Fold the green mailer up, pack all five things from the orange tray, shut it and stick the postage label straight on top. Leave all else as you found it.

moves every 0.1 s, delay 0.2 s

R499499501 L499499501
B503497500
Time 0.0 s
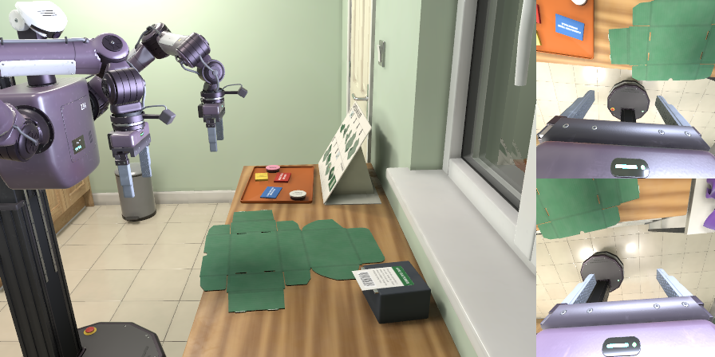C521 R423591487500600500493500400110e352517462 L457598583500600500493500400110e410525642

B511489500
B522478500
L502502497 B531469500
R503503495 B537463500
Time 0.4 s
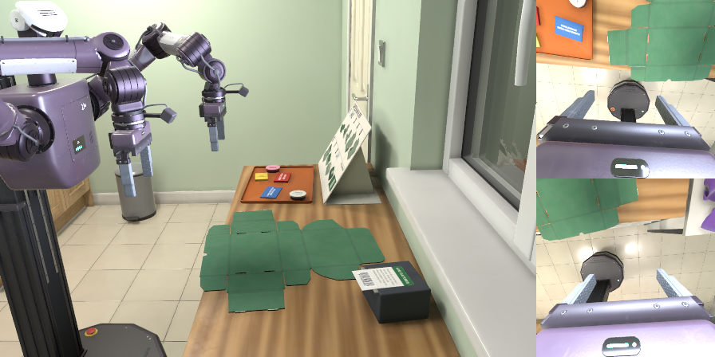C521 R425590485500600500493500400110e354517460 L459598581500600500493500400110e412525639

B540460500
B538462500
B533467500
B525475500
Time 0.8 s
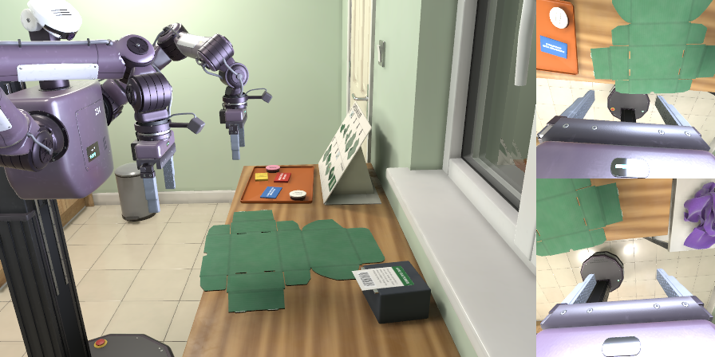C521 R442592465499600500493500400110e369517443 L476599562499600500493500400110e427525622

B515485500
hold
hold
hold
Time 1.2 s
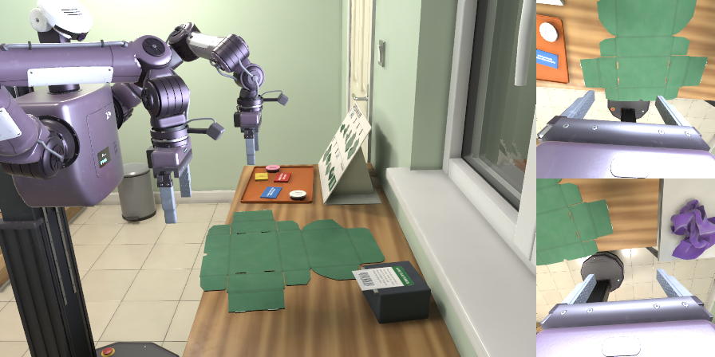C521 R451592455500600500493500400110e379517430 L485599551500600500493500400110e437525611

hold
hold
hold
hold
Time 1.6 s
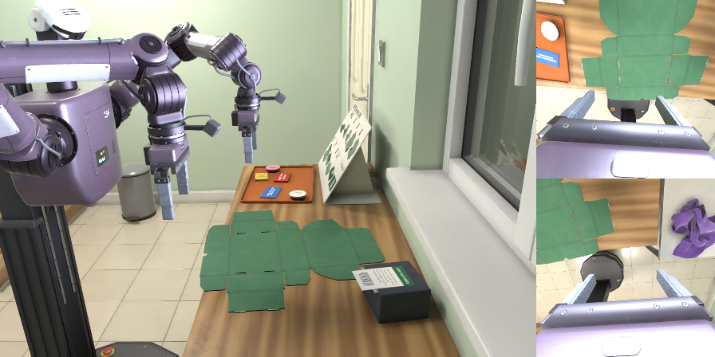C521 R449591456500600500493500400110e379517431 L483598553500600500493500400110e437525611

hold
hold
hold
hold
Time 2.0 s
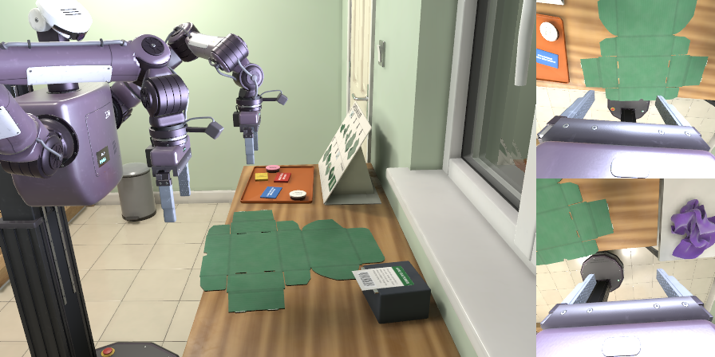C521 R450591456500600500493500400110e379517430 L484598552500600500493500400110e437525610

hold
R499500501e504497500 Le502499499
Re504496499 L498500501
Re504495498 Le504497500
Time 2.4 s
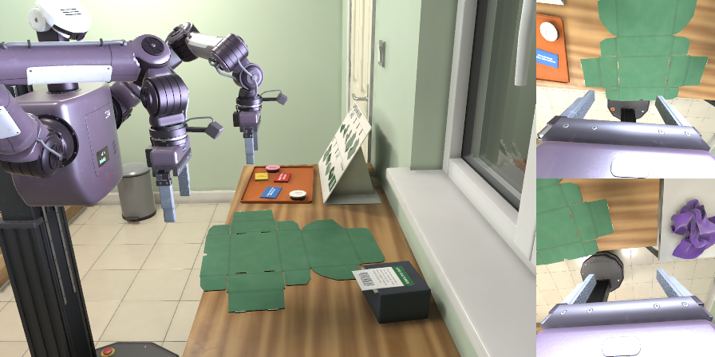C521 R450591455500600500493500400110e379517430 L484599552500600500493500400110e437524610

Re505494498 Le504496500
Re505492498 L499500501e504494500
R499500501e505491497 Le505494500
Re506490497 Le505493500
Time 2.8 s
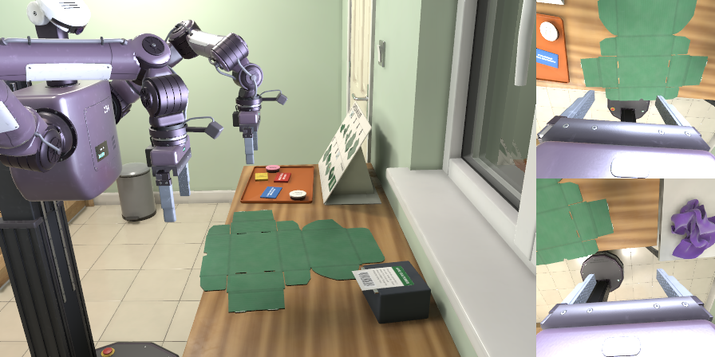C521 R450592456500600500493500400110e380515429 L484599552500600500493500400110e438523611

Re506489497 L499500501e505492500
Re507488497 Le506492500
Re507488496 Le506491500
Re508487497 Le506490500
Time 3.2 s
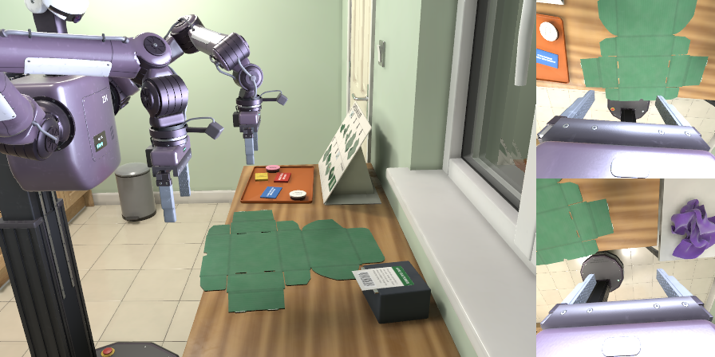C521 R450592456500600500493500400110e381511427 L484599552500600500493500400110e440519612

Re508486497 Le506490500
Re508486498 Le506490500
Re508486498 Le506491499
Re509486498 Le506491499
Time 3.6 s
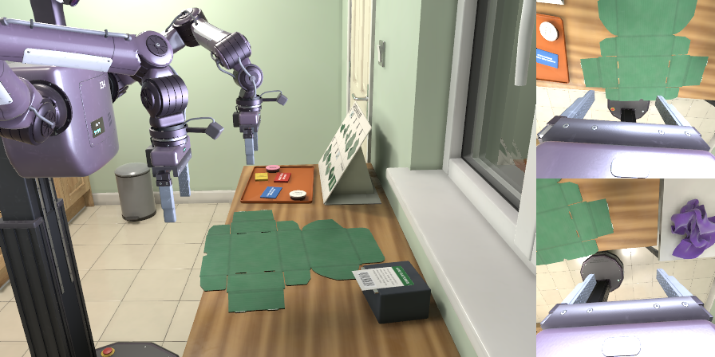C521 R450592456500600500493500400110e383505425 L484599552500600500493500400110e442515612

Re509485499 Le506490498
Re509485499 Le505490498
Re509486499 Le505491498
Re509486500 Le505491498
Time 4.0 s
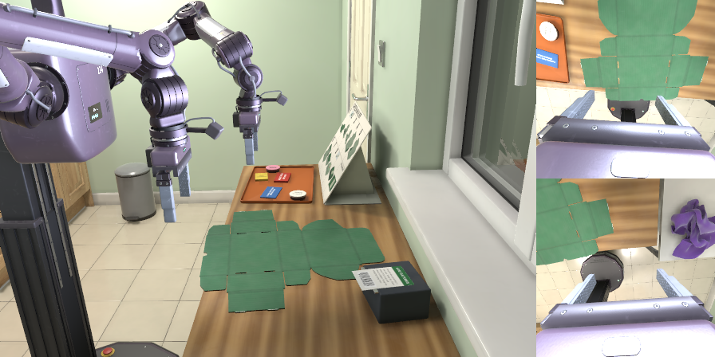C521 R450592456500600500493500400110e386499424 L484599552500600500493500400110e444510613

Re510486500 L499499501e505491497
Re510486500 Le505491497
Re510485501 Le505491497
Re511486501 Le505492497
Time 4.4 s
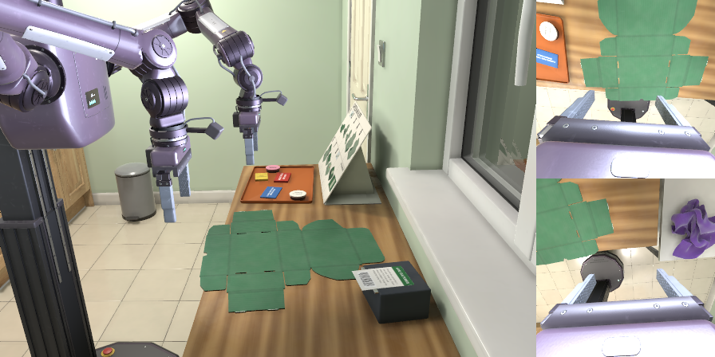C521 R450592456500600500493500400110e389493423 L484599552500600500493500400110e446505612

Re510487501 Le504492497
Re509489502 L499499501e503494496
R499498501e507492502 Le503495497
Re506493501 L498498501e502496497
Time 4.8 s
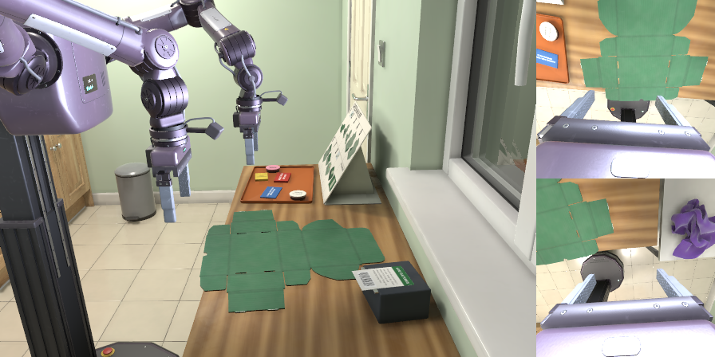C521 R450592456500600500493500400110e392487423 L484599552500600500493500400110e448501611

Re506494501 Le502497497
hold
R499498501
hold
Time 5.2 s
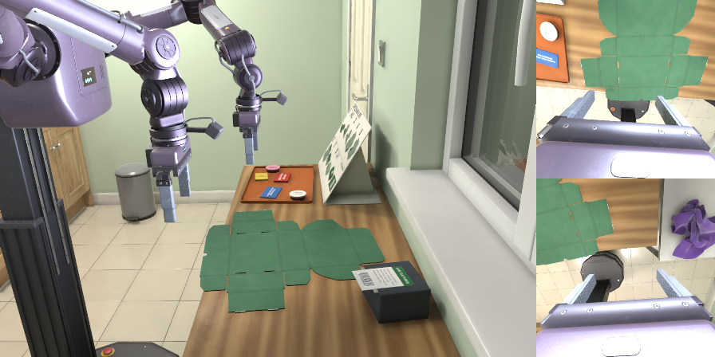C521 R450592456500600500493500400110e394484423 L484599552500600500493500400110e449499611

hold
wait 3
R500500500501499499500
R501501499501498497500
R503502498502497496500
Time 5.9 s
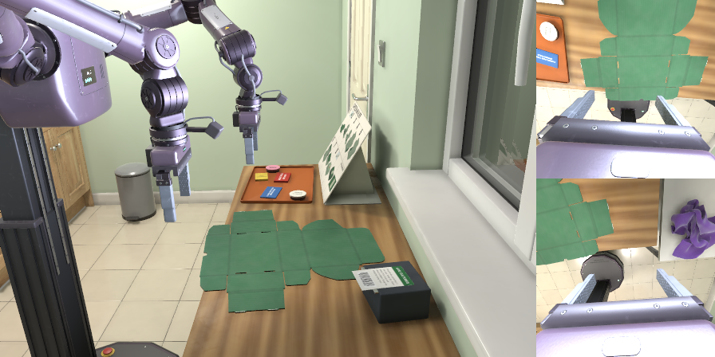C521 R450591456500600500493500400110e394484423 L484599552500600500493500400110e449499611

R504504497502495495500
R505505496502494494500e493514489
R506506496503494493500e489519486
R508507495503493491500e486520487
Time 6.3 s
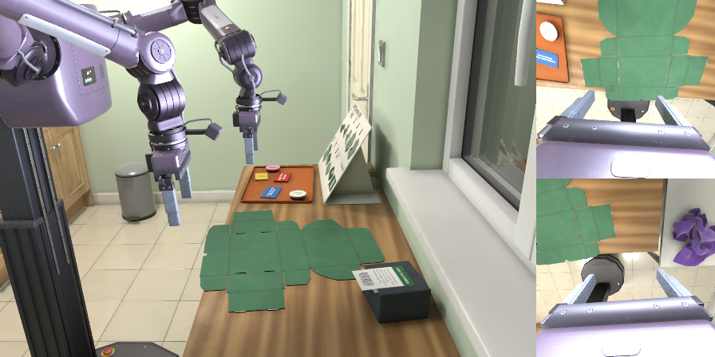C521 R452593454505600503498503400110e391486420 L484599552500600500493500400110e449499611

R508508495502493490500e485522488
R508509495502493489500e482524488
R508510495501492488500e481529489
R508511494500492488500e479532490
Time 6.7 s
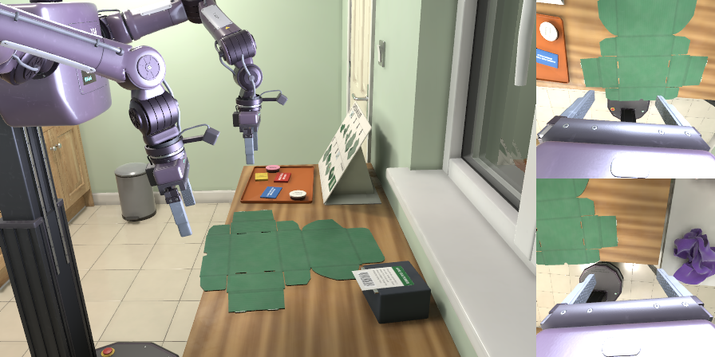C521 R455597452518598508509506401110e384496414 L484599552500600500493500400110e449498611

R507512494499492488500e478534492
R506513495498493488500
R505514496497494488500
R504516497496496488500e477541502
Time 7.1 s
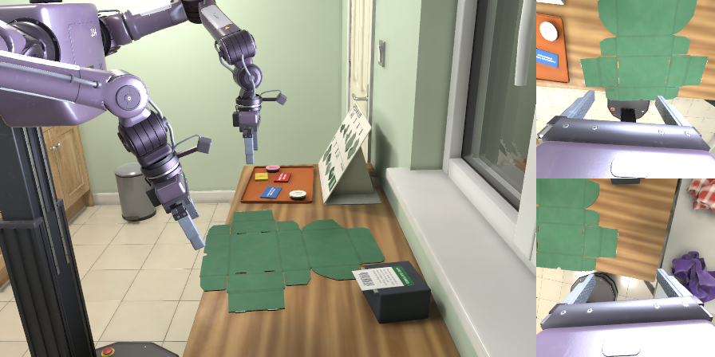C521 R459602449534593511523503403110e373512410 L484599552500600500493500400110e449498611

R502517499496498490500e478542505
R501518501497501491500e479541509
R501519503498503492500e480542513
R499521506498504494500e482544517
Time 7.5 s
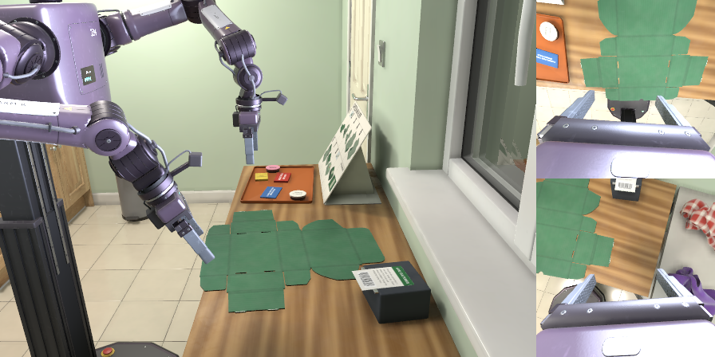C521 R462610447548587508529493404110e362530411 L484599552500600500493500400110e449498611

R499521509498504496500e484545521
R498521513498504497500e486544524
R497520517499504498500e488541527
R495520520500505500500e490538529
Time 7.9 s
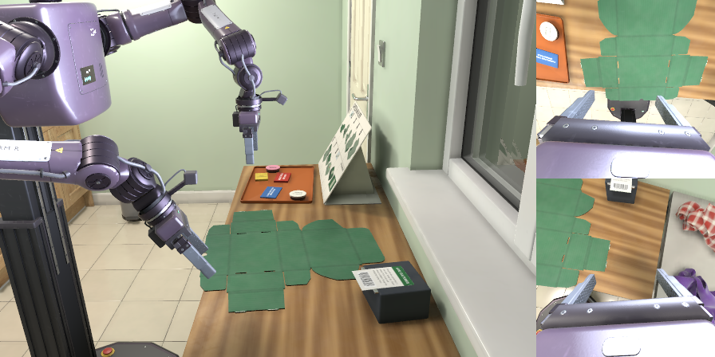C521 R463620449556583502523487404110e353549419 L484598552500600500493500400110e449498611

R495519523501506501500e494535531
R495519526503507502500e496533532
R496517528504506503500e498529532
R496514529503505503500e500525531
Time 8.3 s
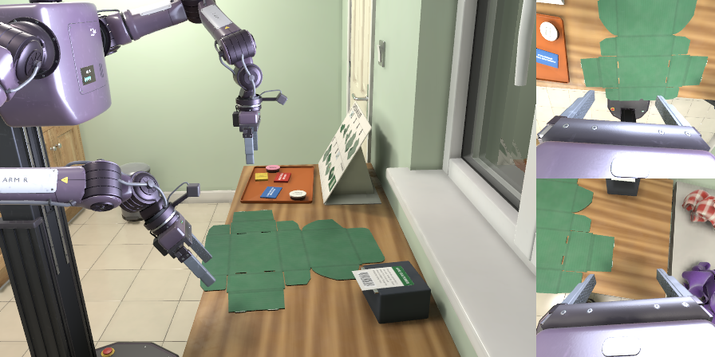C521 R462629457556583498515487402110e348566432 L484598552500600500493500400110e449498611

R496512529503505503500e501522529
R496509528504504503500e502519527
R496507526503503504500e502516525
R497505523503502503500e503513522
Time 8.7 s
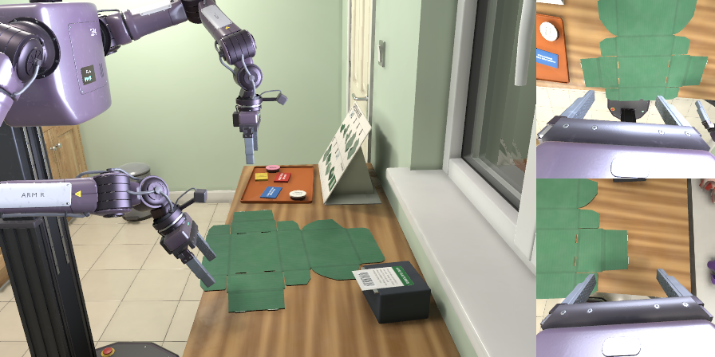C521 R461636470552585498507493400110e348577445 L484599552500600500493500400110e449498611

R497504520503501502500e503510518
R497503516502501502500e503507514
R498501511e503505511
R498500507501500501500e502504507
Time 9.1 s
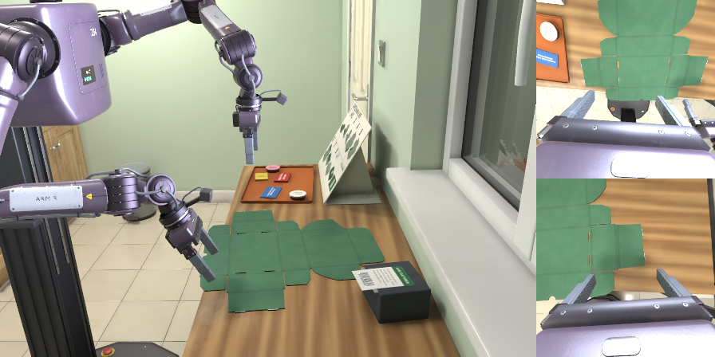C521 R461639480548588501504499400110e348583455 L484599552500600500493500400110e449498611

Re503502503
hold
hold
hold
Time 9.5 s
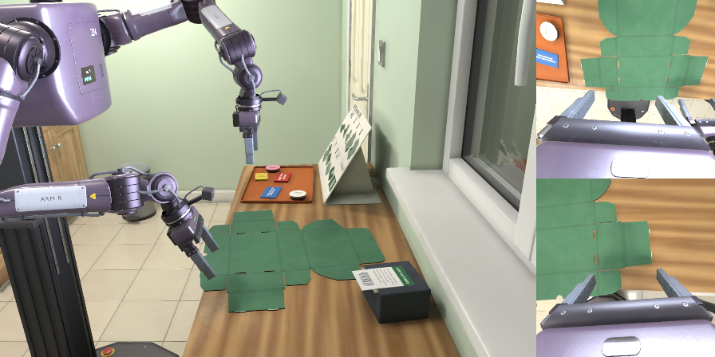C521 R460640483547588502504500400110e349584457 L484599552500600500493500400110e449498611

hold
R499499501
R498498501
hold
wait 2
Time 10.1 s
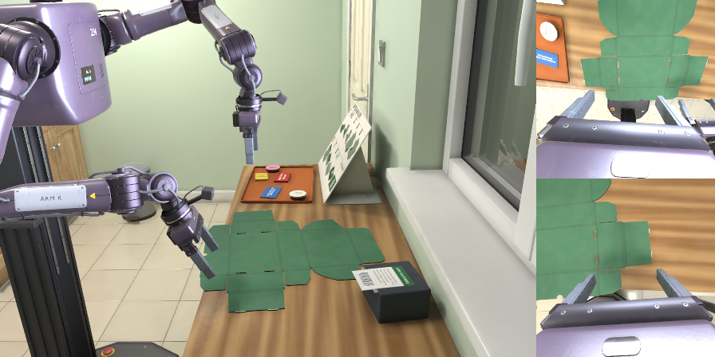C521 R460639484547588502504500400110e349584457 L484599552500600500493500400110e449498611

R499500501499500500460 L488516511500499495460e499516517
R499500501499500500460 L477532522500498489460e495526534
R499500502500500499460 L473537527500497487460e492532537
L473535525500497487500e489537536
R499499500500500500460 L473535524500497487460e487534531
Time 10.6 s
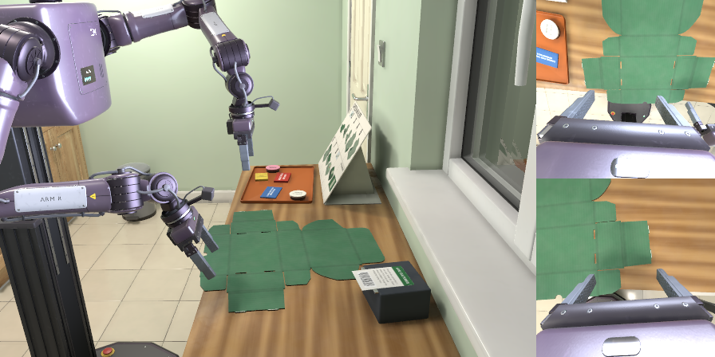C521 R460640483547588501504500400110e349584457 L479606557508600500494501400110e448504619

R500500499500500500460 L474536523500497487460e483537528
R500500499500501500460 L475536523500498487460e478541530
R499499500500500500460 L475536524501498487460e474540529
R499498501500500500460 L475534523500497487460e469535528
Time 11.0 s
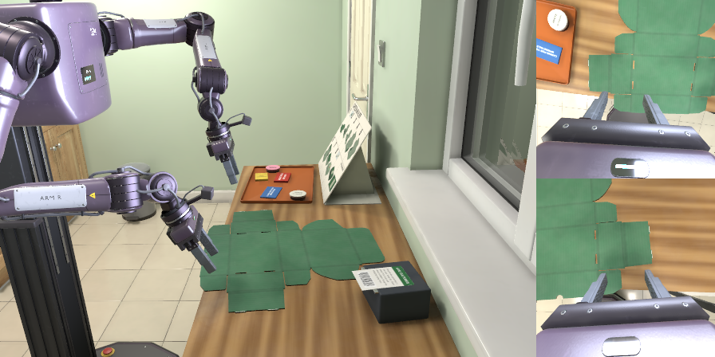C521 R460640484547588502504500400060e349584456 L468622568527596500499500400056e443520634

R499499500500500500469 L476532522500497488500e468527526
R499500500 L484521516501499492500e480514515
L494507506
hold
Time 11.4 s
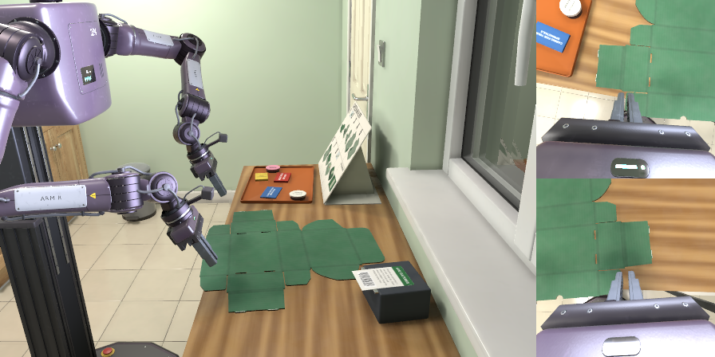C521 R460640484547588501503500400003e349584457 L458638579545590501503500400000e431535647

hold
hold
hold
L498498500
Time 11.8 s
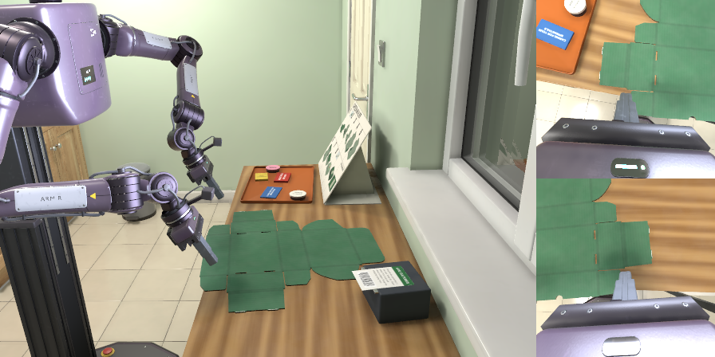C521 R460640484547588502503500400000e349584457 L457640581547588502503500400000e429536648

hold
hold
hold
Le496504502
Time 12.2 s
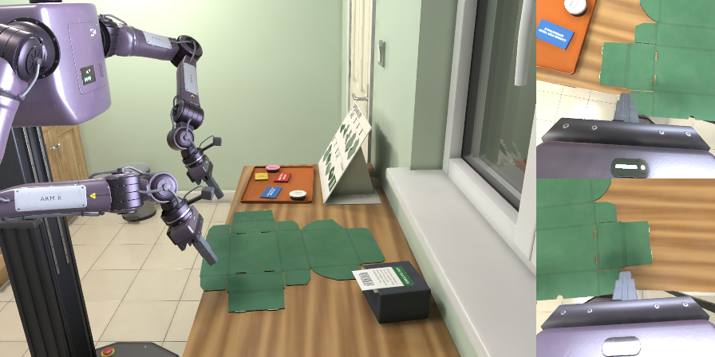C521 R460640484547588502503500400000e349584457 L457639581547588501503500400000e429536648

L498499499e487512507
Le479518510
Le477518510
Le477518508
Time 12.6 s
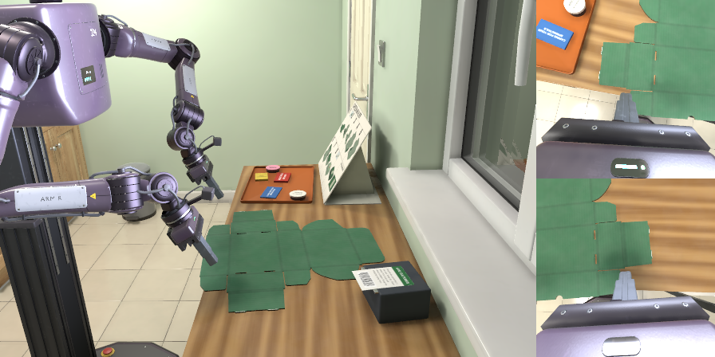C521 R460640484547588502503500400000e349584457 L457639580547588501503500400000e426538650

L500500500e477518506
Le478516505
Le479515503
Le479515502
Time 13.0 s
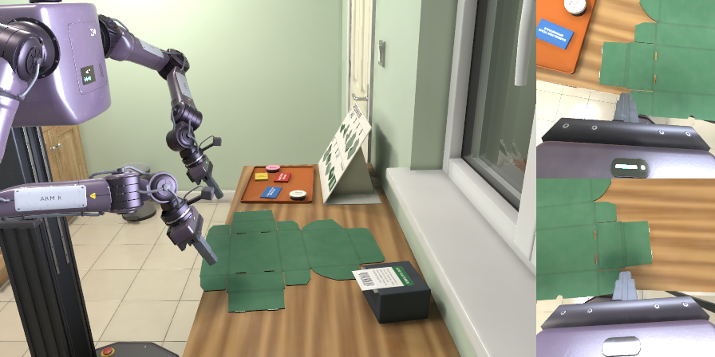C521 R460640484547588502503500400000e349584457 L457639581547588501503500400000e416547654

Le479515501
Le479515500
Le479515499
Le478515498
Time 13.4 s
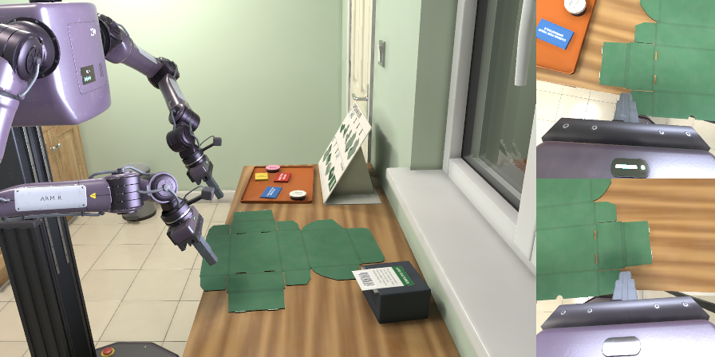C521 R460640484547588502503500400000e349584457 L457640581547588501503500400000e406553656

Le478514497
Le478514495
Le478514494
Le477514493
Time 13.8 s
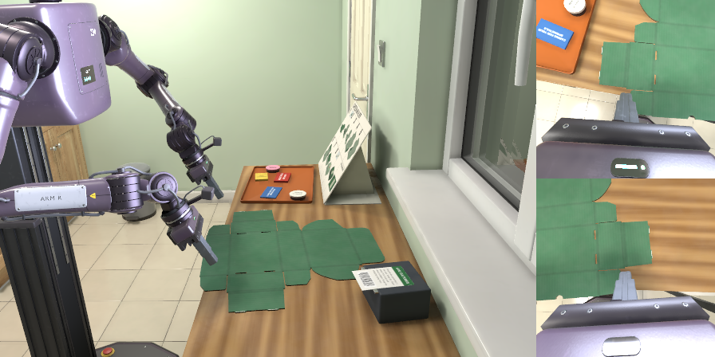C521 R460640484547588502503500400000e349584457 L457640581547588501503500400000e396560656

Le477514491
Le477514490
Le477514488
Le478514487
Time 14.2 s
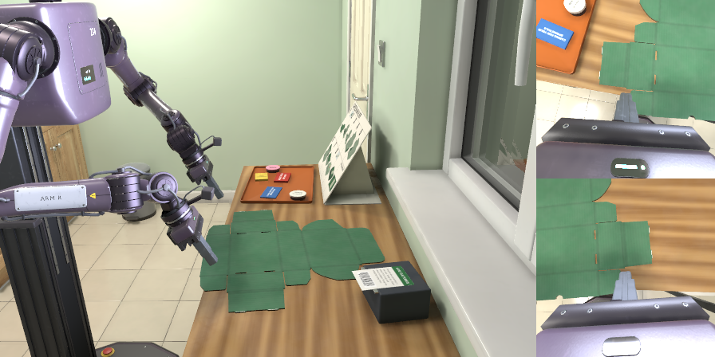C521 R460640484547588502503500400000e349584457 L457640581547588501503500400000e386566654

Le478514485
Le478513483
Le481511483
hold
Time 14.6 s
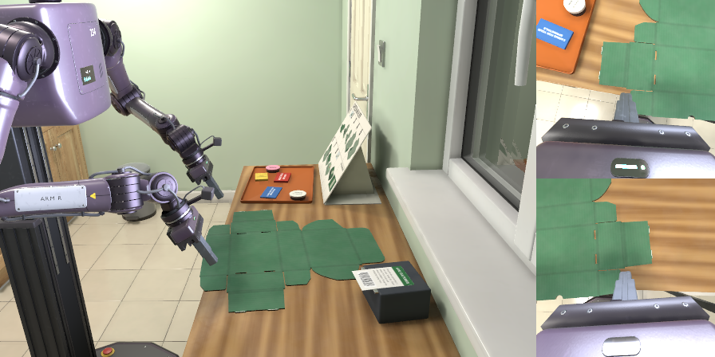C521 R460640484547588502503500400000e349584457 L457640581547588501503500400000e375572648

hold
hold
hold
hold
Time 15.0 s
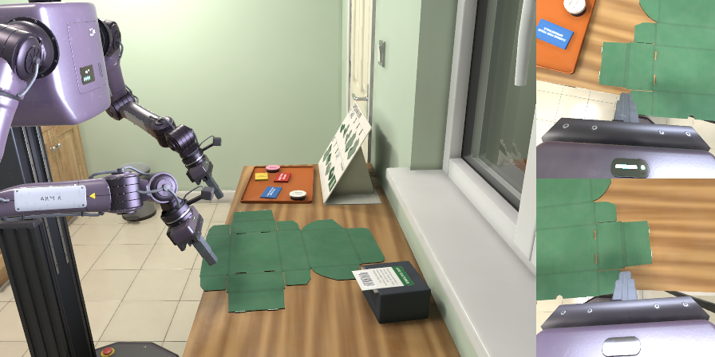C521 R460640484547588502503500400000e349584457 L457639581547588501503500400000e369575644

R499509500499500506500 L500508500499500507500
R499518499498500513500 L500517500499499513500
R500521499499501516500 L499522500499499516500
R500521500499501516500 L501522501499500516500
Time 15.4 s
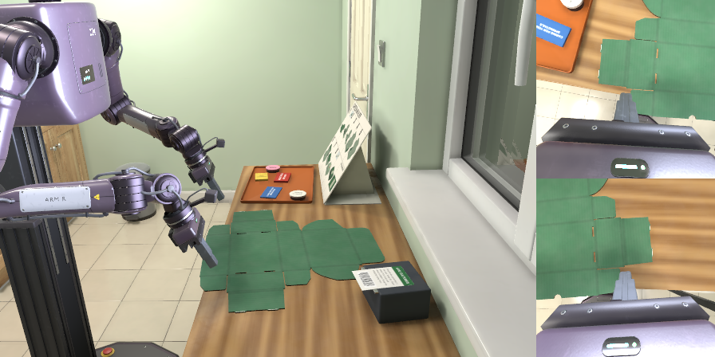C521 R460644484538592501503499400000e354587462 L457643581538593501504500400000e365581634

R499521501499500516500 L500521501499500516500
R498520500498500516500 L499520500499500515500
R498520500498500516500 L499521499498500515500
R499519500499500514500 L499520500498500514500
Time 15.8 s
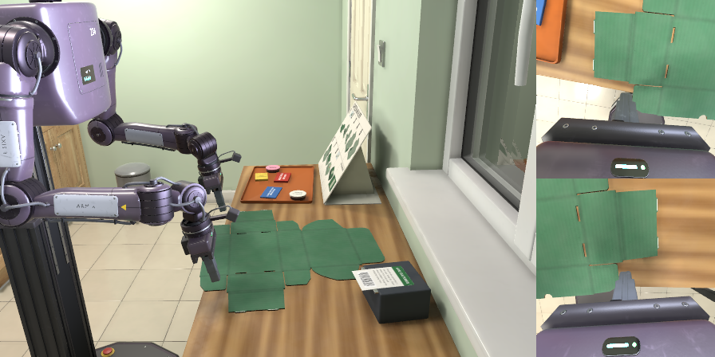C521 R460653484517599501503500400000e363591473 L457652581517599501504500400000e365589615

R499515501499500509500 L499515499499500509500
R499510500 L499510500
R498508499 L498508501
R498507500 L498508501
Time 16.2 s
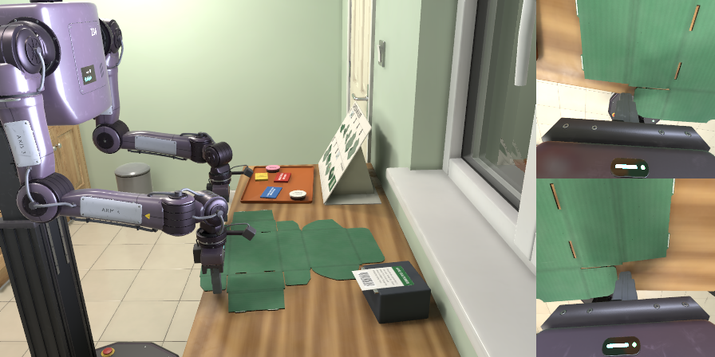C521 R461661484499600500503500400000e374592479 L458660580500600499503499400000e372592601

R499504500 L500505500
hold
hold
R499503503 L500503497
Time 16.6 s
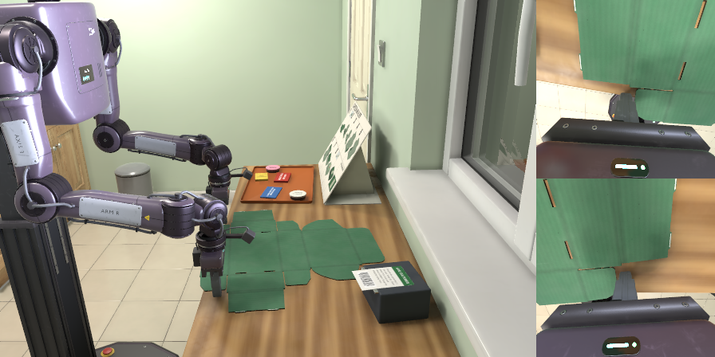C521 R460662484500600499503499400000e375591477 L457662581501600500504500400000e373592603

R498501507 L500501494
R498501510 L500501490
R498500509 L499500491
R498498507 L500498494
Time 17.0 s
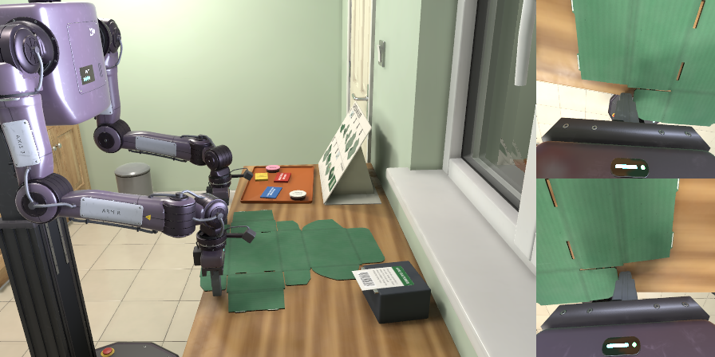C521 R460662485500600499503499400000e375592477 L457662579500600500504500400000e373592603

R496495506501501500500 L502495497499502500500
R492494510502506499500 L512494501499506500500
R489497512502509499500 L520496504499510500500
R492499506501506500500 L515498505499508499500
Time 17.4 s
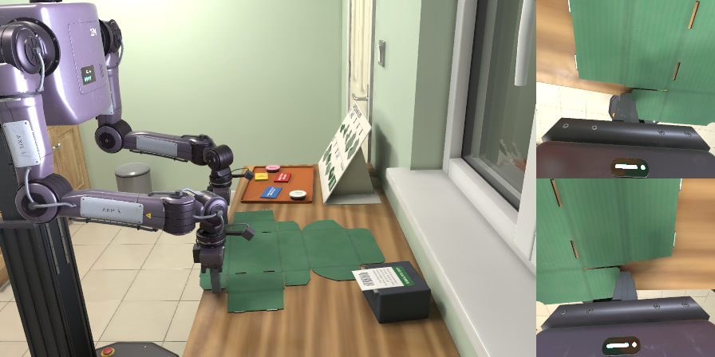C521 R459661486500600498500498400000e374592478 L459661579500600501502501400000e374592603

R497499498 L505499506
R498493487 L500493513
R499488478 L501487521
R508488475 L509487525
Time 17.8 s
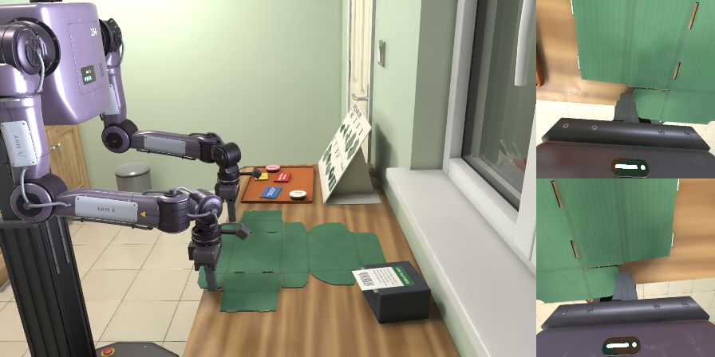C521 R457659485500600499493499400000e370592480 L464659583500600500493500400000e379592601

R518490473 L519491527
R528493471 L529495527
R535496471 L535496528
R536497470 L537497529
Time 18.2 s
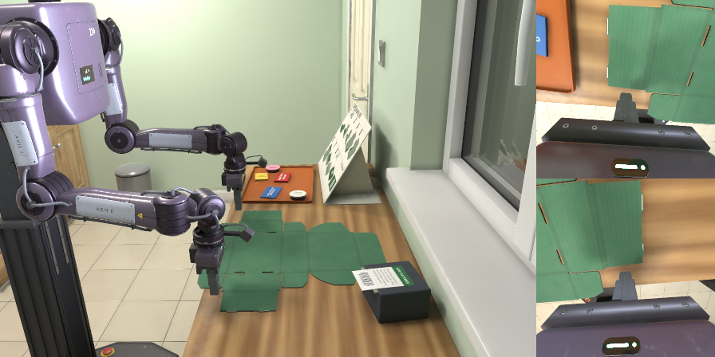C521 R462655475500600500493500400000e374592481 L470656593500600500493500400000e382592600

R532497472 L534497526500500500500
R519497483 L520497516
L505497506
R498498500
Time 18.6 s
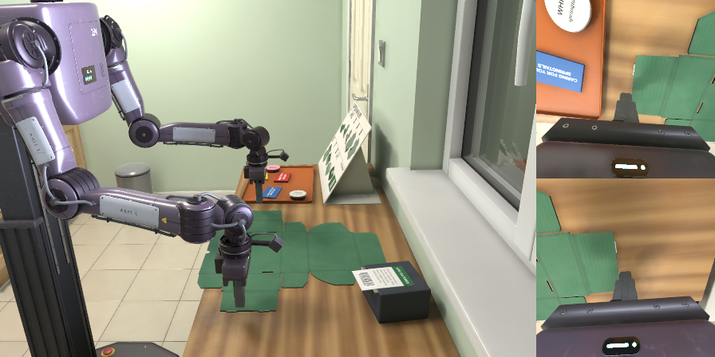C521 R477655462500600500493500400000e390589475 L487655604500600500493500400000e398589603

hold
hold
hold
R501500500 L501500499
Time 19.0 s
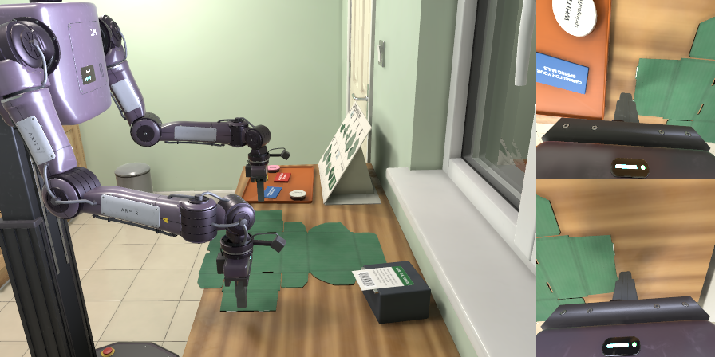C521 R476654461500600500493500400000e391588474 L487654604500600500493500400000e400588603

R500500500 L500500499
L499500500
hold
hold
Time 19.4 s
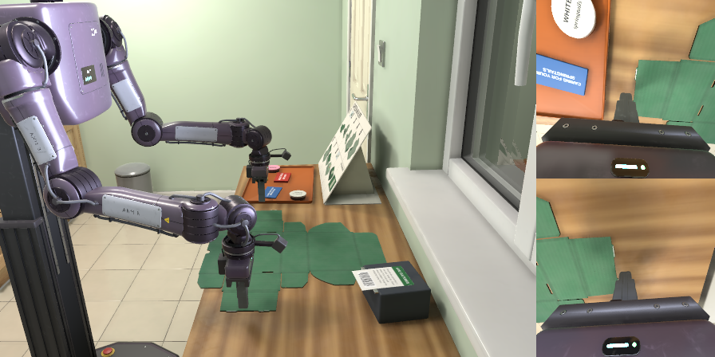C521 R477655461500600500493500400000e391588474 L488655604500600500493500400000e400588604

hold
R500509501 L499508499
R500517503 L498517498500499500500
R500517503 L498517498
R500513504 L498513497
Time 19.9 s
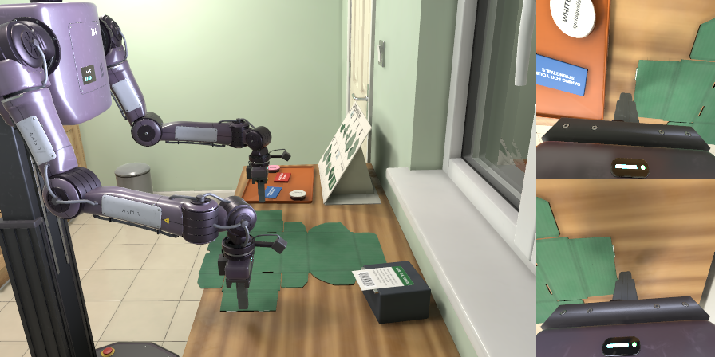C521 R477656462500600500493500400000e392588473 L487656604500600500493500400000e401588604

R499507504 L498507496
R499502506 L498502495
R499502508 L499502493
R499501509 L499502492
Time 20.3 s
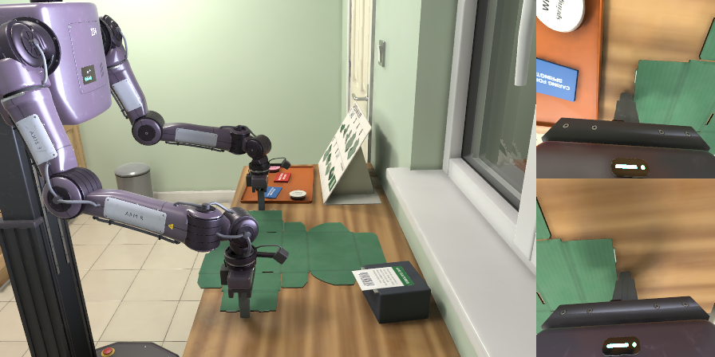C521 R478662463500600499493499400000e392587471 L487662603500600500494500400000e401588606

R499499508500499500500 L499499492500500500500
R499495507498499500500 L498496493502500500500
R499489508496499500500 L499489492504501500500
R498484510494499500500 L499484490506501500500
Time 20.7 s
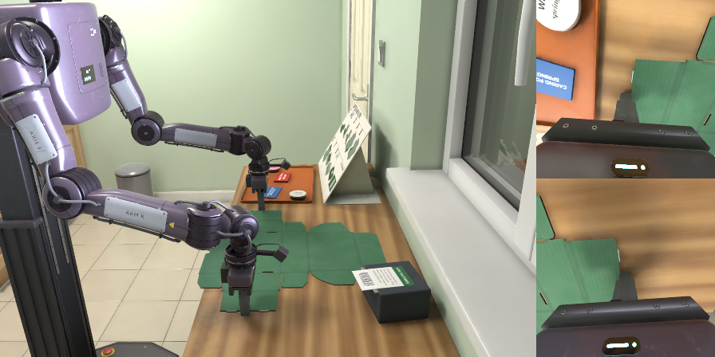C521 R478662464500600498493498400000e392587472 L487662602500600501495501400000e401588606

R498483512493500500500 L498483488507501500500
R499484513494500500500 L498484487507501500500
R500485515498499500500 L499486485
R500487517503499500500 L499487483496501500500
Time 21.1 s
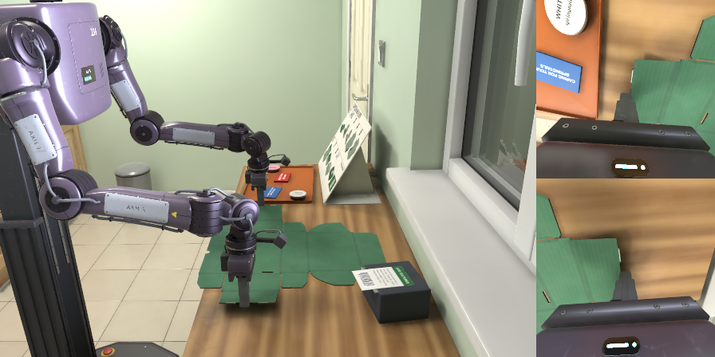C521 R478656465499599487492487401000e391587470 L487656600500599513494513401000e400588607

R500490520511499499500 L499490480488501500500
R500492519516499499500 L500493482484500500500
R501495504512499500500 L501495496488500500500
R504498489 L504497511
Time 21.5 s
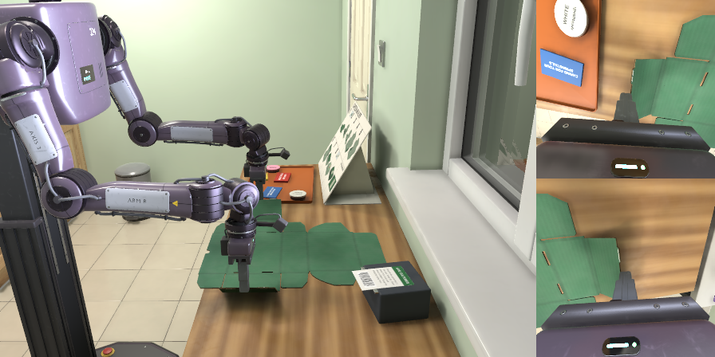C521 R478649470499599489492489401000e390588474 L486649596500599510494510401000e399589603

R515498485502500500500 L515499515
R526499491 L526500509
R537502500 L537502499
R543504508 L543504491
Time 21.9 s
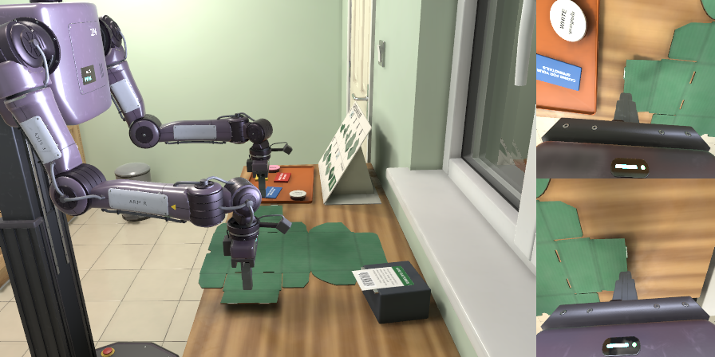C521 R481648467500600499494499400000e394588478 L490648598500600500494500400000e402588599

R539506515 L539506484
R531509522 L530509478
R516513531 L515513469
R504514536 L504515464
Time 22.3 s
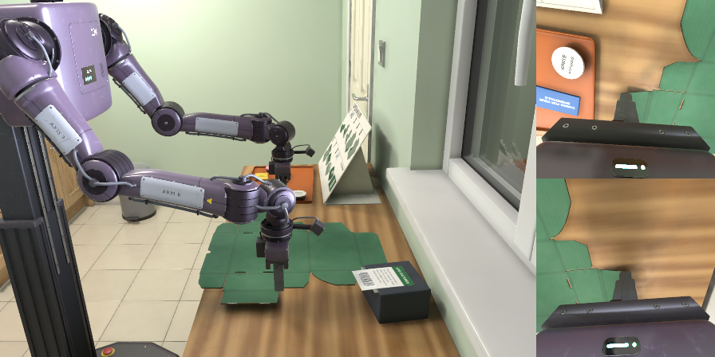C521 R499650469499600500493500400000e412578474 L508650594499600500494500400000e420579601

R499509524 L498509476
R499502508 L498501492
hold
hold
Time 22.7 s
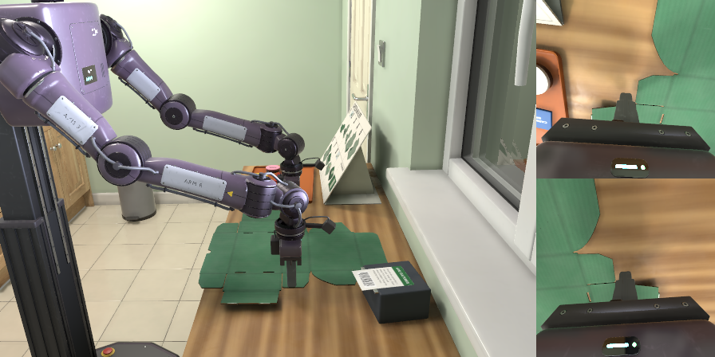C521 R505656482500600500493500400000e419573478 L512656581499600500494500400000e427574596

L498499500
hold
R497498501
R496497501
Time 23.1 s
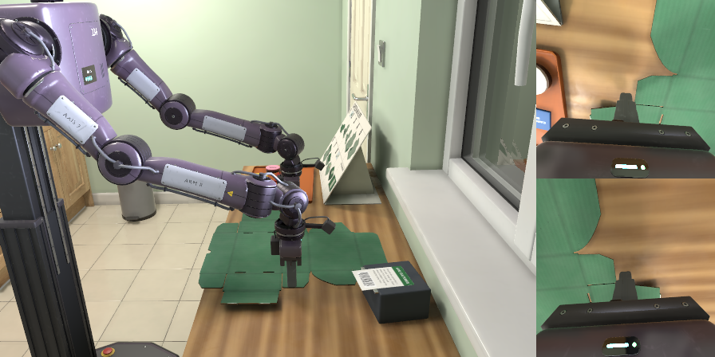C521 R505656482500600500493500400000e419572479 L512656581500600500494500400000e427574596

hold
hold
hold
R499507501 L500508498
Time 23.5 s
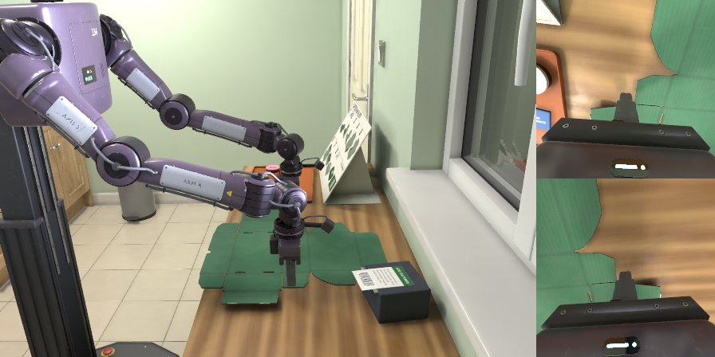C521 R504656482500600500493500400000e418573479 L511656581500600500494500400000e427574596

R500516503 L501516497
R500515504 L501514496
R499508504 L499508495
R498503505 L497503495
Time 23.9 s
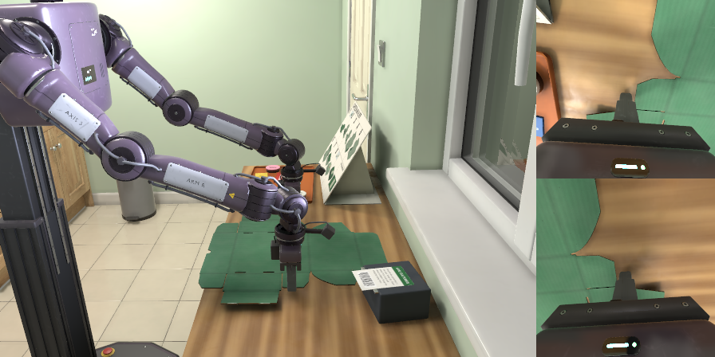C521 R505661483500600500493500400000e421571479 L512661580499600500494500400000e430571595

R498500506 L497502493
R498500508 L497502491
R498500507 L497502490
R498498505499500500500 L496500491500501500500
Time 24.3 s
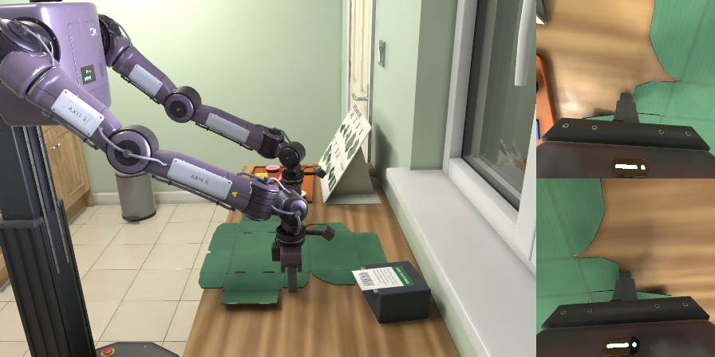C521 R505662485500600499493499400000e424568481 L513662579500600501495501400000e432568593

R498495504498500500500 L496497491501501500500
R498490504497500500500 L496492491503501500500
R498485506495500500500 L497486490505501499500
R497482509493500499500 L497482489506501499500
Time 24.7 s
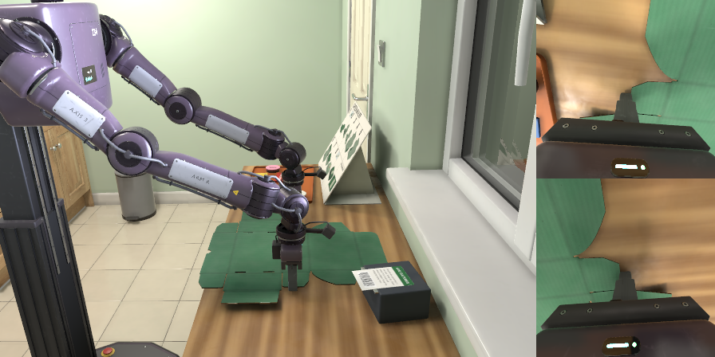C521 R506661485499600496493496400000e423569481 L512662578500600504494504400000e432569593

R497482512493499499500 L497483488506501500500
R498484514495499500500 L497484486505501500500
R498487515498499499500 L497487484502501499500
R498491517506499497500 L497491483493501497500
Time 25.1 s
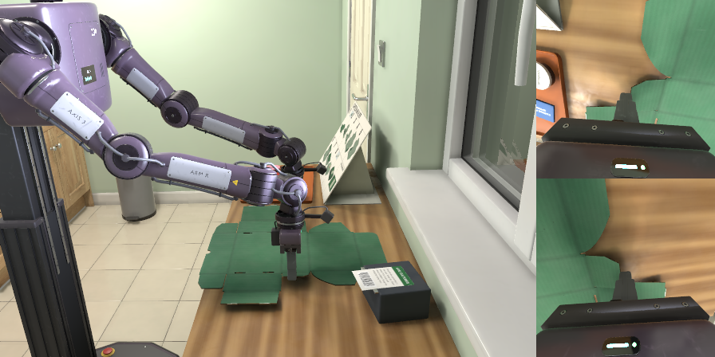C521 R505654487499599483493483402000e421572482 L512655576501599516494516401000e429571592

R499494517514499495500 L497494482485501495500
R499497519517499494500 L497497481483501494500
R499500521517499494500 L497500479484501494500
R499501520513500493500 L499501479487500494500
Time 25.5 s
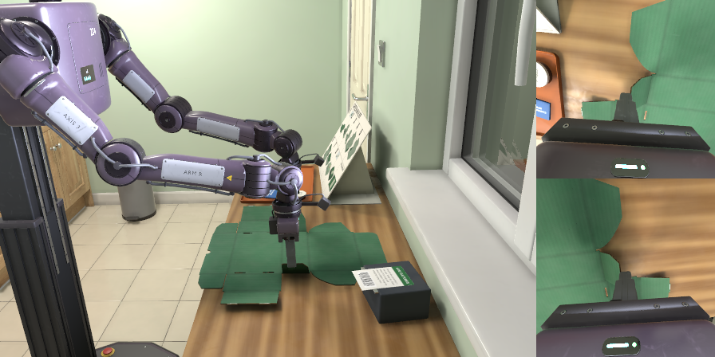C521 R506649492505600493493493400000e417575482 L512649571506600505494506400000e425575592

R499500520509501493500 L499500479490499494500
R498502522507501495500 L497502478493499495500e495503496
R498505523506500496500e500500504 L497505478495500496500
R499510521 L498510480497500498500
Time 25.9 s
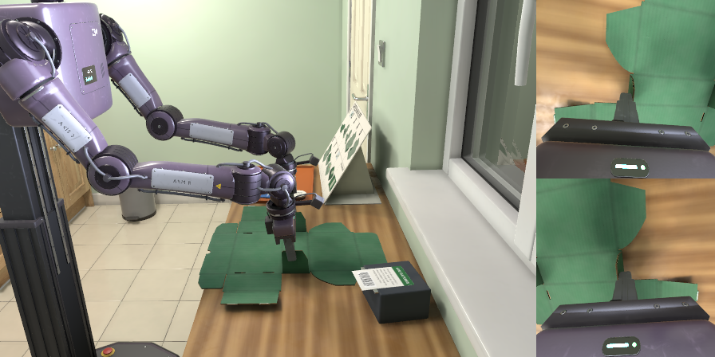C521 R507650502516598510493511401000e410580486 L511650561514598487494488401000e417580590

R500515517 L499515481
R500518514 L499519485
R499519510 L499519490
R499511505 L498511495
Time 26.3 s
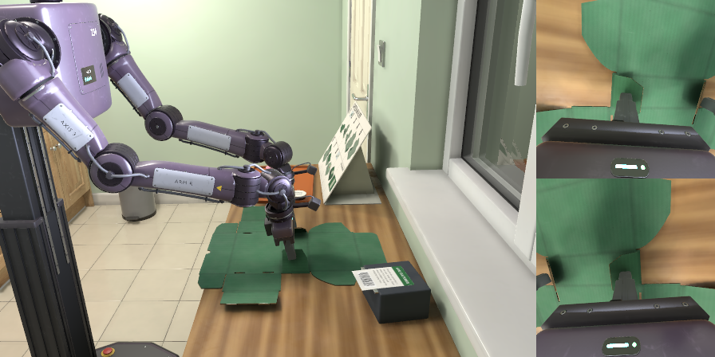C521 R507655510518597514493515401000e410580488 L510656552516597484494485401000e418580588

R498501501499500499500 L498500499
R498489500495500500500 L498490500505500500500
R498478499490501500500 L499479501510500500500
R499471498490500500500 L499471502510500500500
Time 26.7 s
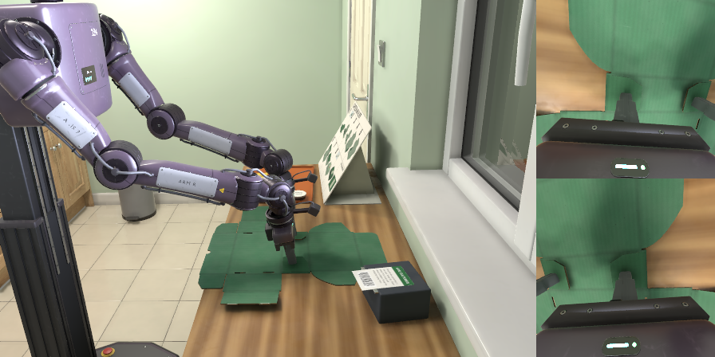C521 R507659512518598512493513401000e412579489 L510659550516598485494486401000e419578586

R498470495492500502500 L498469505508500501500
R499467492496500502500 L498467508505500502500
R499468491499500502500 L499468510502500503500
R498480494500500502500 L499480507
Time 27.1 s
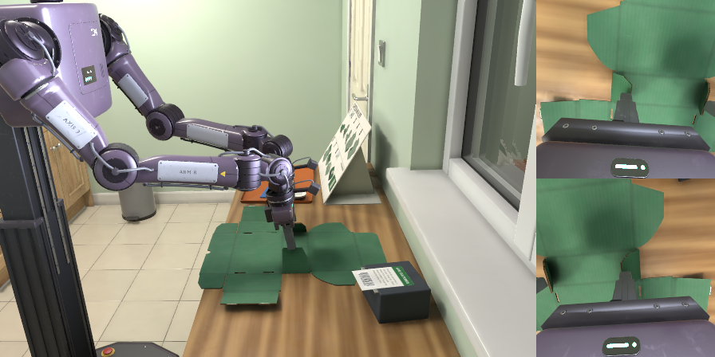C521 R507646511516599499493500400000e411579488 L510647551516599498494499400000e419579587

hold
R499499499
L500499500
R499499500
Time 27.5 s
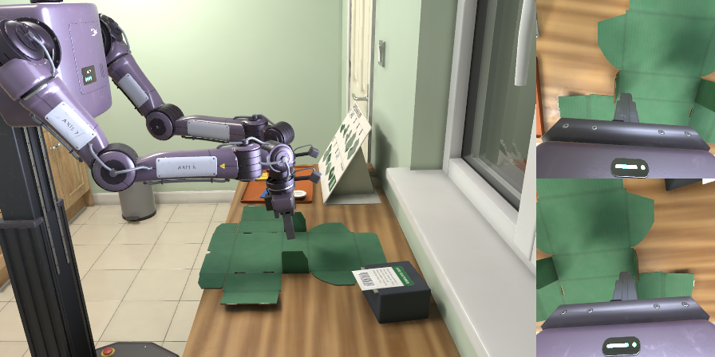C521 R507639509514599499493500400000e411580488 L510640554514599499494500400000e418579588

hold
L497498500
R499500501
hold
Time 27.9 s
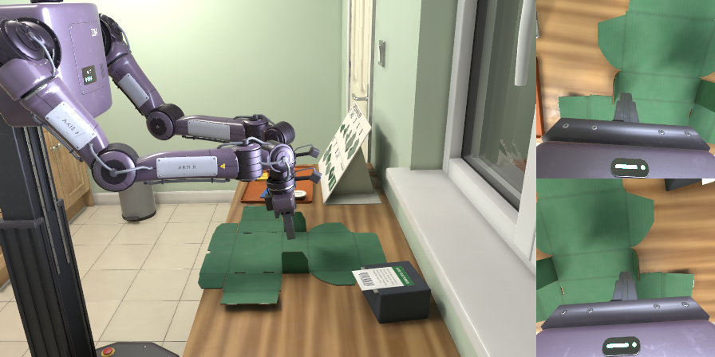C521 R507639509514599499493500400000e411579488 L511640554514599499494500400000e419579588

hold
hold
R480499496500500498500 L484501502500500503540
R460499493500500496540 L470505503500500506540
R452501494499500492540 L467510501500500506540
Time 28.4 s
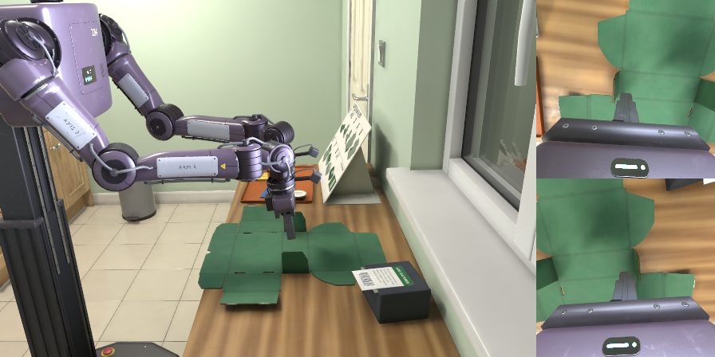C521 R507640509514599499493500400000e411579488 L510640554514599499494500400000e418579588

R453501497499500489540 L471515499500500505540
R455503500500500488540 L476522499500500505540
R457503502500500487540 L481525498500500505540
R457503504500500486540 L488524498500500503540
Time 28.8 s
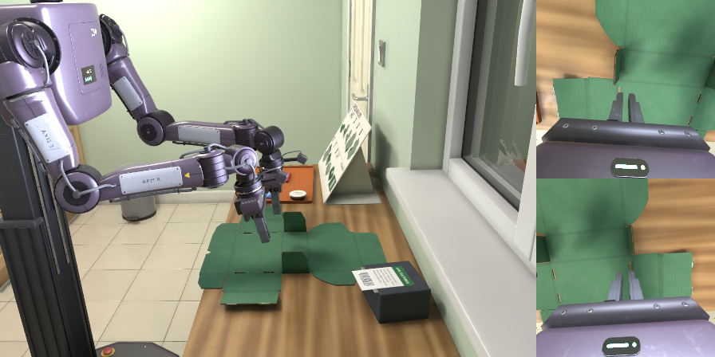C521 R488640508526597498493499400018e389590480 L498644555505600500494500400016e410584588

R456503505500499486540 L493520499500500501540
R458505506500499487540 L496517501500500501540
R461508507500500488535e509480462 L498515501500500500536
R464512511500500488500e510490485 L500512500
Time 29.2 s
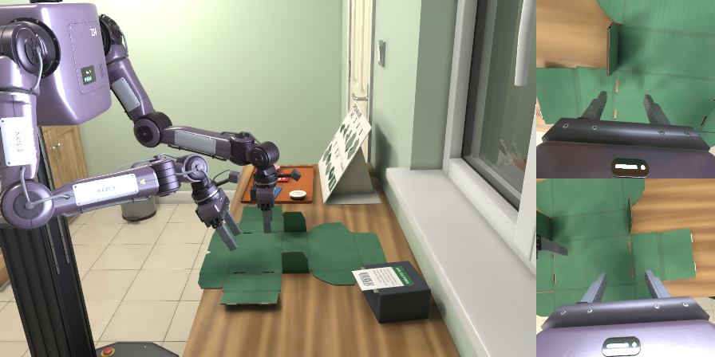C521 R467641511548588497493500400082e374583450 L492656555500600500494500400081e409585588

R465516516500500489500e511499502 L500509501
R468522519499500489500 L499507502
R472526522499500489500 L499508501
R474527524500501489500 L499509501
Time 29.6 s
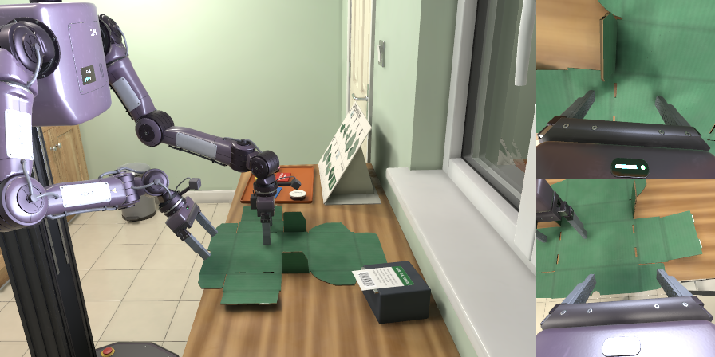C521 R454646516561579496494500400110e377581446 L492661555500600500494500400110e410584588

R476528524500501490500 L498513501
R486519516500500494500 L498514501
R496507507
hold
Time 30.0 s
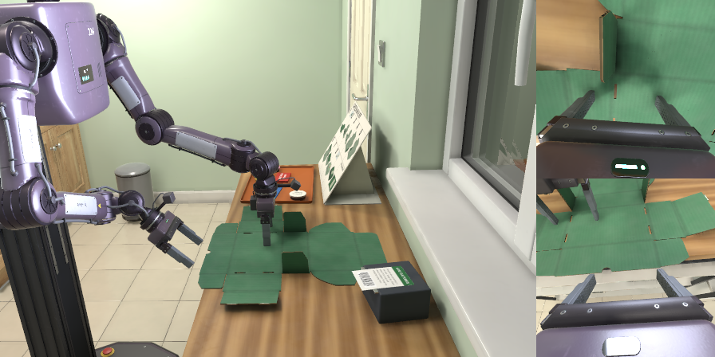C521 R442658526573568495493500400110e376587460 L492661555501600500494500400110e412583588

hold
hold
R501500500
R502501500
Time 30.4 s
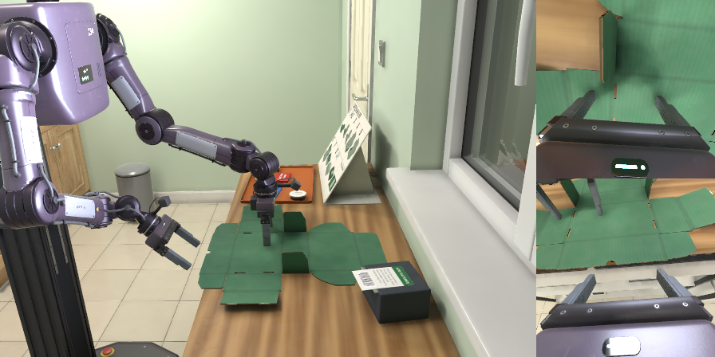C521 R441660528574567495493500400110e375588462 L492661555501600500494500400110e412583588

R503502499
R503501499
hold
hold
R506512500
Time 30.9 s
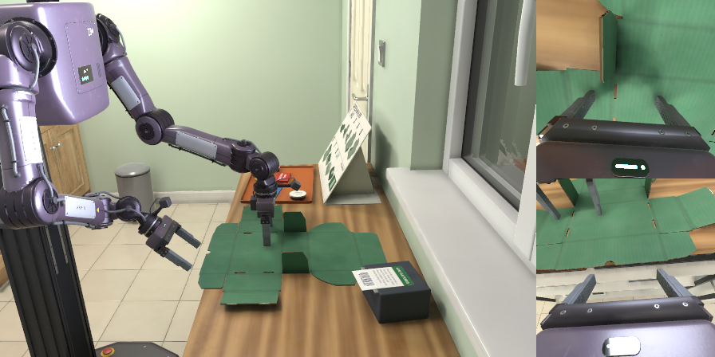C521 R441660528574567495493500400110e375588462 L492661555500600500494500400110e412583588

R511522500
R517517500
R521505500
R516493500e510498497
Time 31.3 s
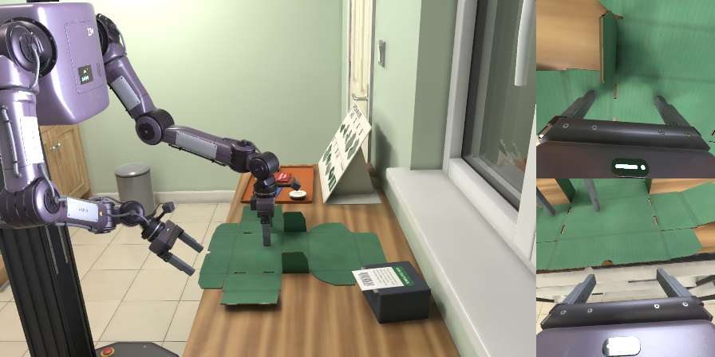C521 R443665527574567495493500400110e376589464 L492661555500600500494500400110e412583588

R510483500
R510478500
R514476501
R517475501500501501500 L497514501
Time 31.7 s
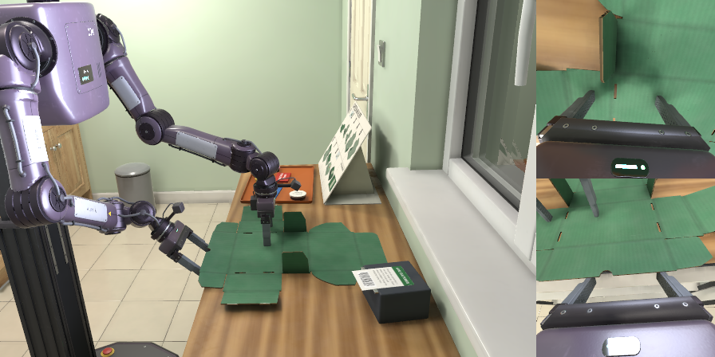C521 R449663527574567495494500400110e379588463 L492661555501600500494500400110e412583588

R520475501500501503500
R524480501500500506500
R528485500500500507500
R531491500501501507500
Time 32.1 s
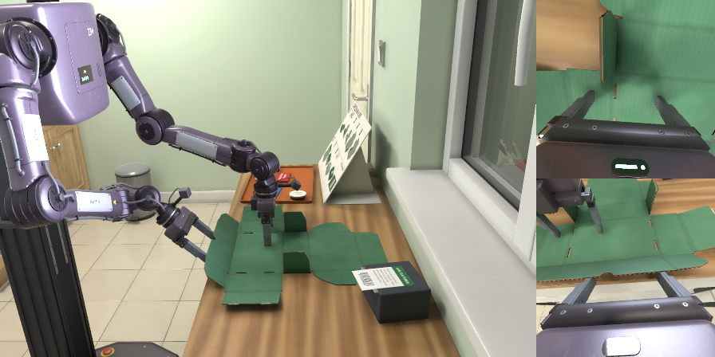C521 R455653527572569495494499400110e381587459 L492661554501600500494500400110e412583588

R532498500501501508500
R531505500500501508500
R529510499500501507500
R524513499501501505500
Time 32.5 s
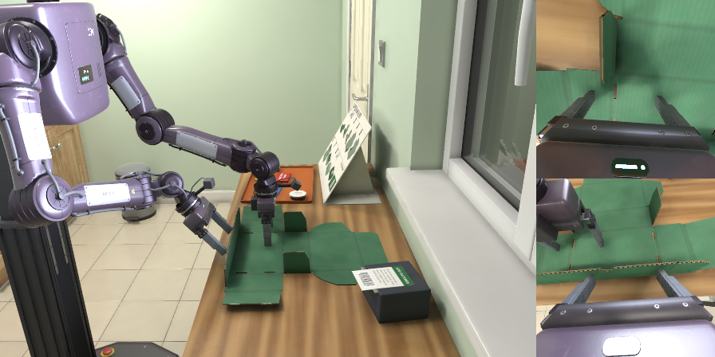C521 R467650526563578496494500400110e384586460 L492661554501600500495500400110e412583588

R519512499501501503500
R514512499
R512515498e508500507
R510517498
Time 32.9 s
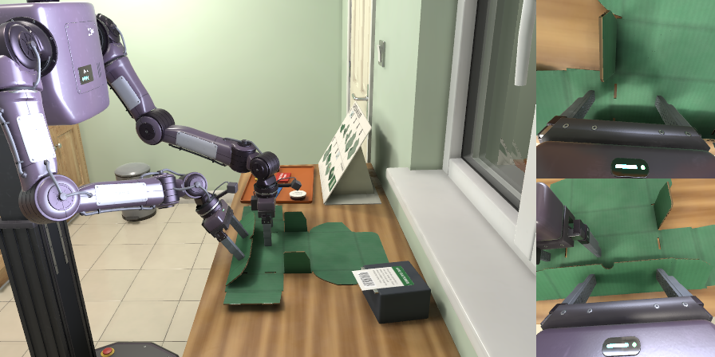C521 R476654526556583497495500400110e384588466 L492661554501600500495500400110e412583588

R509520498
R509523498
R508525498
R508525498
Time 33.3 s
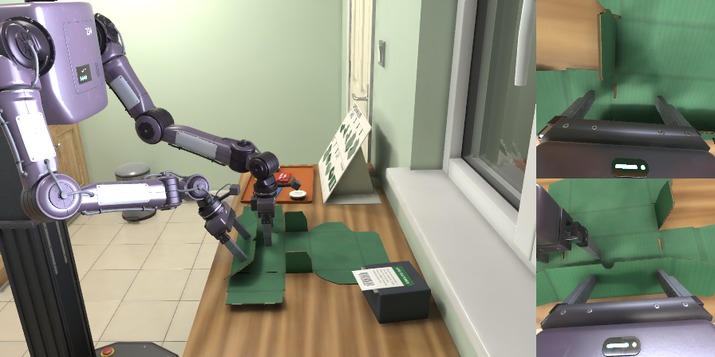C521 R477655526557582498495500400110e386588466 L493661554502600500495500400110e413582588

hold
hold
R506522498
R504514498
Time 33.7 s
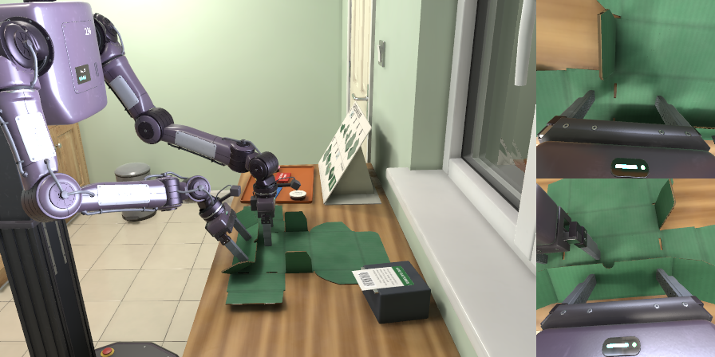C521 R478656526557582497495500400110e386588467 L493661554503600500495500400110e413582588

R501506498499502501460
R496497499499502501460
R489488499500502501460
R479484500
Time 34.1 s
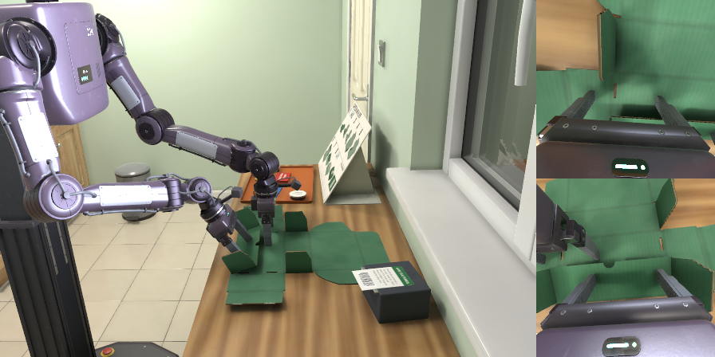C521 R478657526557582497495500400110e386588467 L493661554501600500495500400110e412583588

R471484500499500500460
R466490500499500500460
R467497500499500500460
R479500500500500500460
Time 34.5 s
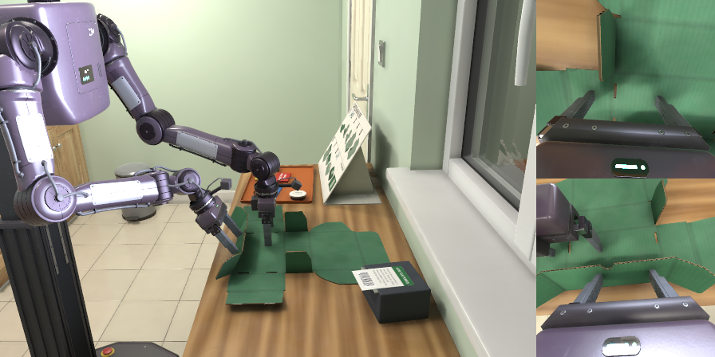C521 R469650526556583497494500400076e383587462 L493661554501600500494500400110e412583588

R494500500500500500460
R500501501500500500460
R501501501500500500470
hold
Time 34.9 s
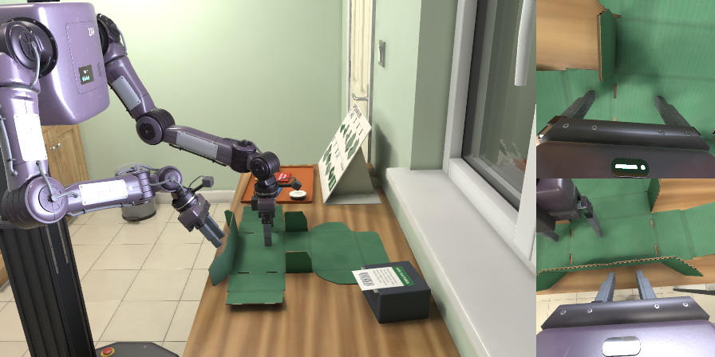C521 R460649526556583497494500400030e381586457 L493661554501600500494500400110e412583588

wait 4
R500500501
hold
R500500501
hold
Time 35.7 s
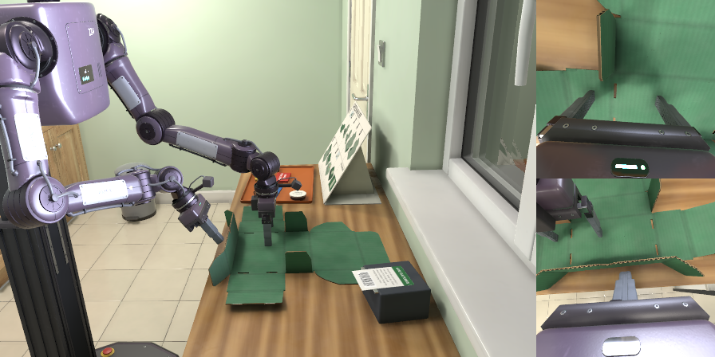C521 R460649526556583497494500400000e381586458 L493661554501600500494500400110e412583588

hold
R491503482500499506500
R483505464500499512500
R487507461502499513500
R496509466504499513500
R501509469504499512500e464507523
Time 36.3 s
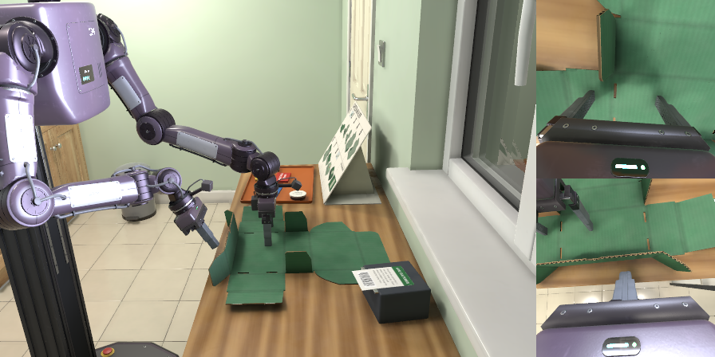C521 R456650519549587497494500400000e373585454 L493661554501600500494500400110e412583588

R504508470503499510500
R508505471502500506500
R513501474
R520500479500500502500
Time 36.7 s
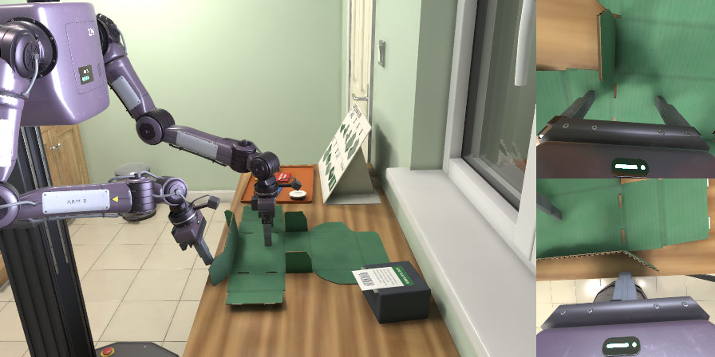C521 R455654504533594504496506400000e357588463 L493661554501600500494500400110e412583588

R526500485501500505500
R530501492501499508500
R531501500502499510500
R528501510503499511500
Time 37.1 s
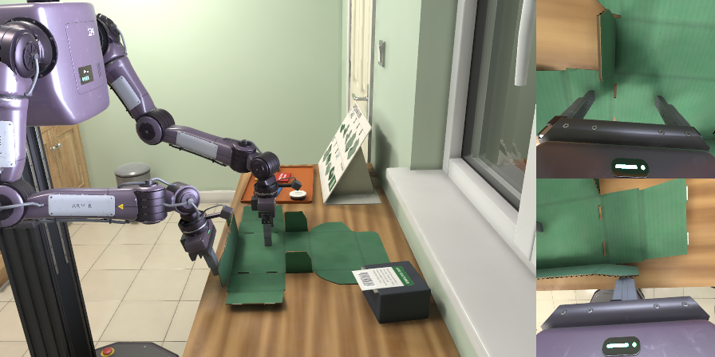C521 R462654494528596506495508400000e361591472 L493661554501600500494500400110e412583588

R523501519503499511500
R518501524503499511500
R512503527503499511500
R503505530503498511500
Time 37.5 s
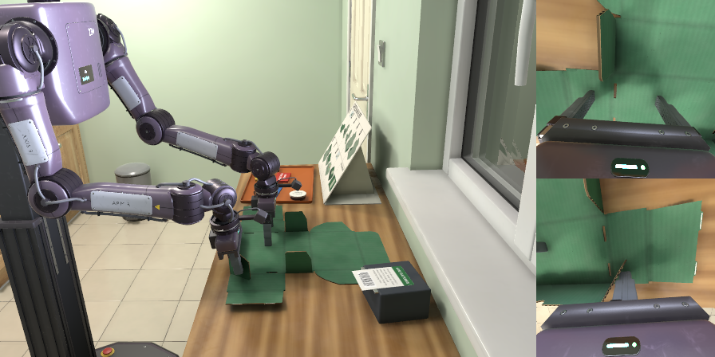C521 R474655497512599512496512401000e381591485 L493661554501600500494500400110e412583588

R495507530502498511500
R487508526501499507500
R483508520
R487505512
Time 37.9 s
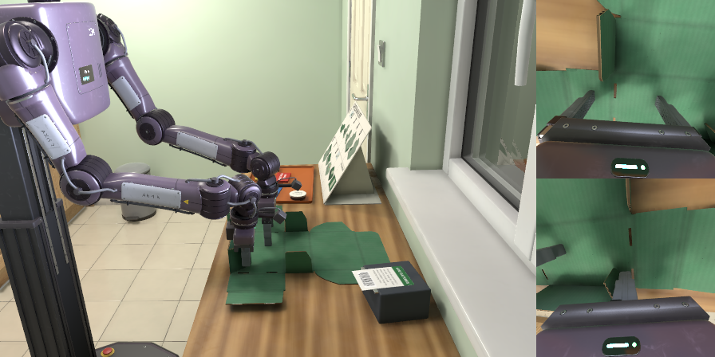C521 R476657511493598517496517402000e394587493 L493661554501600500494500400110e412583588

hold
hold
hold
R500501500
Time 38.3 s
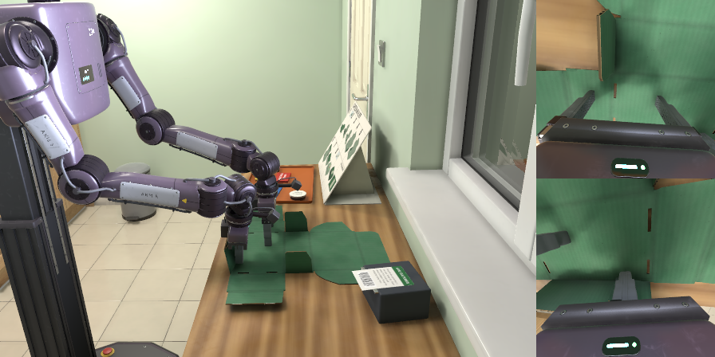C521 R472659516493598517496517402000e391588494 L493661554501600500494500400110e412583588

hold
R499502499
hold
hold
hold
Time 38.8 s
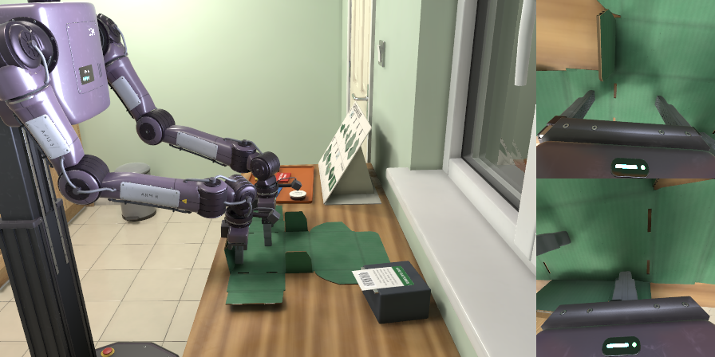C521 R472659515493598518496517402000e391588494 L493661554501600500494500400110e412583588

R513498502495500496500
R525496504491501492500
R528496504490501491500
R525496504491501492500 L496512501
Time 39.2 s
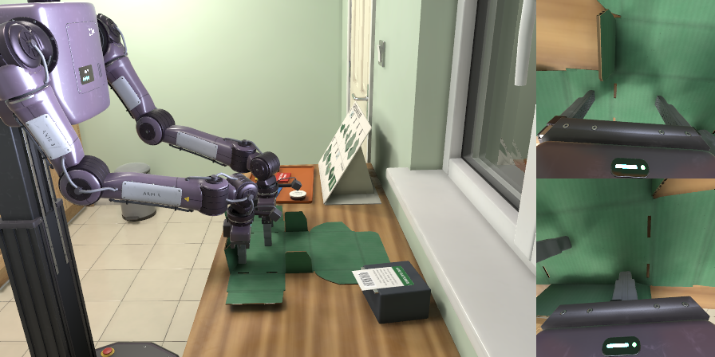C521 R476659516497599512496512401000e392588492 L493661554501600500494500400110e412583588

R517496504493501496500 L496501503500500501500
R507495505497500501540 L497489504500499501460
R500494506499500503540 L497475507500499499460
R495495507500500503540 L495467509500499496460
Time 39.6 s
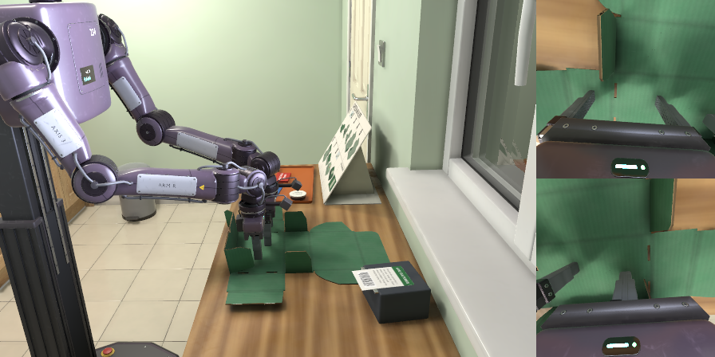C521 R485658517504600500495500400000e400586487 L492661555499600500495500400110e411583588

R494497508500500502540 L490469512500499495500
R495499508500500500540 L488471513500500494500
R496501508500500500540 L486475513500500493460
R496501508500500500540 L484478511500500493460
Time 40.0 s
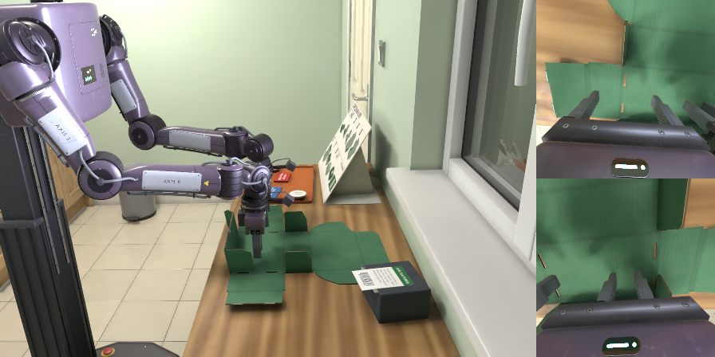C521 R485656520500600500495500400039e401585490 L490648560506600500496500400087e404587591

R498500505500500500540 L478483506500500494460
R498500501500500500535 L471488502501500494460
L465493497501500493463
L462497493500500493500
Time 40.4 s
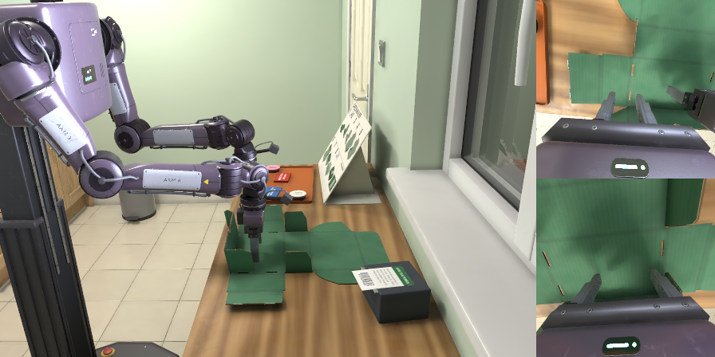C521 R484656523500600500495500400097e401585491 L482639564516599499496499400030e391591596

L461499492500500494500
R500501500 L463500493500500494500
R500507500 L470506494499500495500
R499513500 L478513496498500497500
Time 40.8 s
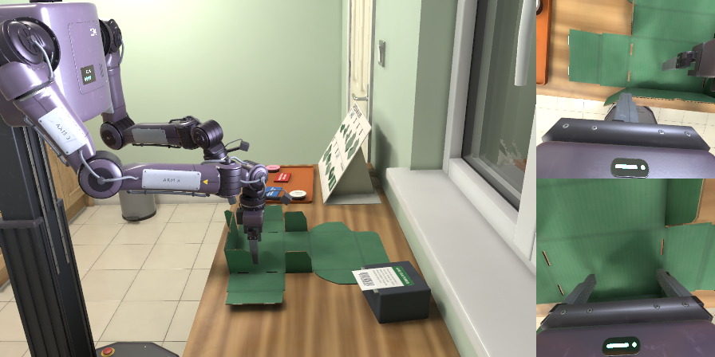C521 R484656523500600500495500400110e401585491 L465637562527596499496500400000e376591609

R500514499 L487521498497500498500
R500512499 L494527498497500499500e497498505
R499511499 L496529498497500500500e499500500
R498515498 L498527499496500500500e498501498
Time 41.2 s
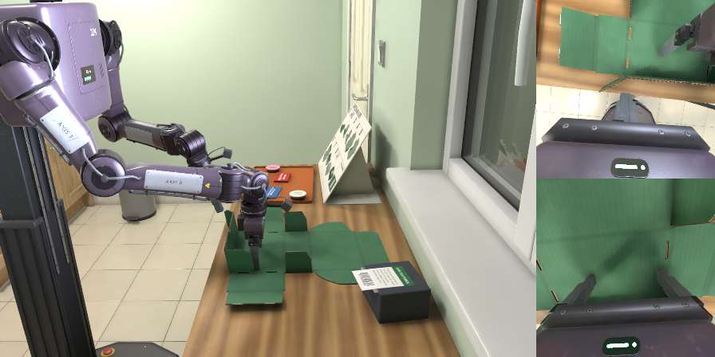C521 R484661523500600500495500400110e403584491 L457644561531595496496497400000e371588621

R498516498 L499518500e498501497
Le499501498
hold
hold
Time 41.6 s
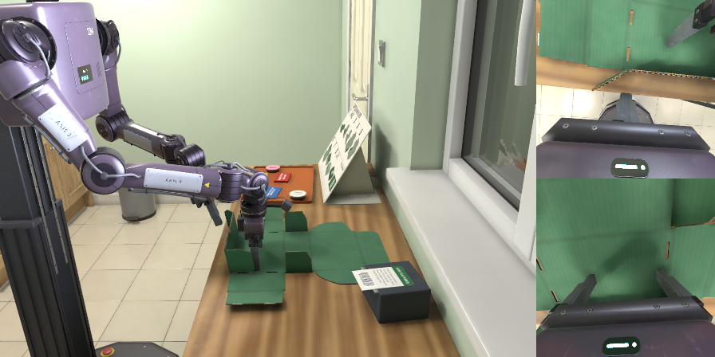C521 R484661523501600500495500400110e404583491 L456654561531595492496493400000e370588621

hold
hold
L503500500
L505501499
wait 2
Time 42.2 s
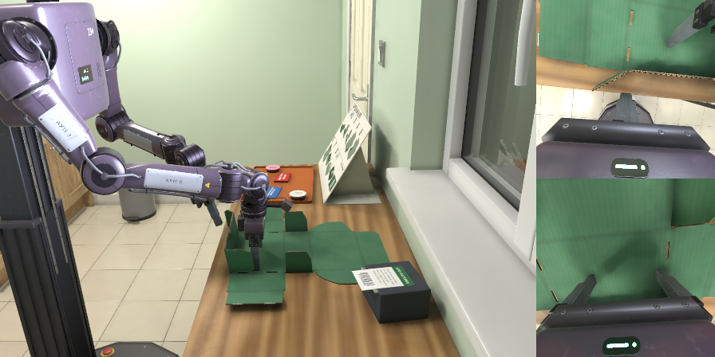C521 R484661523500600500495500400110e404583491 L456654561531595492496493400000e370588621

hold
hold
Le505499506
Le509498510
L503501505e506498508
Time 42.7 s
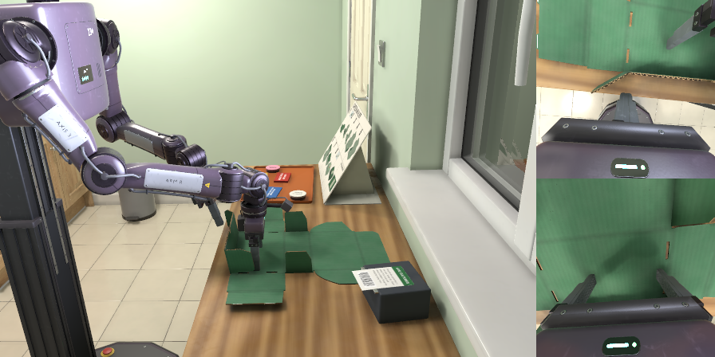C521 R484661523500600500495500400110e404583491 L457654561531595492496493400000e370588621

L505500516e497498504
L509500524
L515501523
L521501519500500502500
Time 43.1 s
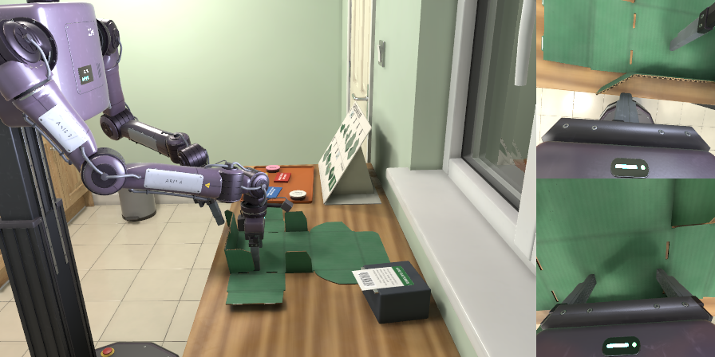C521 R484661523500600500495500400110e404583491 L458654564531595492496493400000e372587624

L526500514498500505500
L529501508496501508500
L529502500494501510500
L527502491493501511500
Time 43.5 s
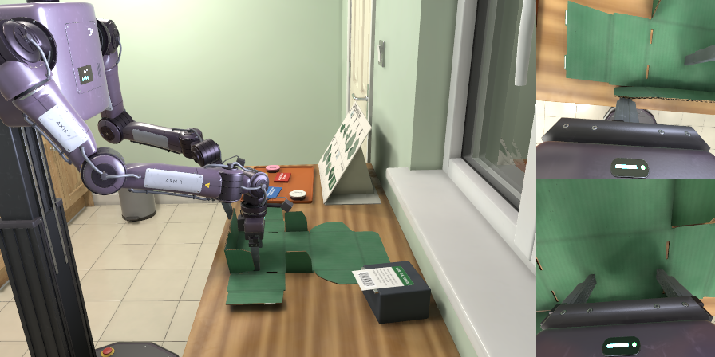C521 R484661523500600500495500400110e404583491 L466654573528596491496491400000e373590617

L524502484493502511500
L520502479493502510500
L514503475493502510500
L508505473493503510500
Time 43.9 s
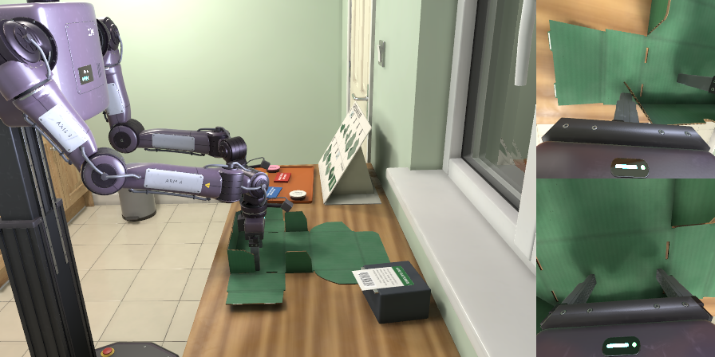C521 R484661523500600500495500400110e404583491 L477655569511597481496481402000e389591597

L501506473495503510500
L494507473497502509500
L486508477
L484507483
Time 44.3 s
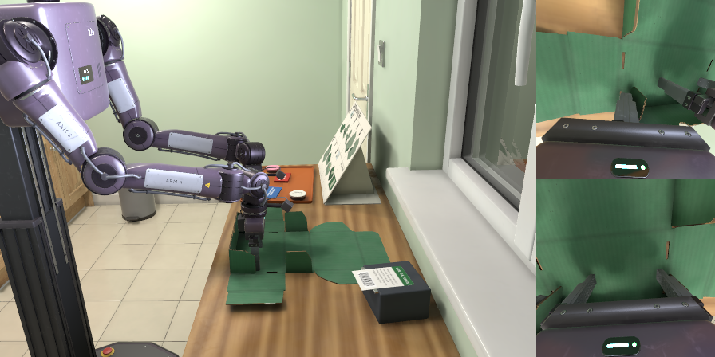C521 R484661523500600500495500400110e404583491 L480656558494596472496471404000e402587587

L491504492
L503501500500499498538
L515498506499498494500
L522496510499498492500
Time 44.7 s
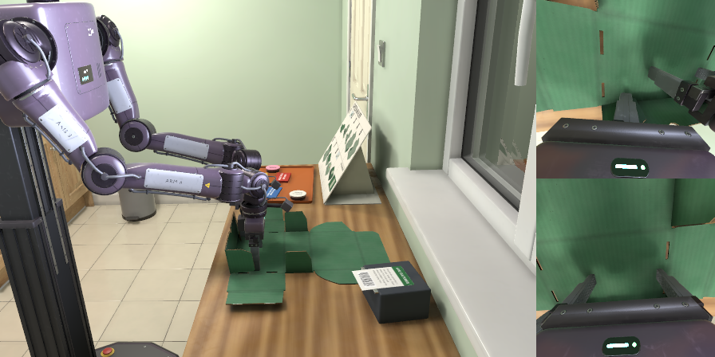C521 R484661523500600500495500400110e404583491 L474659550490595471496471404000e399588585

L525496511500497491500
L525496510502497492500
L523496511506499496500
L522496511510500500500
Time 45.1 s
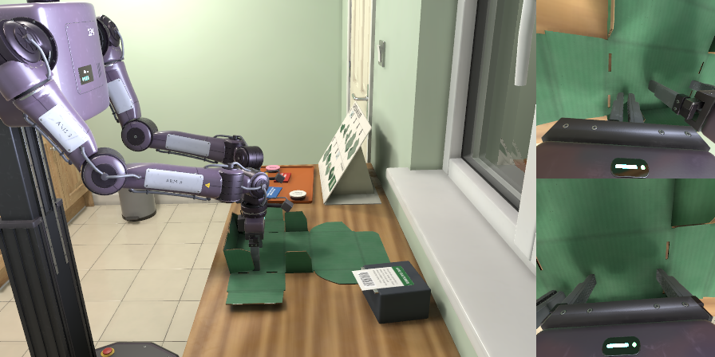C521 R484661523500600500495500400110e404583491 L482657554502595470496470405015e400588589

L521497511514500503500
L520497512515500504500
L522497510513501503500
L524497507510501501500
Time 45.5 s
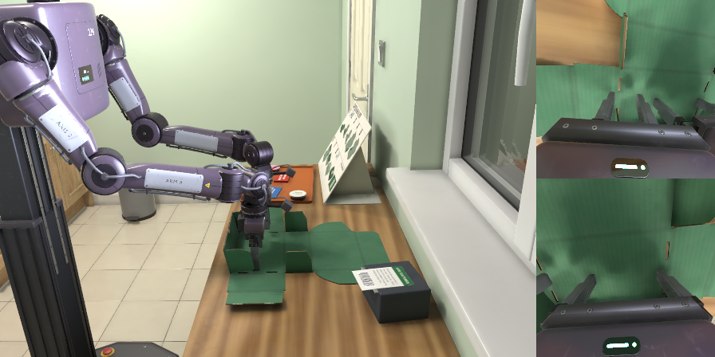C521 R484661523500600500495500400110e404583491 L492655558505599484496484401038e409585592

L526498504506500498500
L528498501502500496500
L529498499501500494500
L529498498500500493500
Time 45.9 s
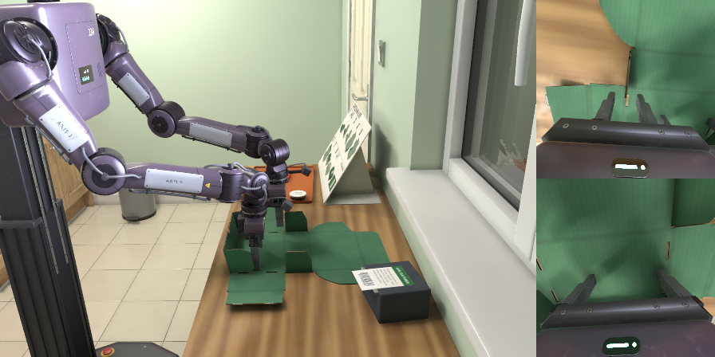C521 R484661523500600500495500400110e404583491 L503654561504600499496499400038e421578592

L529499498500500494500
L525499499500500495500
L513499500
L503500500500500499500
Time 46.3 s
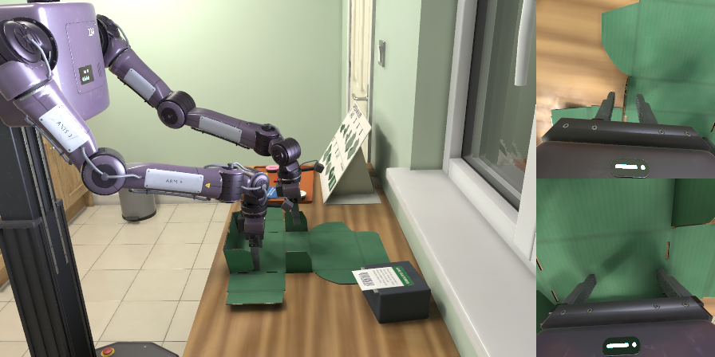C521 R484661523500600500495500400110e404583491 L515653560513599499496500400038e430570590

hold
hold
hold
hold
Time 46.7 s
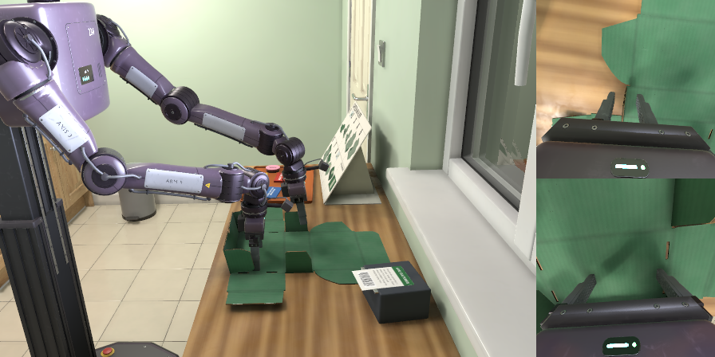C521 R484661523500600500495500400110e404583491 L519653560516599499496500400038e432568589

L500502500
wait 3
L500501499500500500492
hold
L501501500
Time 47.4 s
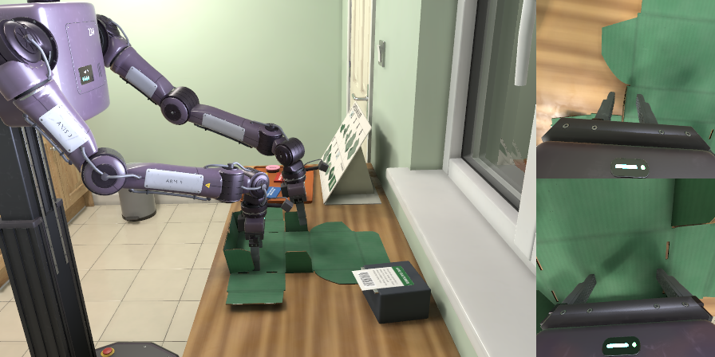C521 R484661523500600500495500400110e404583491 L518653560516599499496500400038e432568589

hold
L501500500500500500492
hold
L500501500500500500492
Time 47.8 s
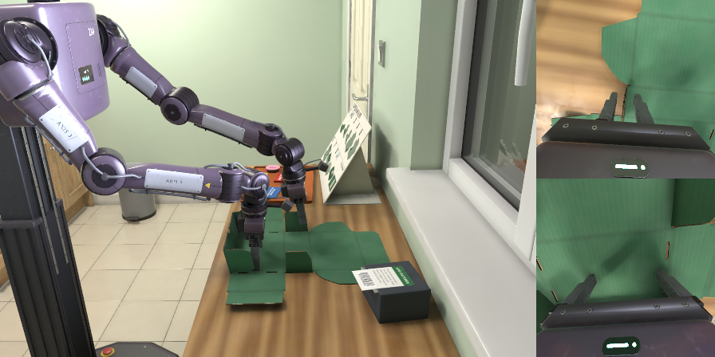C521 R484661523500600500495500400110e404583491 L518653560516599499496500400023e432568589

hold
L501501500500500500494
hold
L501500499500500500497
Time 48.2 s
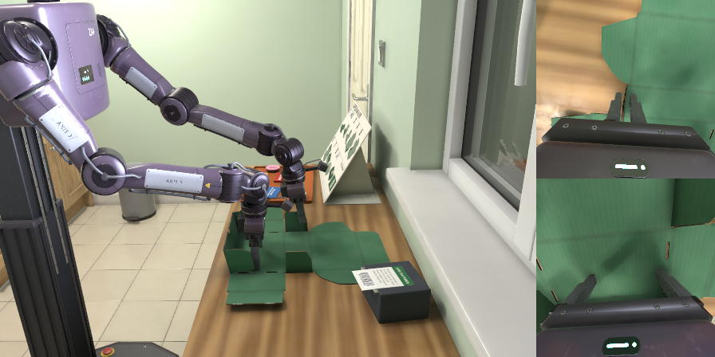C521 R484661523500600500495500400110e404583491 L518653560516599499496500400007e431569590

hold
hold
hold
L501500501500500500497
hold
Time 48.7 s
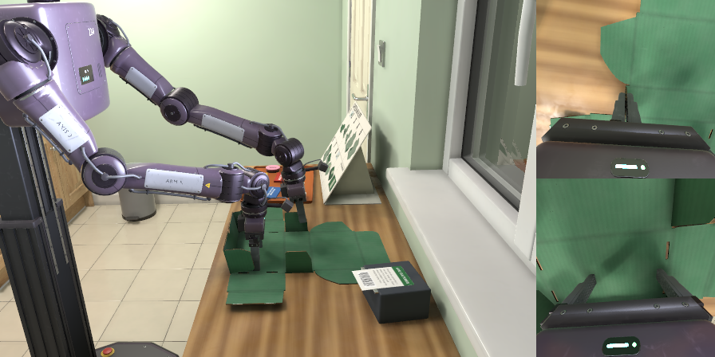C521 R484661523500600500495500400110e404583491 L518653559516599499496500400002e431569589

L495494500501500499500
L486487500501500498500
L478483500500500498500
L474484500500500499500e474519513
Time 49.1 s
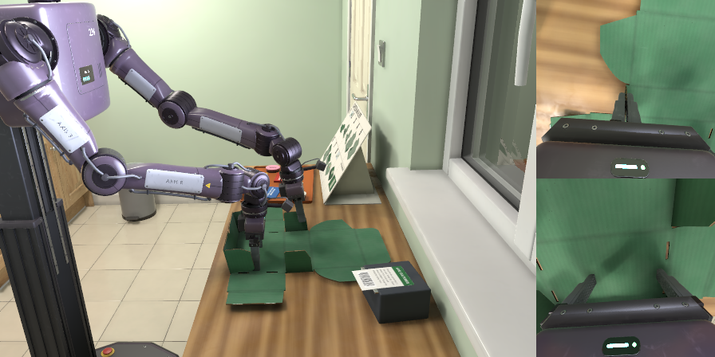C521 R484661523500600500495500400110e404583491 L517652559519598499496500400003e429571591

L472489499500500500500
L472493498500501500500
L471498498500501500500
L471502497500501500500
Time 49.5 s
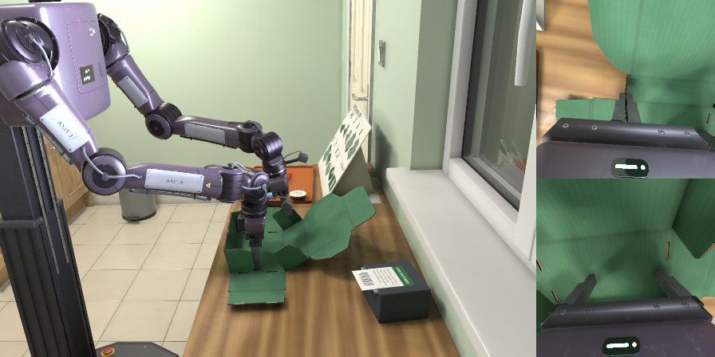C521 R484661524500600500497500400110e404583491 L507647560525597499497499400003e416581599

R499516497 L474506497501502500500
L478509497
L481511497500501502500
L482514497500501501500
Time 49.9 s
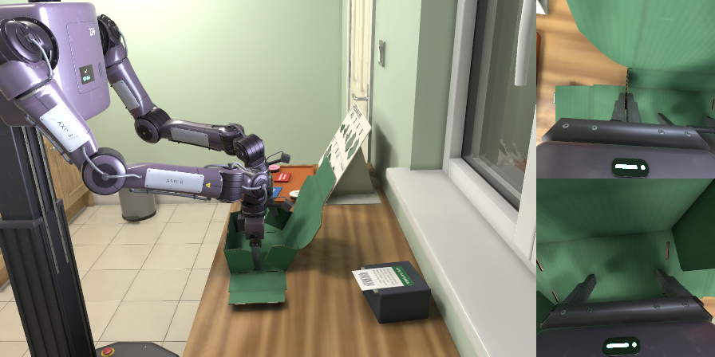C521 R484661524500600500498500400110e404583491 L497648561530595499497500400003e405586606

L484516497500501502500
L487516497
L491514497
hold
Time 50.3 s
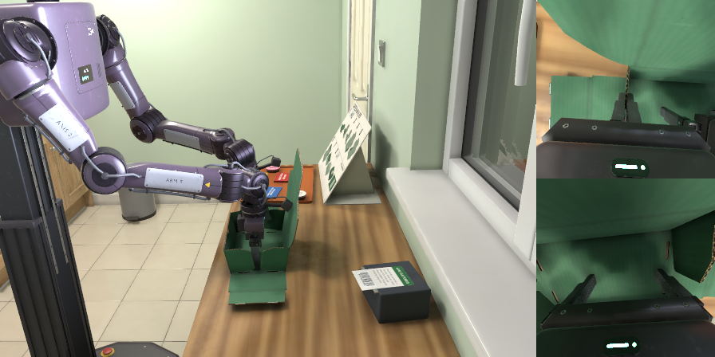C521 R484661524500600500498500400110e405583491 L492651561533594499497500400003e401587610

L496510498500501503500
L497509498
hold
hold
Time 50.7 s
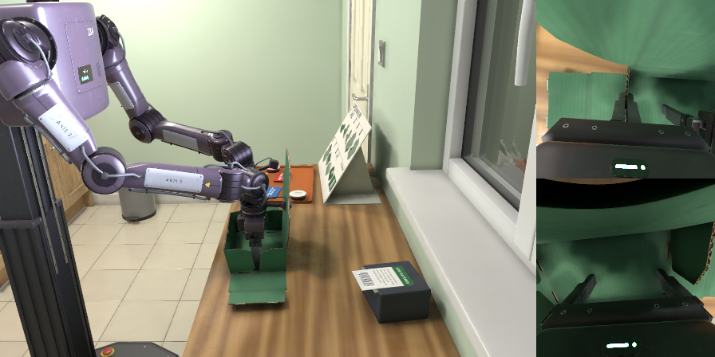C521 R484661524500600500498500400110e405583491 L491652561533594499497500400002e400587611

R499509498500502500500
R498500498500500500460
R498487498500500498460
R499472497500500496460
R499464495500500494500
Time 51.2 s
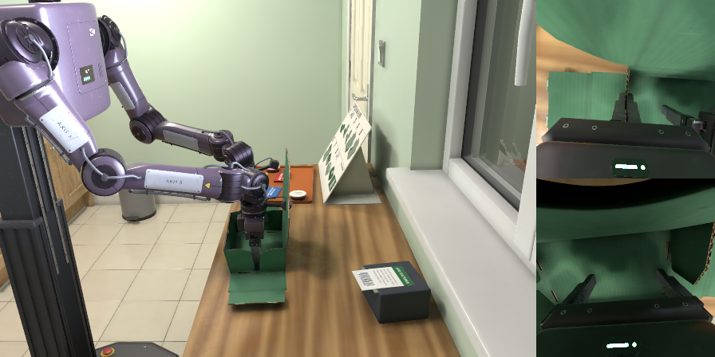C521 R484661523500600500499500400110e404584491 L491652561533595499497500400002e400588611

R498464494500500493460
R499466489500500493460
R501471483500500494460
R502481471500500494460
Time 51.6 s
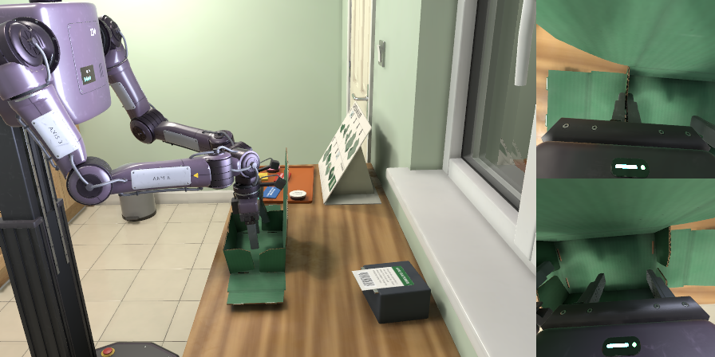C521 R483645521510599500498500400070e396587489 L491652561533594499497500400002e400587611

R503491459500499494460
R504497451501500494460
R505499450501500494460
R505501450502500495470
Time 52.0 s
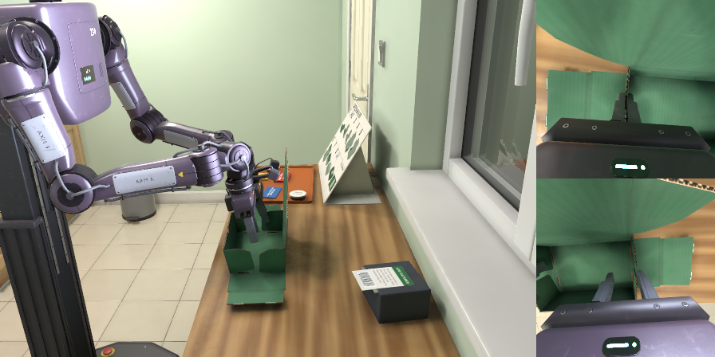C521 R484638507520598500499500400035e389590484 L491652561533594499497500400002e400587611

R504503450504500496500e495501497
R504505451506500497500
R504506451506501497500
R504508456506501497500
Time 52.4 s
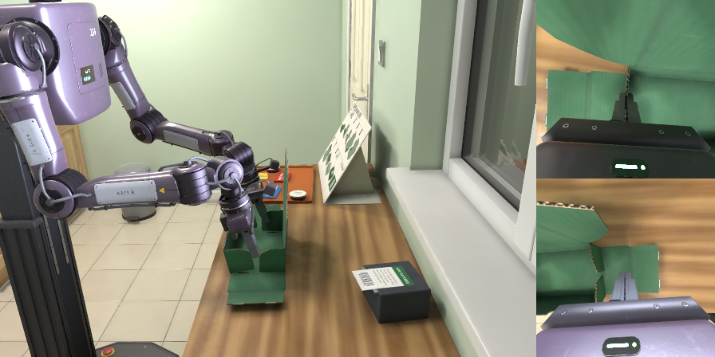C521 R485639481527596506499506400000e383591481 L491652561533594499497500400002e400587611

R504512461506500498500
R503519473505500498500
R501526486505501498500
R499530493505501498500
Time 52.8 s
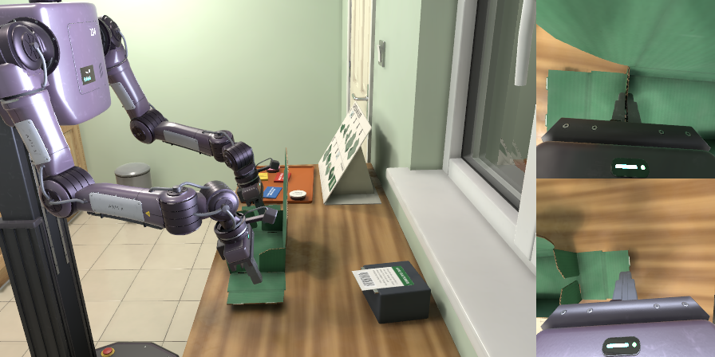C521 R486643465531594514499515401000e386590481 L491652561533594499497500400002e400587611

R499531496505501498500
R499521498503500498500
R500507500
hold
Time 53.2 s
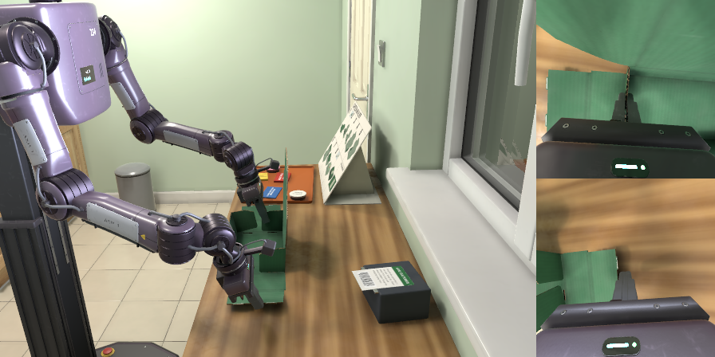C521 R486657462534592520498522403000e386590477 L491652561533594499497500400002e400587611

hold
hold
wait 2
R499498501
hold
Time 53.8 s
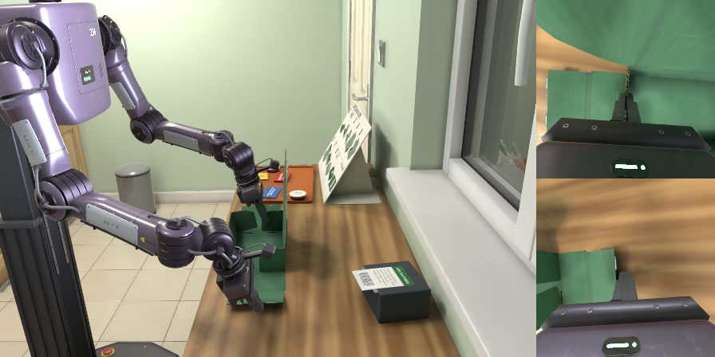C521 R486657462535591521499522403000e386590476 L491652561533594499497500400002e400587611

hold
hold
R497506501502501500500
R494512503505502500500
R495509508508502501500
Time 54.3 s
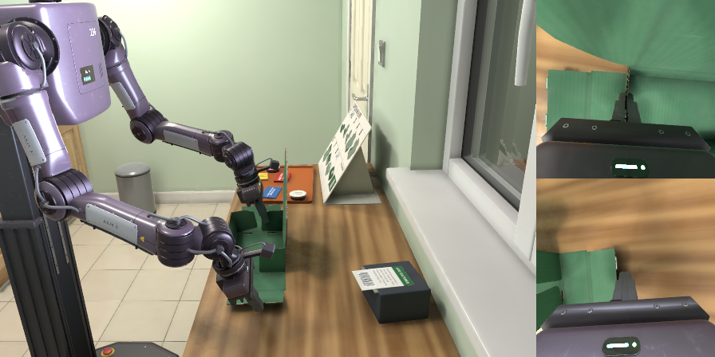C521 R486657462535592520499522402000e386590476 L491652561533594499497500400002e400587611

R498503513510501501500
R500498515512500500500
R499497517512499500500
R499497523510499500500
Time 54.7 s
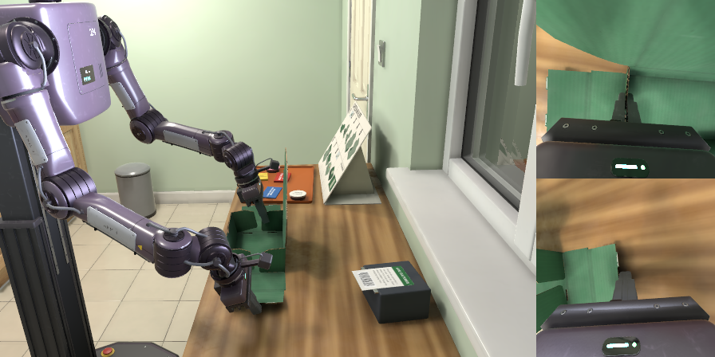C521 R485661465535589530496533406000e388589478 L491652561533594499497500400002e400587611

R500499528507499500500
R499502532505499500500
R499502529504500500500
R498501530504499501500
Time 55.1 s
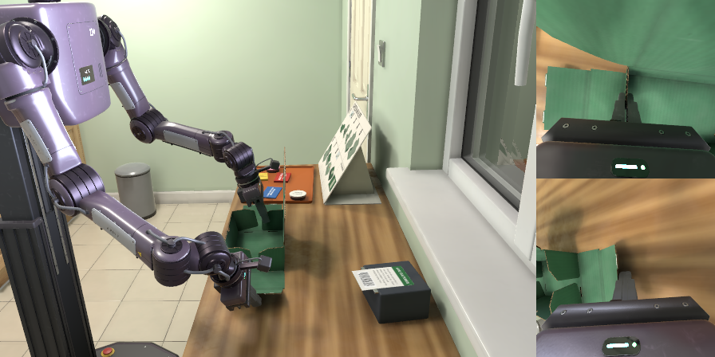C521 R485659471536583542497546411000e392589480 L492653561533594500499501400003e400587611

R498497529504499501500
R498492528504499500500
R500485521502501498500
R499477515
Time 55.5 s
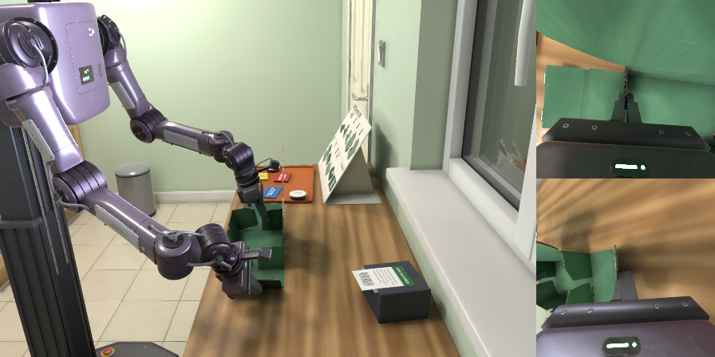C521 R485656479536581547497551414000e392589485 L491653561533595500498501400002e400587611

R498480518501501498540
R499489513501501498540
R499497506500500499540
R499501503500499500540
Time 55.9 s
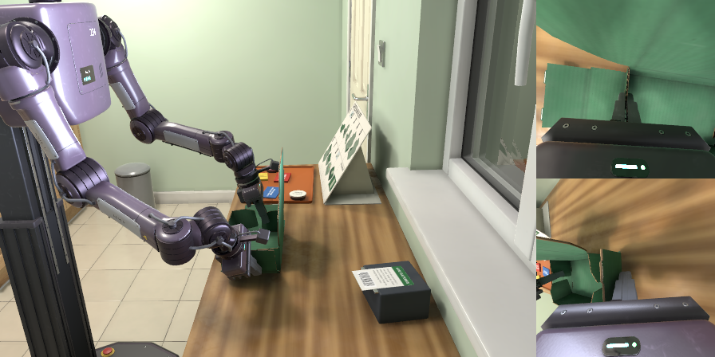C521 R485648487539579547497553415000e390589492 L491653561532595499498500400002e400587611

hold
hold
hold
hold
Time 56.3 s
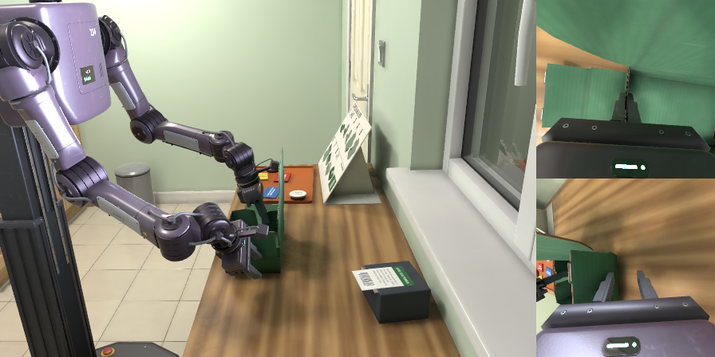C521 R485647488540578548497553415044e390589493 L491653561532595499497500400002e400587611

R499496505500504499500e491502503
R499492510500508498500e481504505
R499493515501506498500e482504501
R500497516501502498500e489503496
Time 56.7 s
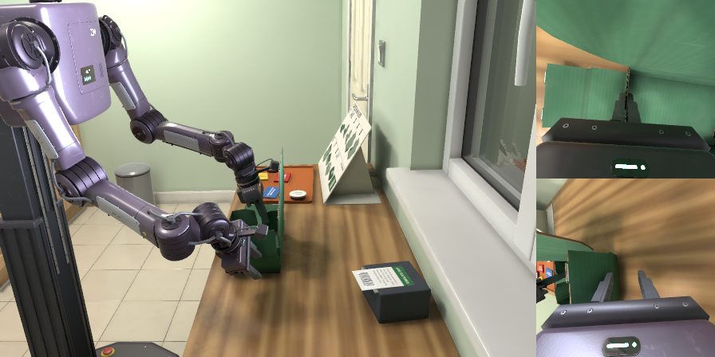C521 R485647489541578547495553415044e388589494 L491653561532595499497500400002e400587611

R500500510e495501496
Re499500498
hold
hold
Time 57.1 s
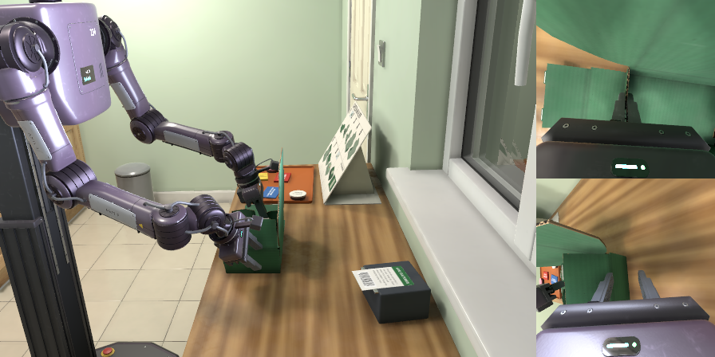C521 R486645495546577545492554416044e382591494 L491653561532595499497500400002e400587611

R499495505503500499500
R499491510506501499500e502500501
R501492514507501498500e499501497
R501497517505501498500e496501499
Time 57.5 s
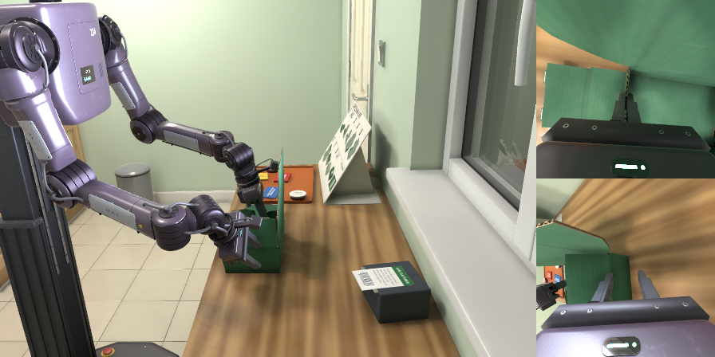C521 R486644497547575547492557418044e382590495 L491653561532595499497500400002e400587611

R500501518500501499500e490501500
R500501519495501498500e486502497
R500502514e489501497
R499502508e497500499
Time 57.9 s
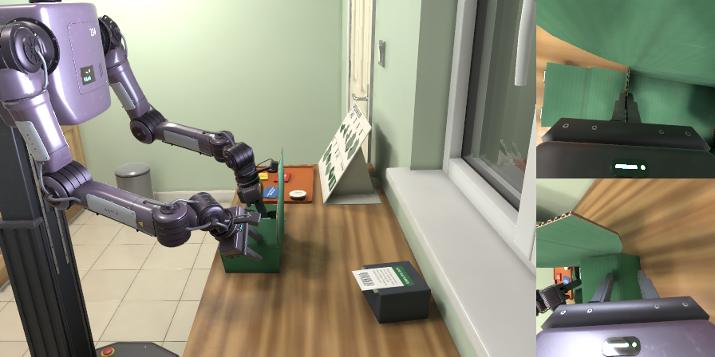C521 R487642503550572548492559420044e379591494 L491653561532595499497500400002e400588611

hold
hold
hold
R500504505492501500500
R500507510484502500500
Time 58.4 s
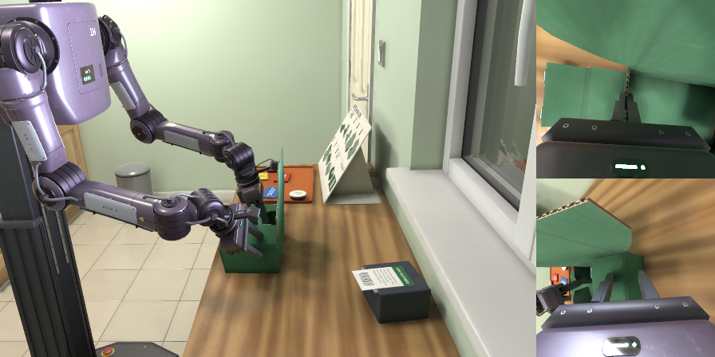C521 R487643505550573547493558419044e376591494 L491653561532595499497500400002e400587611

R499508509482502500500
R498507505481501500500
R498507501481500501500
R499508500481500500496
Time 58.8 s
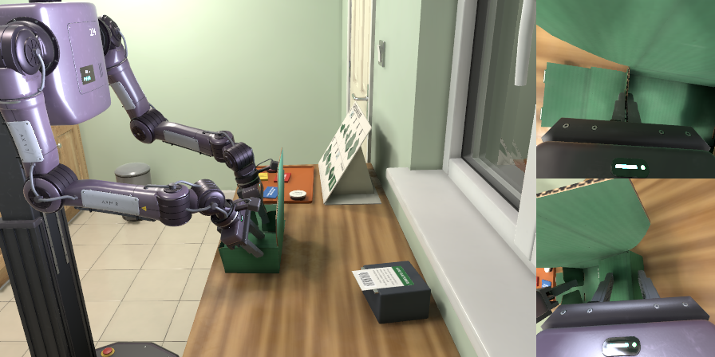C521 R487644509551580532490542410044e371592491 L491653561532595499497500400002e400587611

R499509499482501499500
R498512497484501499500
R498514496486501498500
R498515495488500498496
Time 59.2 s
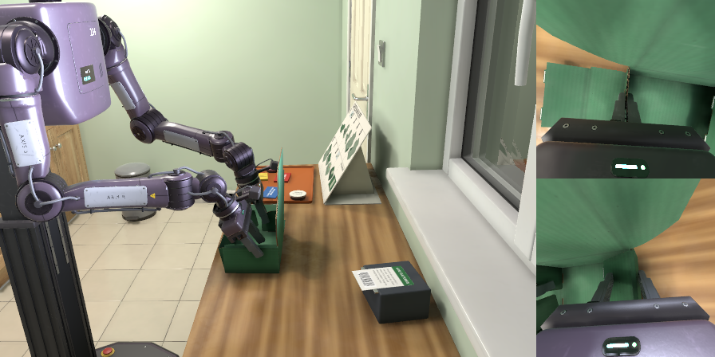C521 R487647510550586509490516402045e373592478 L491653561532595499497500400002e400587611

R499515492489500498500
R498516489488500498496
R498516486487500498500
R498517485487501498496
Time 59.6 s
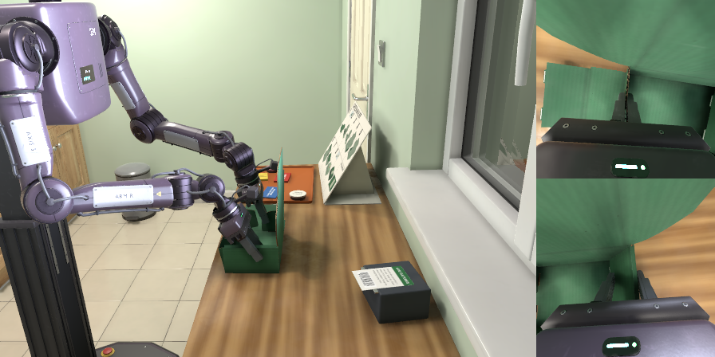C521 R487651509553584493490498401039e380590471 L491653561532595499497500400002e400587611

R498516485490501500500
R498514487494501502496
hold
R497512489497502502496
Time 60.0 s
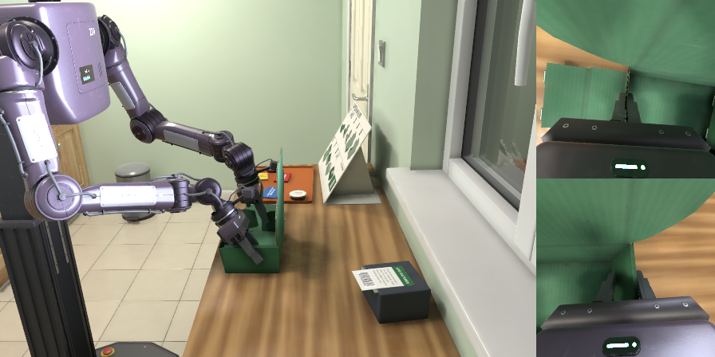C521 R487653507558580483490486401035e384588468 L491653561533595499496500400002e400587611

hold
R498511489496501502496
R498511490496501502492
hold
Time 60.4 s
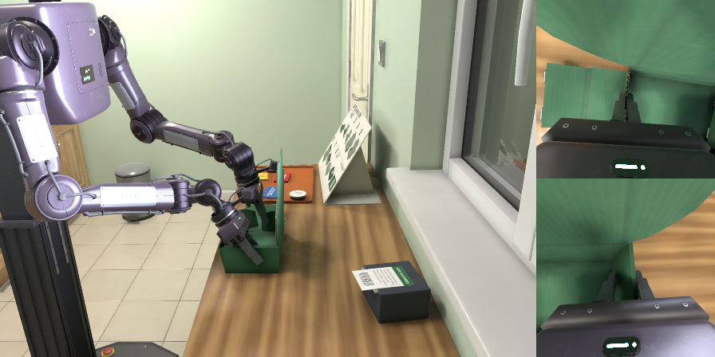C521 R487653507558580483490486402033e384589468 L491653561532595499497500400002e400587611

hold
R498509491497502502492
hold
hold
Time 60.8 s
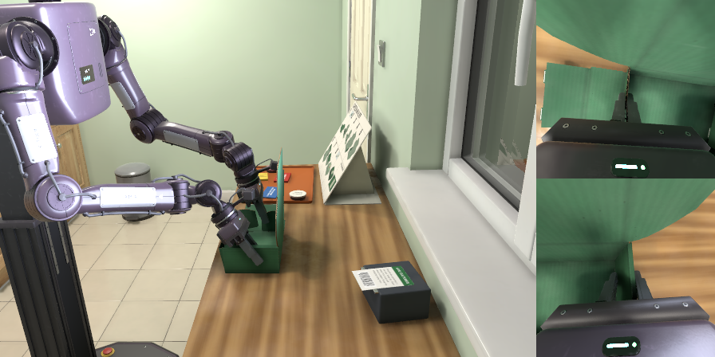C521 R487654507557580483491485402029e384588467 L491653561532595499497500400002e400587611

R498508492496502501492
hold
hold
hold
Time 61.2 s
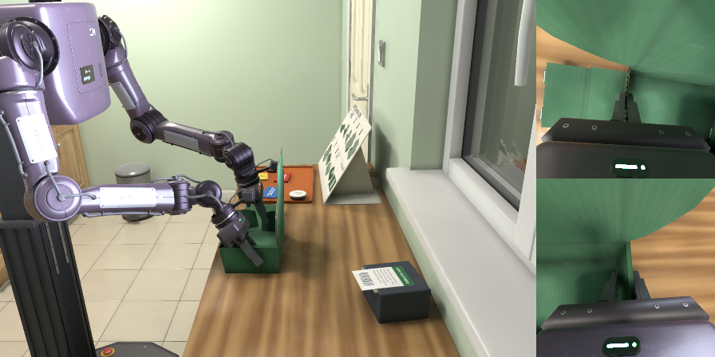C521 R487654506557580483490486402025e384589467 L491653561532595499497500400002e400587611

R498507493496502501492
hold
R498507494
R498507494496502501509
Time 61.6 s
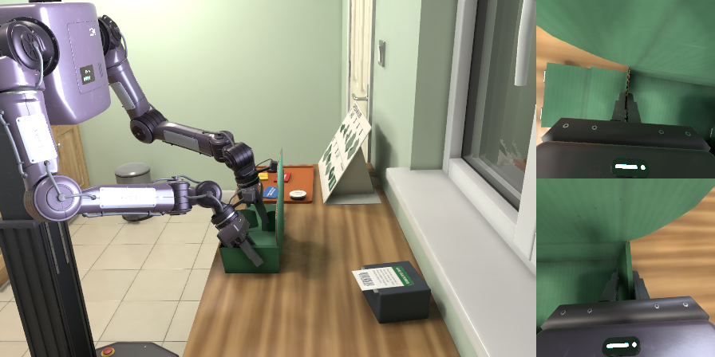C521 R487654506557580483490486402023e384589467 L491653561532595499497500400002e400587611

R498510494
R498513494497501501509
R498517495497501501509
R498517494497501501509
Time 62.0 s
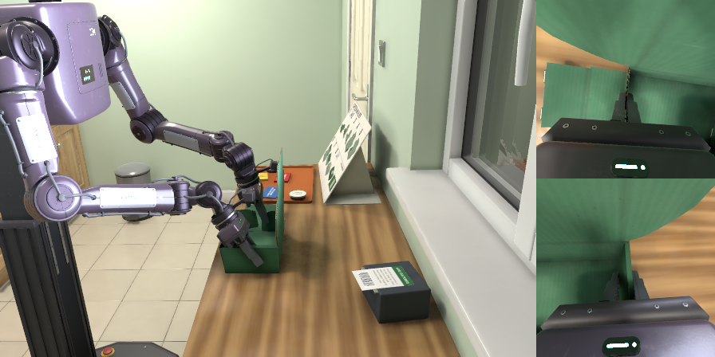C521 R487654506557580482490485402022e384589467 L491653561532595499497500400002e400587611

R498518495
R497518494496502502500
R497521493495502502509
R497523493495502502509
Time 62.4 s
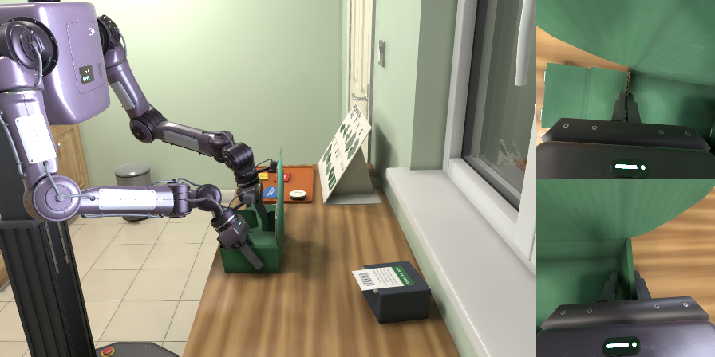C521 R487656506558580484491487401026e384589468 L491653561532595499497500400002e400587610

R498523493
hold
hold
hold
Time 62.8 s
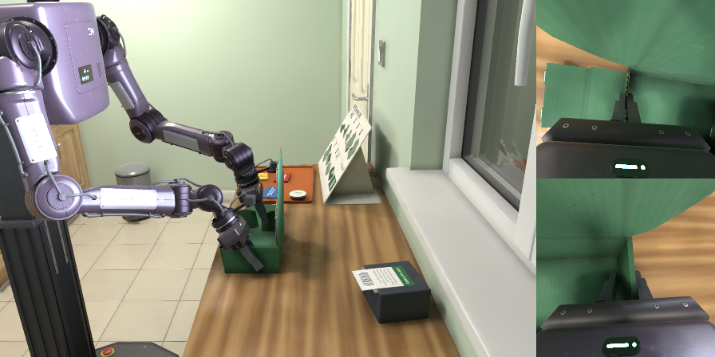C521 R487657506556581483491485401029e385589469 L491653561533595499497500400002e401587610

hold
hold
hold
hold
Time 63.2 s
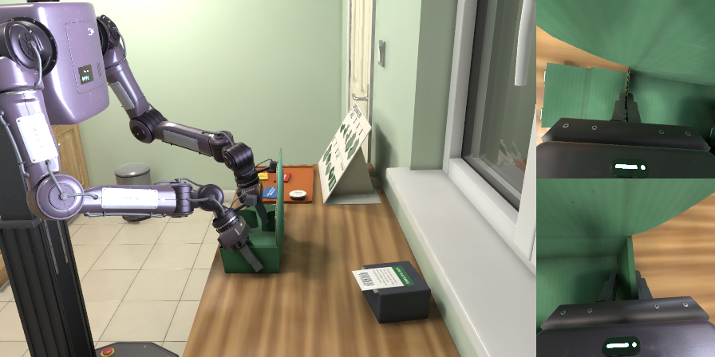C521 R486657506554582482491484402029e385589470 L491653561533595499497500400002e401587610

hold
hold
hold
hold
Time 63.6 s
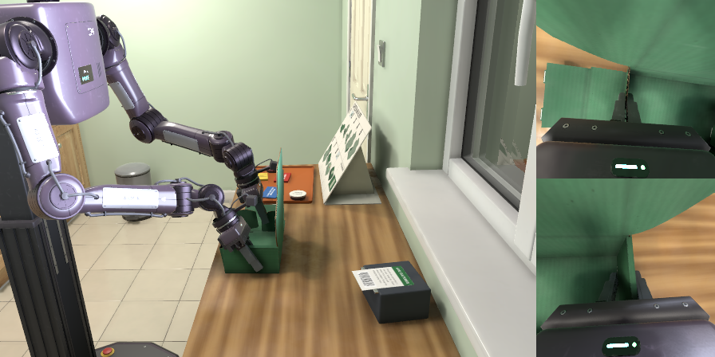C521 R486658506554582481490484402029e385589470 L491653561533595499497500400002e401587610

hold
hold
hold
hold
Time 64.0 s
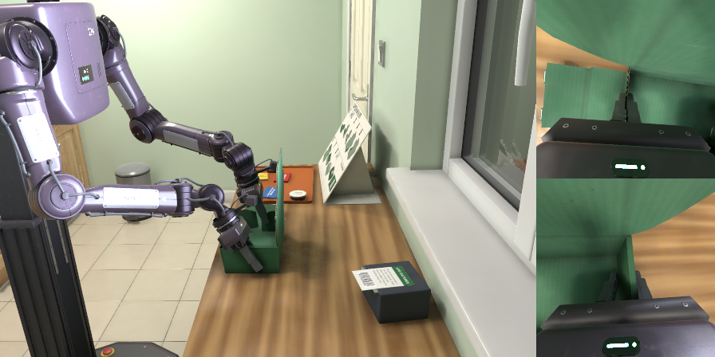C521 R486658506553582481490483402029e386589470 L491653561533595499497500400002e401587610

R500518495
hold
hold
hold
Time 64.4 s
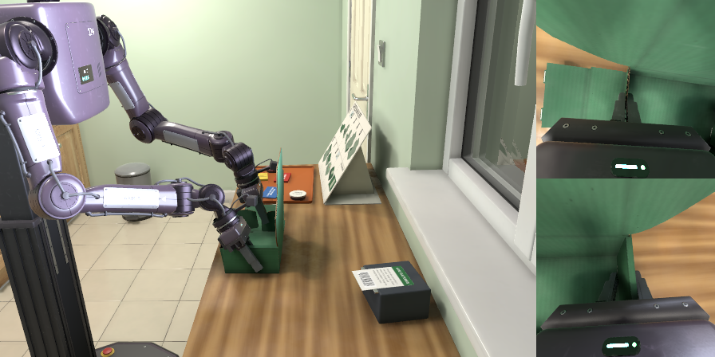C521 R486658506553582480490483402029e386589470 L491653561533595499497500400002e401587610

hold
hold
hold
hold
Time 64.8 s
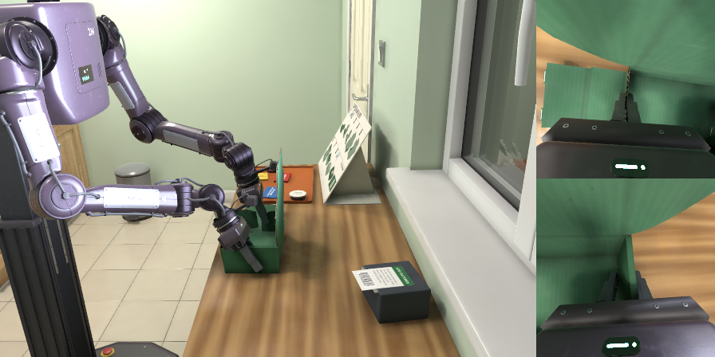C521 R486658506553582480490483402029e386589470 L491653561533595499497500400002e401587610

hold
hold
R500515495499500497504
R500512495
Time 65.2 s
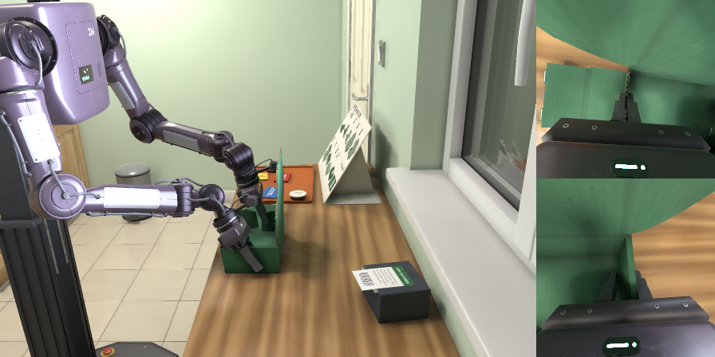C521 R486658506553582480490483402029e386589470 L491653561533595499497500400002e401587610

R500509495
R500506495
hold
R500506495498499497504
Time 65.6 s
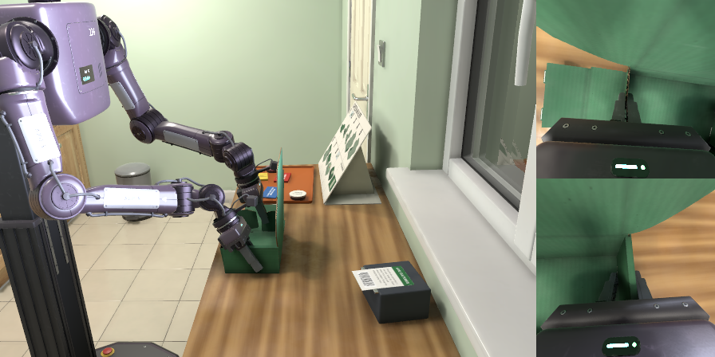C521 R486658506553582481489484402028e386589470 L491653561532595499497500400002e400587610

hold
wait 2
R500503496498499497506
R500500495
R500498496
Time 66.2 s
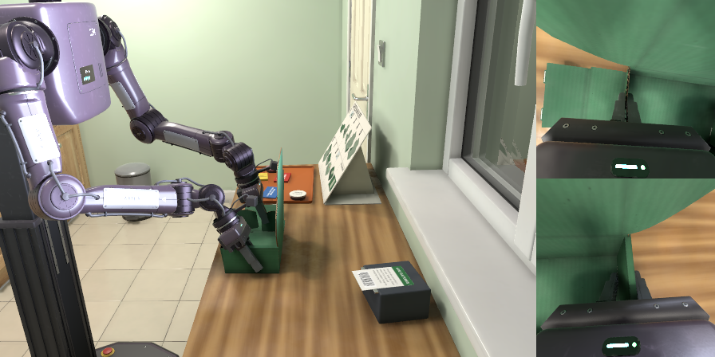C521 R486658506553583481489484402027e385589470 L491653561532595499497500400002e400587610

R500497497498500497506
R500498498498501498506
hold
R500500499500500499506
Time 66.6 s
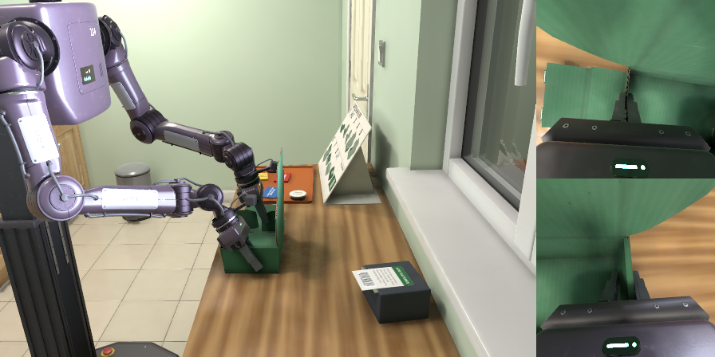C521 R486657505555581480490483402024e385589468 L491653561532595499497500400002e400587610

R500500500500500499506
R500500500499500499506
hold
R500500500499501500506
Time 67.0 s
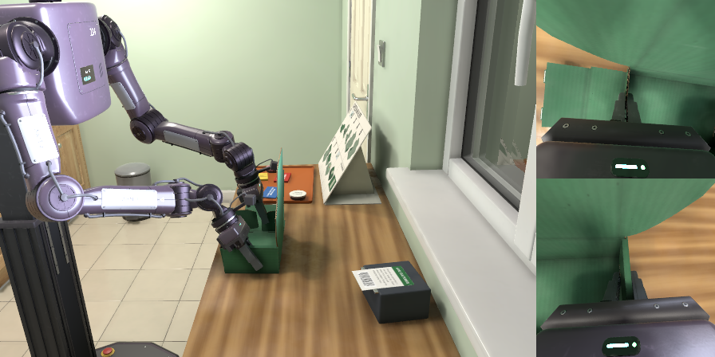C521 R486657505555581480490483402019e385589468 L491653561532595499497500400002e400587610

hold
hold
R500505499498500499508
R500508499
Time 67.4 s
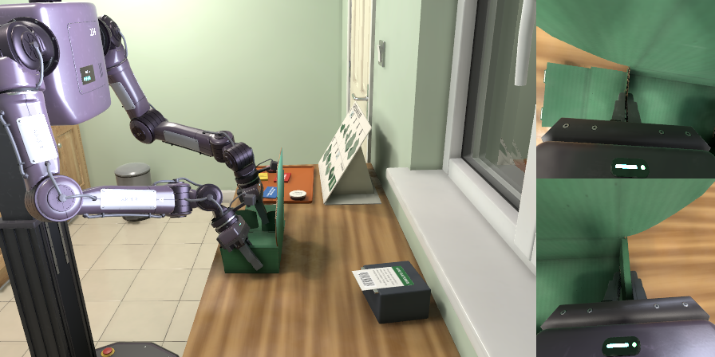C521 R486656505555581481490484402017e384589468 L491653561532595499497500400002e400587610

R500512499
R500516499
R499519499
R499521499497501500508
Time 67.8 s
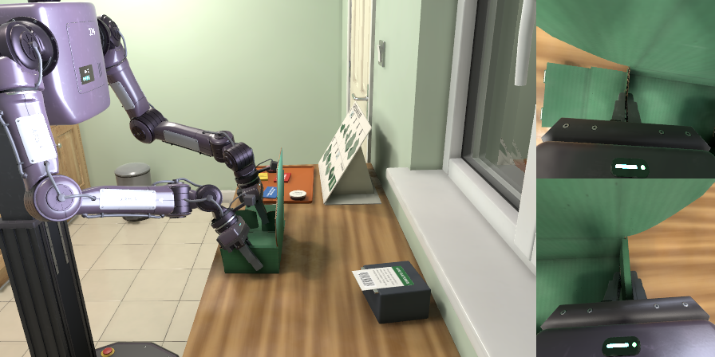C521 R486657505556581482490485402018e384589468 L491653561532595499497500400002e400587610

hold
R500519499498501498508
hold
hold
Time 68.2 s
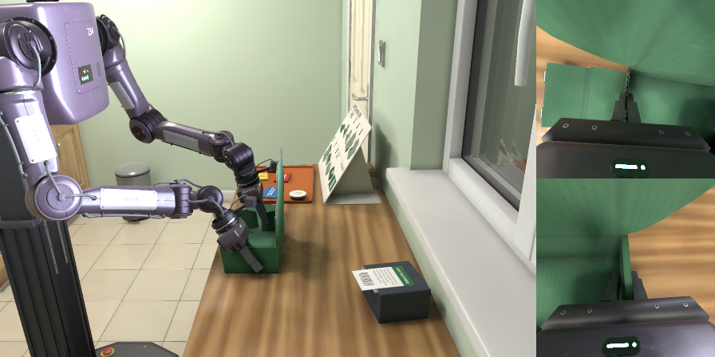C521 R486658505554582482490484402019e384589469 L491653561532595499497500400002e401587610

hold
L501501500500500500500
hold
hold
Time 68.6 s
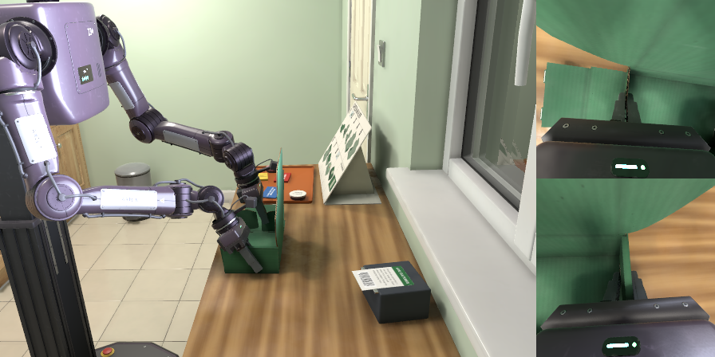C521 R486658505553583482490485402019e384589470 L491653561532595499497500400002e401587610

hold
R501517500497501497490 L501501500500500500524
hold
hold
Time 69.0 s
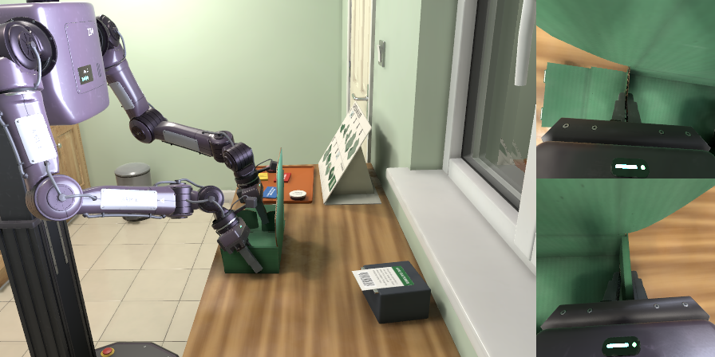C521 R486658505553583482490485402019e385589470 L491653561532595499497500400002e401587610

hold
hold
R501517499496501496492
R501516499496501496492 L500494502500501502500
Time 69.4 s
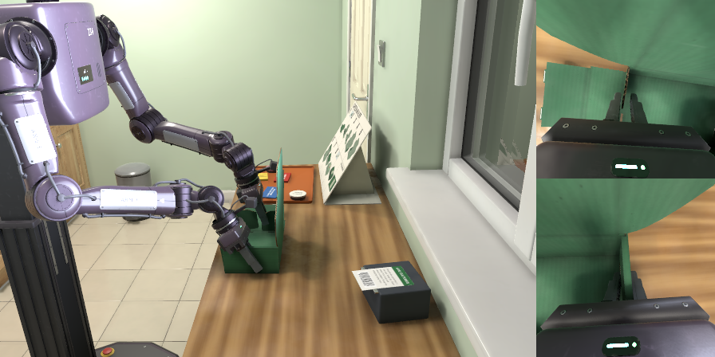C521 R486658505553583483490486401017e384589470 L491653560532595499497500400023e401587610

R501514499495501496492 L496475504500504505500
R501511499 L495464511499505505474
R501509499 L496472525498504503500
R501506500 L499485538497502501500
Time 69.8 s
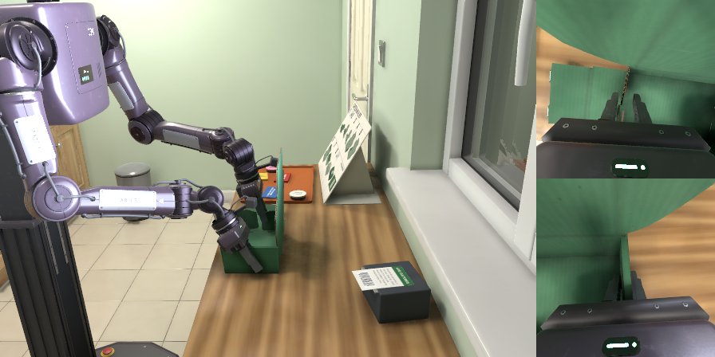C521 R486658505553583483490487401016e384589469 L490648561529596498494500400026e399588608

R501505500 L500495547496501499500
R501504499 L501501550495500499500
L501502552495500499500
L501503549495500498500e502499504
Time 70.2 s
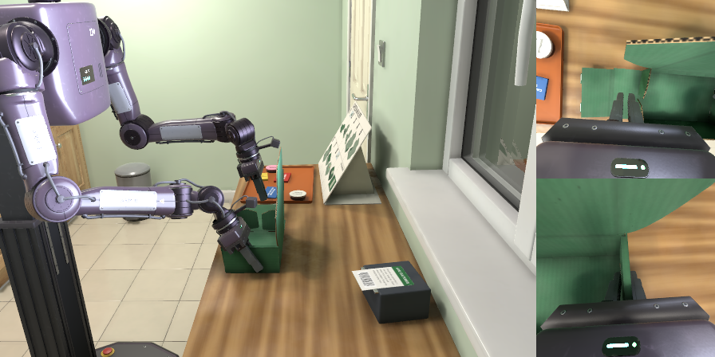C521 R486658505554583484490487401016e383589469 L490640576527596493490495401001e392590604

L500507544495499498500e505498509
L501512536495499498500
L501521521495500498500
L500529511495500499500
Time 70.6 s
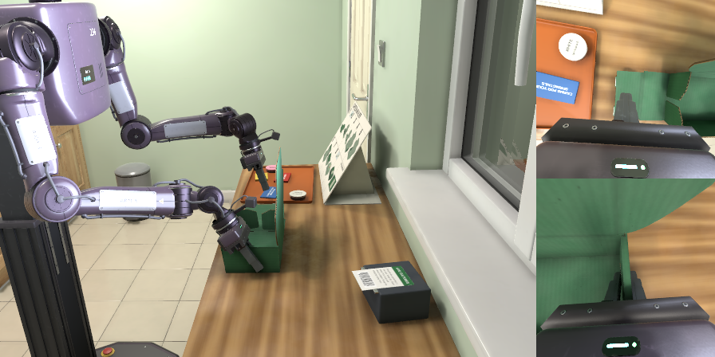C521 R487658505555582484491487401016e383589469 L492642598529594485490487401000e392590605

L499533505495499499500
L499527503496499498500
L498514501
hold
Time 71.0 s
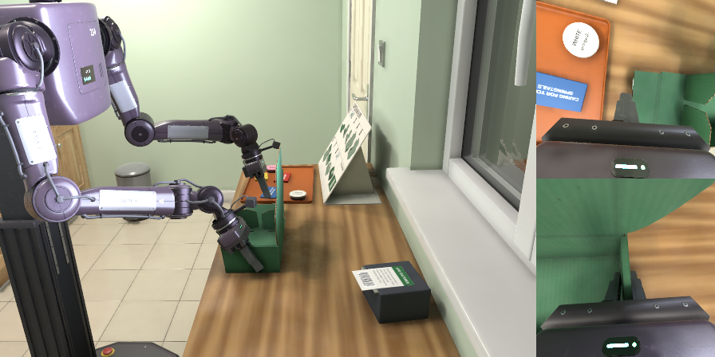C521 R487658505555582484491487401016e383589469 L493655605531592476490478403000e393589611

hold
hold
hold
hold
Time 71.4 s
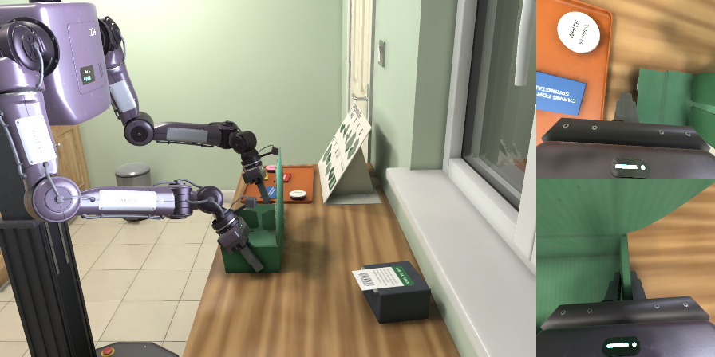C521 R487658505555582484491487401016e383589469 L493657605532592476490478403000e392589611

L499499499
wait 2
L500505496497500500500
L500509492493500500500
L500506489491500500500
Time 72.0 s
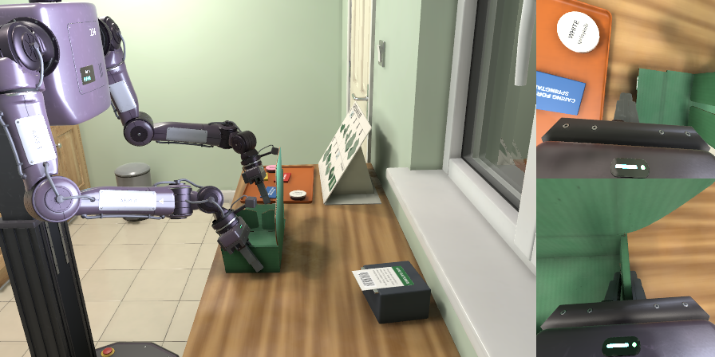C521 R487658505555582484491487401016e383589469 L492657605532592476490478403000e392589611

L499502487490500500500
R499505498494501498500 L499499485488500501500
L498498481488500501500
L498500475491500501500
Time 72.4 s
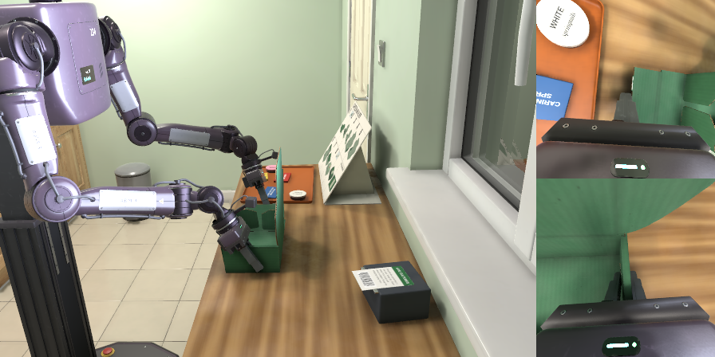C521 R487658505555582484491487401016e383589469 L492660601531588465491466407000e395589609

L496503470494501500500
L497503471496501500500
L496504469496501501500
L495503468496501501500
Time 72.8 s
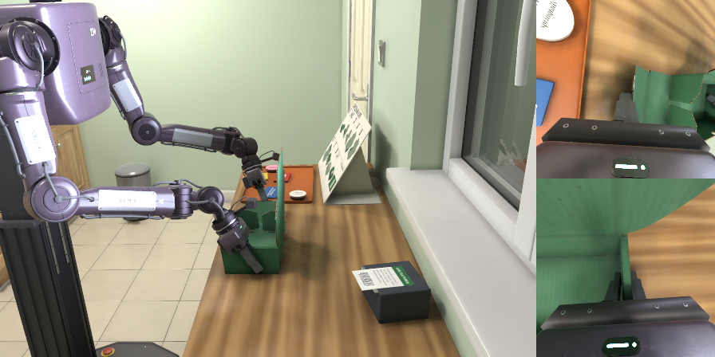C521 R486658504553583484490487401016e382589469 L492658595531583454492454412000e398589607

L495501469496501501500
L500489480497500499500
L499478487498499498500
L498478485499499498500
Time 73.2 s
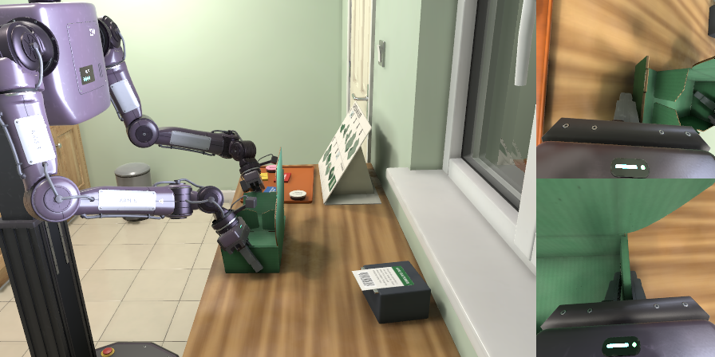C521 R486658505554583484491487401015e383589469 L491657585529581449492448415000e397590603

L498481484500499498540
L499489488500499498540
L499497495499500499540
L499500499499500500540
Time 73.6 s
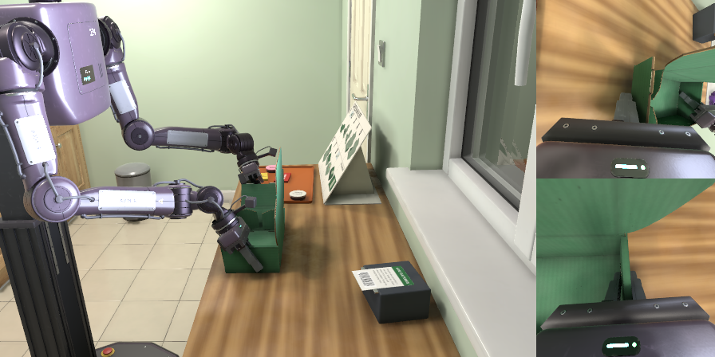C521 R486658505555582484491487401015e383589469 L490648579532579448492447415000e394590598

L499501499500500500537
hold
hold
hold
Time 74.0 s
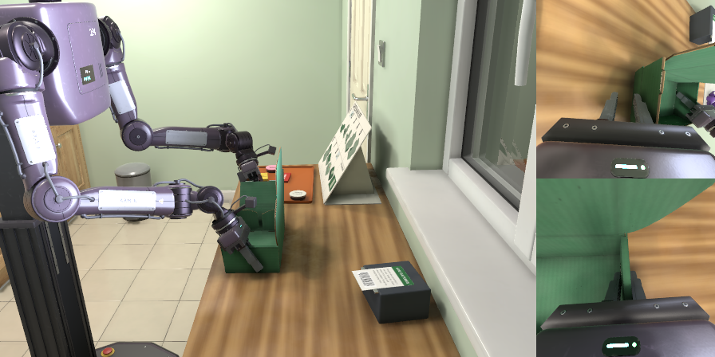C521 R486658505554582484491487401015e383589469 L490647579532579447492447416036e393590598

hold
hold
L500496492499499499500
L501491484497498497500
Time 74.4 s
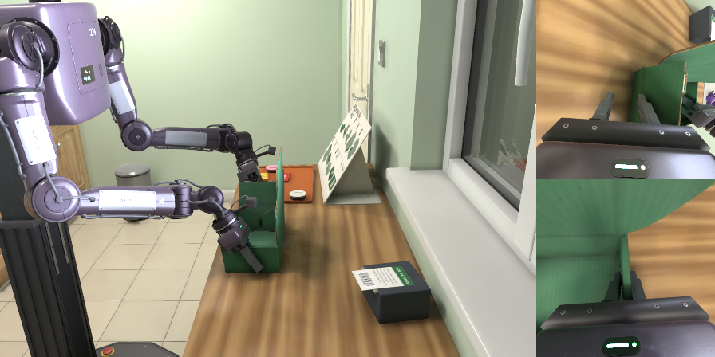C521 R486658505554583484491487401015e383589469 L490647578533578447492446416044e393591597

L501489481495498497500e496500485
L499490481494499498500
L499493480495499498500
L499497480496498498500
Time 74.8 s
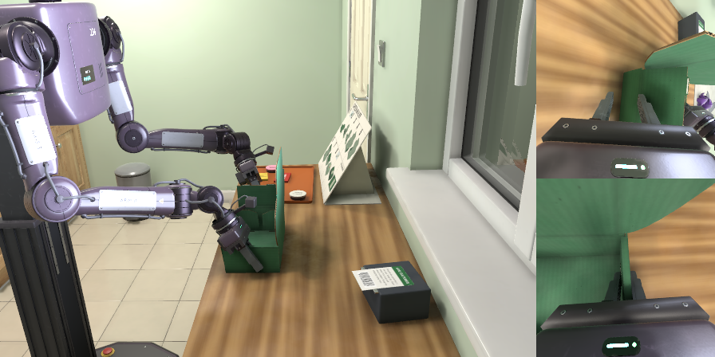C521 R486658505555582484490487401015e383589469 L490644571536574443492442419043e391591593

L499500480501499498500
L499503480508499498500
L499506481513499498500
L500508486517500498500
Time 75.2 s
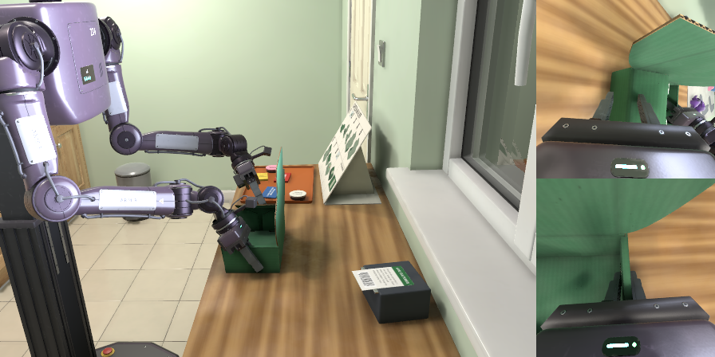C521 R486658505554583484490487401015e383589469 L490642564540572444492441419043e387591589

L501508492518500498500
L501507497518500499500
L501507500519500499500
L502507500518499498496
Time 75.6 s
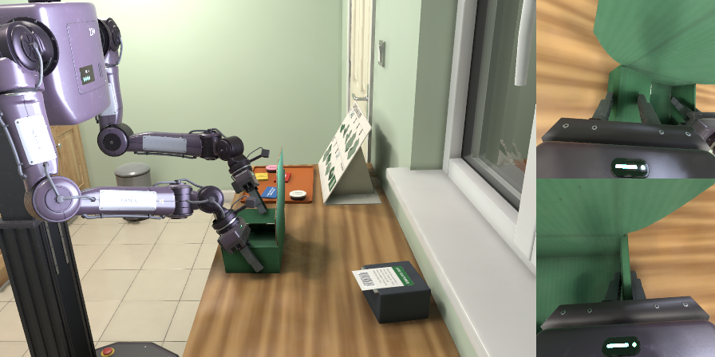C521 R486658505554583484490487401015e383589469 L490645558544582463491463408044e380592591

L503508501516499497500
L503511502514500497500
L503513503512500496500
L504513504510500495500
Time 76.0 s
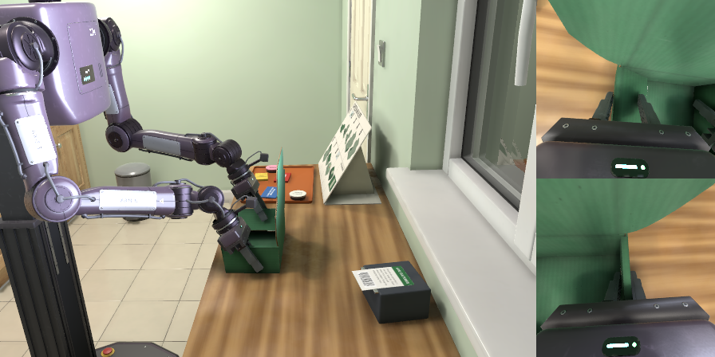C521 R486658505554583484490487401015e383589469 L491648558548587485490488401044e383592603

L503512505510500496496
L503509507510500496500
L502507509511500495496
L501506509511500496500
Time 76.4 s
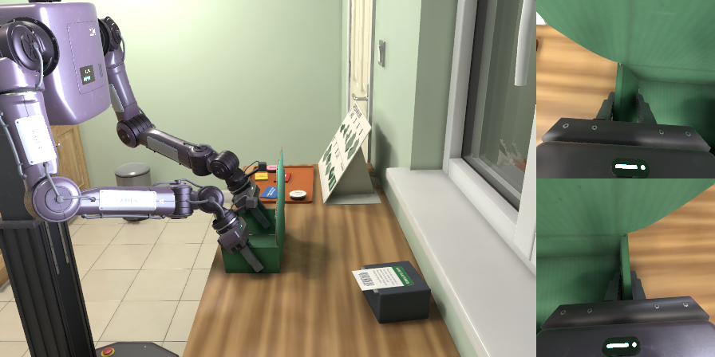C521 R486658505554583484490487401015e383589469 L493654559554584498489505401036e389590610

L501504507507500498496
hold
L500504507501499500496
hold
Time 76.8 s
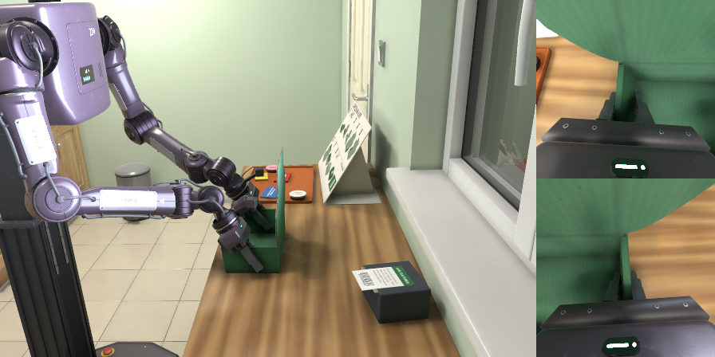C521 R486658505554583484490487401015e383589470 L493655561559581507489516402031e394589612

L500504506502499500496
L500504505
L500504505502499500496
hold
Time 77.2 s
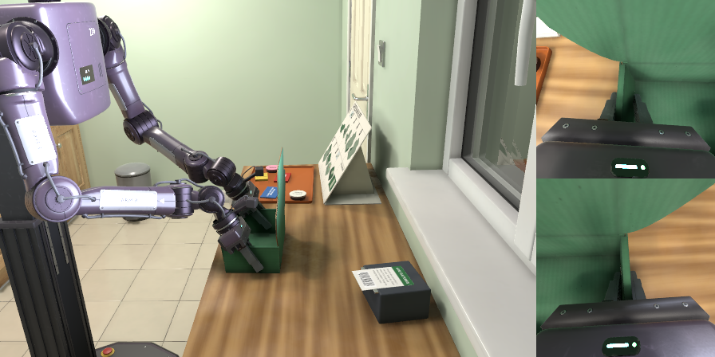C521 R487658505554583484490487401015e383589470 L493655561559581506489516402028e394589613

L500504505502499500496
hold
L500504504502498500496
hold
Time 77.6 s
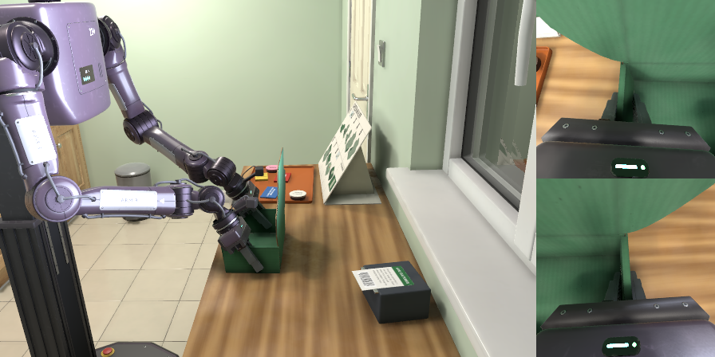C521 R487658505553583484490487401015e383589470 L494655561559581506489515402024e394589613

L500504503502499500496
hold
L500504502502499501496
hold
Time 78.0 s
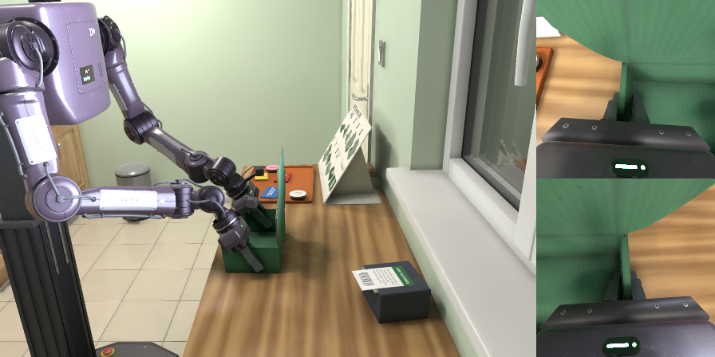C521 R486658505553583484491487401015e383589470 L494655562559581507490516402021e394589613

L500503502501500500496
hold
L499503501501499500496
hold
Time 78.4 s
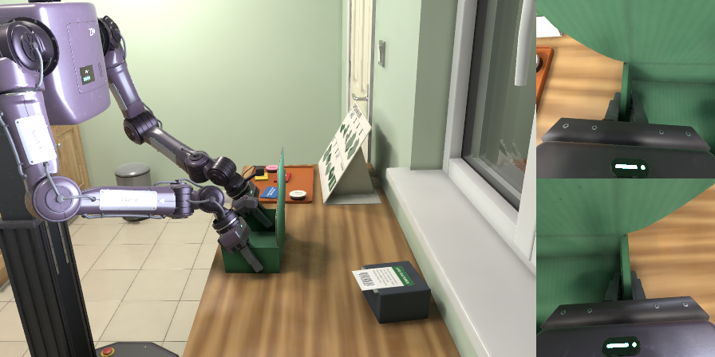C521 R486658505553583484490487401015e383589470 L494655562559581507489516402018e394589613

hold
L499504500502500500496
L499504500502500500496
hold
L499503500501499501505
hold
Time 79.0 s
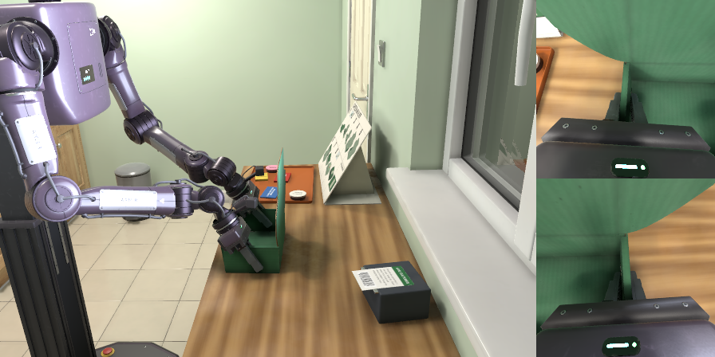C521 R486658505553583484490487401015e383589470 L494655562559581507489516402017e394588613

L499503500
L499504500502499500508
L499506500
L499510500
L499512500
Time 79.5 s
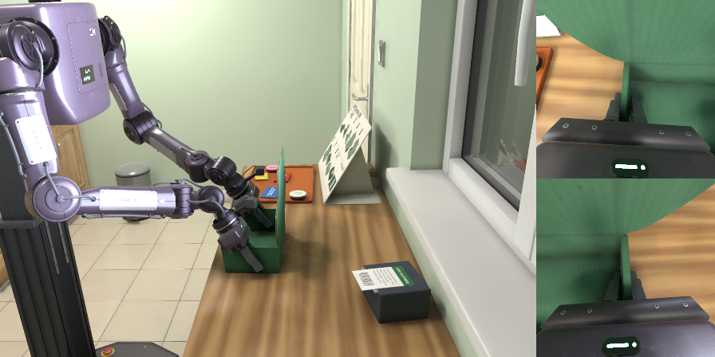C521 R486658505553583484490487401015e383589470 L494655562559581506490515402016e394589613

L499514500502500500508
L499516500
L499515500501499500508
L498518500
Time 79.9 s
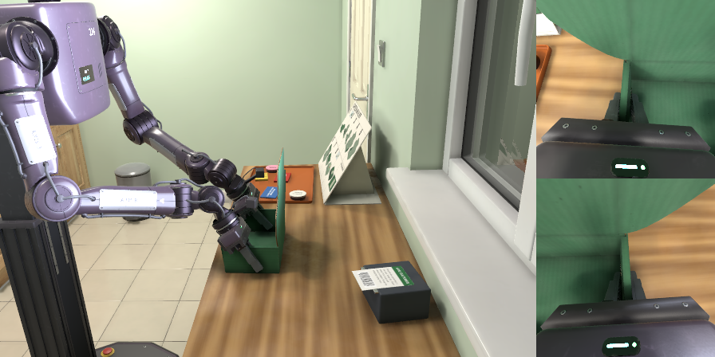C521 R486658505553583484490487401015e383589470 L494657562559581507489516402019e394589612

L499519500502499500500
L499519500
hold
hold
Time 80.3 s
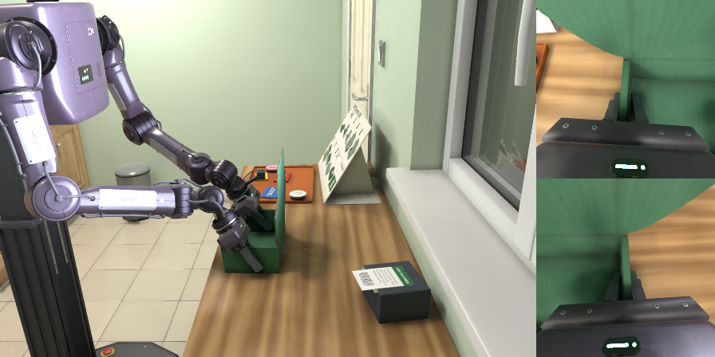C521 R486658505553583484490487401015e383589470 L494658562557582506489516402019e394589611

R502502498494500496519 L500512500502499498516
R503500497 L500507500
R504499496 L500502500
R503494496495500497500 L499495499500499498500
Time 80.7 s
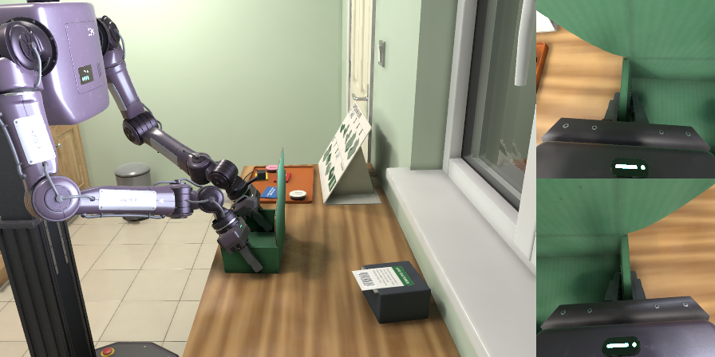C521 R486658505553583484490487401015e383589470 L494658562556582507489516402019e394589611

R494480497501501502500 L492479499496498503500
R485462498507502508500 L484460500491498509540
R479456496509501510500 L481455505490498511540
R479460489509501509500 L483461511491496511528
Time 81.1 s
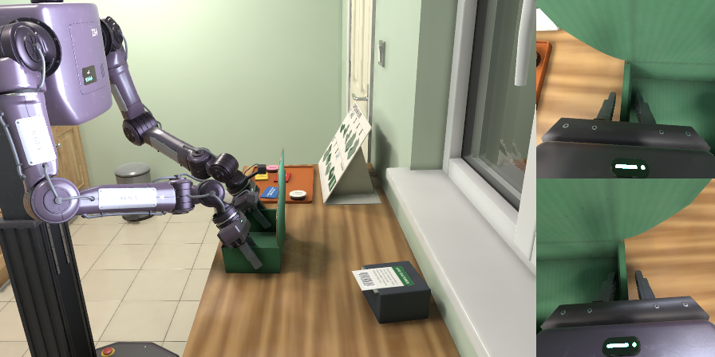C521 R485652504550585485490489401034e382589468 L492652562552585505490512401041e392589612

R480471474506501508500 L488475521494490509500
R481483461503500506500 L493488530497485508500
R481489455501500504500 L496495534498484507500
R480490454500500503500 L496496535498483506500
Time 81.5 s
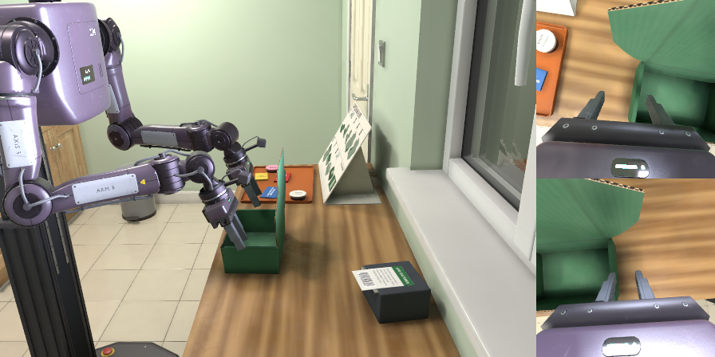C521 R475636494538592496490500401034e366591475 L486638572536593501503500400076e382591607

R482492464499500503500 L494497535499482505500
R488495476 L493499534499482505500
R494498488500501501500 L493501533500482504500
L492502530500482502500
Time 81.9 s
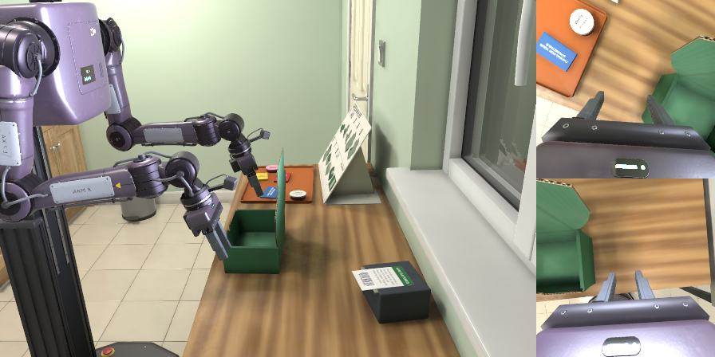C521 R467632480535594496490500401034e358591481 L485636585528596507527499404076e382591606

L492503529500482501500
L490505528500482501500
L489505528500482500500
L490505528500482500500
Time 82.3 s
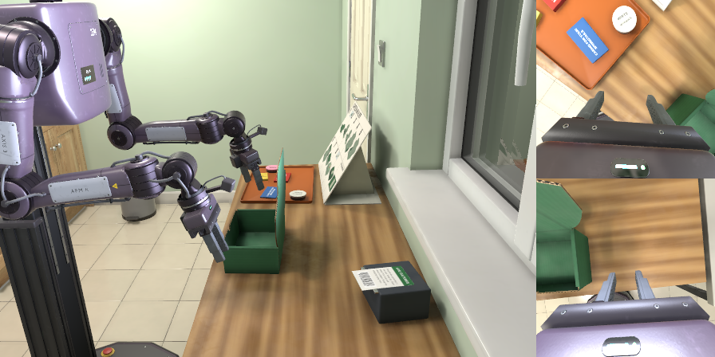C521 R467632478534594496489500401034e358591483 L482638599522597513553500415076e382591608

L490505527501482500500
L490505527501482500500
L490505528500482500500
L490506527500482500500
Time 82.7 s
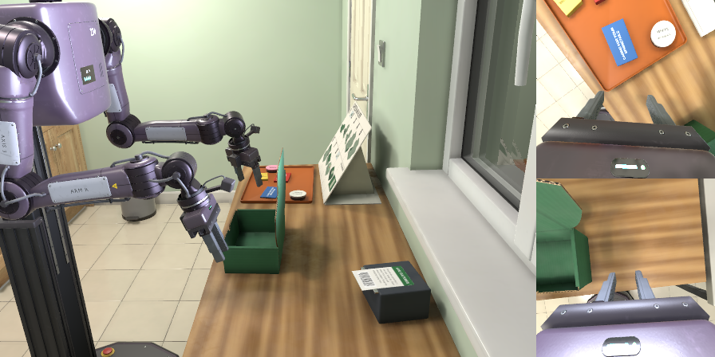C521 R466632478534594496489500401034e358591483 L479640612517597519574500433076e380591612

L490505527500481500500
L490505527500481500500
L490505527500482500500
L490505527501482500500
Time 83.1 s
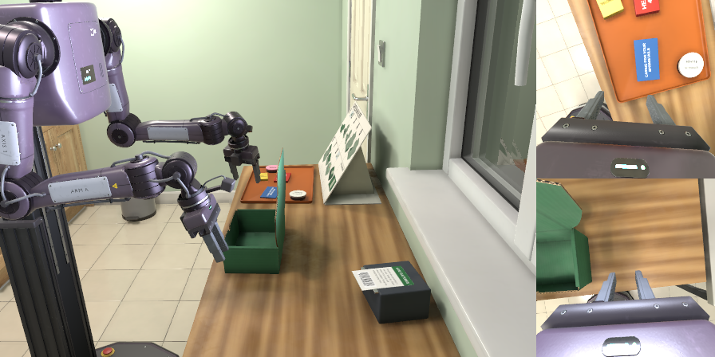C521 R466632478534594496489500401034e358591483 L475643626510597523592500461076e380590613

L490505527501482500500
L490504525500483500500
L494502514500490500500
R499499499 L497500504
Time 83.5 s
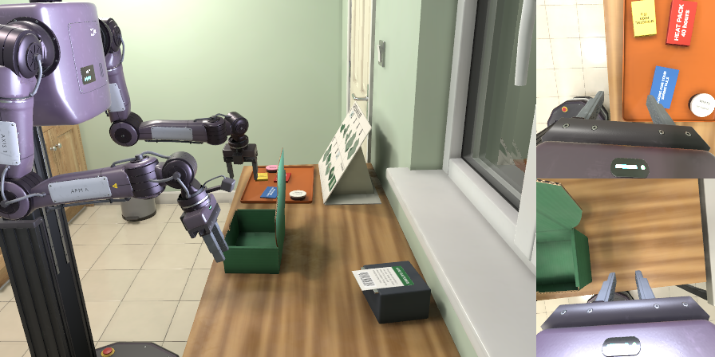C521 R466632478534594496489500401034e358591483 L471646638503597525599500487076e382590615

hold
hold
hold
hold
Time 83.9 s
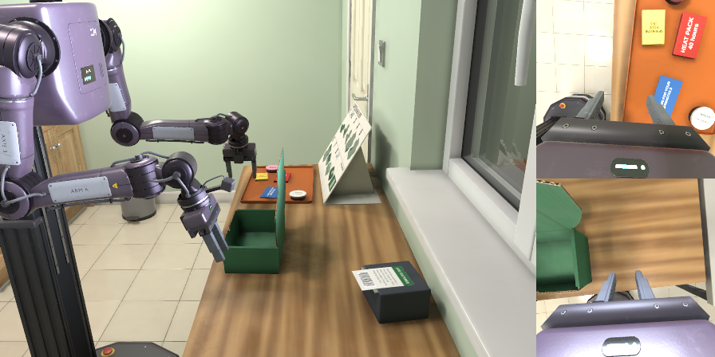C521 R466632478534594496489500401034e358591483 L471646639503597525599500490076e382590615

B501504495
B505515481
B510528464
B513537452
B514538451
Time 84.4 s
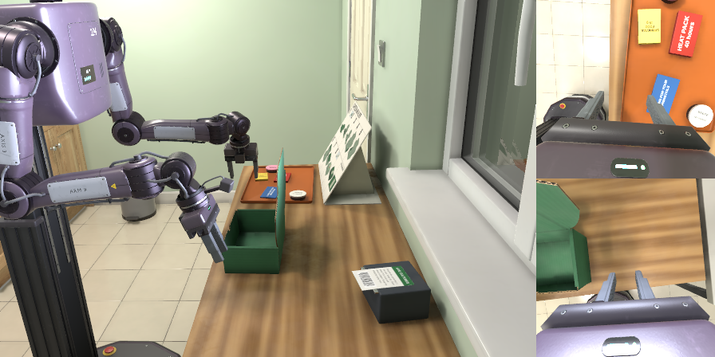C521 R465632477534594496487501401034e357591486 L474645638504597526599500487076e385590617

B511531460
B506518478
hold
hold
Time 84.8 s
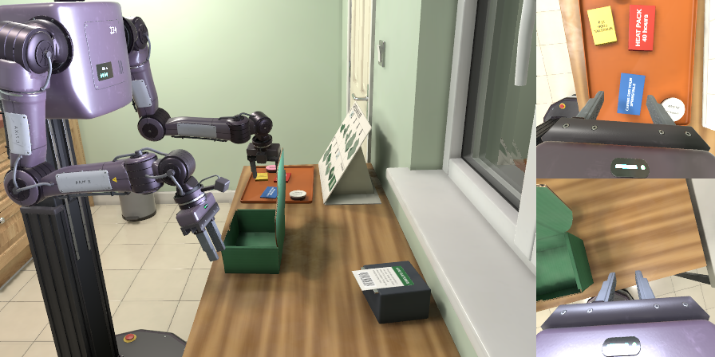C521 R464632479533594490473499404034e357591501 L495647638507597524596500473076e402590627

hold
hold
hold
hold
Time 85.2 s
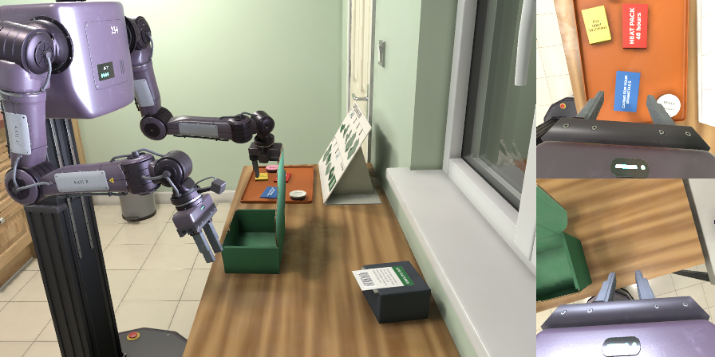C521 R462632477533594491472501404034e356591503 L495645635507597525596500472076e403590628

hold
hold
hold
L500512498
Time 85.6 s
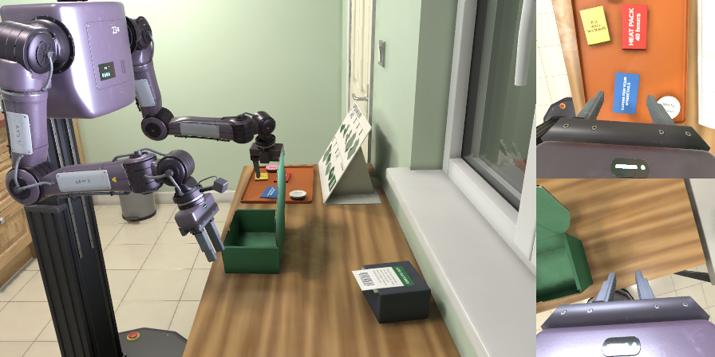C521 R463632478533594490472500404034e357591502 L496646637507597525596500472076e403590628

L501524498
L500524498500501500500
L500519499
R499499500 L499517499
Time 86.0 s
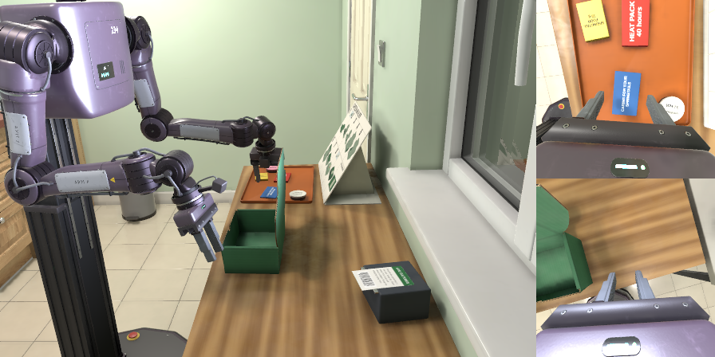C521 R463632478533594490472500404034e357591502 L495652636507597525596500472076e404590625

L499515500
L499508500
L499502499
hold
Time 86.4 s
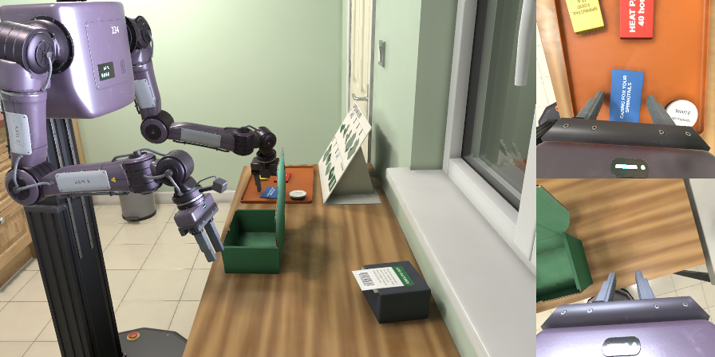C521 R463632478533594490472500404034e357591502 L496660636507597525596500472076e405591621

L499500500500500500476
hold
hold
hold
hold
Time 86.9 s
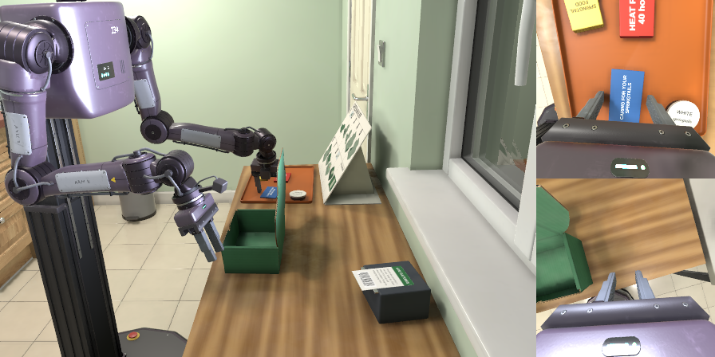C521 R463632478533594490472500404034e357591502 L496660636507597525596500472072e405591621

hold
hold
L499500500500500500495
hold
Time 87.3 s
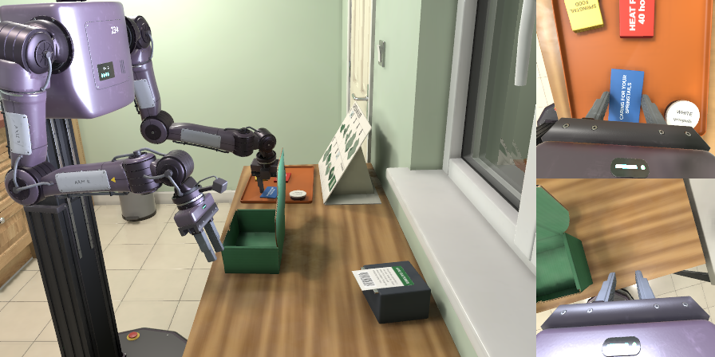C521 R463632478533594490472500404034e357591502 L496660636508597525596500472057e405591621

hold
L499485499
L498471498500501500500
L498469492500504500500
L498475485500508500500
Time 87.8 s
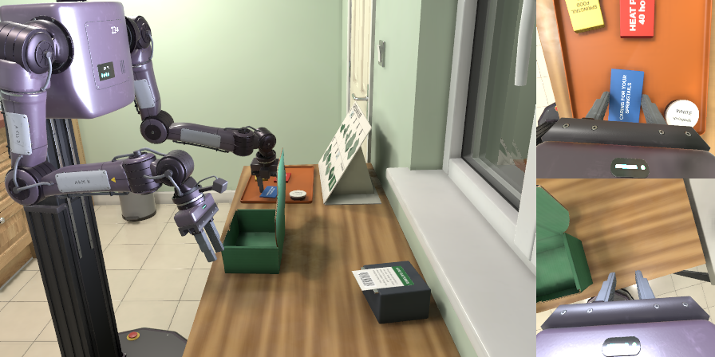C521 R463632478533594490472500404034e357591502 L496658635508597525596500472058e404591622

L497482477500512500500
L497487470500516500500
L498490466500518500500
L497491466500518500500
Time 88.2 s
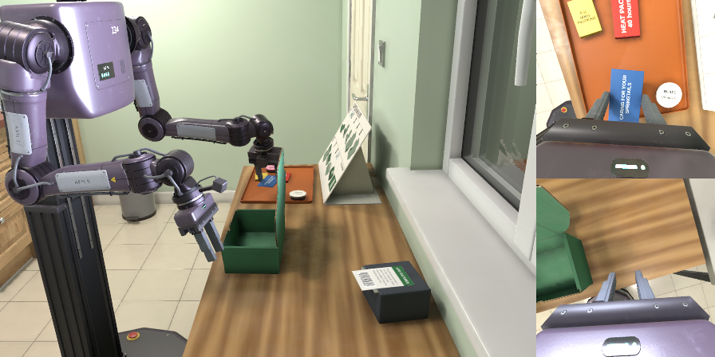C521 R463632478533594490472500404034e357591502 L495646627512597523590500457058e400590627

L497491465500518500500
L497491465500519500500
L497492465500519500500
L497492465500518500500
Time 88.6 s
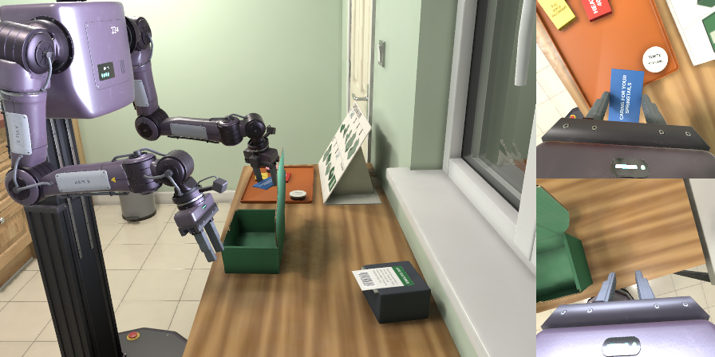C521 R463632478533594490472500404034e357591502 L493643614517596520577500436058e399590629

L497491465500518500500
L497491465500519500500
L497492464499519500500
L497493462499518500500
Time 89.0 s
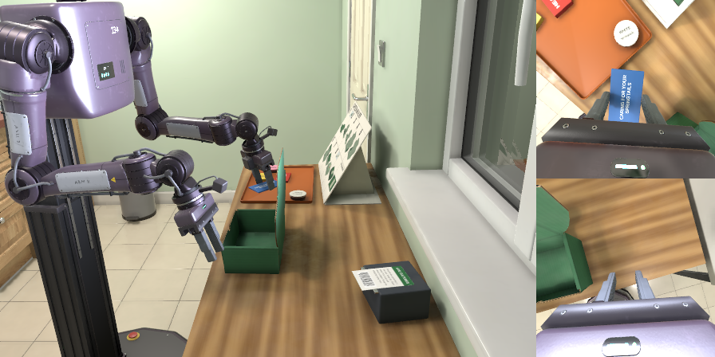C521 R463632478533594490472500404034e357591502 L491639598522596515556500417058e399590629

L498494459500517500500
L498496457500517500500
L499498455500517500500
L498499452500517500500
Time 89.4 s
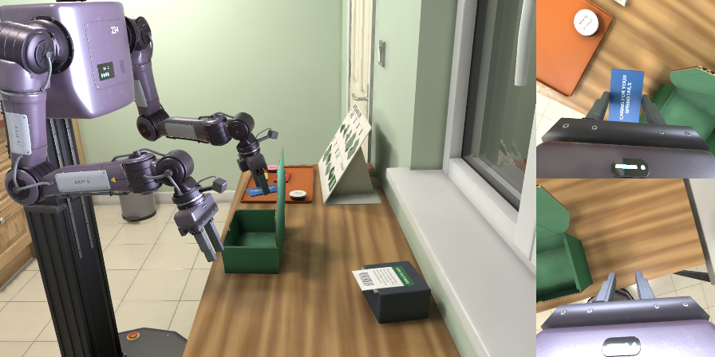C521 R463632478533594490472500404034e357591502 L489636581525596508530500405058e402590626

L498499451499516500500
L499501451499515500500
L499507458499513500500
L498514468500511500500
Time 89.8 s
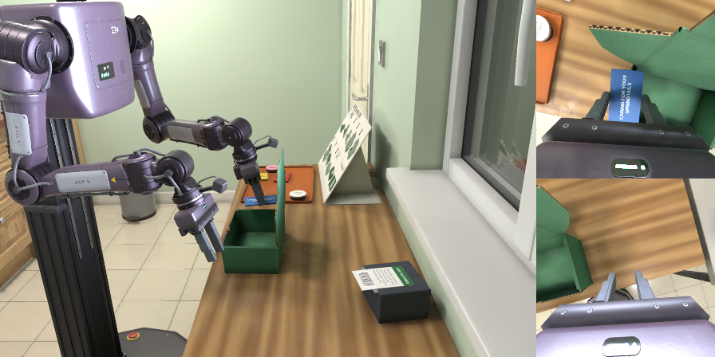C521 R463632478533594490472500404034e357591502 L488636560526597502504501400058e407591620

L498525482
L499534495499502500500
L499538501
L499536502
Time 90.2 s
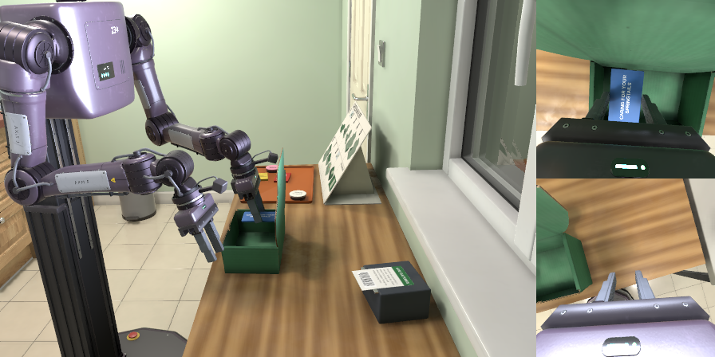C521 R463632478533594490472500404034e357591502 L487643545526597498488501401058e411591612

L499527501
L499516501500500499514
L500507501500500499510
hold
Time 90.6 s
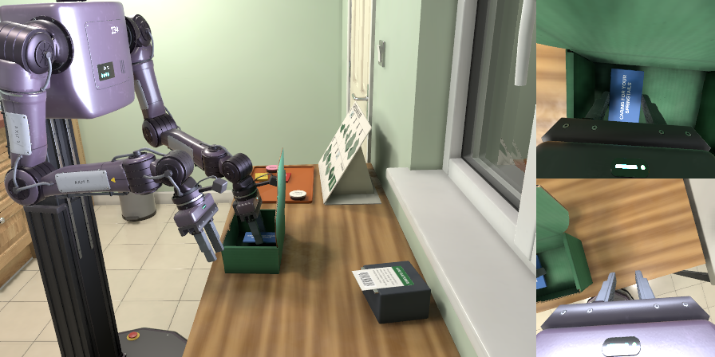C521 R463632478533594490472500404034e357591502 L487659545525597497488500401058e409591609

L499499501
hold
hold
hold
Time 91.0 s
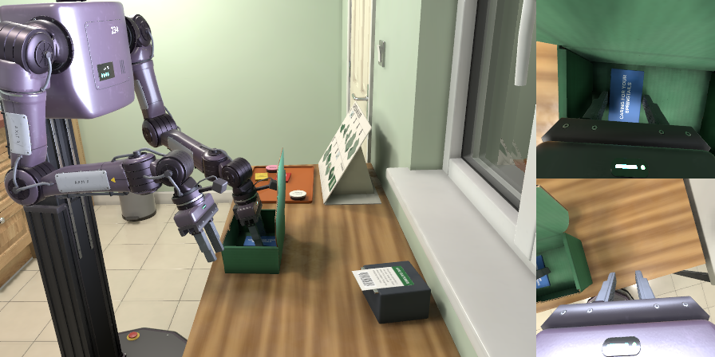C521 R463632478533594490472500404034e357591502 L487660545526596497488500401068e409591609

hold
hold
hold
L499499502
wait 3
L499477501
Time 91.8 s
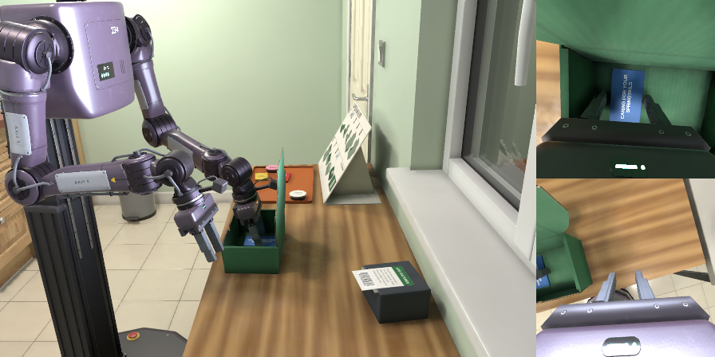C521 R463632478533594490472500404034e357591502 L487660545526596497488500401068e409591609

L499454501
L499449502500499500500
L500454507500497501505
L501469522500493501500
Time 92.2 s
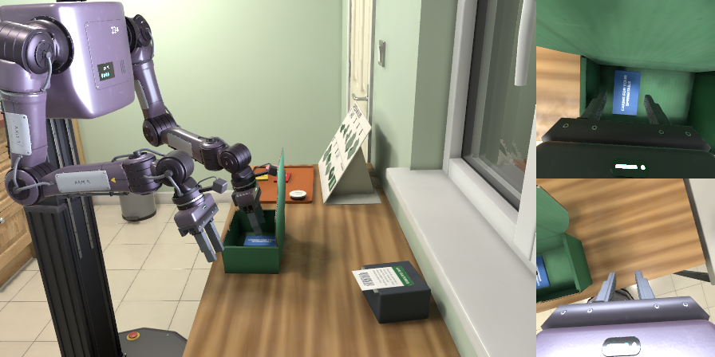C521 R463632478533594490472500404034e357591502 L487648546526596497488500401068e409591611

L502484536500488500500
L503493545500484500500
L503497549500483500500
L503499550501483500500
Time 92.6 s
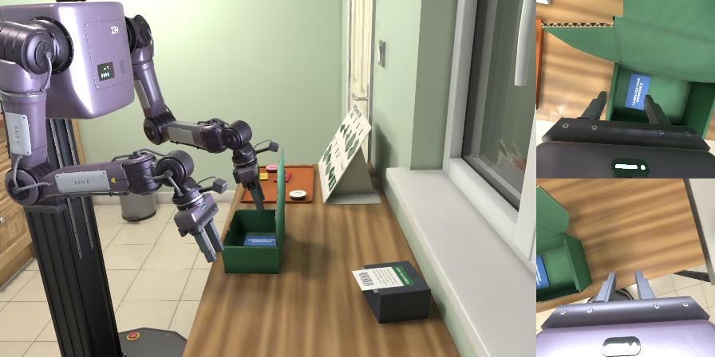C521 R463632478533594491472500404034e357591502 L489636557526597500502500400073e408591617

L503500550501483500500
L504500549500483500500
L504501549500483500500
L504502549501484500500
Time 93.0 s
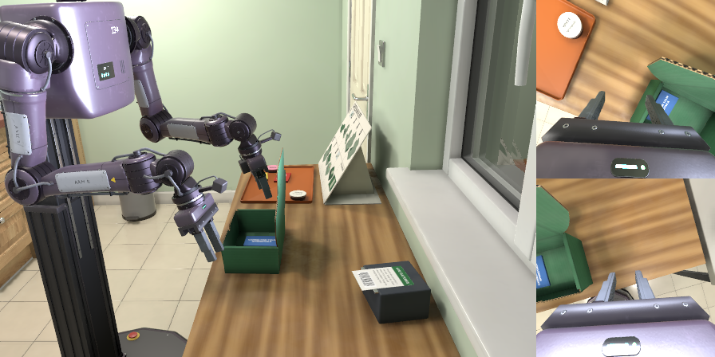C521 R463632478533594490472500404034e357591502 L492636579525597507528500404073e404591624

L504503549501484500500
L505504548500483500500
L505504548500483499500
L505504549501484499500
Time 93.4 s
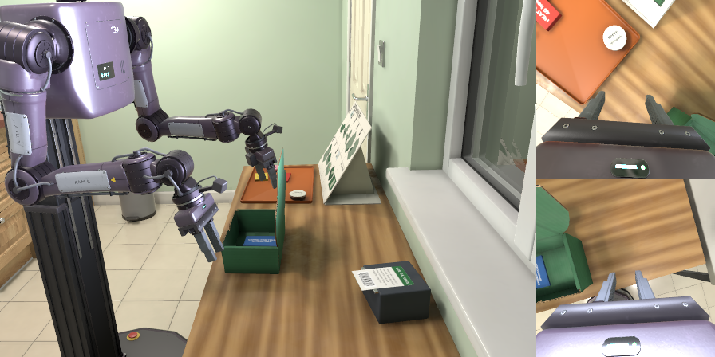C521 R463632478533594490472500404034e357591502 L495637601522597513552500414073e400590626

L505504549501484500500
L505503548500483500500
L505503548500483500500
L505504548501484500500
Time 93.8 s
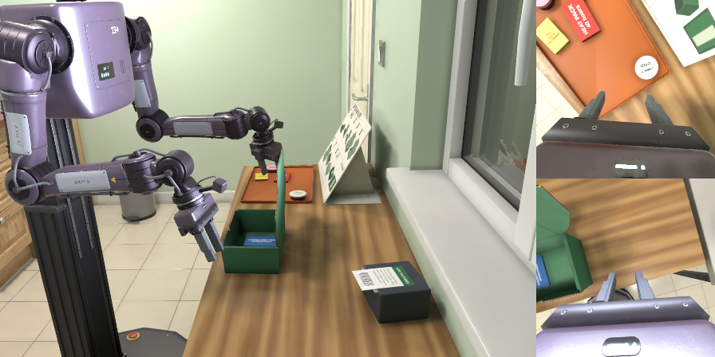C521 R463632478533594490472500404034e357591502 L499639623518597519572500431073e400591626

L505504549501484500500
L505503549500483499500
L505503548500483499500
L505503548501484500500
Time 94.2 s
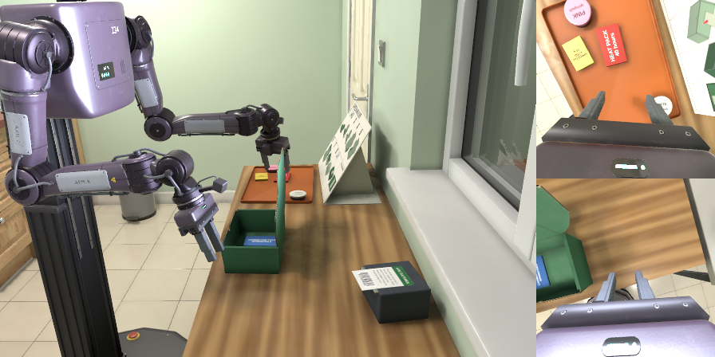C521 R463632478533594490472500404034e357591502 L503642645512597523587500452073e406590625

L505505547501484500500
L503512539500487500500
L502518528500490500500
L500512514
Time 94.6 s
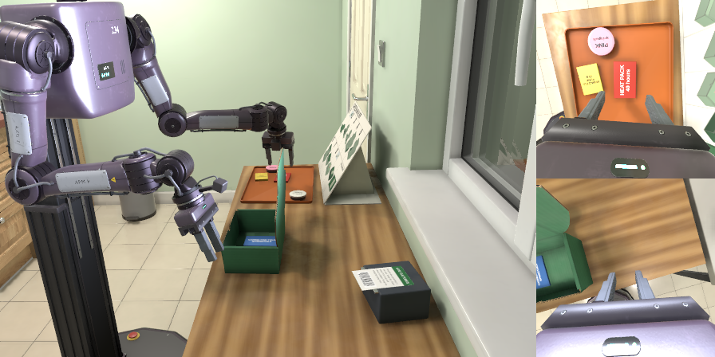C521 R463632478533594490472500404034e357591502 L507645666506597525597500475073e416587627

L499502504501499499500
hold
hold
hold
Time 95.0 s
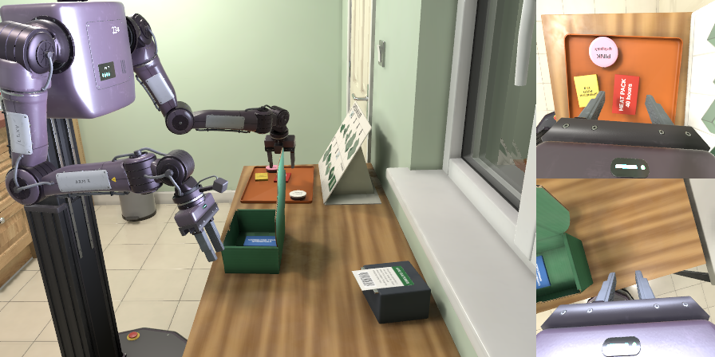C521 R463632478533594490472500404034e357591502 L507649672505597525598500482073e421586627

hold
hold
L499499498
hold
L499499499
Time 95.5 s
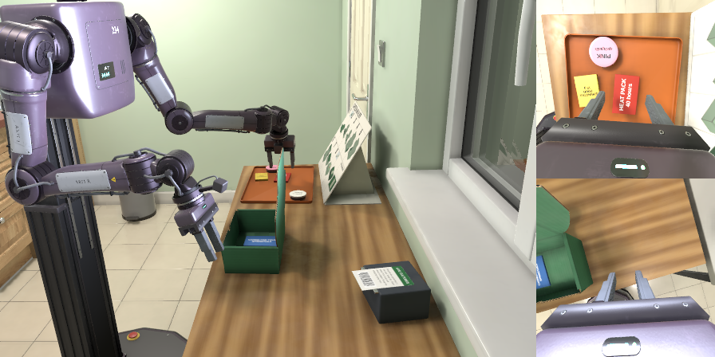C521 R463632478533594490472500404034e357591502 L507649672505597526598500481073e421586627

hold
hold
L498511499500501500500
L498522498
L499523497500501500500
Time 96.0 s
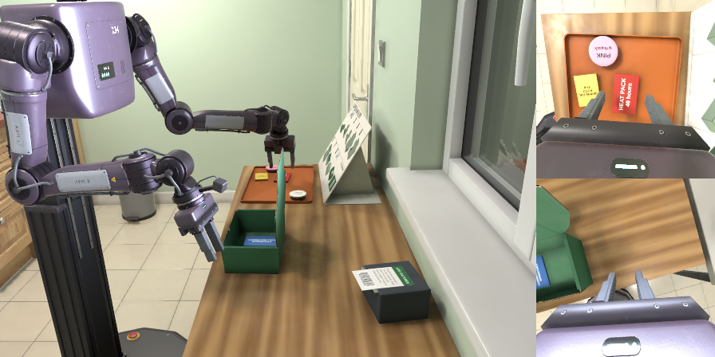C521 R463632478533594490472500404034e357591502 L507649671505597526598500481073e421586627

L499518498
L498510499
hold
hold
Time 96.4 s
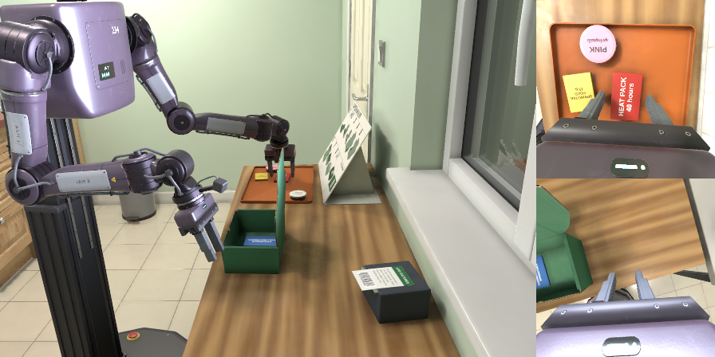C521 R463632478533594490472500404034e357591502 L507659671505597525598500480073e423586625

L499499499500500500476
hold
hold
L499498500
hold
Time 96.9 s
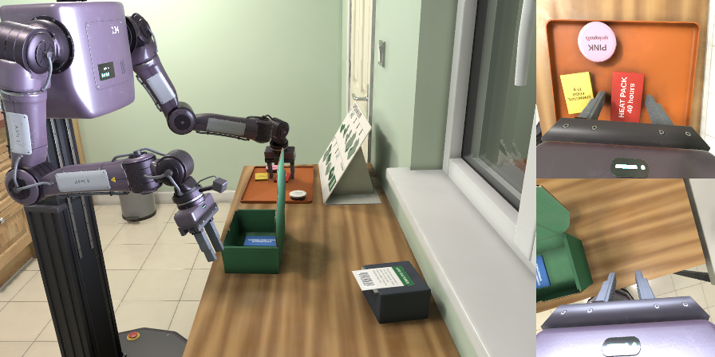C521 R463632478533594490472500404034e357591502 L507660671505597525598500480073e423585625

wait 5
L499498499
hold
hold
hold
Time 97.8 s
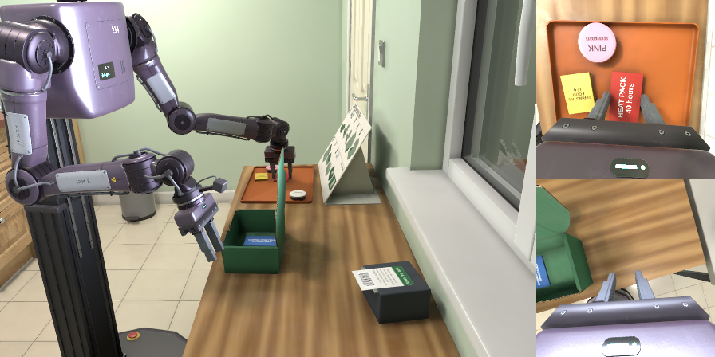C521 R463632478533594490472500404034e357591502 L507660671505597525598500480054e423585625

L498483499
L498469497
L497469488500504500500
L496477477500508500500
L495485464500512500500
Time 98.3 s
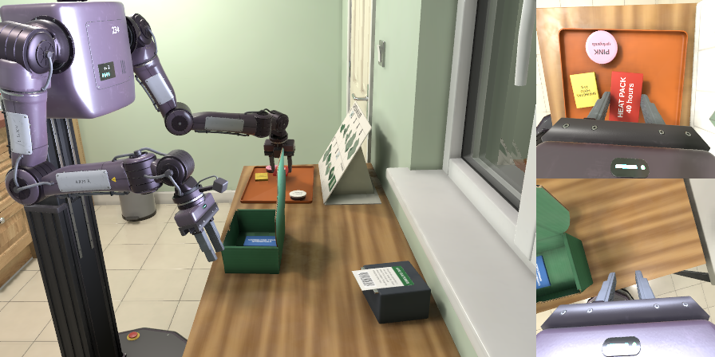C521 R463632478533594490472500404034e357591502 L507651670506597525598500479054e421586626

L494489454500515500500
L494492451500516500500
L493493450500517500500
L493493450500517500500
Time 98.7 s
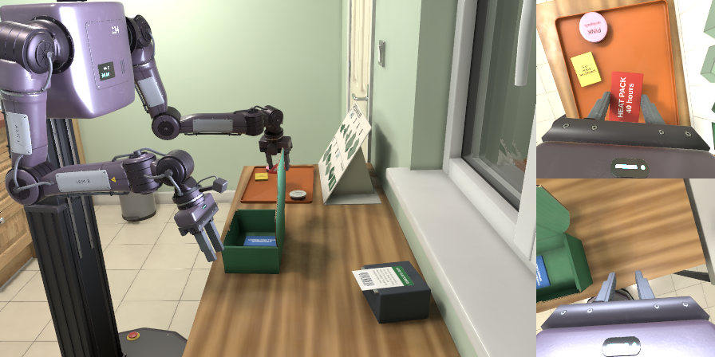C521 R463632478533594490472500404034e357591502 L504645653511596524592500460054e412589625

L493493450500516501500
L494492451500516501500
L494492451499517500500
L493493451499517500500
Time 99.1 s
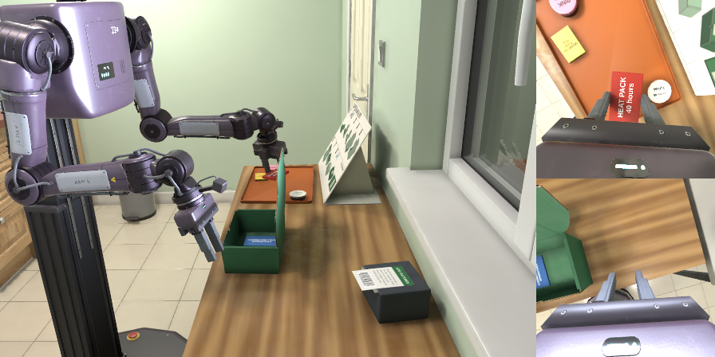C521 R463632478533594490472500404034e357591502 L500642631516596521578501438054e403591625

L493492451500516500500
L494492451500516500500
L494493451499517500500
L494493451499517500500
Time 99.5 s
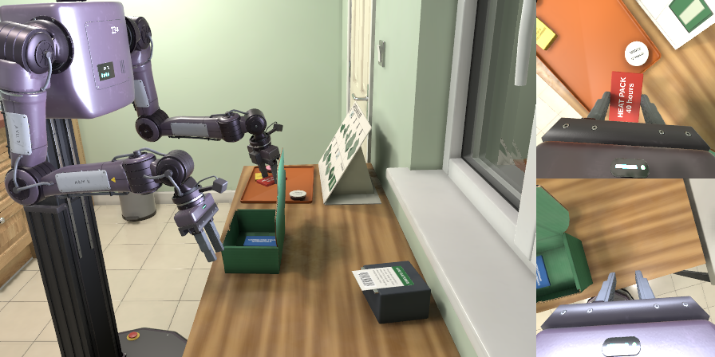C521 R463632478533594490472500404034e357591502 L496639609521596516560501420054e400590626

L494494451500517500500
L494495451500517500500
L495496451499516500500
L495497450499517500500
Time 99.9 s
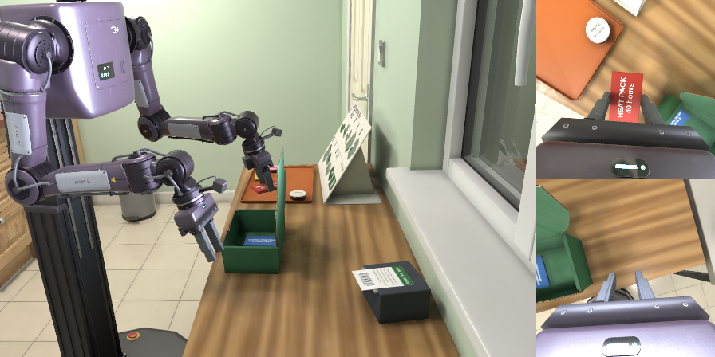C521 R463632478533594490472500404034e357591502 L493637587524597510536501407054e402590626

L495498450500517500500
L495500450500517500500
L495501451499517500500
L495504455499515500500
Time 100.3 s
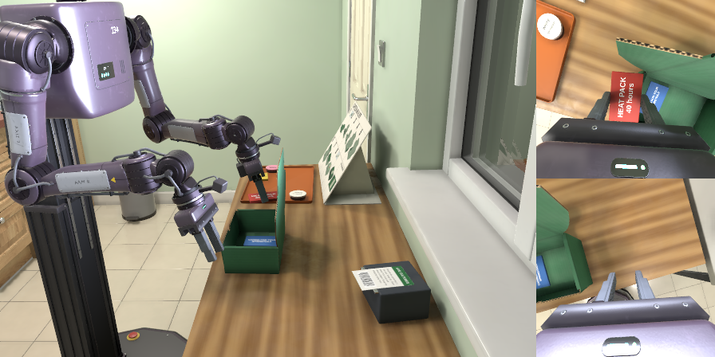C521 R463632478533594490472500404034e357591502 L490636565526597504511501401054e407591621

L496509463500513499500
L497521478500508500500
L498531492499503500500
L499536499e496501496
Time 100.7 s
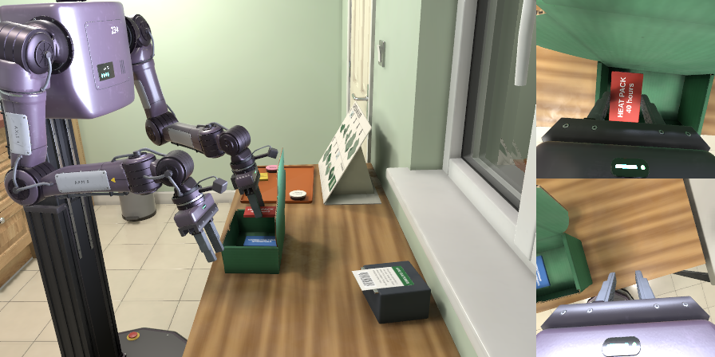C521 R463632478533594490472500404034e357591502 L487639546526597498489501401054e411591613

L499536502
L499527502
L499516501500500500514
L499507501500500500510
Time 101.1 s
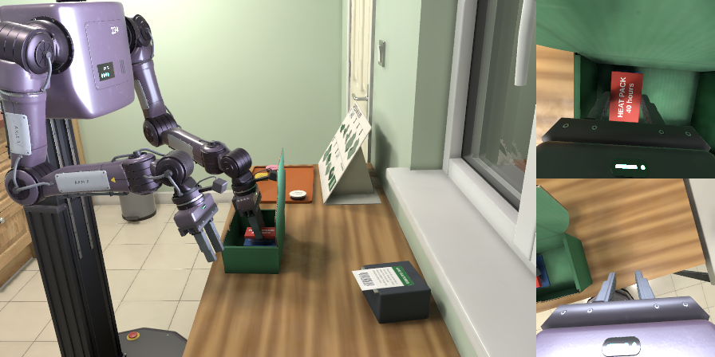C521 R463632478533594490472500404034e357591502 L487655545526597497488500401054e409591611

hold
hold
hold
hold
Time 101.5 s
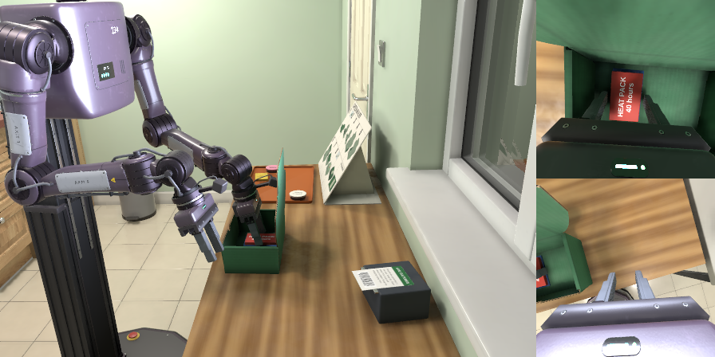C521 R463632478533594490472500404034e357591502 L487658545526597497488500401064e409591610

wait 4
L500500501
hold
hold
hold
L499477501
L499456501500500500524
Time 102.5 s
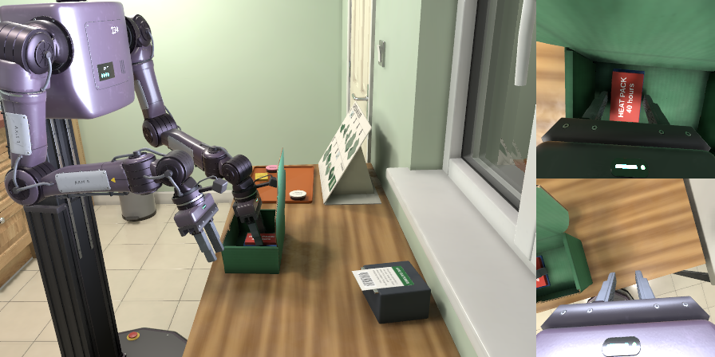C521 R463632478533594490472500404034e357591502 L487659546526597497488500401064e409591610

L499452504
L499458510
L498472524500499500500
L497487538
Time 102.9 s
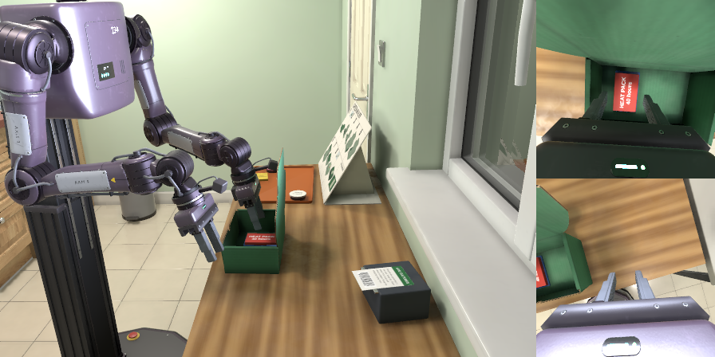C521 R463632478533594490472500404034e357591502 L487644546526597497488500401064e409591612

L496495547500498500500
L497498550
L497499551500499500500
L496500550501498500500
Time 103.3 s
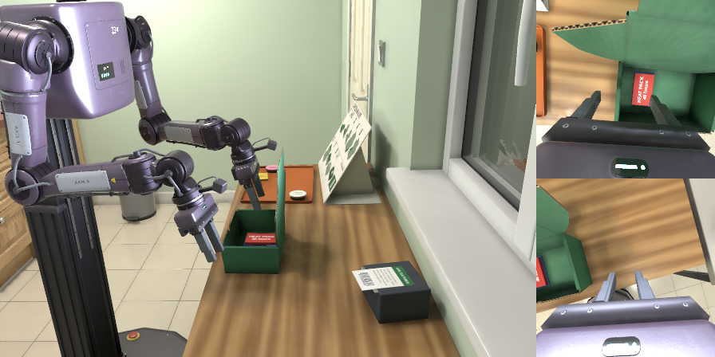C521 R463632478533594491472500404034e357591502 L487636561526597497490500401088e402591619

L496501550501498500500
L497502550500498500500
L497502549
L497502549501498500500
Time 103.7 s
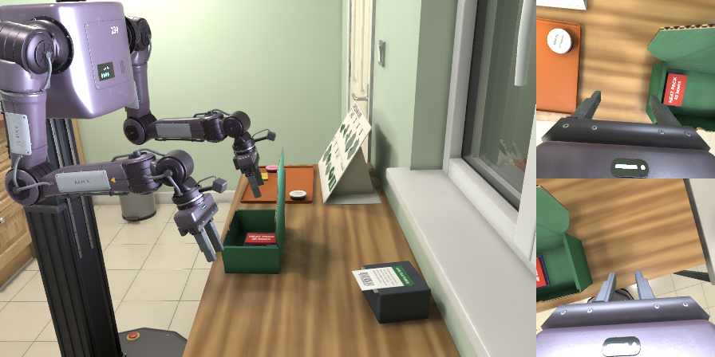C521 R463632478533594490472500404034e357591502 L487636584526597498492500400088e390591620

L497504550
L497504550
L496504550500498499500
L496504550
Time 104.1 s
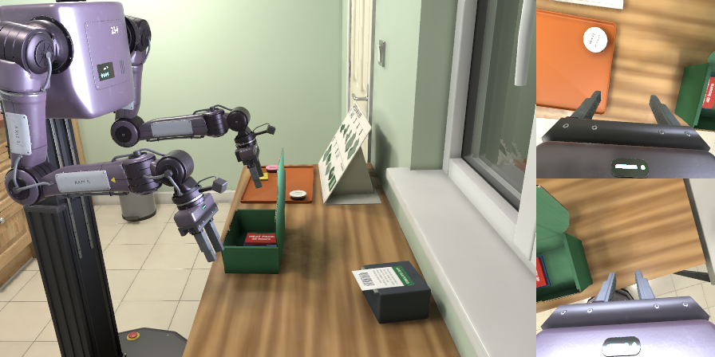C521 R463632478533594490472500404034e357591502 L487637606526597499494500400088e383591612

L496504549501498500500
L496504550501498500500
L496504551500498500500
L496504550500498500500
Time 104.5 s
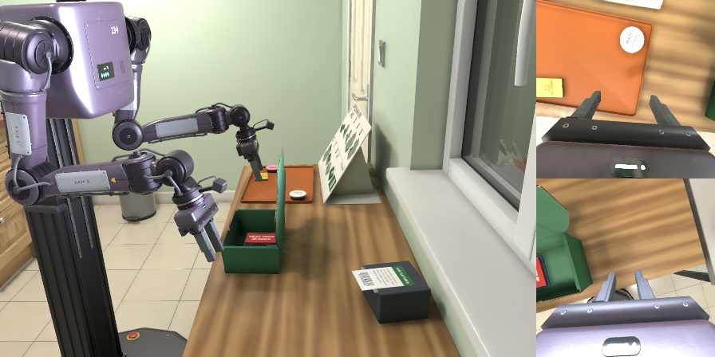C521 R463632478533594490472500404034e357591502 L487640628526596499497500400088e386591602

L496503550
L496503550501498500500
L496503550
L496505548501498500500
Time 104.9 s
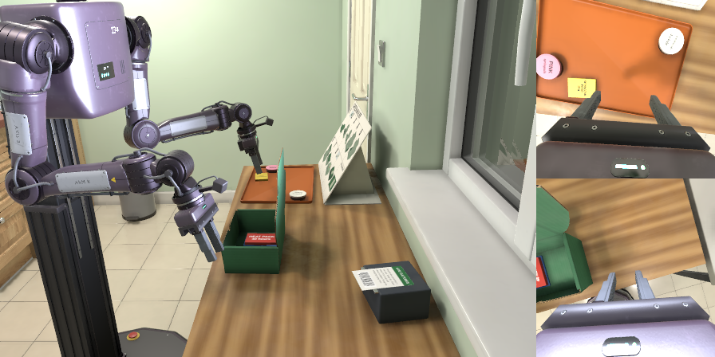C521 R463632478533594490472500404034e357591502 L487642651526597499499499400088e398591600

L497512540
L497518530
L497512515500499500500
hold
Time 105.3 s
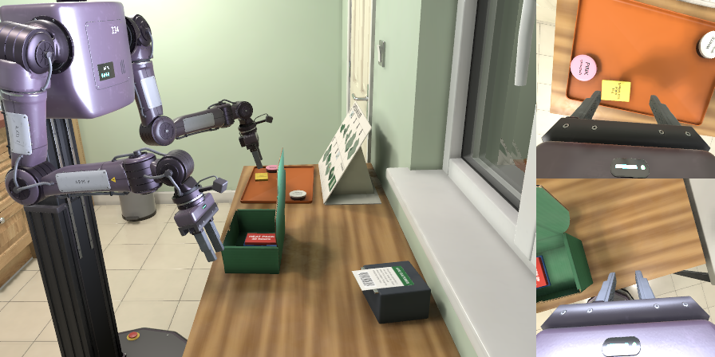C521 R463632478533594490472500404034e357591502 L487646672526597500501500400088e408591609

L499498499
L499499499
L499501500
L499511500
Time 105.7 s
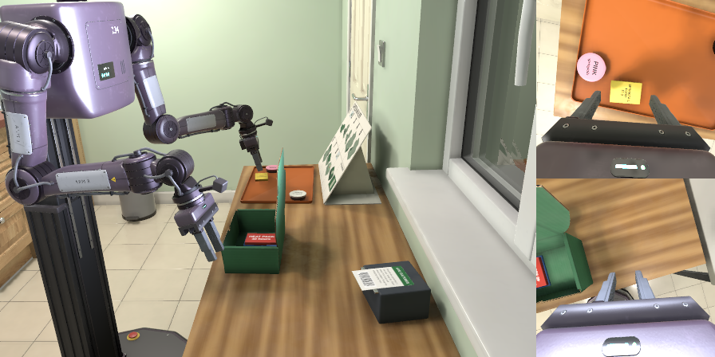C521 R463632478533594490472500404034e357591502 L486649676526597500502500400088e409591611

L499522499
L499523499
L499518499
L499509500
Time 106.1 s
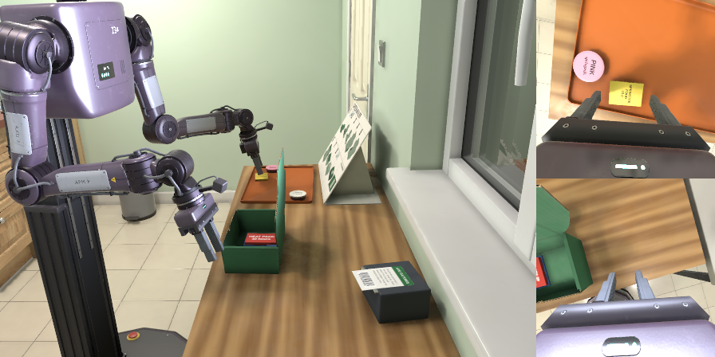C521 R463632478533594490472500404034e357591502 L486654676526597500502500400088e409591613

L499502500
L499499499
L499499499500500500476
hold
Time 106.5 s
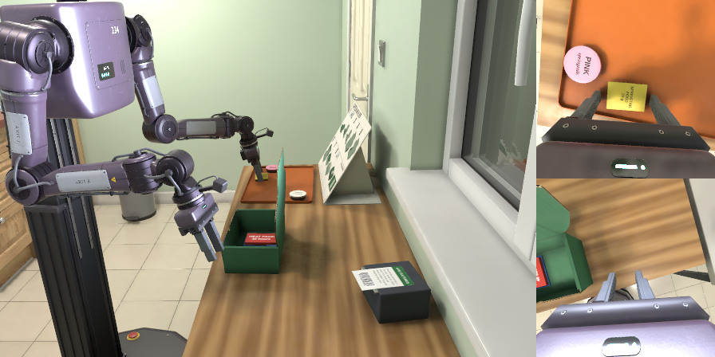C521 R463632478533594490472500404034e357591502 L486660676526597500502500400088e408591614

hold
hold
hold
hold
hold
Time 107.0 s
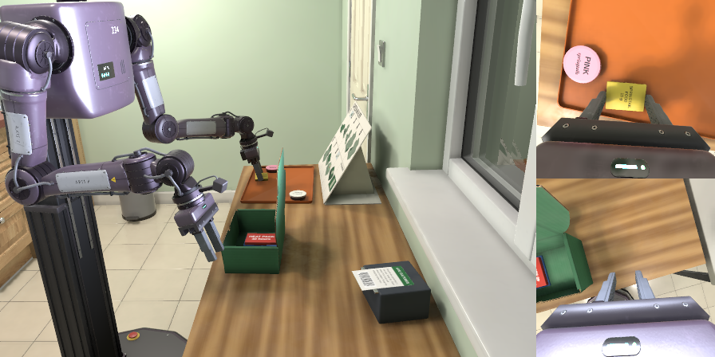C521 R463632478533594490472500404034e357591502 L486660676526597500502500400070e408591615

hold
hold
hold
L499498498
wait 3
L499484499
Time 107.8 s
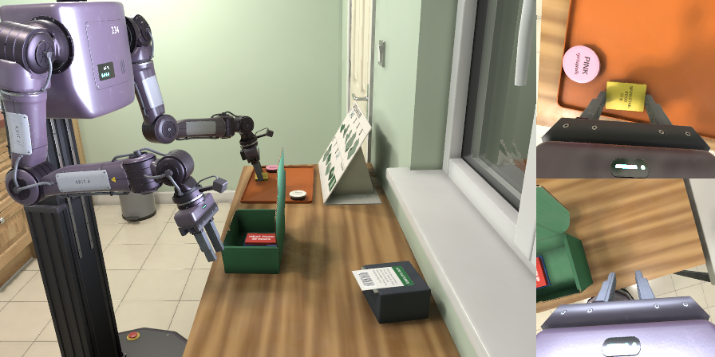C521 R463632478533594490472500404034e357591502 L486660675526597500502500400069e408591614

L499470498
L500470489
L500477478500501500500
L501484465
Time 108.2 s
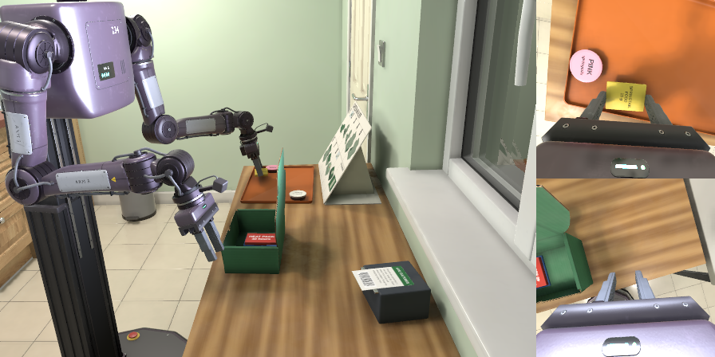C521 R463632478533594490472500404034e357591502 L486653675526597500502500400069e408591612

L502490455500502500500
L502492450
L502492449500502500500
L502493449
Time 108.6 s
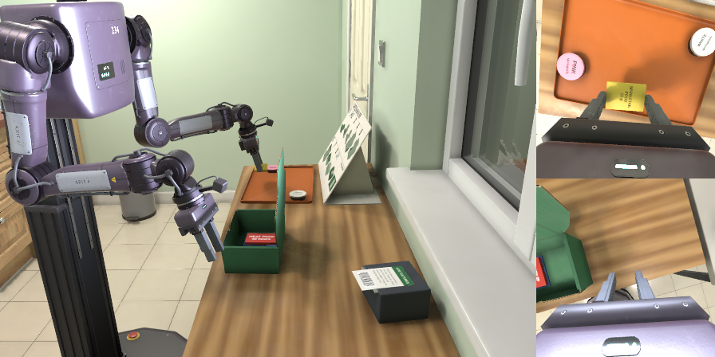C521 R463632478533594490472500404034e357591502 L487646661526597500500500400069e402592604

L502493450500502500500
L502493450
L503493450499501499500
L503493451499502499500
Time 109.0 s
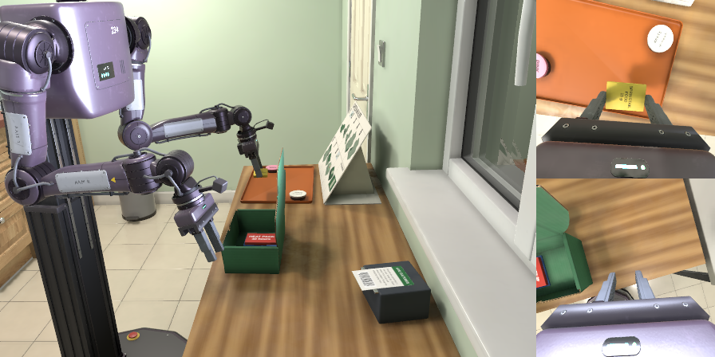C521 R463632478533594490472500404034e357591502 L487642638526597500498501400069e390591602

L503492450
L502493450500502500500
L502493450
L502493450499502500500
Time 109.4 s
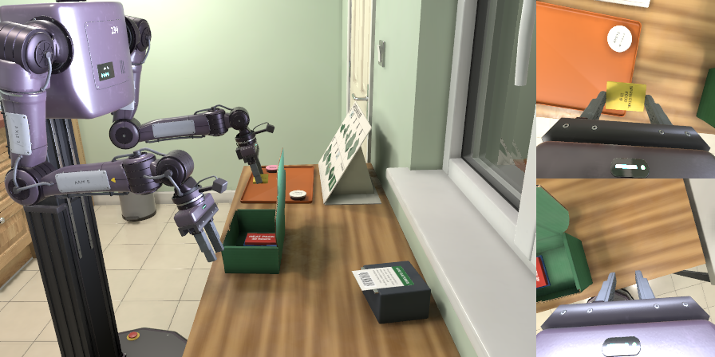C521 R463632478533594490472500404034e357591502 L487639615526597500496501400069e382591608

L503494450
L502495450499502500500
L502496450500502500500
L502497449500502500500
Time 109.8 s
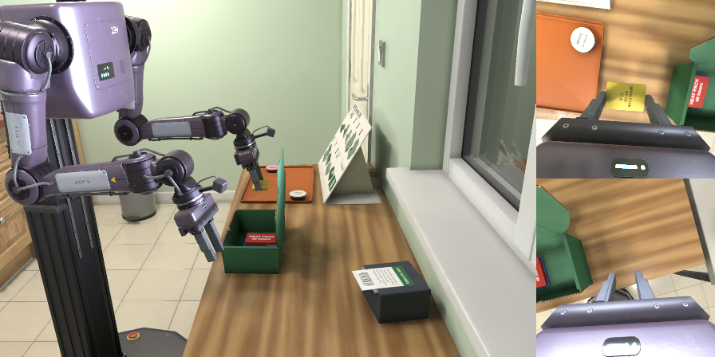C521 R463632478533594490472500404034e357591502 L487637592526597499494500400069e386591619

L502498450
L502499450499502500500
L502500450
L502502452499502500500
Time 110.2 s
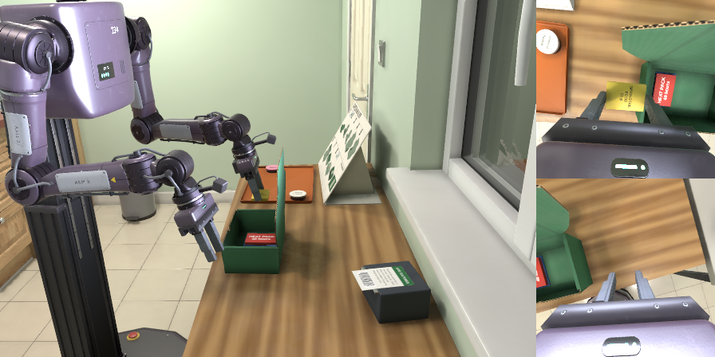C521 R463632478533594490472500404034e357591502 L487636570526597499491501400069e398591621

L501506458
L500517473
L499527488
L499533497
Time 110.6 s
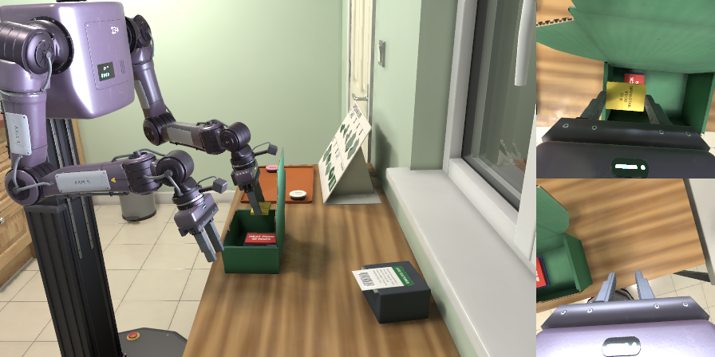C521 R463632478533594490472500404034e357591502 L487638549526597498489501401069e409591614

L499534500
L499525501
L499515501500501500514
L499507501500501500511
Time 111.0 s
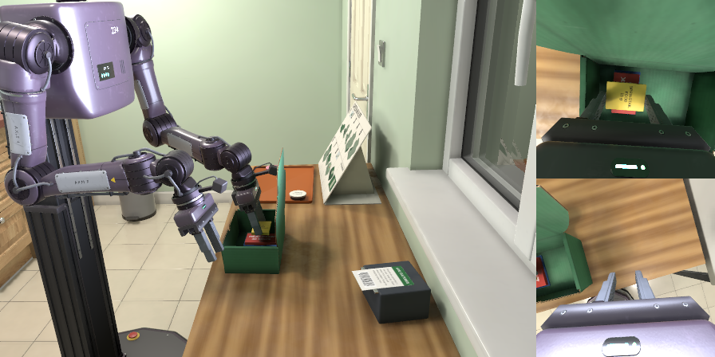C521 R463632478533594490472500404034e357591502 L487652545526597497489500401069e409591610

hold
hold
hold
hold
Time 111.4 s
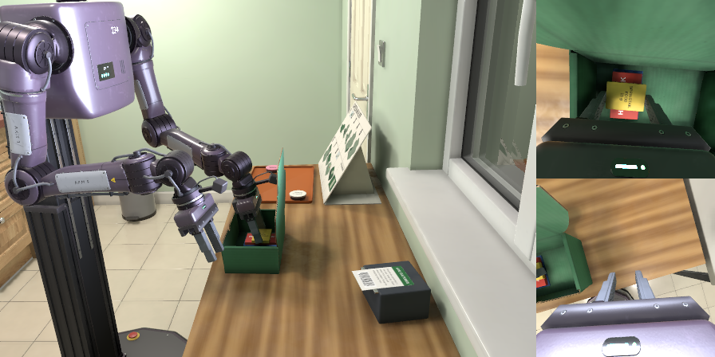C521 R463632478533594490472500404034e357591502 L487656545525597497488500401069e408591609

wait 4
L500499501
hold
L500500501
hold
hold
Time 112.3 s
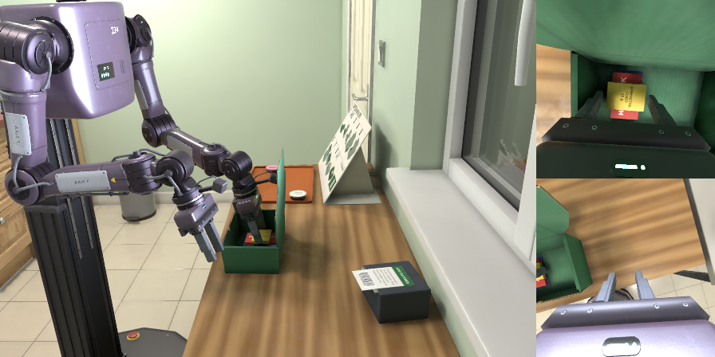C521 R463632478533594490472500404034e357591502 L487656546526597497488500401080e408591609

L499477501
L499456502500500500486
L499454507500501500500
L500463515500502500500
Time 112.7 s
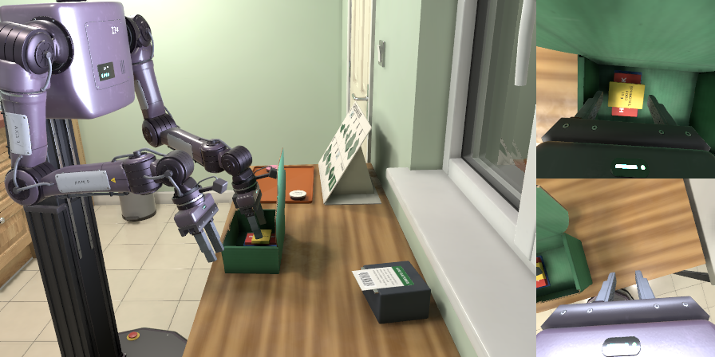C521 R463632478533594490472500404034e357591502 L487649546526597497488500401080e409591610

L501478530500505500500
L502491543500508500500
L503497549500509500500
L505499549500509500500
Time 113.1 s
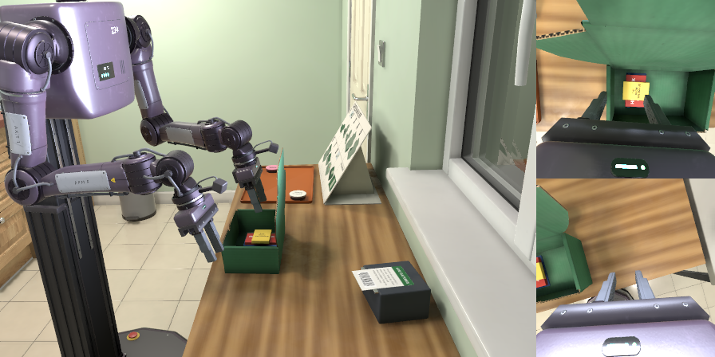C521 R463632478533594491472500404034e357591502 L488636555526597495482500402066e406591615

L507500548501509500500
L509501547501510500500
L512503546500512500500
L515505545500513500500
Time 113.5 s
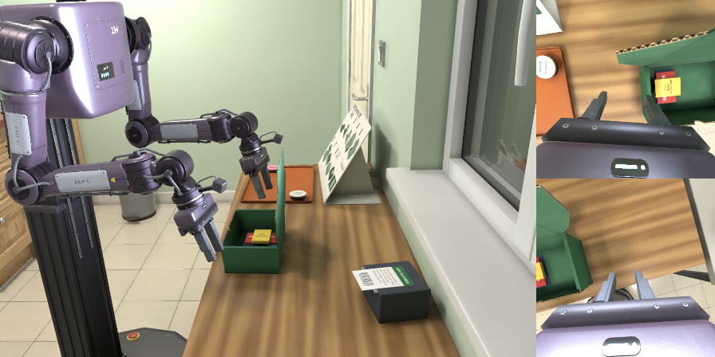C521 R463632478533594490472500404034e357591502 L492636577524597492468500405066e395592613

L518506544501514500500
L521507542501514500500
L523507541500515499500
L523507541500516499500
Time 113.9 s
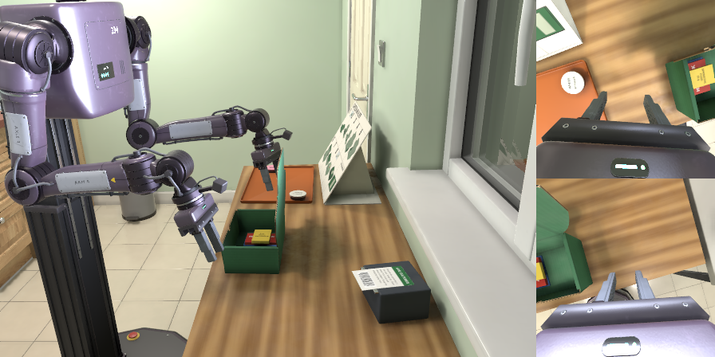C521 R463632478533594490472500404034e357591502 L501639596522597487448500414066e398592602

L523507541501515500500
L522508540501514500500
L518515534500512500500
L513520525500509499500
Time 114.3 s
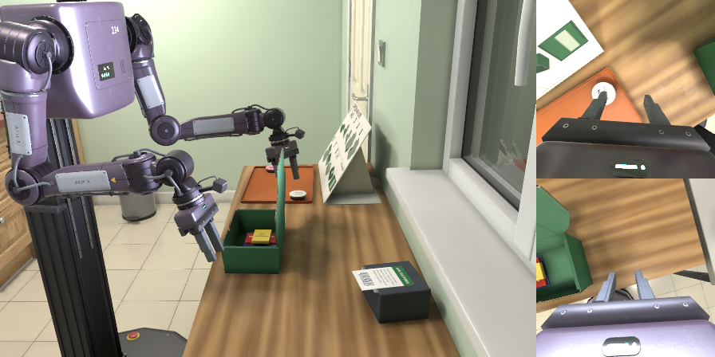C521 R463632478533594490472500404034e357591502 L513642614518597482429500429066e414589602

L506513513501505499500
L500503504
L499499499
hold
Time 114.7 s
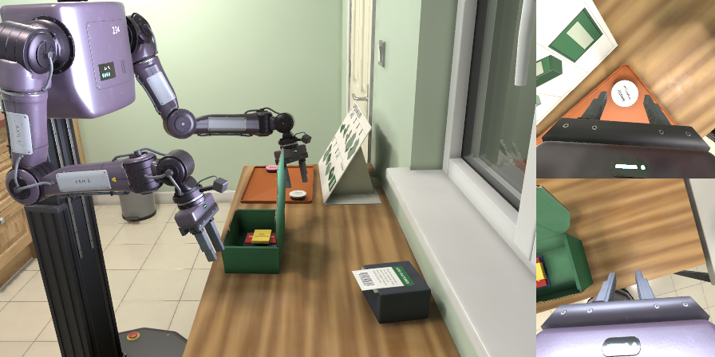C521 R463632478533594490472500404034e357591502 L519649623516597480421500438066e424587610

L499501500
L499511501
L499522501
L498523501
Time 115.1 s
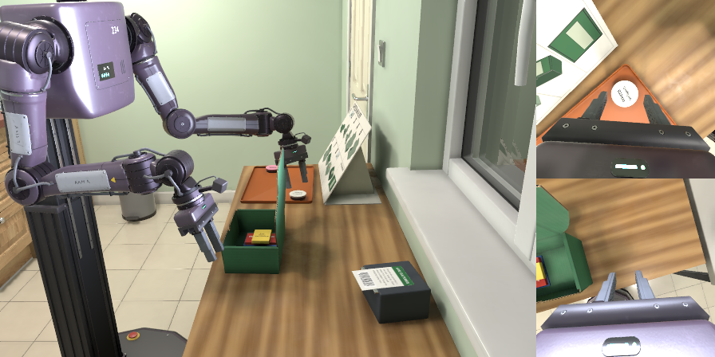C521 R463632478533594490472500404034e357591502 L519650623516597480422501438066e424587611

L498518501
L499509500
L499502499
L499499499500500500500
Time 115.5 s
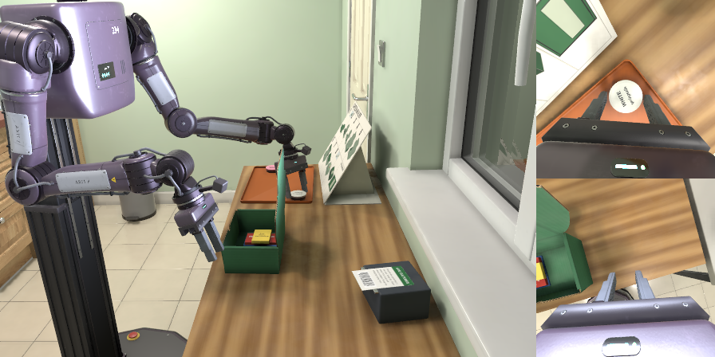C521 R463632478533594490472500404034e357591502 L518660623516597480422500438066e425586614

L499499499500500500486
hold
hold
hold
hold
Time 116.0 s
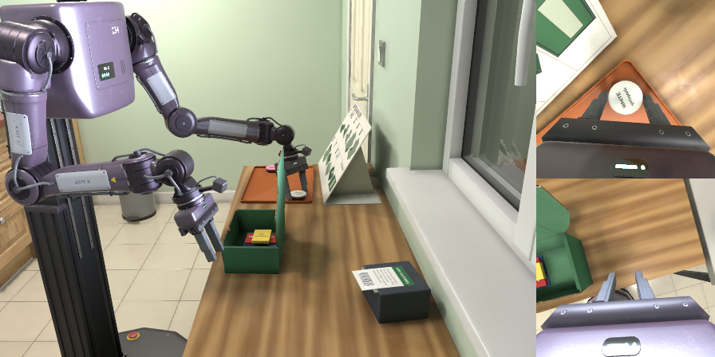C521 R463632478533594490472500404034e357591502 L519660623516597480422500438058e425586614

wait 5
L498499499
hold
hold
L499499499
hold
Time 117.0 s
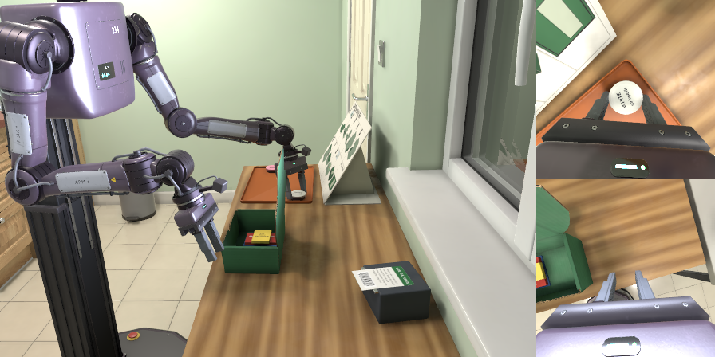C521 R463632478533594490472500404034e357591502 L518660623516597480422500438057e425586614

L499496499
L499483499
L498470498
L493469490500496500500
L487474480500492500500
L482480469500489500500
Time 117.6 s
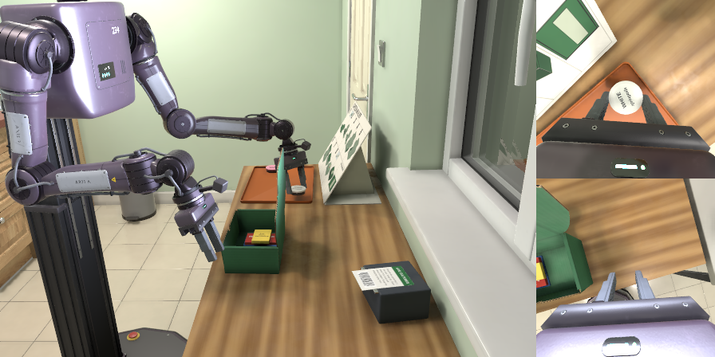C521 R463632478533594490472500404034e357591502 L518653622516597480422501438057e424587612

L477485461500486500500
L474487457500484500500
L474487457499484500500
L476487458499484500500
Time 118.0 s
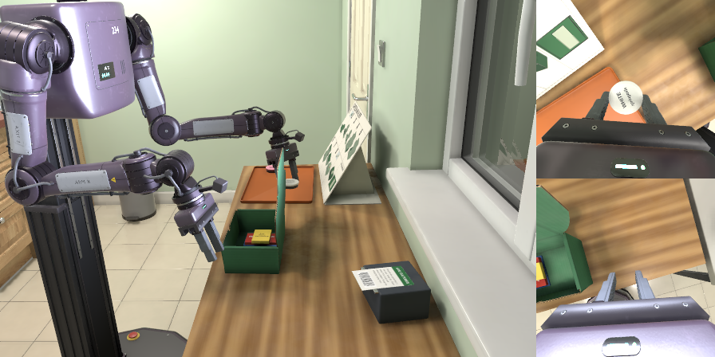C521 R463632478533594490472500404034e357591502 L510644610520597483433501426057e411590603

L477488458500485500500
L480490456500487500500
L482492454499488500500
L486494452499489500500
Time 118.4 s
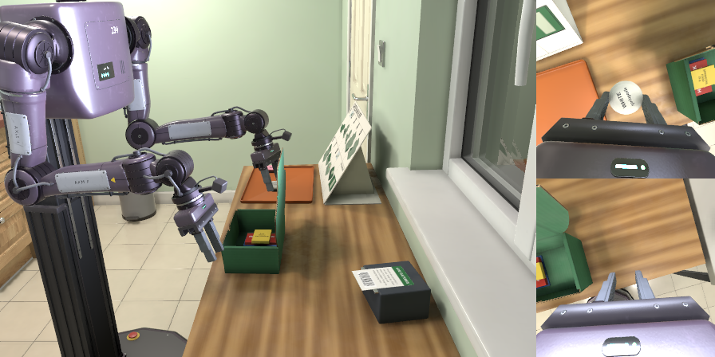C521 R463632478533594490472500404034e357591502 L498638592524597489454501411057e395592605

L489497450499491501500
L492498449500493501500
L494500448500494500500
L495500448499494499500
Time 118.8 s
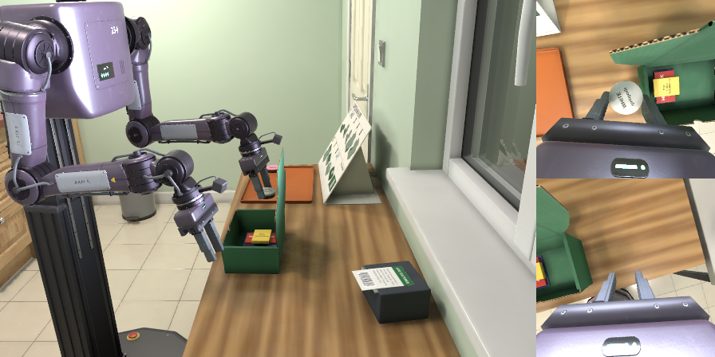C521 R463632478533594490472500404034e357591502 L491636570525597492470500405057e396592614

L495499447499494500500
L495499447500494500500
L495501448500494500500
L496505455499495500500
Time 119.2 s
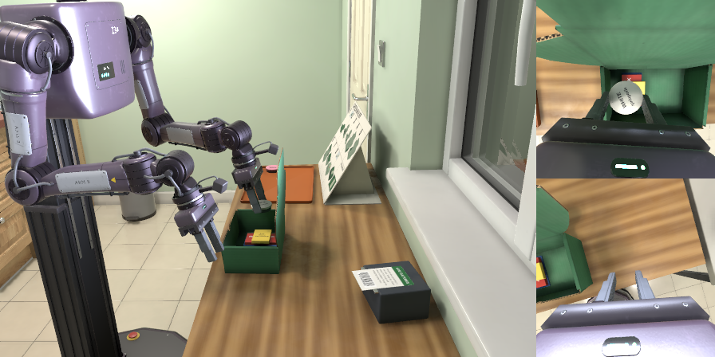C521 R463632478533594490472500404034e357591502 L487636547525597495480500402057e409591612

L496511464499497500500
L497523480499498500500
L498533494
L499537501
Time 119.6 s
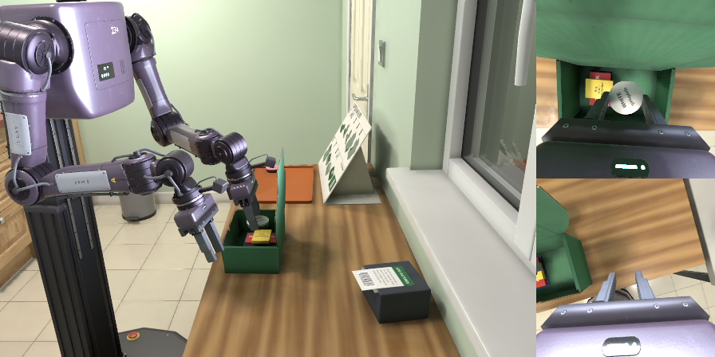C521 R463632478533594490472500404034e357591502 L485639527525597498488501401057e418588601

L499536502
L499528501
L499517501500500499514
L499507501500500499511
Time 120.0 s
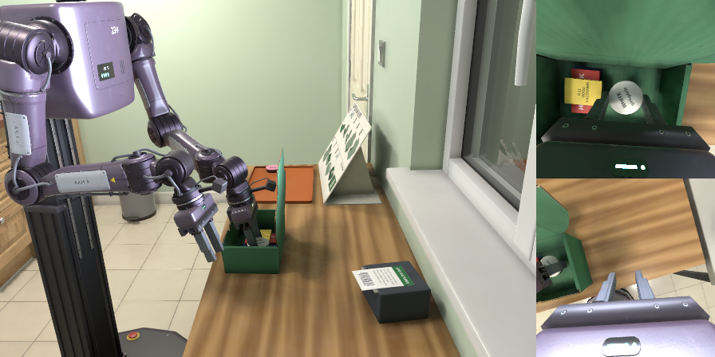C521 R463632478533594490472500404034e357591502 L485655525525597497488500401057e416588597

hold
hold
hold
hold
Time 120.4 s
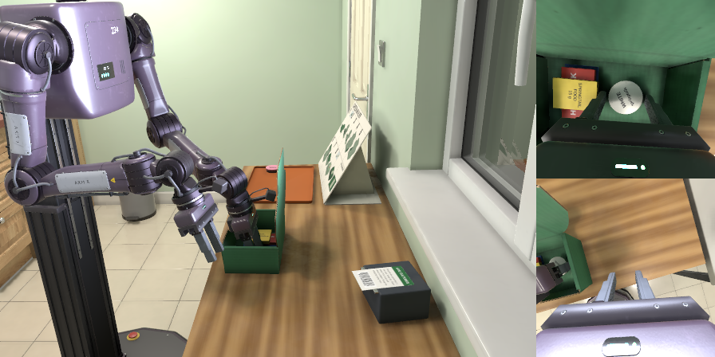C521 R463632478533594491472500404034e357591502 L485660525526596497488500401068e416588596

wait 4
L500499502
L500500503
hold
hold
hold
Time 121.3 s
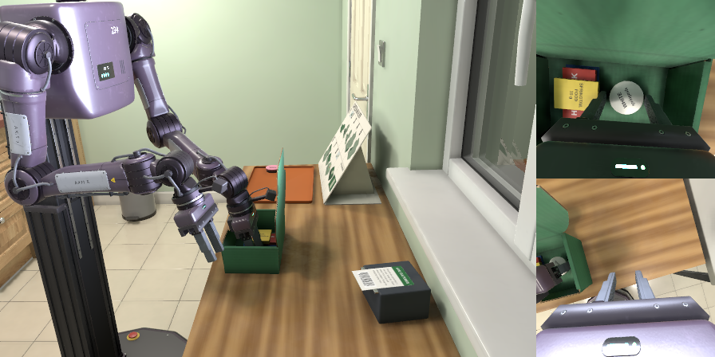C521 R463632478533594491472500404034e357591502 L485660525526597497488500401068e415588596

L499477500
L499455501
L499450504
L499455508500499500508
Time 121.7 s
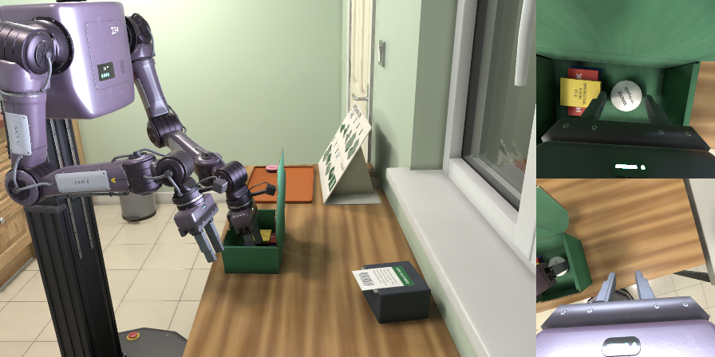C521 R463632478533594491472500404034e357591502 L485653525526596497488500401068e416588597

L500469522500495500500
L499484536500491501500
L498494545500489501500
L499497549500489500500
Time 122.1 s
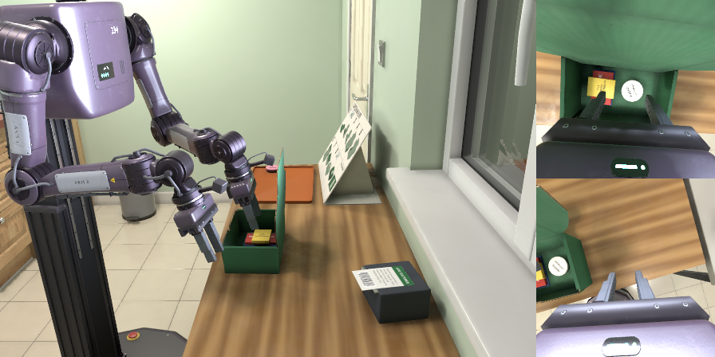C521 R463632478533594491472500404034e357591502 L485637532526596498493500400076e417589604

L499499551501489500500
L499499550501488500500
L499499550500488500500
L499499550500489500500
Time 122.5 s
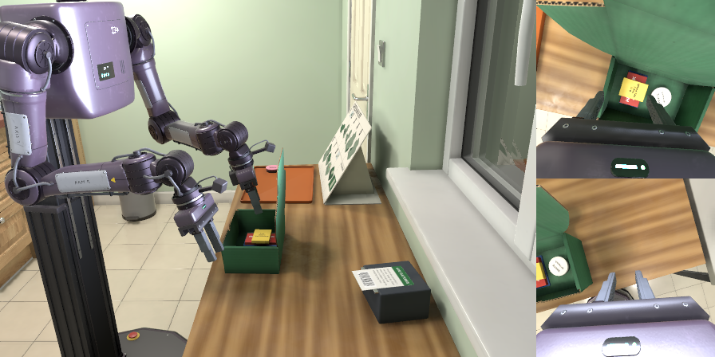C521 R463632478533594490472500404034e357591502 L486636554526597503511500401076e412590616

L499499549501489500500
L499500549501488500500
L500501550500487500500
L500501549500487500500
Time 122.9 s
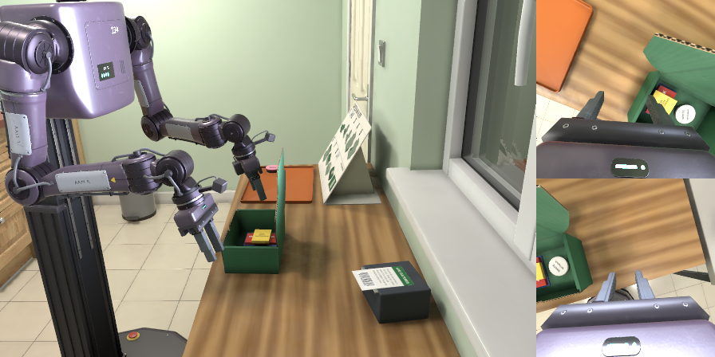C521 R463632478533594490472500404034e357591502 L487636576525597507528500404076e404590626

L500502548501487500500
L501502548501487499500
L501503548500486500500
L501503548500486500500
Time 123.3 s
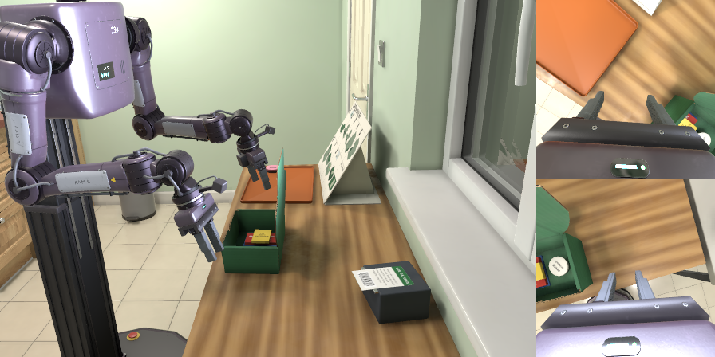C521 R463632478533594490472500404034e357591502 L489637598523597512547500412076e397590629

L502503548501486500500
L502503548501486500500
L501503549500486500500
L501503548500487499500
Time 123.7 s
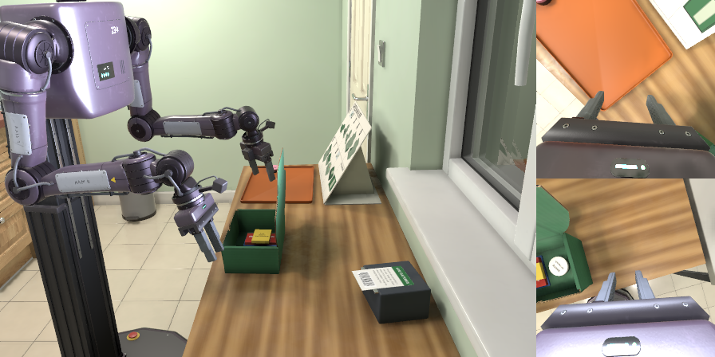C521 R463632478533594490472500404034e357591502 L491638620519597517565500424076e393590627

L501502548501487499500
L501502548501486500500
L502502549501486500500
L502503548500486500500
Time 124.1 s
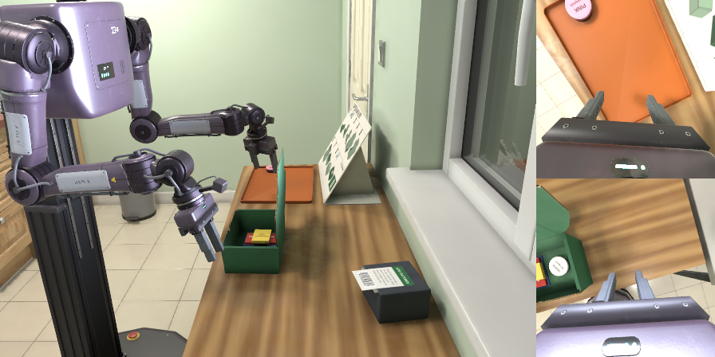C521 R463632478533594490472500404034e357591502 L493640641516597520579500439076e395591624

L501503548500486500500
L501502548501487500500
L501502548501487500500
L501502548500486499500
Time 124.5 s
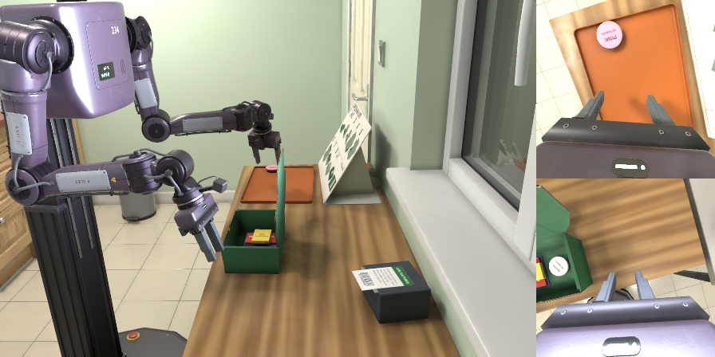C521 R463632478533594490472500404034e357591502 L495642663511597523591500458076e403591624

L501502548500486499500
L501503546501487500500
L501511538501489500500
L500517528501492500500
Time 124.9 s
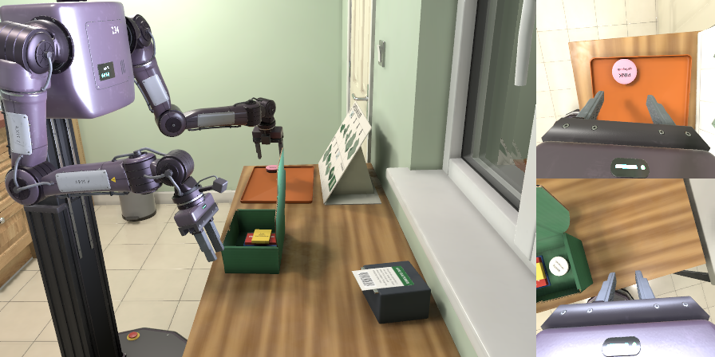C521 R463632478533594490472500404034e357591502 L497643685506597525598500478076e414588628

L499511514501496500500
L499502503
hold
hold
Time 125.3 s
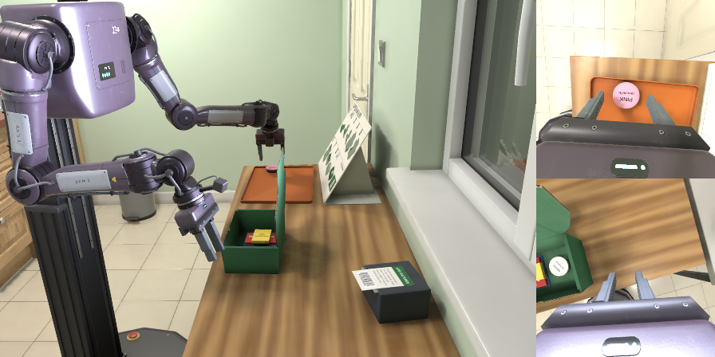C521 R463632478533594490472500404034e357591502 L498649696503597526599500488076e423584632

hold
hold
L499499499
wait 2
L499511498e501499501
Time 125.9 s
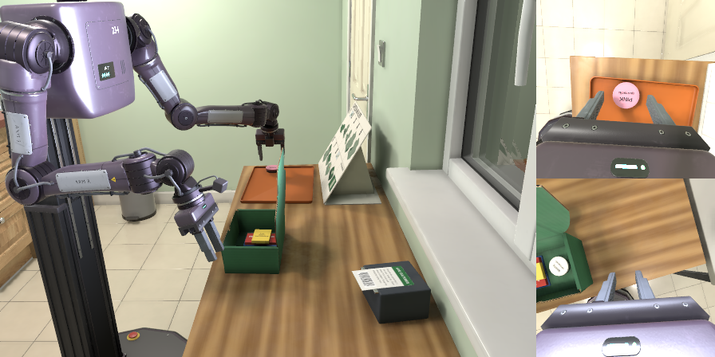C521 R463632478533594490472500404034e357591502 L498649695503596526599500488076e423584632

L500523497
L500523499
L500518499
L499509499
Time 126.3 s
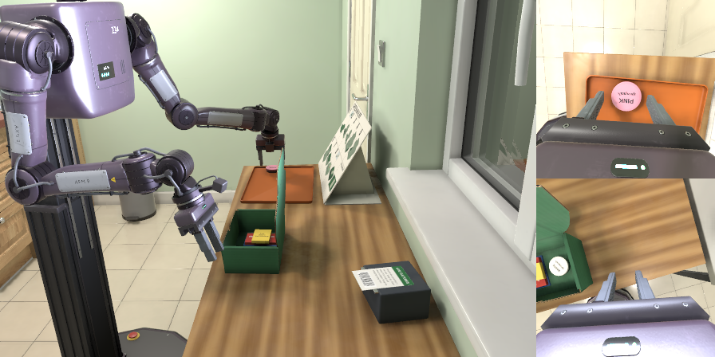C521 R463632478533594490472500404034e357591502 L498656695503597526599500488076e423584632

L499501499
hold
L498499499500500500476
hold
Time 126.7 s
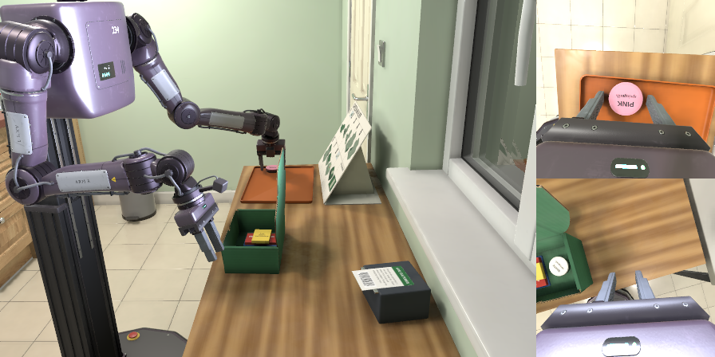C521 R463632478533594490472500404034e357591502 L499660695503596526599500488076e425583632

hold
hold
hold
hold
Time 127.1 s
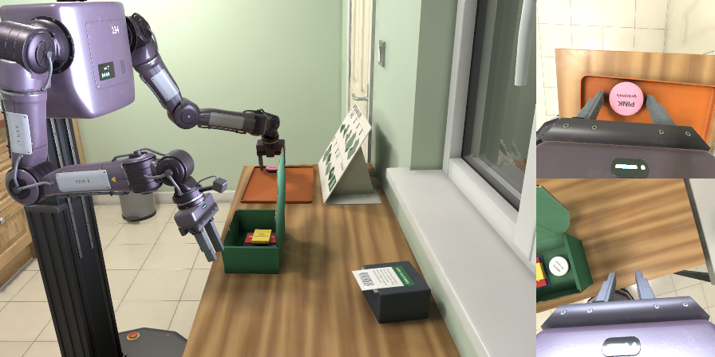C521 R463632478533594490472500404034e357591502 L498660695503597526599500488074e425583632

hold
hold
L499498500500500499494
hold
L499499499500500500500
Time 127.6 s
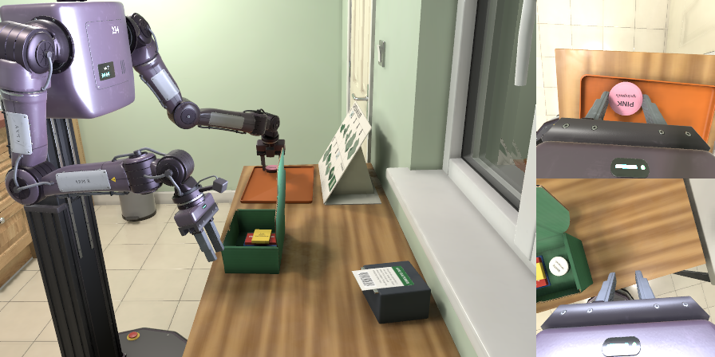C521 R463632478533594490472500404034e357591502 L498660695503597526599500488058e425583632

hold
hold
L499484499
L499470497
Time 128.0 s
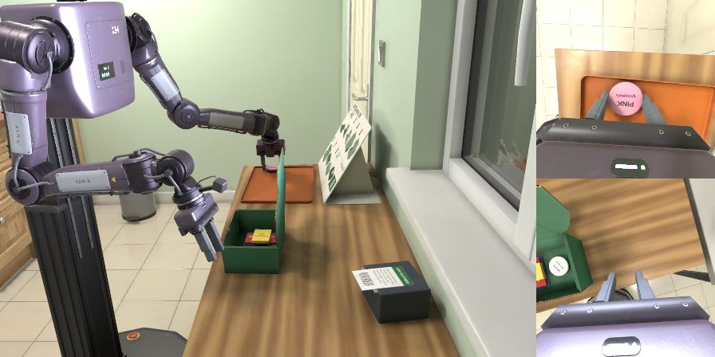C521 R463632478533594490472500404034e357591502 L498660695503597526599500488058e425583632

L498470489500503500500
L497477479500506500500
L497485466500509500500
L497491456500512501500
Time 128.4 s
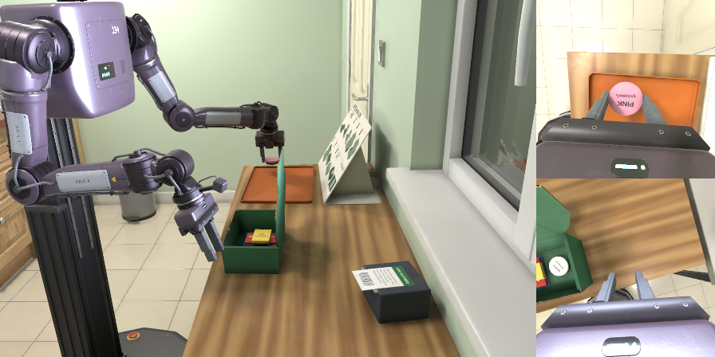C521 R463632478533594490472500404034e357591502 L498648690505596526599499483058e419586631

L497494452500513501500
L497494451500514500500
L497494451499514500500
L497494451499514500500
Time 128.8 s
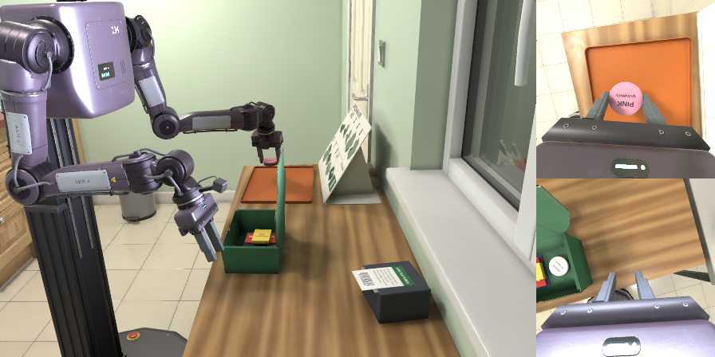C521 R463632478533594490472500404034e357591502 L496645672509596525594500467058e410589627

L497494451500514500500
L497494452500513500500
L497494452500513500500
L497495451500514500500
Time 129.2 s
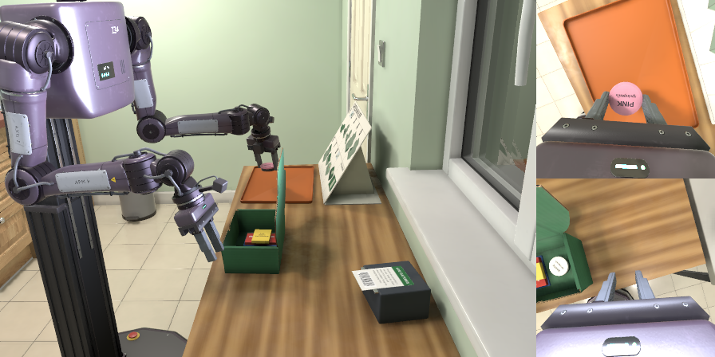C521 R463632478533594490472500404034e357591502 L494643651514596523585500447058e400591624

L497495451499514500500
L497494452499514500500
L497493452500514500500
L497494452500513500500
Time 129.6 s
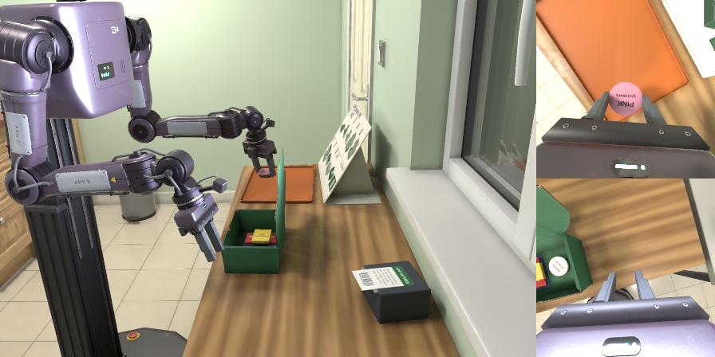C521 R463632478533594490472500404034e357591502 L492640629518596519572500430058e394591625

L497494452499513500500
L497494452499514500500
L497494451500514500500
L497494451500514500500
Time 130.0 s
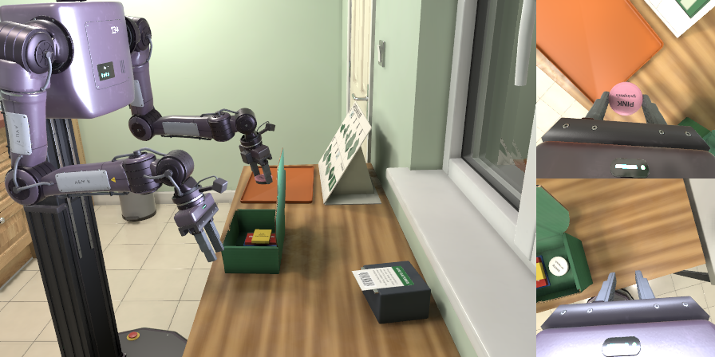C521 R463632478533594490472500404034e357591502 L490638607522597515555500417058e394590629

L498495452499513500500
L498497452499513500500
L498497451500512500500
L499498450500512500500
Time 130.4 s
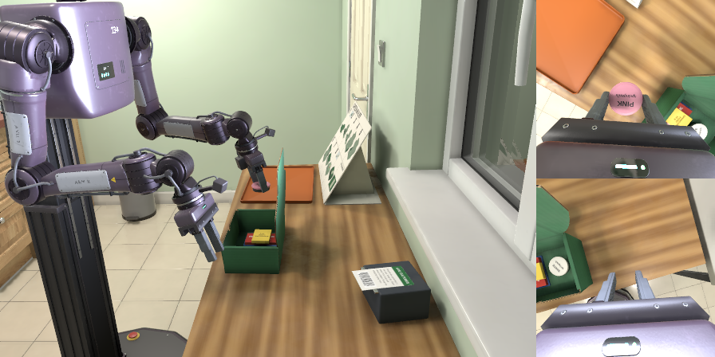C521 R463632478533594490472500404034e357591502 L487636583524597509534500406058e401590628

L500499451499512500500
L499500451499512500500
L499500451500512500500
L499499451500511500500
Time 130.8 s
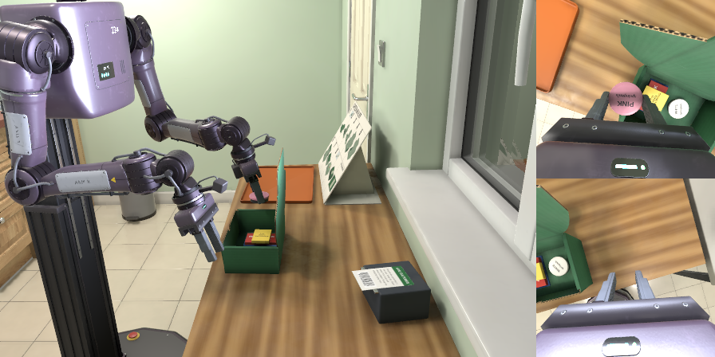C521 R463632478533594490472500404034e357591502 L486636563525597505519500402058e408590623

L499499451499511500500
L500500452499512500500
L500502454499511500500
L499505459499510500500
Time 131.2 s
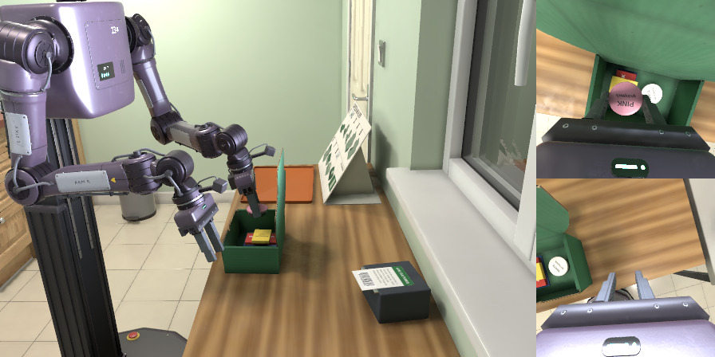C521 R463632478533594490472500404034e357591502 L485636541526597501501501400058e415590612

L499516473500506500500
L499527487500503499500
L499532497
L499533501
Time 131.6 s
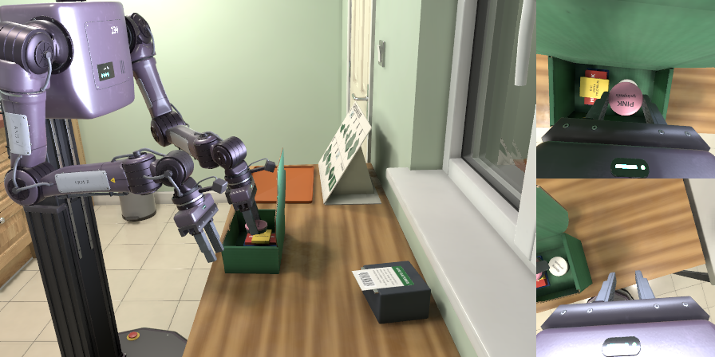C521 R463632478533594490472500404034e357591502 L485642525526597498489501401058e418588600

L499526502499500500500
L499516501499500500514
L499507502500500500510
L499501502
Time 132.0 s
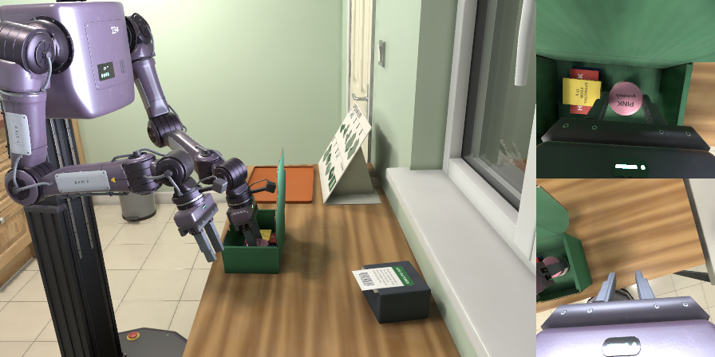C521 R463632478533594490472500404034e357591502 L485655525526597497488500401058e416588597

hold
hold
hold
hold
hold
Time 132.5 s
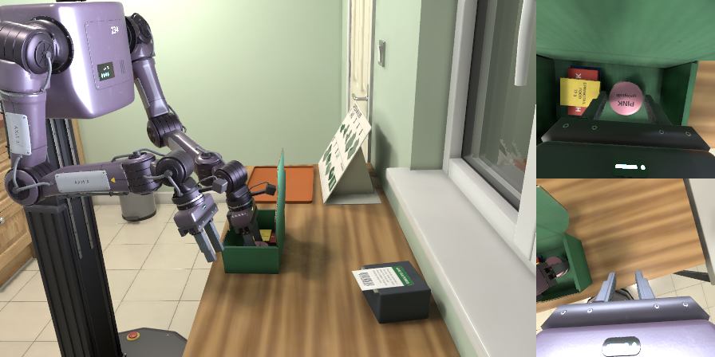C521 R463632478533594491472500404034e357591502 L485656525526597497488501401068e416588597

hold
hold
L500499502
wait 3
R500499500501503500500 L499477501
R500498498502507501500 L499456502
R500498498503508501500 L499454508
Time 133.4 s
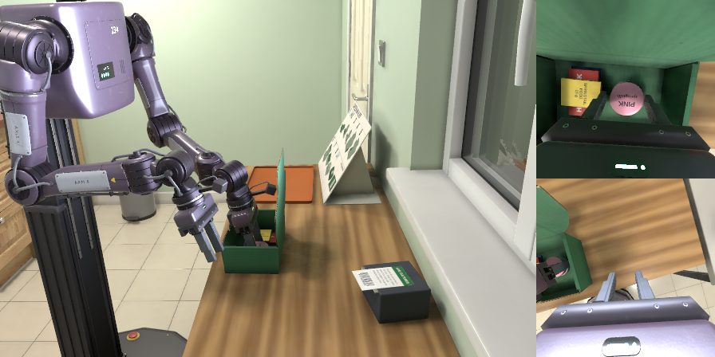C521 R463632478533594491472500404034e357591502 L485656525526597497488501401068e416588597

R501498498503508500500 L498463518
R501497498503508500500 L497477533
R501497498502508501500 L497489546
R500498498502508501500 L497495551
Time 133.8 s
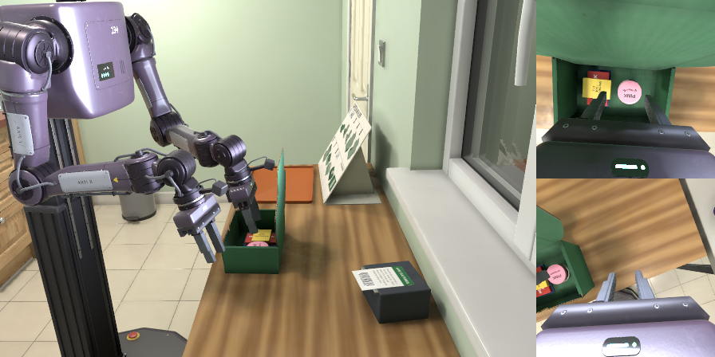C521 R463632476531595491461504408034e359592503 L485638529526597497488500401068e417589603

R500498498503508501500 L497496552
R501498498503508500500 L496496552
R501498497503508500500 L496496551500499500467
R500499497503508501500 L497496548500498500500
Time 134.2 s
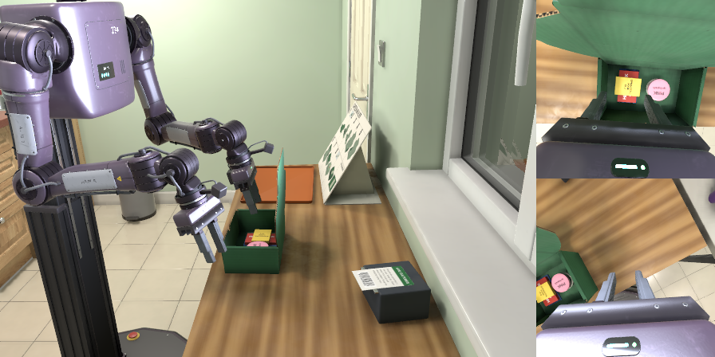C521 R464631475529595491450507414034e361592503 L485635550526597497488500401068e408591616

R500499497502508501500 L498496544499495500500
R501498497502508501500 L498496536498491501500
R501498497503508501500 L499496529497487501500
R501498497503508500500 L500495526496484501500
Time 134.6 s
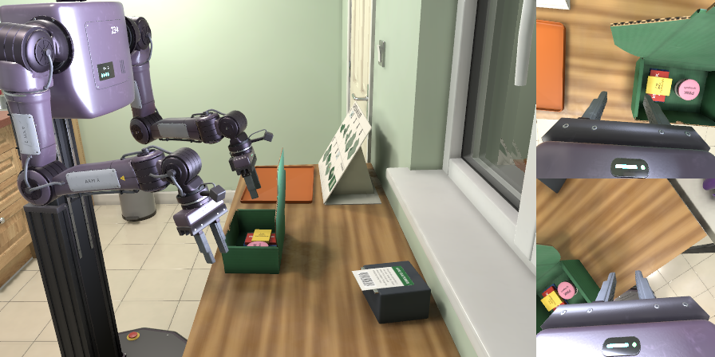C521 R464631474527596492439510421034e363592503 L485633572526597497492499400058e395591621

R501498497503508500500 L499496524495483501500
R500498497503508501500 L499495523495483501500
R500498497503508501500 L499495523495483501500
R500498497502508501500 L500495522495483501500
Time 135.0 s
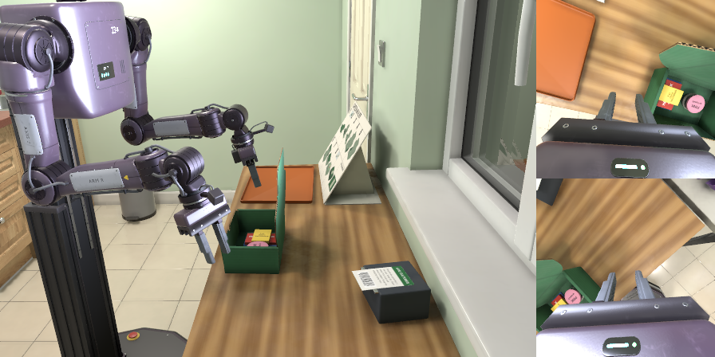C521 R465630472526596493430514430034e366592503 L485631584524597496515492401035e389591619

R501498497502507500500 L500496521495484501500
R500499498502504500500 L499497513497490500500
L499499504
hold
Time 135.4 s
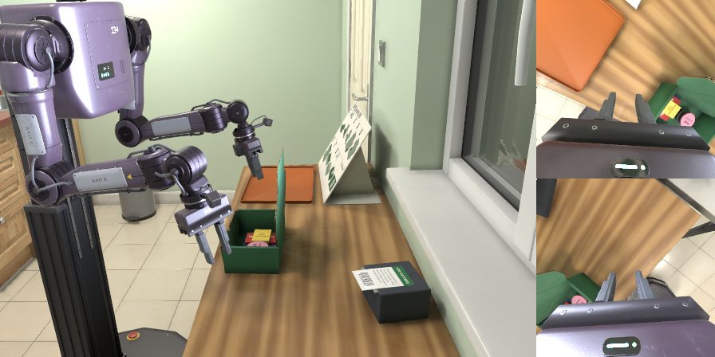C521 R466630471524597494422516440034e368592503 L486629594523597494539485409035e386591613

hold
hold
hold
hold
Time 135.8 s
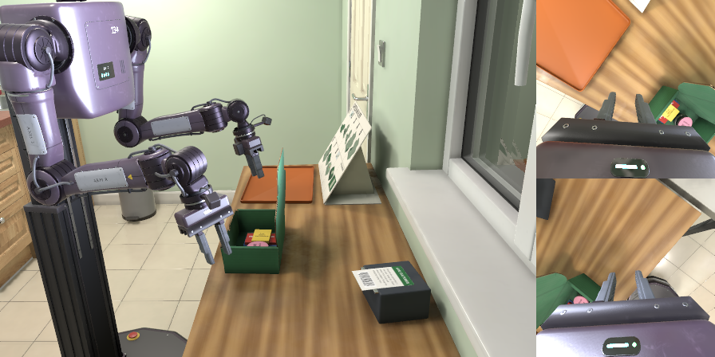C521 R466630471524597495421516441034e369592503 L486629595524597494542484411035e386591613

L499499499
hold
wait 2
B499496505
B495486519
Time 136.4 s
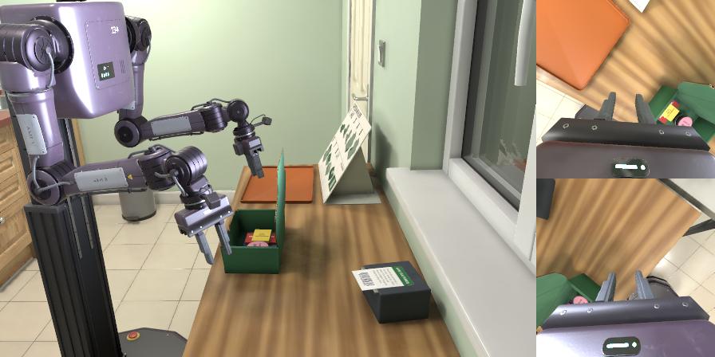C521 R466630471524597495421516441034e369592503 L486629595524597494542484411035e386591614

B491475534
B489469541
B490473536
B495485520
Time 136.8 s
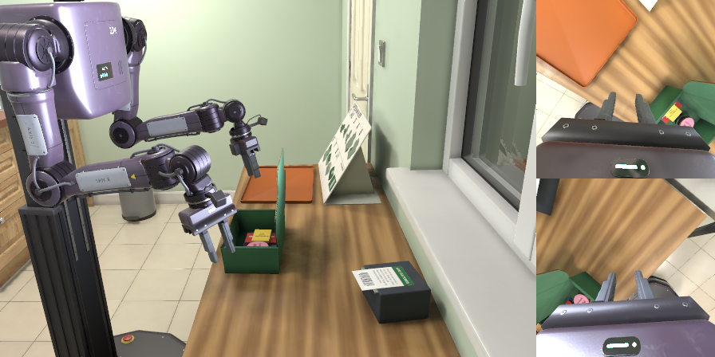C521 R468630472524597496425515436034e368592499 L481630597524597495547484413035e379591610

hold
hold
R502499505499500500500
R498498500
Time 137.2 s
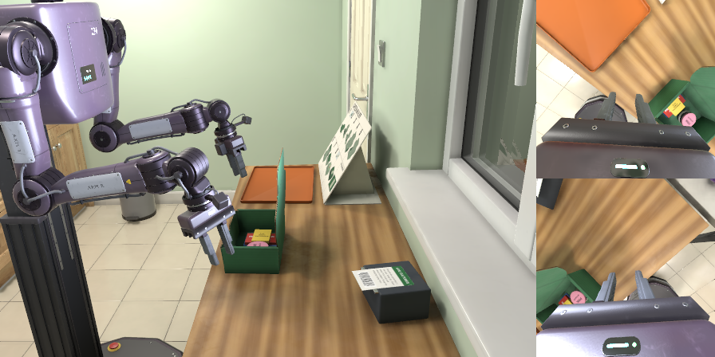C521 R468630471524597498429517431034e369592492 L473628596525597498553485416035e372591603

hold
hold
hold
hold
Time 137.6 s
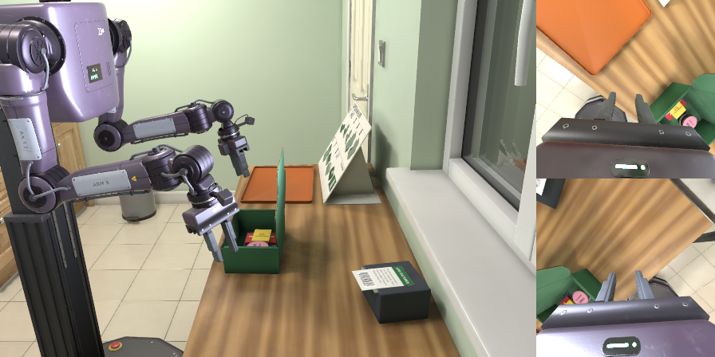C521 R469629473524597497429516431034e368592492 L474629598524597497553484417035e372591604

hold
R502499502499492500500 L503499500501508500500
R503498502498485500500 L506498498502515500500
R505498501498483500500 L508498497502517500500
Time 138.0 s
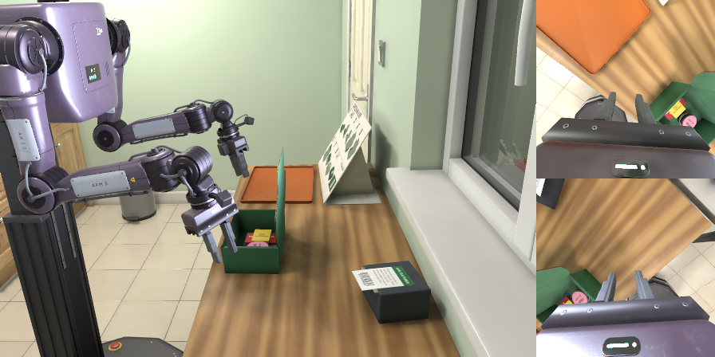C521 R469630472524597498430516430034e369592493 L474629598524597497551485415035e373592603

R506498501499482500500 L508498497501518500500
R506498502499482500500 L508498498501518500500
R505498503498482500500 L508499498502518500500
R505497502498482500500 L508498498502518499500
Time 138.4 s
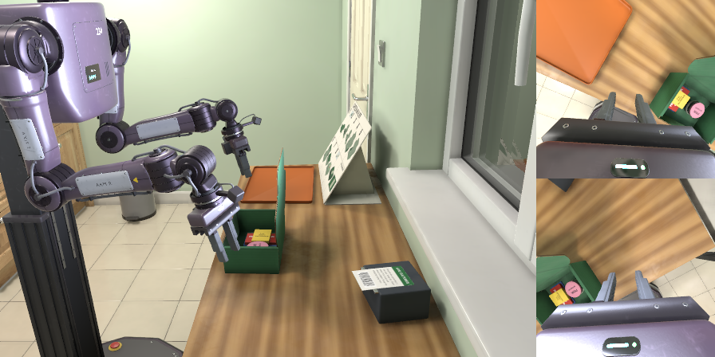C521 R471629473524597501449514415034e372592495 L477629596523597494530487406035e376592599

R504498502498483500500 L507498498502517499500
R505498502498483500500 L508498497502517500500
R505498501498482500500 L508498498502517500500
R505498502498482500500 L508498498502518500500
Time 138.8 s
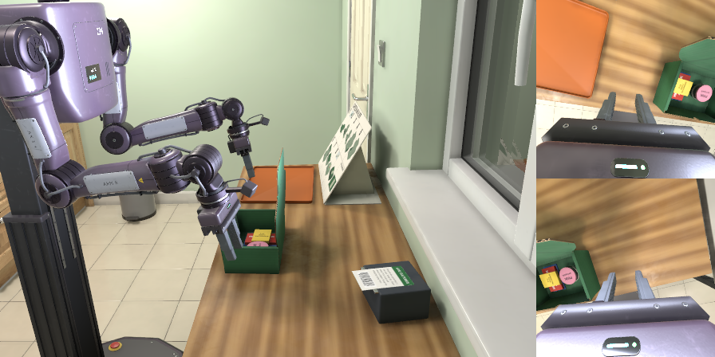C521 R474628474523597505474511404034e377591498 L481628595522597490503489401035e380592595

R505498502498483500500 L508498498502518500500
R505498502498483500500 L508498497501517500500
R505498502498483500500 L507498497501517500500
R505498502499482500500 L508498498502517500500
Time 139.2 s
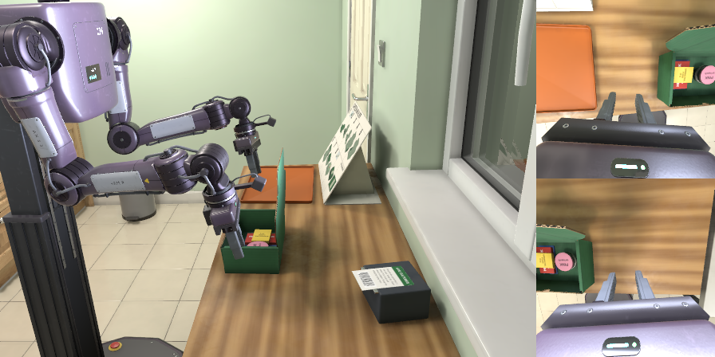C521 R477628474521598508502508400034e381591499 L485628594518598488475493404035e386591592

R504498502499482500500 L508499498502518500500
R505497502498483500500 L508498498502518500500
R505498502498483500500 L508498497502517499500
R505498501498482500500 L508498498502517499500
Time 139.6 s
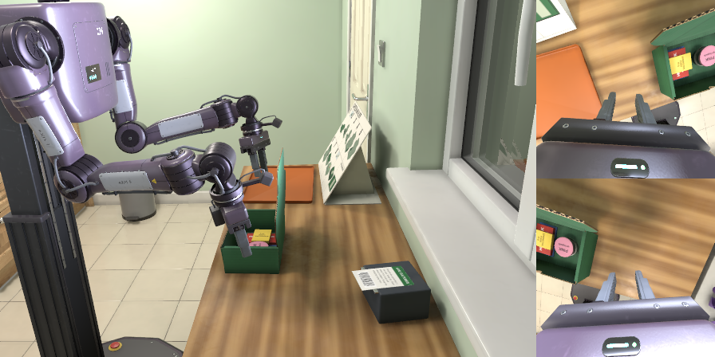C521 R480627475518598511529506404034e387589500 L489627593514598486450495414035e393590590

R505498502498482500500 L507498498502518500500
R505498502498483500500 L508498498501518500500
R505498502498483500500 L508498498501517500500
R505498502498482500500 L508498497502517500500
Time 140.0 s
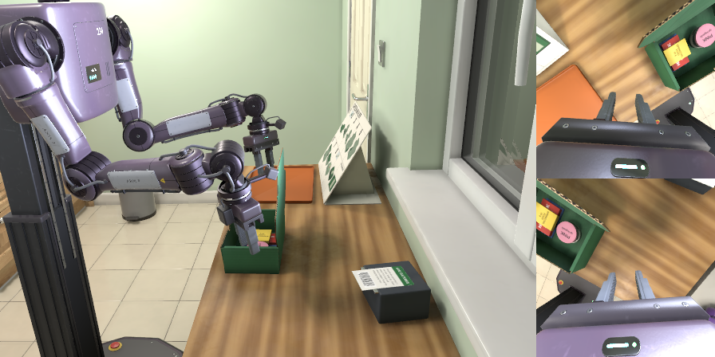C521 R483627476514598512554503416034e392588499 L493627591511598485428497431035e399589590

R505497502498482500500 L507498498502517500500
R504498502498483500500 L508498498502517500500
R505498503498483500500 L508498497502518499500
R507498505498482500500 L508498495502518500500
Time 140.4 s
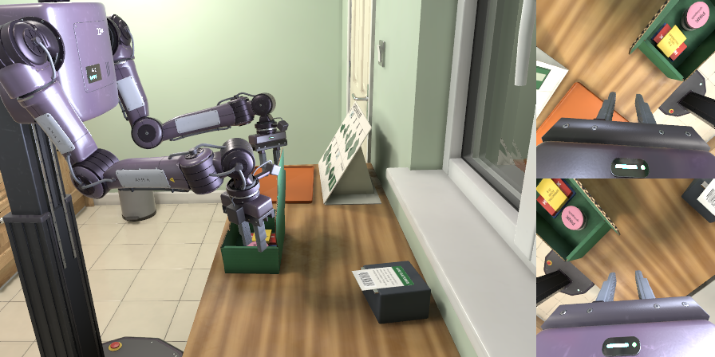C521 R485626476510599513575501434034e397586498 L497626590506599485412499453035e405587590

R508497507499482501500 L509498492502517500500
R509497510499483501500 L510498489501517500500
R511498512498483501500 L510498487501518501500
R512498514498483501500 L510497485502518501500
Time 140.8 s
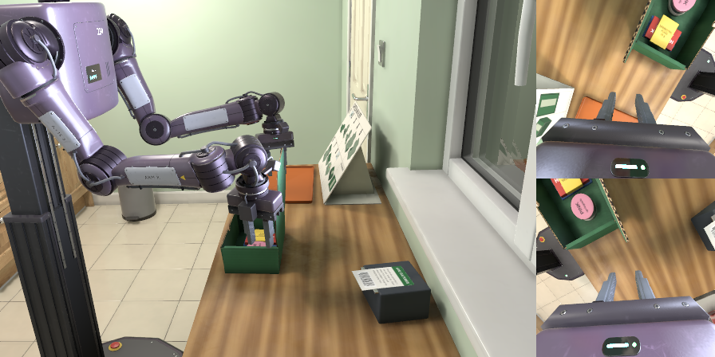C521 R489626478506599512590500457034e402584496 L501626587503599487402500479035e411585590

R512497515499484500500 L510497483502516500500
R508498518499488500500 L506498481501511500500
R504498521499493500500 L502498479500506500500
R501498522 L499498477
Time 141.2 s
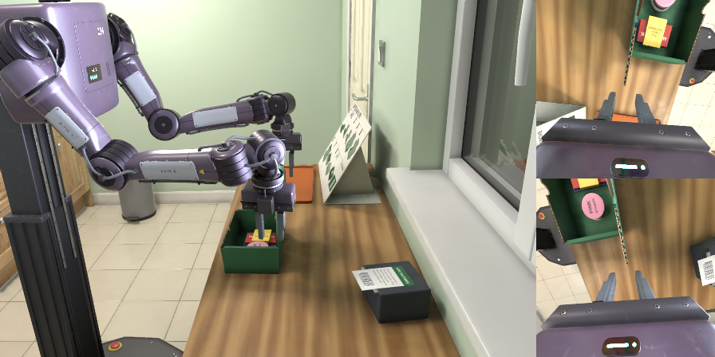C521 R496625485501599511599501484034e410580495 L507625579498599490400499508035e419581590

R501498521 L497499478
R500499513 L498499487
L499499496500500500500
R499500501
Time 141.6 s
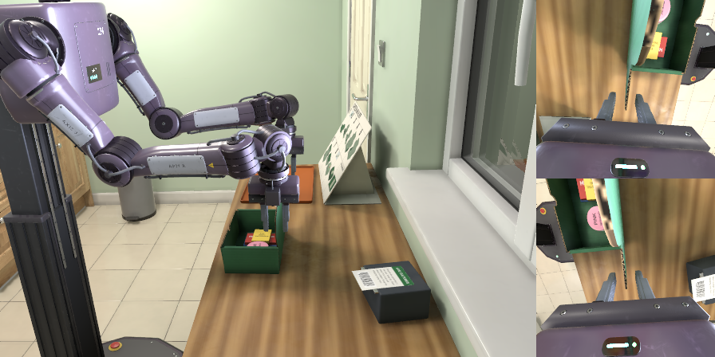C521 R497625493500600510599501488034e410579496 L506625571498599490401499511035e420580588

R499500501501500500466 L499499501500500500465
hold
hold
hold
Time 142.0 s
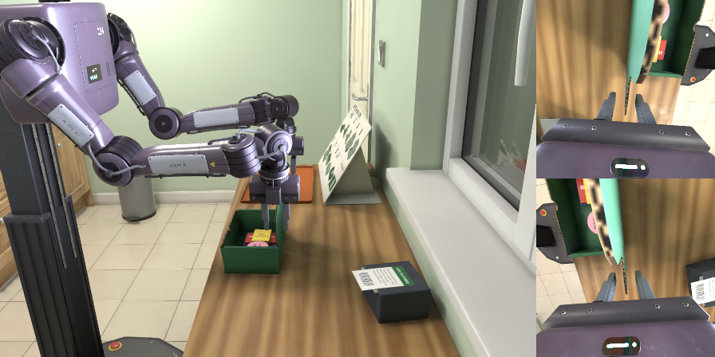C521 R497625494500599510599501488034e410579497 L506625570497599490401499511035e420580587

hold
hold
hold
hold
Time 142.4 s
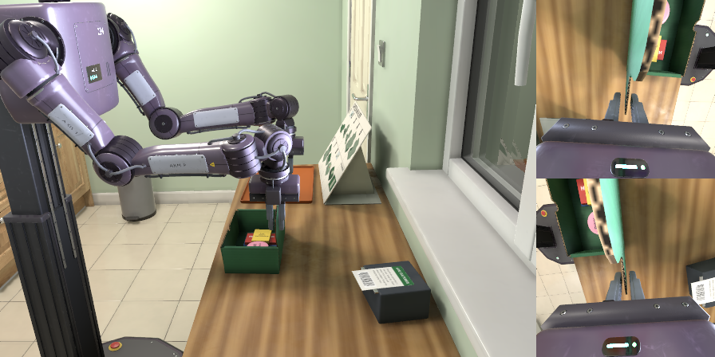C521 R497625494500599511599501488006e410579497 L506625570498599490401499511011e420580587

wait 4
R498498500
hold
hold
R495499500500507500500 L495499499500492499500
R492499501500515500500 L492499499500485499500
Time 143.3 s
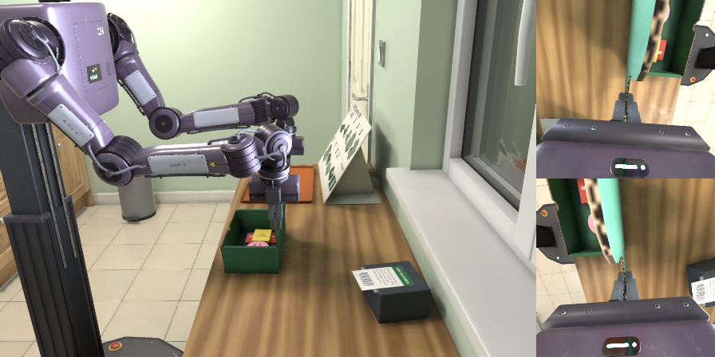C521 R497625494500599511599501488002e410579497 L506625570497599490401499511002e420580587

R491499502500518500500 L491499499500483500500
R491498503499518500500 L491499499500482500500
R492499503500518499500 L491500498500481499500
R492500503500519499500 L491500497500482499500
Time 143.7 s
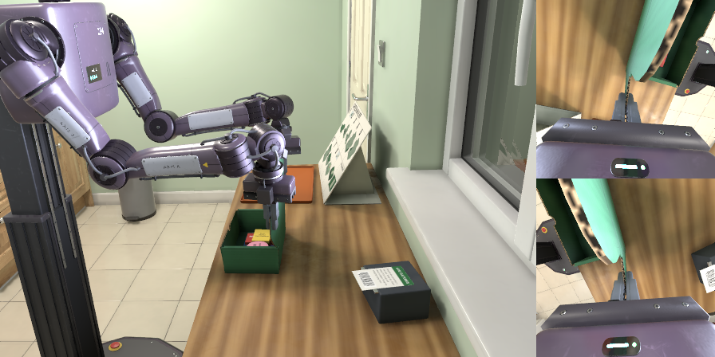C521 R495625495503599510594501467002e406581498 L504625570500599490401499489002e416582588

R492500504500518499500 L491500497500482499500
R491499505500518498500 L491500497500482498500
R491500505500518497500 L491500496499482497500
R491500505500518497500 L491501496499482497500
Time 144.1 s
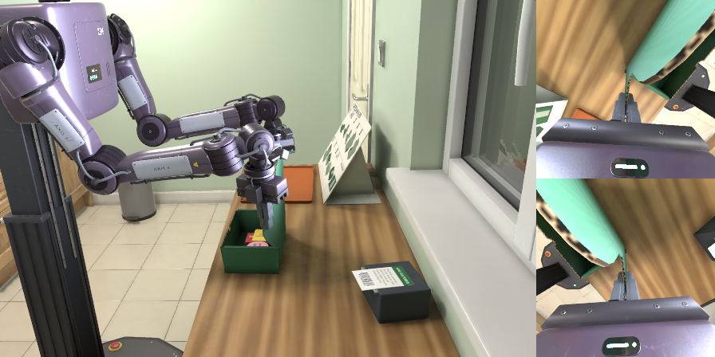C521 R491625496507599509581499442002e400584498 L500625569505599490408501462002e410585589

R491501506501518497500 L491501496499483497500
R492501506501518496500 L491501495499483496500
R493501506501517496500 L491502495498483496500
R492501506501517496500 L491502495498483496500
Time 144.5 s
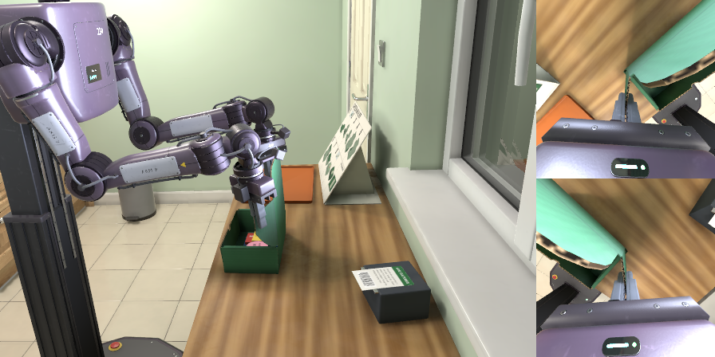C521 R488625499514599506562496421002e393588497 L496625567513599491422504438002e404588591

R492502506502517495500 L492502494498483495500
R493502507502517494500 L492503494497483494500
R493502507503516494500 L492503494497484494500
R493503507503516494500 L492503494497484494500
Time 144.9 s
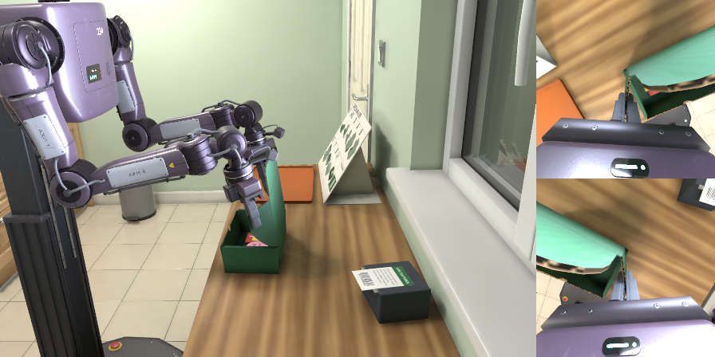C521 R485626502525597502535493406002e383591492 L493627565523597492445507417002e395591598

R494503507503516493500 L493504494496484494500
R494504507504516493500 L493504494496484493500
R494504507504515493500 L493504494495485493500
R495504507505515492500 L494504494494485493500
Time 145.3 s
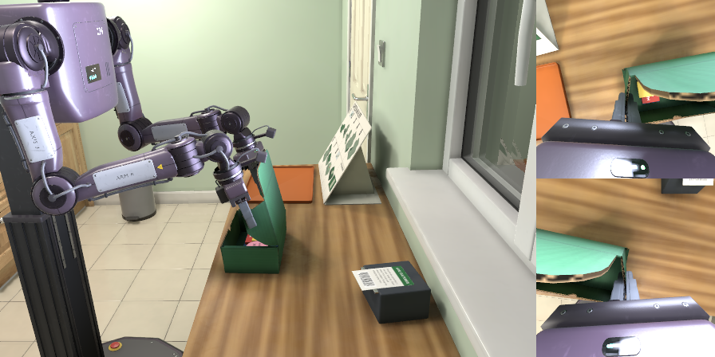C521 R483628505534594499513494401002e378591487 L490628562533594493465506406002e392592604

R495504507505515492500 L495505494494485492500
R495505506505514491500 L495505494495486492500
R495507505504510489500 L494507496496490489500
R494509503501505486500 L493509499497495486500
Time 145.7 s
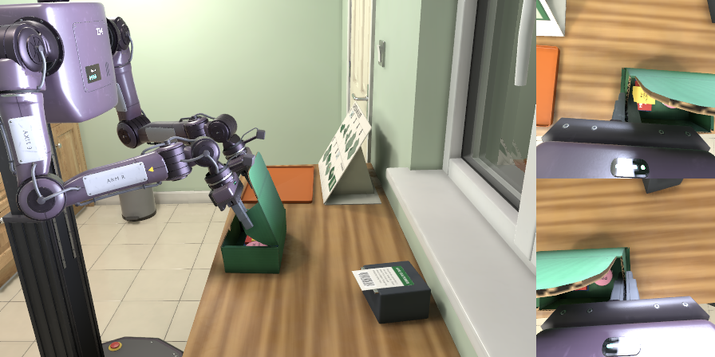C521 R481630508545589495488500401002e374591478 L487630560545589494488500401002e389591612

R492510502500501484500 L493510500498498484500
R492511501499500483500 L493511500499500483500
R493513500499499482500 L494513501500500482500
R495512500499499483500 L495512501500500483500
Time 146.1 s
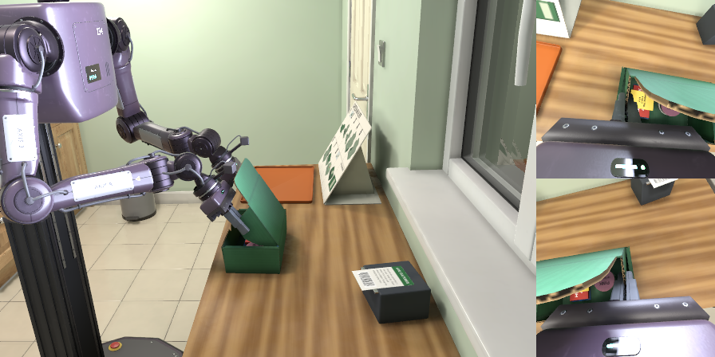C521 R479634509563577492482504402002e370588466 L485634559563577493495495400002e385590621

R497507501499500490500 L497507501500500490500
R498502500500500497500 L499502500500500497500
hold
hold
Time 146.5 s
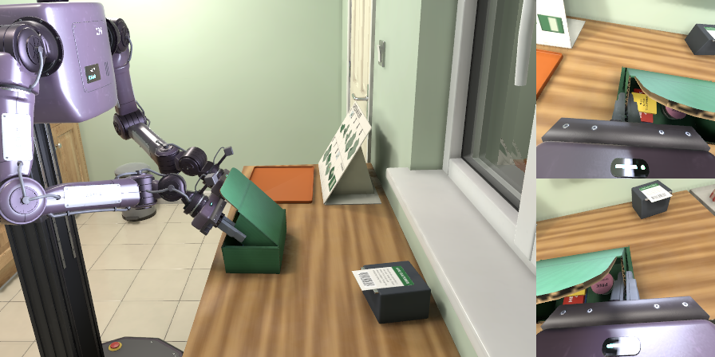C521 R477638509577563490483505402002e368586462 L483639560577563491493495400002e381588626

R499500501500500500522
hold
hold
hold
hold
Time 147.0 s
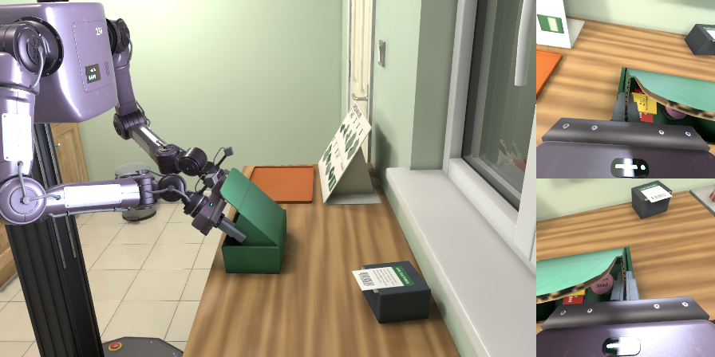C521 R477638509577563490483504401002e368586462 L483639559577563491493495400002e381588626

R499499500
R497497500
R487488501
R475480501e491495488
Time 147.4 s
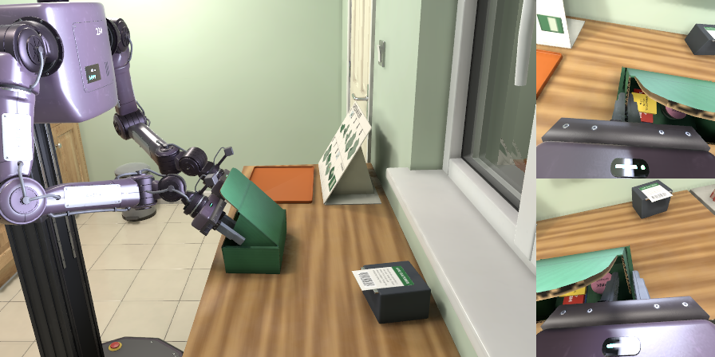C521 R477638509577563490483505401024e368586462 L483639559577563491493495400002e381588626

R472477500500498499500
R477480497500496499500
R487485490499491498500
R495490484499486496500
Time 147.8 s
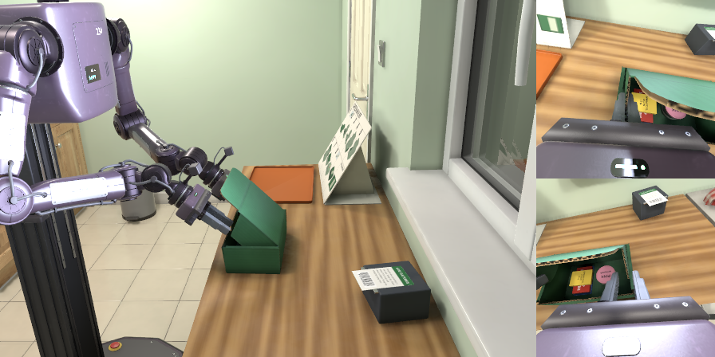C521 R467630510578563492486505401024e364584458 L483639559577563491493495400002e381588626

R499492482499483495500
R499493482499482496500
R499492483499482496500
R499493485499483495504
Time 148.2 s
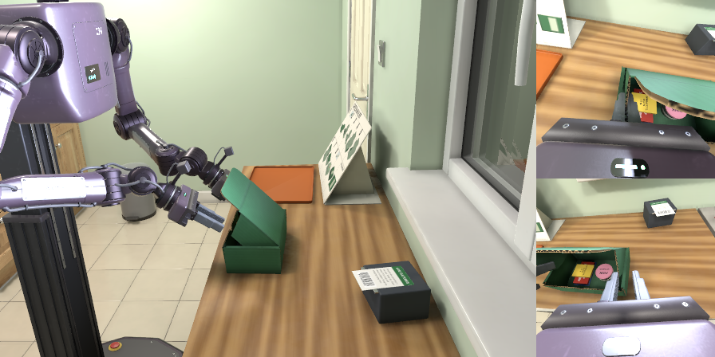C521 R465626503581558508508503400024e359573442 L483639559577563492493495400002e381588626

R499494490499483494500
R499494493499484492500
R499494498499485490500
R499495502499486490500
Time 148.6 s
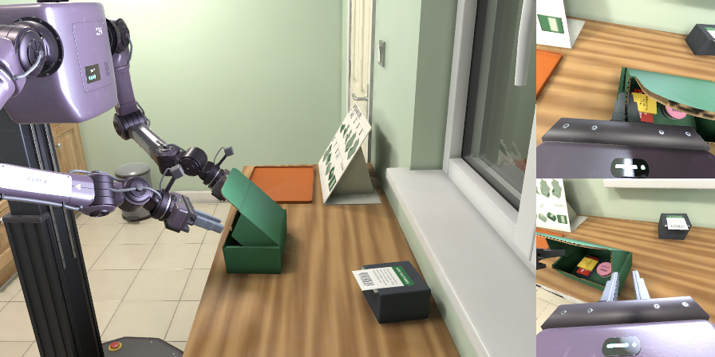C521 R464623497581552528534499406026e359558429 L483639559577563492493495400002e381588626

R500495503500486489500
R501495503500486489500
R501495504500486489500
R500495504500486489500
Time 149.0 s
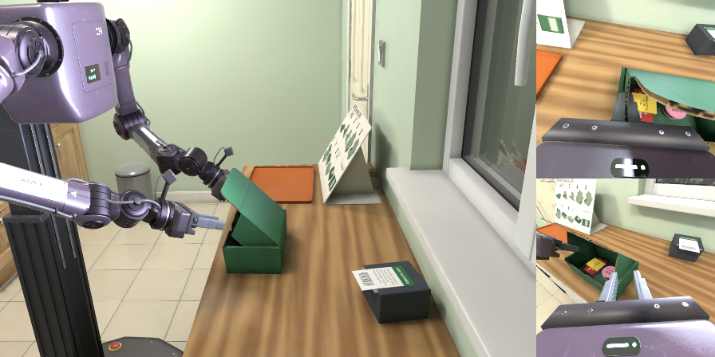C521 R464621497580539545553490416028e360553425 L483639559577563492493495400002e381588626

R500495504500486489500
R500495504500486489500
R500495505500486488500
R500495505500486489500
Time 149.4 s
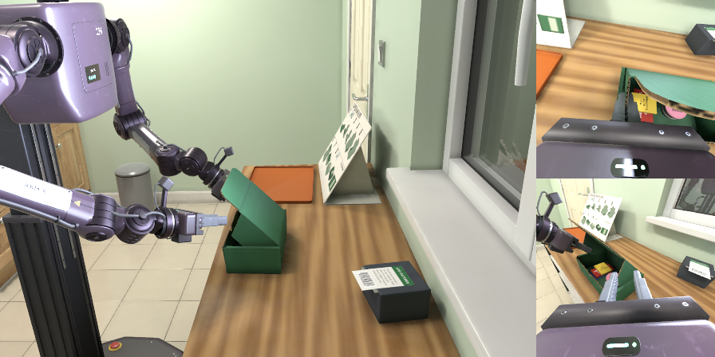C521 R465619499574527562567479429028e362553425 L483639559577563492493495400002e381588626

R500495504500486489500
R500495504500486489500
R500495504500486489500
R501495504499486489500
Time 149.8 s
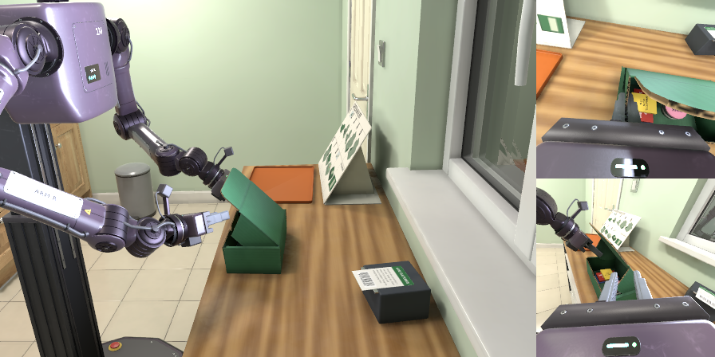C521 R466617500562515577576466445028e366555426 L483639559577563492493495400002e381588626

R500496505499486489500
R500495505500486489500
R500495504500486489500
R500495504500486489500
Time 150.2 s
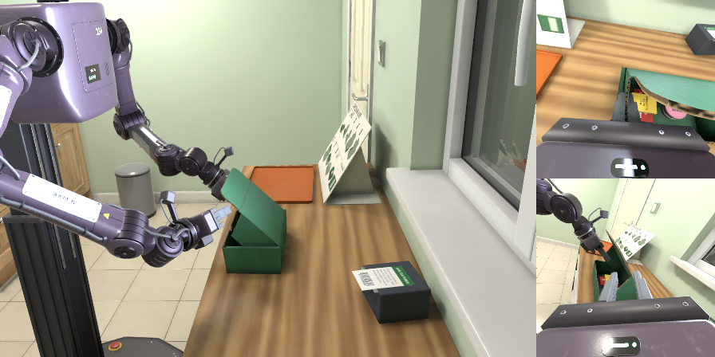C521 R466616502546507589579452463028e373556427 L483639559577563492493495400002e381588626

R500495504500485489500
R500495505499486489500
R500495506499487489500
R500496508500488491500
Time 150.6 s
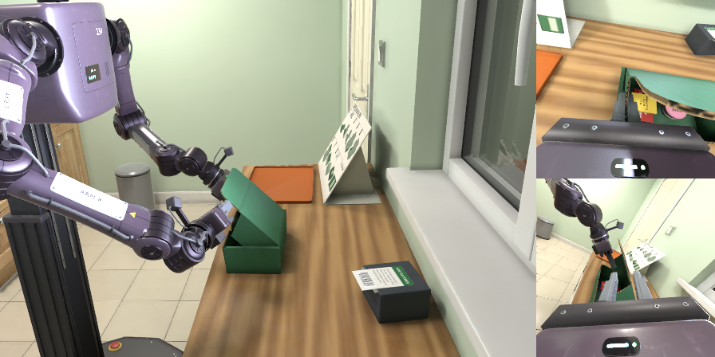C521 R467614503526501597576438480028e384557429 L483639559577563492493495400002e381588626

R501497513500492494500
R500498518
R499499521
R500499520
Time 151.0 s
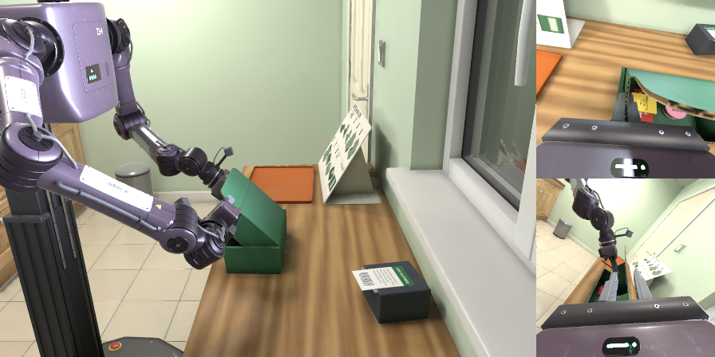C521 R468613508512500599570429492028e394555432 L483639559577563492493495400002e381588626

R500499513
hold
hold
R499500500500500500472
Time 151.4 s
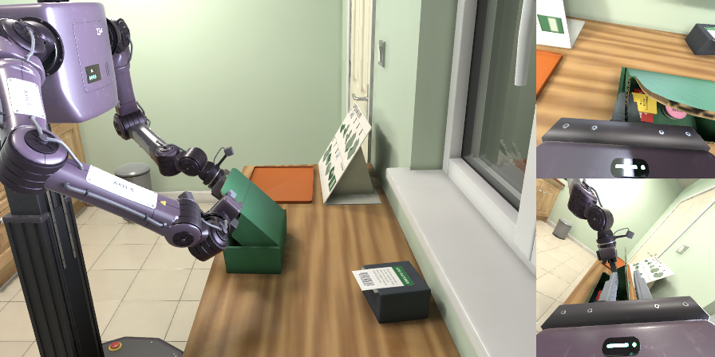C521 R468612514512500599570429492028e396557433 L483639559577563492493495400002e381588626

R499500501
hold
hold
hold
hold
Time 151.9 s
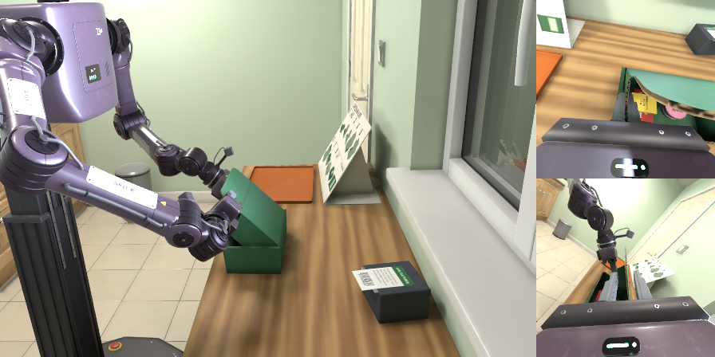C521 R468613514512500599570430491024e396557434 L483639559577563492493495400002e381588626

hold
hold
L499499501500500500522
hold
hold
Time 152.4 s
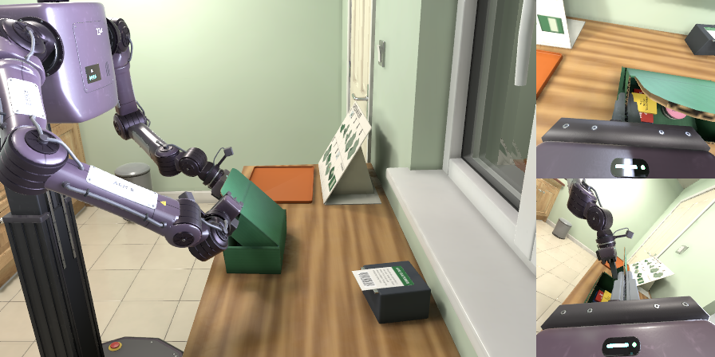C521 R468612514512500599570429491002e396557434 L483639559577563492493495400002e381588626

hold
hold
hold
L492494501
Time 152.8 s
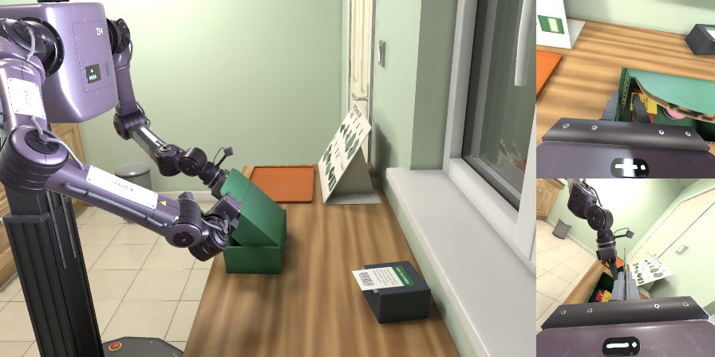C521 R468612514512500599570429491002e396557434 L483639559577563492493496400024e381588626

L480483502
L473477505500500501500
L474478510500500503500
L485483522501501506500
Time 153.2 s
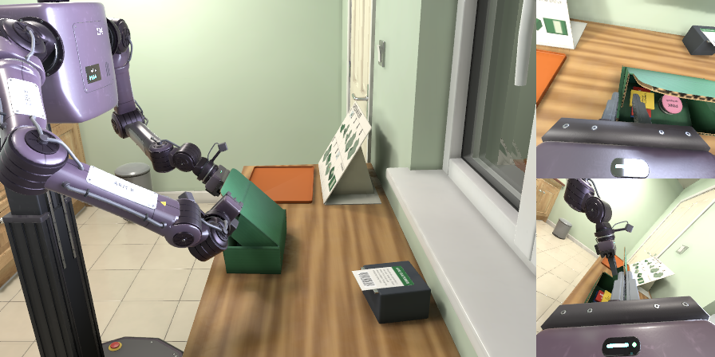C521 R468612514512500599570429491002e396557434 L478634560577563491493495400024e379588628

L499489538503502511500
L510492542503503514476
L516493536503503515500e486506484
L521496525503502517500
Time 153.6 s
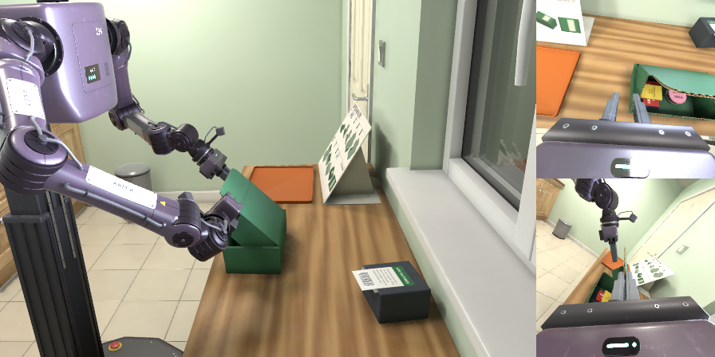C521 R468612514512500599570429491002e396557434 L474627572568572492491498400024e375583638

L527499509502501519500
L533499498502500519500
L536499494502500518500
L533500490501500517500
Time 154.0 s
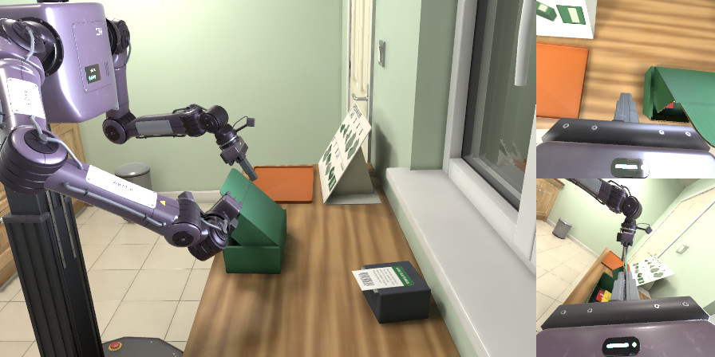C521 R468612514512500599570429492002e396557434 L486626580547588495489500401000e375590621

L527501485500500516500
L519502475501500513500
L509504463501500508500
L501506454500500505500
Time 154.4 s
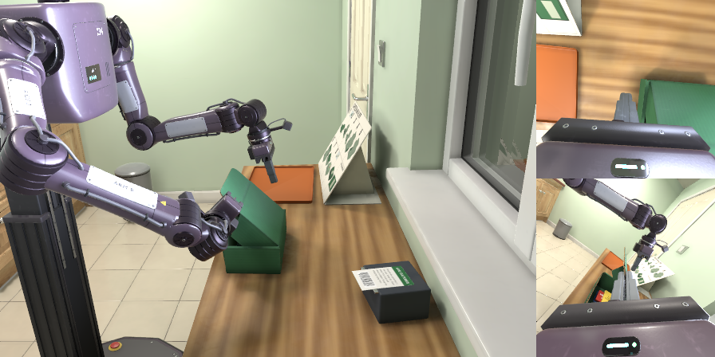C521 R468612514512500599570429492002e396557433 L500627573523597497489500401000e399590601

L498507450500500504500
L497508452500500504500
L497508457500500504500
L495508469
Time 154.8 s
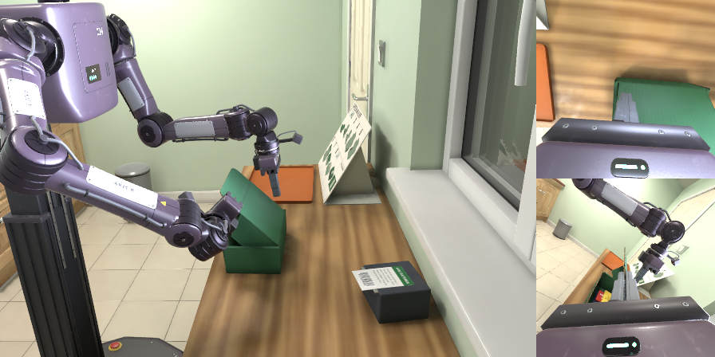C521 R468612514512500599570429492002e396557433 L499630552514599499489500401000e410586593

L492508488
L492507500499500500500
hold
hold
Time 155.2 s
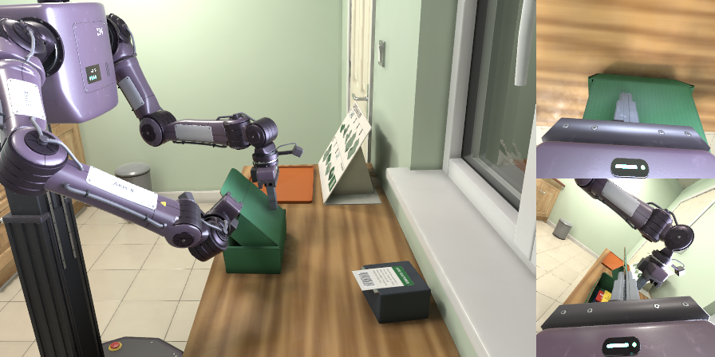C521 R468612514512500599570429492002e396557433 L497634541511599499489501401000e413584588

hold
R498502501499500492500 L497502501
R496505501498500484500 L495503501
R496506501499500482500
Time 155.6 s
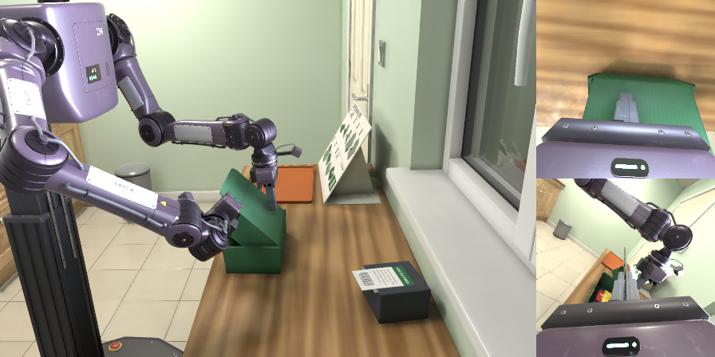C521 R468613514511500599569428492002e396557433 L496634541511599499489500401000e412584589

R497505501499501482500 L497503502
R497505501498501481500
R498505501498501480500
R498505501498501480500 L497503502
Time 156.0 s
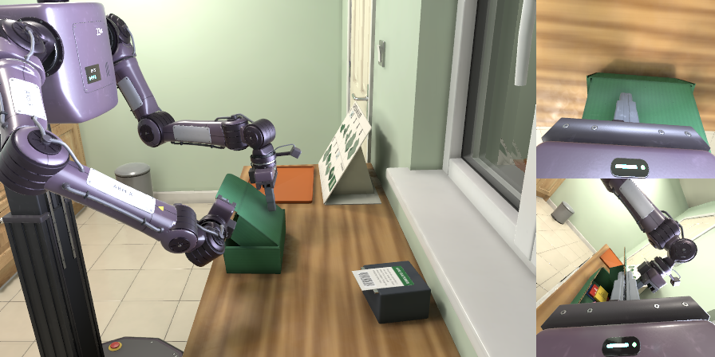C521 R465616514511500599549413494002e396557434 L496634541511599499489500401000e412585589

R499505501498501480500
R499505501499501480500
R500505501499501480500
R500505501499501481500
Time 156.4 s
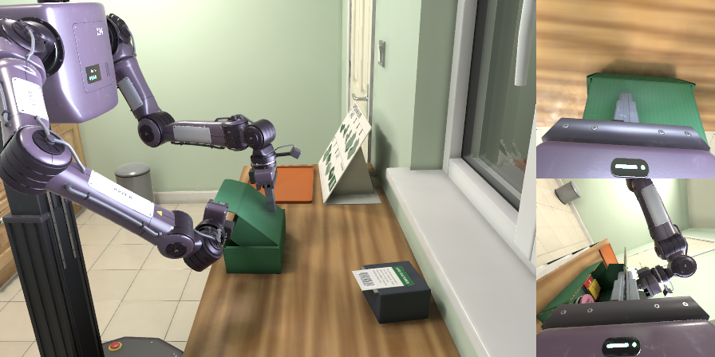C521 R464619514510500599520402498002e397557434 L496635541511599498489500401000e412585589

R501505501498501481500 L497502502
R501506501498501480500 L496503502
R501506501499501480500 L496504502
R502505501499501480500
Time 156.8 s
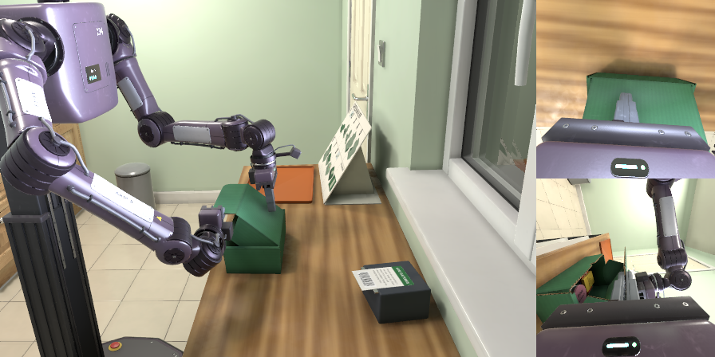C521 R463622514510500599496400501002e398558435 L496635541511599498489500401000e412585589

R502505501499501480500
R503504501499501481500
R503504501499501481500
R503505501499501480500
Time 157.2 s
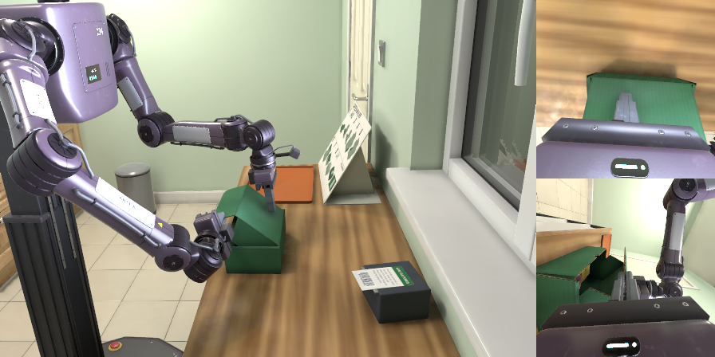C521 R463625514510500599469405503002e399559437 L496635541511599498489500401000e411585589

R503505501499501480500
R503505501498501481500 L496503502
R503504501499501481500 L496504502
R503504501499501481500
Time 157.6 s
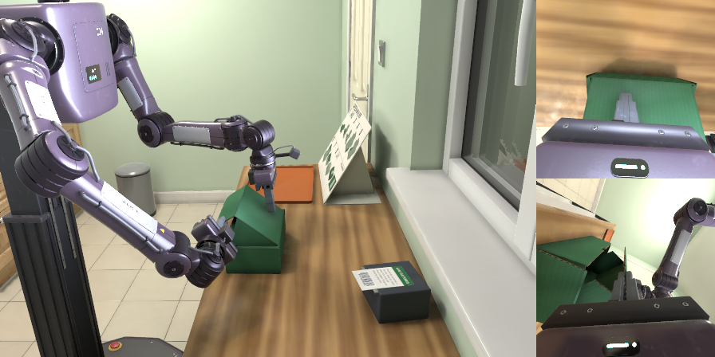C521 R464628514511500599444417506002e401561439 L495635541511599498489500401000e411585589

R503504501499501481500
R504504501499501481500
R503504501499501481500 L497504502
R503504501499501482500 L496505502
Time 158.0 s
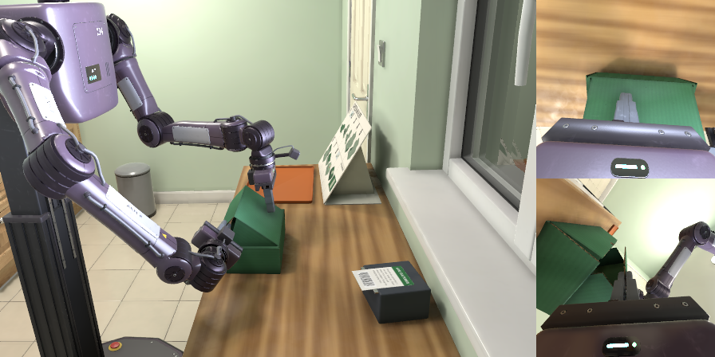C521 R466631514511500599424436508002e403563442 L495635541511599499488500401000e411585589

R502505501499501482500 L495506502
R503505501498500482500 L496506502
R503505501498500482500 L496506502
R501505502499501485500 L496507502
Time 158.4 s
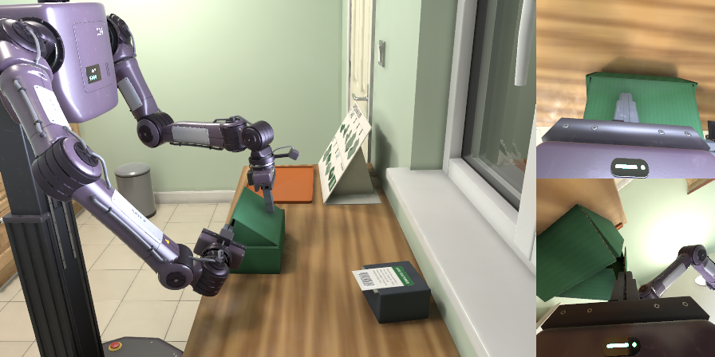C521 R467634514511500599409459510002e404565446 L495636541511599498488500401000e411585589

R499506502500501488500 L496508502
R497506502500501494500 L496508502
R495506502500501500500 L496508502
hold
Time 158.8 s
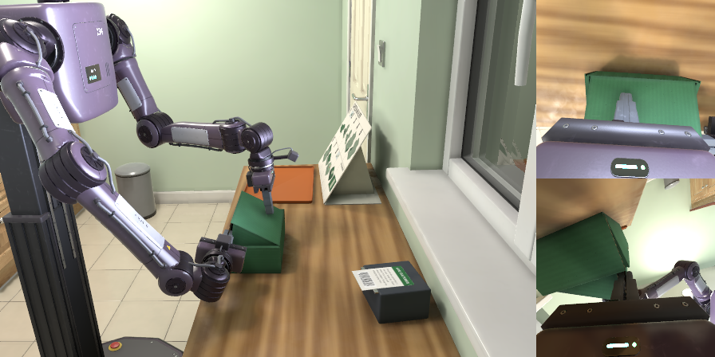C521 R467637514511500599404476511002e404569450 L494637541511599499488500401000e410586590

R498500502
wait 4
R500499502
R501499503
hold
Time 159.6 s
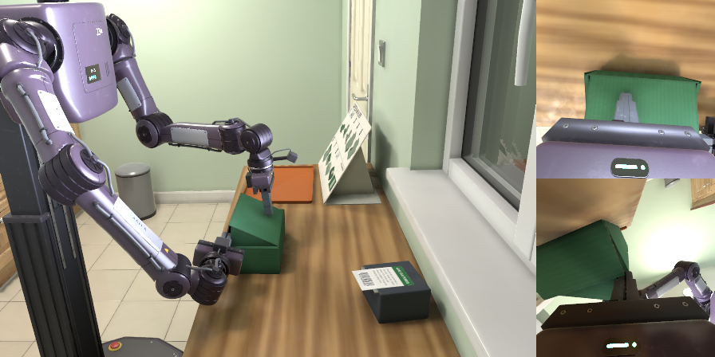C521 R466639514512500599404475511002e404570451 L493637541511599499488500401000e410586590

hold
R500499503500500503500 L500505502
R500499503500500506500 L502505502
R500499503500500507500
R500500502500500507514
R500500502500501505507 L499504502
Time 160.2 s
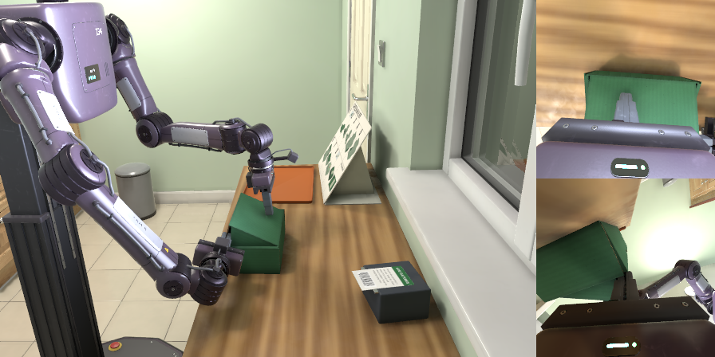C521 R466639514511500599405471511002e404570452 L494637541511599499488500401000e411585589

hold
hold
hold
hold
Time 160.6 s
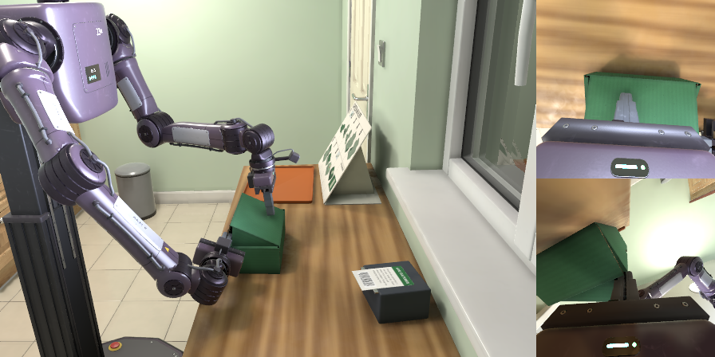C521 R466639514511500599407465511002e404570451 L495638541511599499488500401000e411585589

R498500500
R497500491500500501500
R496500481500500502500
R497499477500502503500 L497505502
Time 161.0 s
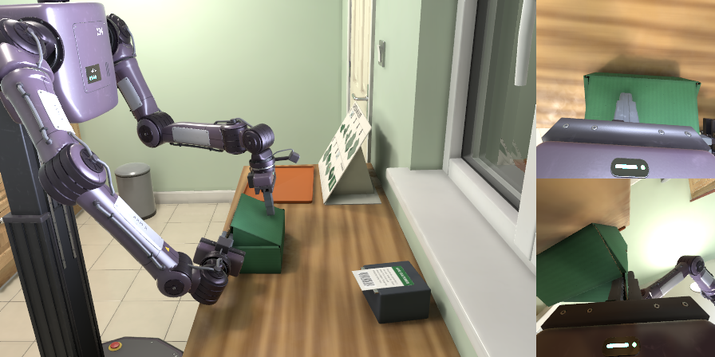C521 R466639514512500599407464511008e404570451 L495638541511599498489500401000e411585589

R497497477500504505500 L497507502
R497497478501508507500 L496510502
R498497479502512508500 L496512502
R498497478502513509500 L497512502
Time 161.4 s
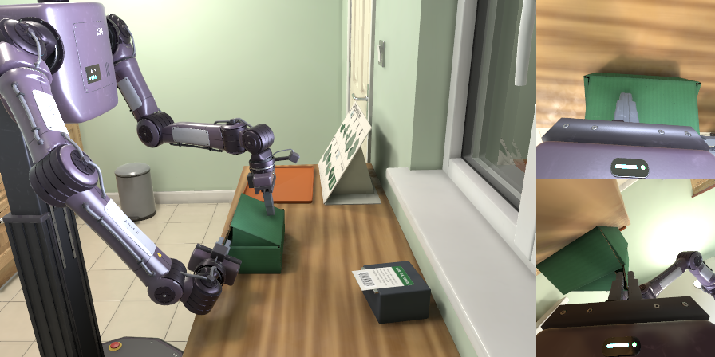C521 R465638505515500599410460514008e400569447 L495638541511599499488500401000e411585589

R498496478502513509500 L498512502
R498496478503514509500 L499512502
R499496480503513508500 L500510502
R499498488501507505500 L500507502
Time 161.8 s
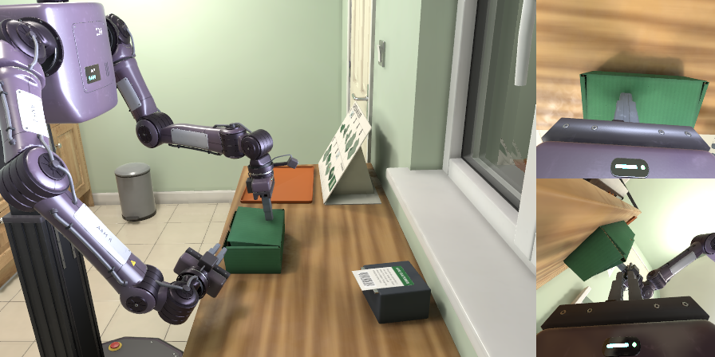C521 R463637495534500594420447528008e390567439 L493642541510599499488500401000e410586590

hold
R501500501
hold
hold
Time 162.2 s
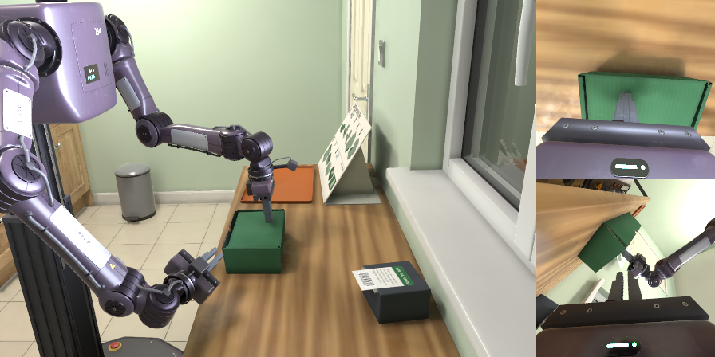C521 R463636489545500590428441536008e384566436 L493643541511599499488500401000e411585590

hold
R499500501
hold
R499500501
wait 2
R513496496504506504524 L499496502500499495500
R527493492508512508500 L499484503500499490500
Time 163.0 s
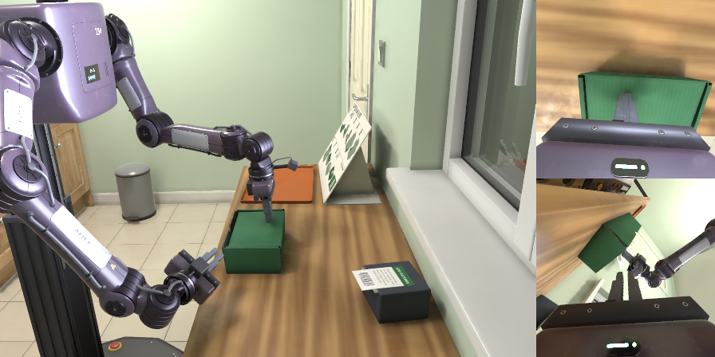C521 R462637489544500590428441536008e384566436 L494643541510599499488500401000e411585589

R529491492509513509500 L498474506500502488500
R528490492509513508500 L495472510500505488500
R529489491508513508500 L492472515501509489500
R530490491508513509500 L492472520503513490500
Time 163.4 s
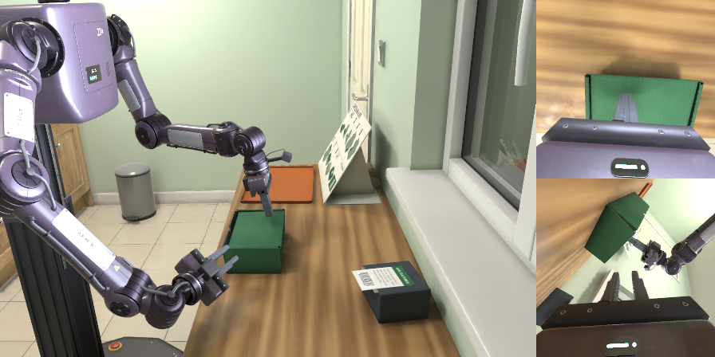C521 R472635485556496582439431538029e382569438 L494637542522598498488501401000e407588596

R530491491509513509500 L493473522503515491500
R530492491509513509500 L493473522503515491500
R530491491509513509500 L492473522503514490500
R529490491509513509500 L491473522503514490500
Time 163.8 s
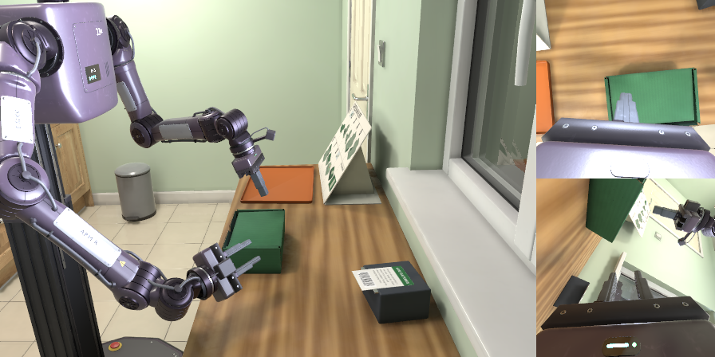C521 R485631480572494569456418538032e382572441 L491625550537593495471506405000e399590607

R529491491508513509500 L491473522504515490500
R529491491508513509500 L492475521504514491500
R530490490509514509500 L495484514502508495500
R530491490509514509500 L498494505500503498500
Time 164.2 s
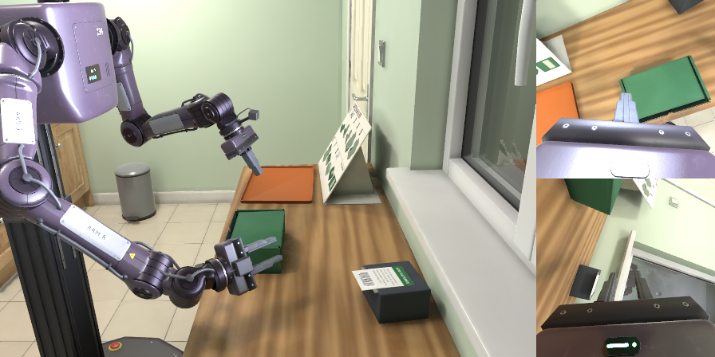C521 R499627475585495552475409532032e382573443 L488613560549586489451517414000e389591615

R530491491508513509500
R530491491508513509500
R529490491509513509500 L499499502
R529490492509513509500
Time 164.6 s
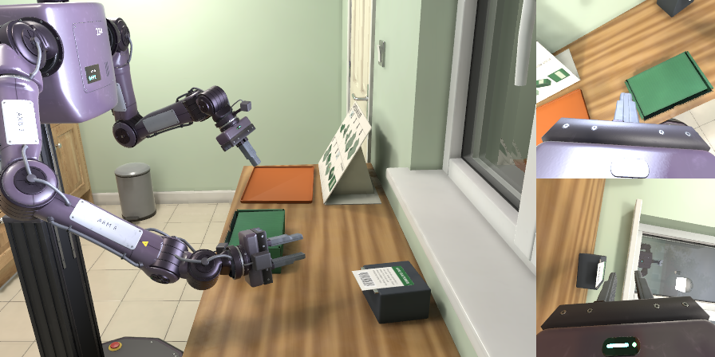C521 R513623469594501534493403521032e385574445 L487608563553584486446520419000e385591614

R529490491508513509500
R527492492508512508500
R516495495505507505500 L499500500
hold
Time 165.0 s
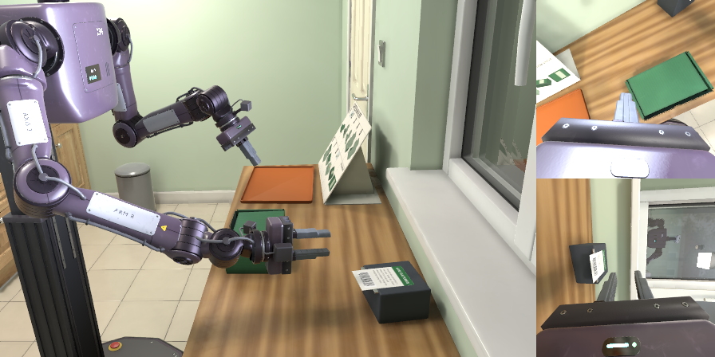C521 R526619464598510515509401507032e391575449 L487608564553584486446520419000e384591614

hold
hold
hold
R499499501
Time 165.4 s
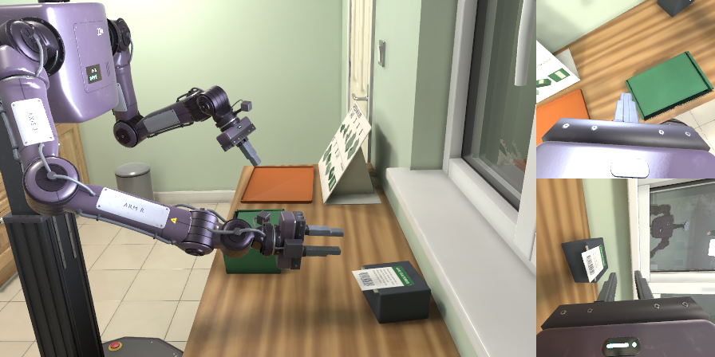C521 R530618463599514509514401501032e393575450 L487608563553584486446520419000e385591615

R500498501 L499500502
L499500502
hold
hold
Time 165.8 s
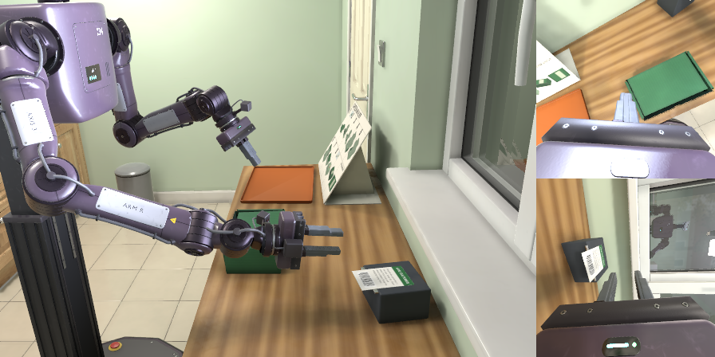C521 R530618463599514510514401501032e393575450 L487608564553584486446520418000e384591615

R498501501 L499502501
R498507501e503505500 L499507501e503507500
R499514501e503514499 L499515501e503516499
R500520500e503520502 L500521501e502521500
R500525500e504522505 L499525500e502520503
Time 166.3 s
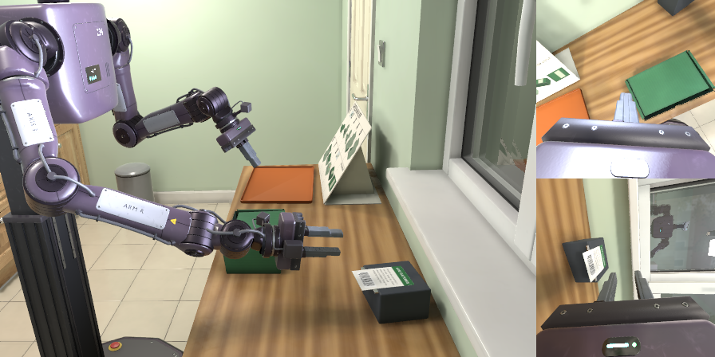C521 R530620463599514510514401501032e393576450 L487610564553584486446520419000e385592615

R499522501e503521503 L499523500e502520502
R498518501e502520501 L499520501e501521499
R498518500e502520501 L499519501e501520498
R499518501e502520502 L498519501e501520498
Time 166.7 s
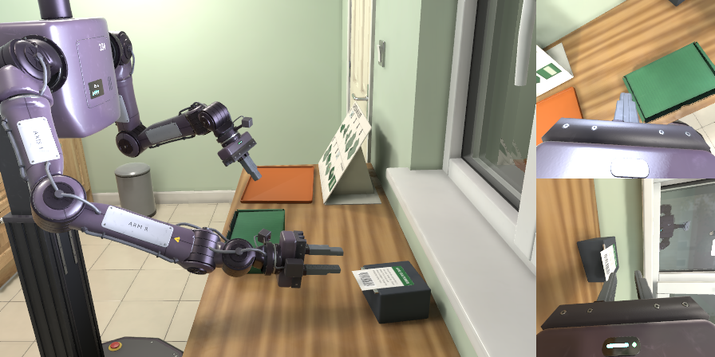C521 R531630463599514510514401501032e394585451 L487621564553584486446520419000e385601616

R499517501e502520501 L499518501e502520497
R499513501e500518498 L499513501e502521494
Re500511498 L499505500e502513494
L499500500
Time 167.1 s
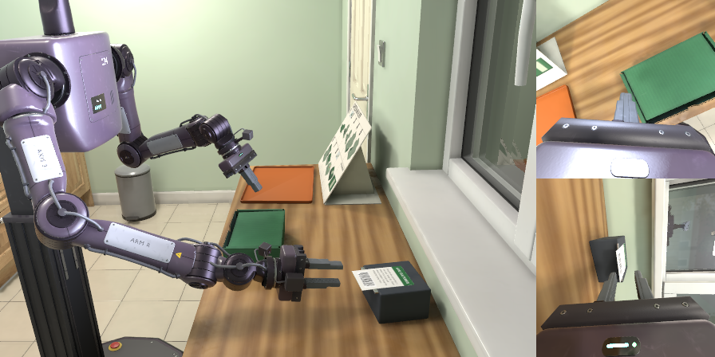C521 R530639463599514510514401501032e394594451 L487629564553584486446520419000e385610616

hold
hold
hold
R510504503
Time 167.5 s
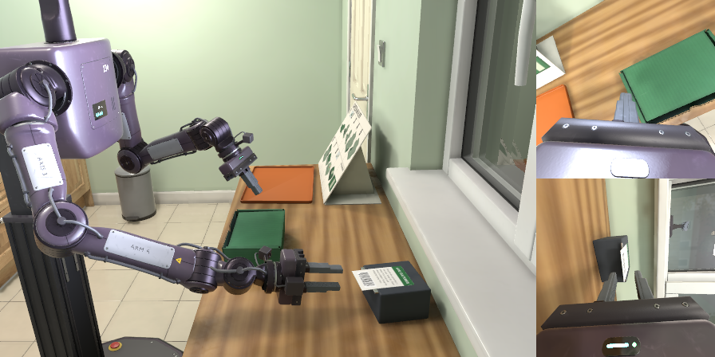C521 R530640463599514510514401501032e393597450 L487631564553584486446520418000e385614615

R519507505
R520505506
R516503505
R514501504
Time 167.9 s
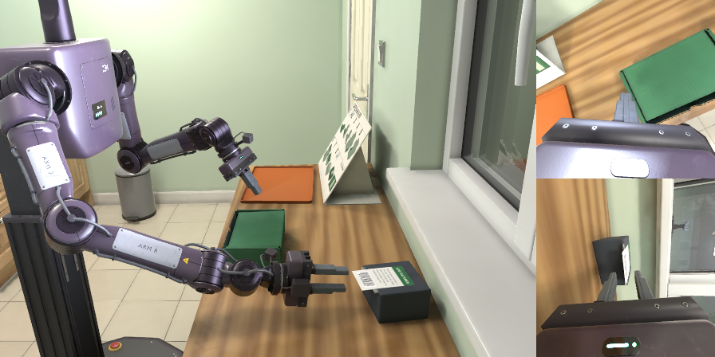C521 R535642463599513510513401501032e399597454 L487631564553584486446520419000e385614615

R512499503
R507498502
hold
hold
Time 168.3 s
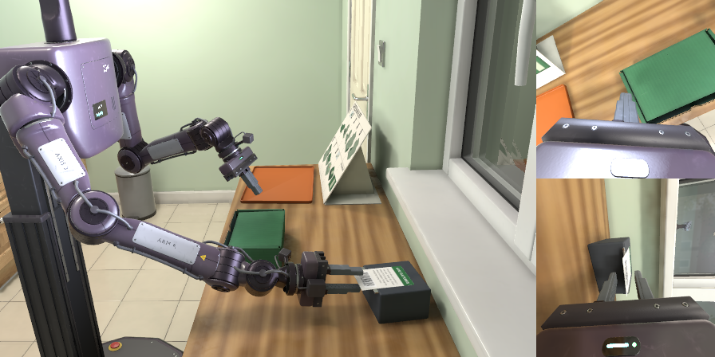C521 R542643464599513510513401501032e407596459 L487631564553584486446520419000e385614615

R498499500500500500468
hold
hold
hold
hold
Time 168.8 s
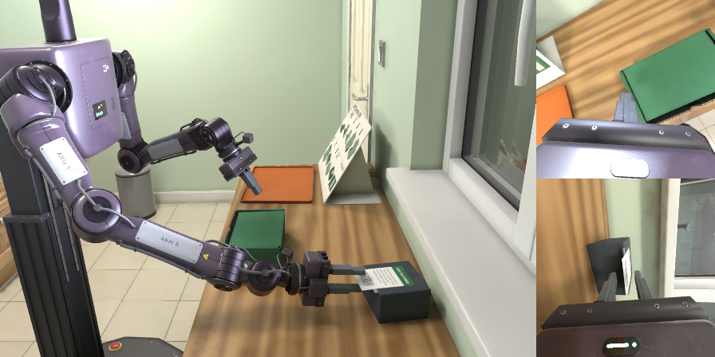C521 R543643464599514510514401501032e407596460 L487631564553584486446520419000e385614615

hold
hold
hold
R490496499
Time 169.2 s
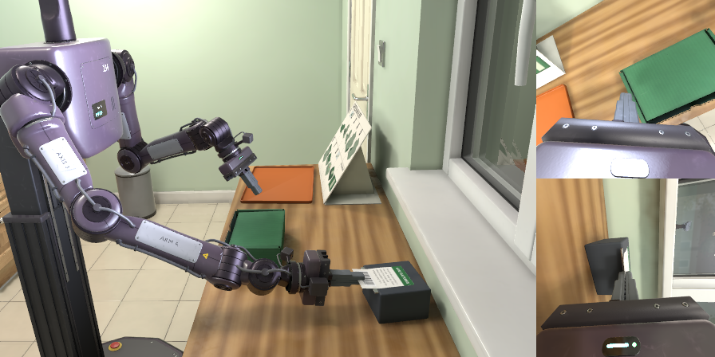C521 R543643464599513510513401501000e407595460 L487631564553584486446520418000e385614615

R481490497
R476485496
R476484498
R473487504500501499500
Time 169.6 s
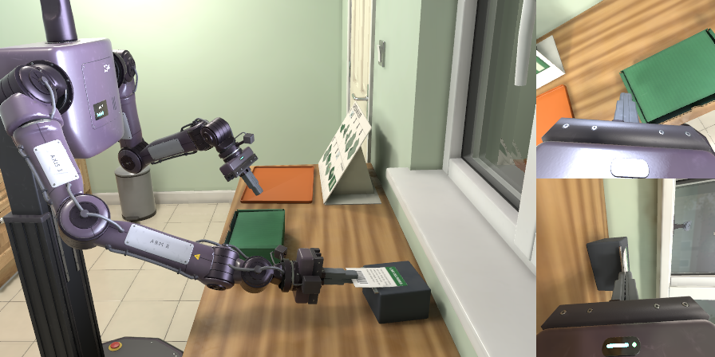C521 R538640464599514509514401501000e402596455 L487631564553584486446520419000e385614615

R468490510
R462492516500502498500
R457493520500503496500
R455494522500502496500
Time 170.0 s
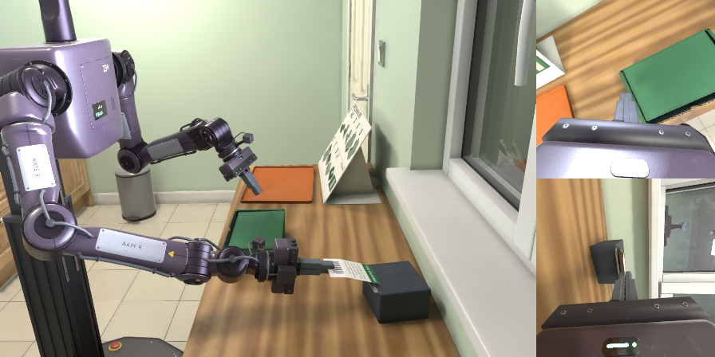C521 R525635467599513508513401501000e389597447 L487631564553584486446520419000e385614615

R455495523500502497500
R455495522500503496500
R455495522500503496500
R455494522500502496500
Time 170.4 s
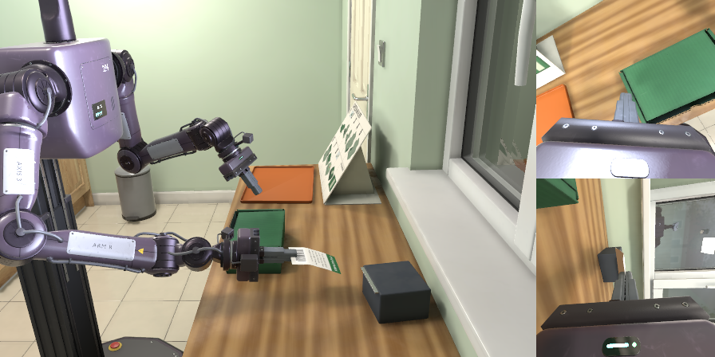C521 R505633477600509504509400501000e374598445 L487631564553584486446520419000e385614615

R456494522501502496500e479502502
R459495524501503497500
R462496527500503497500
R469497532500502497500
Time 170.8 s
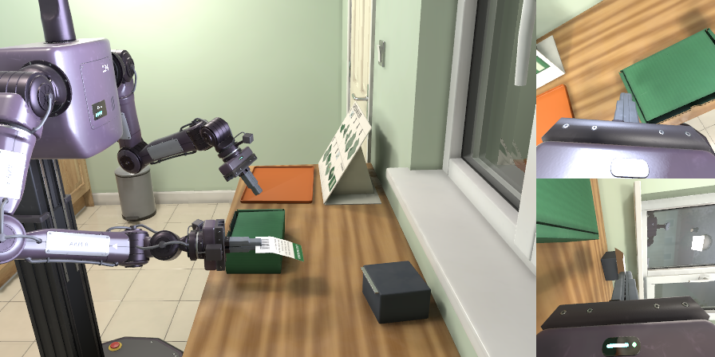C521 R486631488600504500504400500000e363599445 L487631564553584486446520419000e385614615

R477498536500502498500
R486500541500503499500
R492500546500503500500
R496501548500503500500
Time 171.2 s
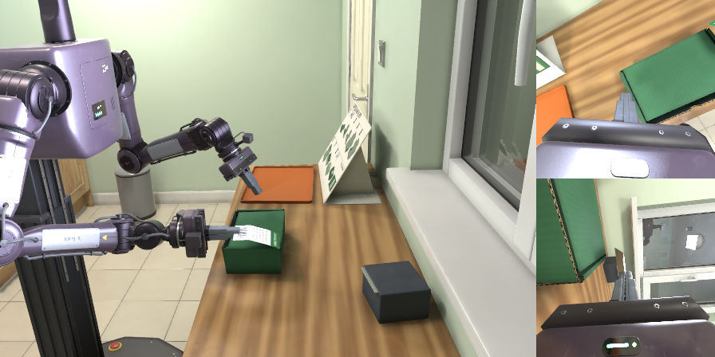C521 R475630503600501496501400500000e357604453 L487631564553584486446520419000e385614614

R498502549500503500500
R498501550500503500500
R498501546500502501500
R498500528
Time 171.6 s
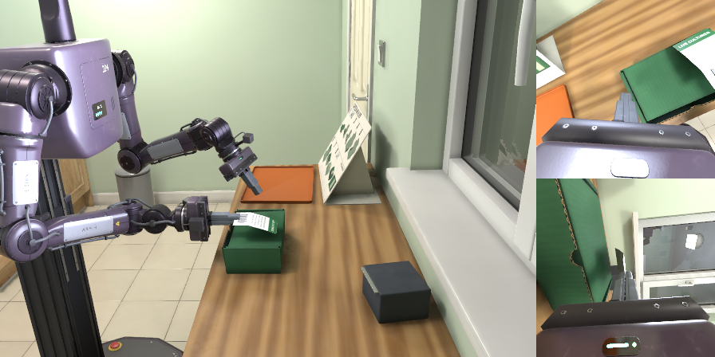C521 R475631525600501492501400500000e359612472 L487631564553584486446520418000e385614615

R499500509500500500500
hold
hold
hold
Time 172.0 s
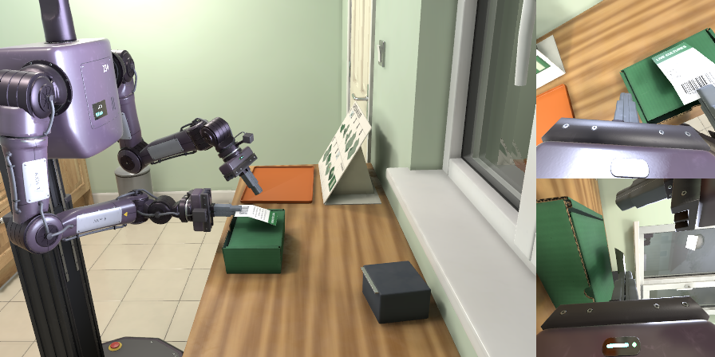C521 R475631535599502490502400500000e361614485 L487631564553584486446520418000e385614615

hold
R499500499
R499500498
hold
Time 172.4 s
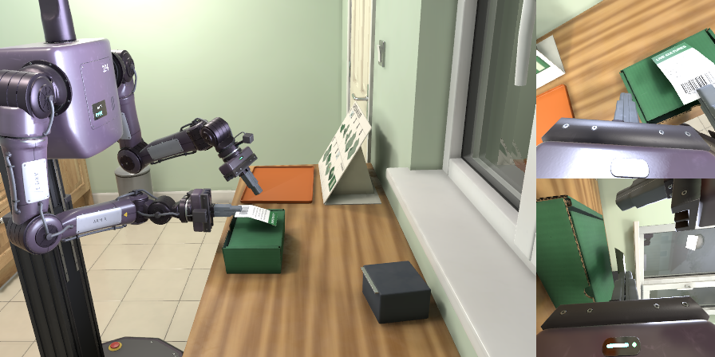C521 R475631535600502490502400500000e361614485 L487631564553584486446520418000e385614614

hold
hold
R499503500500500501500 L504502488
R499507500500500502500 L510505475
R500509499500500503500 L512505472
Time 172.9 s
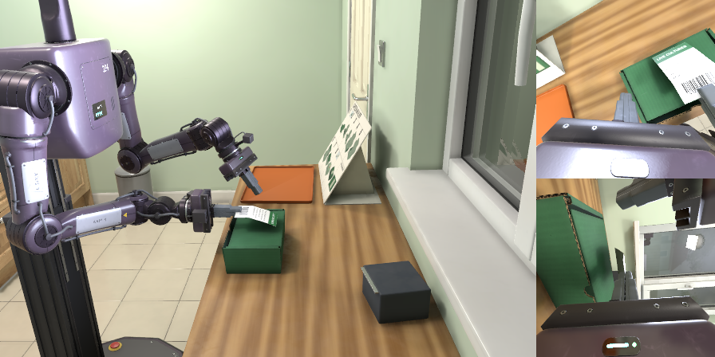C521 R475631535600502490502400500000e361614484 L487631564553584486446520418000e385614614

R500508499500500503500 L511505472
R499507499500500503500 L511505472500501500500
R499508499500500503500 L511505472
R499508500500500502500 L510505472
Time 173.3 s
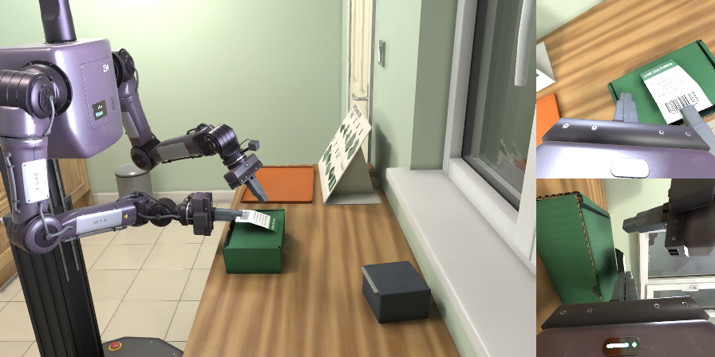C521 R475635535599506490506400500000e361614485 L491634552552584486446520418000e397612616

R499508500501500502500 L510505472
R500508499501500503500 L510505473
R500507499500500503500 L509505477
R499503500 L505507486
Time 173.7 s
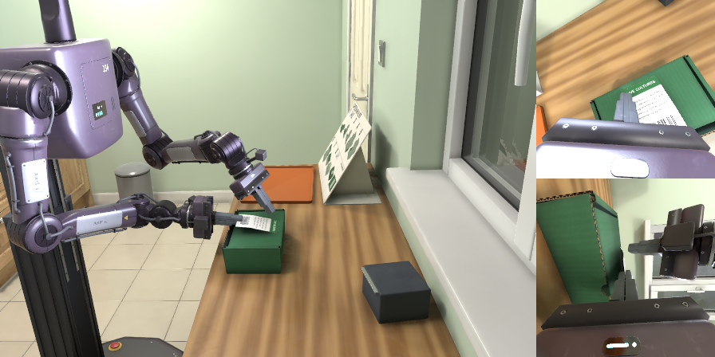C521 R475639535599510490510400499000e361614485 L496636540552584486445520419000e407610612

L501510496
R498499501 L499511500
L499510501
R499497500 L499506501
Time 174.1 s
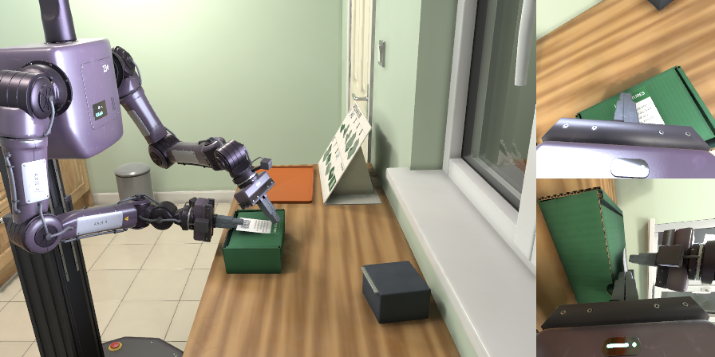C521 R475641534599513490513401499000e361614486 L499640533552584486445520419000e412608609

R499496500500500500514
R499497500500500500509
hold
hold
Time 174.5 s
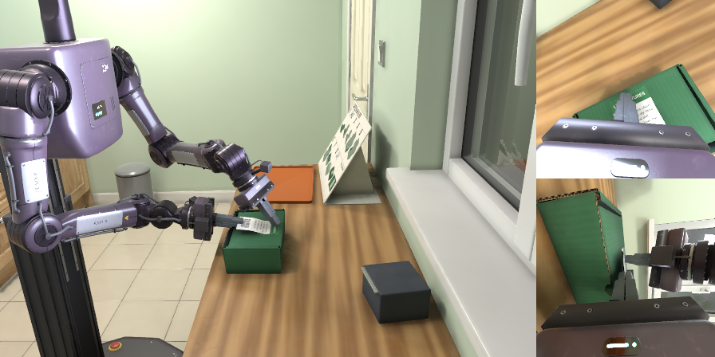C521 R475640534599513490513401499000e361614486 L499642533553584485445520419000e412608609

hold
hold
R497499500
R486497501e496499496
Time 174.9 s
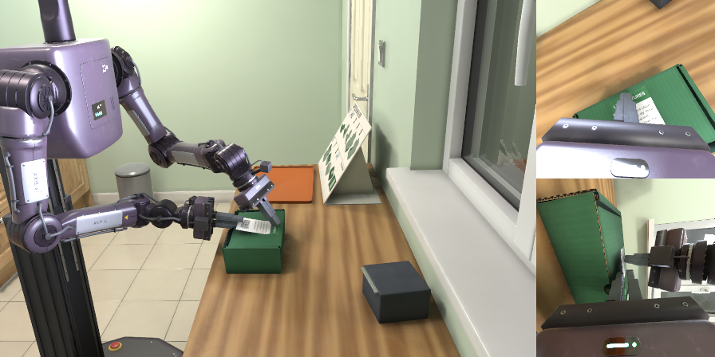C521 R475640534599513490513401499008e361614486 L499642533553584485445520419000e412608609

R476496501500500500492
R473498500
R476502501
R485511501500500501500
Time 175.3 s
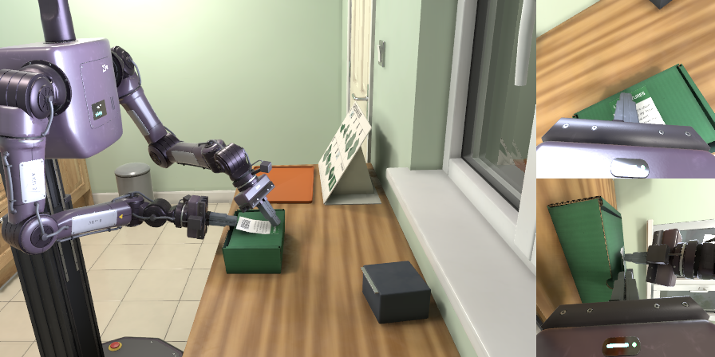C521 R470639535599513491513401499000e358614484 L499642533553584485445520419000e412608609

R495518500500500503500
R504515499 L497505501
R509508499 L495505501
R507503500 L490505501
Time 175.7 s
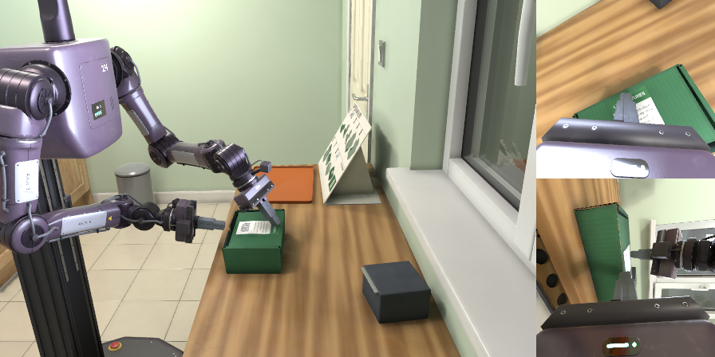C521 R463643536598515491515401499000e354613484 L499642533553584485445520419000e412608609

L483505501
L477506501501501501500
L474507502
L473507502
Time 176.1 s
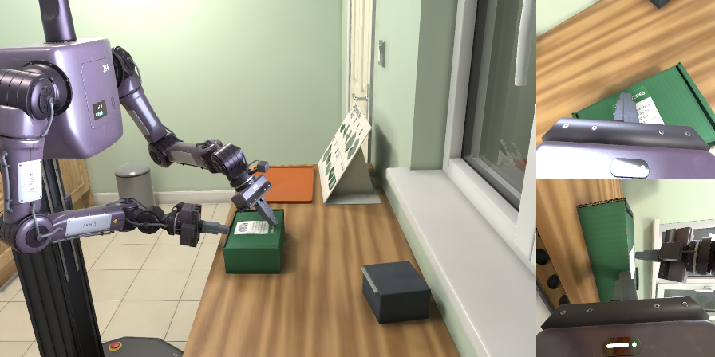C521 R465645535598515491515401499000e355613485 L496642533554583485446520419000e411608611

L473507501
L472507501
L472507501
L472507501
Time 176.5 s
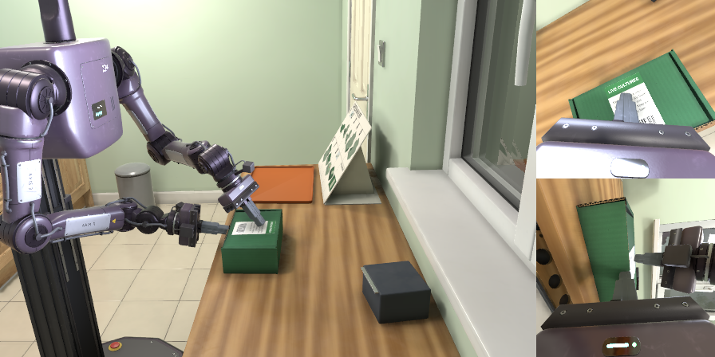C521 R465646536598516491516401499000e355613485 L486642534554583485446521419000e408608619

L472508500
L472508500
L472506501
L480500501
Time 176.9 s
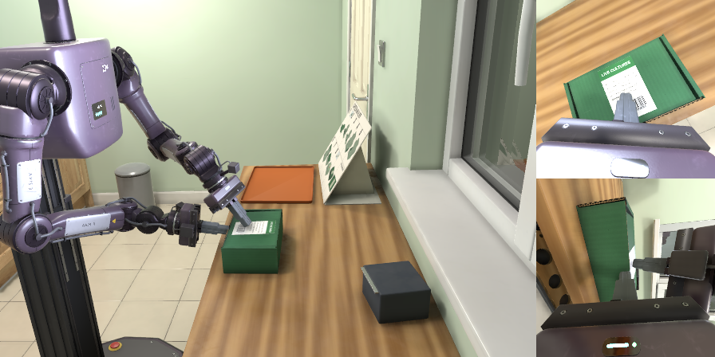C521 R465646536598516491516401499000e355613485 L478642535555582485446521419000e408607624

L490493500
L497492499
hold
hold
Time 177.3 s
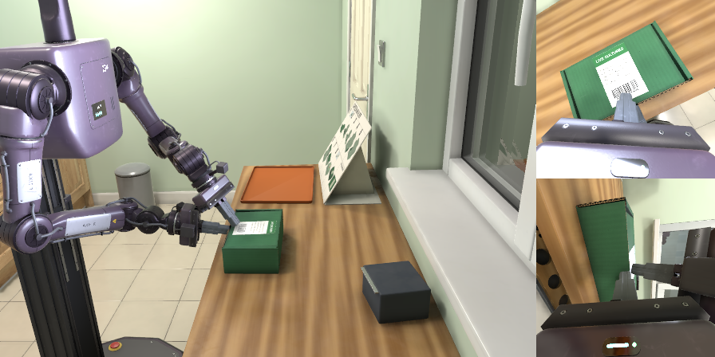C521 R465645535598515491515401499000e356613485 L471641536553583485445521419000e407606627

hold
hold
L499499499
L499498498
hold
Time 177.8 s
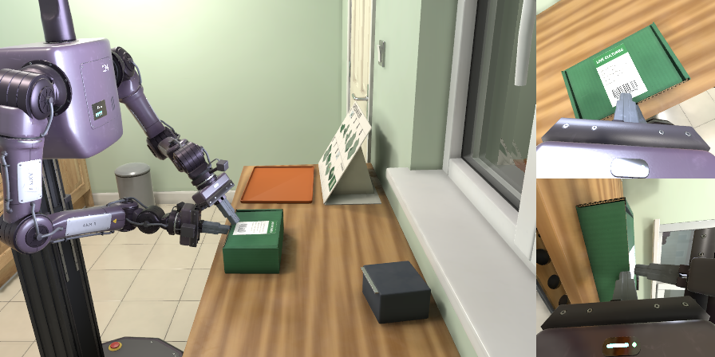C521 R466645535598516491515401499000e356613485 L471640536552584485445520419000e406607626

hold
hold
R489497497 L499489506500499500500
R480495494500500500540 L501480514499498500540
R479493489 L505482524498495501500
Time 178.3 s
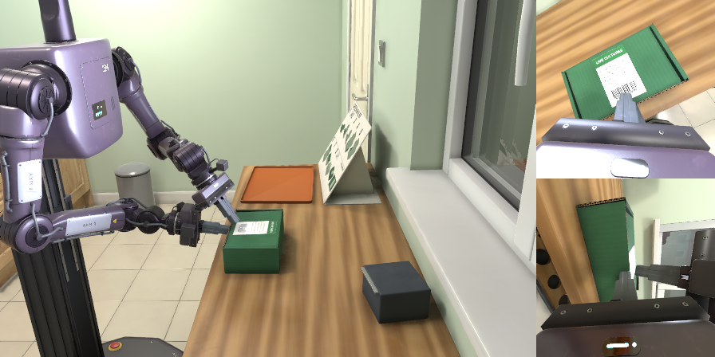C521 R465646535598516491516401499000e356613485 L471640535552584485445520419000e407607626

R482491483 L509488534497491501500
R487488473 L512492540496488502500
R491486465 L514493542495487502500
R493486462 L514493542495487502500
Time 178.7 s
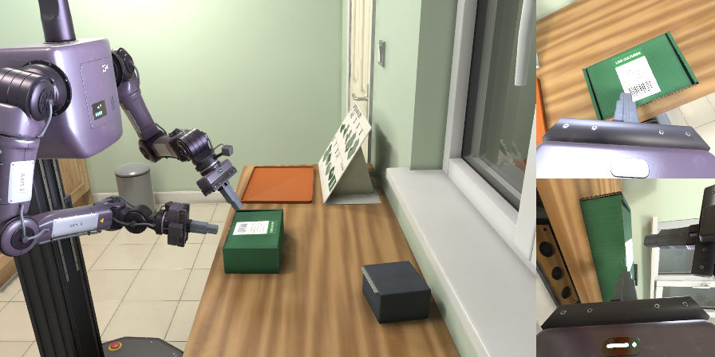C521 R457643531598516491516401499000e349611478 L474633546552584487451517414005e398609627

R493486462 L514493543496487501500
R493486462 L514494544496486501500
R493485463e498480465 L515493544495486502500
R492486462e499478465 L514493544495487502500
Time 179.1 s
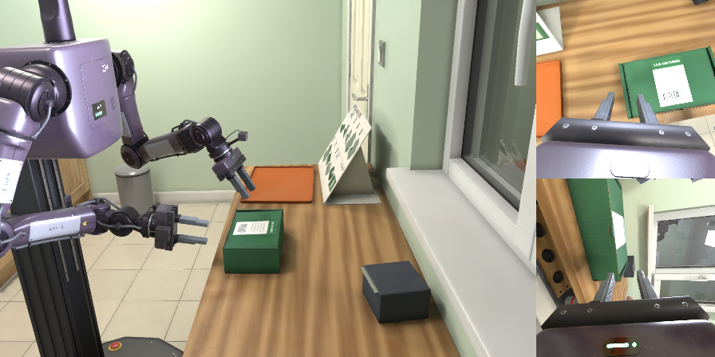C521 R453637515598516491516401499040e344605463 L481630565551585491469509405040e384612621

R493487464e498477468 L513494540496488501500
R496492479e499485482 L507496524498492501500
R498496494e500496496 L502498508
Re500501501 L500499502
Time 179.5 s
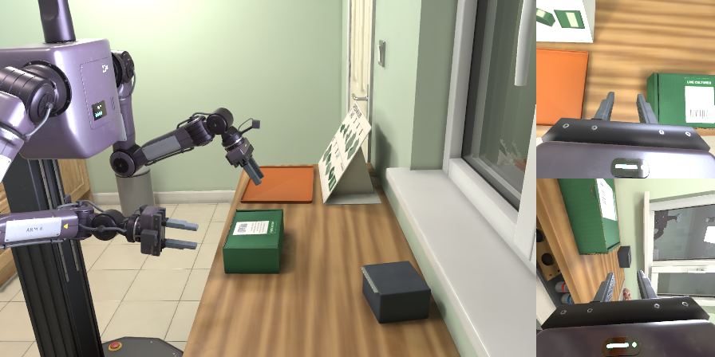C521 R449631498598516491516401499040e342595447 L489628583550586494488501401040e380615608

hold
hold
hold
hold
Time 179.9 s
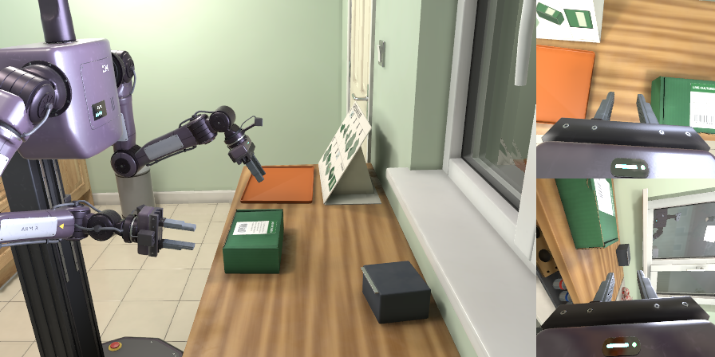C521 R448630497598516491516401499040e342594446 L489627586550587495490500400040e381615608

hold
hold
hold
hold
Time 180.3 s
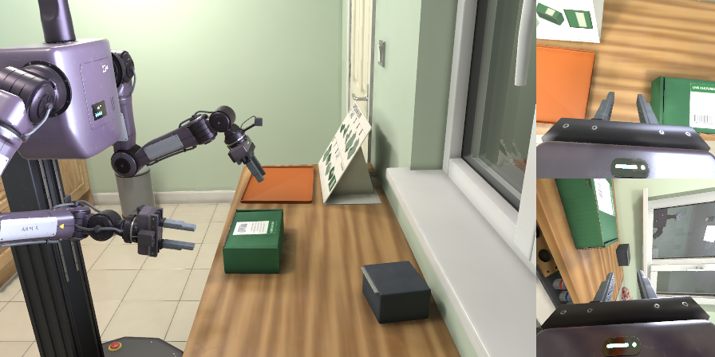C521 R448630497598516491516401499040e342594446 L489627585550587496490500400040e381615608

hold
hold
hold
hold
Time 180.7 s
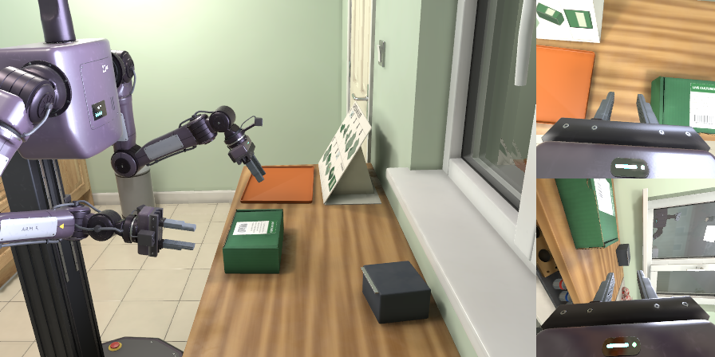C521 R448630497598516490516401499040e342594446 L489627585550587496490500400040e381615608

done
